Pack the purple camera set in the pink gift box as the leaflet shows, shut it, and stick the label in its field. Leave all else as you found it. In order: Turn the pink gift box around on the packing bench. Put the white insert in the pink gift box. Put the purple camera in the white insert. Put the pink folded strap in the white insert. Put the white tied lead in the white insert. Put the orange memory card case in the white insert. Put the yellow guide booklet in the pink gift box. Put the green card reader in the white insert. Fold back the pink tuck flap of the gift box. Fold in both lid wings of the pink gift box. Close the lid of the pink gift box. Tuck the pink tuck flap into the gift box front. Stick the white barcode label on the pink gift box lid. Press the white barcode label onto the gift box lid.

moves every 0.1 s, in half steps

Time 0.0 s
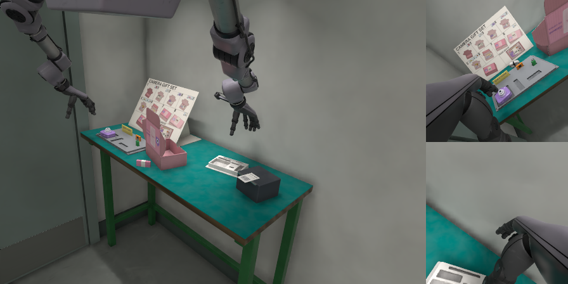C522 R539600535500600500567500574096t515488623i526605624m505606625r484606622l460602603e517511445 L355604560500600500433500426096t515512623i526395624m505394625r484394622l460398603e349494493

hold
L521500483497506496500
L553502457493514492500
L578504437490520489500
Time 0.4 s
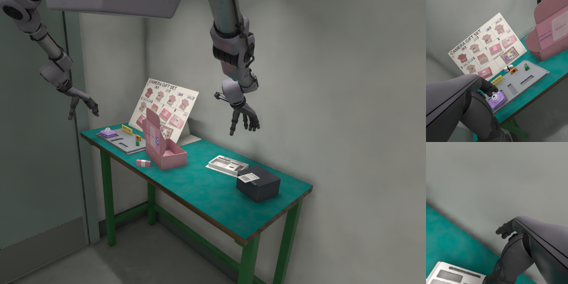C522 R539600535500600500567500574096t515488623i526605624m505606625r484606622l460602603e517511445 L362604555503600497428500430096t515512623i526395624m505394625r484394622l460398603e348493493

L583504431489520486500
L585504431489522486500
L585504431489522486500
L583500431487520485500
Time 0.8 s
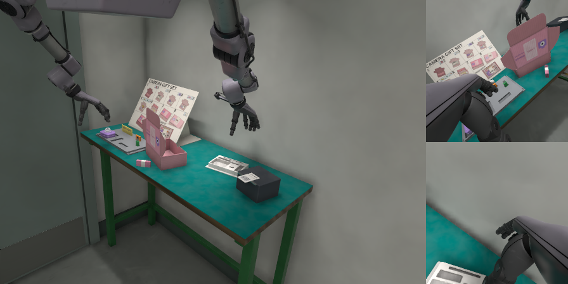C522 R539600535500600500567500574096t515488623i526605624m505606625r484606622l460602603e517511445 L380605540511599488419503442096t515512623i526395624m505394625r484394622l460398603e346490491

L579496426487520485500
L572488421487520485500
L568482417487518485500
L563478417487516485500
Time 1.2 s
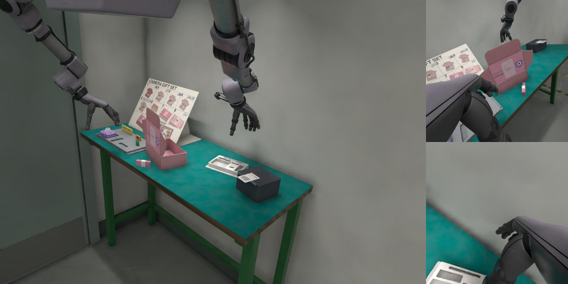C522 R539600535500600500567500574096t515488623i526605624m505606625r484606622l460602603e517510445 L395602523519596478412507453096t515512623i526395624m505394625r484394622l460398603e345489490

L563478417487516485500
L565478418487516485500
L566478416487518485500
L561472416488518483500
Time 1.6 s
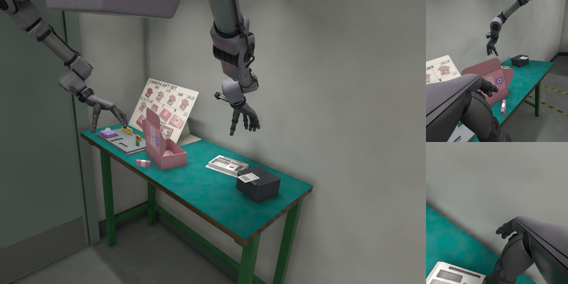C522 R539600535500600500567500574096t515488623i526605624m505606625r484606622l460602603e517510445 L409597506525591467408512463096t515512623i526395624m505394625r484394622l460398603e344487489

L555466415488516483500
L549458415487514485500
L546452416485514484500
L543450418485514484500
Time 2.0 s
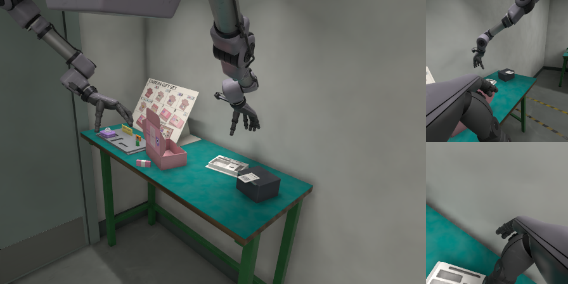C522 R539600535500600500567500574096t515488623i526605624m505606625r484606622l460602603e517510445 L419588488531584456406520471096t515512623i526395624m505394625r484394622l460398603e343485489

L542450414485514484500
L542450416487512485500
L544448415487512485500
L550452435491508482500
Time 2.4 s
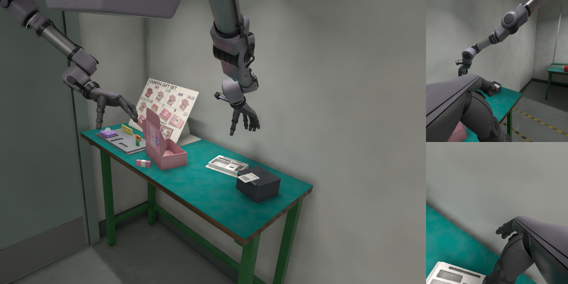C522 R539600535500600500567500574096t515488623i526605624m505606625r484606622l460602603e517510445 L428577470535577446406527477096t515512623i526395624m505394625r484394622l460398603e342484487

L563454465495502478500
L574456497500496476500
L583460521504490473500
L587458532507486470500
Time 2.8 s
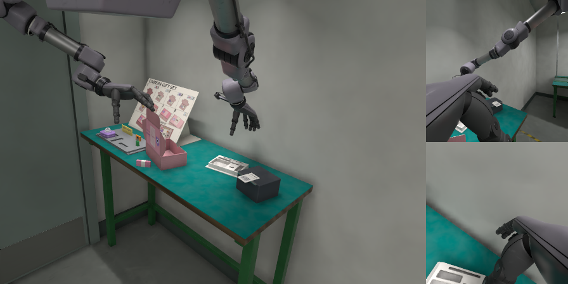C522 R539600535500600500567500574096t515488623i526605624m505606625r484606622l460602603e517510445 L445568470551570449414544474096t515512623i526395624m505394625r484394622l460398603e341491481

L588452534507486470500
L587448536507486470500
L583444534508486468500
L581440534508486468500
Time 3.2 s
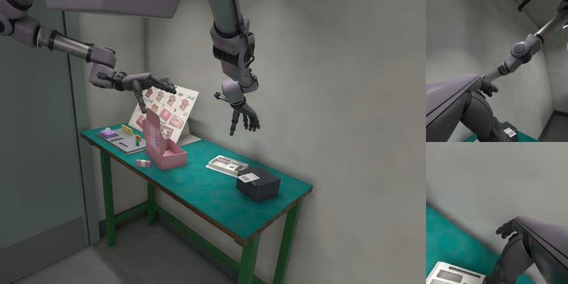C522 R539600535500600500567500574096t515488623i526605624m505606625r484606622l460602603e517510445 L463557478569559458428562470096t515512623i526395624m505394625r484394622l460398603e345503474

L576436531506488468500
L574430530506488468500
L571430529505488469500
L553446523504492478500
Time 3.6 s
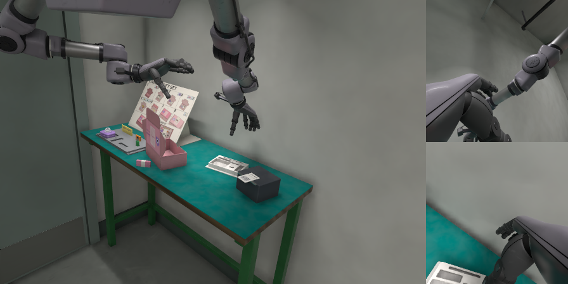C522 R539600535500600500567500574096t515488623i526605624m505606625r484606622l460602603e517510445 L478542484583544466446578468096t515512623i526395624m505394625r484394622l460398603e352515469

L528474511503496488500
L505494503
hold
hold
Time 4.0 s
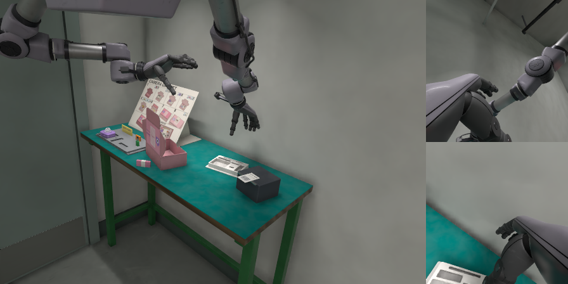C522 R539600535500600500567500574096t515488623i526605624m505606625r484606622l460602603e517510445 L480540485585542468448579468096t515512623i526395624m505394625r484394622l460398603e355519468

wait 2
L500502500
L500506500501504503500
L500512500505506504500
L499516502507506508500
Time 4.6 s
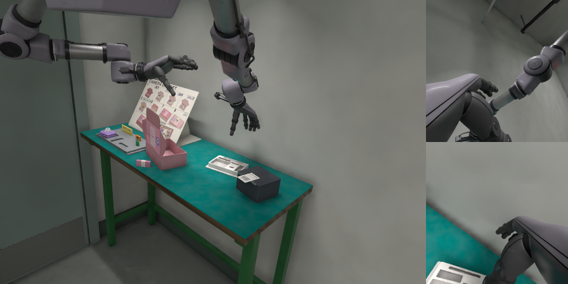C522 R539600535500600500567500574096t515488623i526605624m505606625r484606622l460602603e517510445 L480542485583544466446579471096t515512623i526395624m505394625r484394622l460398603e355519467

L500520504508508511500
L499524506509510513500
L499530511509508518500
L495534515510508520500
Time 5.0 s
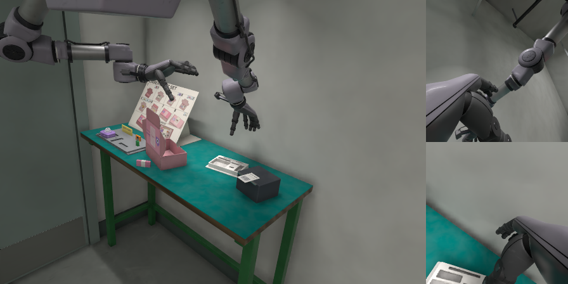C522 R539600535500600500567500574096t515488623i526605624m505606625r484606622l460602603e517510445 L480546486578552464439576478096t515512623i526395624m505394625r484394622l460398603e357521467

L494536522511506523500
L492538532513504528500
L491536538514498531500
L489536548513494533500
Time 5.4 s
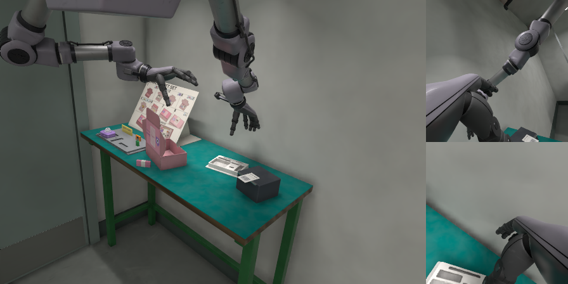C522 R539600535500600500567500574096t515488623i526605624m505606625r484606622l460602603e517510445 L478556492564570468424563487096t515512623i526395624m505394625r484394622l460398603e360524467

L488532554513490535500
L485528561514484535500
L482522567515480534500
L479514569514474531500
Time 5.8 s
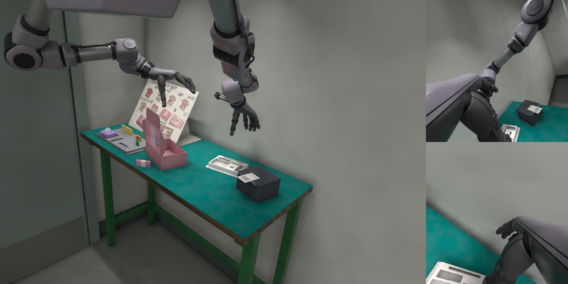C522 R539600535500600500567500574096t515488623i526605624m505606625r484606622l460602603e517510445 L474561503549584478413547484096t515512623i526395624m505394625r484394622l460398603e363527466

L477506573514470531500
L476500570514468526500
L477494569514468522500
L478488561514470518500
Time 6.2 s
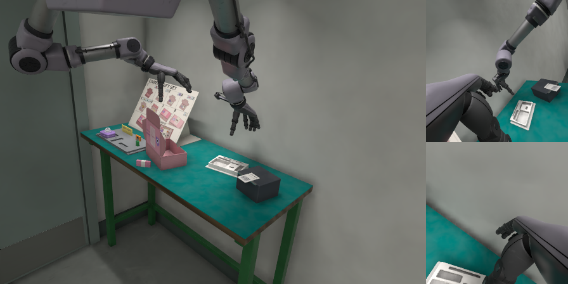C522 R539600535500600500567500574096t515488623i526605624m505606625r484606622l460602603e517510445 L469563520533594496410530467096t515512623i526395624m505394625r484394622l460398603e366529466

L479484554513470515500
L480484548513472510500
L484484539511476510500
L486486529508482506500
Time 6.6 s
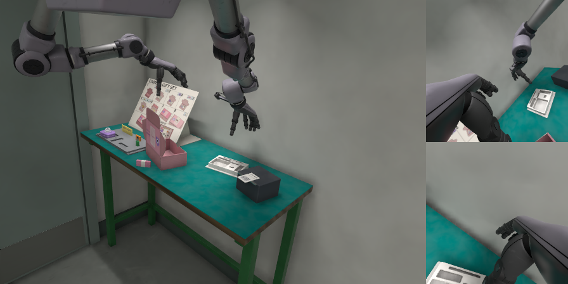C522 R539600535500600500567500574096t515488623i526605624m505606625r484606622l460602603e517510445 L464559531524597510416526452096t515512623i526395624m505394625r484394622l460398603e369531466

L491490520507486503500
L493496510
L498498504
hold
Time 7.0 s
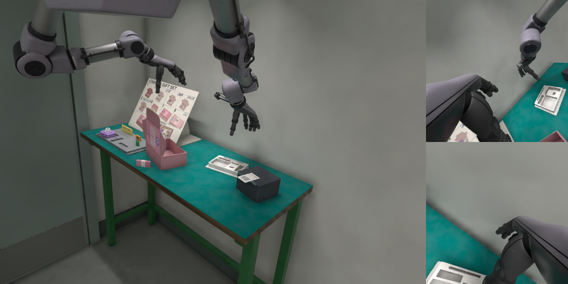C522 R539600535500600500567500574096t515488623i526605624m505606625r484606622l460602603e517510445 L463558534522597514419526448096t515512623i526395624m505394625r484394622l460398603e369532465

hold
hold
B499500499
B494501491
B485504478
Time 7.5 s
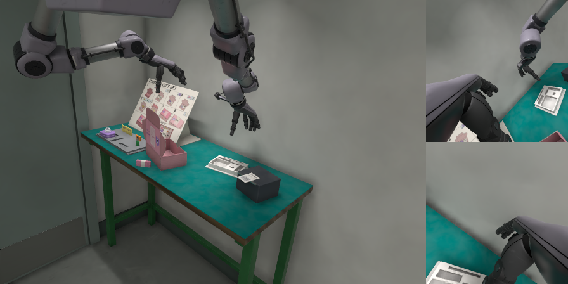C522 R539600534500600500568500574096t515488623i526605624m505606625r484606622l460602603e517510444 L463558534522597514418526449096t515512623i526395624m505394625r484394622l460398603e369532466

B475507463
B466510450
B458513438
B452515429
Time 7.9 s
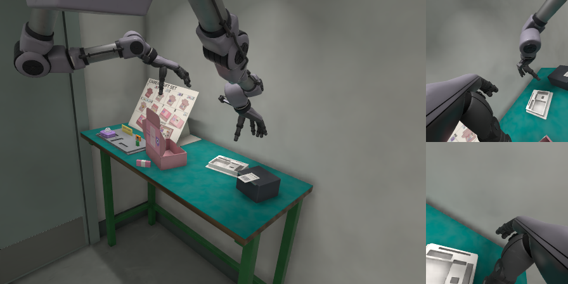C522 R544600515500600500577500564096t515488623i526605624m505606625r484606622l460602603e510510428 L469558524524597511412526460096t515512623i526395624m505394625r484394622l460398603e366532469

B449517424
B449517424
B450516425
L500500500 B454514430
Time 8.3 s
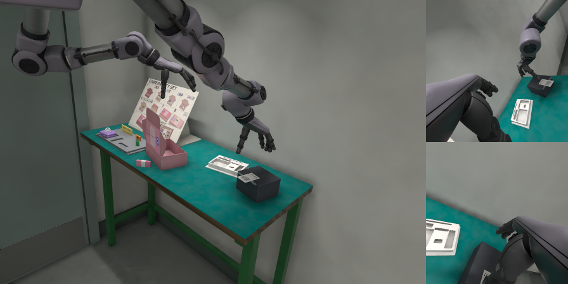C522 R545600482500600500589500546096t515488623i526605624m505606625r484606622l460602603e494510405 L474558507525597506406526480096t515512623i526395624m505394625r484394622l460398603e362532476

B458513437
B465511448
B473508460
B484505475
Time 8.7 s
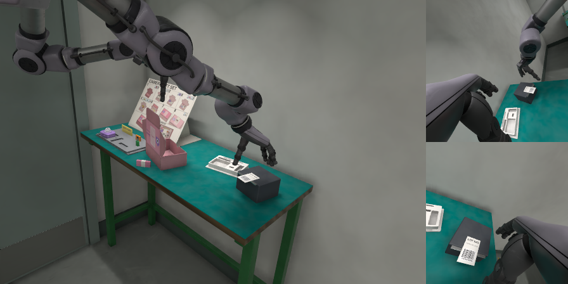C522 R542600458500600500595500531096t515488623i526605624m505606625r484606622l460602603e479511390 L475558495526597501404526495096t515512623i526395624m505394625r484394622l460398603e361532481

hold
hold
hold
hold
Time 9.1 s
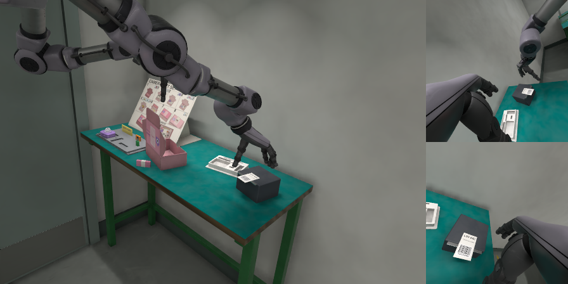C522 R542600456500600500596500530096t515488623i526605624m505606625r484606622l460602603e478510389 L476558494526597501404526497096t515512623i526395624m505394625r484394622l460398603e361532482

hold
hold
hold
R504502495501502498500
R518506486503504495500
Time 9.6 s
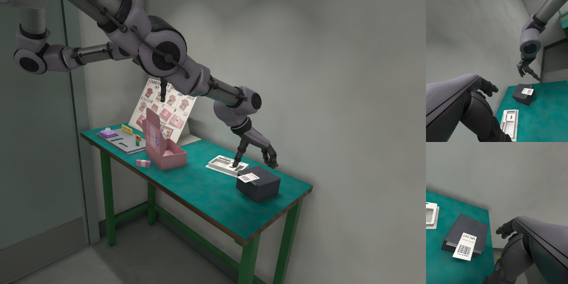C522 R542600456500600500596499529096t515488623i526605624m505606625r484606622l460602603e477511389 L476558494526597501404526497096t515512623i526395624m505394625r484394622l460398603e361532482

R534512470506508487500
R549516452508514482500
R560520433514516475500
R569522413514516469500
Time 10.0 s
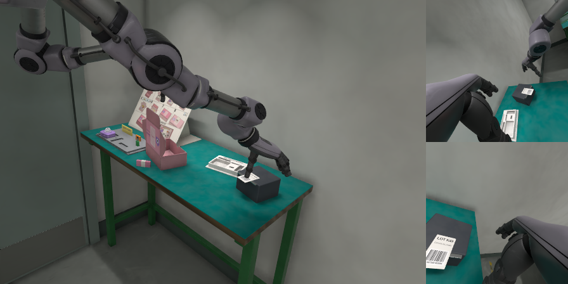C522 R554603445515599507597484519096t515488623i526605624m505606625r484606622l460602603e476516384 L476558494526597501404526497096t515512623i526395624m505394625r484394622l460398603e361532482

R571522394516516466500
R568516382518514462500
R559514364519508458500
R541506356518500457500
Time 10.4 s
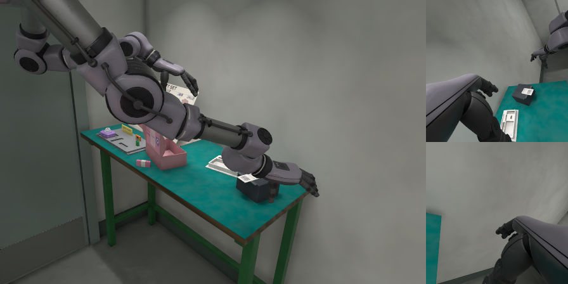C522 R568606420542589517590456508096t515488623i526605624m505606625r484606622l460602603e471529370 L476558494526597501404526497096t515512623i526395624m505394625r484394622l460398603e361532482

R526494355516492461500
R512472366518486466500
R505450376519480469500e438548405
R492436386513474473500e434538410
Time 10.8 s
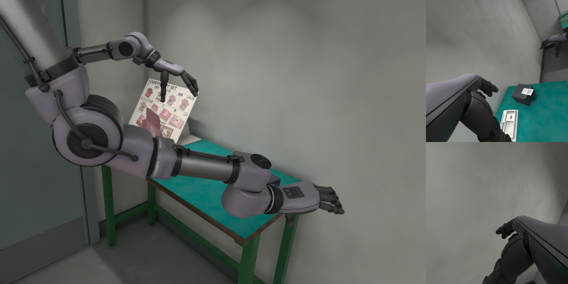C522 R572600394558575533576436511096t515488623i526605624m505606625r484606622l460602603e460540351 L476558493526597500404526497096t515512623i526395624m505394625r484394622l460398603e361532482

R474432400506470483500e436528410
R456432405500468491500
R440436410495468497500
R431442421489470506500
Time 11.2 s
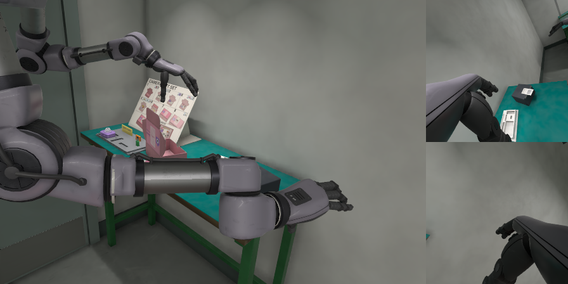C522 R562587375553573544568433529096t515488623i526605624m505606625r484606622l460602603e446545332 L476558494526597501404526497096t515512623i526395624m505394625r484394622l460398603e361532482

R422444426483472512500
R419448431480476519500
R420450436477482520500
R423450442476490522500
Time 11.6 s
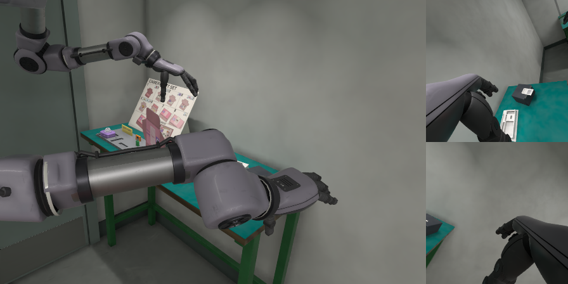C522 R545576361536585539570448548096t515488623i526605624m505606625r484606622l460602603e434543313 L476558494526597501404526497096t515512623i526395624m505394625r484394622l460398603e361532482

R425450447477496520500
R431450454478502518500
R437452460479504517500
R447454467481506513500
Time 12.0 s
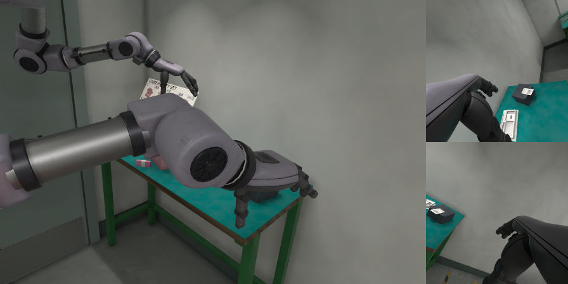C522 R530567351525594524577466554096t515488623i526605624m505606625r484606622l460602603e425538300 L476558494526597501404526497096t515512623i526395624m505394625r484394622l460398603e361532482

R454456472485508508500
R463462480489508506500
R470468484491508505500
R481476489494506504500
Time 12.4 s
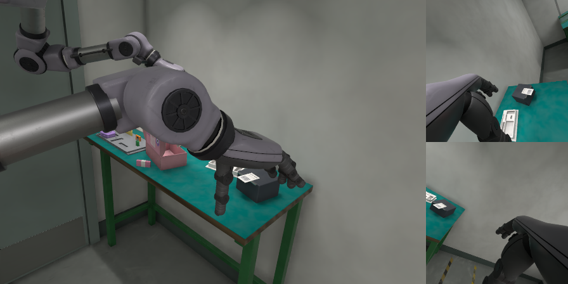C522 R523559346522596515581473552096t515488623i526605624m505606625r484606622l460602603e421533292 L476558494526597501404526497096t515512623i526395624m505394625r484394622l460398603e361532482

R488486492
R495494497497500501500
hold
hold
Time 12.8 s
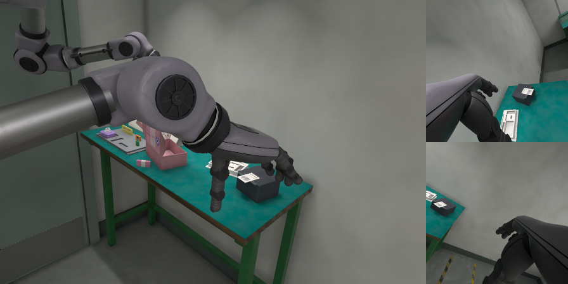C522 R522558346522597514582474552096t515488623i526605624m505606625r484606622l460602603e420532290 L476558494526597501404526497096t515512623i526395624m505394625r484394622l460398603e361532482

hold
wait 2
R502500501
hold
hold
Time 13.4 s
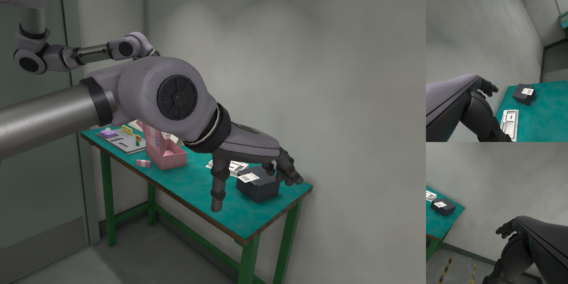C522 R522558346522597514582474552096t515488623i526605624m505606625r484606622l460602603e420532290 L476558494526597501404526497096t515512623i526395624m505394625r484394622l460398603e361532482

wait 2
Lr500505501
Lr502528499l503515506
Lr505559477l510546501
Lr504558452l513562477
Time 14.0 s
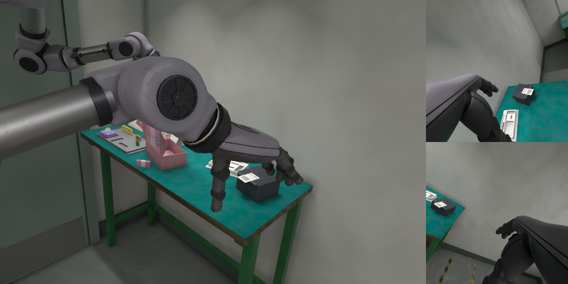C522 R522558346522597514582474552096t515488623i526605624m505606625r484606622l460602603e420532290 L476558494526597501404526497096t515512623i526395624m505394625r488441611l467431609e361532482

Lr502534448l509546453
hold
Lr500500488
Ll500500495
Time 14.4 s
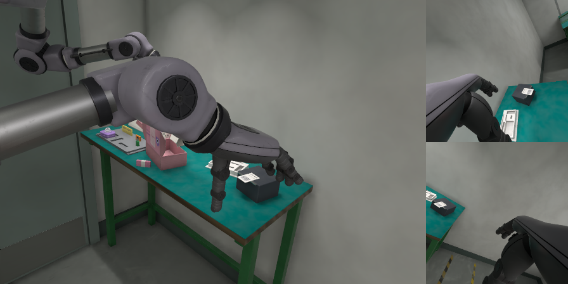C522 R522558346522597514582474552096t515488623i526605624m505606625r484606622l460602603e420532290 L476558494526597501404526497096t515512623i526395624m505394625r489460567l473463563e361532482

L499504502500494500500t500497501i500502501m500503500r500500499l500499496
L501510507497482501500t500494501i499506501m500506500
L502518510495470502500t500491501i499509501m500509500
L500522513494464504500t500490500i499510500m500510500
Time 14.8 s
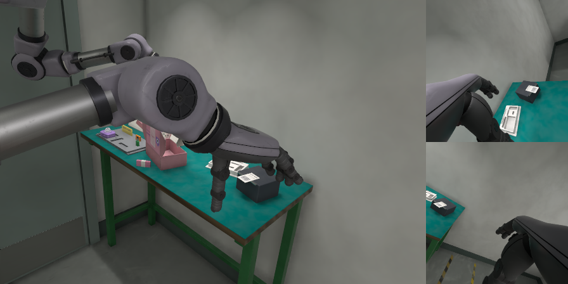C522 R522558346522597514582474552096t515488623i526605624m505606625r484606622l460602603e420532290 L476560495525597502405525482087t515504624i525403626m505401625r489460567l473462560e362535476

L500522513496462503500t500490500i499510500m500511500
L500520513496464503500t500490500i499510500m500511500
L502522514496464503500t500489500i499510500m500511500
L502520514496464503500t500489500i499510500m500511500
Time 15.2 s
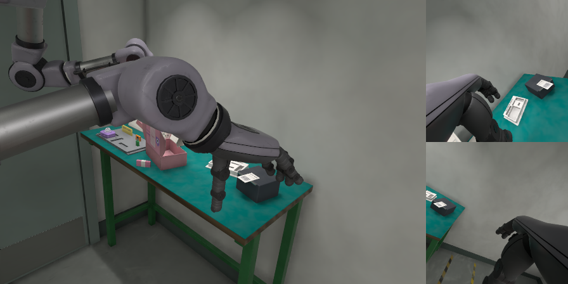C522 R522558346522597514582474552096t515488623i526605624m505606625r484606622l460602603e420532290 L476564498523597505411523460065t515494624i524414626m505413625r489460566l473462559e368542462

L500522513496464505500t500488500i499511500m500511500
L500520513496464505500t500489500i499511500m500511500
L502520514496464503500t500490500i499507500m500510500
L502522514496462503500t500496500i500505500m500505500
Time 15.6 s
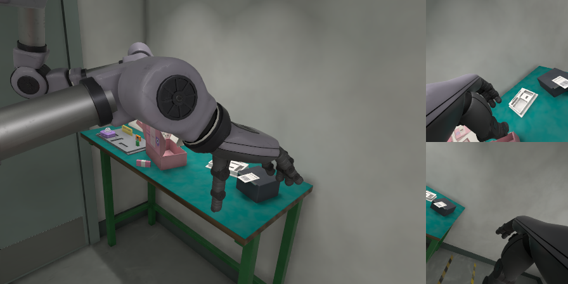C522 R522558346522597514582474552096t515488623i526605624m505606625r484606622l460602603e420532290 L476569501519598507426519435036t515479624i523427626m505428625r489460566l473462559e375545453

L502522514496464503500t500498500i500504500m500504500
L502520514496464503500t500501500i500501500m500501500
L502520514496464503500t500494499i500504499m500504499r500500499
L500520513496464505500t499500500i500501500m500501500
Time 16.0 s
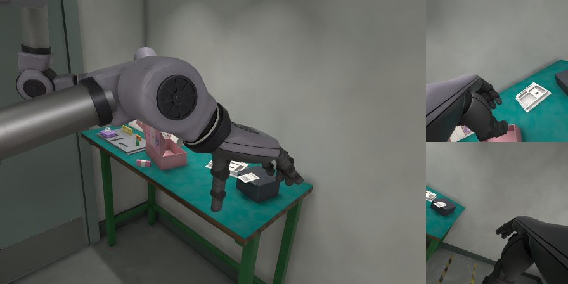C522 R522558346522597514582474552096t515488623i526605624m505606625r484606622l460602603e420532290 L476574504515599508445515418030t515476624i522431625m505432625r489460566l473462559e382546447

L500522515496464505500i500501500
L501520516496464503500t500500501i500499500m500498500
L502522514496464503500t500499500m500499500
L502520514496464503500
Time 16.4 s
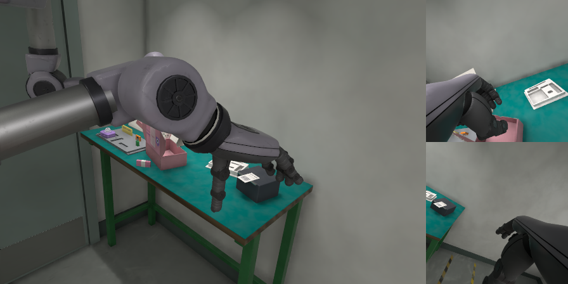C522 R522558346522597514582474552096t515488623i526605624m505606625r484606622l460602603e420532290 L476578507511599508468511406031t515476624i522431625m505431625r489460566l473462559e390547446

L500520513496464503500
L501520516494464504500
L502520514494464504500
L501520516496464503500
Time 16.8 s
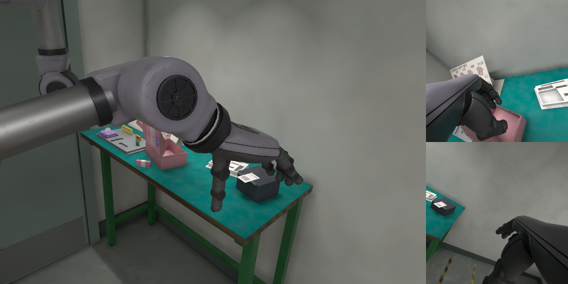C522 R522558346522597514582474552096t515488623i526605624m505606625r484606622l460602603e420532290 L476582511507600506494507400030t515476624i522430625m505431625r489460566l473462559e397547447

L500522513496464503500
R500500500 L500520513496466505500
L501520516494464504500
L501520516495464502500
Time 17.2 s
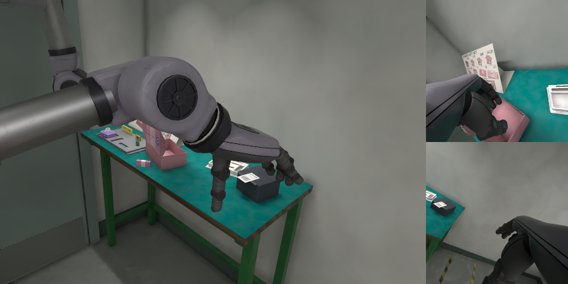C522 R522558346522597514582474552096t515488623i526605624m505606625r484606622l460602603e420532291 L476586513504600504516504401030t515476624i522430625m505431625r489460566l473462559e405547450

L501520516496464503500
L501520516496464505500
L501520516496464505500
L501520516494464504500
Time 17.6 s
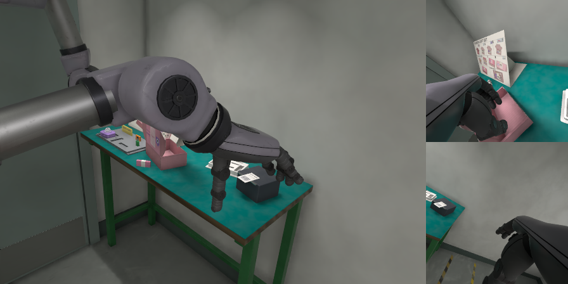C522 R522558346522597514582474552096t515488623i526605624m505606625r484606622l460602603e420532291 L477590516501600502541501409030t515476624i522430625m505431625r489460566l473462559e413545455

L501518512495470502500
L501510507497482501500
hold
hold
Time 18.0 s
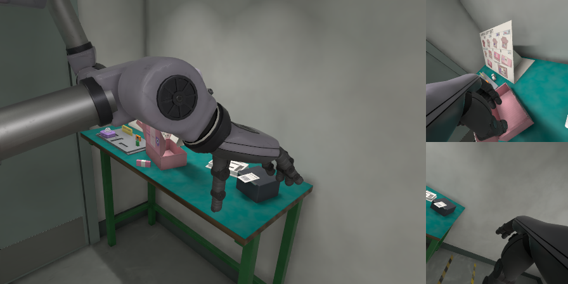C522 R522558346522597514582474552096t515488623i526605624m505606625r484606622l460602603e420532291 L477593518500600500553500415030t515476624i522430625m505431625r489460566l473462559e418543458

hold
R500502500 L500502500
R500514500e499516502 L500514500e500516500
R500532500e499534502 L500532500e500534500
R500546500e498546504 L498546499e500544500
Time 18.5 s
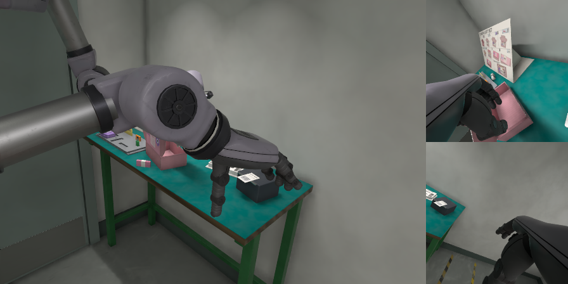C522 R522561346522597514582474552096t515488623i526605624m505606625r484606622l460602603e420535291 L477596518500600500553500415030t515476624i522430625m505431625r489460566l473462559e418546458

R500552500e497548507 L500550500e500544500
R500552500e495548506 L500552500e500544500
R500542500e499544502 L500542500e500542500
R500530500e503538493 L500530500e500542500
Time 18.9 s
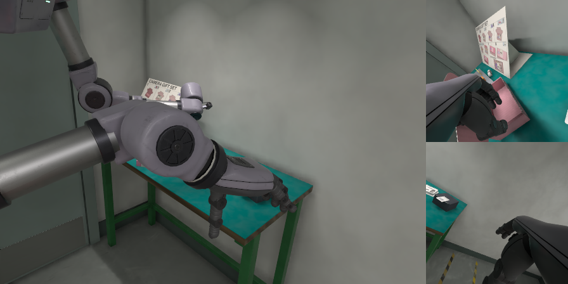C522 R522572346522597514582474552096t515488623i526605624m505606625r484606622l460602603e420545292 L477606518500600500553500415030t515476624i522430625m505431625r489460566l473462559e418555457

R500514500e504524491 L500514500e500528500
hold
hold
hold
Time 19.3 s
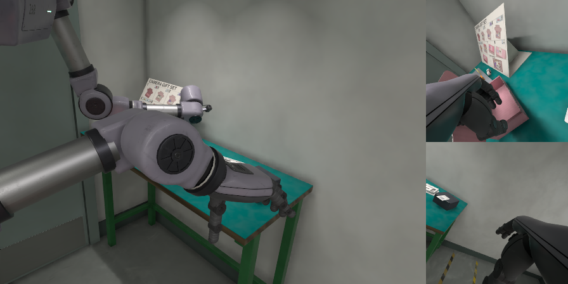C522 R522573346522597514581474552096t515488623i526605624m505606625r484606622l460602603e421548291 L477608518500600500553500415030t515476624i522430625m505431625r489460566l473462559e418559458

hold
L492532498
L483560499
L479572497502498501500
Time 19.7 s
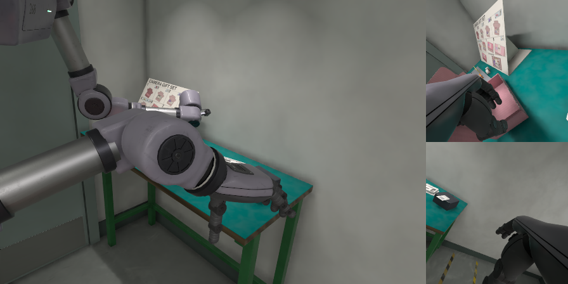C522 R522573346522597514582474552096t515488623i526605624m505606625r484606622l460602603e421548291 L475614518500600500553500415030t515476624i522430625m505431625r489460566l473462559e417559457

L486564498
L492554498
L496546500
L500526500
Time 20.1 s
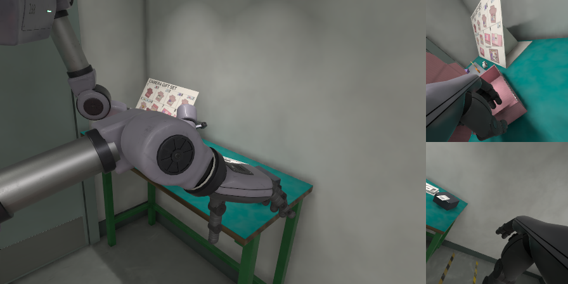C522 R522573346522597514582474552096t515488623i526605624m505606625r484606622l460602603e421548291 L473626517500600501554501416030t515476624i522430625m505431625r489460566l473462559e417559457

hold
L500500500
Lt500499500i500501500m500501500
Lt500495500i500504500m500505500
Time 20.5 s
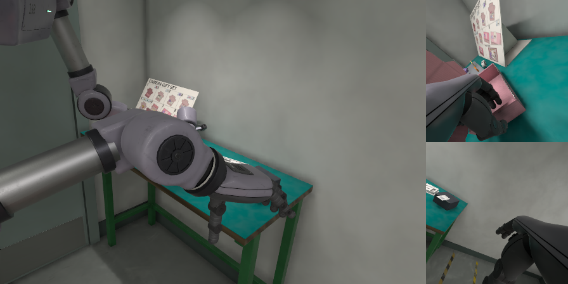C522 R522573346522597514582474552096t515488623i526605624m505606625r484606622l460602603e420548291 L473627517500600501554501416030t515476624i522431625m505431625r489460566l473462559e417559457

hold
Lt500496500i500504500m500505500
Lt500496500i500504500m500505500
Lt500496500i500504500m500505500
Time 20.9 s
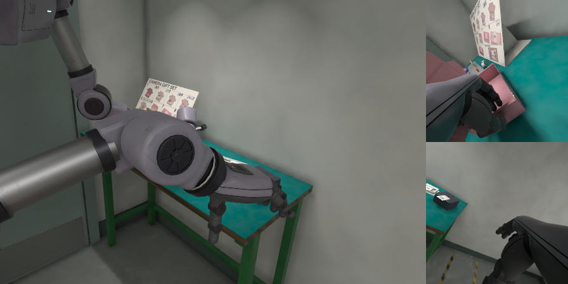C522 R522573346522597514582474552096t515488623i526605624m505606625r484606622l460602603e420548291 L473627517500600501554501416019t515471624i522436625m505437625r489460566l473462559e417559457

Li500504500m500505500
Lt500496500i500505500m500505500
Lt500496500i500505500m500505500
Lt500496500i500505500m500505500
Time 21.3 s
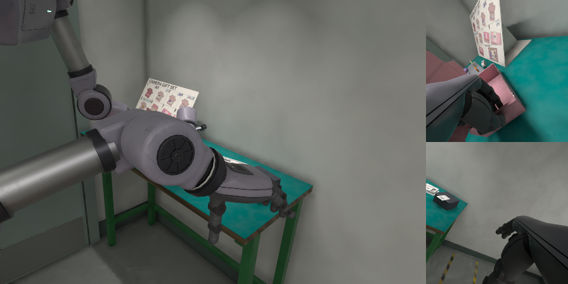C522 R522573346522597514582474552096t515488623i526605624m505606625r484606622l460602603e420548291 L473627517500600501554501416009t515466624i521441625m505443625r489460566l473462559e417559457

Lt500496500i500505500m500505500
Lt500501500i500505500m500503500
Lt500501500i500505500m500500499
Lt501494498i500502499m500503498
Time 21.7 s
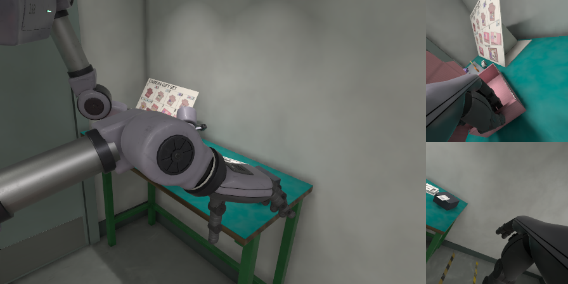C522 R522573346522597514582474552096t515488623i526605624m505606625r484606622l460602603e420548291 L473627518500600501554501416005t515466625i521446626m505446626r489460566l473462559e417559457

Lt502484495i500504498m500506497r500500498l500500498
Lt502477491i499507496m500510495r500500497
Lt502478492i499509496m500511495r500500497l500500497
Lr500500497
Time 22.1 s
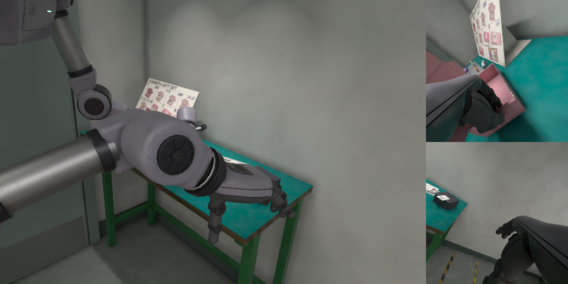C522 R522573346522597514582474552096t515488623i526605624m505606625r484606622l460602603e420548291 L473627518500600501554501416001t515463624i521446625m505446625r489460563l473462557e417559457

Lr500500497l500500498
Lt503480492m500511494l500500498
Lr500499497l500500498
L501498498502500501500
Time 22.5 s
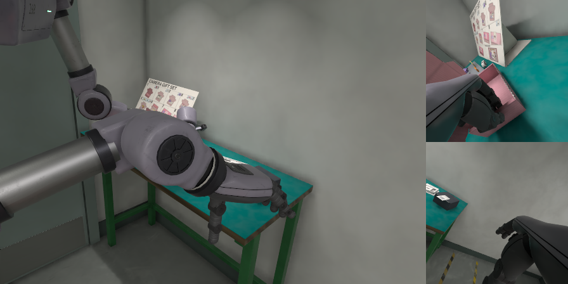C522 R522573346522597514582474552096t515488623i526605624m505606625r484606622l460602603e420548291 L473627518500600501554501416001t515463624i521446625m505446625r489460560l473462555e417559457

L502482496512502508500r500499497l500499498
L502466492520506514500
L502460486521518512500
L497464483516528508500i499511495r500499499l500499498
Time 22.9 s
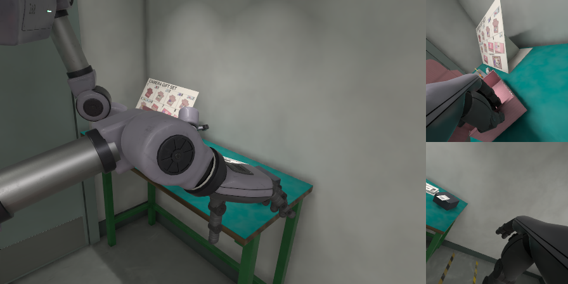C522 R522573346522597514582474552096t515488623i526605624m505606625r484606622l460602603e420548291 L473621516494599512548513413001t515462624i521445625m505446625r488459557l473461553e417559453

L489478482509536504500
L487492485504540502500
L486498487500540500500
L485500489500540500500
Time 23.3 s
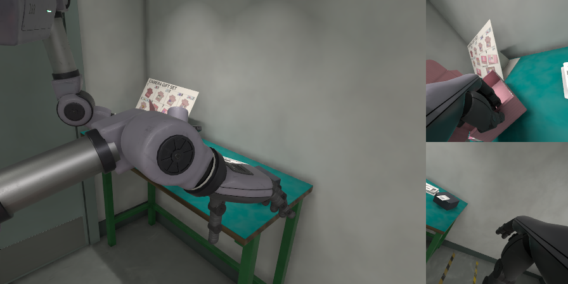C522 R522573346522597514582474552096t515488623i526605624m505606625r484606622l460602603e421548290 L471618513496598517523518404001t515462624i521445625m505446625r488458556l472460551e406562447

L485500491500540500500
L484500492500540500500t501482493r500499500l500499500
L485500495501540498500
L483500499501540498500
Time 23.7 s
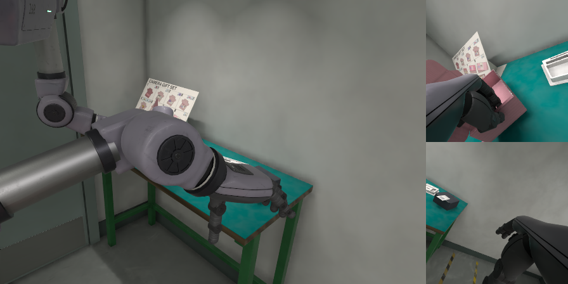C522 R522573346522597514582474552096t515488623i526605624m505606625r484606622l460602603e421548290 L468618512500598517498517402001t515462624i521445625m505446625r488457556l472460551e393563445

L480500500500540500500
L479500501500540500500
L479500503500540500500
L480500506500540500500
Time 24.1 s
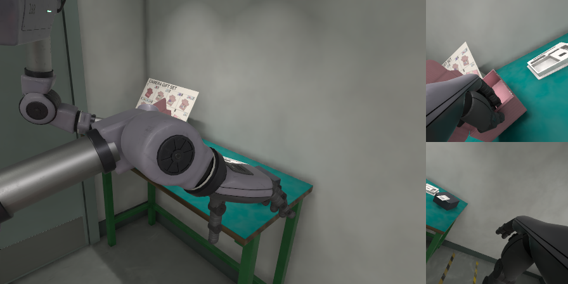C522 R522573346522597514582474552096t515488623i526605624m505606625r484606622l460602603e421547290 L464618512505598517467517407001t515462624i521445625m505446625r488457556l472460551e380562447

L479500508499540497500
L480500510499540497500
L476500513500538500500
L477498516500538500500
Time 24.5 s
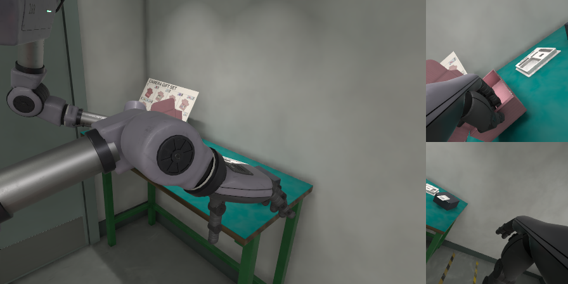C522 R522573346522597514582474552096t515488623i526605624m505606625r484606622l460602603e421547290 L460618514510598514442517420001t515462624i521445625m505446625r488457556l472460551e368558455

L477498516500540500500
L478500518500540500500
L477500520500540500500
L476498522498540499500
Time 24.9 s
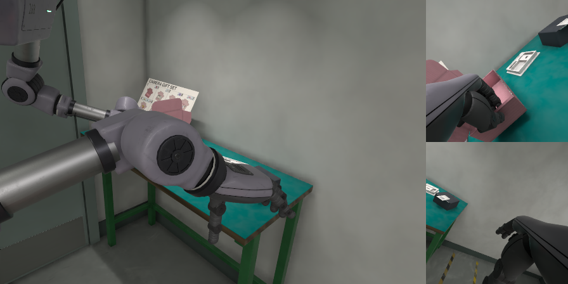C522 R522573346522597514582474552096t515488623i526605624m505606625r484606622l460602603e421547290 L455618517513599511422517440001t515462624i521445625m505446625r488457556l472460551e358552466

L478498523498540499500
L477500525500540500500
L479500526500540500500
L479500526500538500500m500512493
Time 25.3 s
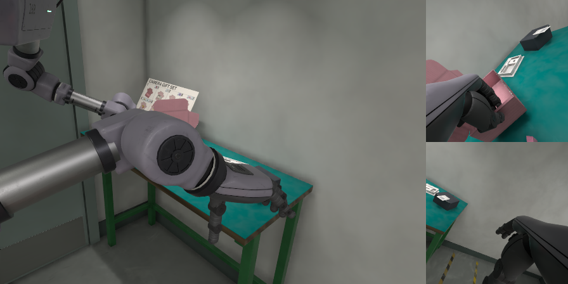C522 R522573346522597514582474552096t515488623i526605624m505606625r484606622l460602603e421547290 L451618521516599507409517462001t515462624i521445625m505446625r488457556l472460551e353544480

L480500528500540500500
L482500529500540500500
L484498530500540500500
L485500528499538502500
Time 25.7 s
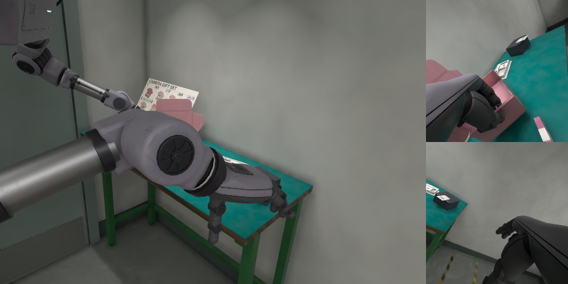C522 R522573346522597514582474552096t515488623i526605624m505606625r484606622l460602603e421548290 L447618527517598502402517492001t515462624i521445625m505447625r488457556l472460551e352533495

L485500528497540501500
L487500527497540501500
L491496529498540499500
L492496527498542499500
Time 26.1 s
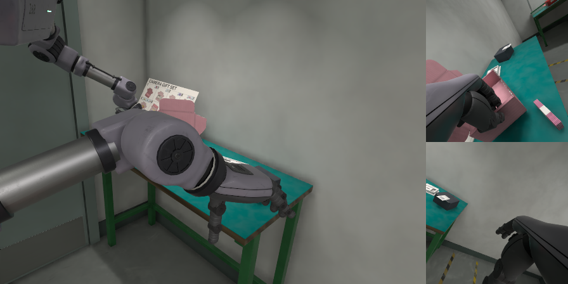C522 R522573346522597514582474552096t515488623i526605624m505606625r484606622l460602603e420548291 L444618533517599498403517519001t515462624i521445625m505447625r488457556l472460551e359525507

L492498527497542501500
L494500528499542502500
L494502526499540502500
L496504527499540502500
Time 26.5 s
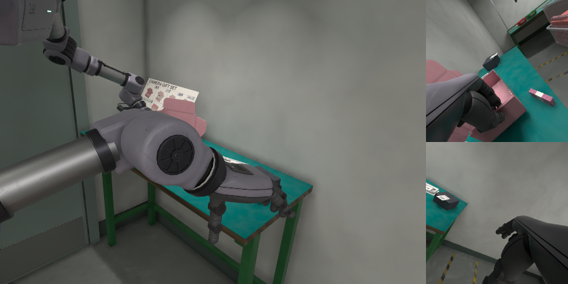C522 R522573346522597514582474552096t515488623i526605624m505606625r484606622l460602603e420548291 L443618538516599493411517543001t515462624i521445625m505447625r488457556l472460551e369528510

L498514523502536505500
L502528519507532510500
L503540508512522517500
L505542503516514523500t501486495i499509497m500510495
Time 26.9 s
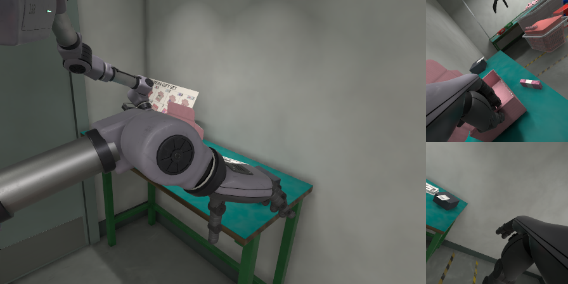C522 R522573346522597514582474552096t515488623i526605624m505606625r484606622l460602603e420548291 L443623543508599494425510565001t515462624i521445625m505447625r488457556l472460551e384535508

L502530501514506518500t500495498i500503499m500504498
Lt500500499i500499500m500499500
Lt500500499
L500500500502500501500t500499500i500499500m500499500
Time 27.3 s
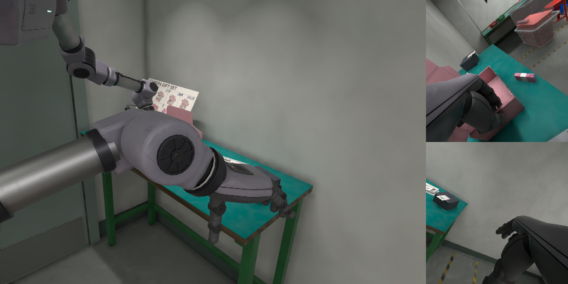C522 R522573346522597514582474552096t515488623i526605624m505606625r484606622l460602603e420548291 L442627543500600500426500567005t515464624i521444625m505445625r488457556l472460551e386537506

Lt500500501i500499500m500499500
Lt500502500i500497500m500497500
Lt500506500i501493500m500491500r500501502l500501502
Lt500509500i501492500m500490500r500502506l501502505
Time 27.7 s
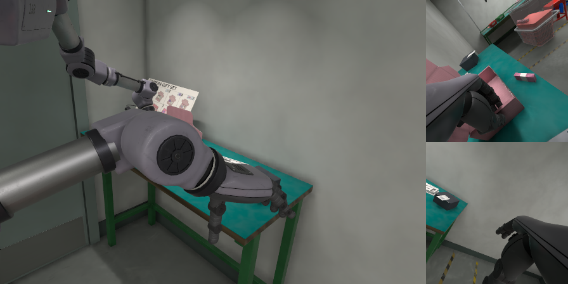C522 R522573346522597514582474552096t515488623i526605624m505606625r484606622l460602603e420548291 L443627543500600500426500567008t515465624i521442625m505443625r488457556l472460551e386538506

Lt500506500m500493500r500503507l501502506
Lt500502500r500502506l500502505
Lr500501504l500501503
Ll500500502
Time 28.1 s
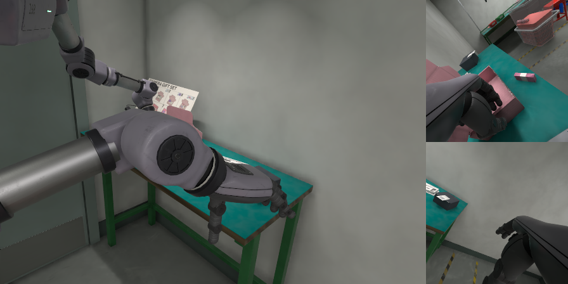C522 R522573346522597514582474552096t515488623i526605624m505606625r484606622l460602603e420548291 L443627543500600500426500567022t515472624i522435625m505435625r489460564l473463558e386538506

Lr500500502
Ll500500501
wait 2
L497474501
L496446498
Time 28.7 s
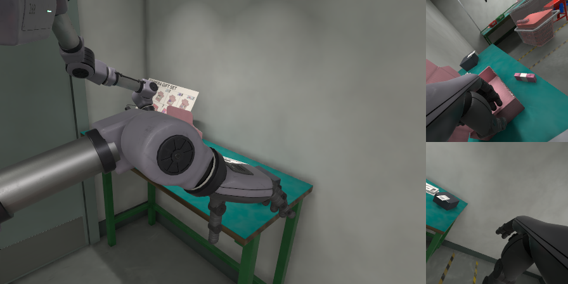C522 R522573346522597514582474552096t515488623i526605624m505606625r484606622l460602603e420548291 L443625543500600500426500567022t515472624i522435625m505435625r489460566l473462559e384537507

L489418495
L487410485
L491440487
L497476492
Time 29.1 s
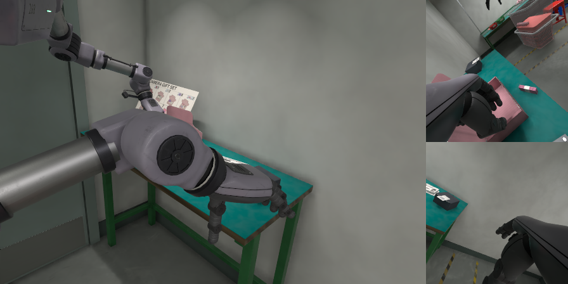C522 R522573346522597514582474552096t515488623i526605624m505606625r484606622l460602603e421547290 L440610541500600501426499567022t515472624i522435625m505435625r489460566l473462559e370524514

hold
hold
hold
hold
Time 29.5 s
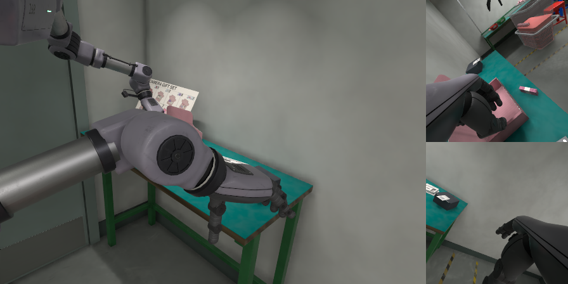C522 R522573346522597514582474552096t515488623i526605624m505606625r484606622l460602603e421548290 L440609541500600500426500567022t515472624i522435625m505435625r489460566l473462559e370523514

L475500473
L453500449
L456502457
L482500481
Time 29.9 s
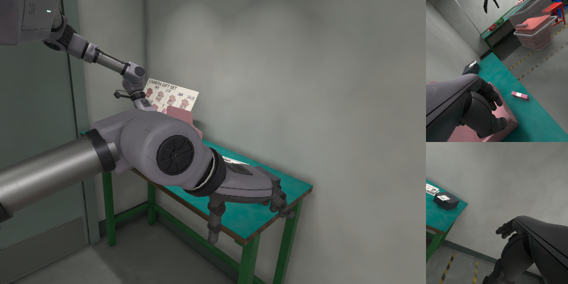C522 R522573346522597514582474552096t515488623i526605624m505606625r484606622l460602603e421547290 L434609534500600501426499567022t515472624i522435625m505435625r489460566l473462559e362515516

hold
hold
B502500500
B509503502
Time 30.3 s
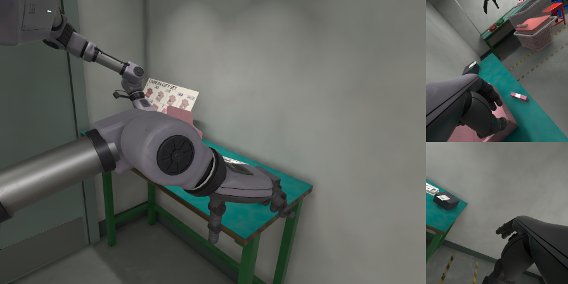C522 R522573346522597514582474552096t515488623i526605624m505606625r484606622l460602603e421548291 L434609534500600500426500567022t515472624i522435625m505435625r489460566l473462559e363515516

B521508503
B529512504
B528511504
hold
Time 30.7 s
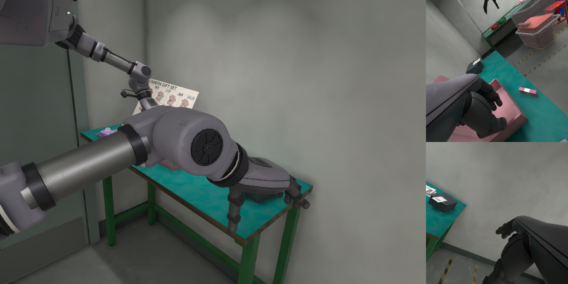C522 R531573354522597514581474553096t515488623i526605624m505606625r484606622l460602603e430548297 L441609541500600501425500567022t515472624i522435625m505435625r489460566l473462559e369515522

hold
hold
hold
hold
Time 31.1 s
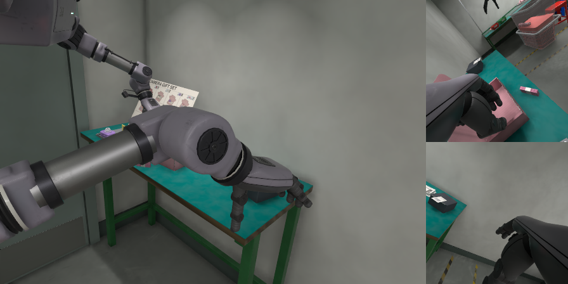C522 R531573354522597514581474553096t515488623i526605624m505606625r484606622l460602603e431548298 L441609541500600500425500566022t515472624i522435625m505435625r489460566l473462559e370515522

hold
hold
L523506460499492506500
L545508422499484511500
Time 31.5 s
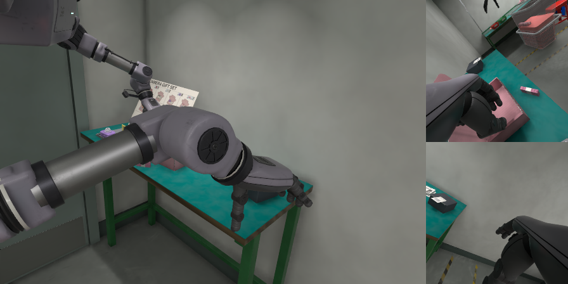C522 R531573354522597514581474553096t515488623i526605624m505606625r484606622l460602603e430548298 L442610539498600500424499565022t515472624i522435625m505435625r489460566l473462559e369516521

L561502403500478509500
L566488411500474504500
L571472423503470499500
L572462430503468493500
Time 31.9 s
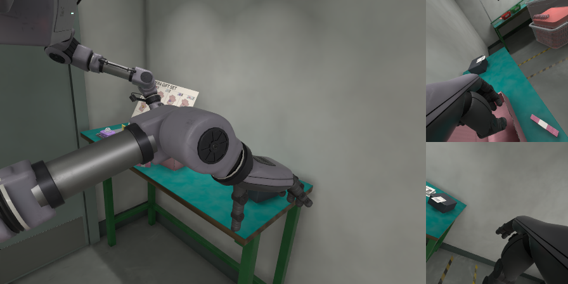C522 R531573354522597514581474553096t515488623i526605624m505606625r484606622l460602603e431548298 L454609522494600499415495553022t515472624i522435625m505435625r489460566l473462559e367528512

L573448439501464487500
L568440448500464485500
L562432456500464482500
L555430462499466479500
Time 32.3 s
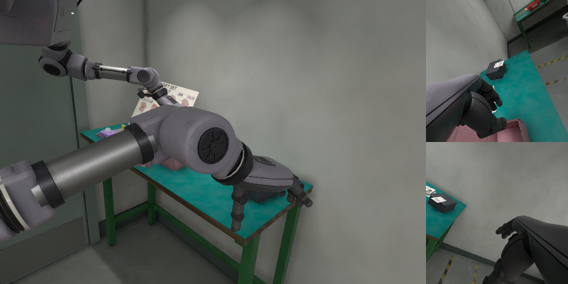C522 R531573354522597514581474553096t515488623i526605624m505606625r484606622l460602603e431548298 L470595509504600500404504527022t515472624i522435625m505435625r489460566l473462559e367537502

L547426469497468479500
L543424474497468479500
L542420476496466476500
L539424478496468476500
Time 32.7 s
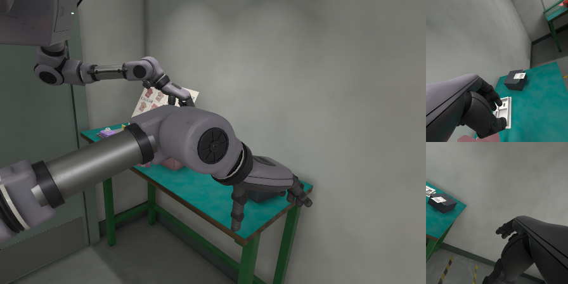C522 R531573354522597514581474553096t515488623i526605624m505606625r484606622l460602603e431548298 L480579503520598501402520504022t515472624i522435625m505435625r489460566l473462559e367544493

L524454487498482486500
L509484495
L500500500500500500500
hold
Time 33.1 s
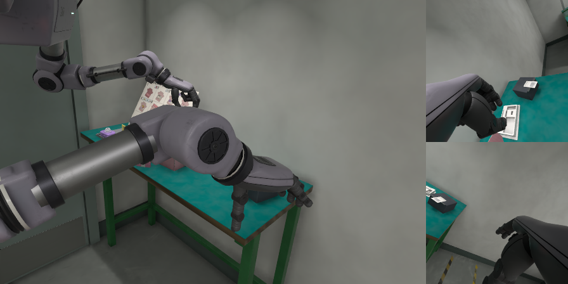C522 R531573354522597514581474553096t515488623i526605624m505606625r484606622l460602603e431548298 L484573501526597501404526495022t515472624i522435625m505435625r489460566l473462559e369547488

hold
L500500500
hold
R500504500 L500504500
R500516500e500516500 L500516500e500516500
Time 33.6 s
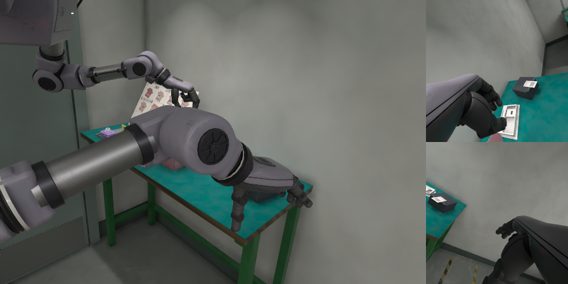C522 R531574354522597514581474553096t515488623i526605624m505606625r484606622l460602603e430548298 L484574502526597501403526495022t515472624i522435625m505435625r489460566l473462559e369547488

R500534500e500534500 L500534500e500534500
R500548500e499546502 L500548500e500548496
R500552500e497548507 L500554500e500548491
R500550500e497546505 L500550500e499546493
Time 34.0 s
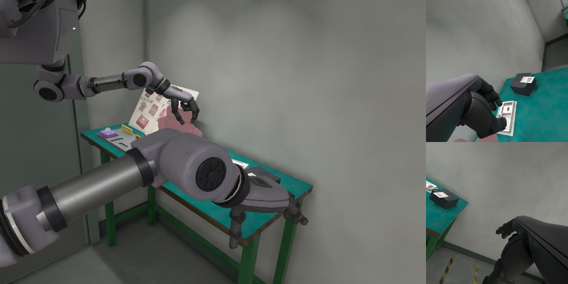C522 R531584354521597514581474553096t515488623i526605624m505606625r484606622l460602603e430556299 L484584501526597501403526495022t515472624i522435625m505435625r489460566l473462559e369556487

R500544500e500542500 L500542500e498542499
R500542500e501542498 L500540500e499542502
R500538500e502542496 L500538500e499542502
R500528500e506538492 L500530500e498538510
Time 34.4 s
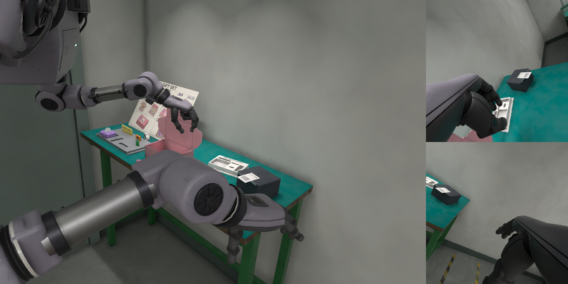C522 R531592354521597514581474553096t515488623i526605624m505606625r484606622l460602603e430565299 L484592501526597501403526495022t515472624i522435625m505435625r489460566l473462559e369564487

R500514500e506522492 Le498522508
hold
hold
hold
L500502500
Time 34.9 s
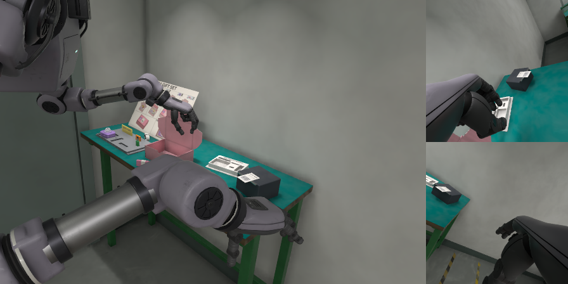C522 R531593354522597514581474553096t515488623i526605624m505606625r484606622l460602603e431567298 L484593501526597501403526495022t515472624i522435625m505435625r489460566l473462559e369567488

hold
Lt500504501i501494501m500503498
Lt500517503i502481503m500515486
Lt500530501i503470501m500523467
Lt500534498i503469498m500518460
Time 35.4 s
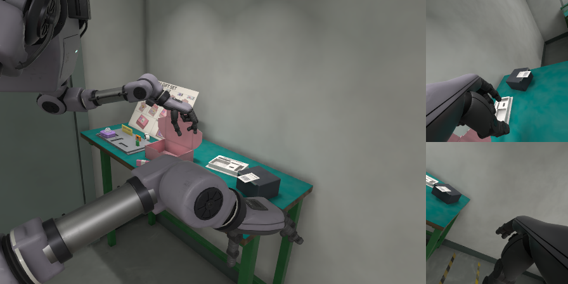C522 R531593354522597514581474553096t515488623i526605624m505606625r484606622l460602603e431567298 L484593501526597501403526495039t515487627i524416628m505451609r489460566l473462559e369567488

Lt500525496i502479496m500507468
hold
Li500497499m500500494
Lm500499496
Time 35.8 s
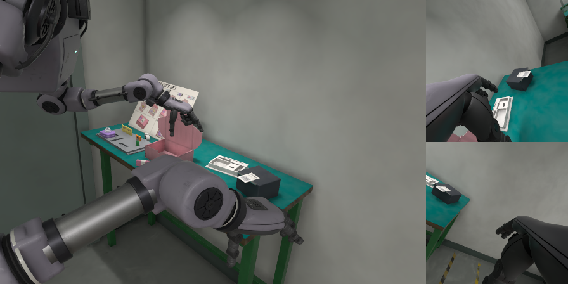C522 R531593354522597514581474553096t515488623i526605624m505606625r484606622l460602603e431567298 L484593501526597501403526495071t515512623i526395624m505458577r489460566l473462559e369567488

hold
Lt500498501i500502501
L524512509508504502500t500491501i499508501
L561530522521510503500t500488501i499511501
L590542529531516505500t500487500i499512500
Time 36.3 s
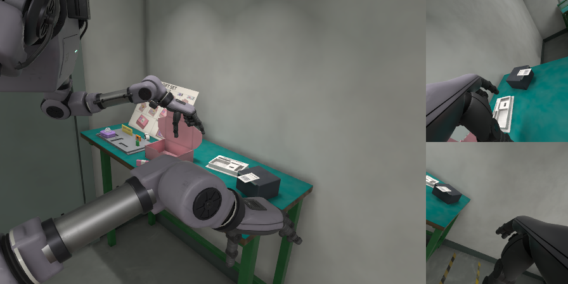C522 R531593354522597514581474553096t515488623i526605624m505606625r484606622l460602603e430568298 L489596504525597507403525500059t515504624i525403626m505457575r489460566l473462559e377573483

L598544530535518505500t500488500i499510500
L598544532535518505500t500489500i499510500
L594544531535518505500i499511500
L596546531536518504500t500494500i500504500
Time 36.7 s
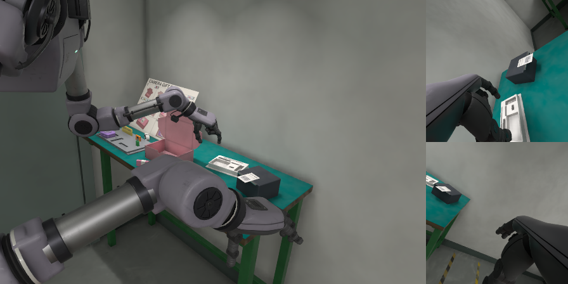C522 R531593354522597514581474553096t515488623i526605624m505606625r484606622l460602603e430568298 L509605511523594526403519518039t515491624i524417626m505457575r489460566l473462559e403580472

L594546531537518502500t500495500i500504500
L593548532536518499500t500497500i500503500m500500499
L591546532536516499500t500492500i499510499m500500497r500500498l500500498
L571552527529512498500t500501500i500502500m500500499r500499500l500500501
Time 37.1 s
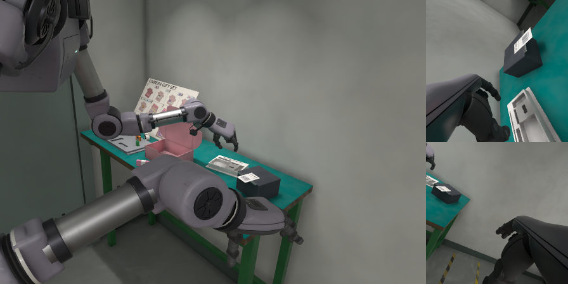C522 R531593354522597514581474553096t515488623i526605624m505606625r484606622l460602603e430568298 L528614518527585545407512534031t515485624i523423626m505457574r489460566l473462559e423579469

L545560517519508498500t500498500i500503500r500499500l500500501
L516552508509504500500t500502500i500496500m500500502r500500501l500500501
L502526505t500501500m500500501
hold
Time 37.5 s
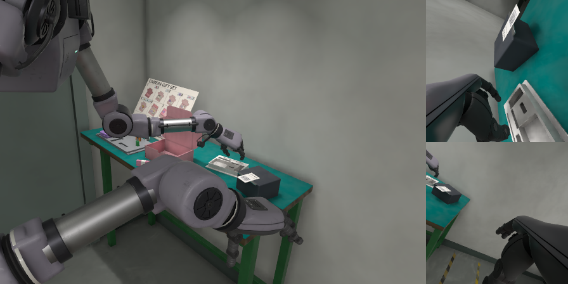C522 R531593354522597514581474553096t515488623i526605624m505606625r484606622l460602603e430567298 L534623520529581551408508539030t515485624i523422625m505457574r489460566l473462560e429577468

L499500502
hold
L500514500
L499532502
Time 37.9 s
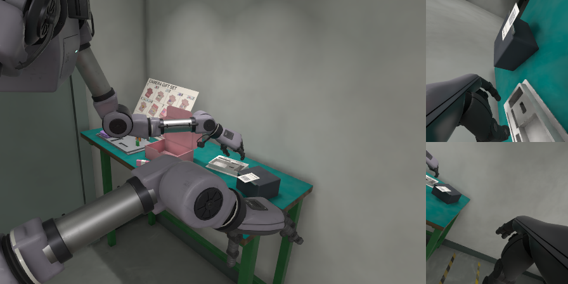C522 R531593354522597514581474553096t515488623i526605624m505606625r484606622l460602603e431567298 L534624521529581551408509539032t515486624i523421625m505457574r489460566l473462560e429577468

L499544502
L500542500
L500538500
L498534499
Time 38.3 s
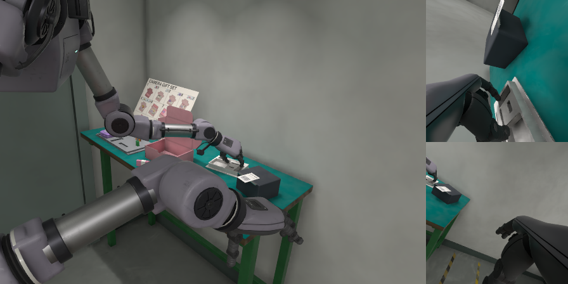C522 R531593354522597514581474553096t515488623i526605624m505606625r484606622l460602603e430567298 L535633521529581551408509539032t515486624i523421625m505457574r489460566l473462560e431576469

L498524499
L500512500
hold
Lt500499500i500500501
Lt501496500i500503500
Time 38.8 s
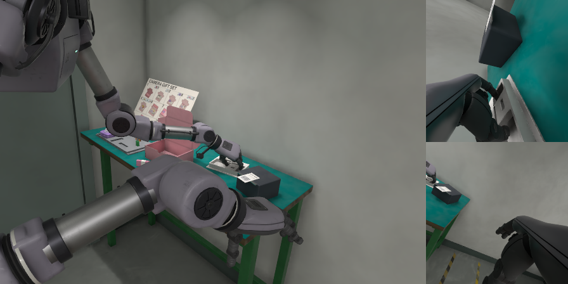C522 R531593354522597514581474553096t515488623i526605624m505606625r484606622l460602603e431567298 L534636521529581551408509539031t514486624i523423626m505457574r489460566l473462560e432576469

Lt501495500i500505500
Lt501495500i500501500
Lt501495500
L498502499t501496500i500499500
Lt501496500
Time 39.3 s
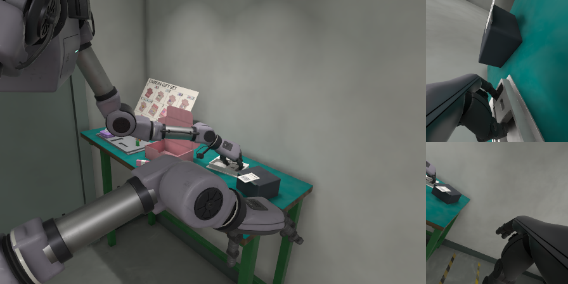C522 R531593354522597514581474553096t515488623i526605624m505606625r484606622l460602603e431567298 L534636521529581551408509539024t515480624i523424626m505457574r489460566l473462560e432576469

Lt500496500
hold
Lt501497499i500505499
Lt501491498i499512498m500500497r500500497l500500498
Lt502484496i499518496
Lm500500497r500500497l500500497
Lt502483496m500500497r500500497
Lm500500497l500500498
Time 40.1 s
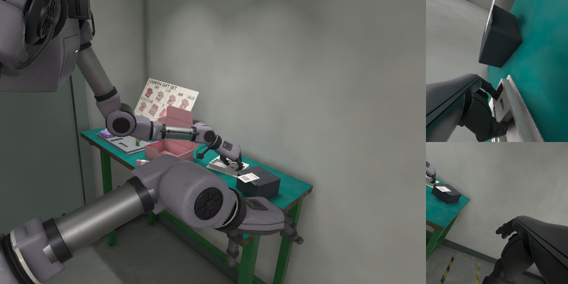C522 R531593354522597514581474553096t515488623i526605624m505606625r484606622l460602603e431567298 L535636521529581551408509538022t514478624i523426625m505457570r489460562l473462556e432576469

Lm500500497r500500497l500500498
Lm500500497r500500497l500500498
hold
L498482499m500500497r500499497l500499498
L498454499
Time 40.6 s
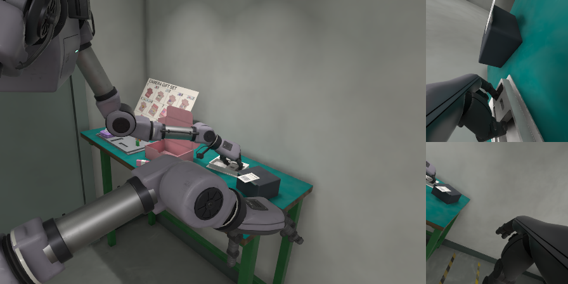C522 R531593354522597514581474553096t515488623i526605624m505606625r484606622l460602603e431567298 L534635521529581551408509538021t514478624i523426625m505456566r488459558l473462554e431576469

L499428493
L497420483m500499498r500499499l500499498
L492418465503502499500
L486416449504502500500
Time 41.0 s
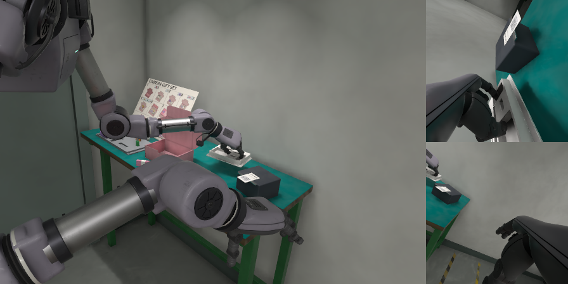C522 R531593354522597514581474553096t515488623i526605624m505606625r484606622l460602603e431567298 L533619517529581551408509539022t514478624i523426625m505456563r488458556l472461552e427578466

L482412439504502500500
L482410434504502500500
L475414440504504500500
L465420448506504501500
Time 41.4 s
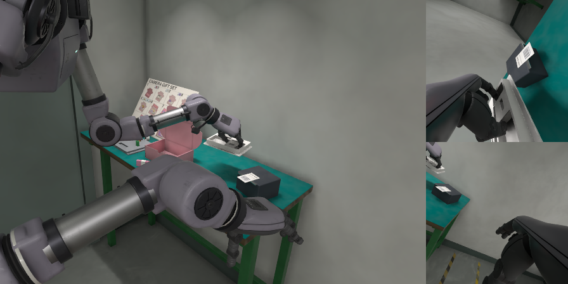C522 R531593354522597514581474553096t515488623i526605624m505606625r484606622l460602603e431567298 L529601505531579554409508541022t514477624i523426625m505455563r488458556l472461551e424580454

L445432461506504501500
L428440471506504501500
L414448482508506502500
L406452489509506500500
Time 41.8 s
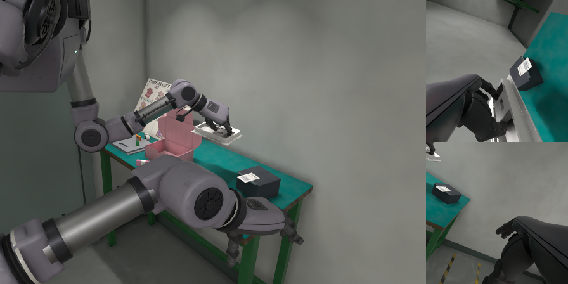C522 R531593354521597514581474553096t515488623i526605624m505606625r484606622l460602603e431567298 L515588498532576556410505544022t514477624i523426625m505455563r488458556l472461551e417581445

L401458494509506500500t504484497i498517497r500499500l500499499
L402466498508504502500
L407484510508504502500
L416506525506504501500
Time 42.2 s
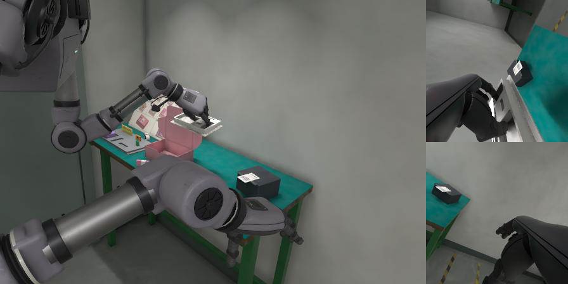C522 R532593354521597514581474553096t515488623i526605624m505606625r484606622l460602603e431567298 L495581498534572560412503547022t515478624i523426626m505455563r488457556l472460550e399582445

L422530539504504500500
L428550550t503485497i499515497
L433562555502502501500t502490498i499509498m500499499r500500499
L433566559503502499500t502492499i499508499
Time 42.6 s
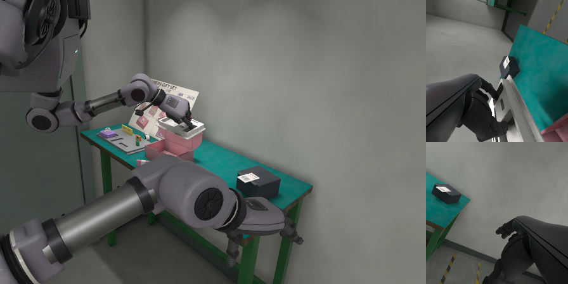C522 R531593354521597514581474553096t515488623i526605624m505606625r484606622l460602603e431567297 L480590507535571561413501549023t515478624i523426626m505455563r488457556l472460550e368574470

L435566560503502499500t501493499i499507499
L435570560503502499500t502491498i499509498
L440570554504502500500t502489498i499511498
L452568542t501491498i499509498
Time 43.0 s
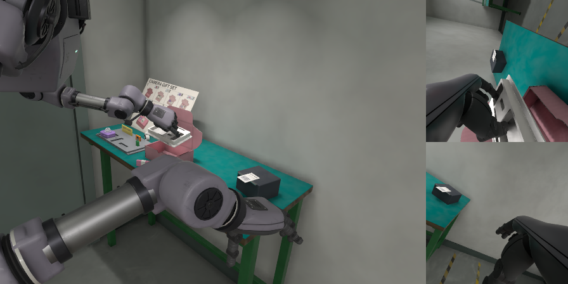C522 R531593354521597514581474553096t515488623i526605624m505606625r484606622l460602603e431567297 L467604520536570562414501550023t515478624i523426626m505455562r488457555l472460550e351555490

L468552527t501493499i499507499m500501501r500500501l500500501
L485526513
Lt501491499i499508499
Lt501492499i499507499
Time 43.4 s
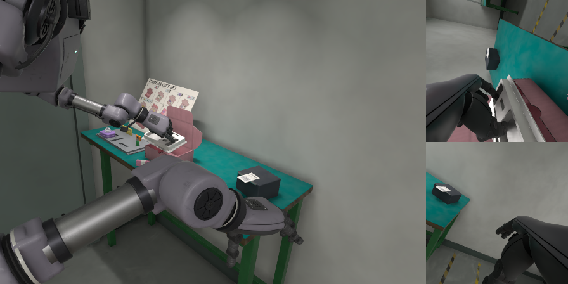C522 R531593354522597514581474553096t515488623i526605624m505606625r484606622l460602603e431567298 L463610523537569562414500550023t515479624i523426626m505455563r488457556l472460551e349553491

hold
L506504507502500501500
L515514520
L522520528504500500500
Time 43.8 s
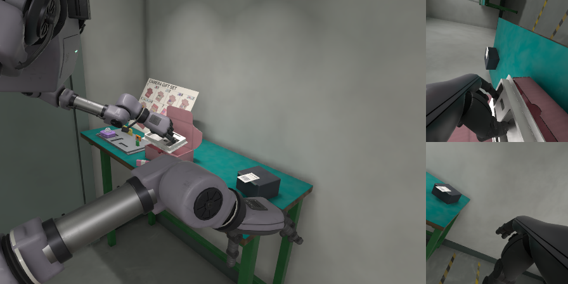C522 R531593354522597514581474553096t515488623i526605624m505606625r484606622l460602603e431567298 L464612525536569563414500550023t515478624i523425626m505455563r488457556l472460551e351554490

L521522530504498500500
L515524520i499509498
L507526508i499508499
L504524500
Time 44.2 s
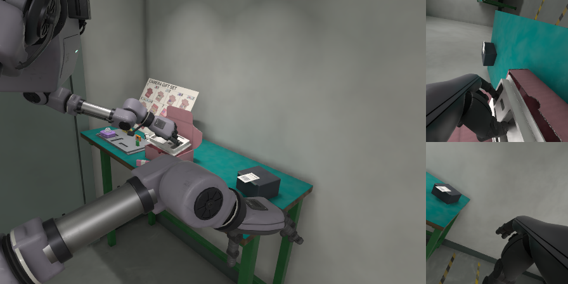C522 R531593354522597514581474553096t515488623i526605624m505606625r484606622l460602603e430567298 L467616529536568564413499550023t515479624i523426626m505455563r488457556l472460551e356560488

L505518494
L506516496497500501500
L504520500493500501500
L501526503488500501500
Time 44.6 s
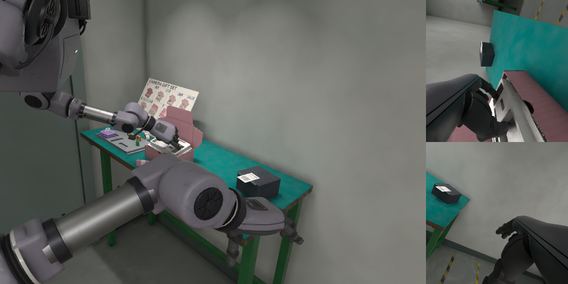C522 R531593354522597514581474553096t515488623i526605624m505606625r484606622l460602603e430567298 L468621529536569563413500550023t515479624i523426626m505455563r488457556l472460551e358563485

L498530504486500502500
L498532504486500502500
L499534506484498501500
L499538506484498501500t500493498
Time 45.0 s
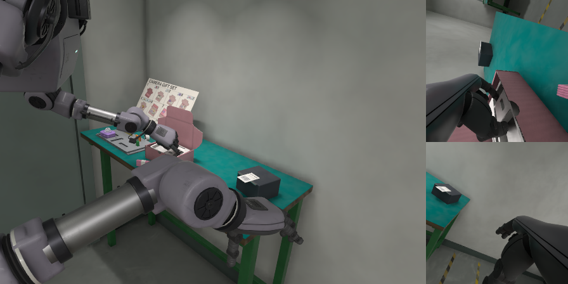C522 R531593354522597514581474553096t515488623i526605624m505606625r484606622l460602603e431567298 L468628529535576556413504549023t515479624i523426626m505455563r488457556l472460551e361564487

L500536504486500502500t500492498i499508498
L499528502490502502500
L497522501496504500500t501493499i499507498
L498512499498510499500
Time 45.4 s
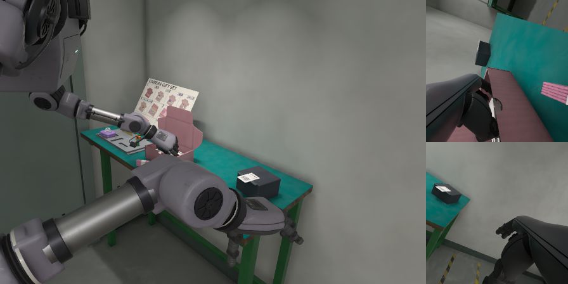C522 R531593354522597514581474553096t515488623i526605624m505606625r484606622l460602603e431567298 L468634529535579550413507550023t514479624i523426625m505455563r488457556l472460551e363564488

L496506498500518500500
L498500499500516500500t502490499i500509499
Lt501489498i499510498
Lt501487498i499512498
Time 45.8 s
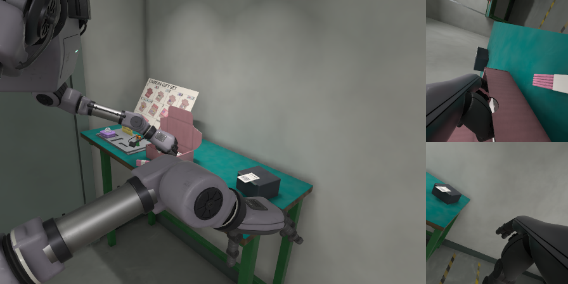C522 R531593354522597514581474553096t515488623i526605624m505606625r484606622l460602603e431567298 L467635529539579546418507557023t515478624i523426625m505455563r488457556l472460551e363562493

Lt501489498i499511498
Lt501492499i499508499
Lt501496499i500504499
Lt500501500i500501500
Li500499500
hold
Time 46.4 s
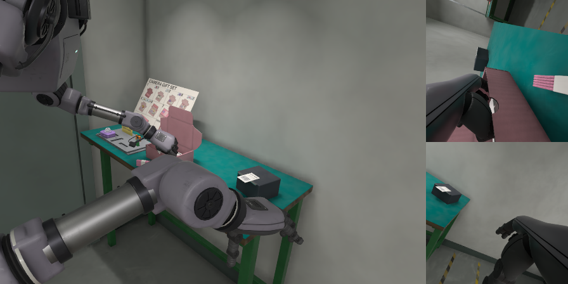C522 R531593354522597514581474553096t515488623i526605624m505606625r484606622l460602603e431567298 L468635529539579546418507557025t514480624i523425626m505455563r488457556l472460551e363562493

Lt500501500i500499500
Lt500502500i500498500
Lt500503500i500497500
hold
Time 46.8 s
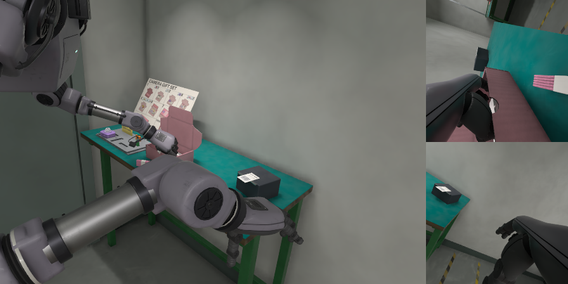C522 R531593354522597514581474553096t515488623i526605624m505606625r484606622l460602603e431567298 L468635529539579546418507557027t514481624i523423626m505455563r488457556l472460551e363562493

Li500497500
hold
L497488496
L494468495
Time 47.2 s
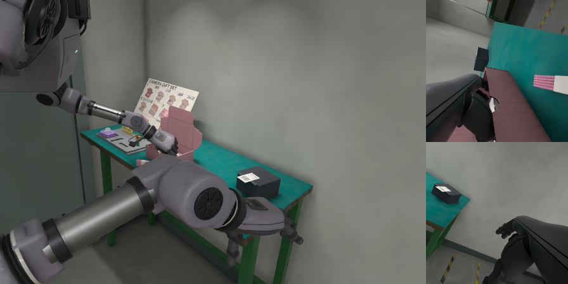C522 R531593354522597514581474553096t515488623i526605624m505606625r484606622l460602603e431567298 L467634529539580546418507557030t514483624i523420626m505455563r488457556l472460551e362561493

L491442491t500502500i500501500m500501503r500501502l500501502
L486422487i500502500m500500506r500502506l500501504
L489434486t501502500m500501507r500503507l500501504
L494468493m500500506r500502506l500501505
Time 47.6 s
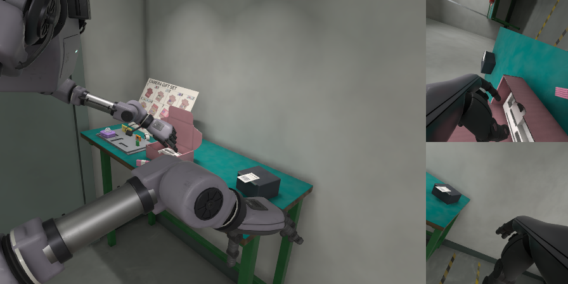C522 R531593354521597514581474553096t515488623i526605624m505606625r484606622l460602603e431567298 L465621527539580546418507557030t514484624i523422626m505456569r489459561l473461555e356552499

Li500501500m500500505r500501504
L500500500l500501503
Lm500500502r500500502l500501502
B497503503
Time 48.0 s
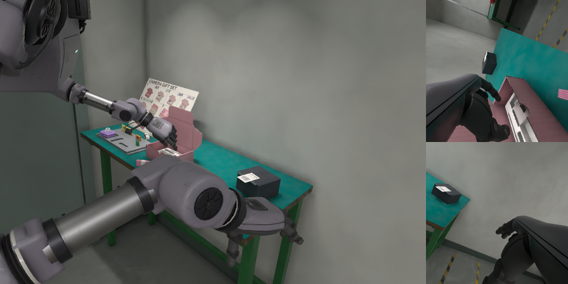C522 R531593354522597514581474553096t515488623i526605624m505606625r484606622l460602603e431567298 L465620526539580546418507557030t515485624i523422626m505456573r489460565l473462559e355551499

Lm500500501 B489509509
B479518518
B468527527
B459534535
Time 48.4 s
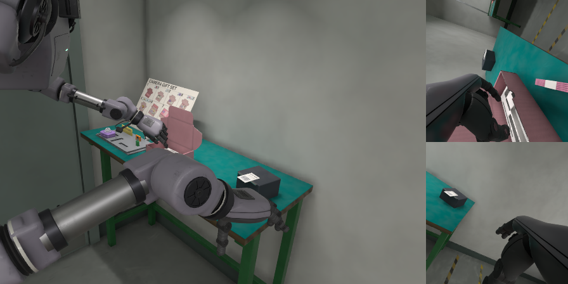C522 R525593363521597515578474557096t515488623i526605624m505606625r484606622l460602603e426567302 L450620532537579548416507553030t515485624i523422626m505456574r489460566l473463559e341551501

B454538540
B450541543
B450542543
B453539540
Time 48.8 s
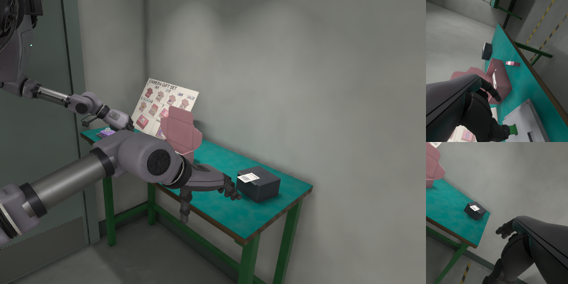C522 R503593386519597517571475565096t515488623i526605624m505606625r484606622l460602603e413568314 L409620545531580552410507543030t515485624i523422626m505456574r489460566l473463559e305551501

B458535537
B465529530
B475521522
B486512512
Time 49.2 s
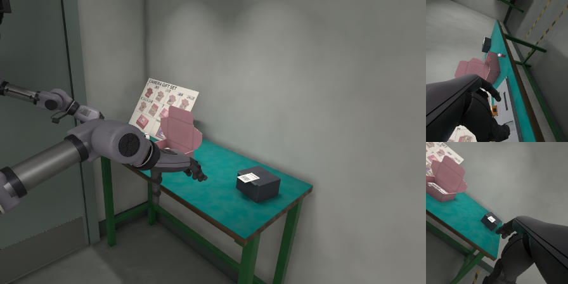C522 R485593402517597519565475571096t515488623i526605624m505606625r484606622l460602603e402568322 L377620552526580555407507535030t515485624i523422626m505456574r489460566l473463559e278551498

hold
hold
hold
hold
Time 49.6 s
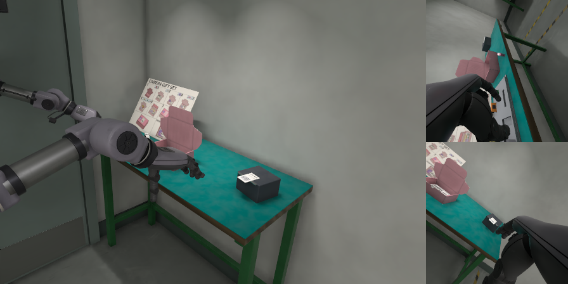C522 R484593402517597519565474572096t515488623i526605624m505606625r484606622l460602603e401567322 L376620552526579555406507534030t515485624i523422626m505456574r489460566l473463559e276551498

hold
hold
hold
Li500499500
Lt500506501i501493501m500500509
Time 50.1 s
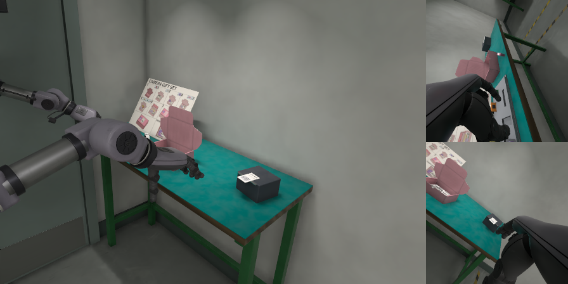C522 R484593403517597519565474572096t515488623i526605624m505606625r484606622l460602603e401567322 L375620552526579555406507534031t515485624i523422626m505456575r489460566l473463559e276551498

Lt500515501i502484501m500492529
Lt500523499i502476499m500464546
Lt500521498i502483499m500441540
Li501488498m500453521
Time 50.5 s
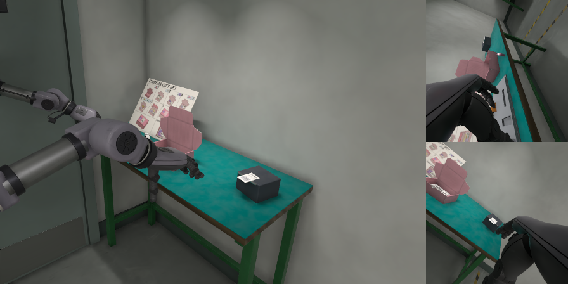C522 R484593403517597519565474572096t515488623i526605624m505606625r484606622l460602603e401567322 L375620552526579555406507534089t515509624i526398625m505413625r489460566l473463559e276551498

Lm500472503
Lm500488499
hold
L500498513495498502500t500498501i499506501m500503500
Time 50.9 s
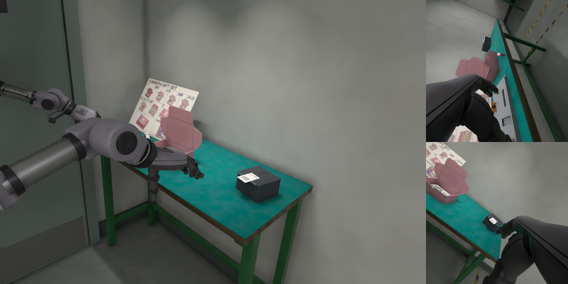C522 R484593403517597519565474572096t515488623i526605624m505606625r484606622l460602603e401567322 L375620552526580555406507534096t515512623i526395624m505394625r489460566l473463559e276551498

L502494543481494507500t500496501m500505500
L505488571473490511500t500496501m500505500
L506484582467488513500t500496501i500502500m500501500
L503486579466488515500t500492502i500504501m500504500r500500499l500500499
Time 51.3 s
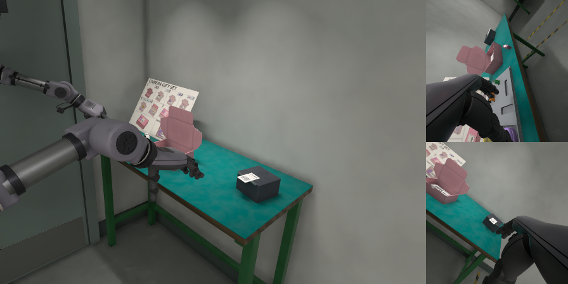C522 R484593403517597519565474572096t515488623i526605624m505606625r484606622l460602603e401567322 L376619563518589542404506527093t515508624i525401625m505400625r489460566l473463559e281545511

L501486578467488513500t500498500i500499500m500501500r500499500l500500501
L504486577468488512500t500497501i500501500m500502500r500500499l500500499
L503488579466488511500t500503499i500498500m500499500r500500501l500500501
L504488577466490511500t500502500i500499500m500499500
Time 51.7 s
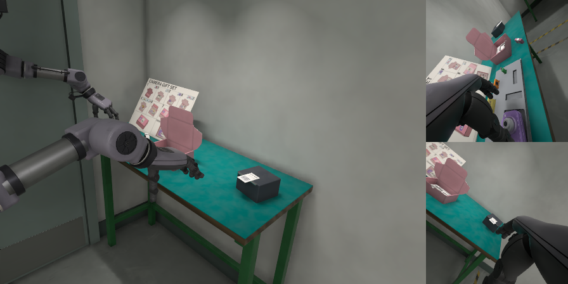C522 R484593403517597519565474572096t515488623i526605624m505606625r484606622l460602603e401567322 L376616581506598518401503517088t515504625i525401626m505401625r489460566l473463559e293545523

L505490575466490511500t500502499
L504502562472490509500
L503528537482494505500
L500540515492498503500
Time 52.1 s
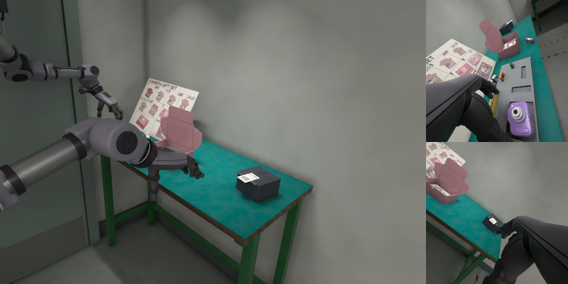C522 R484593403517597519565474572096t515488623i526605624m505606625r484606622l460602603e401568322 L376619591501600500401501512090t515506625i525401626m505401625r489460567l473463560e312550528

L500528504
hold
hold
hold
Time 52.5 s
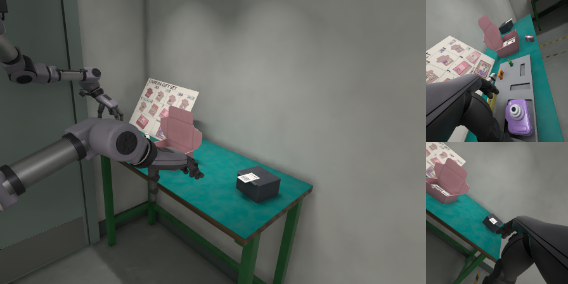C522 R484593403517597519565474572096t515488623i526605624m505606625r484606622l460602603e401567322 L376621591501600500401501512090t515506624i525401626m505401625r489460567l473463560e316552528

L496518485t500498500i500502500m500502500
L496536471t500497501i500501500r500500499l500500499
L496546467t500492501i500503500m500504500r500500497l500500498
L498542477t500499500i500501500m500501500r500500499l500500499
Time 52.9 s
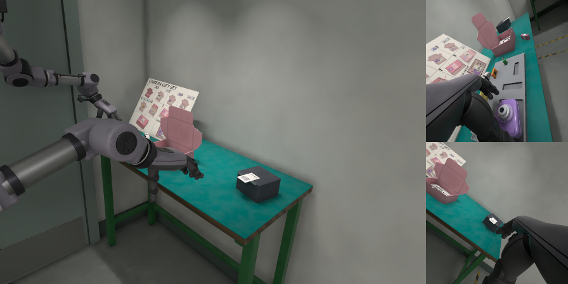C522 R484593402517597519565474572096t515488623i526605624m505606625r484606622l460602603e401567322 L375628586500600500401500512082t515501625i525403626m505404625r489460565l473463559e314554525

L498538490t500497500i500501500m500502500
L499532497t500504499m500499500r500500502l500500501
L500520500r500500501
hold
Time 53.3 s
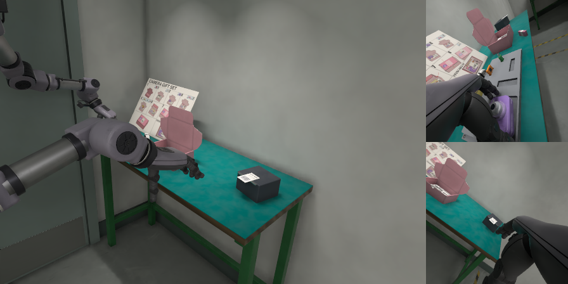C522 R484593403517597519565474572096t515488623i526605624m505606625r484606622l460602603e401567322 L375633585501600500401501512085t515503625i525404626m505403625r489460566l473463559e317557524

hold
L500500500t500499500m500502500
Lt500495500i500503500m500505500
hold
Lt500496500i500503500m500505500
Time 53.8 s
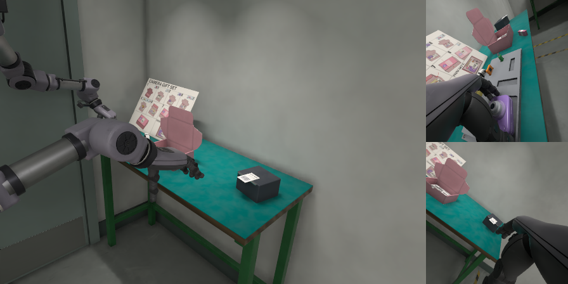C522 R484593403517597519565474572096t515488623i526605624m505606625r484606622l460602603e401567322 L375633585500600500401500512077t515499625i525406626m505408625r489460566l473463559e317557524

Lt500496500i500503500m500505500
Lt500496500i500503500m500505500
Lt500501500i500503500m500499500
Li500503500m500499500
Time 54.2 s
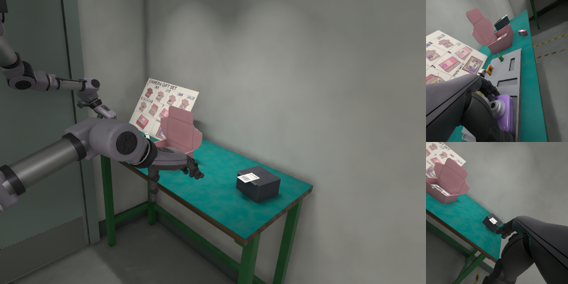C522 R484593403517597519565474572096t515488623i526605624m505606625r484606622l460602603e401567322 L375633585500600500401500512074t515499624i525409626m505410625r489460566l473463559e317557524

Lt500494500i500501500m500503500
Lt500488500i500503500m500506499r500500497l500500498
Lt500483500i500505500m500508499
Lt500486500i500507500m500508499r500500497l500500497
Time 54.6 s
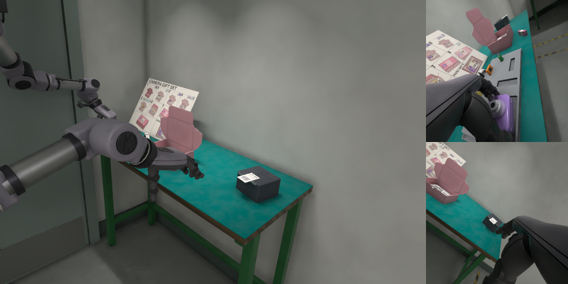C522 R484593403517597519565474572096t515488623i526605624m505606625r484606622l460602603e401567322 L375633585500600500401500512071t515496624i524409625m505411625r489460563l473462558e317557524

Lt501485500i499508500m500509499r500500497
Lr500500497l500500498
Lr500500497l500500498
L500494500r500499497l500500498
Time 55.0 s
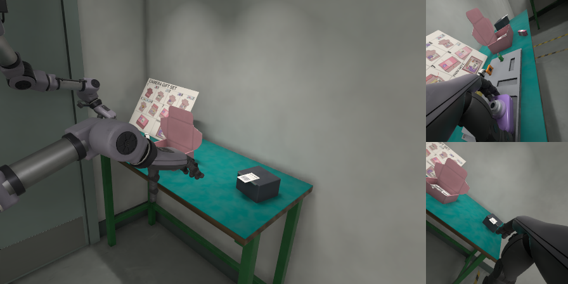C522 R484593403517597519565474572096t515488623i526605624m505606625r484606622l460602603e401567322 L375633585500600500401500512070t515496624i524410625m505411625r489460560l473462555e317557524

L502464501
L506434496r500499497l500499498
L527432484
L552452465
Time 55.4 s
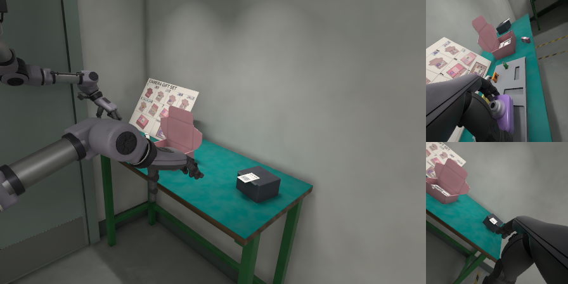C522 R484593403517597519565474572096t515488623i526605624m505606625r484606622l460602603e401567322 L379622583500600500401500512070t515496624i524410625m505411625r488459557l473462553e311554524

L579472449498504499500r500499499l500499498
L591486441
L596488441500504500500
L594490440500504500500
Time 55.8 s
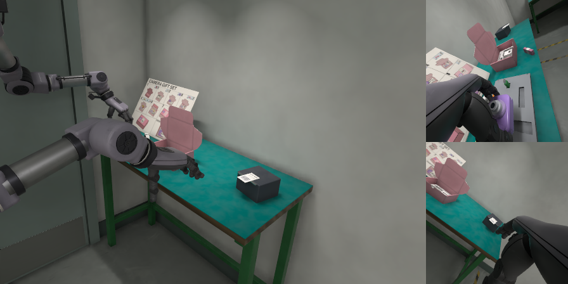C522 R484593403517597519565474572096t515488623i526605624m505606625r484606622l460602603e401568322 L397618571500600500401500514070t515496624i524410625m505411625r488458556l472461551e318561519

L594490440500504500500
L595490438500504500500
L594490440500504500500
L594490440500506500500
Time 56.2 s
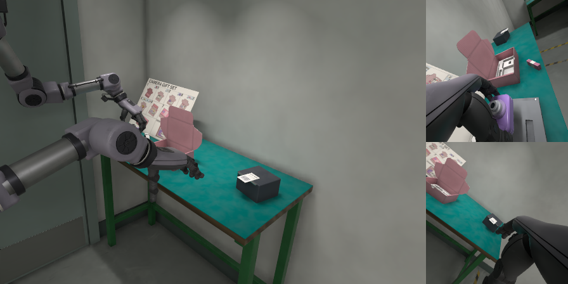C522 R484593403517597519565474572096t515488623i526605624m505606625r484606622l460602603e401568322 L417616559500600500401500517070t515496624i524410625m505411625r488458556l472461551e334569510

L597490439
L594490440500504500500
L595490438500504500500
L595490438500504500500
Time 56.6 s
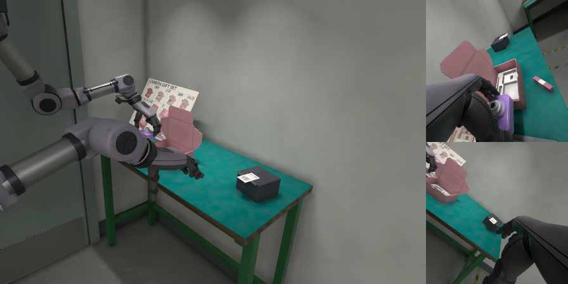C522 R484593403517597519565474572096t515488623i526605624m505606625r484606622l460602603e401568322 L437615546500600500402500520070t515496624i524410625m505411625r488458556l472461551e353573500

L592492439500504500500
L582500448500504500500
L565518460
L543536474500502500500
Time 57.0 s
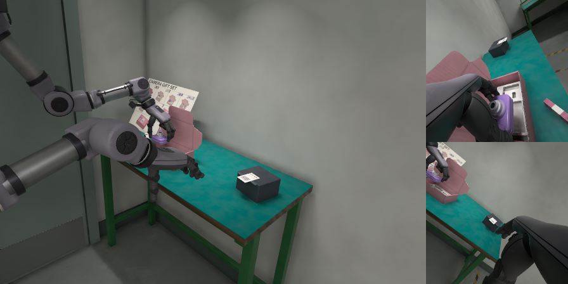C522 R484593403517597519565474572096t515488623i526605624m505606625r484606622l460602603e401568322 L452617536500600499403500522070t515496624i524410625m505411625r488458556l472461551e369570492

L519556487
L506562496
L498544499503500499500t502485500r500499500l500499500
hold
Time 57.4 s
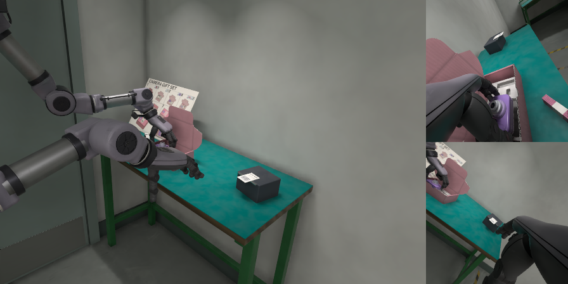C522 R484593403517597519565474572096t515488623i526605624m505606625r484606622l460602603e401567322 L454626535500600500403500523070t515496624i524410625m505412625r488457556l472460551e372570491

hold
hold
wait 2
L503504499497496501500
L503510499495494502500
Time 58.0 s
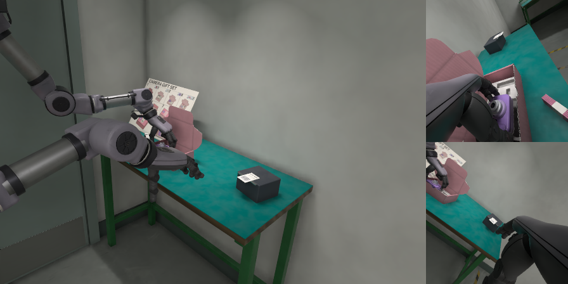C522 R484593403517597519565474572096t515488623i526605624m505606625r484606622l460602603e401567322 L454627535500600500402500522070t516496624i524410625m505412625r488457556l472460551e371570490

L503514499
L501514498499496502500
L501516498500498500500
L501516498
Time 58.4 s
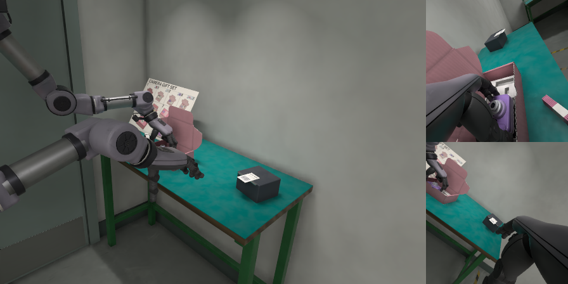C522 R484593403517597519565474572096t515488623i526605624m505606625r484606622l460602603e401567322 L454630535499600498402499519070t516496624i524410625m505412625r488457556l472460551e372569490

L499516502
L499514502
hold
L498506499
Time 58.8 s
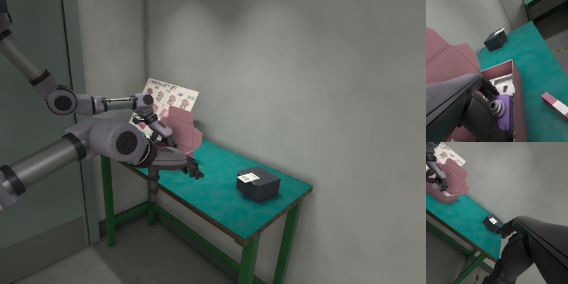C522 R484593403517597519565474572096t515488623i526605624m505606625r484606622l460602603e401567322 L454632535499600498402500520070t516496624i524410625m505412625r488457556l472460551e373569491

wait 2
Lt500492500i500504500m500504500
Lt499500500i500500501m500501500
Lt500501500i500499500m500499500
hold
Lt501500500i500498500m500498500
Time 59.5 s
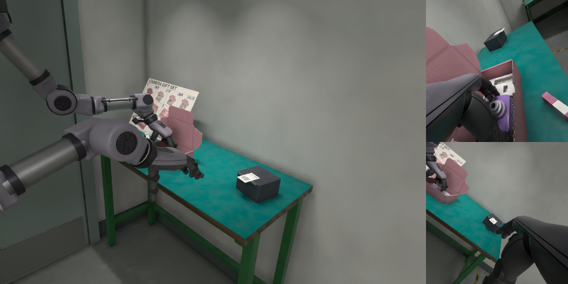C522 R484593403517597519565474572096t515488623i526605624m505606625r484606622l460602603e401567322 L454632535500600498402500520073t515499624i524410626m505411625r488457556l472460551e372569491

Li500498500
Lt500504500i501494500m500494500
Lm500493500
Li501494499m500493500
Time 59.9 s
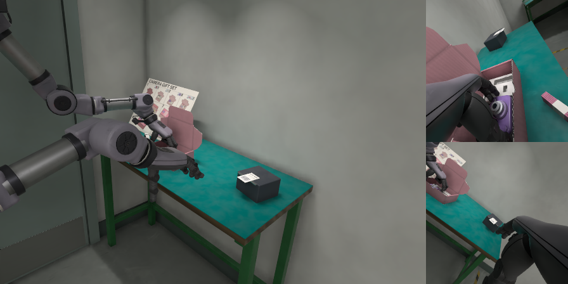C522 R484593403517597519565474572096t515488623i526605624m505606625r484606622l460602603e401567322 L454632535500600498402500520079t516501624i525405625m505409625r488457556l472460551e372569491

Lt500502500m500493500
L499494497t500502500
L495474496m500494500
L492450489i500502501
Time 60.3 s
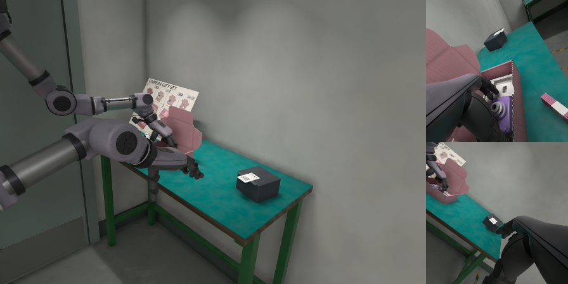C522 R484593403517597519565474572096t515488623i526605624m505606625r484606622l460602603e401567322 L454631535499600498402500520085t516503624i525402625m505404625r488457556l472460551e372570490

L485432484t501500500m500502501
L472436469t500499500i500503501r500501501l500500501
L456460448r500501503l500501502
L454482448t499499500i500501500m500501500r500501505l501502505
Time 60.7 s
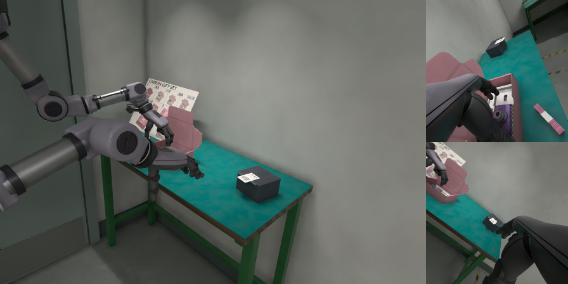C522 R484593403517597519565474572096t515488623i526605624m505606625r484606622l460602603e401567322 L449618529500600499402500519083t516502625i525405626m505405625r488458557l472460552e365574484

L471496469t499499500r500501505l501502506
Lr500501505
Lr500501505l500500503
Lr500501504l500500502
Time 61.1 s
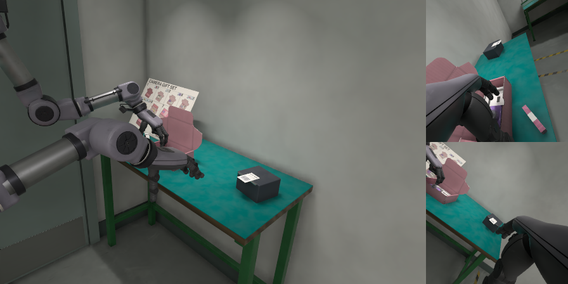C522 R484593403517597519565474572096t515488623i526605624m505606625r484606622l460602603e401567322 L445618525499600498402500519082t515502625i525405626m505405625r489459564l473462558e362576480

hold
L501500498
L503500499
hold
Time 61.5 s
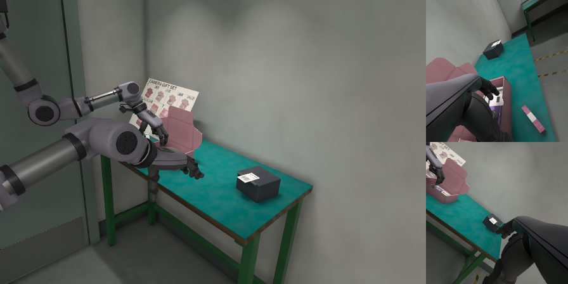C522 R484593403517597519565474572096t515488623i526605624m505606625r484606622l460602603e401567322 L445618525499600498402500519082t515502625i525405626m505405625r489460566l473462559e362576480

hold
hold
B502497500
B507488500
B513476500
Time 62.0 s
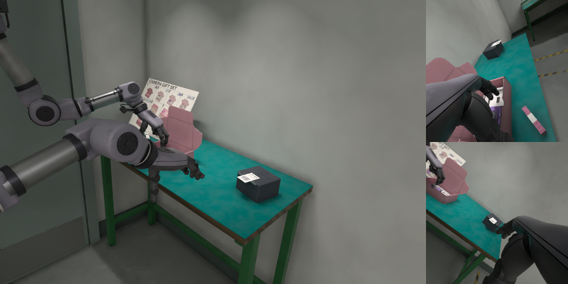C522 R484593402517597519565474572096t515488623i526605624m505606625r484606622l460602603e403567321 L445618524499600498402499519082t515502625i525405626m505405625r489460566l473462559e364576479

B520465500
B525455500
B529448500
B531444500
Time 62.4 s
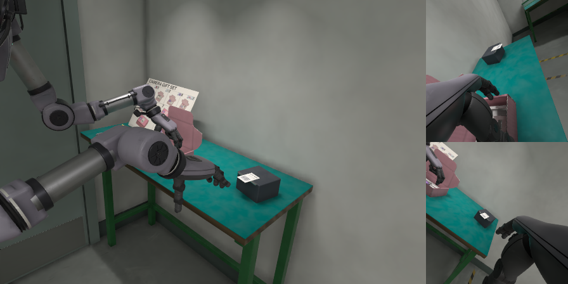C522 R500593394517597519565474572096t515488623i526605624m505606625r484606622l460602603e420567312 L461618516499600498402500519081t515502625i525405626m505405625r489460566l473462559e382576470

B531444500
B530446500
B526453500
B521462500
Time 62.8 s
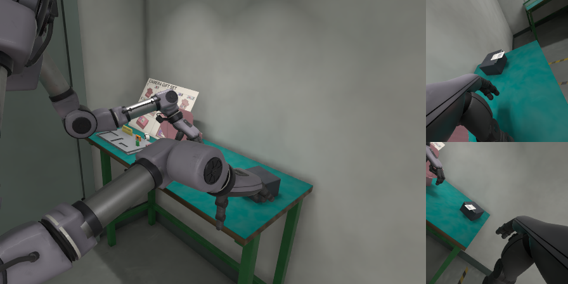C522 R526593380517597519565474572096t515488623i526605624m505606625r484606622l460602603e443567300 L487618502499600498402500519082t515502625i525405626m505405625r489460566l473462559e404576458

B516472500
B509485500
hold
hold
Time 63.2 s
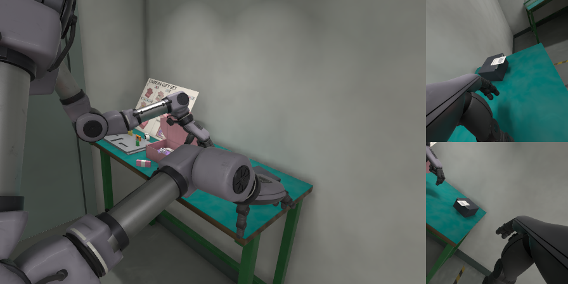C522 R534593376517597519565474572096t515488623i526605624m505606625r484606622l460602603e451567296 L495618498499600498402500519082t515502625i525405626m505405625r489460566l473462559e412576454

hold
hold
hold
hold
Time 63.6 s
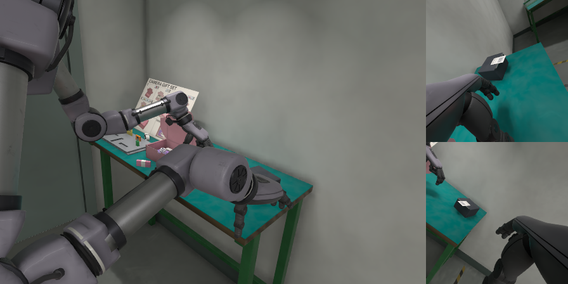C522 R533593376517597519565474572096t515488623i526605624m505606625r484606622l460602603e450567296 L494618498499600498402500519082t515502625i525405626m505405625r489460566l473462559e412576454

hold
Lm500501500
Lt500503500i500497500m500514498
Lt500506500i501493500m500539481
Lt500509499i501492499m500546463
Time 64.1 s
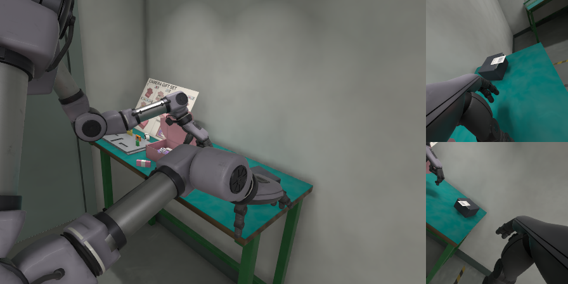C522 R533593376517597519565474572096t515488623i526605624m505606625r484606622l460602603e450567296 L495618498499600498402500519078t515505625i525401626m505423621r489460566l473462559e412576454

Lt500508498i500494499m500532457
Lm500514472
hold
Lm500502493
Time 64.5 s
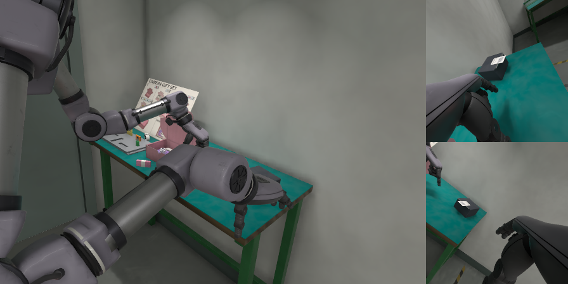C522 R533593376517597519565474572096t515488623i526605624m505606625r484606622l460602603e450567296 L495618498499600498402500519072t515512623i526395625m505456579r489460566l473462559e412576454

Lm500500495
hold
L490500502503500499500t500492502i499504501
L454498509515496496500t500489502i499508501
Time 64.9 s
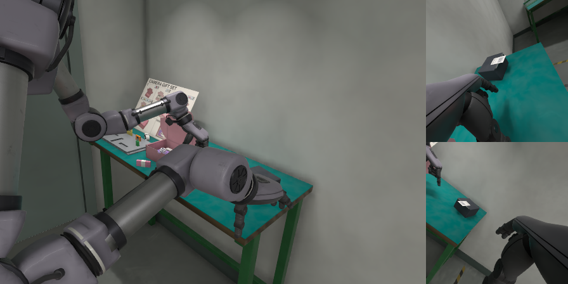C522 R534593376517597519565474572096t515488623i526605624m505606625r484606622l460602603e450567296 L494618499499600499402500519070t515511623i526396625m505456574r489460566l473462559e411577454

L415498518526492492500i499510501
L391498520532490493500t500494500
L392498523533490491500t500496500i500504500
L393496525535490492500t500496500i500504500
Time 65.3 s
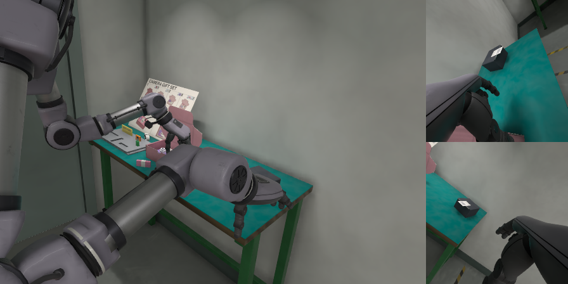C522 R533593376517597519565474572096t515488623i526605624m505606625r484606622l460602603e451567296 L475617503504598519401502513054t515500624i525406626m505456574r489460566l473462559e390582447

L392498523534492494500i500502500
L394498523534492494500t500492501i499507501m500500498r500500498l500500499
L391500524534490494500t500499500i500501500m500501500r500501500l500500501
L394500523534490494500t500497500i500503500m500500499r500501500l500500499
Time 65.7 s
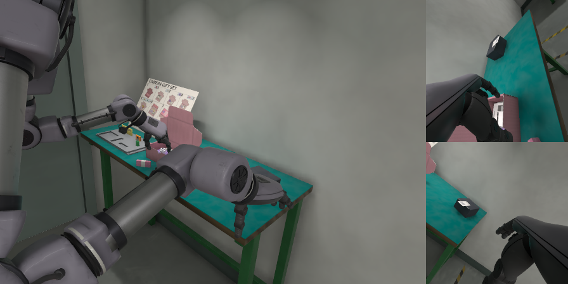C522 R533593376517597519565474572096t515488623i526605624m505606625r484606622l460602603e451567296 L453616509507590542400504508045t515495625i524412626m505456573r489460565l473462559e364580442

L407506520531492495500t500503499i500497499m500500501r500500501l500500501
L434526513521494497500t500498500i500502500l500500499
L465542508512496499500t500503500i500498500l500500501
L489532504t500502500i500499500
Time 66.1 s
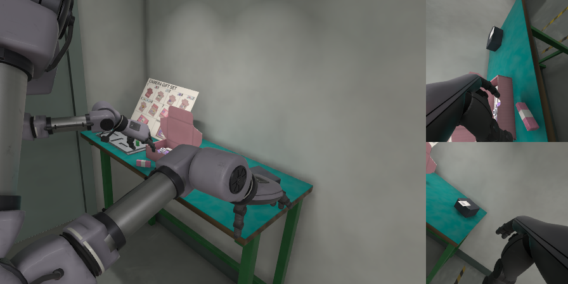C522 R533593376517597519565474572096t515488623i526605624m505606625r484606622l460602603e451567296 L439620513507583556400506504046t515495625i524411626m505456574r489460566l473462559e348575439

L497512501
hold
hold
hold
hold
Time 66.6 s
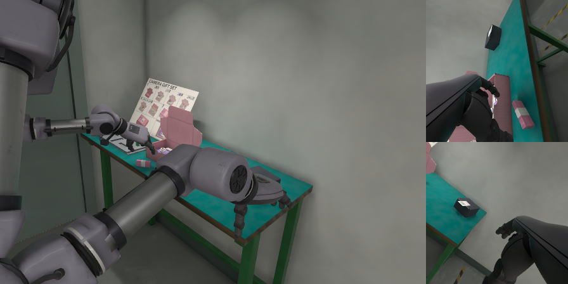C522 R533593376517597519565474572096t515488623i526605624m505606625r484606622l460602603e450567296 L439622513507582557400506504050t515498625i524410626m505456574r489460566l473462560e348575439

hold
L499500502
hold
hold
hold
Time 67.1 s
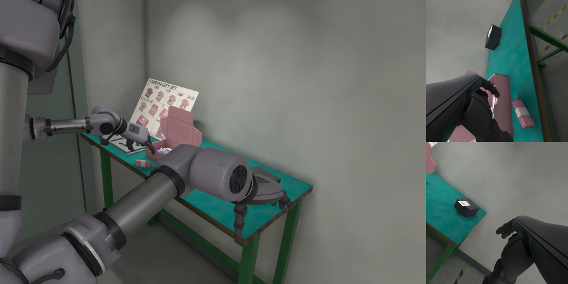C522 R533593376517597519565474572096t515488623i526605624m505606625r484606622l460602603e450567296 L438622513507582557400506504050t515498625i524410626m505456574r489460566l473462560e348575439

L501520503
L502538505500498500500
L502546505
L501542503
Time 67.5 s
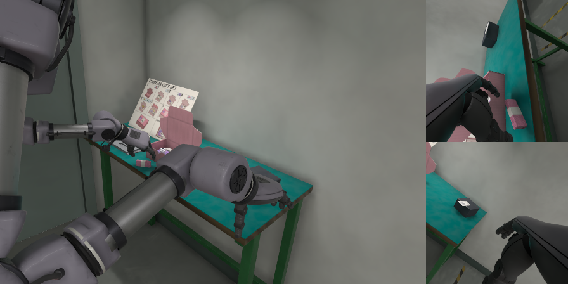C522 R534593376517597519565474572096t515488623i526605624m505606625r484606622l460602603e450567296 L439629514506582557400506503050t515498625i524410626m505456574r489460566l473462560e350576439

L499536502
L500532500
L500518500
hold
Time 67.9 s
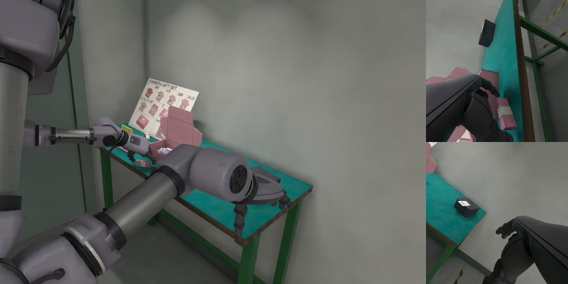C522 R534593376517597519565474572096t515488623i526605624m505606625r484606622l460602603e450567296 L439634514507582557400506503050t515498625i524410626m505456574r489460566l473462560e352577438

L500500500
Lt500499500i500501500
Lt500496500i500504500
hold
Lt500496500i500504500
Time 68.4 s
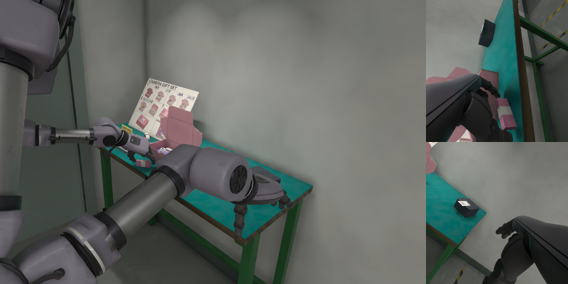C522 R533593376517597519565474572096t515488623i526605624m505606625r484606622l460602603e450567296 L439634514507582557400506503044t515494624i524414626m505456574r489460566l473462560e352577438

Lt500496500i500504500
Li500504500
Lt500497500i500504500
Lt500497500i500504500
Li500505500
Lt500501500i500501500
Lt500496500i499506499m500500499r500500499l500500499
Lt501489500i499510499m500500497r500500497l500500497
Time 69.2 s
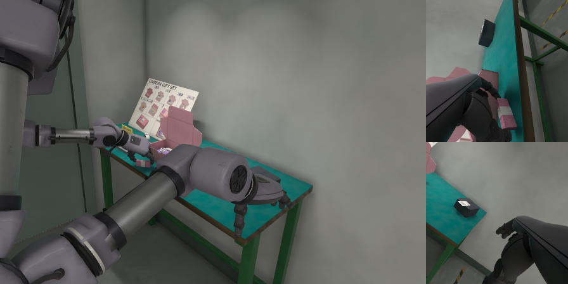C522 R533593376517597519565474572096t515488623i526605624m505606625r484606622l460602603e450567296 L439634514507582557400506503039t515492625i524419626m505456574r489460566l473462560e352577438

Lt501485499i499513498
Lm500500497r500500497
Lt502485498i499514498m500500497r500500497l500500498
Lm500500497l500500498
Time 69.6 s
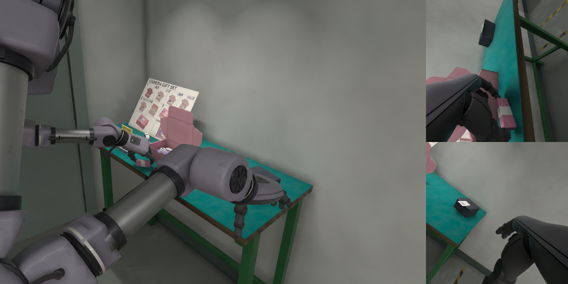C522 R533593376517597519565474572096t515488623i526605624m505606625r484606622l460602603e450567296 L439634514507582557400506503036t514489624i523420626m505456570r489460562l473462557e352577438

Lm500500497r500500497l500500498
L500494500m500500497r500499497l500500498
L500466500
L501436503502502501500m500500497r500499498l500499498
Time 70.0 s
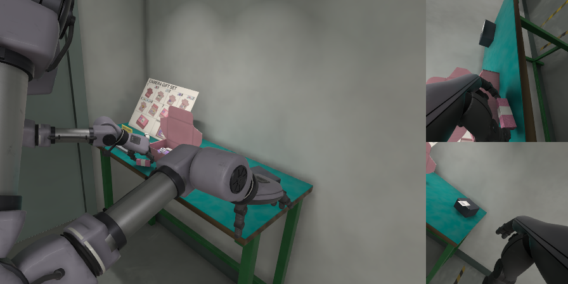C522 R534593376517597519565474572096t515488623i526605624m505606625r484606622l460602603e450567296 L439631514507582557400506503036t514489624i523420626m505456566r488459558l473462554e351576438

L506428511501510503500
L511442518500518504500m500500497r500499498l500499498
L516456527501528507500
L522468533503534508500
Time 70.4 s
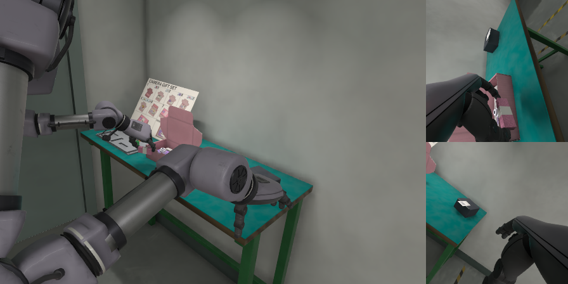C522 R533593376517597519565474572096t515488623i526605624m505606625r484606622l460602603e450567296 L440620516510582557401504512036t514489624i523420626m505456564r488458557l473461552e347574448

L531474543503536508500m500499499r500499499l500499499
L539478554503534508500
L549480565503534508500
L557484571503534508500
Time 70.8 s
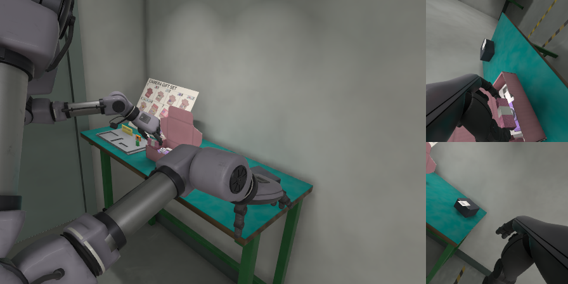C522 R533593376517597519565474572096t515488623i526605624m505606625r484606622l460602603e450567296 L449614527520581555408496539037t514489624i523420626m505455562r488457555l472460551e352571467

L560490574503530508500
L557498571504526506500
L543516551503520504500
L529536533501514503500
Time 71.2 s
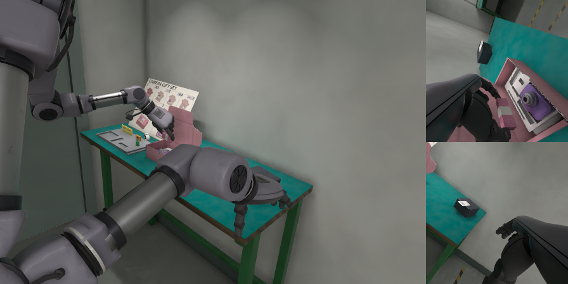C522 R534593377517597519565474572096t515488623i526605624m505606625r484606622l460602603e450567296 L460614541527581552417491555037t514489624i523420626m505455562r488457555l472460551e368571479

L513556515
L503560504502502501500
L499542497
hold
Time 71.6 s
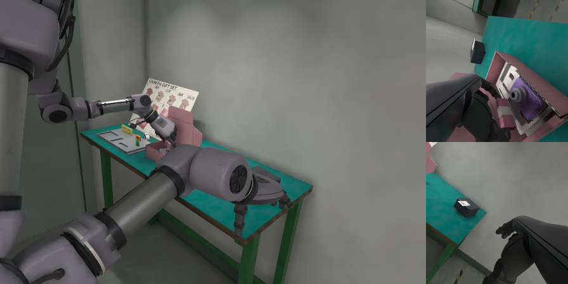C522 R533593376517597519565474572096t515488623i526605624m505606625r484606622l460602603e450567296 L462625543528581552419490558037t514489624i523420626m505455562r488457555l472460551e374572478

hold
L499500502
hold
L500502500
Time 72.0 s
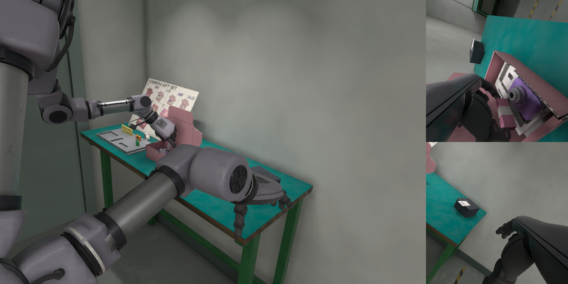C522 R533593376517597519565474572096t515488623i526605624m505606625r484606622l460602603e450567296 L462625543528581552419490558037t514489624i523420626m505455562r488457555l472460551e374573478

L500508500498498499500
L502514501
L503518499498498499500
L503516499499498497500
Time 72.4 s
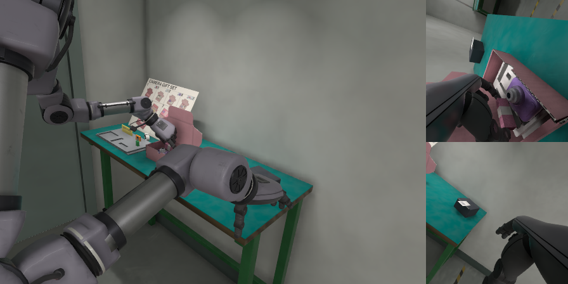C522 R533593376517597519565474572096t515488623i526605624m505606625r484606622l460602603e450567296 L462628543527581552418491557037t514489624i523420626m505455562r488457555l472460551e375573477

L504510497497498496500
L504508497497498496500
L503510499495500496500
L500512500494500493500
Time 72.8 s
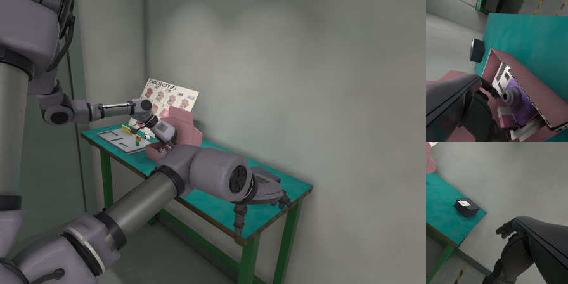C522 R533593376517597519565474572096t515488623i526605624m505606625r484606622l460602603e450567296 L463630543529581550418495556037t514490624i523421626m505455562r488457555l472460551e376573477

L497508501
hold
hold
Lt502488500i499510499
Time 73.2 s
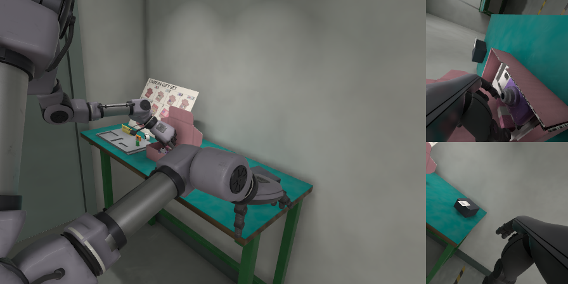C522 R533593376517597519565474572096t515488623i526605624m505606625r484606622l460602603e450567296 L463630543531581549417498556037t514490624i523421625m505455562r488457555l472460551e375573478

Lt501496500i500504500
Lt500501500i500499500
hold
Li500498500
Lt501500500
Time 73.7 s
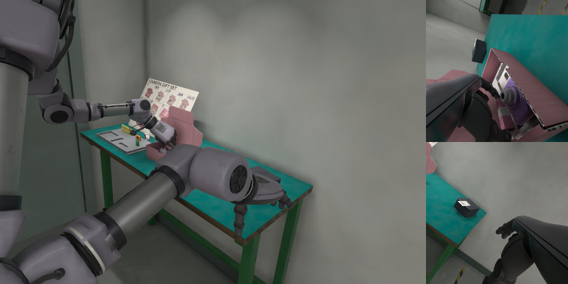C522 R533593377517597519565474572096t515488623i526605624m505606625r484606622l460602603e450567296 L463630543531581549417498556040t514492624i523420625m505455562r488457555l472460551e375573478

Lt500502500i500496500
Lt500506500i501490500m500501503r500501503l500501502
Lt500506500i501488500m500501506r500502506l500501504
Lt500503500i501487500m500500507r500503507l500501504
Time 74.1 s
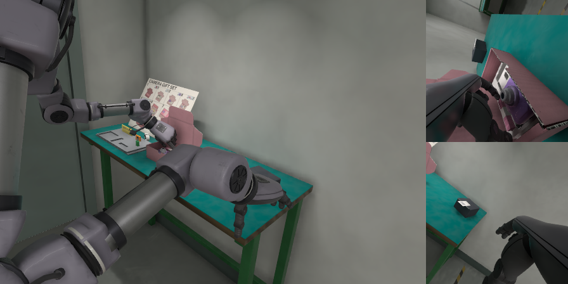C522 R533593377517597519565474572096t515488623i526605624m505606625r484606622l460602603e450567296 L463630543531581549417498556044t514496624i524418625m505456564r488458557l472461552e375573478

Lt501500500i501487500m500500506r500502506l500501505
Lm500500506r500501505l500501504
L499502497r500500503l500501504
L499484493
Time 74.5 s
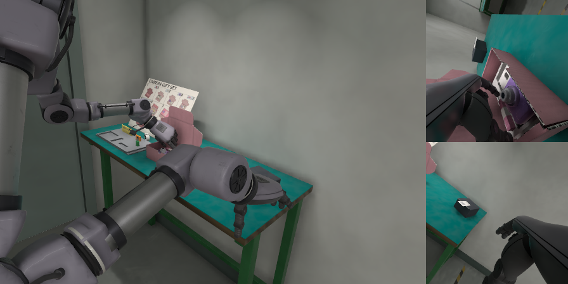C522 R533593377517597519565474572096t515488623i526605624m505606625r484606622l460602603e450567296 L463630543531581549417498556049t515496624i525408626m505456573r489460565l473462558e375573478

L498462490t500499500i500498499m500500501r500500501
L493438490500498500500t500495500i500507500
L486432493496494500500t500492500i499511500
L472446507491486500500t500489500i499513500
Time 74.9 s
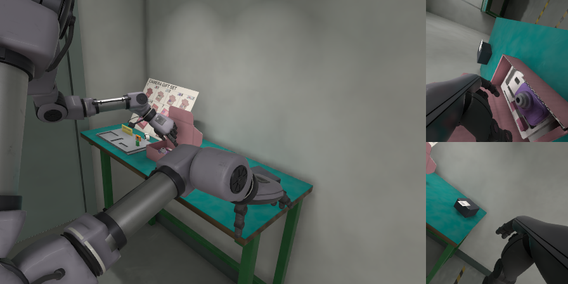C522 R533593376517597519565474572096t515488623i526605624m505606625r484606622l460602603e451567296 L461619541530582549416498555043t515492624i524411625m505456574r489460566l473462560e369571479

L460472523487476499500t500489500i499512500
L451486534484468497500t500490500i499511500
L445494538481464498500t500492500i499511500
L444498540481464498500t500501500i500503500
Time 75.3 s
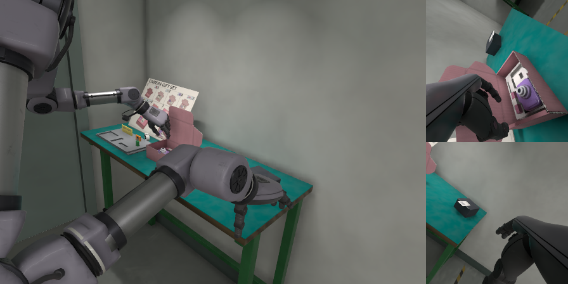C522 R533593376517597519565474572096t515488623i526605624m505606625r484606622l460602603e451567296 L451616547521587545407504536023t515480624i523426625m505456574r489460566l473462560e359566484

L445498543482464496500t500496499i499507499m500500498r500499498l500500498
L448498546482466496500t500501500i500501500m500500501r500499500l500500499
L449498549482464496500t500497500i500502500m500500501l500500501
L454496551483464494500t500497500i500502500m500500501r500500501l500500501
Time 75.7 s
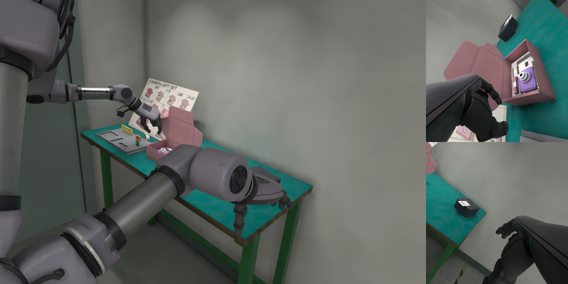C522 R533593376517597519565474572096t515488623i526605624m505606625r484606622l460602603e451567296 L440615556513592537401510510021t515479624i523430625m505457574r489459566l473462559e351559489

L455498554486464493500t500499500i500500501
L459498560484464492500t500499500i500501500
L462498562485466491500t500493499i499506499m500500498r500500499l500500499
L467498566487464490500t500499500i500499500m500500501r500501500l500500501
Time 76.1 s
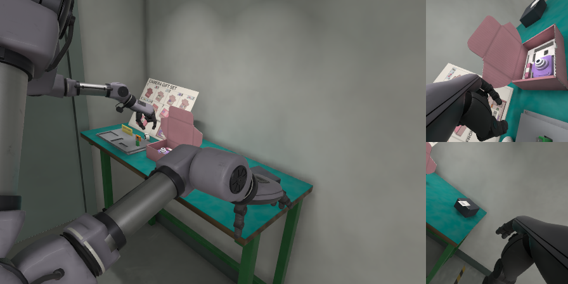C522 R533593376517597519565474572096t515488623i526605624m505606625r484606622l460602603e450567296 L431615568510595528403516483016t515476624i522432625m505456574r489460566l473462559e349554493

L467498571487464490500t500501500i500498500m500500501l500500501
L471498572486464487500m500500501r500500501
L470498574488464488500i500499500
L469498572488464488500l500500499
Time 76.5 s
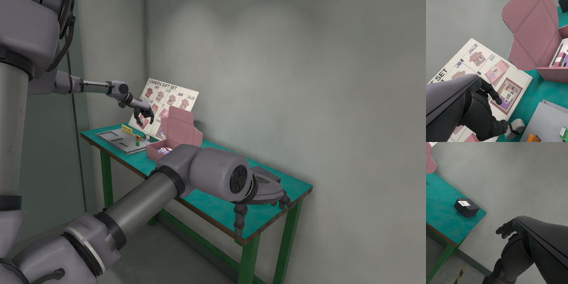C522 R533593376517597519565474572096t515488623i526605624m505606625r484606622l460602603e450567296 L425615582512597521412521457018t515476624i522431625m505456574r489460566l473462560e354552497

L471504566488466488500
L479524550493476492500
L489542528495486496500
L498536510
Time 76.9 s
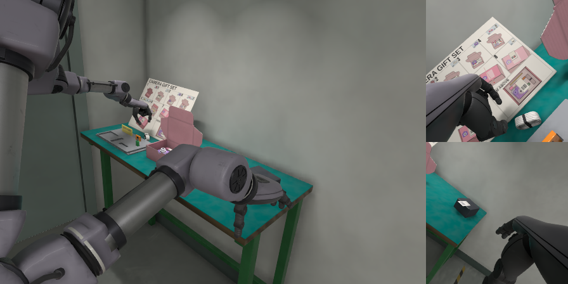C522 R533593377517597519565474572096t515488623i526605624m505606625r484606622l460602603e450567296 L420619593516597517423523441018t515477624i522431625m505456574r489460566l473462559e362553500

hold
L500502500
hold
hold
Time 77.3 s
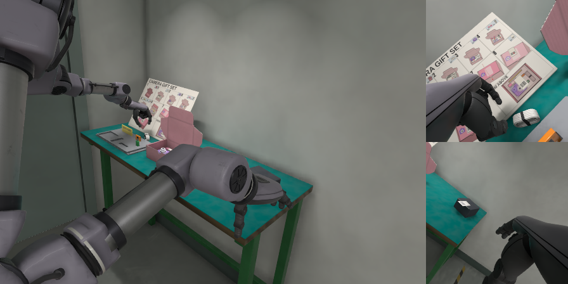C522 R533593376517597519565474572096t515488623i526605624m505606625r484606622l460602603e450567296 L420621593515597517423523440018t515477624i522431625m505456574r489460566l473462559e364553500

hold
L510516487
L522534477500502500500
L523544473
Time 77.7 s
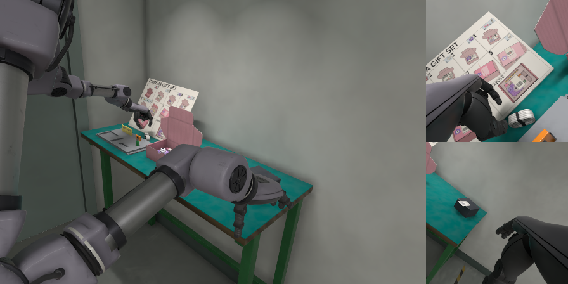C522 R533593376517597519565474572096t515488623i526605624m505606625r484606622l460602603e450567296 L422624591515597517423523441018t515477624i522431625m505456574r489460566l473462559e365555499

L517542482500502500500
L508538493
L504534497
L501522498
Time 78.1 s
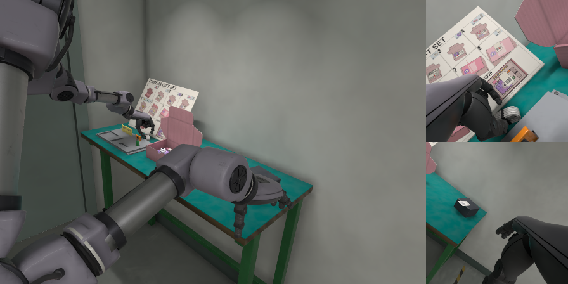C522 R533593376517597519565474572096t515488623i526605624m505606625r484606622l460602603e450567296 L425632588516597517422523441018t515477624i522431625m505456574r489460566l473462559e371558498

L500508500
hold
Lt500499500i500501500
Lt500496500i500504500
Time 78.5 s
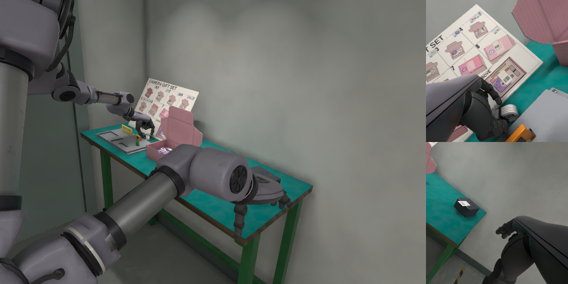C522 R533593376517597519565474572096t515488623i526605624m505606625r484606622l460602603e450567296 L425633588516597517422523441017t515476624i522431625m505456574r489460566l473462559e372558498

hold
Lt500496500i500504500
Lt500497500i500504500
Lt500497500i500504500
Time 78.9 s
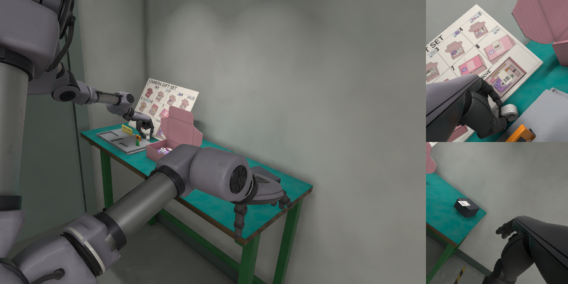C522 R533593376517597519565474572096t515488623i526605624m505606625r484606622l460602603e450567296 L425633588515597517422523441010t515472624i522436625m505456574r489460566l473462559e372558498

Lt500497500i500504500
Lt500497500i500504500
Lt500497500i500504500
Lt500499500i500502500
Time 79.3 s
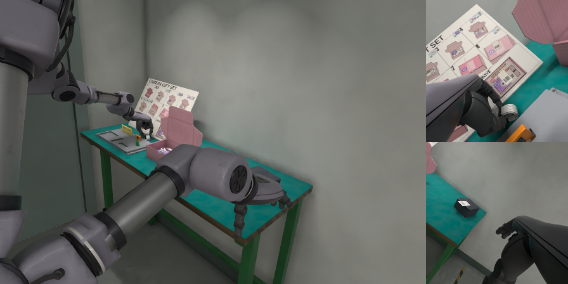C522 R533593376517597519565474572096t515488623i526605624m505606625r484606622l460602603e450567296 L425633588515597517422523441007t515470624i522439626m505456574r489460566l473462559e372558498

Lt500493498i499507497m500500498r500500498l500500499
Lt501488496i499511495m500500497r500500497l500500497
Lt501486496i499512495m500500497
Lt502486496i499512496m500500497r500500497
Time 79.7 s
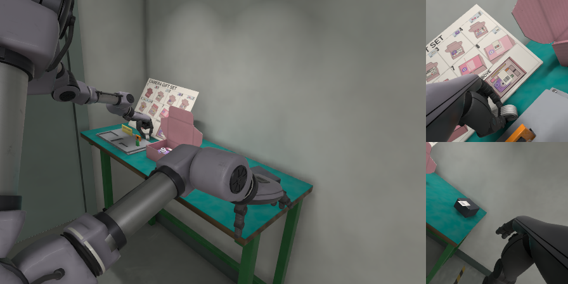C522 R533593376517597519565474572096t515488623i526605624m505606625r484606622l460602603e450567296 L425633588515597517422523441005t514469624i521441625m505456571r489460564l473462557e372558498

Lm500500497r500500497l500500498
Lt503487496m500500497l500500498
Lm500500497r500500497l500500498
L500494500t504487496m500500497l500499498
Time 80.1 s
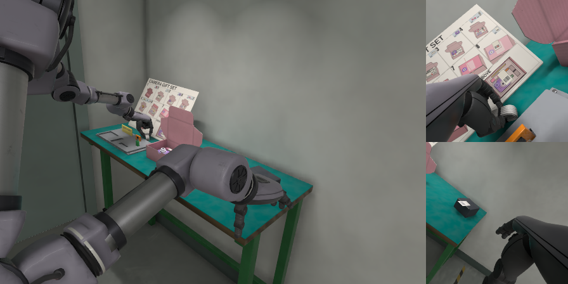C522 R533593376517597519565474572096t515488623i526605624m505606625r484606622l460602603e450567296 L425633588516597517422523441004t514468624i522441625m505456568r489460560l473462554e372558498

L500464500500502500500
L503434495500504500500m500500497r500499497l500499498
L510432474501512498500
L520450448500520496500
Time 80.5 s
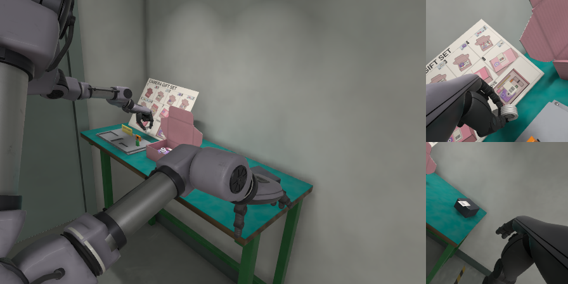C522 R533593377517597519565474572096t515488623i526605624m505606625r484606622l460602603e451567296 L426621585517597517419523446005t515468624i522441625m505456564r488459557l473461552e363556497

L533470420502528492500m500499498r500499499l500499499
L539484408500534491500
L541488402500538491500
L542488405498540490500
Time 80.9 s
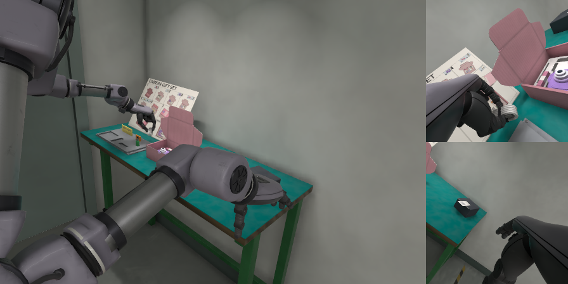C522 R533593376517597519565474572096t515488623i526605624m505606625r484606622l460602603e451567296 L434618566525596513410528466005t515468624i522441625m505455563r488458556l472460551e352554494

L548488407498540490500
L553488410498540490500
L558490414498540490500
L559490421496538489500
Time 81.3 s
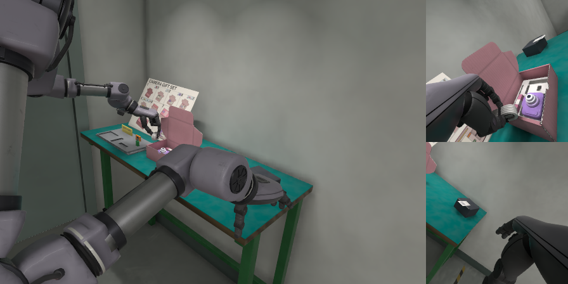C522 R533593376517597519565474572096t515488623i526605624m505606625r484606622l460602603e450567296 L445615548534594504406534492005t515468624i522441625m505455563r488458556l472460551e350555492

L565490427496540489500
L570490431495538491500
L574490435495538491500
L577490439495540491500
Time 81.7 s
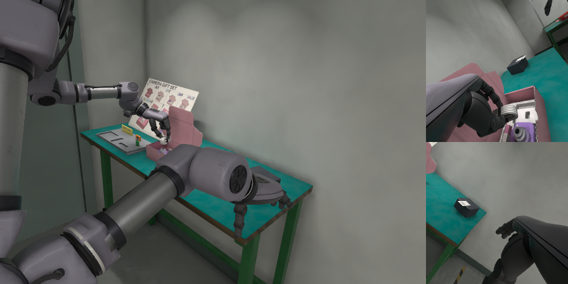C522 R533593376517597519565474572096t515488623i526605624m505606625r484606622l460602603e450568296 L460613533539592492410540516005t515468624i522441625m505455563r488458556l472460551e360561490

L575494442495538491500
L567502447496534494500
L550520459496524494500
L532538475497516496500
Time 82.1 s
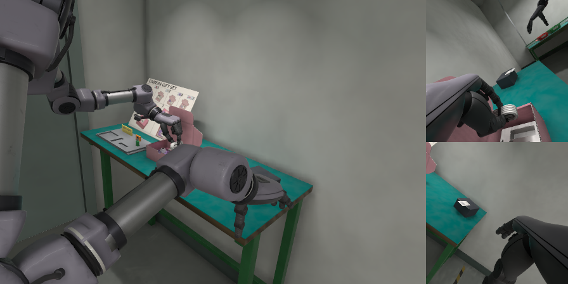C522 R534593376517597519565474572096t515488623i526605624m505606625r484606622l460602603e450568296 L471614524540590482416544532005t515468624i522441625m505455563r488458556l472460551e376567488

L514556489498508499500
L506562496
L501544498
L500516500
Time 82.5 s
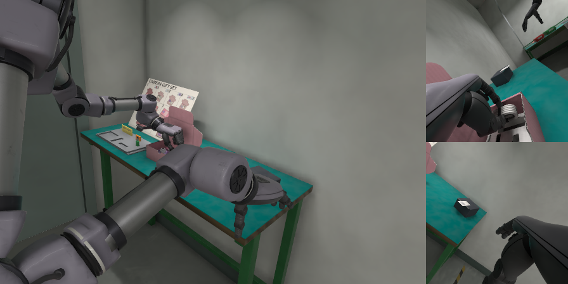C522 R534593376517597519565474572096t515488623i526605624m505606625r484606622l460602603e450567296 L473625522540589479418545535005t515468624i522441625m505455563r488458556l472460551e385568486

hold
hold
L501506498506500507500
L501510498509500513500
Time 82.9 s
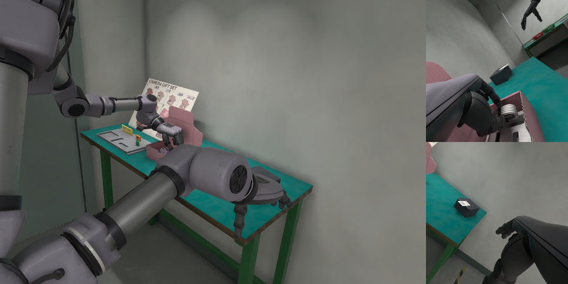C522 R533593376517597519565474572096t515488623i526605624m505606625r484606622l460602603e450567296 L473626522537591482416541536005t515468624i522441625m505455563r488458556l472460551e385568486

L502512496507500512500
L501510498505502509500
L497508501
L496506503503500504500
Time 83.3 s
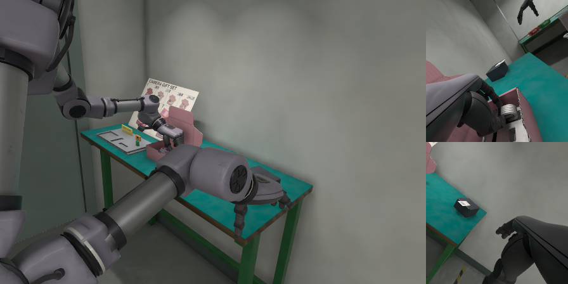C522 R534593376517597519565474572096t515488623i526605624m505606625r484606622l460602603e450567296 L473628522532593484415536538005t515468624i522441625m505455563r488458556l472460551e386569484

L496504503506500507500
L497504501508500511500
L504506497513500515500
L507508494518500519500
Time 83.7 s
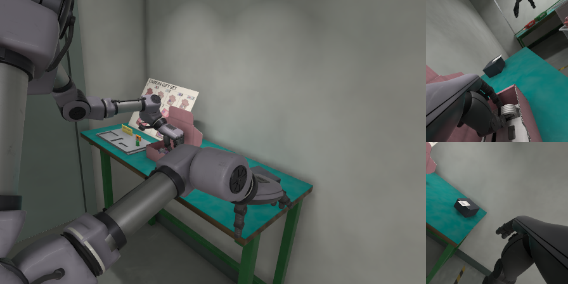C522 R533593376517597519565474572096t515488623i526605624m505606625r484606622l460602603e450567296 L473629523524597491412526540005t515468624i522441625m505455563r488458556l472460551e387570482

L511510492517500521500
L508512493516500518500
L506508496
hold
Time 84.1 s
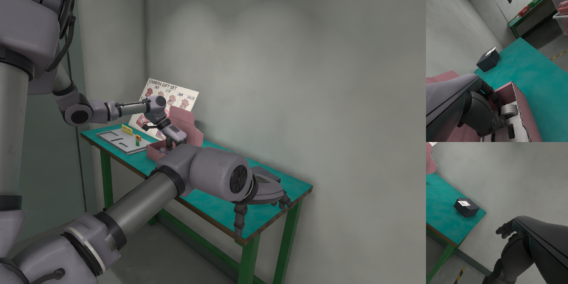C522 R533593376517597519565474572096t515488623i526605624m505606625r484606622l460602603e450567296 L474631522515599499410514542005t515468624i521441625m505455563r488458556l472460551e391573478

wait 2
Lt502490497i499509497r500499500
Lt501497499i500503499
Lt500501500i500499500r500501500
Lr500501500
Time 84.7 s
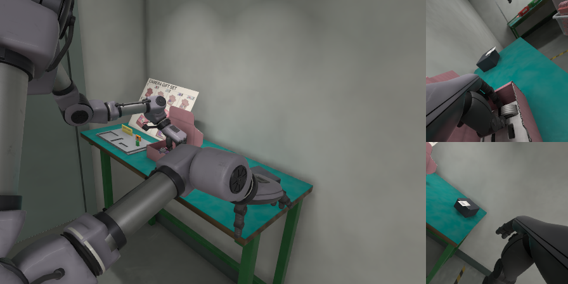C522 R533593376517597519565474572096t515488623i526605624m505606625r484606622l460602603e450567296 L473631522515599499410514542007t515470624i521441625m505455563r488457556l472460551e391573478

Li500498500
Lt500501500
Lt500503500i500496500
Lt500504500
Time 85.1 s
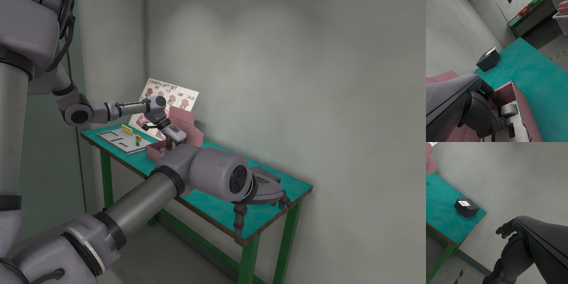C522 R533593376517597519565474572096t515488623i526605624m505606625r484606622l460602603e450567296 L473631522515599499410514542008t515471624i522440625m505455563r488458556l472460551e391573478

Li500496500
Li500496500
L501498498
L496482498
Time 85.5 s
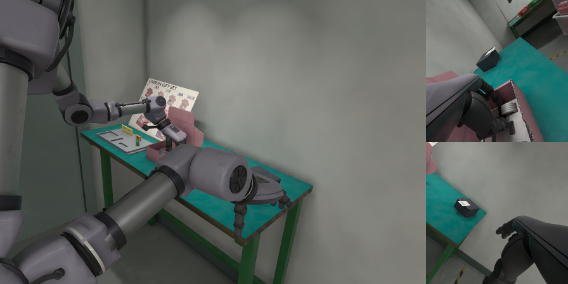C522 R533593376517597519565474572096t515488623i526605624m505606625r484606622l460602603e450567296 L473631522515599499410514542012t515473624i522437625m505455563r488458556l472460551e391573478

L489462499i500497500
L481442502500498500500t500499500i500499500m500500501
L473434505499494502500t500499501i500499501m500501512r500502510l501502508
L466446515499486502500t500499500i500499500
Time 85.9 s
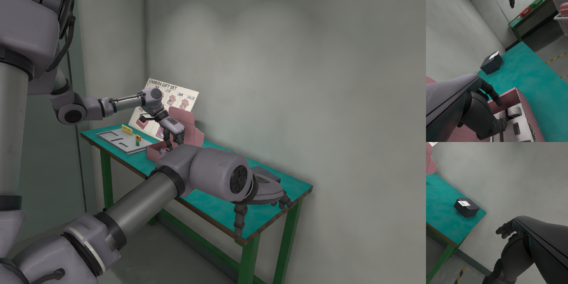C522 R533593376517597519565474572096t515488623i526605624m505606625r484606622l460602603e451567296 L470620522514599500409513540013t515473624i522434625m505456566r488459558l473461553e384572479

L460466528497476501500t501494499i500505499m500500507r500501507l500501505
L455484539497468501500t500499500i500502500m500500502r500500502l500500502
L453494544498464499500t500496499i500503499
L453498544498462499500t499502501i500498501
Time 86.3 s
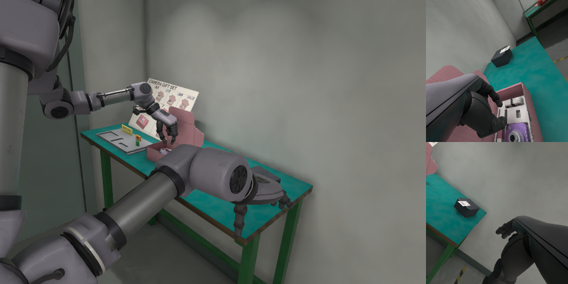C522 R533593376517597519565474572096t515488623i526605624m505606625r484606622l460602603e451567296 L461616529513599501403513520008t515470624i522437625m505457574r489460566l473462559e371569483

L450498545497460501500t500499500i500501500
L453496544497460501500t501494499i500506499m500500498r500499499l500500499
L455498545497462501500t501500500i500499500m500500501r500500501l500500501
L453498544499462502500t500503501i500498501m500500501r500500501l500500501
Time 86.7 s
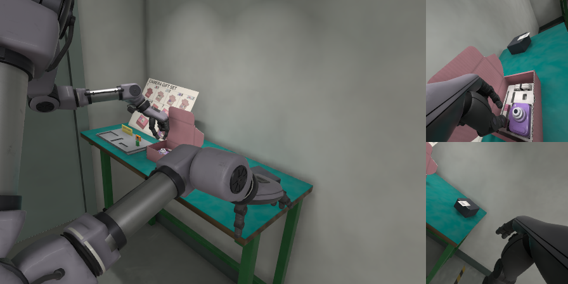C522 R533593376517597519565474572096t515488623i526605624m505606625r484606622l460602603e451567296 L451615538512599502401512492003t516467623i522440624m505457573r489460565l473462559e360565485

L452498546500460500500l500500501
L452496546500460500500
L452498546498460499500
L454498547498462499500
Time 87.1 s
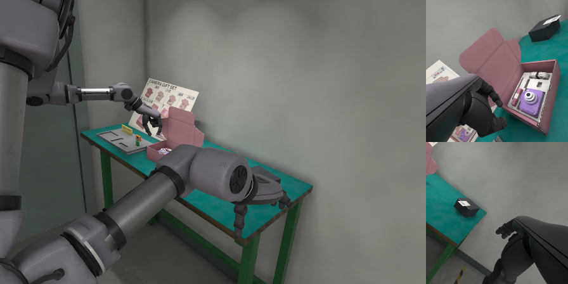C522 R533593376517597519565474572096t515488623i526605624m505606625r484606622l460602603e451567296 L442614548511599505407512465010t515471625i522436626m505457574r489460566l473462560e351560487

L452498546497462501500
L452498546497460501500
L453498544500460500500
L453498544500462500500
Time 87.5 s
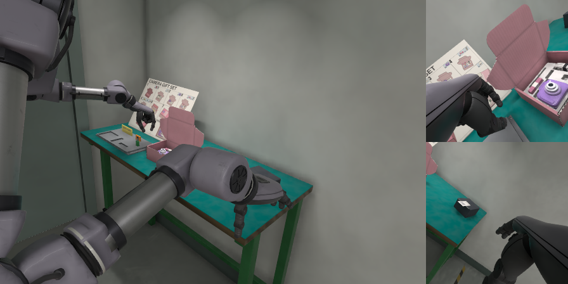C522 R533593376517597519565474572096t515488623i526605624m505606625r484606622l460602603e451567296 L433614556510599505419511443010t515472625i522436626m505457574r489460566l473462560e346557488

L452498546498462499500
L454496547498460499500
L453498544498460499500
L452498546498460499500
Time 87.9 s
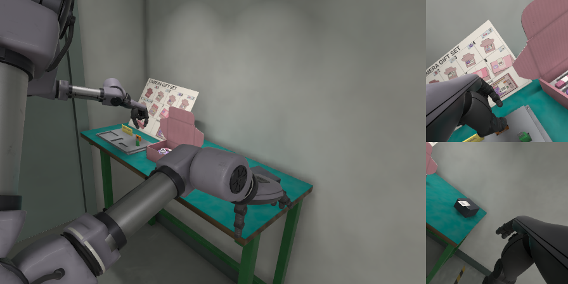C522 R533593376517597519565474572096t515488623i526605624m505606625r484606622l460602603e450567296 L422613567509599507440511420010t515472625i522436626m505457574r489460566l473462560e344553489

L452498546498462499500
L455498545500462500500
L456502543500464500500
L468522531500474500500
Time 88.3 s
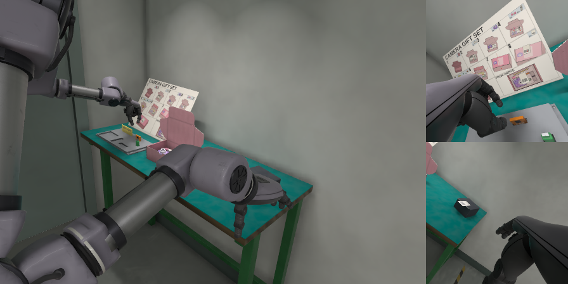C522 R533593376517597519565474572096t515488623i526605624m505606625r484606622l460602603e450567296 L412613576508599508464510407010t515472625i522436626m505457574r489460566l473462560e344552491

L483540518500484500500
L494536504
hold
hold
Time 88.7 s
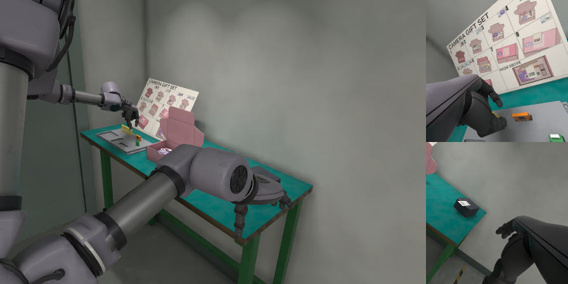C522 R534593376517597519565474572096t515488623i526605624m505606625r484606622l460602603e450567296 L410619578507599508470510405010t515472625i522436626m505457574r489460566l473462560e348556489

hold
L518518495
L533536491
L536544488
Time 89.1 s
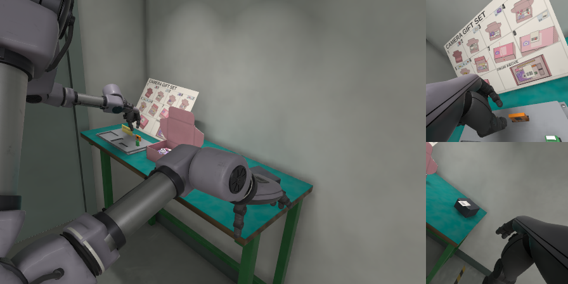C522 R533593376517597519565474572096t515488623i526605624m505606625r484606622l460602603e450568296 L413622578507599508470510405010t515472625i522436626m505457574r489460566l473462560e352560487

L526540492
L513540495
L505534498
L501522498
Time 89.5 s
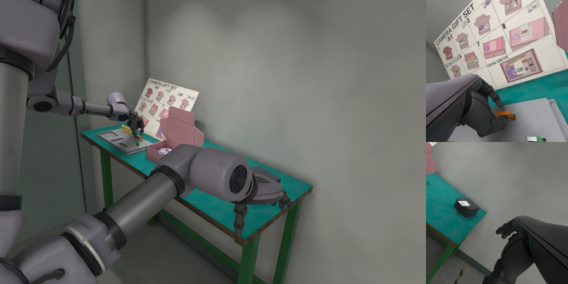C522 R534593376517597519565474572096t515488623i526605624m505606625r484606622l460602603e450567296 L416630577507599508470510405010t515472625i522436626m505457574r489460566l473462560e360565484

hold
hold
Lt500496500i500502500
Lt500493500i500506500
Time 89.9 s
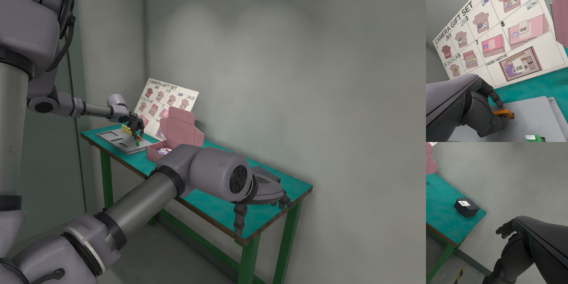C522 R533593376517597519565474572096t515488623i526605624m505606625r484606622l460602603e450567296 L416631577507599508470510405009t515471625i522437626m505457574r489460566l473462560e360566484

hold
Lt500494500i500506500
Lt500494500i500506500
Lt500494500i500506500
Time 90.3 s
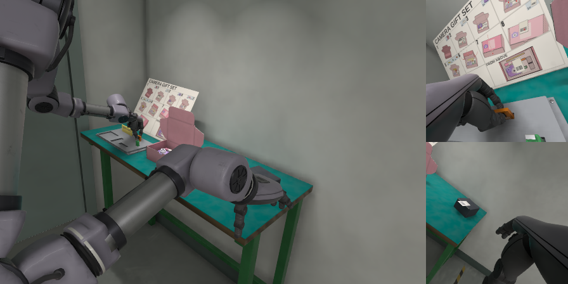C522 R533593376517597519565474572096t515488623i526605624m505606625r484606622l460602603e450567296 L416631577507599508470510405000t515463625i521443626m505457574r489460566l473462560e360566484

Lt500498499
Lt501493497i500507497m500500499r500500499l500500499
Lt501488495i499512494m500500497r500500497l500500497
Lt502484494i499514493
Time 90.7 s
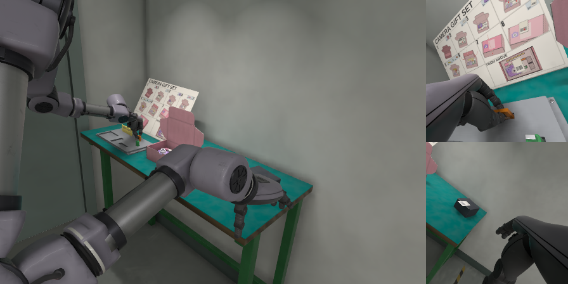C522 R533593376517597519565474572096t515488623i526605624m505606625r484606622l460602603e450567296 L416631577507599508470510405000t514462624i521446626m505457573r489460565l473462559e360566484

Lm500500497r500500497l500500497
L500494500m500500497r500500497l500500498
L503464499t504486495i499514494m500500497r500500497l500500498
L509432495m500500497r500500497l500500498
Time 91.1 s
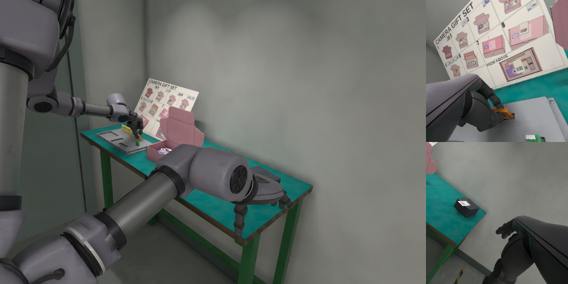C522 R534593376517597519565474572096t515488623i526605624m505606625r484606622l460602603e450567296 L417629576507599508470510405000t513461624i521446625m505457569r489460561l473462556e359565484

L526430481503500504500
L550450459505500504500m500500497r500499497l500499498
L573474439505500504500
L587482428506500505500m500500497r500499498l500499498
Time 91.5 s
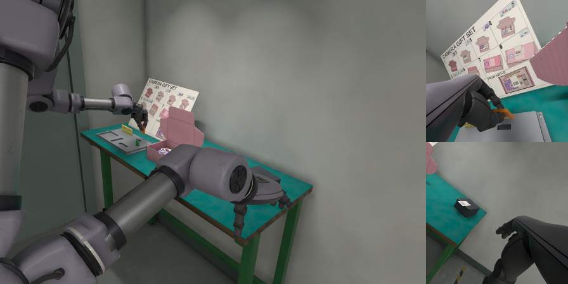C522 R533593376517597519565474572096t515488623i526605624m505606625r484606622l460602603e450567296 L426618569505599511470512405000t514461624i521446625m505457566r488459558l473462553e358566482

L589488427506498505500
L589488427506498505500m500499498r500499499l500499498
L592488426507498508500
L591488428507500508500
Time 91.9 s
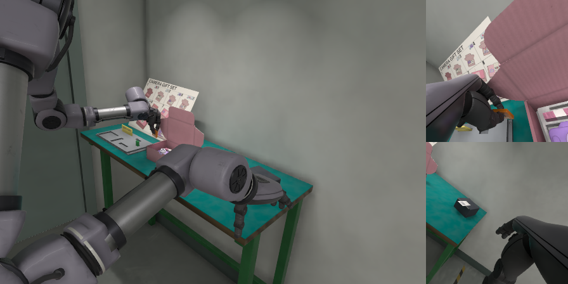C522 R533593376517597519565474572096t515488623i526605624m505606625r484606622l460602603e450568296 L444615554500599516471516406000t514461624i521446625m505456564r488458557l472461551e376577468

L589490427506500505500t505486495m500499499r500499499l500499500
L589490427506500505500
L586494430508498506500
L581498434506498505500
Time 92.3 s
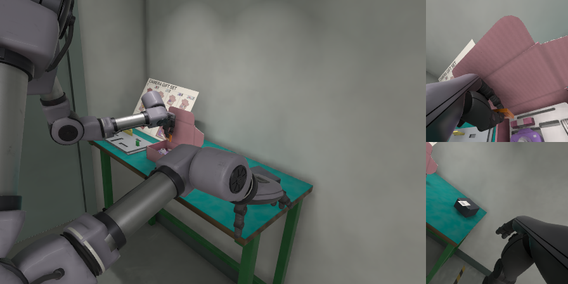C522 R533593376517597519565474572096t515488623i526605624m505606625r484606622l460602603e450568296 L460613541497598521470519406000t514461624i521446625m505455563r488457556l472460551e396581453

L560516451505500504500
L539536468503500504500
L518558484
L505566494
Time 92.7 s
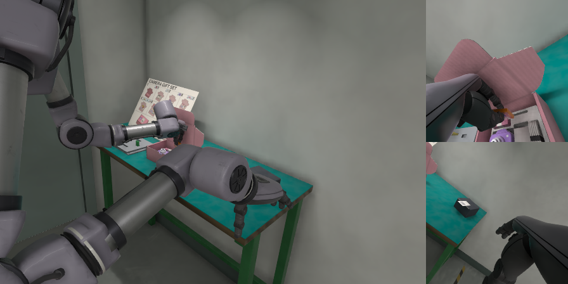C522 R534593376517597519565474572096t515488623i526605624m505606625r484606622l460602603e450568296 L472619532493597524471521407000t514461624i521446625m505455563r488457556l472460551e404580446

L498546499
hold
hold
hold
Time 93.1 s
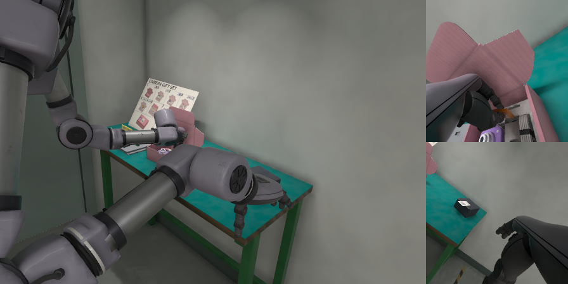C522 R533593376517597519565474572096t515488623i526605624m505606625r484606622l460602603e450567296 L471625532493597524471521407000t514461624i521446625m505455563r488457556l472460551e404580446

hold
hold
L501504498500492500500
L503508495501484498500
L505510494501482498500
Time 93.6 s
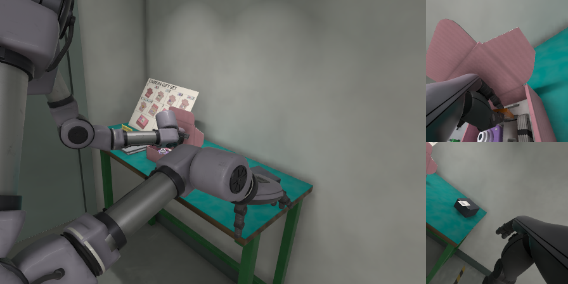C522 R533593376517597519565474572096t515488623i526605624m505606625r484606622l460602603e450567296 L472626531492597524477521405000t514461624i521446625m505455563r488457556l472460551e405580446

L505510494501486498500
L502510496500492500500
L501508498498498499500
L500506500495500496500
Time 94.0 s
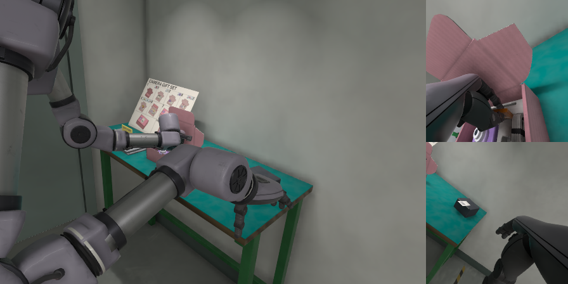C522 R533593376517597519565474572096t515488623i526605624m505606625r484606622l460602603e450567296 L472628530492597522482521404000t514461624i521446625m505455563r488457556l472460551e407579446

L500506500493500490500
L496510503488500483500
L493512506484502482500
L492512507486502482500
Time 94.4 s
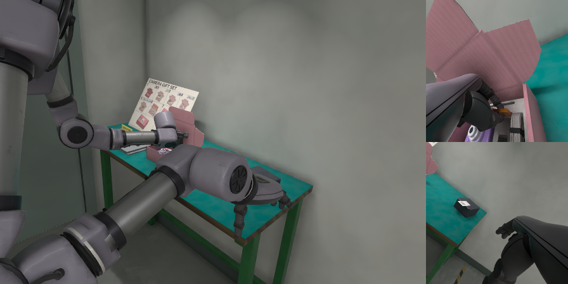C522 R533593376517597519565474572096t515488623i526605624m505606625r484606622l460602603e451567296 L472630531503599514484514402000t514461624i521446625m505455563r488457556l472460551e404580447

L493514506491500487500
hold
hold
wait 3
L500502500
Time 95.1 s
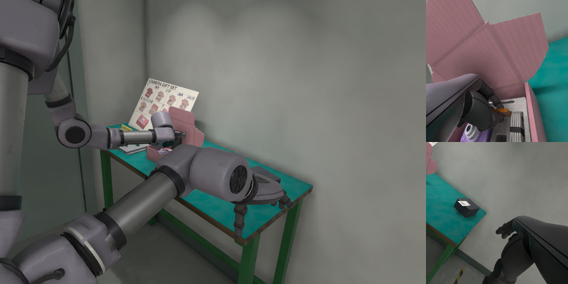C522 R533593376517597519565474572096t515488623i526605624m505606625r484606622l460602603e450567296 L471631531507599511484512402000t514461624i521446625m505455563r488457556l472460551e402580449

hold
L498502499
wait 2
Lt506486495
Lt503493498i499507497
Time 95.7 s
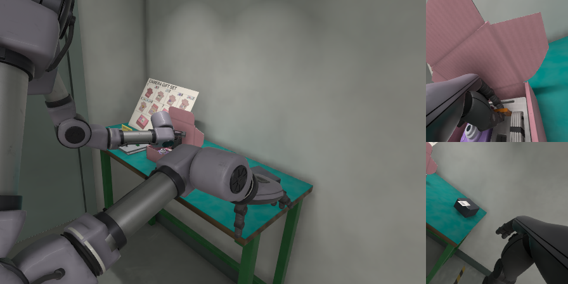C522 R533593376517597519565474572096t515488623i526605624m505606625r484606622l460602603e450567296 L471631531507599511484512402000t515461624i521446625m505455563r488457556l472460551e402580449

Lt499500500i500501500
L500502500t499501500i500499500
hold
Lt500502500i500500499
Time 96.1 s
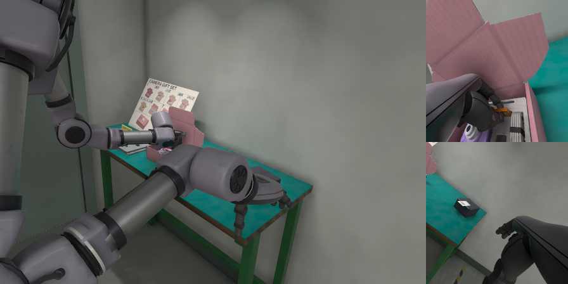C522 R534593376517597519565474572096t515488623i526605624m505606625r484606622l460602603e450567296 L471631531508599511484512402000t514462624i521443626m505455563r488457556l472460551e402580449

Li500500499
Lt500506500i500496499m500500501
Lt501508501i501495500m500501505r500502505l500502504
Lt501509500m500501506r500503506l501502505
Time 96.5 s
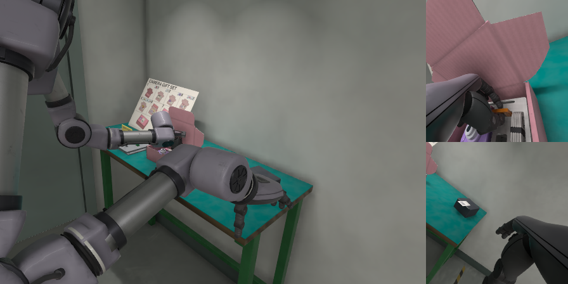C522 R533593376517597519565474572096t515488623i526605624m505606625r484606622l460602603e450567296 L471631531507599511484512402003t515465624i522439625m505456566r488459558l473461553e402580449

Lt501508501m500500506r500502508l501502506
L499492497t500507501i500500501m500500506l500501504
L496474494m500501505r500500504l500500503
L491450491t500501501i500501500l500500502
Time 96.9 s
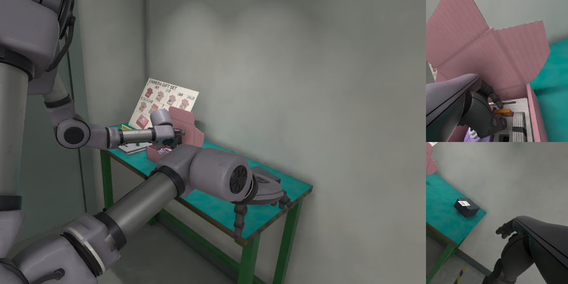C522 R533593376517597519565474572096t515488623i526605624m505606625r484606622l460602603e450567296 L470628530507599511484512402010t515472625i522438626m505456573r489460565l473462559e401580448

L484432492t500497500
L470436508t500497500i500499500m500500501
L450454532500502500500i500498500
L433474555
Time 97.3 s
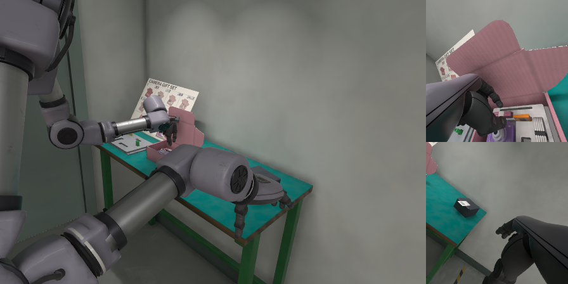C522 R534593376517597519565474572096t515488623i526605624m505606625r484606622l460602603e451567296 L463617534508599511484513402007t515470625i522438626m505457574r489460566l473462559e395581449

L420486567
L420490573500502500500
L419492575
L416492576500502500500
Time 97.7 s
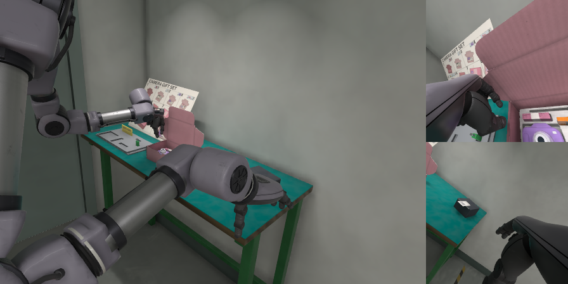C522 R533593376517597519565474572096t515488623i526605624m505606625r484606622l460602603e451567296 L446615549508599511483512402008t515470625i522437626m505457574r489460566l473462559e379579463

L416492576500502500500
L417492574500502500500
L417492574500502500500
L417492574500502500500
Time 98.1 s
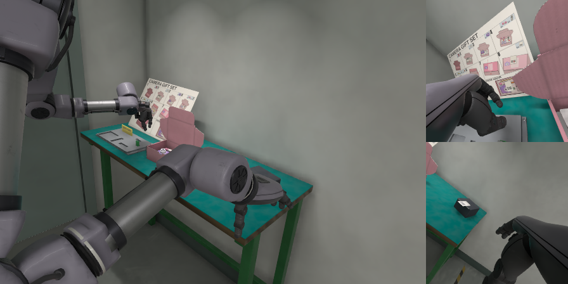C522 R533593376517597519565474572096t515488623i526605624m505606625r484606622l460602603e451567296 L429613564508599511481512403008t515470625i522437626m505457574r489460566l473462559e361569478

L416492576
L417492574500502500500
L420492573
L417492574501502498500
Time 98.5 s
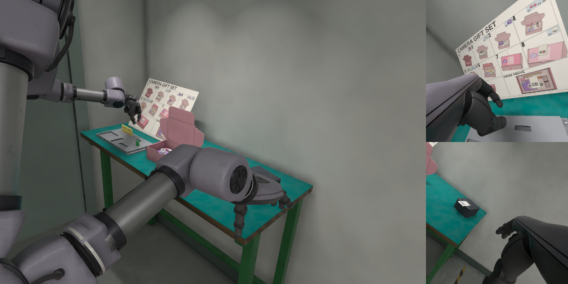C522 R533593376517597519565474572096t515488623i526605624m505606625r484606622l460602603e451567296 L412612579509599510480512403008t515470625i522437626m505457574r489460566l473462559e348556489

L416492576
L416492576500502500500
L417494574
L435506560
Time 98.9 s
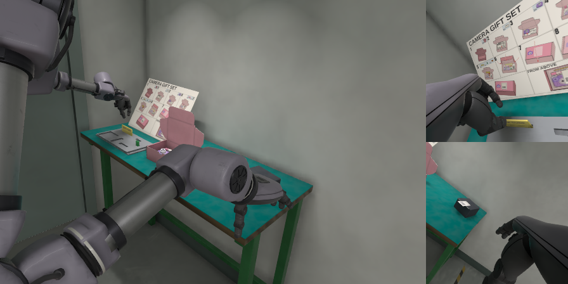C522 R533593376517597519565474572096t515488623i526605624m505606625r484606622l460602603e451567296 L395610595509599510478512403008t515470625i522437626m505457574r489460566l473462559e344546497

L455532539502500501500
L482540516
L496526503
hold
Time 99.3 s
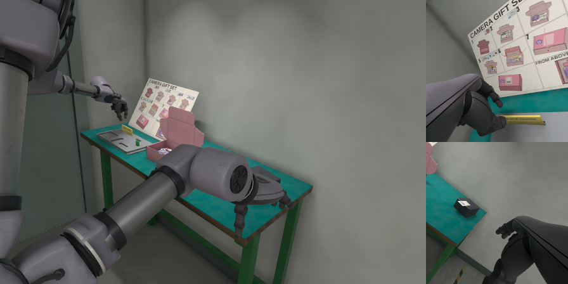C522 R534593376517597519565474572096t515488623i526605624m505606625r484606622l460602603e450567296 L391616598509599510478512403008t515470625i522437626m505457574r489460566l473462559e349549497

hold
L500500500500500500500
hold
hold
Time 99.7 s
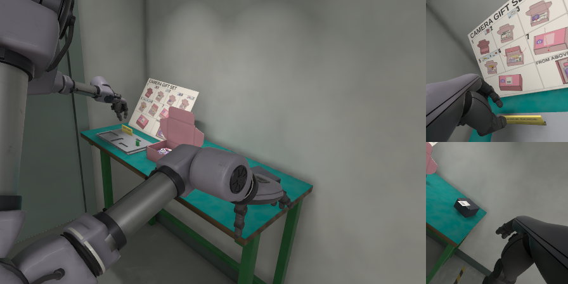C522 R533593376517597519565474572096t515488623i526605624m505606625r484606622l460602603e450567296 L391616598509599510478512403008t515470625i522437626m505457574r489460566l473462559e349549497

L512518497
L525536494
L530546492
L522542495
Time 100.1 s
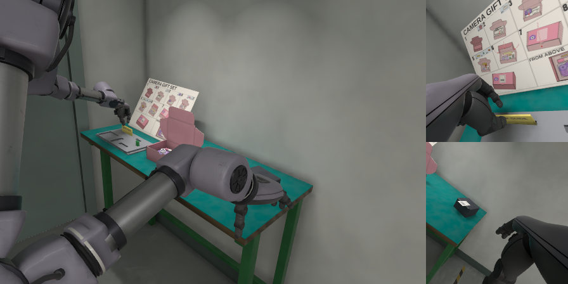C522 R534593376517597519565474572096t515488623i526605624m505606625r484606622l460602603e450567296 L395622597509599510478512403008t515470625i522437626m505457574r489460566l473462559e355554496

L510538498
L503534499
L501522498
hold
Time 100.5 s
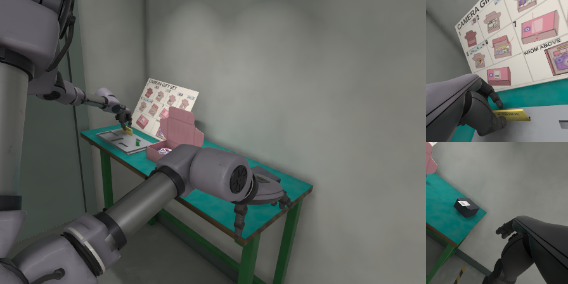C522 R534593376517597519565474572096t515488623i526605624m505606625r484606622l460602603e450567296 L396629597509599510478512403008t515470625i522437626m505457574r489460566l473462559e361557495

hold
Lt500497500i500502500
Lt500494500i500506500
hold
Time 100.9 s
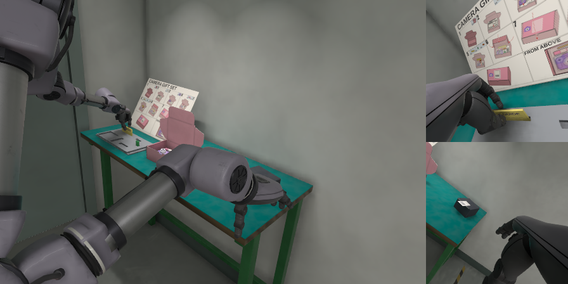C522 R533593376517597519565474572096t515488623i526605624m505606625r484606622l460602603e450567296 L396629597509599510478512403002t515466625i522441626m505457574r489460566l473462559e361557495

Lt500494500i500506500
Lt500495500i500506500
Lt500495500i500506500
Lt500495499i500506499
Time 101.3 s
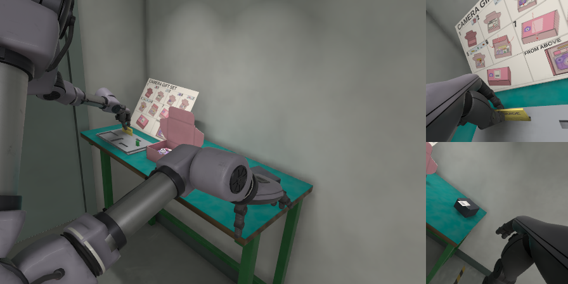C522 R533593376517597519565474572096t515488623i526605624m505606625r484606622l460602603e450567296 L396629597509599510478512403000t515461625i521446627m505457574r489460566l473462559e361557495

Lt500494498i499507497m500500499
Lt501489496i499511495m500500497r500500497l500500498
Lt502485494i499514493
Lm500500497r500500497l500500497
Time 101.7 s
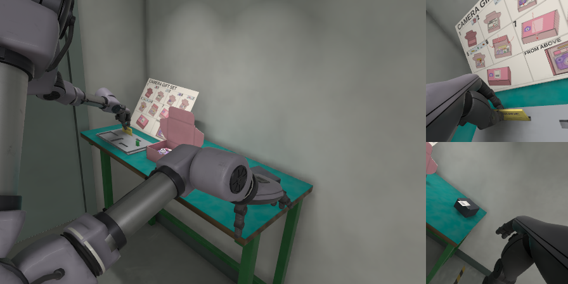C522 R533593376517597519565474572096t515488623i526605624m505606625r484606622l460602603e450567296 L396629597509599510478512403000t514459624i521448625m505457571r489460563l473462558e361557495

L502494501t503486495i499515494m500500497r500500497
L502462501m500500497l500500498
L505432494m500500497r500500497l500500498
L520432472504500500500
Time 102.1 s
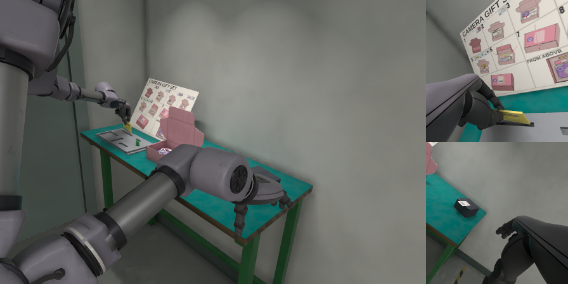C522 R533593377517597519565474572096t515488623i526605624m505606625r484606622l460602603e451567296 L397619596509599511478513403000t513459624i521448626m505456568r489460560l473462555e355554496

L539452445507498499500t504486495m500500497r500499497l500500498
L559476421509498495500
L568486410511498496500m500500497r500499498l500499498
L572492408511498496500
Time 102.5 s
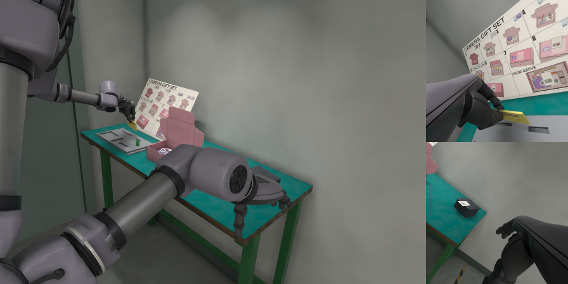C522 R533593376517597519565474572096t515488623i526605624m505606625r484606622l460602603e451567296 L407614583510598517480519404000t513459624i521448626m505456565r488459557l473462553e345554489

L574492407511496496500t505486495m500499498r500499499l500499498
L576492412511496496500
L578492417511496496500
L585492423512498497500r500499499l500499499
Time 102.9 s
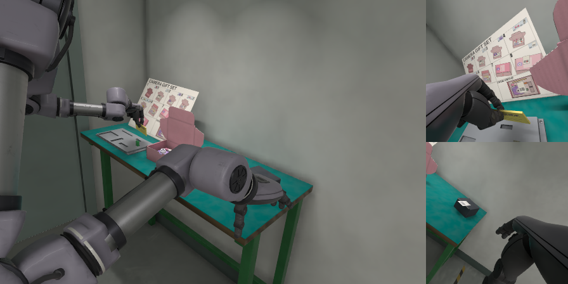C522 R533593376517597519565474572096t515488623i526605624m505606625r484606622l460602603e450568296 L424612563512596527484529406000t514459624i521448626m505455563r488458556l473461551e350566476

L588492424512498497500
L593492429512498497500
L597492435511496496500
L599492440510496498500
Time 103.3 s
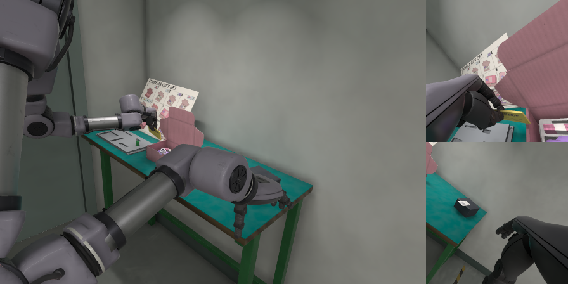C522 R533593376517597519565474572096t515488623i526605624m505606625r484606622l460602603e450568296 L444610549513593535487537408000t514459624i521448626m505455563r488457556l472460551e368579460

L599492445512498499500
L599496445512498499500
L590502449511498496500
L571518460508498497500
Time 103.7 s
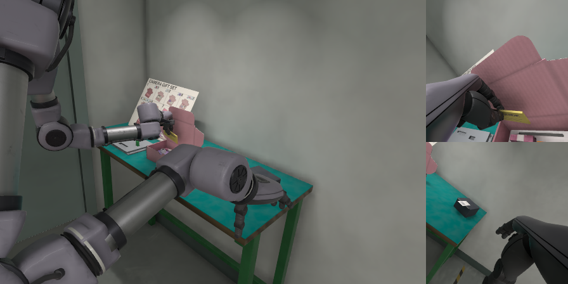C522 R534593376517597519565474572096t515488623i526605624m505606625r484606622l460602603e450568296 L463609538513589543489545411000t514459624i521448626m505455563r488457556l472460551e388582446

L548538474505498498500
L524558487503500499500
L507568494
L498548499
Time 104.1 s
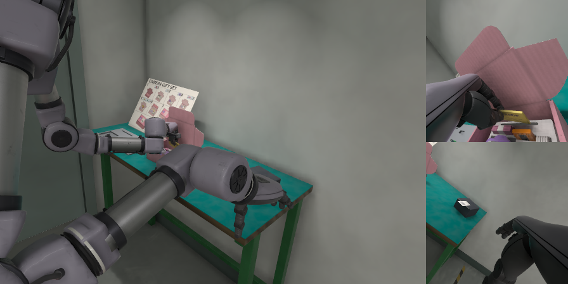C522 R534593376517597519565474572096t515488623i526605624m505606625r484606622l460602603e450567296 L468620536513588545490546412000t514459624i521448626m505455563r488457556l472460551e394582444

hold
hold
hold
L500504500499492497500
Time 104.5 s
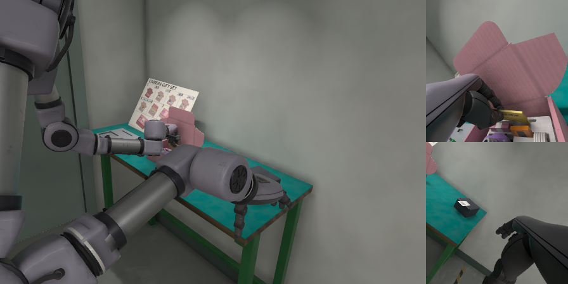C522 R533593376517597519565474572096t515488623i526605624m505606625r484606622l460602603e450567296 L468622536513588545490546412000t514459624i521448626m505455563r488457556l472460551e394582445

L502508501498484495500
L504508500498482495500t506486495i499515493l500499500
L504508502500486496500
L501508503
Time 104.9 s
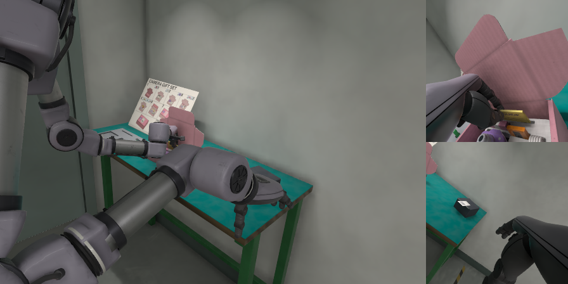C522 R534593376517597519565474572096t515488623i526605624m505606625r484606622l460602603e450567296 L468624536512588545501546411000t515459624i521448626m505455563r488457556l472459551e397581445

L502508505500498500500
L505506504499500502500
L505504504496500503500
L506504501494500504500
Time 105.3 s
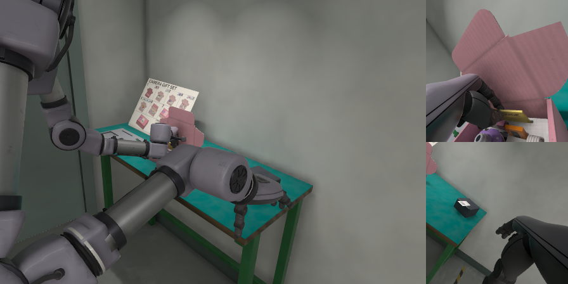C522 R533593376517597519565474572096t515488623i526605624m505606625r484606622l460602603e450567296 L469625537510589544501544410000t515459624i521448626m505455563r488457556l472459551e399581446

L509502500492500503500
L510502498493502501500
L508502497494502495500
L500504500492504489500
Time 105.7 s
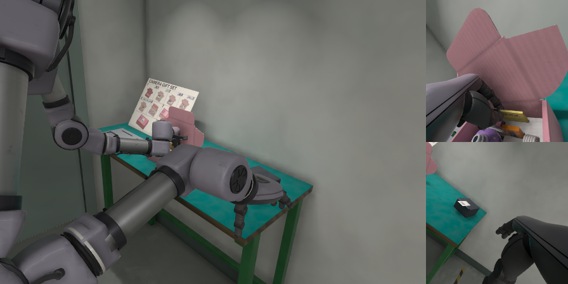C522 R533593376517597519565474572096t515488623i526605624m505606625r484606622l460602603e450567296 L471625536512591539500540408000t515459624i521448626m505455563r488457556l472459551e400581446

L493508506488504483500
L490508511487504485500
L491506509490504489500
L496504505494502495500
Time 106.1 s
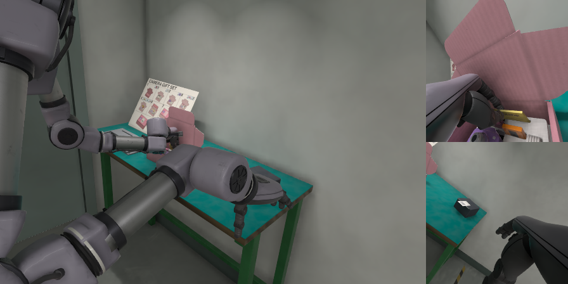C522 R533593376517597519565474572096t515488623i526605624m505606625r484606622l460602603e450567296 L469627538522592532501532405000t515459624i521448626m505455563r488457556l472459551e396581448

hold
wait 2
Lt504489496i499511495
Lt502496499i500504499
Lt500501500i500499500
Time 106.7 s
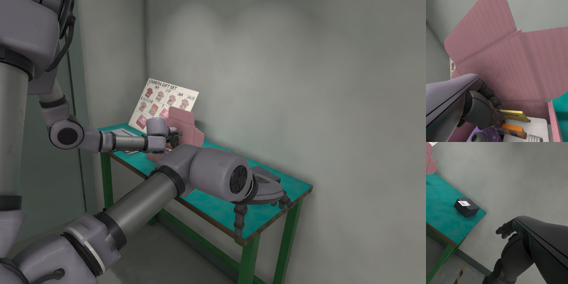C522 R533593376517597519565474572096t515488623i526605624m505606625r484606622l460602603e450567296 L469627538522593531501532405000t515460624i521447626m505455563r488457556l472459551e396581448

hold
Lt500501500
Li500499500
Lt500503500i500497500
Lt501505500i501496500
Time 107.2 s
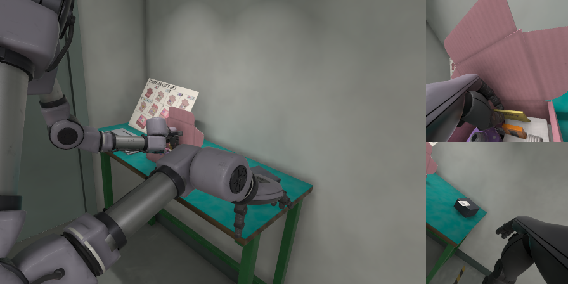C522 R533593376517597519565474572096t515488623i526605624m505606625r484606622l460602603e450567296 L469627538522593531501532405000t514462624i521445626m505455563r488457556l472459551e396581448

hold
Lt500501500m500501504r500501503l500501503
L500496500i500498500
L497480496t500499500r500501503l500501502
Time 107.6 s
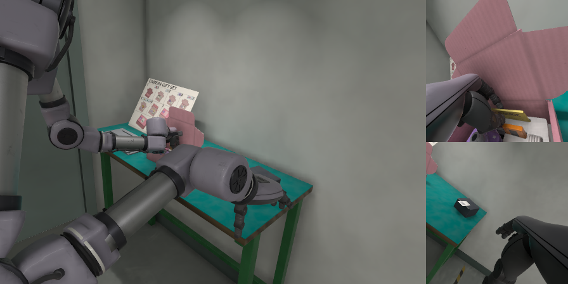C522 R533593376517597519565474572096t515488623i526605624m505606625r484606622l460602603e450567296 L469627538521593531501532405001t514465624i521443626m505456566r488458558l472460553e396581448

L492460489500502500500i500498500
L485440484i500499500m500500501r500501502l500501501
L481432484499506502500t500502500i500499500m500500504r500501504l500501503
L476448495498516504500t500505500i500496500m500500505r500501505l500501504
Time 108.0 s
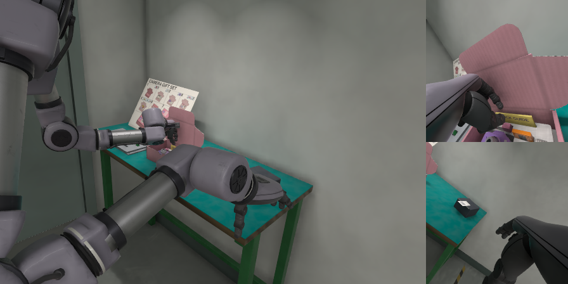C522 R533593376517597519565474572096t515488623i526605624m505606625r484606622l460602603e451567296 L466616535522593530499531405001t515465624i521441626m505457568r489459561l473461555e393582445

L471468511497528505500t500508500i500493500m500500505r500501504l500501504
L468488521497534507500r500500503l500501503
L468496525497538507500m500500502r500500502
L468498525495540506500i500499500l500500501
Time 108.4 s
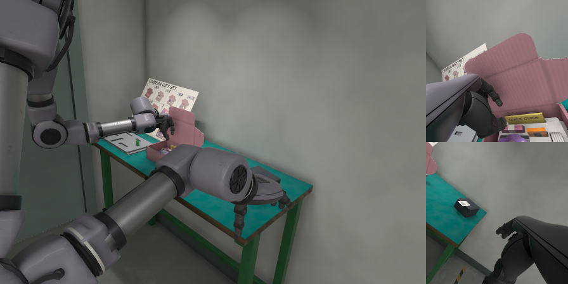C522 R533593376517597519565474572096t515488623i526605624m505606625r484606622l460602603e451567296 L461612538524594523476529407012t515472624i522434626m505457573r489460565l473462559e381582451

L468498525495540506500
L468498527497540507500
L468500527497540507500
L468500525495540506500
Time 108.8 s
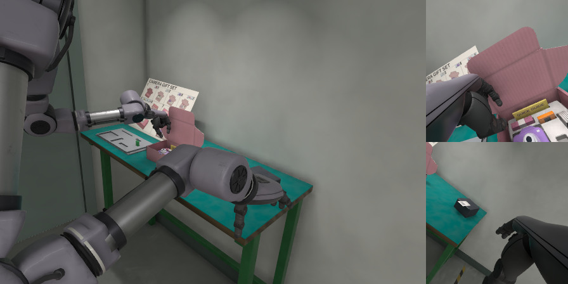C522 R533593376517597519565474572096t515488623i526605624m505606625r484606622l460602603e451567296 L454612543524596514449525417012t515473624i522434626m505457574r489460566l473462559e367577464

L468500525495540506500
L470498526497538507500
L470500526497540507500
L468500525497540507500
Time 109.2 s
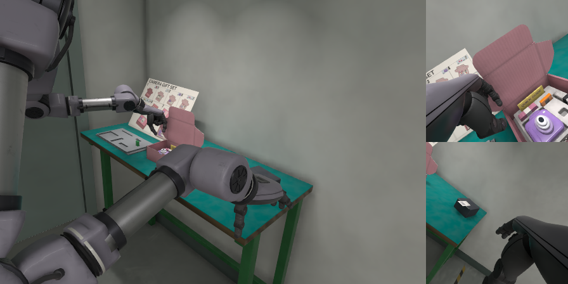C522 R533593376517597519565474572096t515488623i526605624m505606625r484606622l460602603e451567296 L448612548521598505426519435012t515473624i522434626m505457574r489460566l473462559e356568478

L468500525498540508500
L468500525500540509500
L470500526500540509500
L470498526501538507500
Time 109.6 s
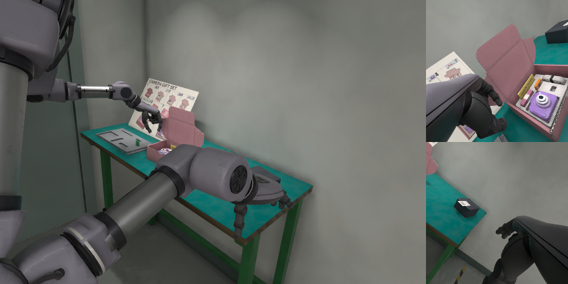C522 R533593376517597519565474572096t515488623i526605624m505606625r484606622l460602603e451567296 L441613553516599500410514459012t515473624i522434626m505457574r489460566l473462559e351557490

L471498524501538507500
L469500523503540508500
L472500522503540508500
L469500523503540508500
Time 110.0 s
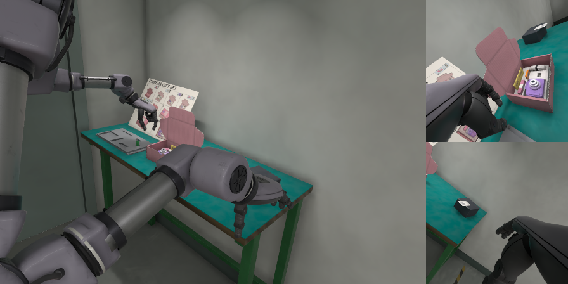C522 R533593376517597519565474572096t515488623i526605624m505606625r484606622l460602603e450567296 L434613557510599498402509485012t515473624i522434626m505457574r489460566l473462559e353551498

L471498524504542506500
L469500523504542506500
L469500523505540509500
L471500524505540509500
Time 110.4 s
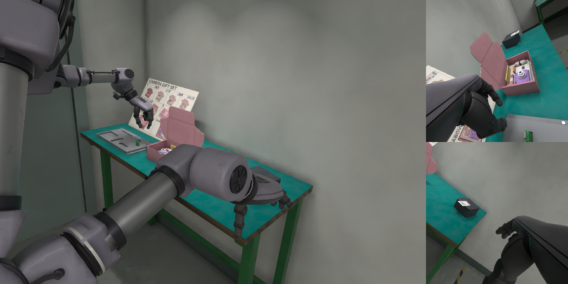C522 R533593376517597519565474572096t515488623i526605624m505606625r484606622l460602603e450567296 L428612562505600499401505515012t515473624i522434626m505457574r489460566l473462559e360549503

L472504522503538508500
L480524515501528507500
L489544508502516505500
L497536501
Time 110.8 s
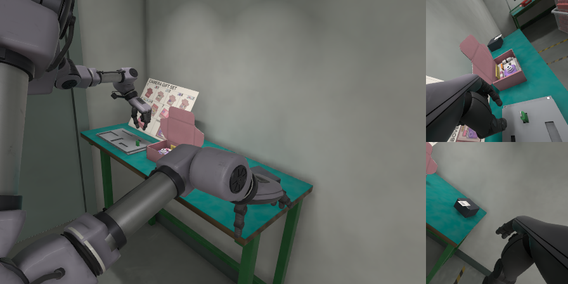C522 R533593376517597519565474572096t515488623i526605624m505606625r484606622l460602603e450567296 L423617566501600500406501534012t515473624i522434626m505457574r489460566l473462559e371549505

hold
hold
hold
L493514486
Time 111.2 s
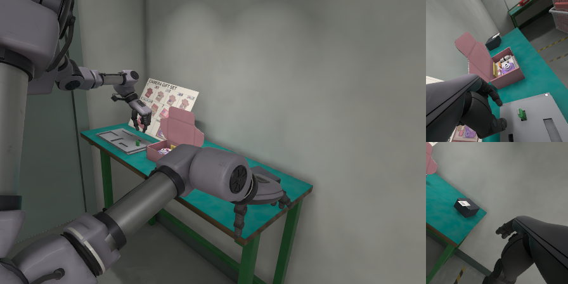C522 R533593376517597519565474572096t515488623i526605624m505606625r484606622l460602603e450567296 L423619566500600500406500535012t515473624i522434626m505457574r489460566l473462559e373550505

L486526474
L483532470
L489530477
L496530489
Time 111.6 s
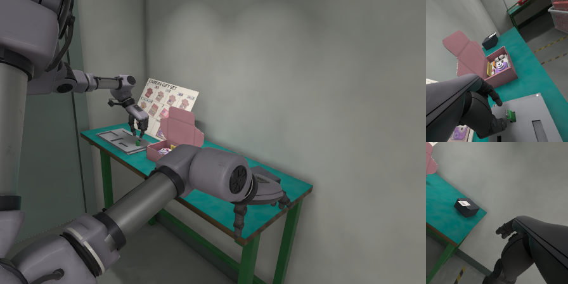C522 R533593376517597519565474572096t515488623i526605624m505606625r484606622l460602603e451567296 L421623561500600500406500535012t515473624i522434626m505457574r489460566l473462559e368552502

L500530496
L500530500
L500528500
L500518500
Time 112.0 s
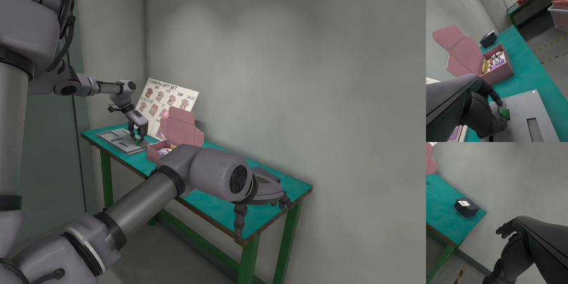C522 R533593376517597519565474572096t515488623i526605624m505606625r484606622l460602603e450567296 L421631560500600500406500535012t515473624i522434626m505457574r489460566l473462559e372554502

hold
hold
Lt500498500i500502500
Lt500495500i499505500
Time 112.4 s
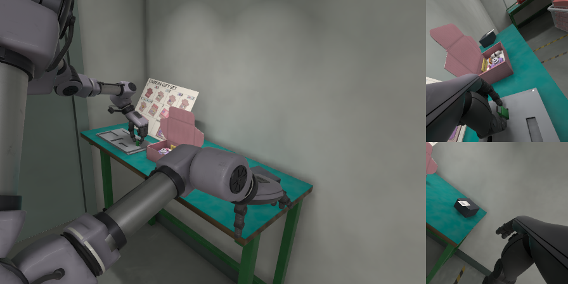C522 R533593376517597519565474572096t515488623i526605624m505606625r484606622l460602603e450567296 L421631560500600500406500535011t515472624i522435626m505457574r489460566l473462559e373554502

Lt500495500
Lt500495500i499505500
Lt501498500
Lt501495498i500506498
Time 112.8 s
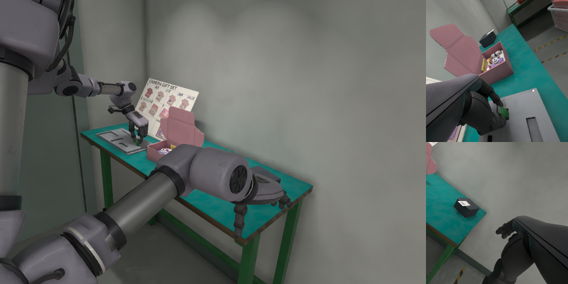C522 R533593376517597519565474572096t515488623i526605624m505606625r484606622l460602603e450567296 L421631560500600500406500535006t515469625i522439626m505457574r489460566l473462559e373554502

Lt501490497i499510496m500500497r500500497l500500498
Lt501486495i499514494
Li499513495m500500497r500500497l500500497
Lt503486496m500500497r500500497
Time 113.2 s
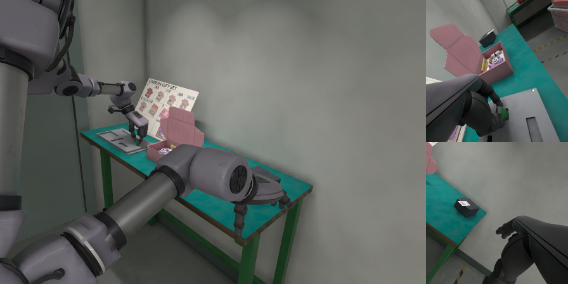C522 R533593376517597519565474572096t515488623i526605624m505606625r484606622l460602603e450567296 L421631560500600500406500535004t513467624i522441625m505457571r489460563l473462557e373554502

Lm500500497l500500498
Lm500500497r500500497l500500498
hold
L500496500m500500497r500499497l500499498
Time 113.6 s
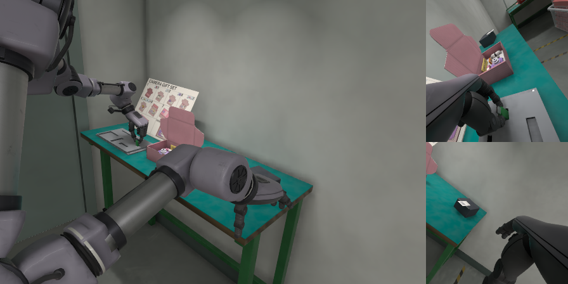C522 R533593376517597519565474572096t515488623i526605624m505606625r484606622l460602603e450567296 L421631560500600500406500535004t513467624i522441625m505456567r489460559l473462554e373554502

L498470499
L494444493m500500497r500499498l500499498
L488436474
L486448449501498503500m500499498r500499499l500499498
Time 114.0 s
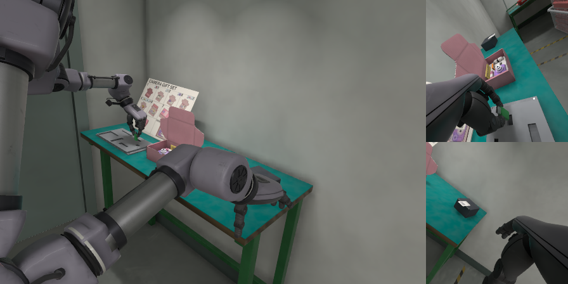C522 R533593377517597519565474572096t515488623i526605624m505606625r484606622l460602603e451567296 L419621557499600501406499535004t513467624i522441625m505456564r488458557l473461552e362551501

L502466419502498505500
L524480401506498507500
L537490396506498507500
L543490399506496507500
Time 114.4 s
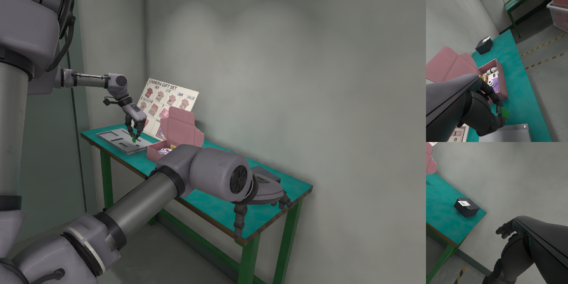C522 R533593376517597519565474572096t515488623i526605624m505606625r484606622l460602603e451567296 L424617537493600505406492533004t513467624i522441625m505455563r488458556l472460551e345547497

L551490409506496507500
L561490427507496508500
L578488442507498508500
L589488456507498508500
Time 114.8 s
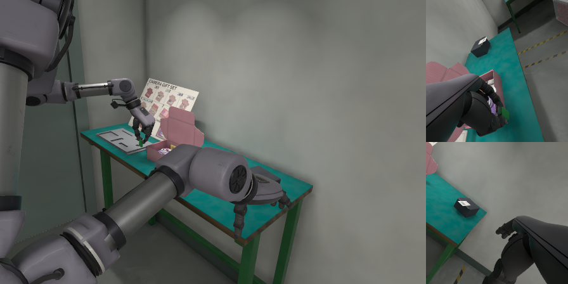C522 R533593376517597519565474572096t515488623i526605624m505606625r484606622l460602603e450568296 L437614523488599510406486530004t513467624i522441625m505455563r488458556l472460551e351561486

L599490471507498508500
L607492479507496510500t504488496i499511496r500499499l500499500
L603496486507498510500t505486496i499513495
L597502490507498510500
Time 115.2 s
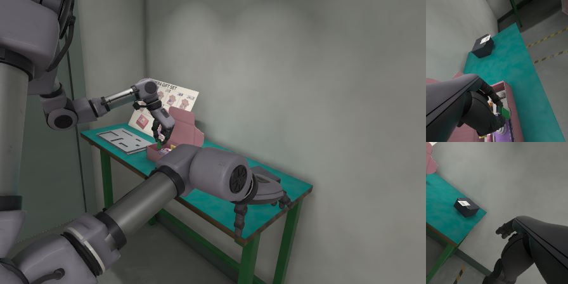C522 R534593376517597519565474572096t515488623i526605624m505606625r484606622l460602603e450568296 L458613520482597514406479527004t515467624i522440625m505455563r488457556l472459551e381575473

L575520500
L553540505503500504500t503486496
L532556513
L522562515502500501500
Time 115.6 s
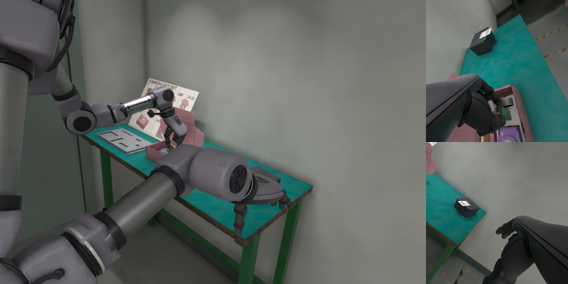C522 R533593376517597519565474572096t515488623i526605624m505606625r484606622l460602603e450568296 L468622521479597515407476526005t515468624i522440625m505455563r488457556l472459551e398576468

L512542512
L502518505
L499502502
hold
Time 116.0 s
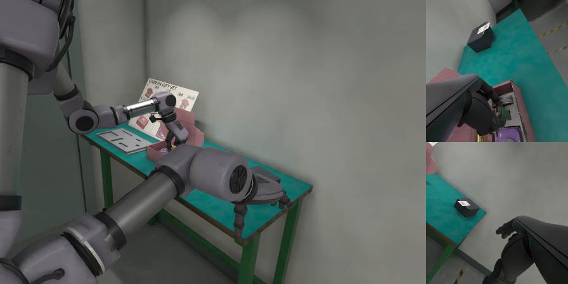C522 R533593376517597519565474572096t515488623i526605624m505606625r484606622l460602603e450567296 L469625522479597516407476526005t515468624i522440625m505455563r488457556l472459551e400576468

hold
hold
L497506501500500496500
L497510501
L497512501500500496500
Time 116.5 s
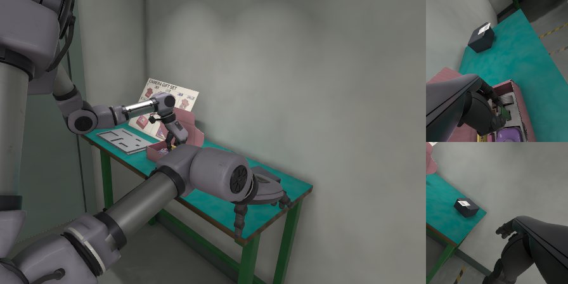C522 R533593376517597519565474572096t515488623i526605624m505606625r484606622l460602603e450567296 L469626522481597516406477526005t515468624i522440625m505455563r488457556l472459551e399576468

L500510500
L500506500499500497500
L503504499495500496500
L499502502492500489500
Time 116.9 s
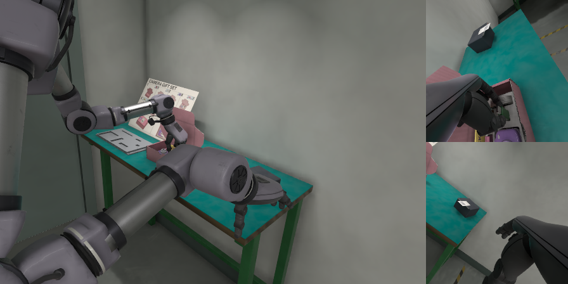C522 R533593376517597519565474572096t515488623i526605624m505606625r484606622l460602603e450567296 L469628522483598514406480526005t515468624i522441625m505455563r488457556l472459551e398576468

L496502505490500484500
L493506506485500480500
L492510507483500479500
L490512507486500482500
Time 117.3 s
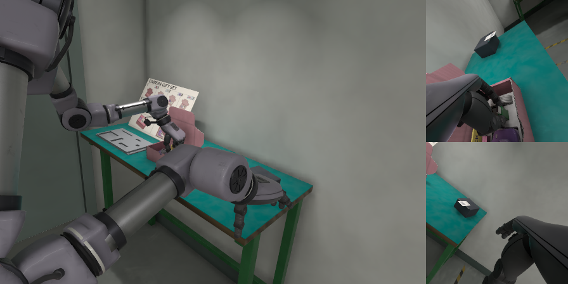C522 R533593376517597519565474572096t515488623i526605624m505606625r484606622l460602603e451567296 L468629523496600505404494527005t515468624i522441625m505455563r488457556l472459551e391575473

L494514504490500489500
L496510503494500493500
hold
hold
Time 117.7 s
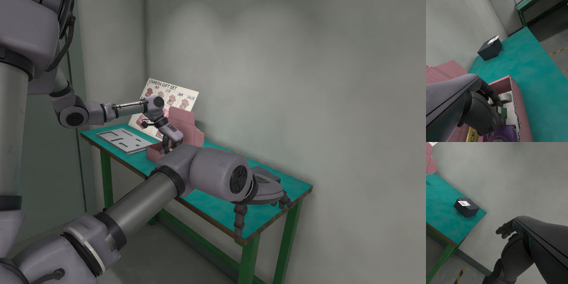C522 R533593376517597519565474572096t515488623i526605624m505606625r484606622l460602603e450567296 L468631524502600501404501527005t515468624i522440625m505455563r488457556l472459551e388574476

hold
Rm500499500
Rm500485500r501492501l500499501
Rm500453485r503462496l504480506
Ri500499500m500445465r505438470l511449498
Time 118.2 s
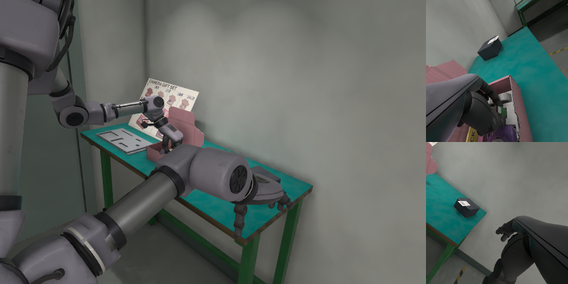C522 R533593376517597519565474572096t515488623i526605624m505597625r484601622l461601604e450567296 L468631523502600501404501527005t515468624i522440625m505455563r488457556l472459551e388574476

Rm500458453r504447450l512439470
Rm500482464r502473454l508459452
Rr500495473l502486462
Rl500499484
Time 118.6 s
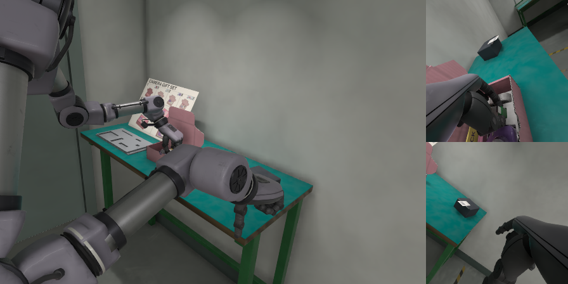C522 R533593376517597519565474572072t515488623i526604624m505544577r489540573l473536570e450567296 L468631523502600501404501527005t515468624i522440625m505455563r488457556l472459551e388574476

Rr500500495l500500495 Lt502486496i499512496
Rr500500498l500501497 Lt501493498i500506498
Lt501500500i500501500
Lt501501500i500500499
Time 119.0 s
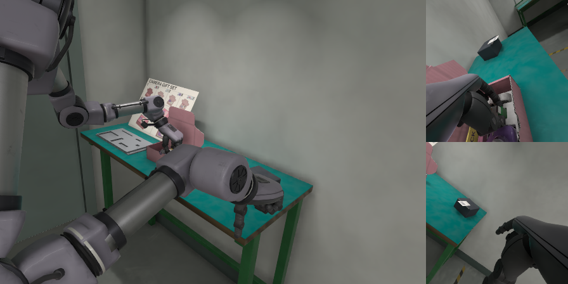C522 R533593376517597519565474572072t515488623i526604624m505543575r489540566l473537560e450567296 L468631523502600501404501527005t514468624i522440625m505455563r488457556l472459551e388574476

Lt500501500i500499500
hold
Lt500501500i500498500
L499488497
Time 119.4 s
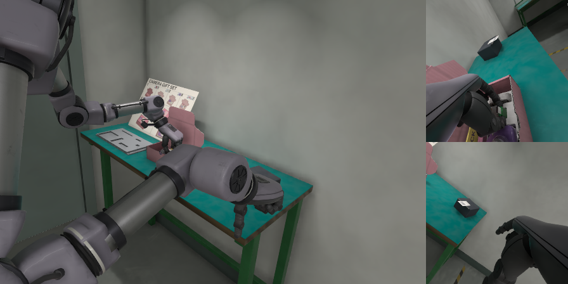C522 R533593376517597519565474572072t515488623i526604624m505543575r489540566l473538560e450567296 L468631523502600501404501527008t514470624i522439625m505455563r488457556l472459551e388574476

L496468494i500498500
L491444487
L483426479m500501505r500502504l500502503
L471418467i500499500m500502507r500501505l500501504
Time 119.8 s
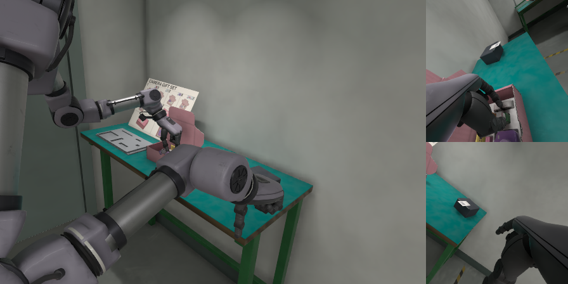C522 R534593376517597519565474572072t515488623i526604624m505543575r489540566l473538560e451567296 L466620521502600501404501527009t515470624i522437625m505456564r488457556l472460552e383574476

L457422451m500501507r500501505l500501504
L456442453m500500506r500501506l500501505
L473470472t500501500m500499504
Lr500501504l500501503
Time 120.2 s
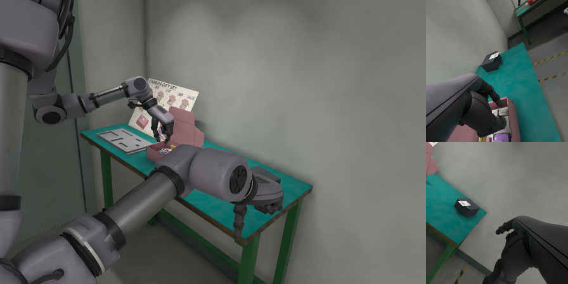C522 R533593376517597519565474572072t515488623i526604624m505543575r489540566l473538560e451567296 L459609513502600501404501527009t515471624i522437625m505457572r489459563l473461557e370573476

hold
Lm500500501
R500496500 L500498500
R500484500e500484500 L500484500e503484499
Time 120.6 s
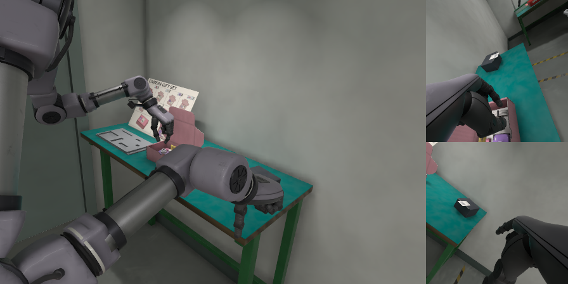C522 R533593376517597519565474572072t515488623i526604624m505543575r489540566l473538560e451567296 L458608513502600501404501527010t515471624i522437625m505456574r489460566l473462559e370573476

R500466500e499466502 L502466501e503466499
R500452500e501452498 L500452500e502454501
R500446500e505450494 L500446500e501452503
R500448500e504452495 L500448500e499454502
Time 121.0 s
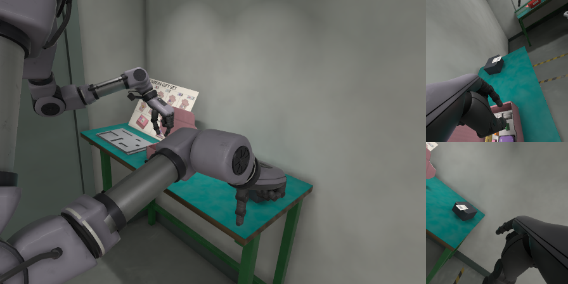C522 R533585376517597519565474572072t515488623i526604624m505543575r489540566l473538560e451559295 L459601513502600501404501527010t515471624i522437625m505456574r489460566l473462559e370564476

R500454500e501456498 L500454500e502456501
R500456500e500456500 L500456500e500456500
R500462500e496458503 L500460500e501458498
R500474500e492466507 L500472500e503462495
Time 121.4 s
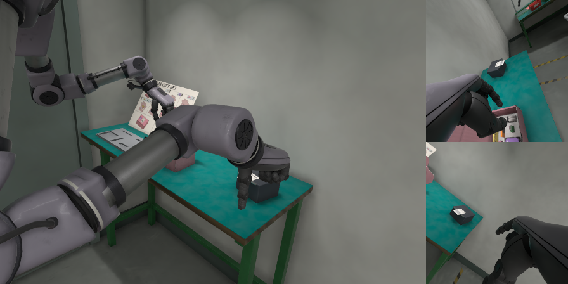C522 R534575376517597519565474572072t515488623i526604624m505543575r489540566l473538560e451550295 L459590513502600501404501527010t515471624i522437625m505456574r489460566l473462559e370555477

R500488500
hold
hold
hold
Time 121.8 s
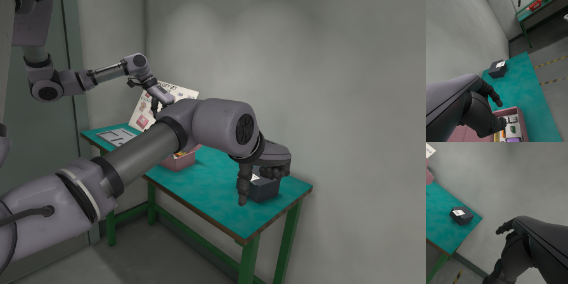C522 R533573376517597519565474572072t515488623i526604624m505543575r489540566l473538560e451547296 L459589513502600501404501527010t515471624i522437625m505456574r489460566l473462559e370553476

hold
B501501501
B504506504
B511513509
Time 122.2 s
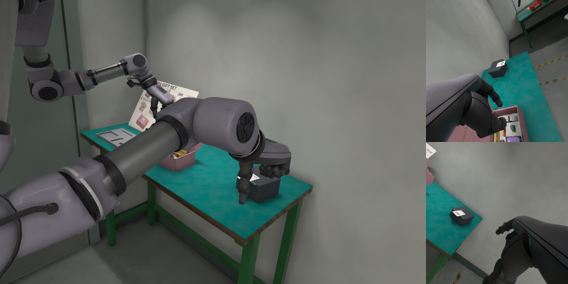C522 R534573378517597519564474572072t515488623i526604624m505543575r489540566l473538560e451547297 L458589514502600500404501527010t515471624i522437625m505456574r489460566l473462559e370553477

B519521514
R500500504 B526529520
B532537525
B537543530
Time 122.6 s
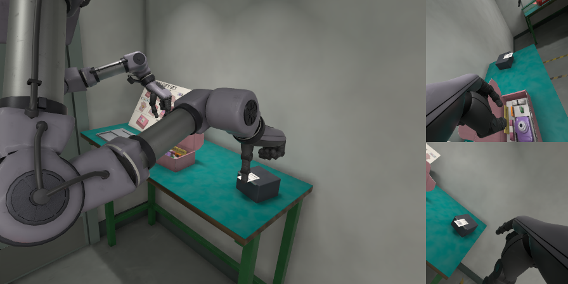C522 R536573403516597520560474576072t515488623i526604624m505543575r489540566l473538560e457548314 L452589534502600501402501521010t515471624i522437625m505456574r489460566l473462559e367553489

B541548534
B544552536
B546554537
B546555537
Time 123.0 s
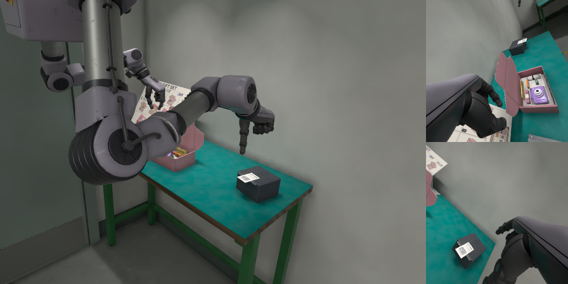C522 R537573445514597522551474582072t515488623i526604624m505543575r489540566l473538560e468548347 L440588567502600501401502511010t515471624i522437625m505456574r489460566l473462559e360553512

B545553537
B543551535
B541548534
B537544530
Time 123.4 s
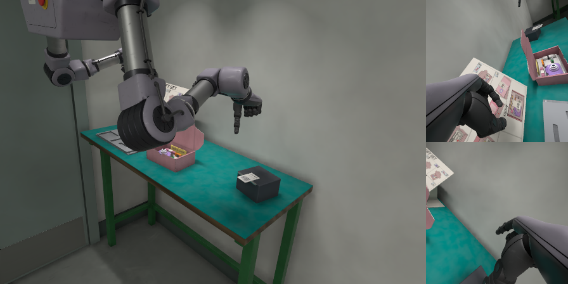C522 R533573485512597523543474587072t515488623i526604624m505543575r489540566l473538560e474548381 L425588596502600501400502501010t515471624i522437625m505456574r489460566l473462559e350553534

B532537526
B526530521
B520522516
B513514510
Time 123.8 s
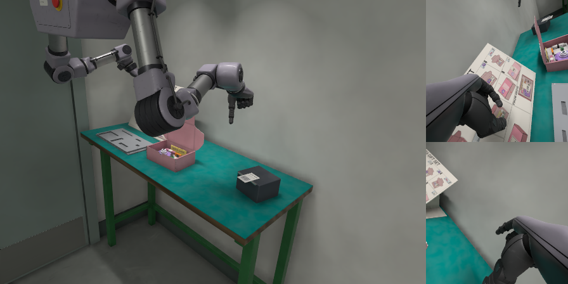C522 R530573507510597524538474589072t515488623i526604624m505543575r489540566l473538560e477548403 L415588612501600501400501495010t515471624i522437625m505456574r489460566l473462559e343553548

B506506505
hold
hold
hold
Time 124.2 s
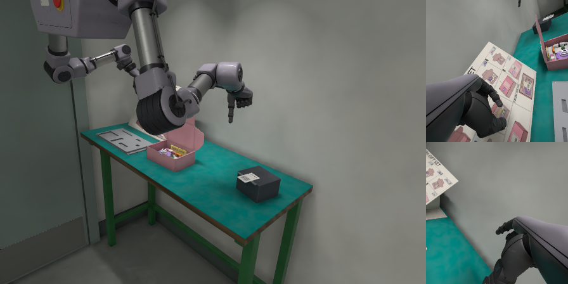C522 R529573508510597524538474589072t515488623i526604624m505543575r489540566l473538560e477548405 L414588613501600501400501495010t515471624i522437625m505456574r489460566l473462559e342553549

hold
R495508502500508513500t500502500i499494501 L506518463490498493500t500502500i500497501
R488516501501516527500t500505501i499491501 L511536424479496488500t501506500i501493501
R486520502500520533500t500508501i499489501 L514548403475496484500t501509500i501491500
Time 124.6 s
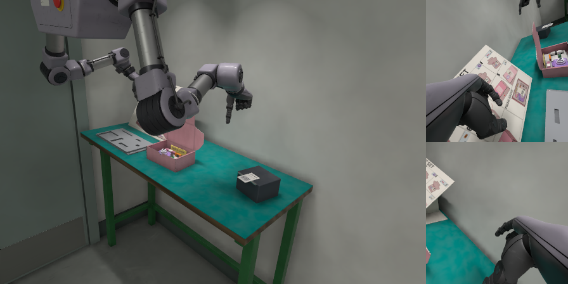C522 R528575508500597523547479586064t515491624i525597625m505543575r489540566l473538560e477548406 L416593603507599492400506493016t515475624i522432626m505456574r489460566l473462559e341554545

R486518502499520535500t500509501i499489500 L516546404475496484500t500508500i501492500
R487518505499520535500t500510500i499489500 L519542407473494483500
R486520502500520533500t500511500i499489500 L522540406471494482500
R486520502500520533500t500511500i500495500 L523538407471494482500
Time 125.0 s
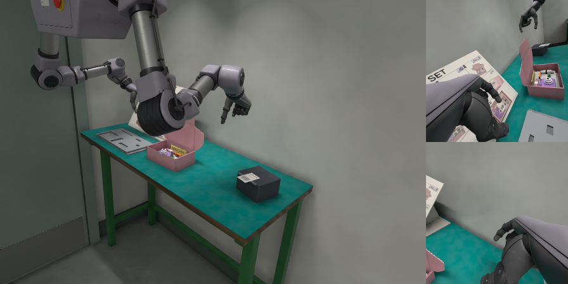C522 R524579509480595525562493578045t515504624i524583626m505543575r489540566l473538560e476550409 L421602583519595474402516487025t515481624i523426626m505456574r489460566l473462559e339557532

R486520502501520536500t500506500i500495500 L528534407471492482500
R488518503499520535500t500505500 L536532409468490483500
R487518500498518532500t500504500 L538528414468490483500
R485518504500520533500 L542524420468488483500
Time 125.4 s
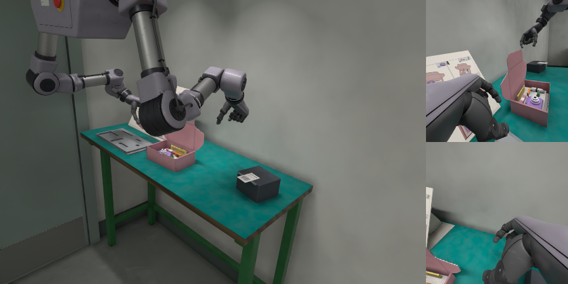C522 R520583510461588529572510568036t515511624i523580626m505543575r489540566l473538560e477551411 L429608564533583456406524475025t515481624i523426626m505456574r489460566l473462559e342559518

R486518502497520534500t500499500i500499500 L544520424468486483500
R486514502496520533500t500505500i499492499m500500498r500500499l500500499 L547516432467486485500
R487512505496520533500t500499500i500499500m500500499r500501500l500499500 L549512437467486485500
R485514504496522533500t500502500i500499500l500499500 L553510443467486485500
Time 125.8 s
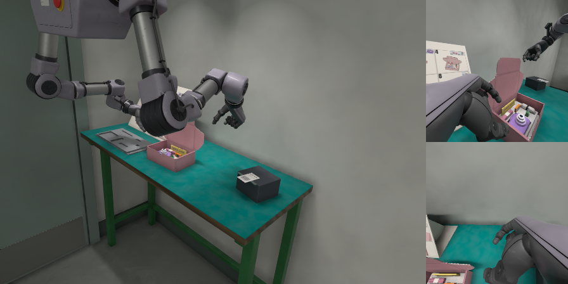C522 R517586511446577533577530557033t515513624i523576625m505543573r489540566l473537559e477551412 L439610549547567442412527460025t515481624i523426626m505456574r489460566l473462559e349560507

R485514504496520531500i501504501m500500501r500500501l500500501 L552510449469486486500
R485512504496520533500l500501500 L544522463476488489500
R487512505494520532500i500502500 L528536478486492493500
R487512505494520532500 L513528491493496497500
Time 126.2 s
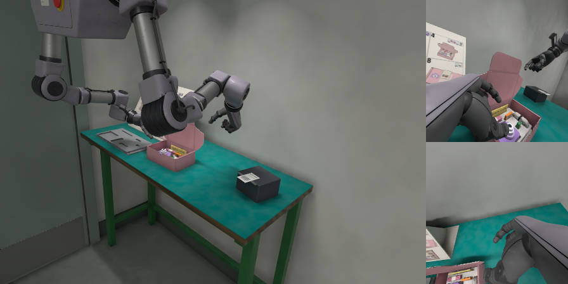C522 R513588512435564540575549544034t515513624i523579626m505543574r489540566l473538560e477552414 L447615542555554437417526450025t515481624i523426626m505456574r489460566l473462559e357561503

R484512506494522532500
R483510503492520532500 L498502499
R483510503492520532500
R485510504491520533500
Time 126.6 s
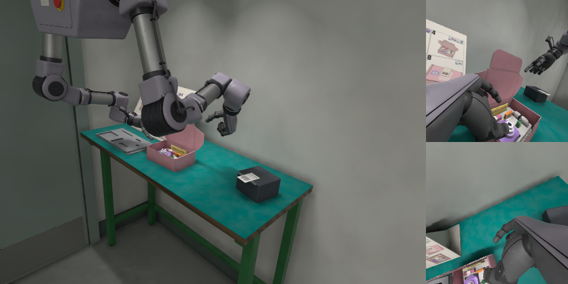C522 R509590513428550547567568530034t515513624i523580626m505543574r489540566l473538559e477553416 L447616542556554437418526450025t515481624i523426626m505456574r489460566l473462559e357561504

R487510505489520533500
R487508505489520533500
R485508504488518530500
R483508503487518532500
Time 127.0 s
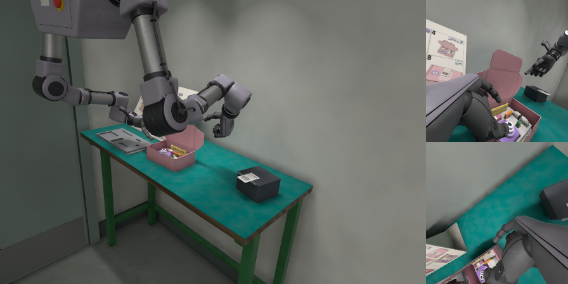C522 R506591514425538554553584515034t515513624i523580626m505543574r489540566l473538559e477554418 L447616541556554437418526450025t515481624i523426626m505456574r489460566l473462559e357561504

R484508506487518532500
R485506504487520532500
R485506504487520532500
R483506503486518531500
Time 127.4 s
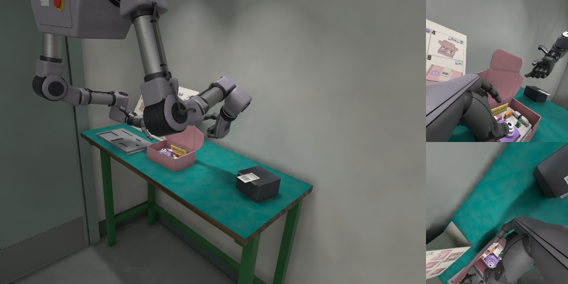C522 R503592515426525562533594501034t515513624i523580626m505543574r489540566l473538559e477554419 L447616541556554437418526450025t515481624i523426626m505456574r489460566l473462559e357561504

R485506504486516531500
R485506504483516532500
R486504502483516532500
R483502503483516532500
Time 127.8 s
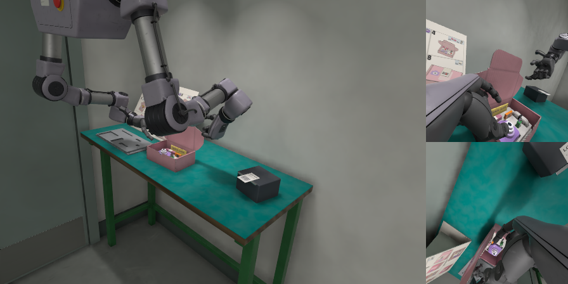C522 R500593516429516568510599487034t515513624i523580626m505543574r489540566l473538559e478555422 L447616542556554437418526450025t515481624i523426626m505456574r489460566l473462559e357561504

R483504503481516531500
R483504503481514531500
R483504503481514531500
R483502503481514531500
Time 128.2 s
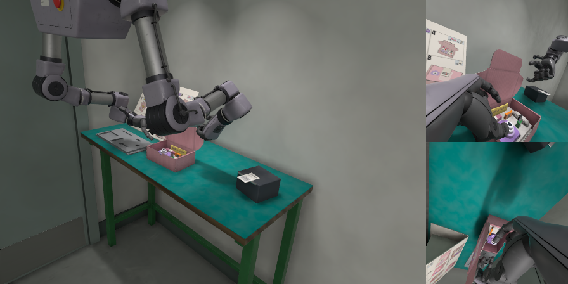C522 R496593517434511574486595473034t515513624i523580626m505543574r489540566l473538559e478556424 L447616542556554437418526450025t515481624i523426626m505456574r489460566l473462559e357561504

R483502503479514530500
R483502503479514530500
R486502502483512527500
R488502501489508519500
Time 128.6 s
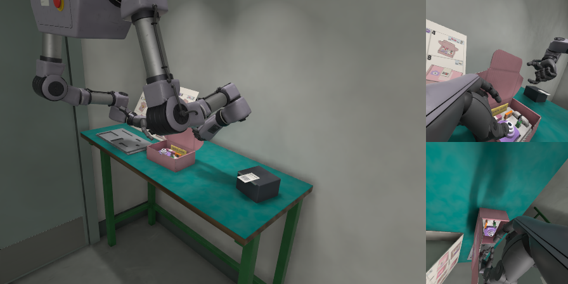C522 R493593518439508579464586464034t515513624i523580626m505543574r489540566l473538559e478556426 L447616542556554437418526450025t515481624i523426626m505456574r489460566l473462559e357561504

R496500500
hold
hold
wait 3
R499500497
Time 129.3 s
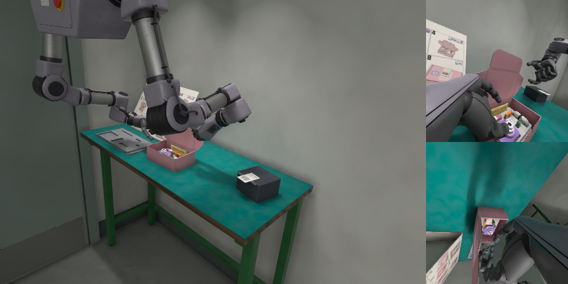C522 R493593518439508579463585463034t515513624i523580626m505543574r489540566l473538559e478557426 L447616542556554437418526450025t515481624i523426626m505456574r489460566l473462559e357561504

hold
hold
hold
R497500525 L500508500
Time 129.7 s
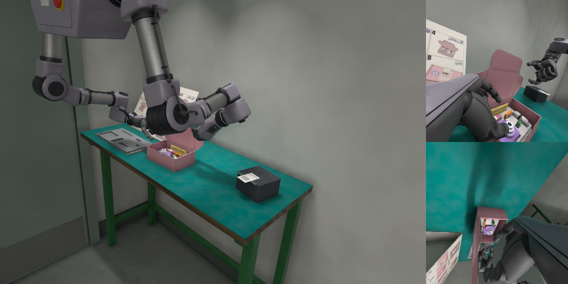C522 R493593518439508579463585463034t515513624i523580626m505543574r489540566l473538559e478556426 L447616542556554437418526450025t515481624i523426626m505456574r489460566l473462559e357561504

R491500547497500501500 L499516502
R485500557 L498520504
R479500545 L496518503
R471500535 L497520496
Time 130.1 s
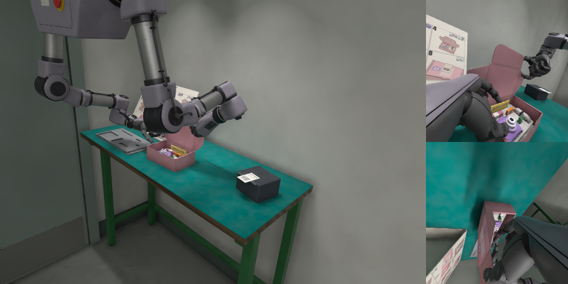C522 R489594528439508579463585462034t515513624i523580626m505543574r489540566l473538559e473560437 L447620542556554437418526450025t515481624i523426626m505456574r489460566l473462559e358561505

R467500529501502498500 L498520499
R474500514511502490500 L499512502
R483502494523500480500
R489506482528500473500
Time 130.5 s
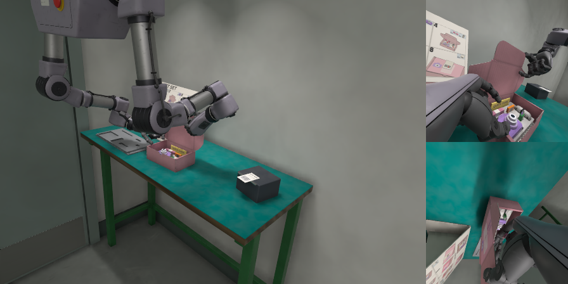C522 R484594530440506580471591472034t515513624i523580626m505543574r489540566l473538559e465561438 L447622542556554437418526450024t518480624i523426626m505456574r489460566l473462559e358561507

R489506482528500473500 Lt496502500
R490504484528500473500 Lt495502500
R490504484531500472500 Lt495503500
R490506484530502474500 Lt494503500
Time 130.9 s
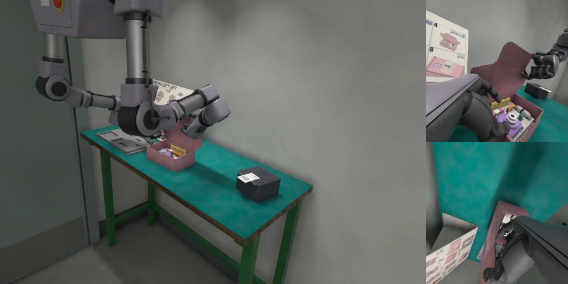C522 R482595527441500581489599492034t516513624i523580626m505543574r489540566l473538559e458560429 L447622542555554436418526450024t518480624i523426626m505456574r489460566l473462559e358562507

R491508487530504474500t499500500 Lt494503500
R491510487528504473500 Lt493503500
R493510488529504471500
R493512488531504472500t498501500 Lt493504500
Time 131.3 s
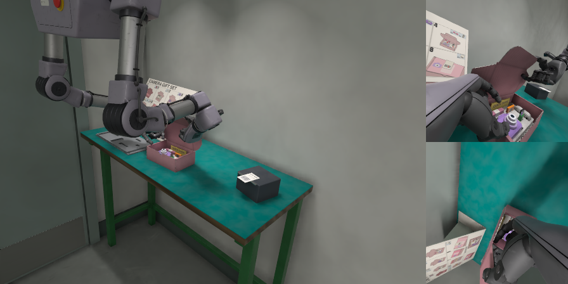C522 R480596524442495581508599512034t516512624i523579626m505543574r489540566l473538559e452558421 L447621542556554436418525449024t517480624i523426626m505456574r489460566l473462559e358561507

R493514490530504474500i500501500 Lt493504500
R495516491532506475500t497501500i500502500 Lt492504500
R494518493532508475500 Lt492504500
R494524493531510477500
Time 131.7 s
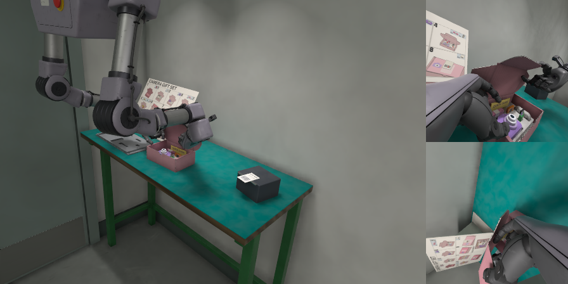C522 R479599522443487581526591533033t516513625i523577625m505543574r489540566l473538559e448556416 L447621542556553436418525449025t516481624i523426626m505456574r489460566l473462559e358561507

R497526496529510480500i500504501 Lt492504500
R498526499522508486500t497501500i500505501 Lt491505500
R501524503515506492500
R503524504510506498500
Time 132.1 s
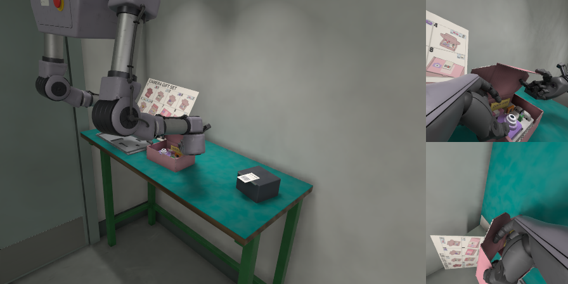C522 R479604522446479582535583544034t514512625i523579626m505543574r489540566l473538559e447555415 L447621542556553436418525449025t516481625i523426626m505456574r489460566l473462559e358561507

R505524504505508503500i500505500
R504524506499508506500
R503522508496506509500t499503499 Lt491505499
R502506505494502508500i500504499
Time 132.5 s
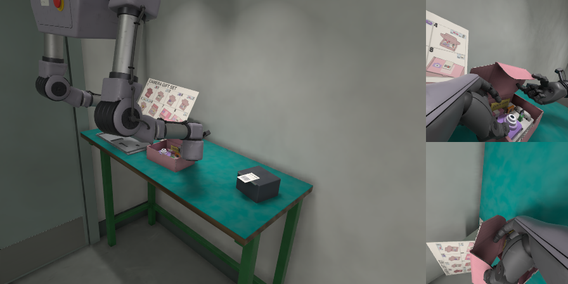C522 R480609523452477585533585542036t514512624i524581626m505543574r489540566l473538559e448557418 L447621542556553436418525449025t516481624i523426626m505456574r489460566l473462559e358561507

R501486503493498506500 Lt490505499
R500470500488494507500
R500462500482492511500t502505500i500496500r500500499
R503462504475492515500t502511499i499488499m500500497r500500497l500500498
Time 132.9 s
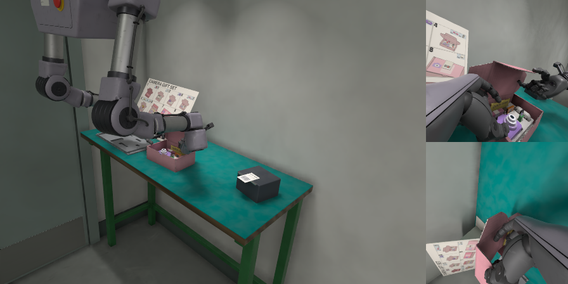C522 R480603523449483584526591534033t514514624i524581625m505543574r489540566l473538559e447556417 L447621542556553436418525449026t515482624i523426626m505456574r489460566l473462559e358561506

R504466506471492520500t503516498i499483498
R505468509469492523500t501496501i500501501m500500501r500500501l500500501
R508474506471492524500t500490501m500500502 L498504499t495502500i500502500
R519486482482494514500t500487501i501509501 L497490501t498497500i499506500
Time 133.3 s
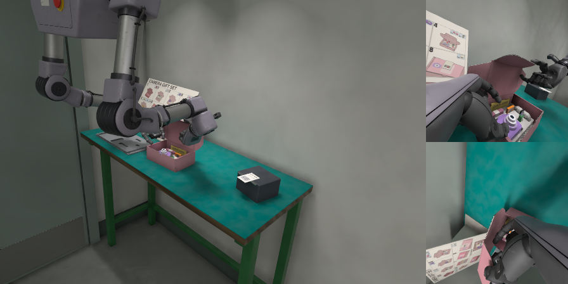C522 R481598525447492584512598517029t515516624i523577626m505543574r489540566l473538559e448557419 L447621542556553436418525449025t515482624i523426626m505456574r489460566l473462559e358561506

R530494459492494503500t500501500i500497500 L491474505t499496500
R535498448496492489500t500507500 L469468519496494503500t501496500i499506500
R537496453494486480500 L443472537489486504500t502496500i500506500
R536496461493482472500t500505500i500495500 L423476557487480505500t501496500i499506500
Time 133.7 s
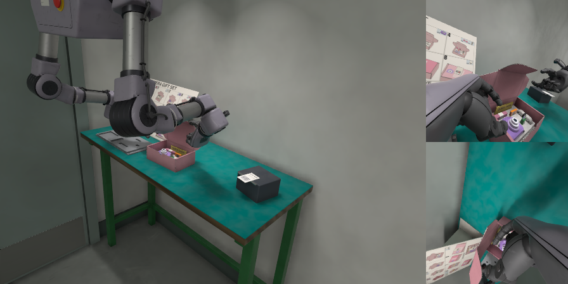C522 R489597514440502580518598511025t515519624i523574626m505543574r489540566l473538560e460553410 L439615547558552438420521443016t515477624i522435626m505456574r489460566l473462559e351560506

R537496464492480470500t500504500i500494500 L417480560484476506500t500496500i499506500
R538496465493480468500t500504500 L426480558484476506500t500496500i499506499
R538498465493480468500t499504500i499494500 L442480557484476506500t500496500i499506499
R538498467493482468500t499504500i499494500 L477476560482476505500t500496500i499506500
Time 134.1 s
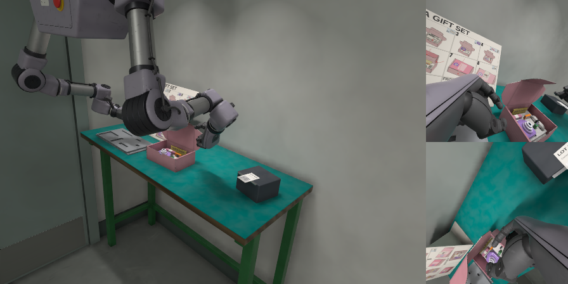C522 R496597507432520570538592510017t515523624i522567626m505543574r489540566l473538560e469549404 L426611560566549443430511429008t515472624i521442625m505456574r489460566l473462559e333555513

R533498471495482469500t500504500i500494500 L512476559482474505500t500496500
R527500484504482469500t500505500i499494500 L544478547483476503500t500496500i500504500
R522504495510482469500t500505500i499494500 L561482531486480502500t500496500i499506500
R516508503514482471500t500505500i499494500 L565488508493488501500t500495500
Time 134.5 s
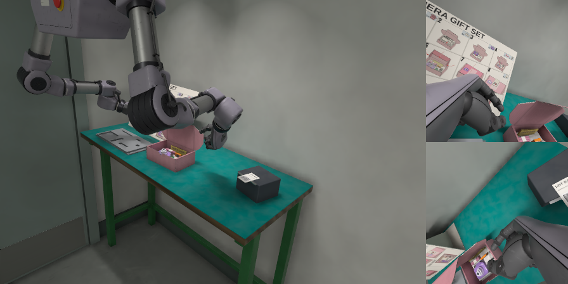C522 R501598504429534562555581519008t515529625i521559626m505543574r489540566l473538560e473546402 L434606568573544448442501419001t515468624i521448626m505456574r489460566l473462559e337557513

R514510509518482471500t500505500i499494500 L559494492t500495500
R515508511520482472500t500505500i499493500 L538498489t500495500
R513508510520484472500t500505500i499493499 L514500493t500495500
R513508510518484471500t500505500 Lt500495500
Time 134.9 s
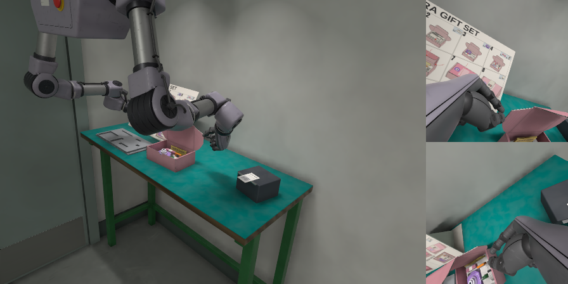C522 R504600506429540558567564537000t515535625i521551626m505543574r489540566l473538560e473547403 L441605567574544449443500418000t515462624i521450626m505456574r489460566l473462559e346560509

R513510510518484471500t500505500 Lt500495500
R514508509518484471500t500505500 Lt500498499i500502499
R513508510520482472500t500506500 Lt501494498i500508498m500500499r500500499
R514510509520482472500t501505499i500497499l500500499 Lm500500497r500500497l500500497
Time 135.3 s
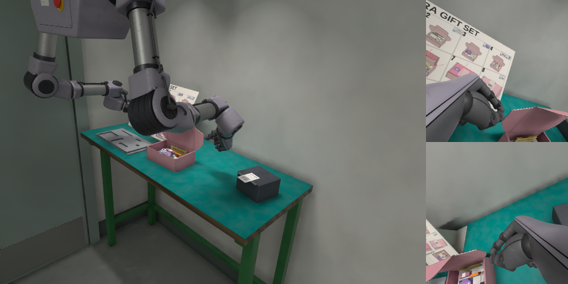C522 R507602507431547555572544553000t515539625i521551626m505543574r489540566l473538560e473548404 L441606567574544449443500418000t515460624i521450625m505456574r489460565l473462559e346560509

R513508510518482471500t502519493i498482492m500500498r500500498l500500498 Lt501495499i500505499
R514508509518484471500t503524489i498476488m500500497r500500497l500500497 Lm500500497r500500497
R512508508517484473500t502514494i499485493m500500497r500500497 Lm500500497
R509506504510490483500t502503498i499496498m500500497r500500497l500500498 Ll500500499
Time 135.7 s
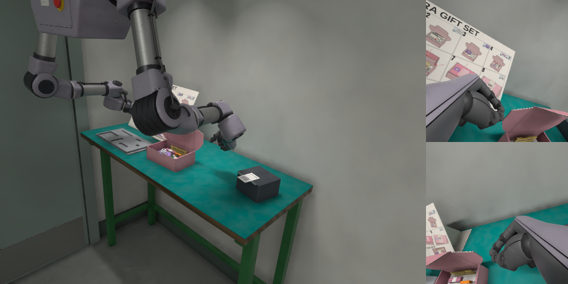C522 R510604509434553553572522566000t512542624i520548625m505544571r489540563l473538557e474548406 L441606567574544449443500418000t515460624i521450625m505456569r489460562l473462556e346560509

Rt503501499i500498499m500500497r500500497l500500498 Lr500499499
Rt502502499i500498499m500500497r500500497l500500498 Lt501496498m500500499
Ri500498499m500500497r500501498l500500498 Ll500499499
Rm500500499l500501499
Li500504499
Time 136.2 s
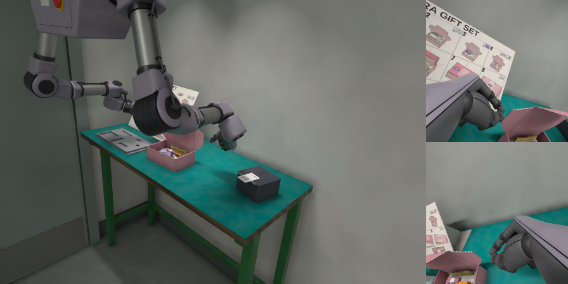C522 R510604509435554553572521566000t513540624i521550625m505544567r488541560l473538554e475549406 L441606567574544449443500418000t515460624i521450625m505456568r488459561l473461555e346560509

Rt501503499
hold
Rr500500501
hold
Rm500500501
hold
R501502503505496494500 Lt501497499i500503499
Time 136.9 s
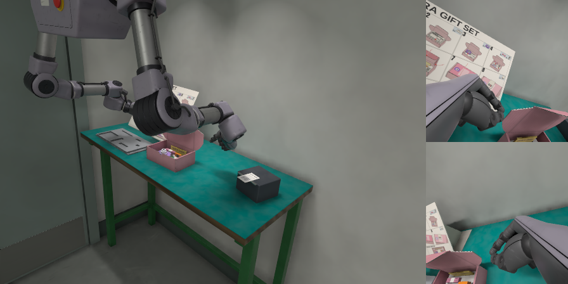C522 R510604509435554553572522566000t513540624i521550625m505544568r488541561l473539554e475549406 L441606567574544449443500418000t515460624i521450626m505456568r488459561l473461555e346560509

R506504505512490484500
R508506511515484476500
R504508515515484476500
R487506523513488482500
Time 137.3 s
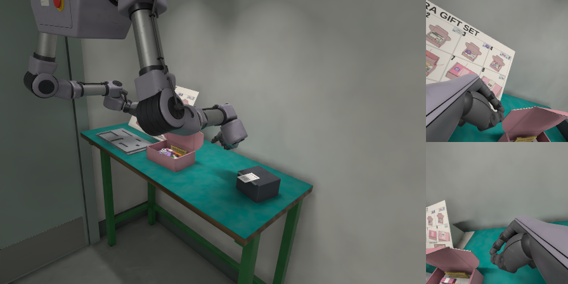C522 R511605511438558553567505574000t513540624i521550625m505544568r488541561l473539554e476549408 L441606567574544449443501418000t515460624i521450626m505456568r488459561l473461555e346560509

R467504533507494490500 L500500500
R463500531
R479500517 Lt500496499
hold
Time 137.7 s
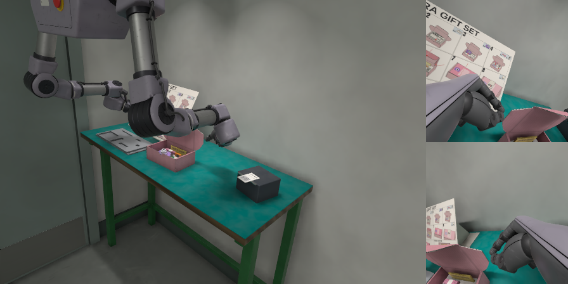C522 R505605517439559553565500576000t513540624i521550625m505544568r488541561l473539554e470553412 L441606567574544449443500418000t514460624i521450626m505456568r488459561l473461555e346560509

R501500498
Lt501497499
hold
Rt501502499
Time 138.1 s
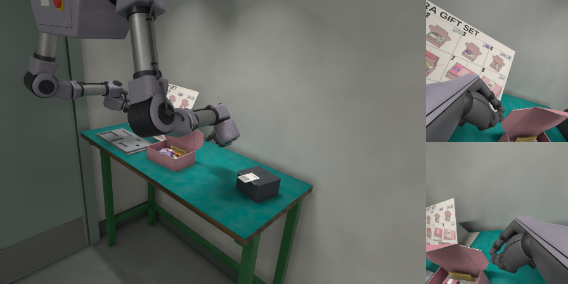C522 R506605516439559553565500576000t513540624i521550625m505544568r488541561l473539554e470553412 L441606567574544449443500418000t514460624i521450626m505456568r488459561l473461555e346560509

R500500500
R496500505 L506500496
R489500510 L512500493
R486500511t501503499 L516500490
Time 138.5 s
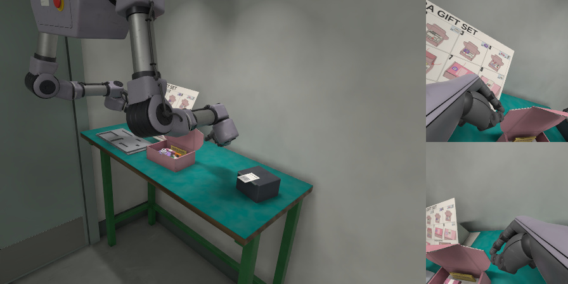C522 R504605518439559553565500576000t513540623i521549625m505544568r488541561l473539554e469554413 L443606566574544449443500418000t514460624i521450625m505456568r488459561l473461555e348560508

R486500511 L513500491
R487500509 L513500491
R488500507 L511500490
R489500499 L503500488
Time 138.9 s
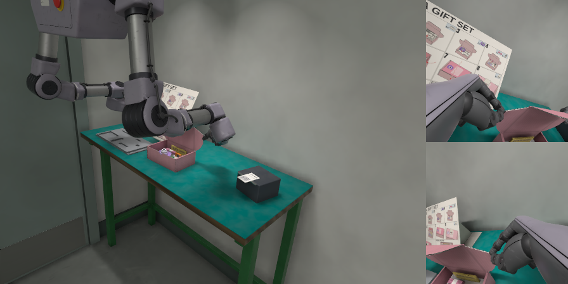C522 R502605519439559553565500576000t513541623i521549625m505544568r488541561l473539554e466555415 L445606564574544449443501418000t514459623i521451625m505456568r488459561l473461555e351560506

R487500494 L495500487t501495498i499507497
R487500490t502506498i499493497l500500501 L492500483t501494499m500500499r500500499
R485500491t502508498i499492497m500500501r500500501 L493500481t502494498i500508496
R481500489t502508498i499491497 L495500478i499507497r500500498l500500499
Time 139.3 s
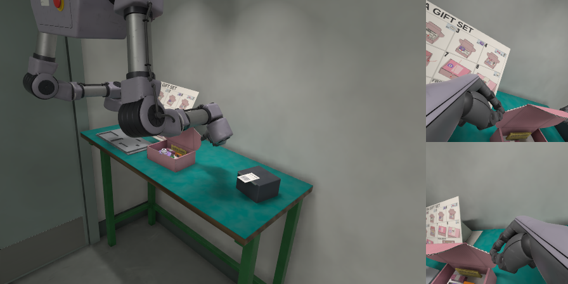C522 R499605517439559553565500576000t512543622i520547624m505544569r488541561l473539555e464554413 L443606561574544449443501418000t513457623i520452625m505456567r488459560l473461554e349559503

R475500488t503509498i499490496 L496500471t503493498i499509497m500500499
R469502490t504510497i499489495 L499502469t503491498i499511496m500499498
R468502494t504512496i499488494 L502502468r500499499l500500499
R470500499t505513496i499487494 L505500469t504493498i499507497
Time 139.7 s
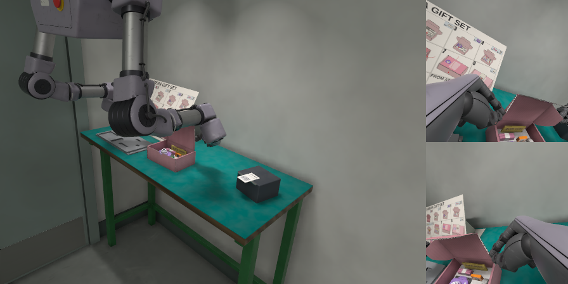C522 R494606515439559553565500576000t511543623i520546624m505544569r489541562l473539555e459554410 L443606556574544449443501418000t511458624i520453624m505456566r488458559l473461553e349558498

R472500503t505514495 L508500473t504493498m500500501r500500501l500500501
R473500505t505510496i499489495m500500499r500500499 L511500476m500501502
R475500506t505505499i500494497m500500499 L511500476
R477500507t505500501i500502501m500500501r500499501l500499501 L514500475
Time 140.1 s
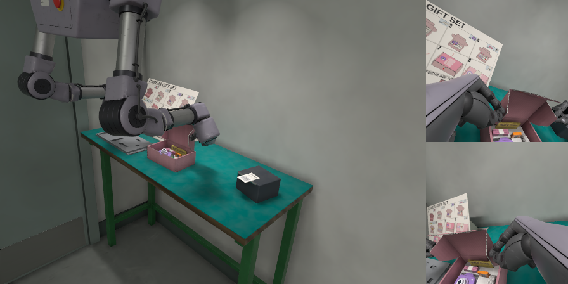C522 R489606516439559553565500576000t510544623i520546624m505544569r488541561l473539555e453554411 L445606550574544449443501418000t512457624i520452625m505456567r488458559l473461554e352557492

R478500510t505505500i500497499m500500503r500499503l500499502 L515500478t504492498i499507497
R485500508t505510497i499492497m500500502r500500502l500499501 L511500490t504491497i499508496m500500499l500500499
R494500504t504504499i500497499 L504500497t504490497i499510496r500500499
Rt504500500i500499500m500500501r500500501l500500501 Lt504489496i499511495m500499498r500500498l500500498
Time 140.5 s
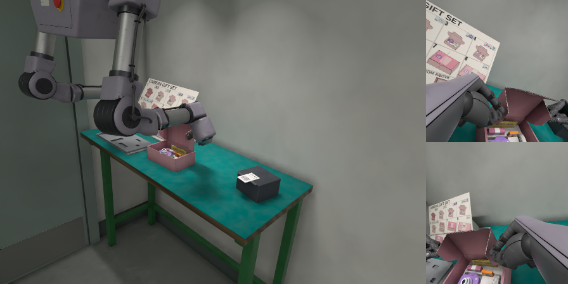C522 R486606517439559553565500576000t511544624i520548625m505544571r489541563l473538557e449555413 L447606548574544449443500418000t512456623i520452625m505456567r488458559l473461554e355557489

Rt504499500i500501500m500500502 Lt505488496i499512495m500499498l500499498
Rr500499502l500500502 Lt505490496i499511495m500499498r500499498
Rt503500500i500502501m500500502 Lt505488495i499513494m500500498
Rr500500501 Lt503500500i500501500m500500499
Lt503499500m500501502r500501502l500501501
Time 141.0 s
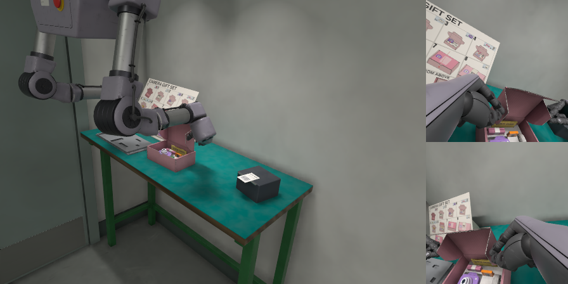C522 R486606517439559553565500576000t511541624i520548625m505543573r489540565l473538559e450555413 L447606548574544449443500418000t511455623i520452625m505455564r488457557l472460552e355557489

Rt503502499i500501500 Ll500501502
Ri500500499m500500499 Lt503500500i500500499m500501504r500501504l500501503
Rr500500499l500500499 Li500499500m500500504r500501504l500501504
Rt502501500i500502501 Lt502501500i500498501m500500505r500501504
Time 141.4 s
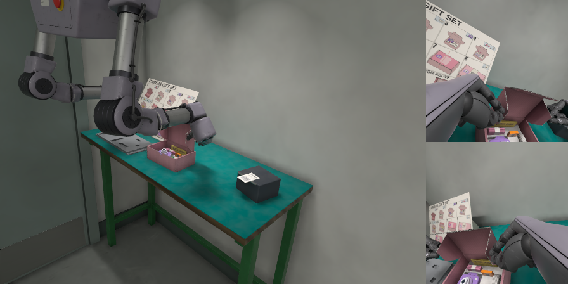C522 R486606517439559553565500576000t512541624i520547625m505543573r489540565l473538559e450555413 L447606548574544449443500418000t512459624i520452625m505457567r488459560l473461554e355557489

Rt502502500i500502501 Lm500500504r500501503l500501503
Lm500500503r500500503
Rt502503499i500500499m500500499r500500499 Lt502497499i500501500m500500501r500500501
R508500497t502503499i500499499m500500498r500501498l500500499 L497500507i500502499m500500499r500500499l500500499
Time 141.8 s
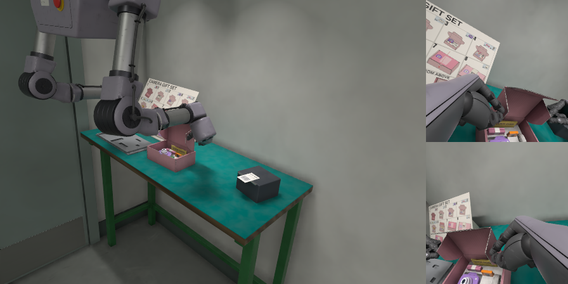C522 R486606517439559553565500576000t512542624i521549625m505543572r489540564l473538558e450555413 L447606548574544449443500418000t512459624i521451625m505456572r489459564l473462558e355557489

R520500490500502500500m500500497r500501498l500501498 L492502518t502497499m500500497r500500497l500499498
R532500488t502502499m500500497r500501498 L486502529500502500500
R535502492r500500498l500500498 L485500533m500500498
R534500498l500500499 L488498534r500499499l500500499
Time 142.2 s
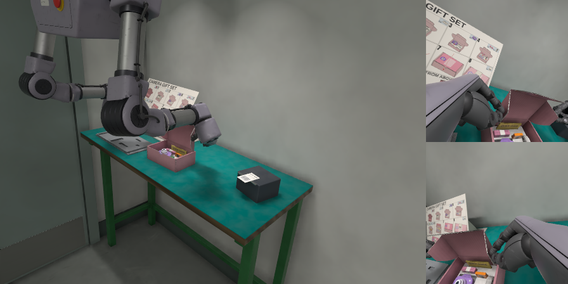C522 R491606515439559554566500575000t512543623i521550625m505544569r489541562l473539556e456554411 L444606553573544448442500419000t512458623i521451625m505456569r489459562l473462556e351558495

R532500502m500500499 L496498533i500502499m500500499
R530498507t502500500i500500501m500501500 L502500529t502499499i500501500
R525500512499498502500t501498500i500503501m500500503r500500502l500500502 L506500525497502501500t501501500i500498501m500500502r500501502l500500502
R516500514497494501500t501492501i501509501m500500505r500499505l500499504 L509498518496506503500t501507500i501492501m500500505r500501505l500501504
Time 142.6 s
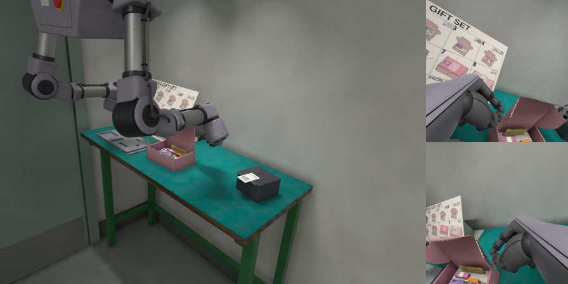C522 R497606517439558553566500575000t512542623i521550625m505544569r489541561l473538556e462554412 L444606559573544447442500419000t512458623i521450626m505456569r488459561l473462555e350559502

R509498513497490501500t501492501i501509501m500500505 L512498512496510503500t501507501i501491501m500500505l500501504
R506498511496490503500t501494501m500500503 L512500508496512503500t501506501i501493500
R504498511496488503500t501497500r500500501l500500501 L510500507496512503500i501493500
R503498512496488503500t501496500i500503499 L511498505498514504500t501501500i500496499m500500501
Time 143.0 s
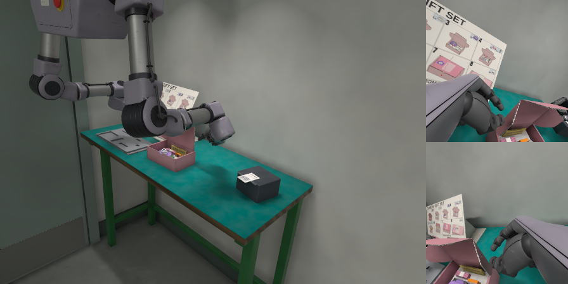C522 R498605519434558547560503580002t513534624i521559626m505544574r489540566l473538559e466555416 L447605560568544441436497424001t513465624i521443626m505457574r489460566l473463559e353561507

R501500512497486501500i500503499 L511500505498514504500t501501500
R500500513497488501500 L511500505496514503500t501503500i500498499
R501500512496488503500t501498500i500502500 L511500505496514503500i500497500
R501500512495488502500t501496500i501504500 L512498503496514503500t500504500i500496500
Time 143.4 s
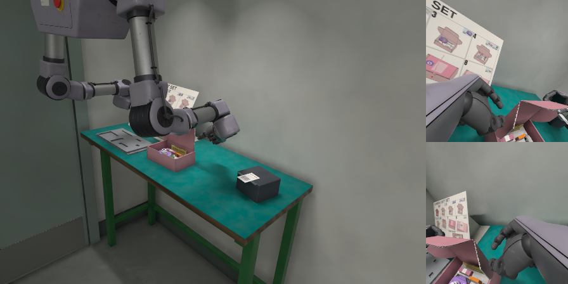C522 R498605521429558540553506585007t514531624i522562625m505544574r489540566l473538559e469557421 L448605561561544433428494431005t514468624i522440626m505457574r489460566l473463559e357562512

R503498512495486502500 L514498504498512504500t500502500
R500498513496486503500t500496500i500504500 L512500503497512505500t500503501i500497500
R500500513497486501500 L512500503497514505500i500497500
R499500513497488501500t500496500i500504500 L513500501496514503500t500503501i500497500
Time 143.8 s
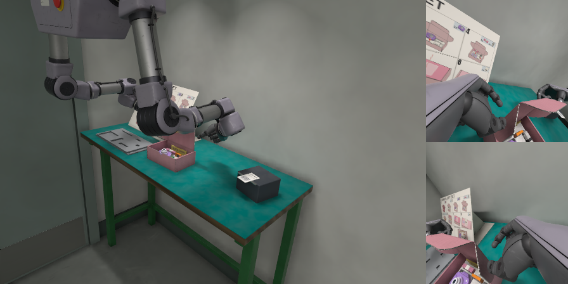C522 R499605524425559531544509589014t514526624i522567625m505544574r489540566l473538559e472558427 L451605561553544427422490438010t514471625i522435626m505457574r489460566l473463559e361563517

R499500513495488502500t501494500i501506500 L513500501498514504500t501506500i501495500
R500500509497490501500t501493500i501507500 L510500502498510504500t501509500i501492500
R502500505 Lt501509500i501492500
hold
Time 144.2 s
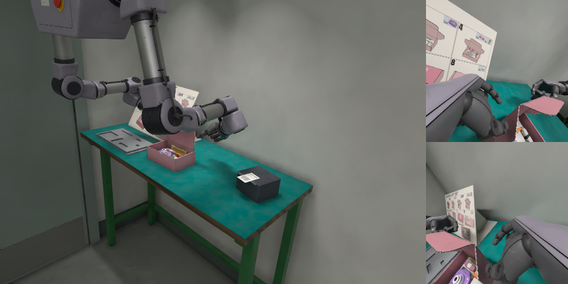C522 R499605525423559525538510592024t515520624i523574625m505544574r489540566l473538559e473559431 L453605562547544423419488443022t515479625i523428626m505457574r489460566l473463559e365563520

hold
R498500499t500499501 L499500497501500498500
R490500498503500499500 L500498491503500495500
R483500494505500498500 L497500483503500493500
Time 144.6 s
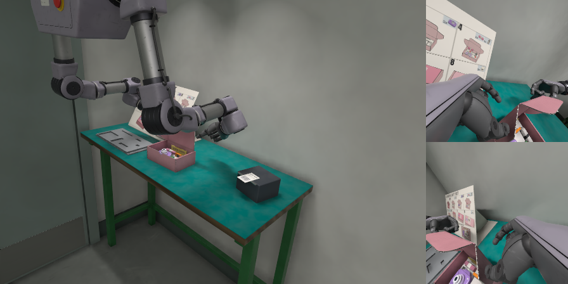C522 R498605525423559525538510592026t515518624i523574625m505544574r489540566l473538559e473559431 L452605561547544424419489443026t515482625i523425626m505457574r489460566l473463559e364563519

R478500494505500498500 L499500478
R479500497 L503500479
R479500501500500500500 L507500479
R479500503497500501500 L507502481499500502500t500500499
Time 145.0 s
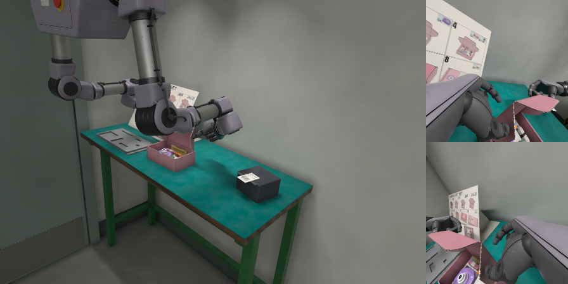C522 R494605524424559527538507592026t515518625i523574625m505544574r489540566l473538559e469559429 L453605557548544424418492443026t515482625i523425626m505457574r489460566l473463559e364563515

R480502506 L508502482498500504500
R481502507497500501500 L512500484498500504500t499500499
R482502509497500501500t500500499 L513500486498500504500
R484502510495500502500 L512502488498500504500
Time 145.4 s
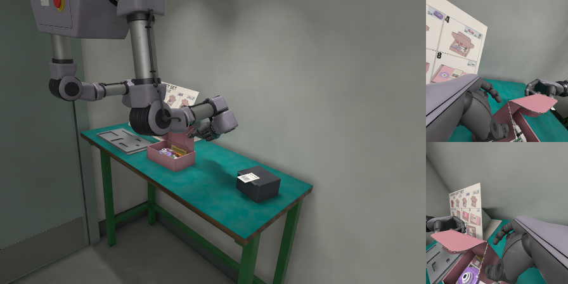C522 R490605526423559526538509592026t515518625i523574625m505544574r489540566l473538559e465560431 L455605553547544424418489443026t514482624i523425626m505457574r489460566l473463559e367563512

R490500507 L508502493
hold
L501500498t501499501
hold
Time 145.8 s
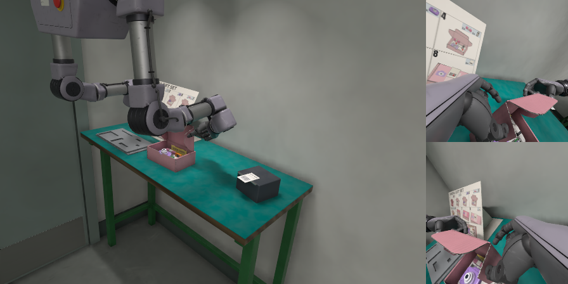C522 R488605527423559525538511592026t515518624i523574625m505544574r489540566l473538559e464561432 L456606553547544423419488443026t514482624i523425626m505457574r489460566l473463559e369563511

Rt501500501
hold
Lt501500500
R494506495 L496504494
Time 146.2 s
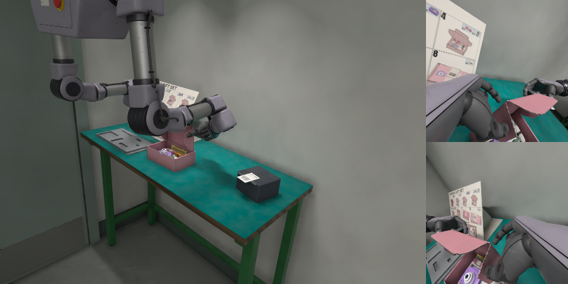C522 R488605527423559525538511592026t515518625i523574625m505544574r489540566l473538559e464561432 L456606552547544423419488443025t515481625i523425626m505457574r489460566l473463559e369562511

R485514484 L488514483499500502500
R479522475504500500500 L480520473502500496500
R480522473513500495500 L478522472508500488500
R481524474523500493500 L479524475512498479500t501501500
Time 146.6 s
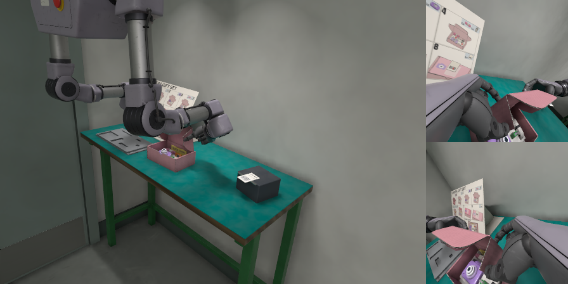C522 R485609523424559527538507592026t515518625i523575625m505544574r489540566l473538559e462560428 L453609548548544424418492443025t515481625i523425626m505457574r489460566l473463559e365562508

R481526475528500491500 L480526477514498475500
R482530476528500491500 L482530478515500474500t500501500
R484530477526500492500 L484530482515502476500
R489534482526500492500 L487534485515500476500i500501500
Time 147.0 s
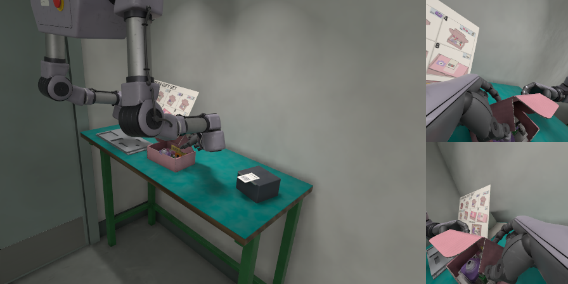C522 R482614518427557538537486592027t515518625i523576626m505544574r489540566l473538559e461558421 L449615544556543429418513444027t515483625i523424626m505457574r489460566l473463559e359562508

R490536484526500492500 L488534488513500477500t500499500i500502500
R501522487519502493500t500498499i500500501 L490528493510500483500i500502499
R519494491509502495500 L495514497
R529466485506502492500 Lt500498499
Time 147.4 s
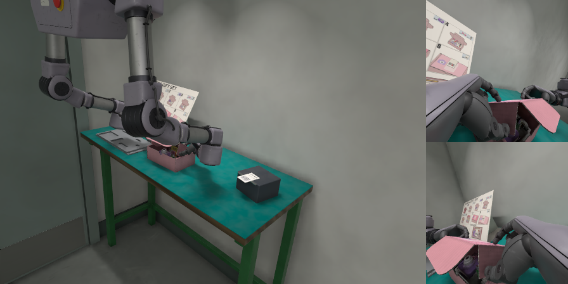C522 R482618516430555546537473589029t515516624i523576626m505544574r489540566l473538559e464557420 L448620543561541432421527445027t515483625i523424625m505457574r489460566l473463559e358562512

R528442469508504482500i500500499 Li500503500
R495436458512508475500 Lt500495499i500504500m500500499
R452442460514510471500 Lt500492499i499507499m500500497r500500498l500500498
R419452466517512468500t500500501i500501500 Lr500500497
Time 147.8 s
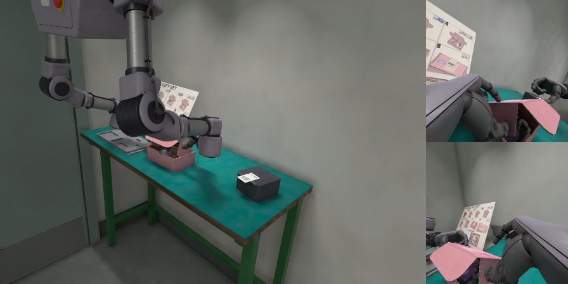C522 R483607509442562553536460585029t515516624i523576625m505544574r489540566l473538559e463550404 L448620543561541432421526445023t515479624i523425625m505456573r489460565l473463559e358562512

R403458470518512466500 Lm500500497l500500497
R404462473517510468500 Lt501496500i500507499m500500497r500500497
R407466477519510469500 Lm500500497r500500497l500500498
R417480488519510469500 Lt501499500i500504500m500500497l500499498
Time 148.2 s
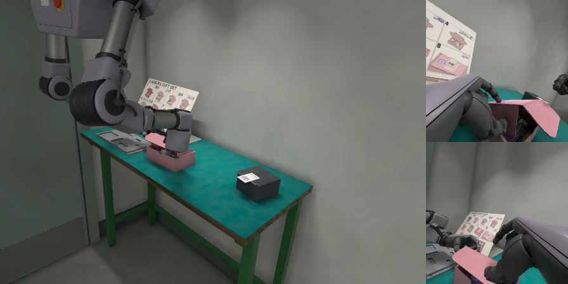C522 R464599504462566565530442576029t515516625i523576626m505544574r489540566l473538559e443541393 L448620543561541432421526445018t515475623i523427625m505456569r489460561l473463556e358562512

R430500503519510469500 Lt500501500i500502500r500499498
R442518519519510469500 Lt500502500i500501500r500499500
R452532528520510467500 Lt500503501i500501500m500500501r500500501l500500501
R457538531520510467500 Lm500500502r500500502
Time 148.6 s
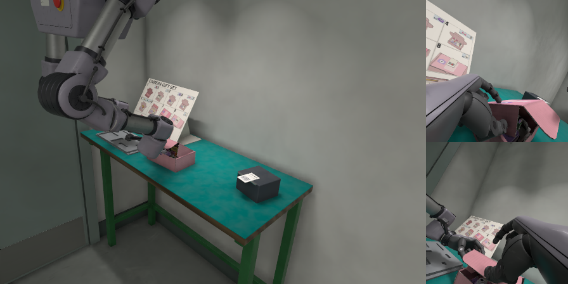C522 R452601507483563576521427565029t515516625i523576626m505544574r489540566l473538559e427541399 L448620542561541432421526445019t515476624i523427625m505456568r488459560l473462555e358562512

R459540532519508469500 Li500501500m500500503r500501502l500500502
R456540532519508469500 Lt500501500i500501500r500500502
R458540533519510469500 Li500500499m500500502
R468530527515508476500 Li500499500r500500502l500500501
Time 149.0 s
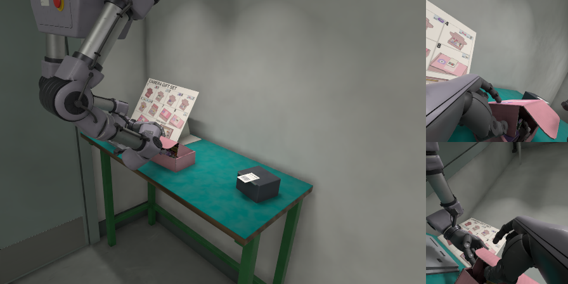C522 R444609514502553585508416553029t515516625i523576626m505544574r489540566l473538559e420546411 L448620542561541432421526445021t515478624i523427625m505457571r489459563l473462557e358562512

R485516513509504486500 Lt501501500m500500501
R497504501 Lm500500501
Li500501500l500500501
hold
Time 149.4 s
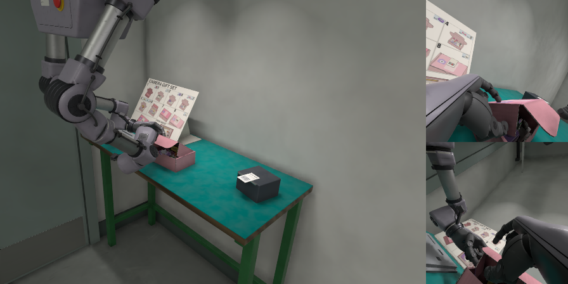C522 R442611516507550587504413549029t515516625i523576626m505544574r489540566l473538559e420547414 L448620542561541432421526445023t515479624i523425625m505457572r489459564l473462557e358562512

hold
R503508504 L499500497504496497500t500501500m500500501
R508518511500498500500 L497502496512494493500t500504500i500498500r500500501l500501501
R510518511 L493504497516492490500t500506500i500496500m500500502r500501502
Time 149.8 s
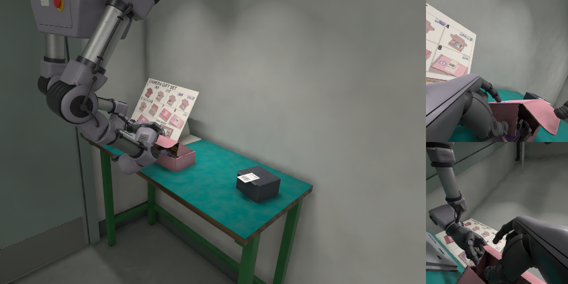C522 R443612517506550587503413550029t515516625i523576626m505544574r489540566l473538559e422549415 L447620542563542435423530444024t515480624i523424626m505457573r489459564l473462558e357562511

R506510505 L493504497518492489500t500506500
R504512502 L493502497515492492500t500505500i500498500r500500501l500500501
R505524504 Lt499505500
R507530508 Lt498506500
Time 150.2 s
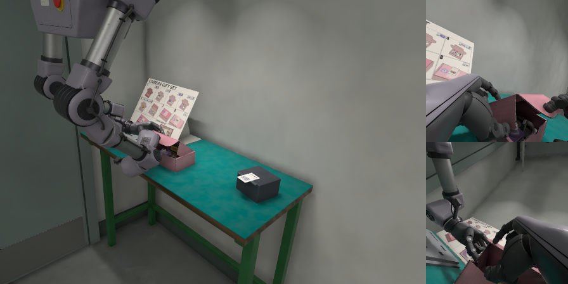C522 R444616518506550587503413550030t515516625i523577626m505544574r489540566l473538559e424551418 L447620542569544442427540444029t517482624i523420626m505457574r489460566l473463560e355561509

R506526507 Lt498507500
R506520507 Lt497507501
R505518509i500499500 Lt497508501i500501500
R508516511
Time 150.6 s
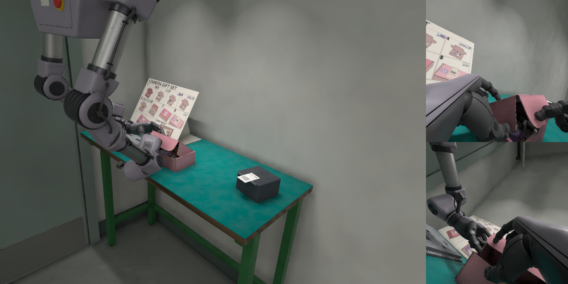C522 R445620519506549587503413549030t515516625i523578626m505544574r489540566l473538559e428554421 L447620542569544442427540444030t517483624i523420626m505457574r489460566l473462560e355561509

R508516511 L499504497499502502500t496509500
R508514511i500498500 L501504498496502503500
R510514511 L500504500496500505500t496510500
R507508510
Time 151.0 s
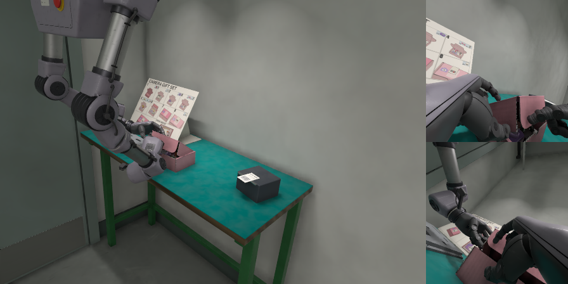C522 R447623522506549587503413549030t515516625i523577626m505544574r489540566l473538559e431556424 L447620543568544441427538444031t516484624i523421626m505457574r489460566l473462560e355561509

Ri500498500 Lt495510500
R499502502 L497504496
hold
hold
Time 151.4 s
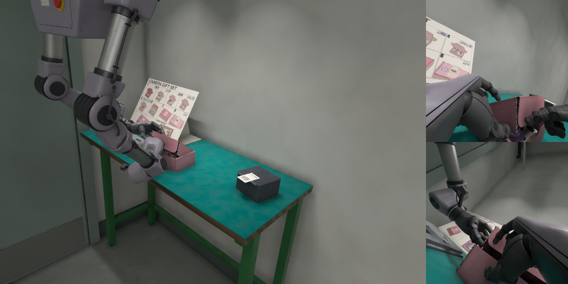C522 R448624523506549587503413549029t515516625i523576626m505544574r489540566l473538559e431556425 L447620543568544441426537443031t516485625i523421626m505457574r489460566l473462560e355561509

R500500500 Lt495511499
R500494500 L497504496504500495500
R500490500 L495504496505502494500t494511499
R499500497 L497506496498502504500
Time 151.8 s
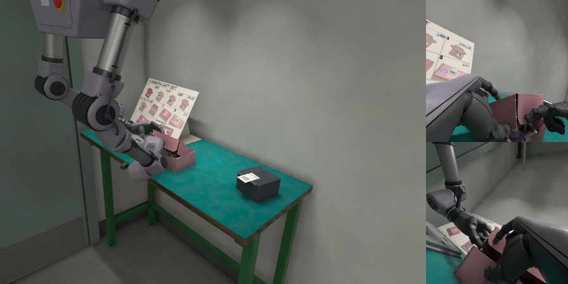C522 R448622523506550587503413550029t515516625i523575626m505544574r489540566l473538559e431556425 L447620542568543441427540444031t516485624i523421626m505457574r489460566l473462560e355561510

R497514496 L501510498490500517500t494511500
R497520496 L500512500488500521500
R497522496i500501500 L500512500488500521500t494512500
R497518496 L498512499489500519500
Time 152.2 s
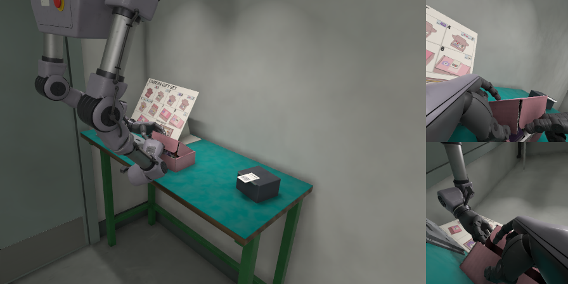C522 R447626522506549587503413549029t515516625i523576626m505544574r489540566l473538559e433557427 L448621543563546437423524441033t516486625i523420626m505457574r489460566l473462560e357561507

R495514496 L497510496489502519500t493513499i500501500
R493510492 L492508494488508521500i500501500
R491506491 L487506490486514525500t494512499i500500501
R490500489 L484504488487518527500t497506499i500502500
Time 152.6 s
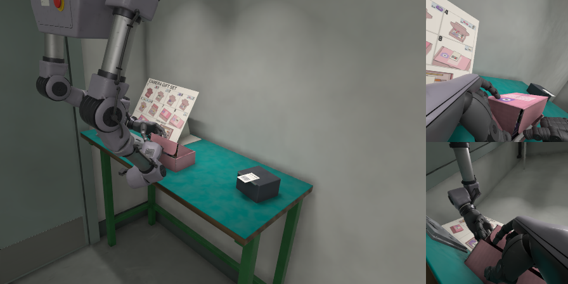C522 R446628521506550587503413549029t515516625i523575626m505544574r489540566l473538559e434557427 L446622542552549430417508444046t511497624i524415626m505457574r489460566l473462560e359562506

R487494485 L485504484487518527500t502491500i499509499m500500499r500500499l500500499
R487490481 L492504489490512522500t504485500i499512499m500500497r500500497l500500497
R486490482 L493508492492504518500t503486500i499512499
R488488483 L496510494493502514500t502491499i499510499m500500497r500500497l500500497
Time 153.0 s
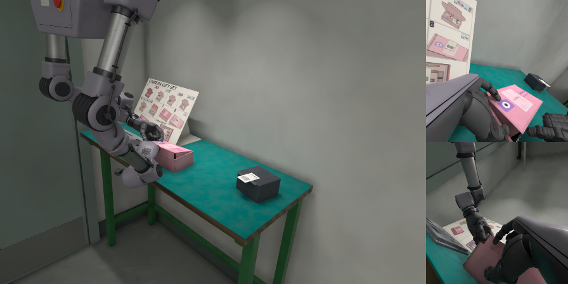C522 R444626517506550587503413550029t515516625i523576626m505544574r489540566l473538559e431556424 L444622540541550424414492449028t514483624i523423625m505457571r489460563l473462557e361562506

R487486485 L497510496494502513500t501504500i500497500m500500503r500500502l500500502
R489486486i500501500 L499510497494500513500m500500503r500500503
R488488488 L498508499494500513500i501492501
R491488487 L500506500496500509500i501493501
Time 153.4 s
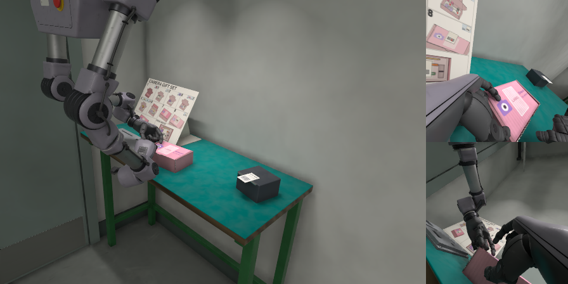C522 R441623514506550586503413550030t515516625i523577626m505544574r489540566l473538559e428553421 L443624540536550421415483450033t515487624i523422625m505457574r489460566l473462559e363562506

R492488489 L502504501497500505500i501494500
L501506498498500504500i501493500
R499498497 L501506498i501492500
hold
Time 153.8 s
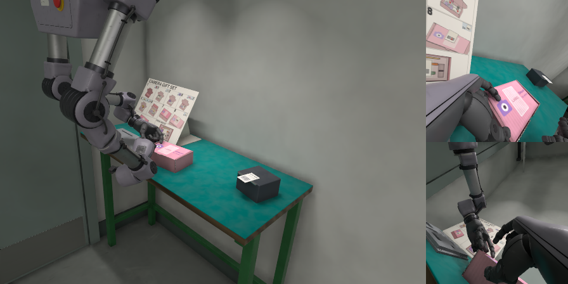C522 R440622513506550587503413550030t515516625i523577626m505544574r489540566l473538559e427552419 L444624540536549421415482451034t515488624i523422625m505457574r489460566l473462559e364562506

Li501491501
R503494499499500502500t500502500i500498500 L500502500
R509466500498500504500t500506500i499495500 L495480506501500503500i501490501
R523440502498500508500t500509500i499492500 L491456514504500502500
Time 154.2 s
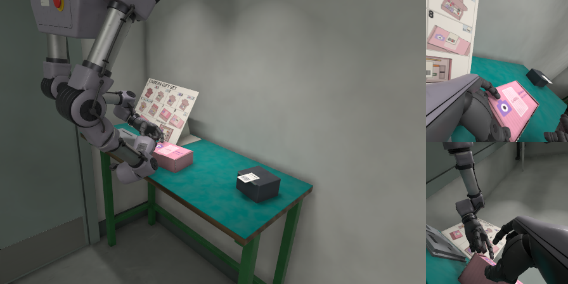C522 R441620513505550586504414550027t515518625i523575626m505544574r489540566l473538559e425551417 L443622540535550421415482451037t515488624i524415626m505457574r489460566l473462559e363562506

R552448507497502516500t500505500i500495500 L491442524510498493500i500501500
R583472512494504526500t500505500i499495500 L495442535518498486500i500506499
R601484514494504532500t500504499i500496499 L499442544524498482500
R605488516496506533500t501518495i498483495m500500498r500500498l500500498 L503444546527498480500i500503500
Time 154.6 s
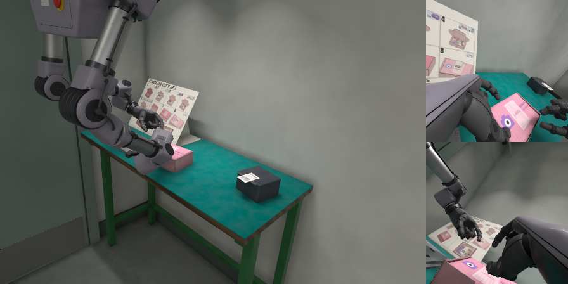C522 R458612516496554584522418553014t515526624i522566625m505544574r489540566l473538559e430550411 L442609548541557429415497448036t515488624i524418625m505457574r489460566l473462559e358561505

R603490515494506532500t500502500i500498500m500500501r500500501l500500501 L501446545527498480500i500501500
R601492514494506532500t501508498i500493498m500500499r500500499l500500499 L500448547529498480500
R606492514493506534500t500493502i501507502m500500501r500500501l500500501 L502446547530498479500
R604492513493506534500 L502452543527498480500
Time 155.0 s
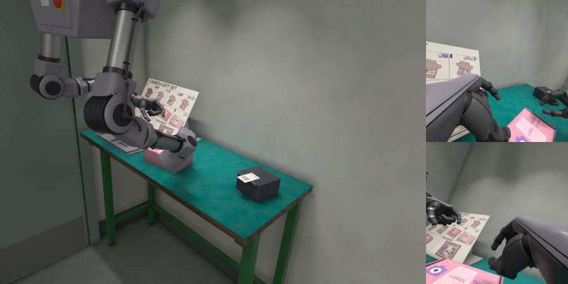C522 R479610518485556582542429556007t516531623i522562624m505544574r489540565l473538559e445552409 L443598558551564442417520449035t515488624i524419625m505457574r489460566l473462559e352561509

R606490514493506534500 L501468527518498486500
R606492514494506532500i500502501
R606492514492506532500
R606492514491504533500
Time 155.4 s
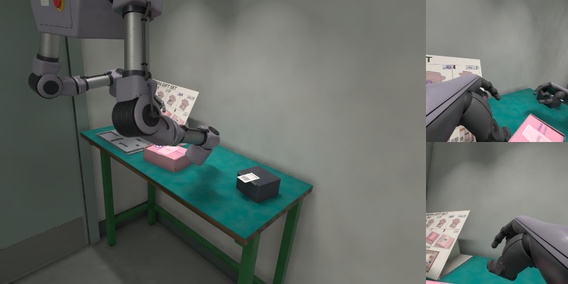C522 R498608521476555580557442558012t515528624i522566625m505544574r489540566l473538560e461553411 L443596561554565446418526449035t515488624i524419625m505457574r489460566l473462559e349560511

R604492513493504534500 L499500502
R601494512494506532500
R565496508495504520500
R524498505
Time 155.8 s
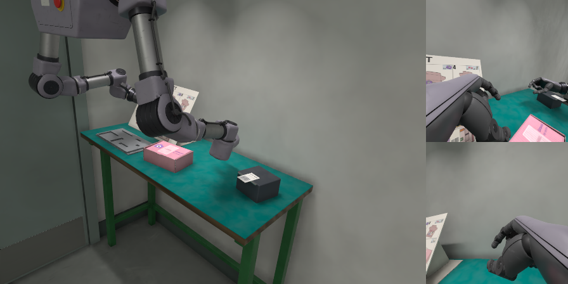C522 R516606523466552578569458558012t515527624i522566626m505544574r489540566l473538560e474553415 L443596561554565446418526449035t515488624i524419625m505457574r489460566l473462559e349560511

hold
hold
hold
hold
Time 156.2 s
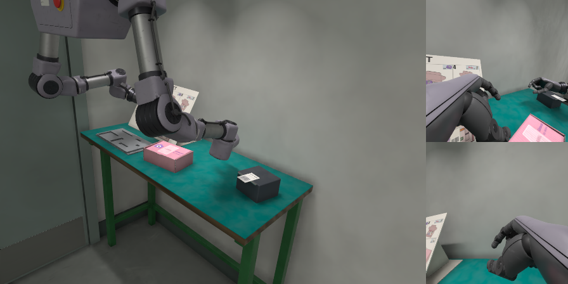C522 R516606523466553578570458558012t515527624i522566626m505544574r489540566l473538560e474553415 L443596561554565446418526449035t515488624i524419625m505457574r489460566l473462559e349560511

B500499497
B501499487
B502498473
B504497459
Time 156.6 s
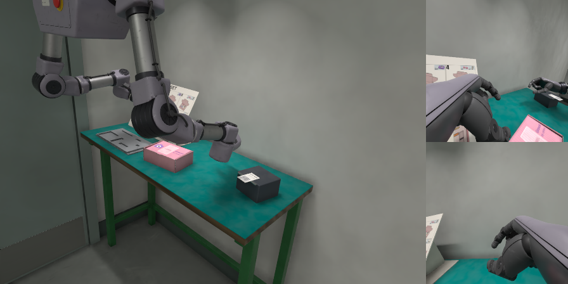C522 R519607518471553580572458555012t515527624i522566626m505544574r489540566l473538560e472553412 L448596559551565443415526453035t515488624i524419625m505457574r489460566l473462559e351560513

B505496447
L503500499 B507495437
B507494429
B508494424
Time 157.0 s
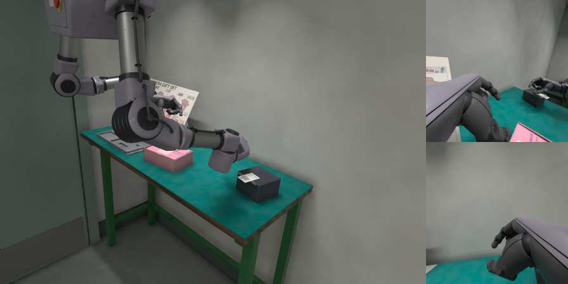C522 R528606497486553584581458541012t515527624i522566626m505544574r489540566l473538560e464553403 L466596550540565435408526470035t515488624i524419625m505457574r489460566l473462559e361561523

B507494421
B507494422
B507494425
R500500500500502500500 B507495433
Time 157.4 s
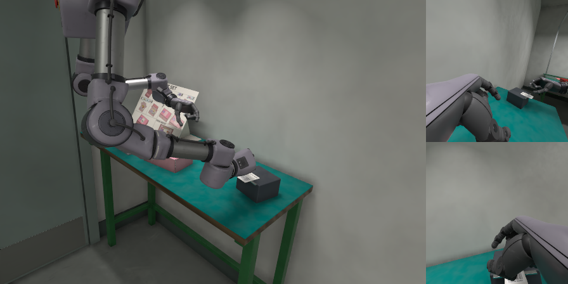C522 R534606470504553585588458522012t515527624i522566626m505544574r489540566l473538560e450553392 L485596536525565428404526491035t515488624i524419625m505457574r489460566l473462559e377561532

B506496440
B505496454
B503497465
B502498480
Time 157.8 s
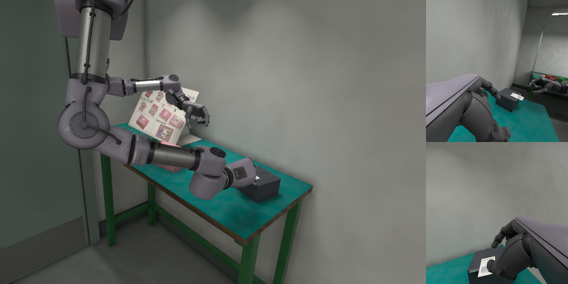C522 R534606454516553584590458510012t515527624i522566626m505544574r489540566l473538560e440553387 L494596526515565425403526503035t515488624i524419625m505457574r489460566l473462559e388561536

hold
hold
hold
hold
hold
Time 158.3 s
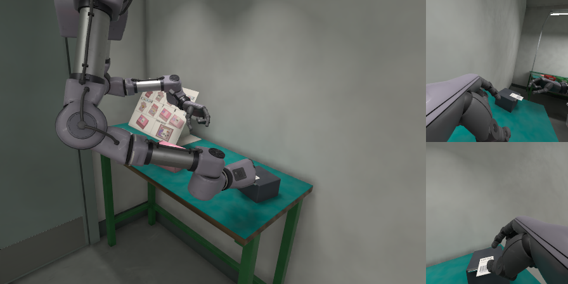C522 R534606454516553583590458509012t515527624i522566626m505544574r489540566l473538560e439553387 L494596526515565425403526503035t515488624i524419625m505457574r489460566l473462559e389560536

R505528509500498500500
R510556520500496500500
R512568530500496500500
R513560528500496500500
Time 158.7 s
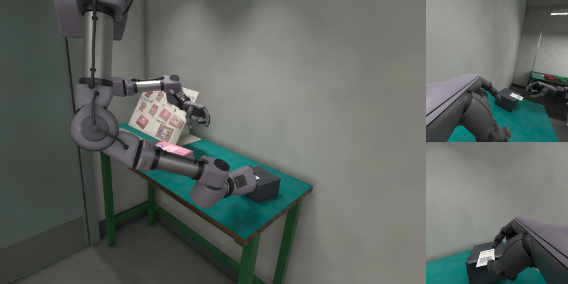C522 R536615457514552584590458511012t515527624i522566626m505544574r489540566l473538560e444557394 L494596526515565425403526503035t515488624i524419625m505457574r489460566l473462559e389561536

R515544529
R520524533t500502500i500498500
R521510536498498499500t500501500i500499500
R520502533t500506499i500495499m500500499r500500499l500500499
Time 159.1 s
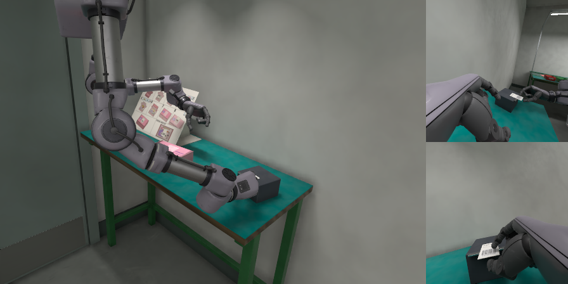C522 R539622464513552584590457512011t515528624i522564626m505544574r489540566l473538560e451559403 L494596526515565425403526503035t515488624i524419625m505457574r489460566l473462559e389560536

R511494518t500501500i500499500m500499500r500500501l500499500
R501486503i500499500m500499500r500500501l500500501
R495490496t500504499i500496499m500500499r500500499l500500499
Rt500499500i500501500m500501500r500500499l500501500
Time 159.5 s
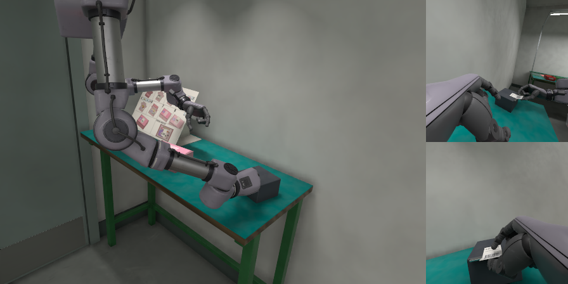C522 R540620466513553584590457513007t515531624i522562625m505543574r489540566l473537560e450560404 L494596525515565425403526503035t515488624i524419625m505457574r489460566l473462559e389560536

Rt500503499i500497499m500501499l500500499
Rt499498501i500501501m500500501r500500501l500500501
Rt500503501i500497501
hold
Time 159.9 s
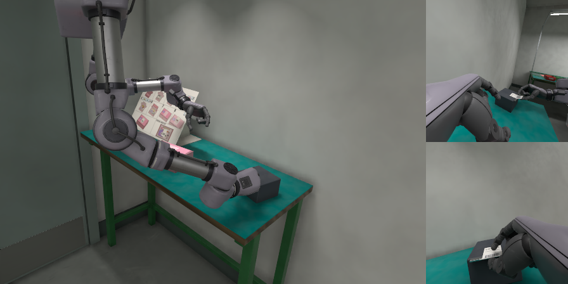C522 R540620466513553584590457513006t515532624i522561626m505543574r489540566l473538560e450560404 L494596526515565425403526503035t515488624i524419625m505457574r489460566l473462559e389560536

Rt500505500i499495500
Rt500505500i500494500
Rt500505500i500494500
Rt500505500i500494500
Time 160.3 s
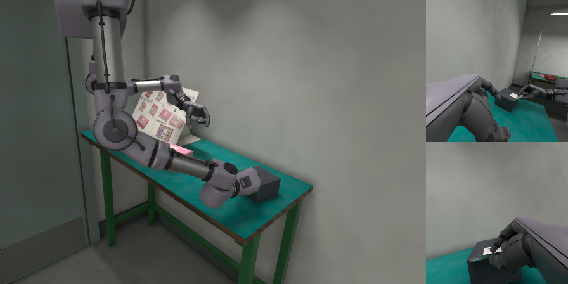C522 R540620466513553584590457513000t515537625i521555626m505543574r489540566l473538560e450560404 L494596526515565425403526503035t515488624i524419625m505457574r489460566l473462559e389560536

Rt500505500i500495499
Rt500503499i500496499
Rt500507498i499492497m500500498r500500498l500500498
Rt500505498i499493498m500500497r500500497
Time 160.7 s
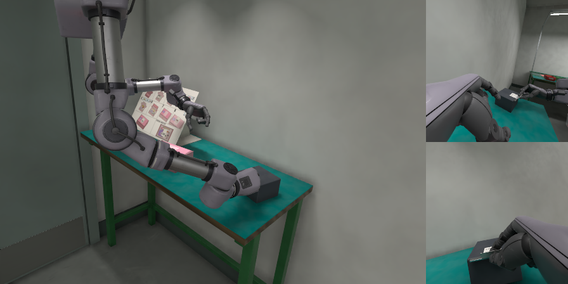C522 R540620466513553584590457513000t515540625i521551626m505543574r489540566l473538559e450560404 L494596526515565425403526503035t515488624i524419625m505457574r489460566l473462559e389560536

Rm500500497l500500497
Ri500495498m500500497r500500497
R502498501t501506498m500500497l500500498
R505488503r500501498l500501498
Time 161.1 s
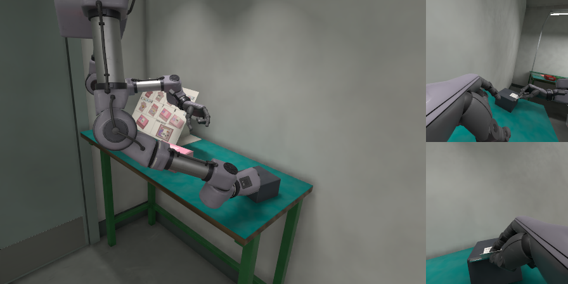C522 R540620466513553584590457513000t515540624i521550625m505543570r489540562l473538556e450560404 L494596526515565425403526503035t515488624i524419625m505457574r489460566l473462559e389560536

R510476507
R514468509r500501499
R514466509
R510456507
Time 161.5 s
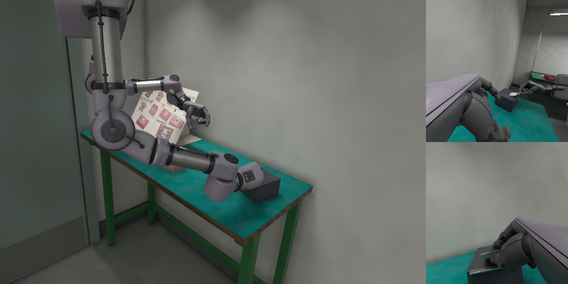C522 R543614468513553584590457513000t515541624i521551625m505543569r488541561l473539555e449560404 L494596526515565425404526503035t515488624i524419625m505457574r489460566l473462559e389560536

R506448505
R504462502
hold
hold
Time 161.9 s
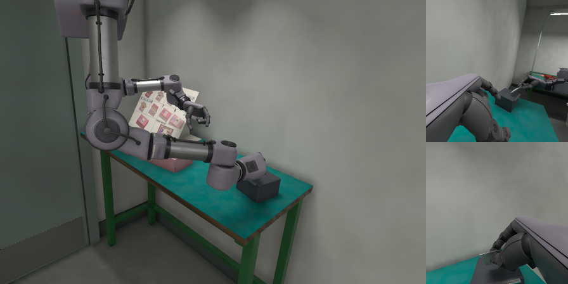C522 R544607468513553584590458513000t515541624i521551625m505543569r488541561l473539555e446560403 L494596526515565425403526503035t515488624i524419625m505457574r489460566l473462559e389560536

hold
hold
hold
R501500503
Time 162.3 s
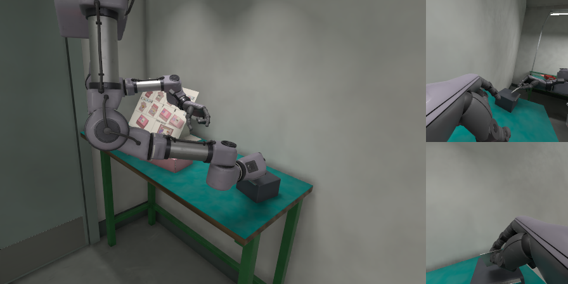C522 R544607468513553584590457513000t515541624i521551625m505543569r488541561l473539555e446560403 L494596526515565425403526503035t515488624i524419625m505457574r489460566l473462559e389560536

hold
hold
hold
B499500501
B494503506
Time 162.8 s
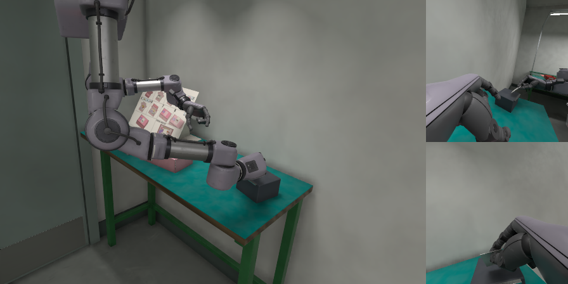C522 R544607469513553584590457513000t515541624i521551625m505543569r488541561l473539555e446560403 L494596526515565425403526503035t515488624i524419625m505457574r489460566l473462559e388560536

B485507516
B474512528
Rt502505499 B463516539
B453519548
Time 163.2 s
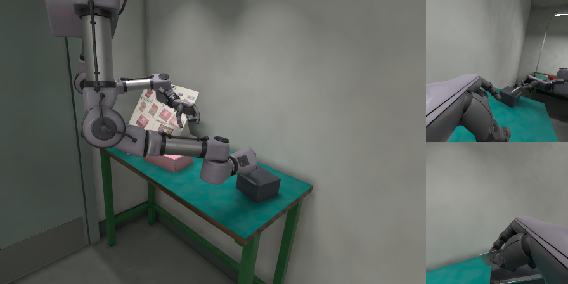C522 R534607479507553585588457519000t515541624i521551625m505543569r488541561l473539555e441560406 L480596532520565427404526496035t515488624i524419625m505457574r489460566l473462559e374561535

R496502500 B446522556
B440524562
B437525565
B437525565
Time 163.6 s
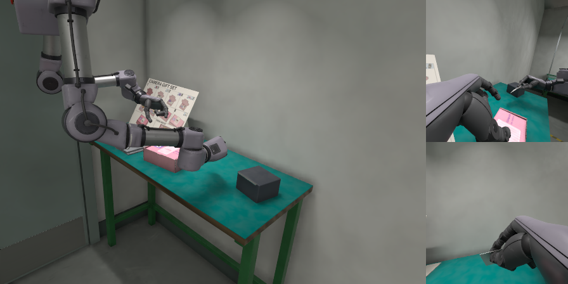C522 R505607500492553585584458534000t515541624i521551626m505543569r488541561l473539555e426560413 L443596543532565431406526480035t515488624i524419625m505457574r489460566l473462559e338560528

B437525566
B440524563
B446522557
B454518548
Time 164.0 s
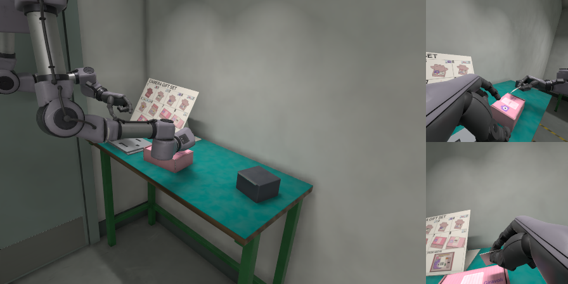C522 R472607516477553582577458549000t515541624i521551626m505543569r488541561l473539555e411560416 L403596548544565438411526463035t515488624i524419625m505457574r489460566l473462559e303560514

R507496499500500500500 B463515539
B473511529
B484507517
hold
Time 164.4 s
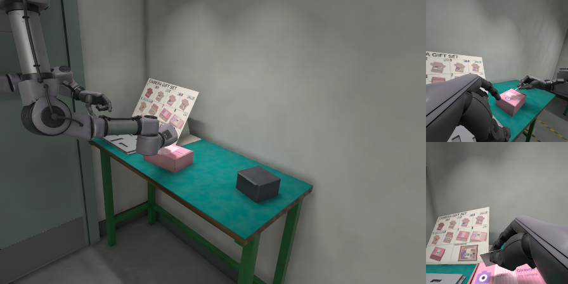C522 R456607522470553580572458555000t515541624i521551626m505543569r488541561l473539555e403560417 L385596547550565442414526456035t515488624i524419625m505457574r489460566l473462559e288560505

hold
hold
hold
hold
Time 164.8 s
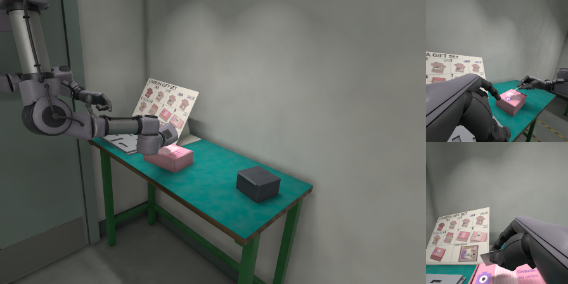C522 R456607522470553580572458555000t515541624i521551626m505543569r488541561l473539555e403560417 L385596547550565442414526455035t515488624i524419625m505457574r489460566l473462559e288560505

hold
hold
R514510504501508503500
R525518507501518503500
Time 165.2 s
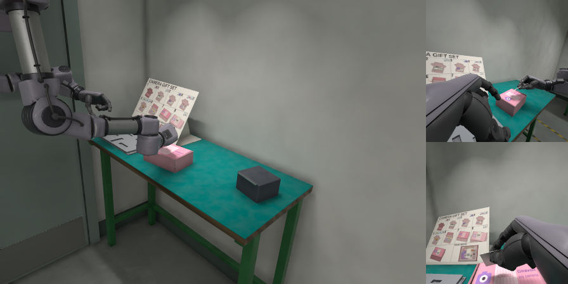C522 R456607522470553580572458555000t515541624i521551626m505543569r488541561l473539555e403560417 L385596547550565442414526455035t515488624i524419625m505457574r489460566l473462559e288560505

R533522511501524503500
R530522512501522503500
R519514507501514503500
hold
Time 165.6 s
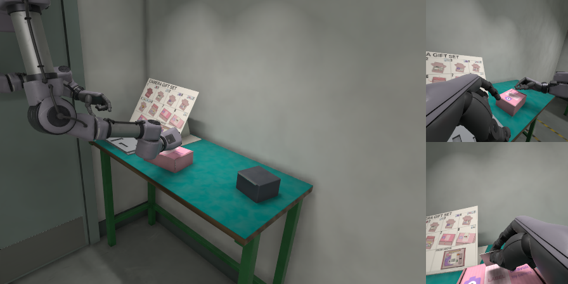C522 R463611524481551584580459543000t515541624i521551626m505543569r488541561l473539555e404560421 L385596547550565442414526455035t515488624i524419625m505457574r489460566l473462559e288560504

R501502498
hold
R499504502501500498500
R496516500505500494500
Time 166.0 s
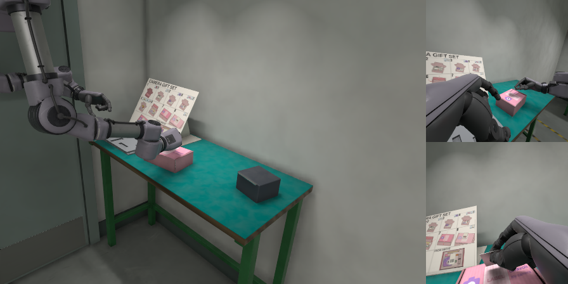C522 R463612524482551584581459542000t515541624i521551626m505543569r488541561l473539555e404560421 L385596547550565442414526455035t515488624i524419625m505457574r489460566l473462559e288560505

R494528499508500493500
R494530495498500499500
R494526495485498508500
R494520495477498516500
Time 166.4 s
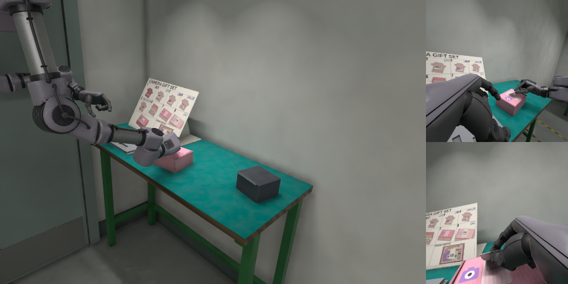C522 R462618524482553583580459543000t515541624i521551626m505543569r488541561l473539555e405560423 L385596547550565442414526455035t515488624i524419625m505457574r489460566l473462559e288560505

R497514496475500517500
R503508499473502516500
R504508502469502519500t502505498i499494498m500501499
R505508504467502520500t503506498r500500499l500500499
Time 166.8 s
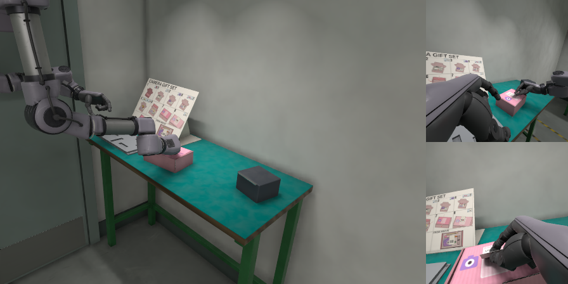C522 R461621523474565572584479550000t515541624i521551626m505544568r488541561l473539555e398562427 L385596547550565442414526455035t515488624i524419625m505457574r489460566l473462559e288560505

R506506507467502520500i499492498m500500498
R507504510467500520500t502508497m500500498r500501498l500501498
R508502511466500522500m500500498r500501498
R506502511469496514500t501505499i500497499r500500499
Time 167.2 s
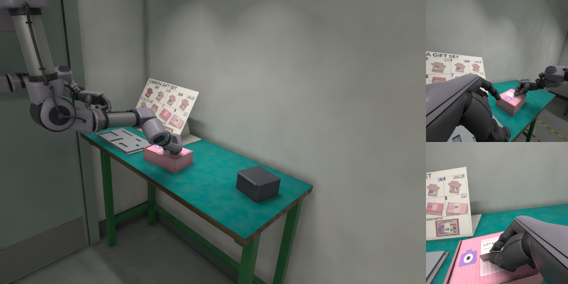C522 R462622523464575555586504551000t515539624i521549625m505544566r488542559l472539553e398562435 L385596547550565442414526455035t515488624i524419625m505457574r489460566l473462559e288560504

R505500509479486503500t500501500i500502501m500500501r500499501l500499501
R503500508485478495500t501500500
R503498508487476494500i500502501
R503498508485478495500t501502500i500499500m500500501
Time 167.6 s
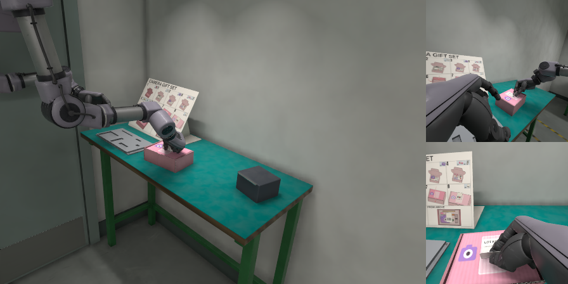C522 R462622525458581540579510561000t515539625i521551626m505544567r488541560l473538554e402562441 L385596547550565442414526455035t515488624i524419625m505457574r489460566l473462559e288560504

R503500508481484498500i500501500
R501502507477490498500t500498500i500503500
R501500507477492498500t500494499i501512501m500500501r500500502l500500501
R501500507477494502500t500500499i500505500
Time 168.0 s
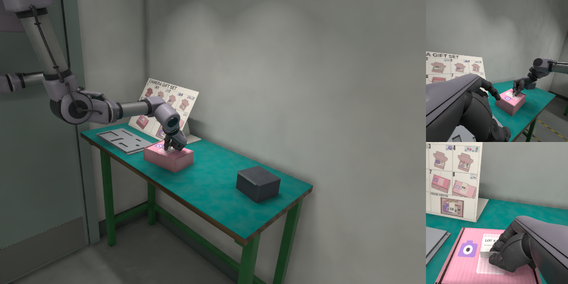C522 R463622525457587524573518565000t515536625i521551626m505544568r488541560l473538554e404561447 L385596547550565442414526455035t515488624i524419625m505457574r489460566l473462559e288560504

R502504505473496511500t501498499i501508499m500500501r500500501l500500501
R503504504476498513500t501497499i501510499m500500503r500499502l500500502
Rt501495499i501511499m500500504r500499503l500499503
Ri501511501m500500504r500499504l500499503
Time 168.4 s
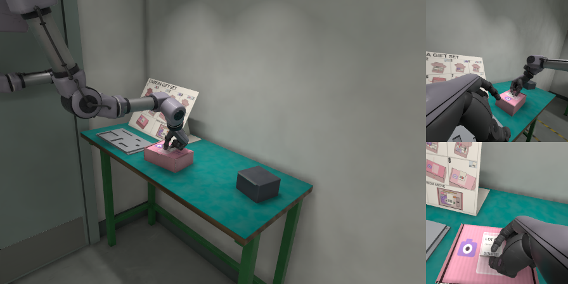C522 R463623526451586511571532563001t515534624i521555623m505544570r489540562l473538556e408558454 L385596547550565442414526455035t515488624i524419625m505457574r489460566l473462559e288560505

Rt501503500i500505502m500500503l500500503
R500502500t501508499i500498502m500500499r500501499l500500499
R498502499502498501500t501508499m500500497r500500497l500500497
R497502496505494498500r500500497l500500497
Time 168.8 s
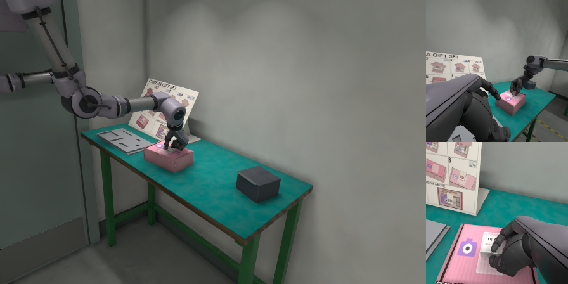C522 R463623526451586511570532564000t515537623i521555623m505544571r489540563l473538557e408558454 L385596547550565442414526455035t515488624i524419625m505457574r489460566l473462559e288560505

R497500492506492496500t500503499l500500499
R497500492506492496500t500497500i500505501m500500501r500500501l500500502
R499500493505494498500t500492501i501508502m500500504r500500503l500500503
R498500495505494498500t499487501i501512502r500500504l500500503
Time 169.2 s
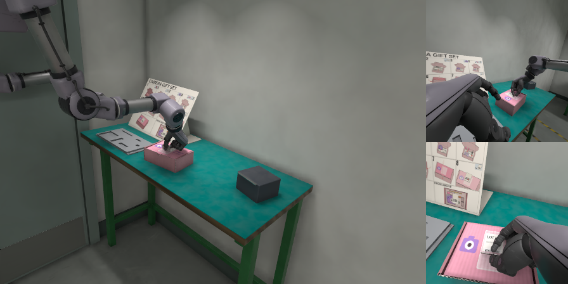C522 R462623525452587512567528569000t515536623i521556623m505544572r489540563l473538558e407559452 L385596547550565442414526455035t515488624i524419625m505457574r489460566l473462559e288560505

R496500494505494498500t500491501i501509502l500500502
R494502493504496500500t500489501i501514503
R495502491503496499500
R494502493503496499500t500494500i501514502
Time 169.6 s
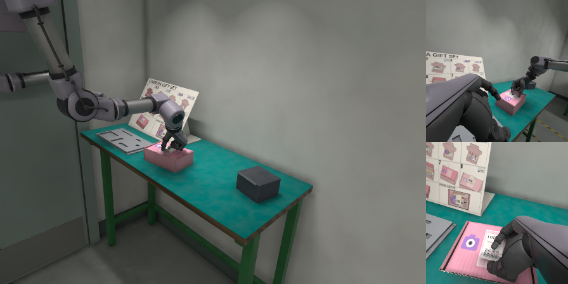C522 R462622523452587513565525572014t515524624i522563625m505544574r489540566l473538559e407560449 L385596547550565442414526455035t515488624i524419625m505457574r489460566l473462559e288560505

Rt500496500i501517501
Ri501517501
R498504499i501516501
Ri501515502
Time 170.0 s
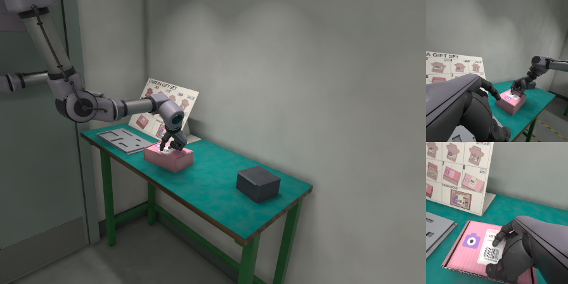C522 R462622523453587514564524573021t515521624i523570624m505544574r489540566l473538559e407560448 L385596547550565442414526455035t515488624i524419625m505457574r489460566l473462559e288560505

Ri501515502
hold
hold
R499496502502502501500t500502500i500503501
R501488503504506502500t501505499i500499500m500500499r500500499l500500499
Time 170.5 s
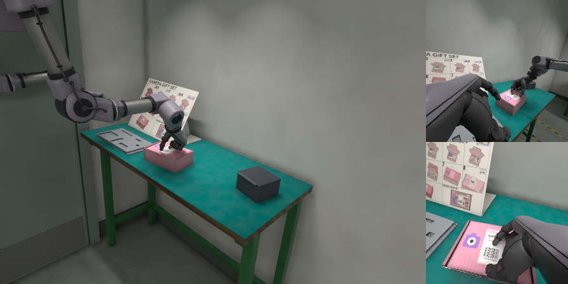C522 R462621523453587514565523573024t515521624i523575626m505544574r489540566l473538559e407560448 L385596547550565442414526455035t515488624i524419625m505457574r489460566l473462559e288561505

R504490506511516501500t501508499i499492499m500500497r500500497l500500497
R505496509519522502500
R505504509523526502500t500497501i500501501m500500501r500500501l500500501
R507506510523528502500i500503501
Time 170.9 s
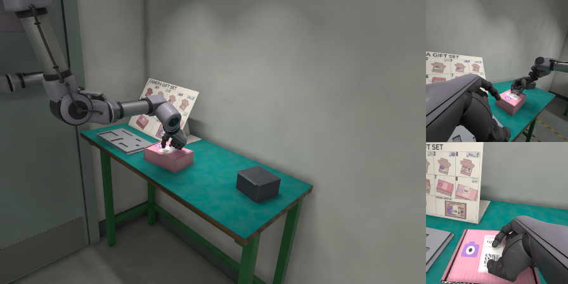C522 R462620525455584530574516566014t516527624i522568625m505544572r489540564l473538557e404561444 L385596547550565442414526455035t515488624i524419625m505457574r489460566l473462559e288561505

R507508510520526500500
R503510508517522501500
R502516505511512501500
R499518502
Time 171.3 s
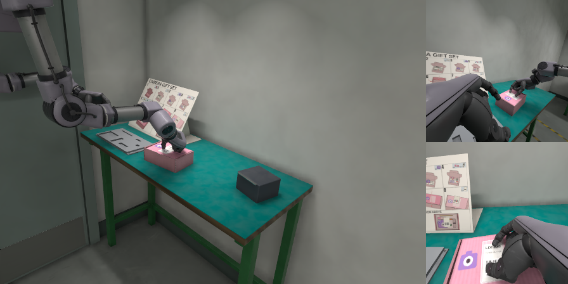C522 R464622527459579546583510556020t515522625i523571626m505544574r489540566l473538559e402562442 L385596547550565442414526455035t515488624i524419625m505457574r489460566l473462559e288560505

R500512500
R498510499i500501500
Ri500502500
Ri500503501
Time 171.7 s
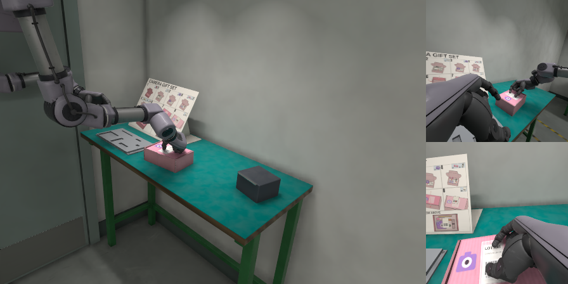C522 R464623528460579547583508555019t515522625i522568625m505544574r489540566l473538559e402561442 L385596547550565442414526455035t515488624i524419625m505457574r489460566l473462559e288560505

R495508496
Ri501505501
R495504496
R497486496
R498464495i501505501
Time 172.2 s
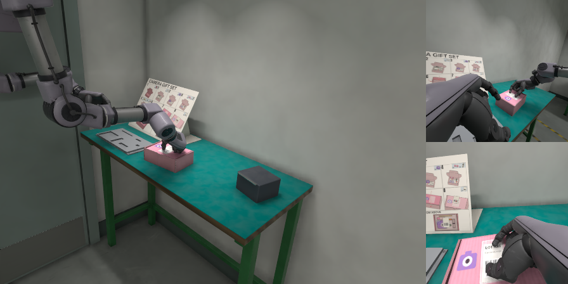C522 R464622527460579547583509555021t515522625i523572626m505544574r489540566l473538559e401562441 L385596547550565442414526455035t515488624i524419625m505457574r489460566l473462559e288561505

R506442487i500501500
R514434475i500498500
R520430463
R523430456
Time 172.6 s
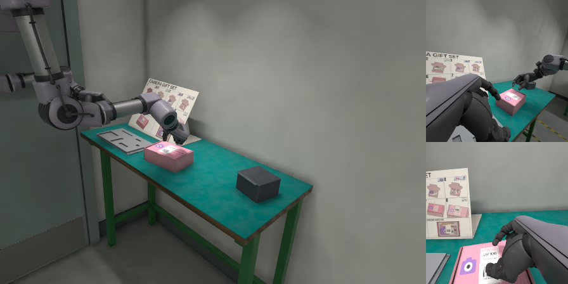C522 R466609523460579547583509555021t515522625i523571626m505544574r489540566l473538559e402562435 L385596547550565442414526455035t515488624i524419625m505457574r489460566l473462559e287561505

R522430453
R521432455
R514456471
hold
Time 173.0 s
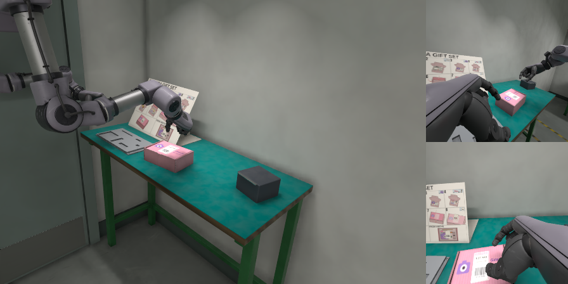C522 R470597514460579546583509555021t515522625i523571626m505544574r489540566l473538559e407560424 L385596547550565442414526455035t515488624i524419625m505457574r489460566l473462559e287560505

R499500502
hold
hold
hold
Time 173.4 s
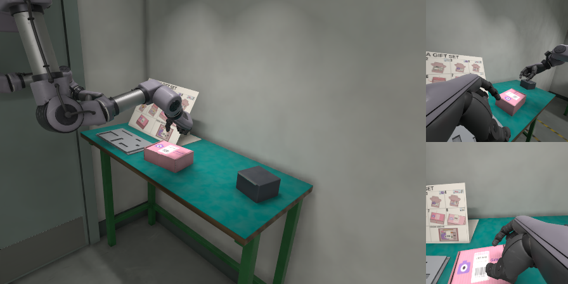C522 R470597514460579546583509555021t515522625i523571626m505544574r489540566l473538559e407560424 L385596547550565442414526455035t515488624i524419625m505457574r489460566l473462559e288560505

R503500499
hold
R503500499
hold
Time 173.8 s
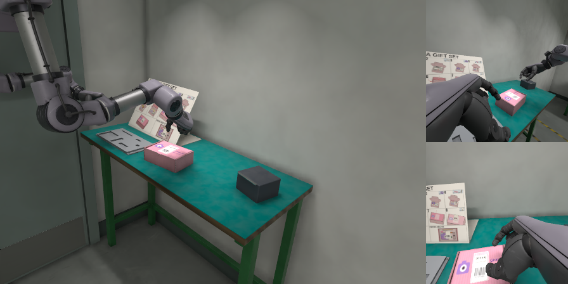C522 R470597514460579546583510556021t515522625i523571626m505544574r489540566l473538559e408560424 L385596547550565442414526455035t515488624i524419625m505457574r489460566l473462559e288560505

hold
hold
hold
hold
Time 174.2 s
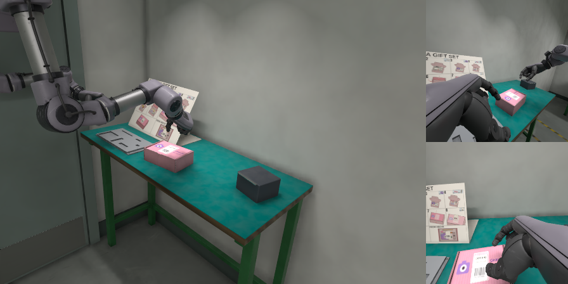C522 R470597514460579546583509556021t515522625i523571626m505544574r489540566l473538559e408560424 L385596547550565442414526455035t515488624i524419625m505457574r489460566l473462559e288560505

hold
hold
hold
hold
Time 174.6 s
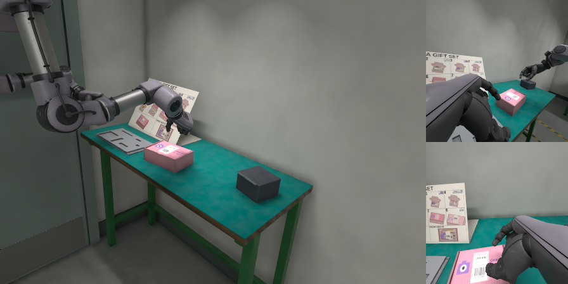C522 R470597514460579546583509556021t515522625i523571626m505544574r489540566l473538559e408560424 L385596547550565442414526455035t515488624i524419625m505457574r489460566l473462559e288560505

done
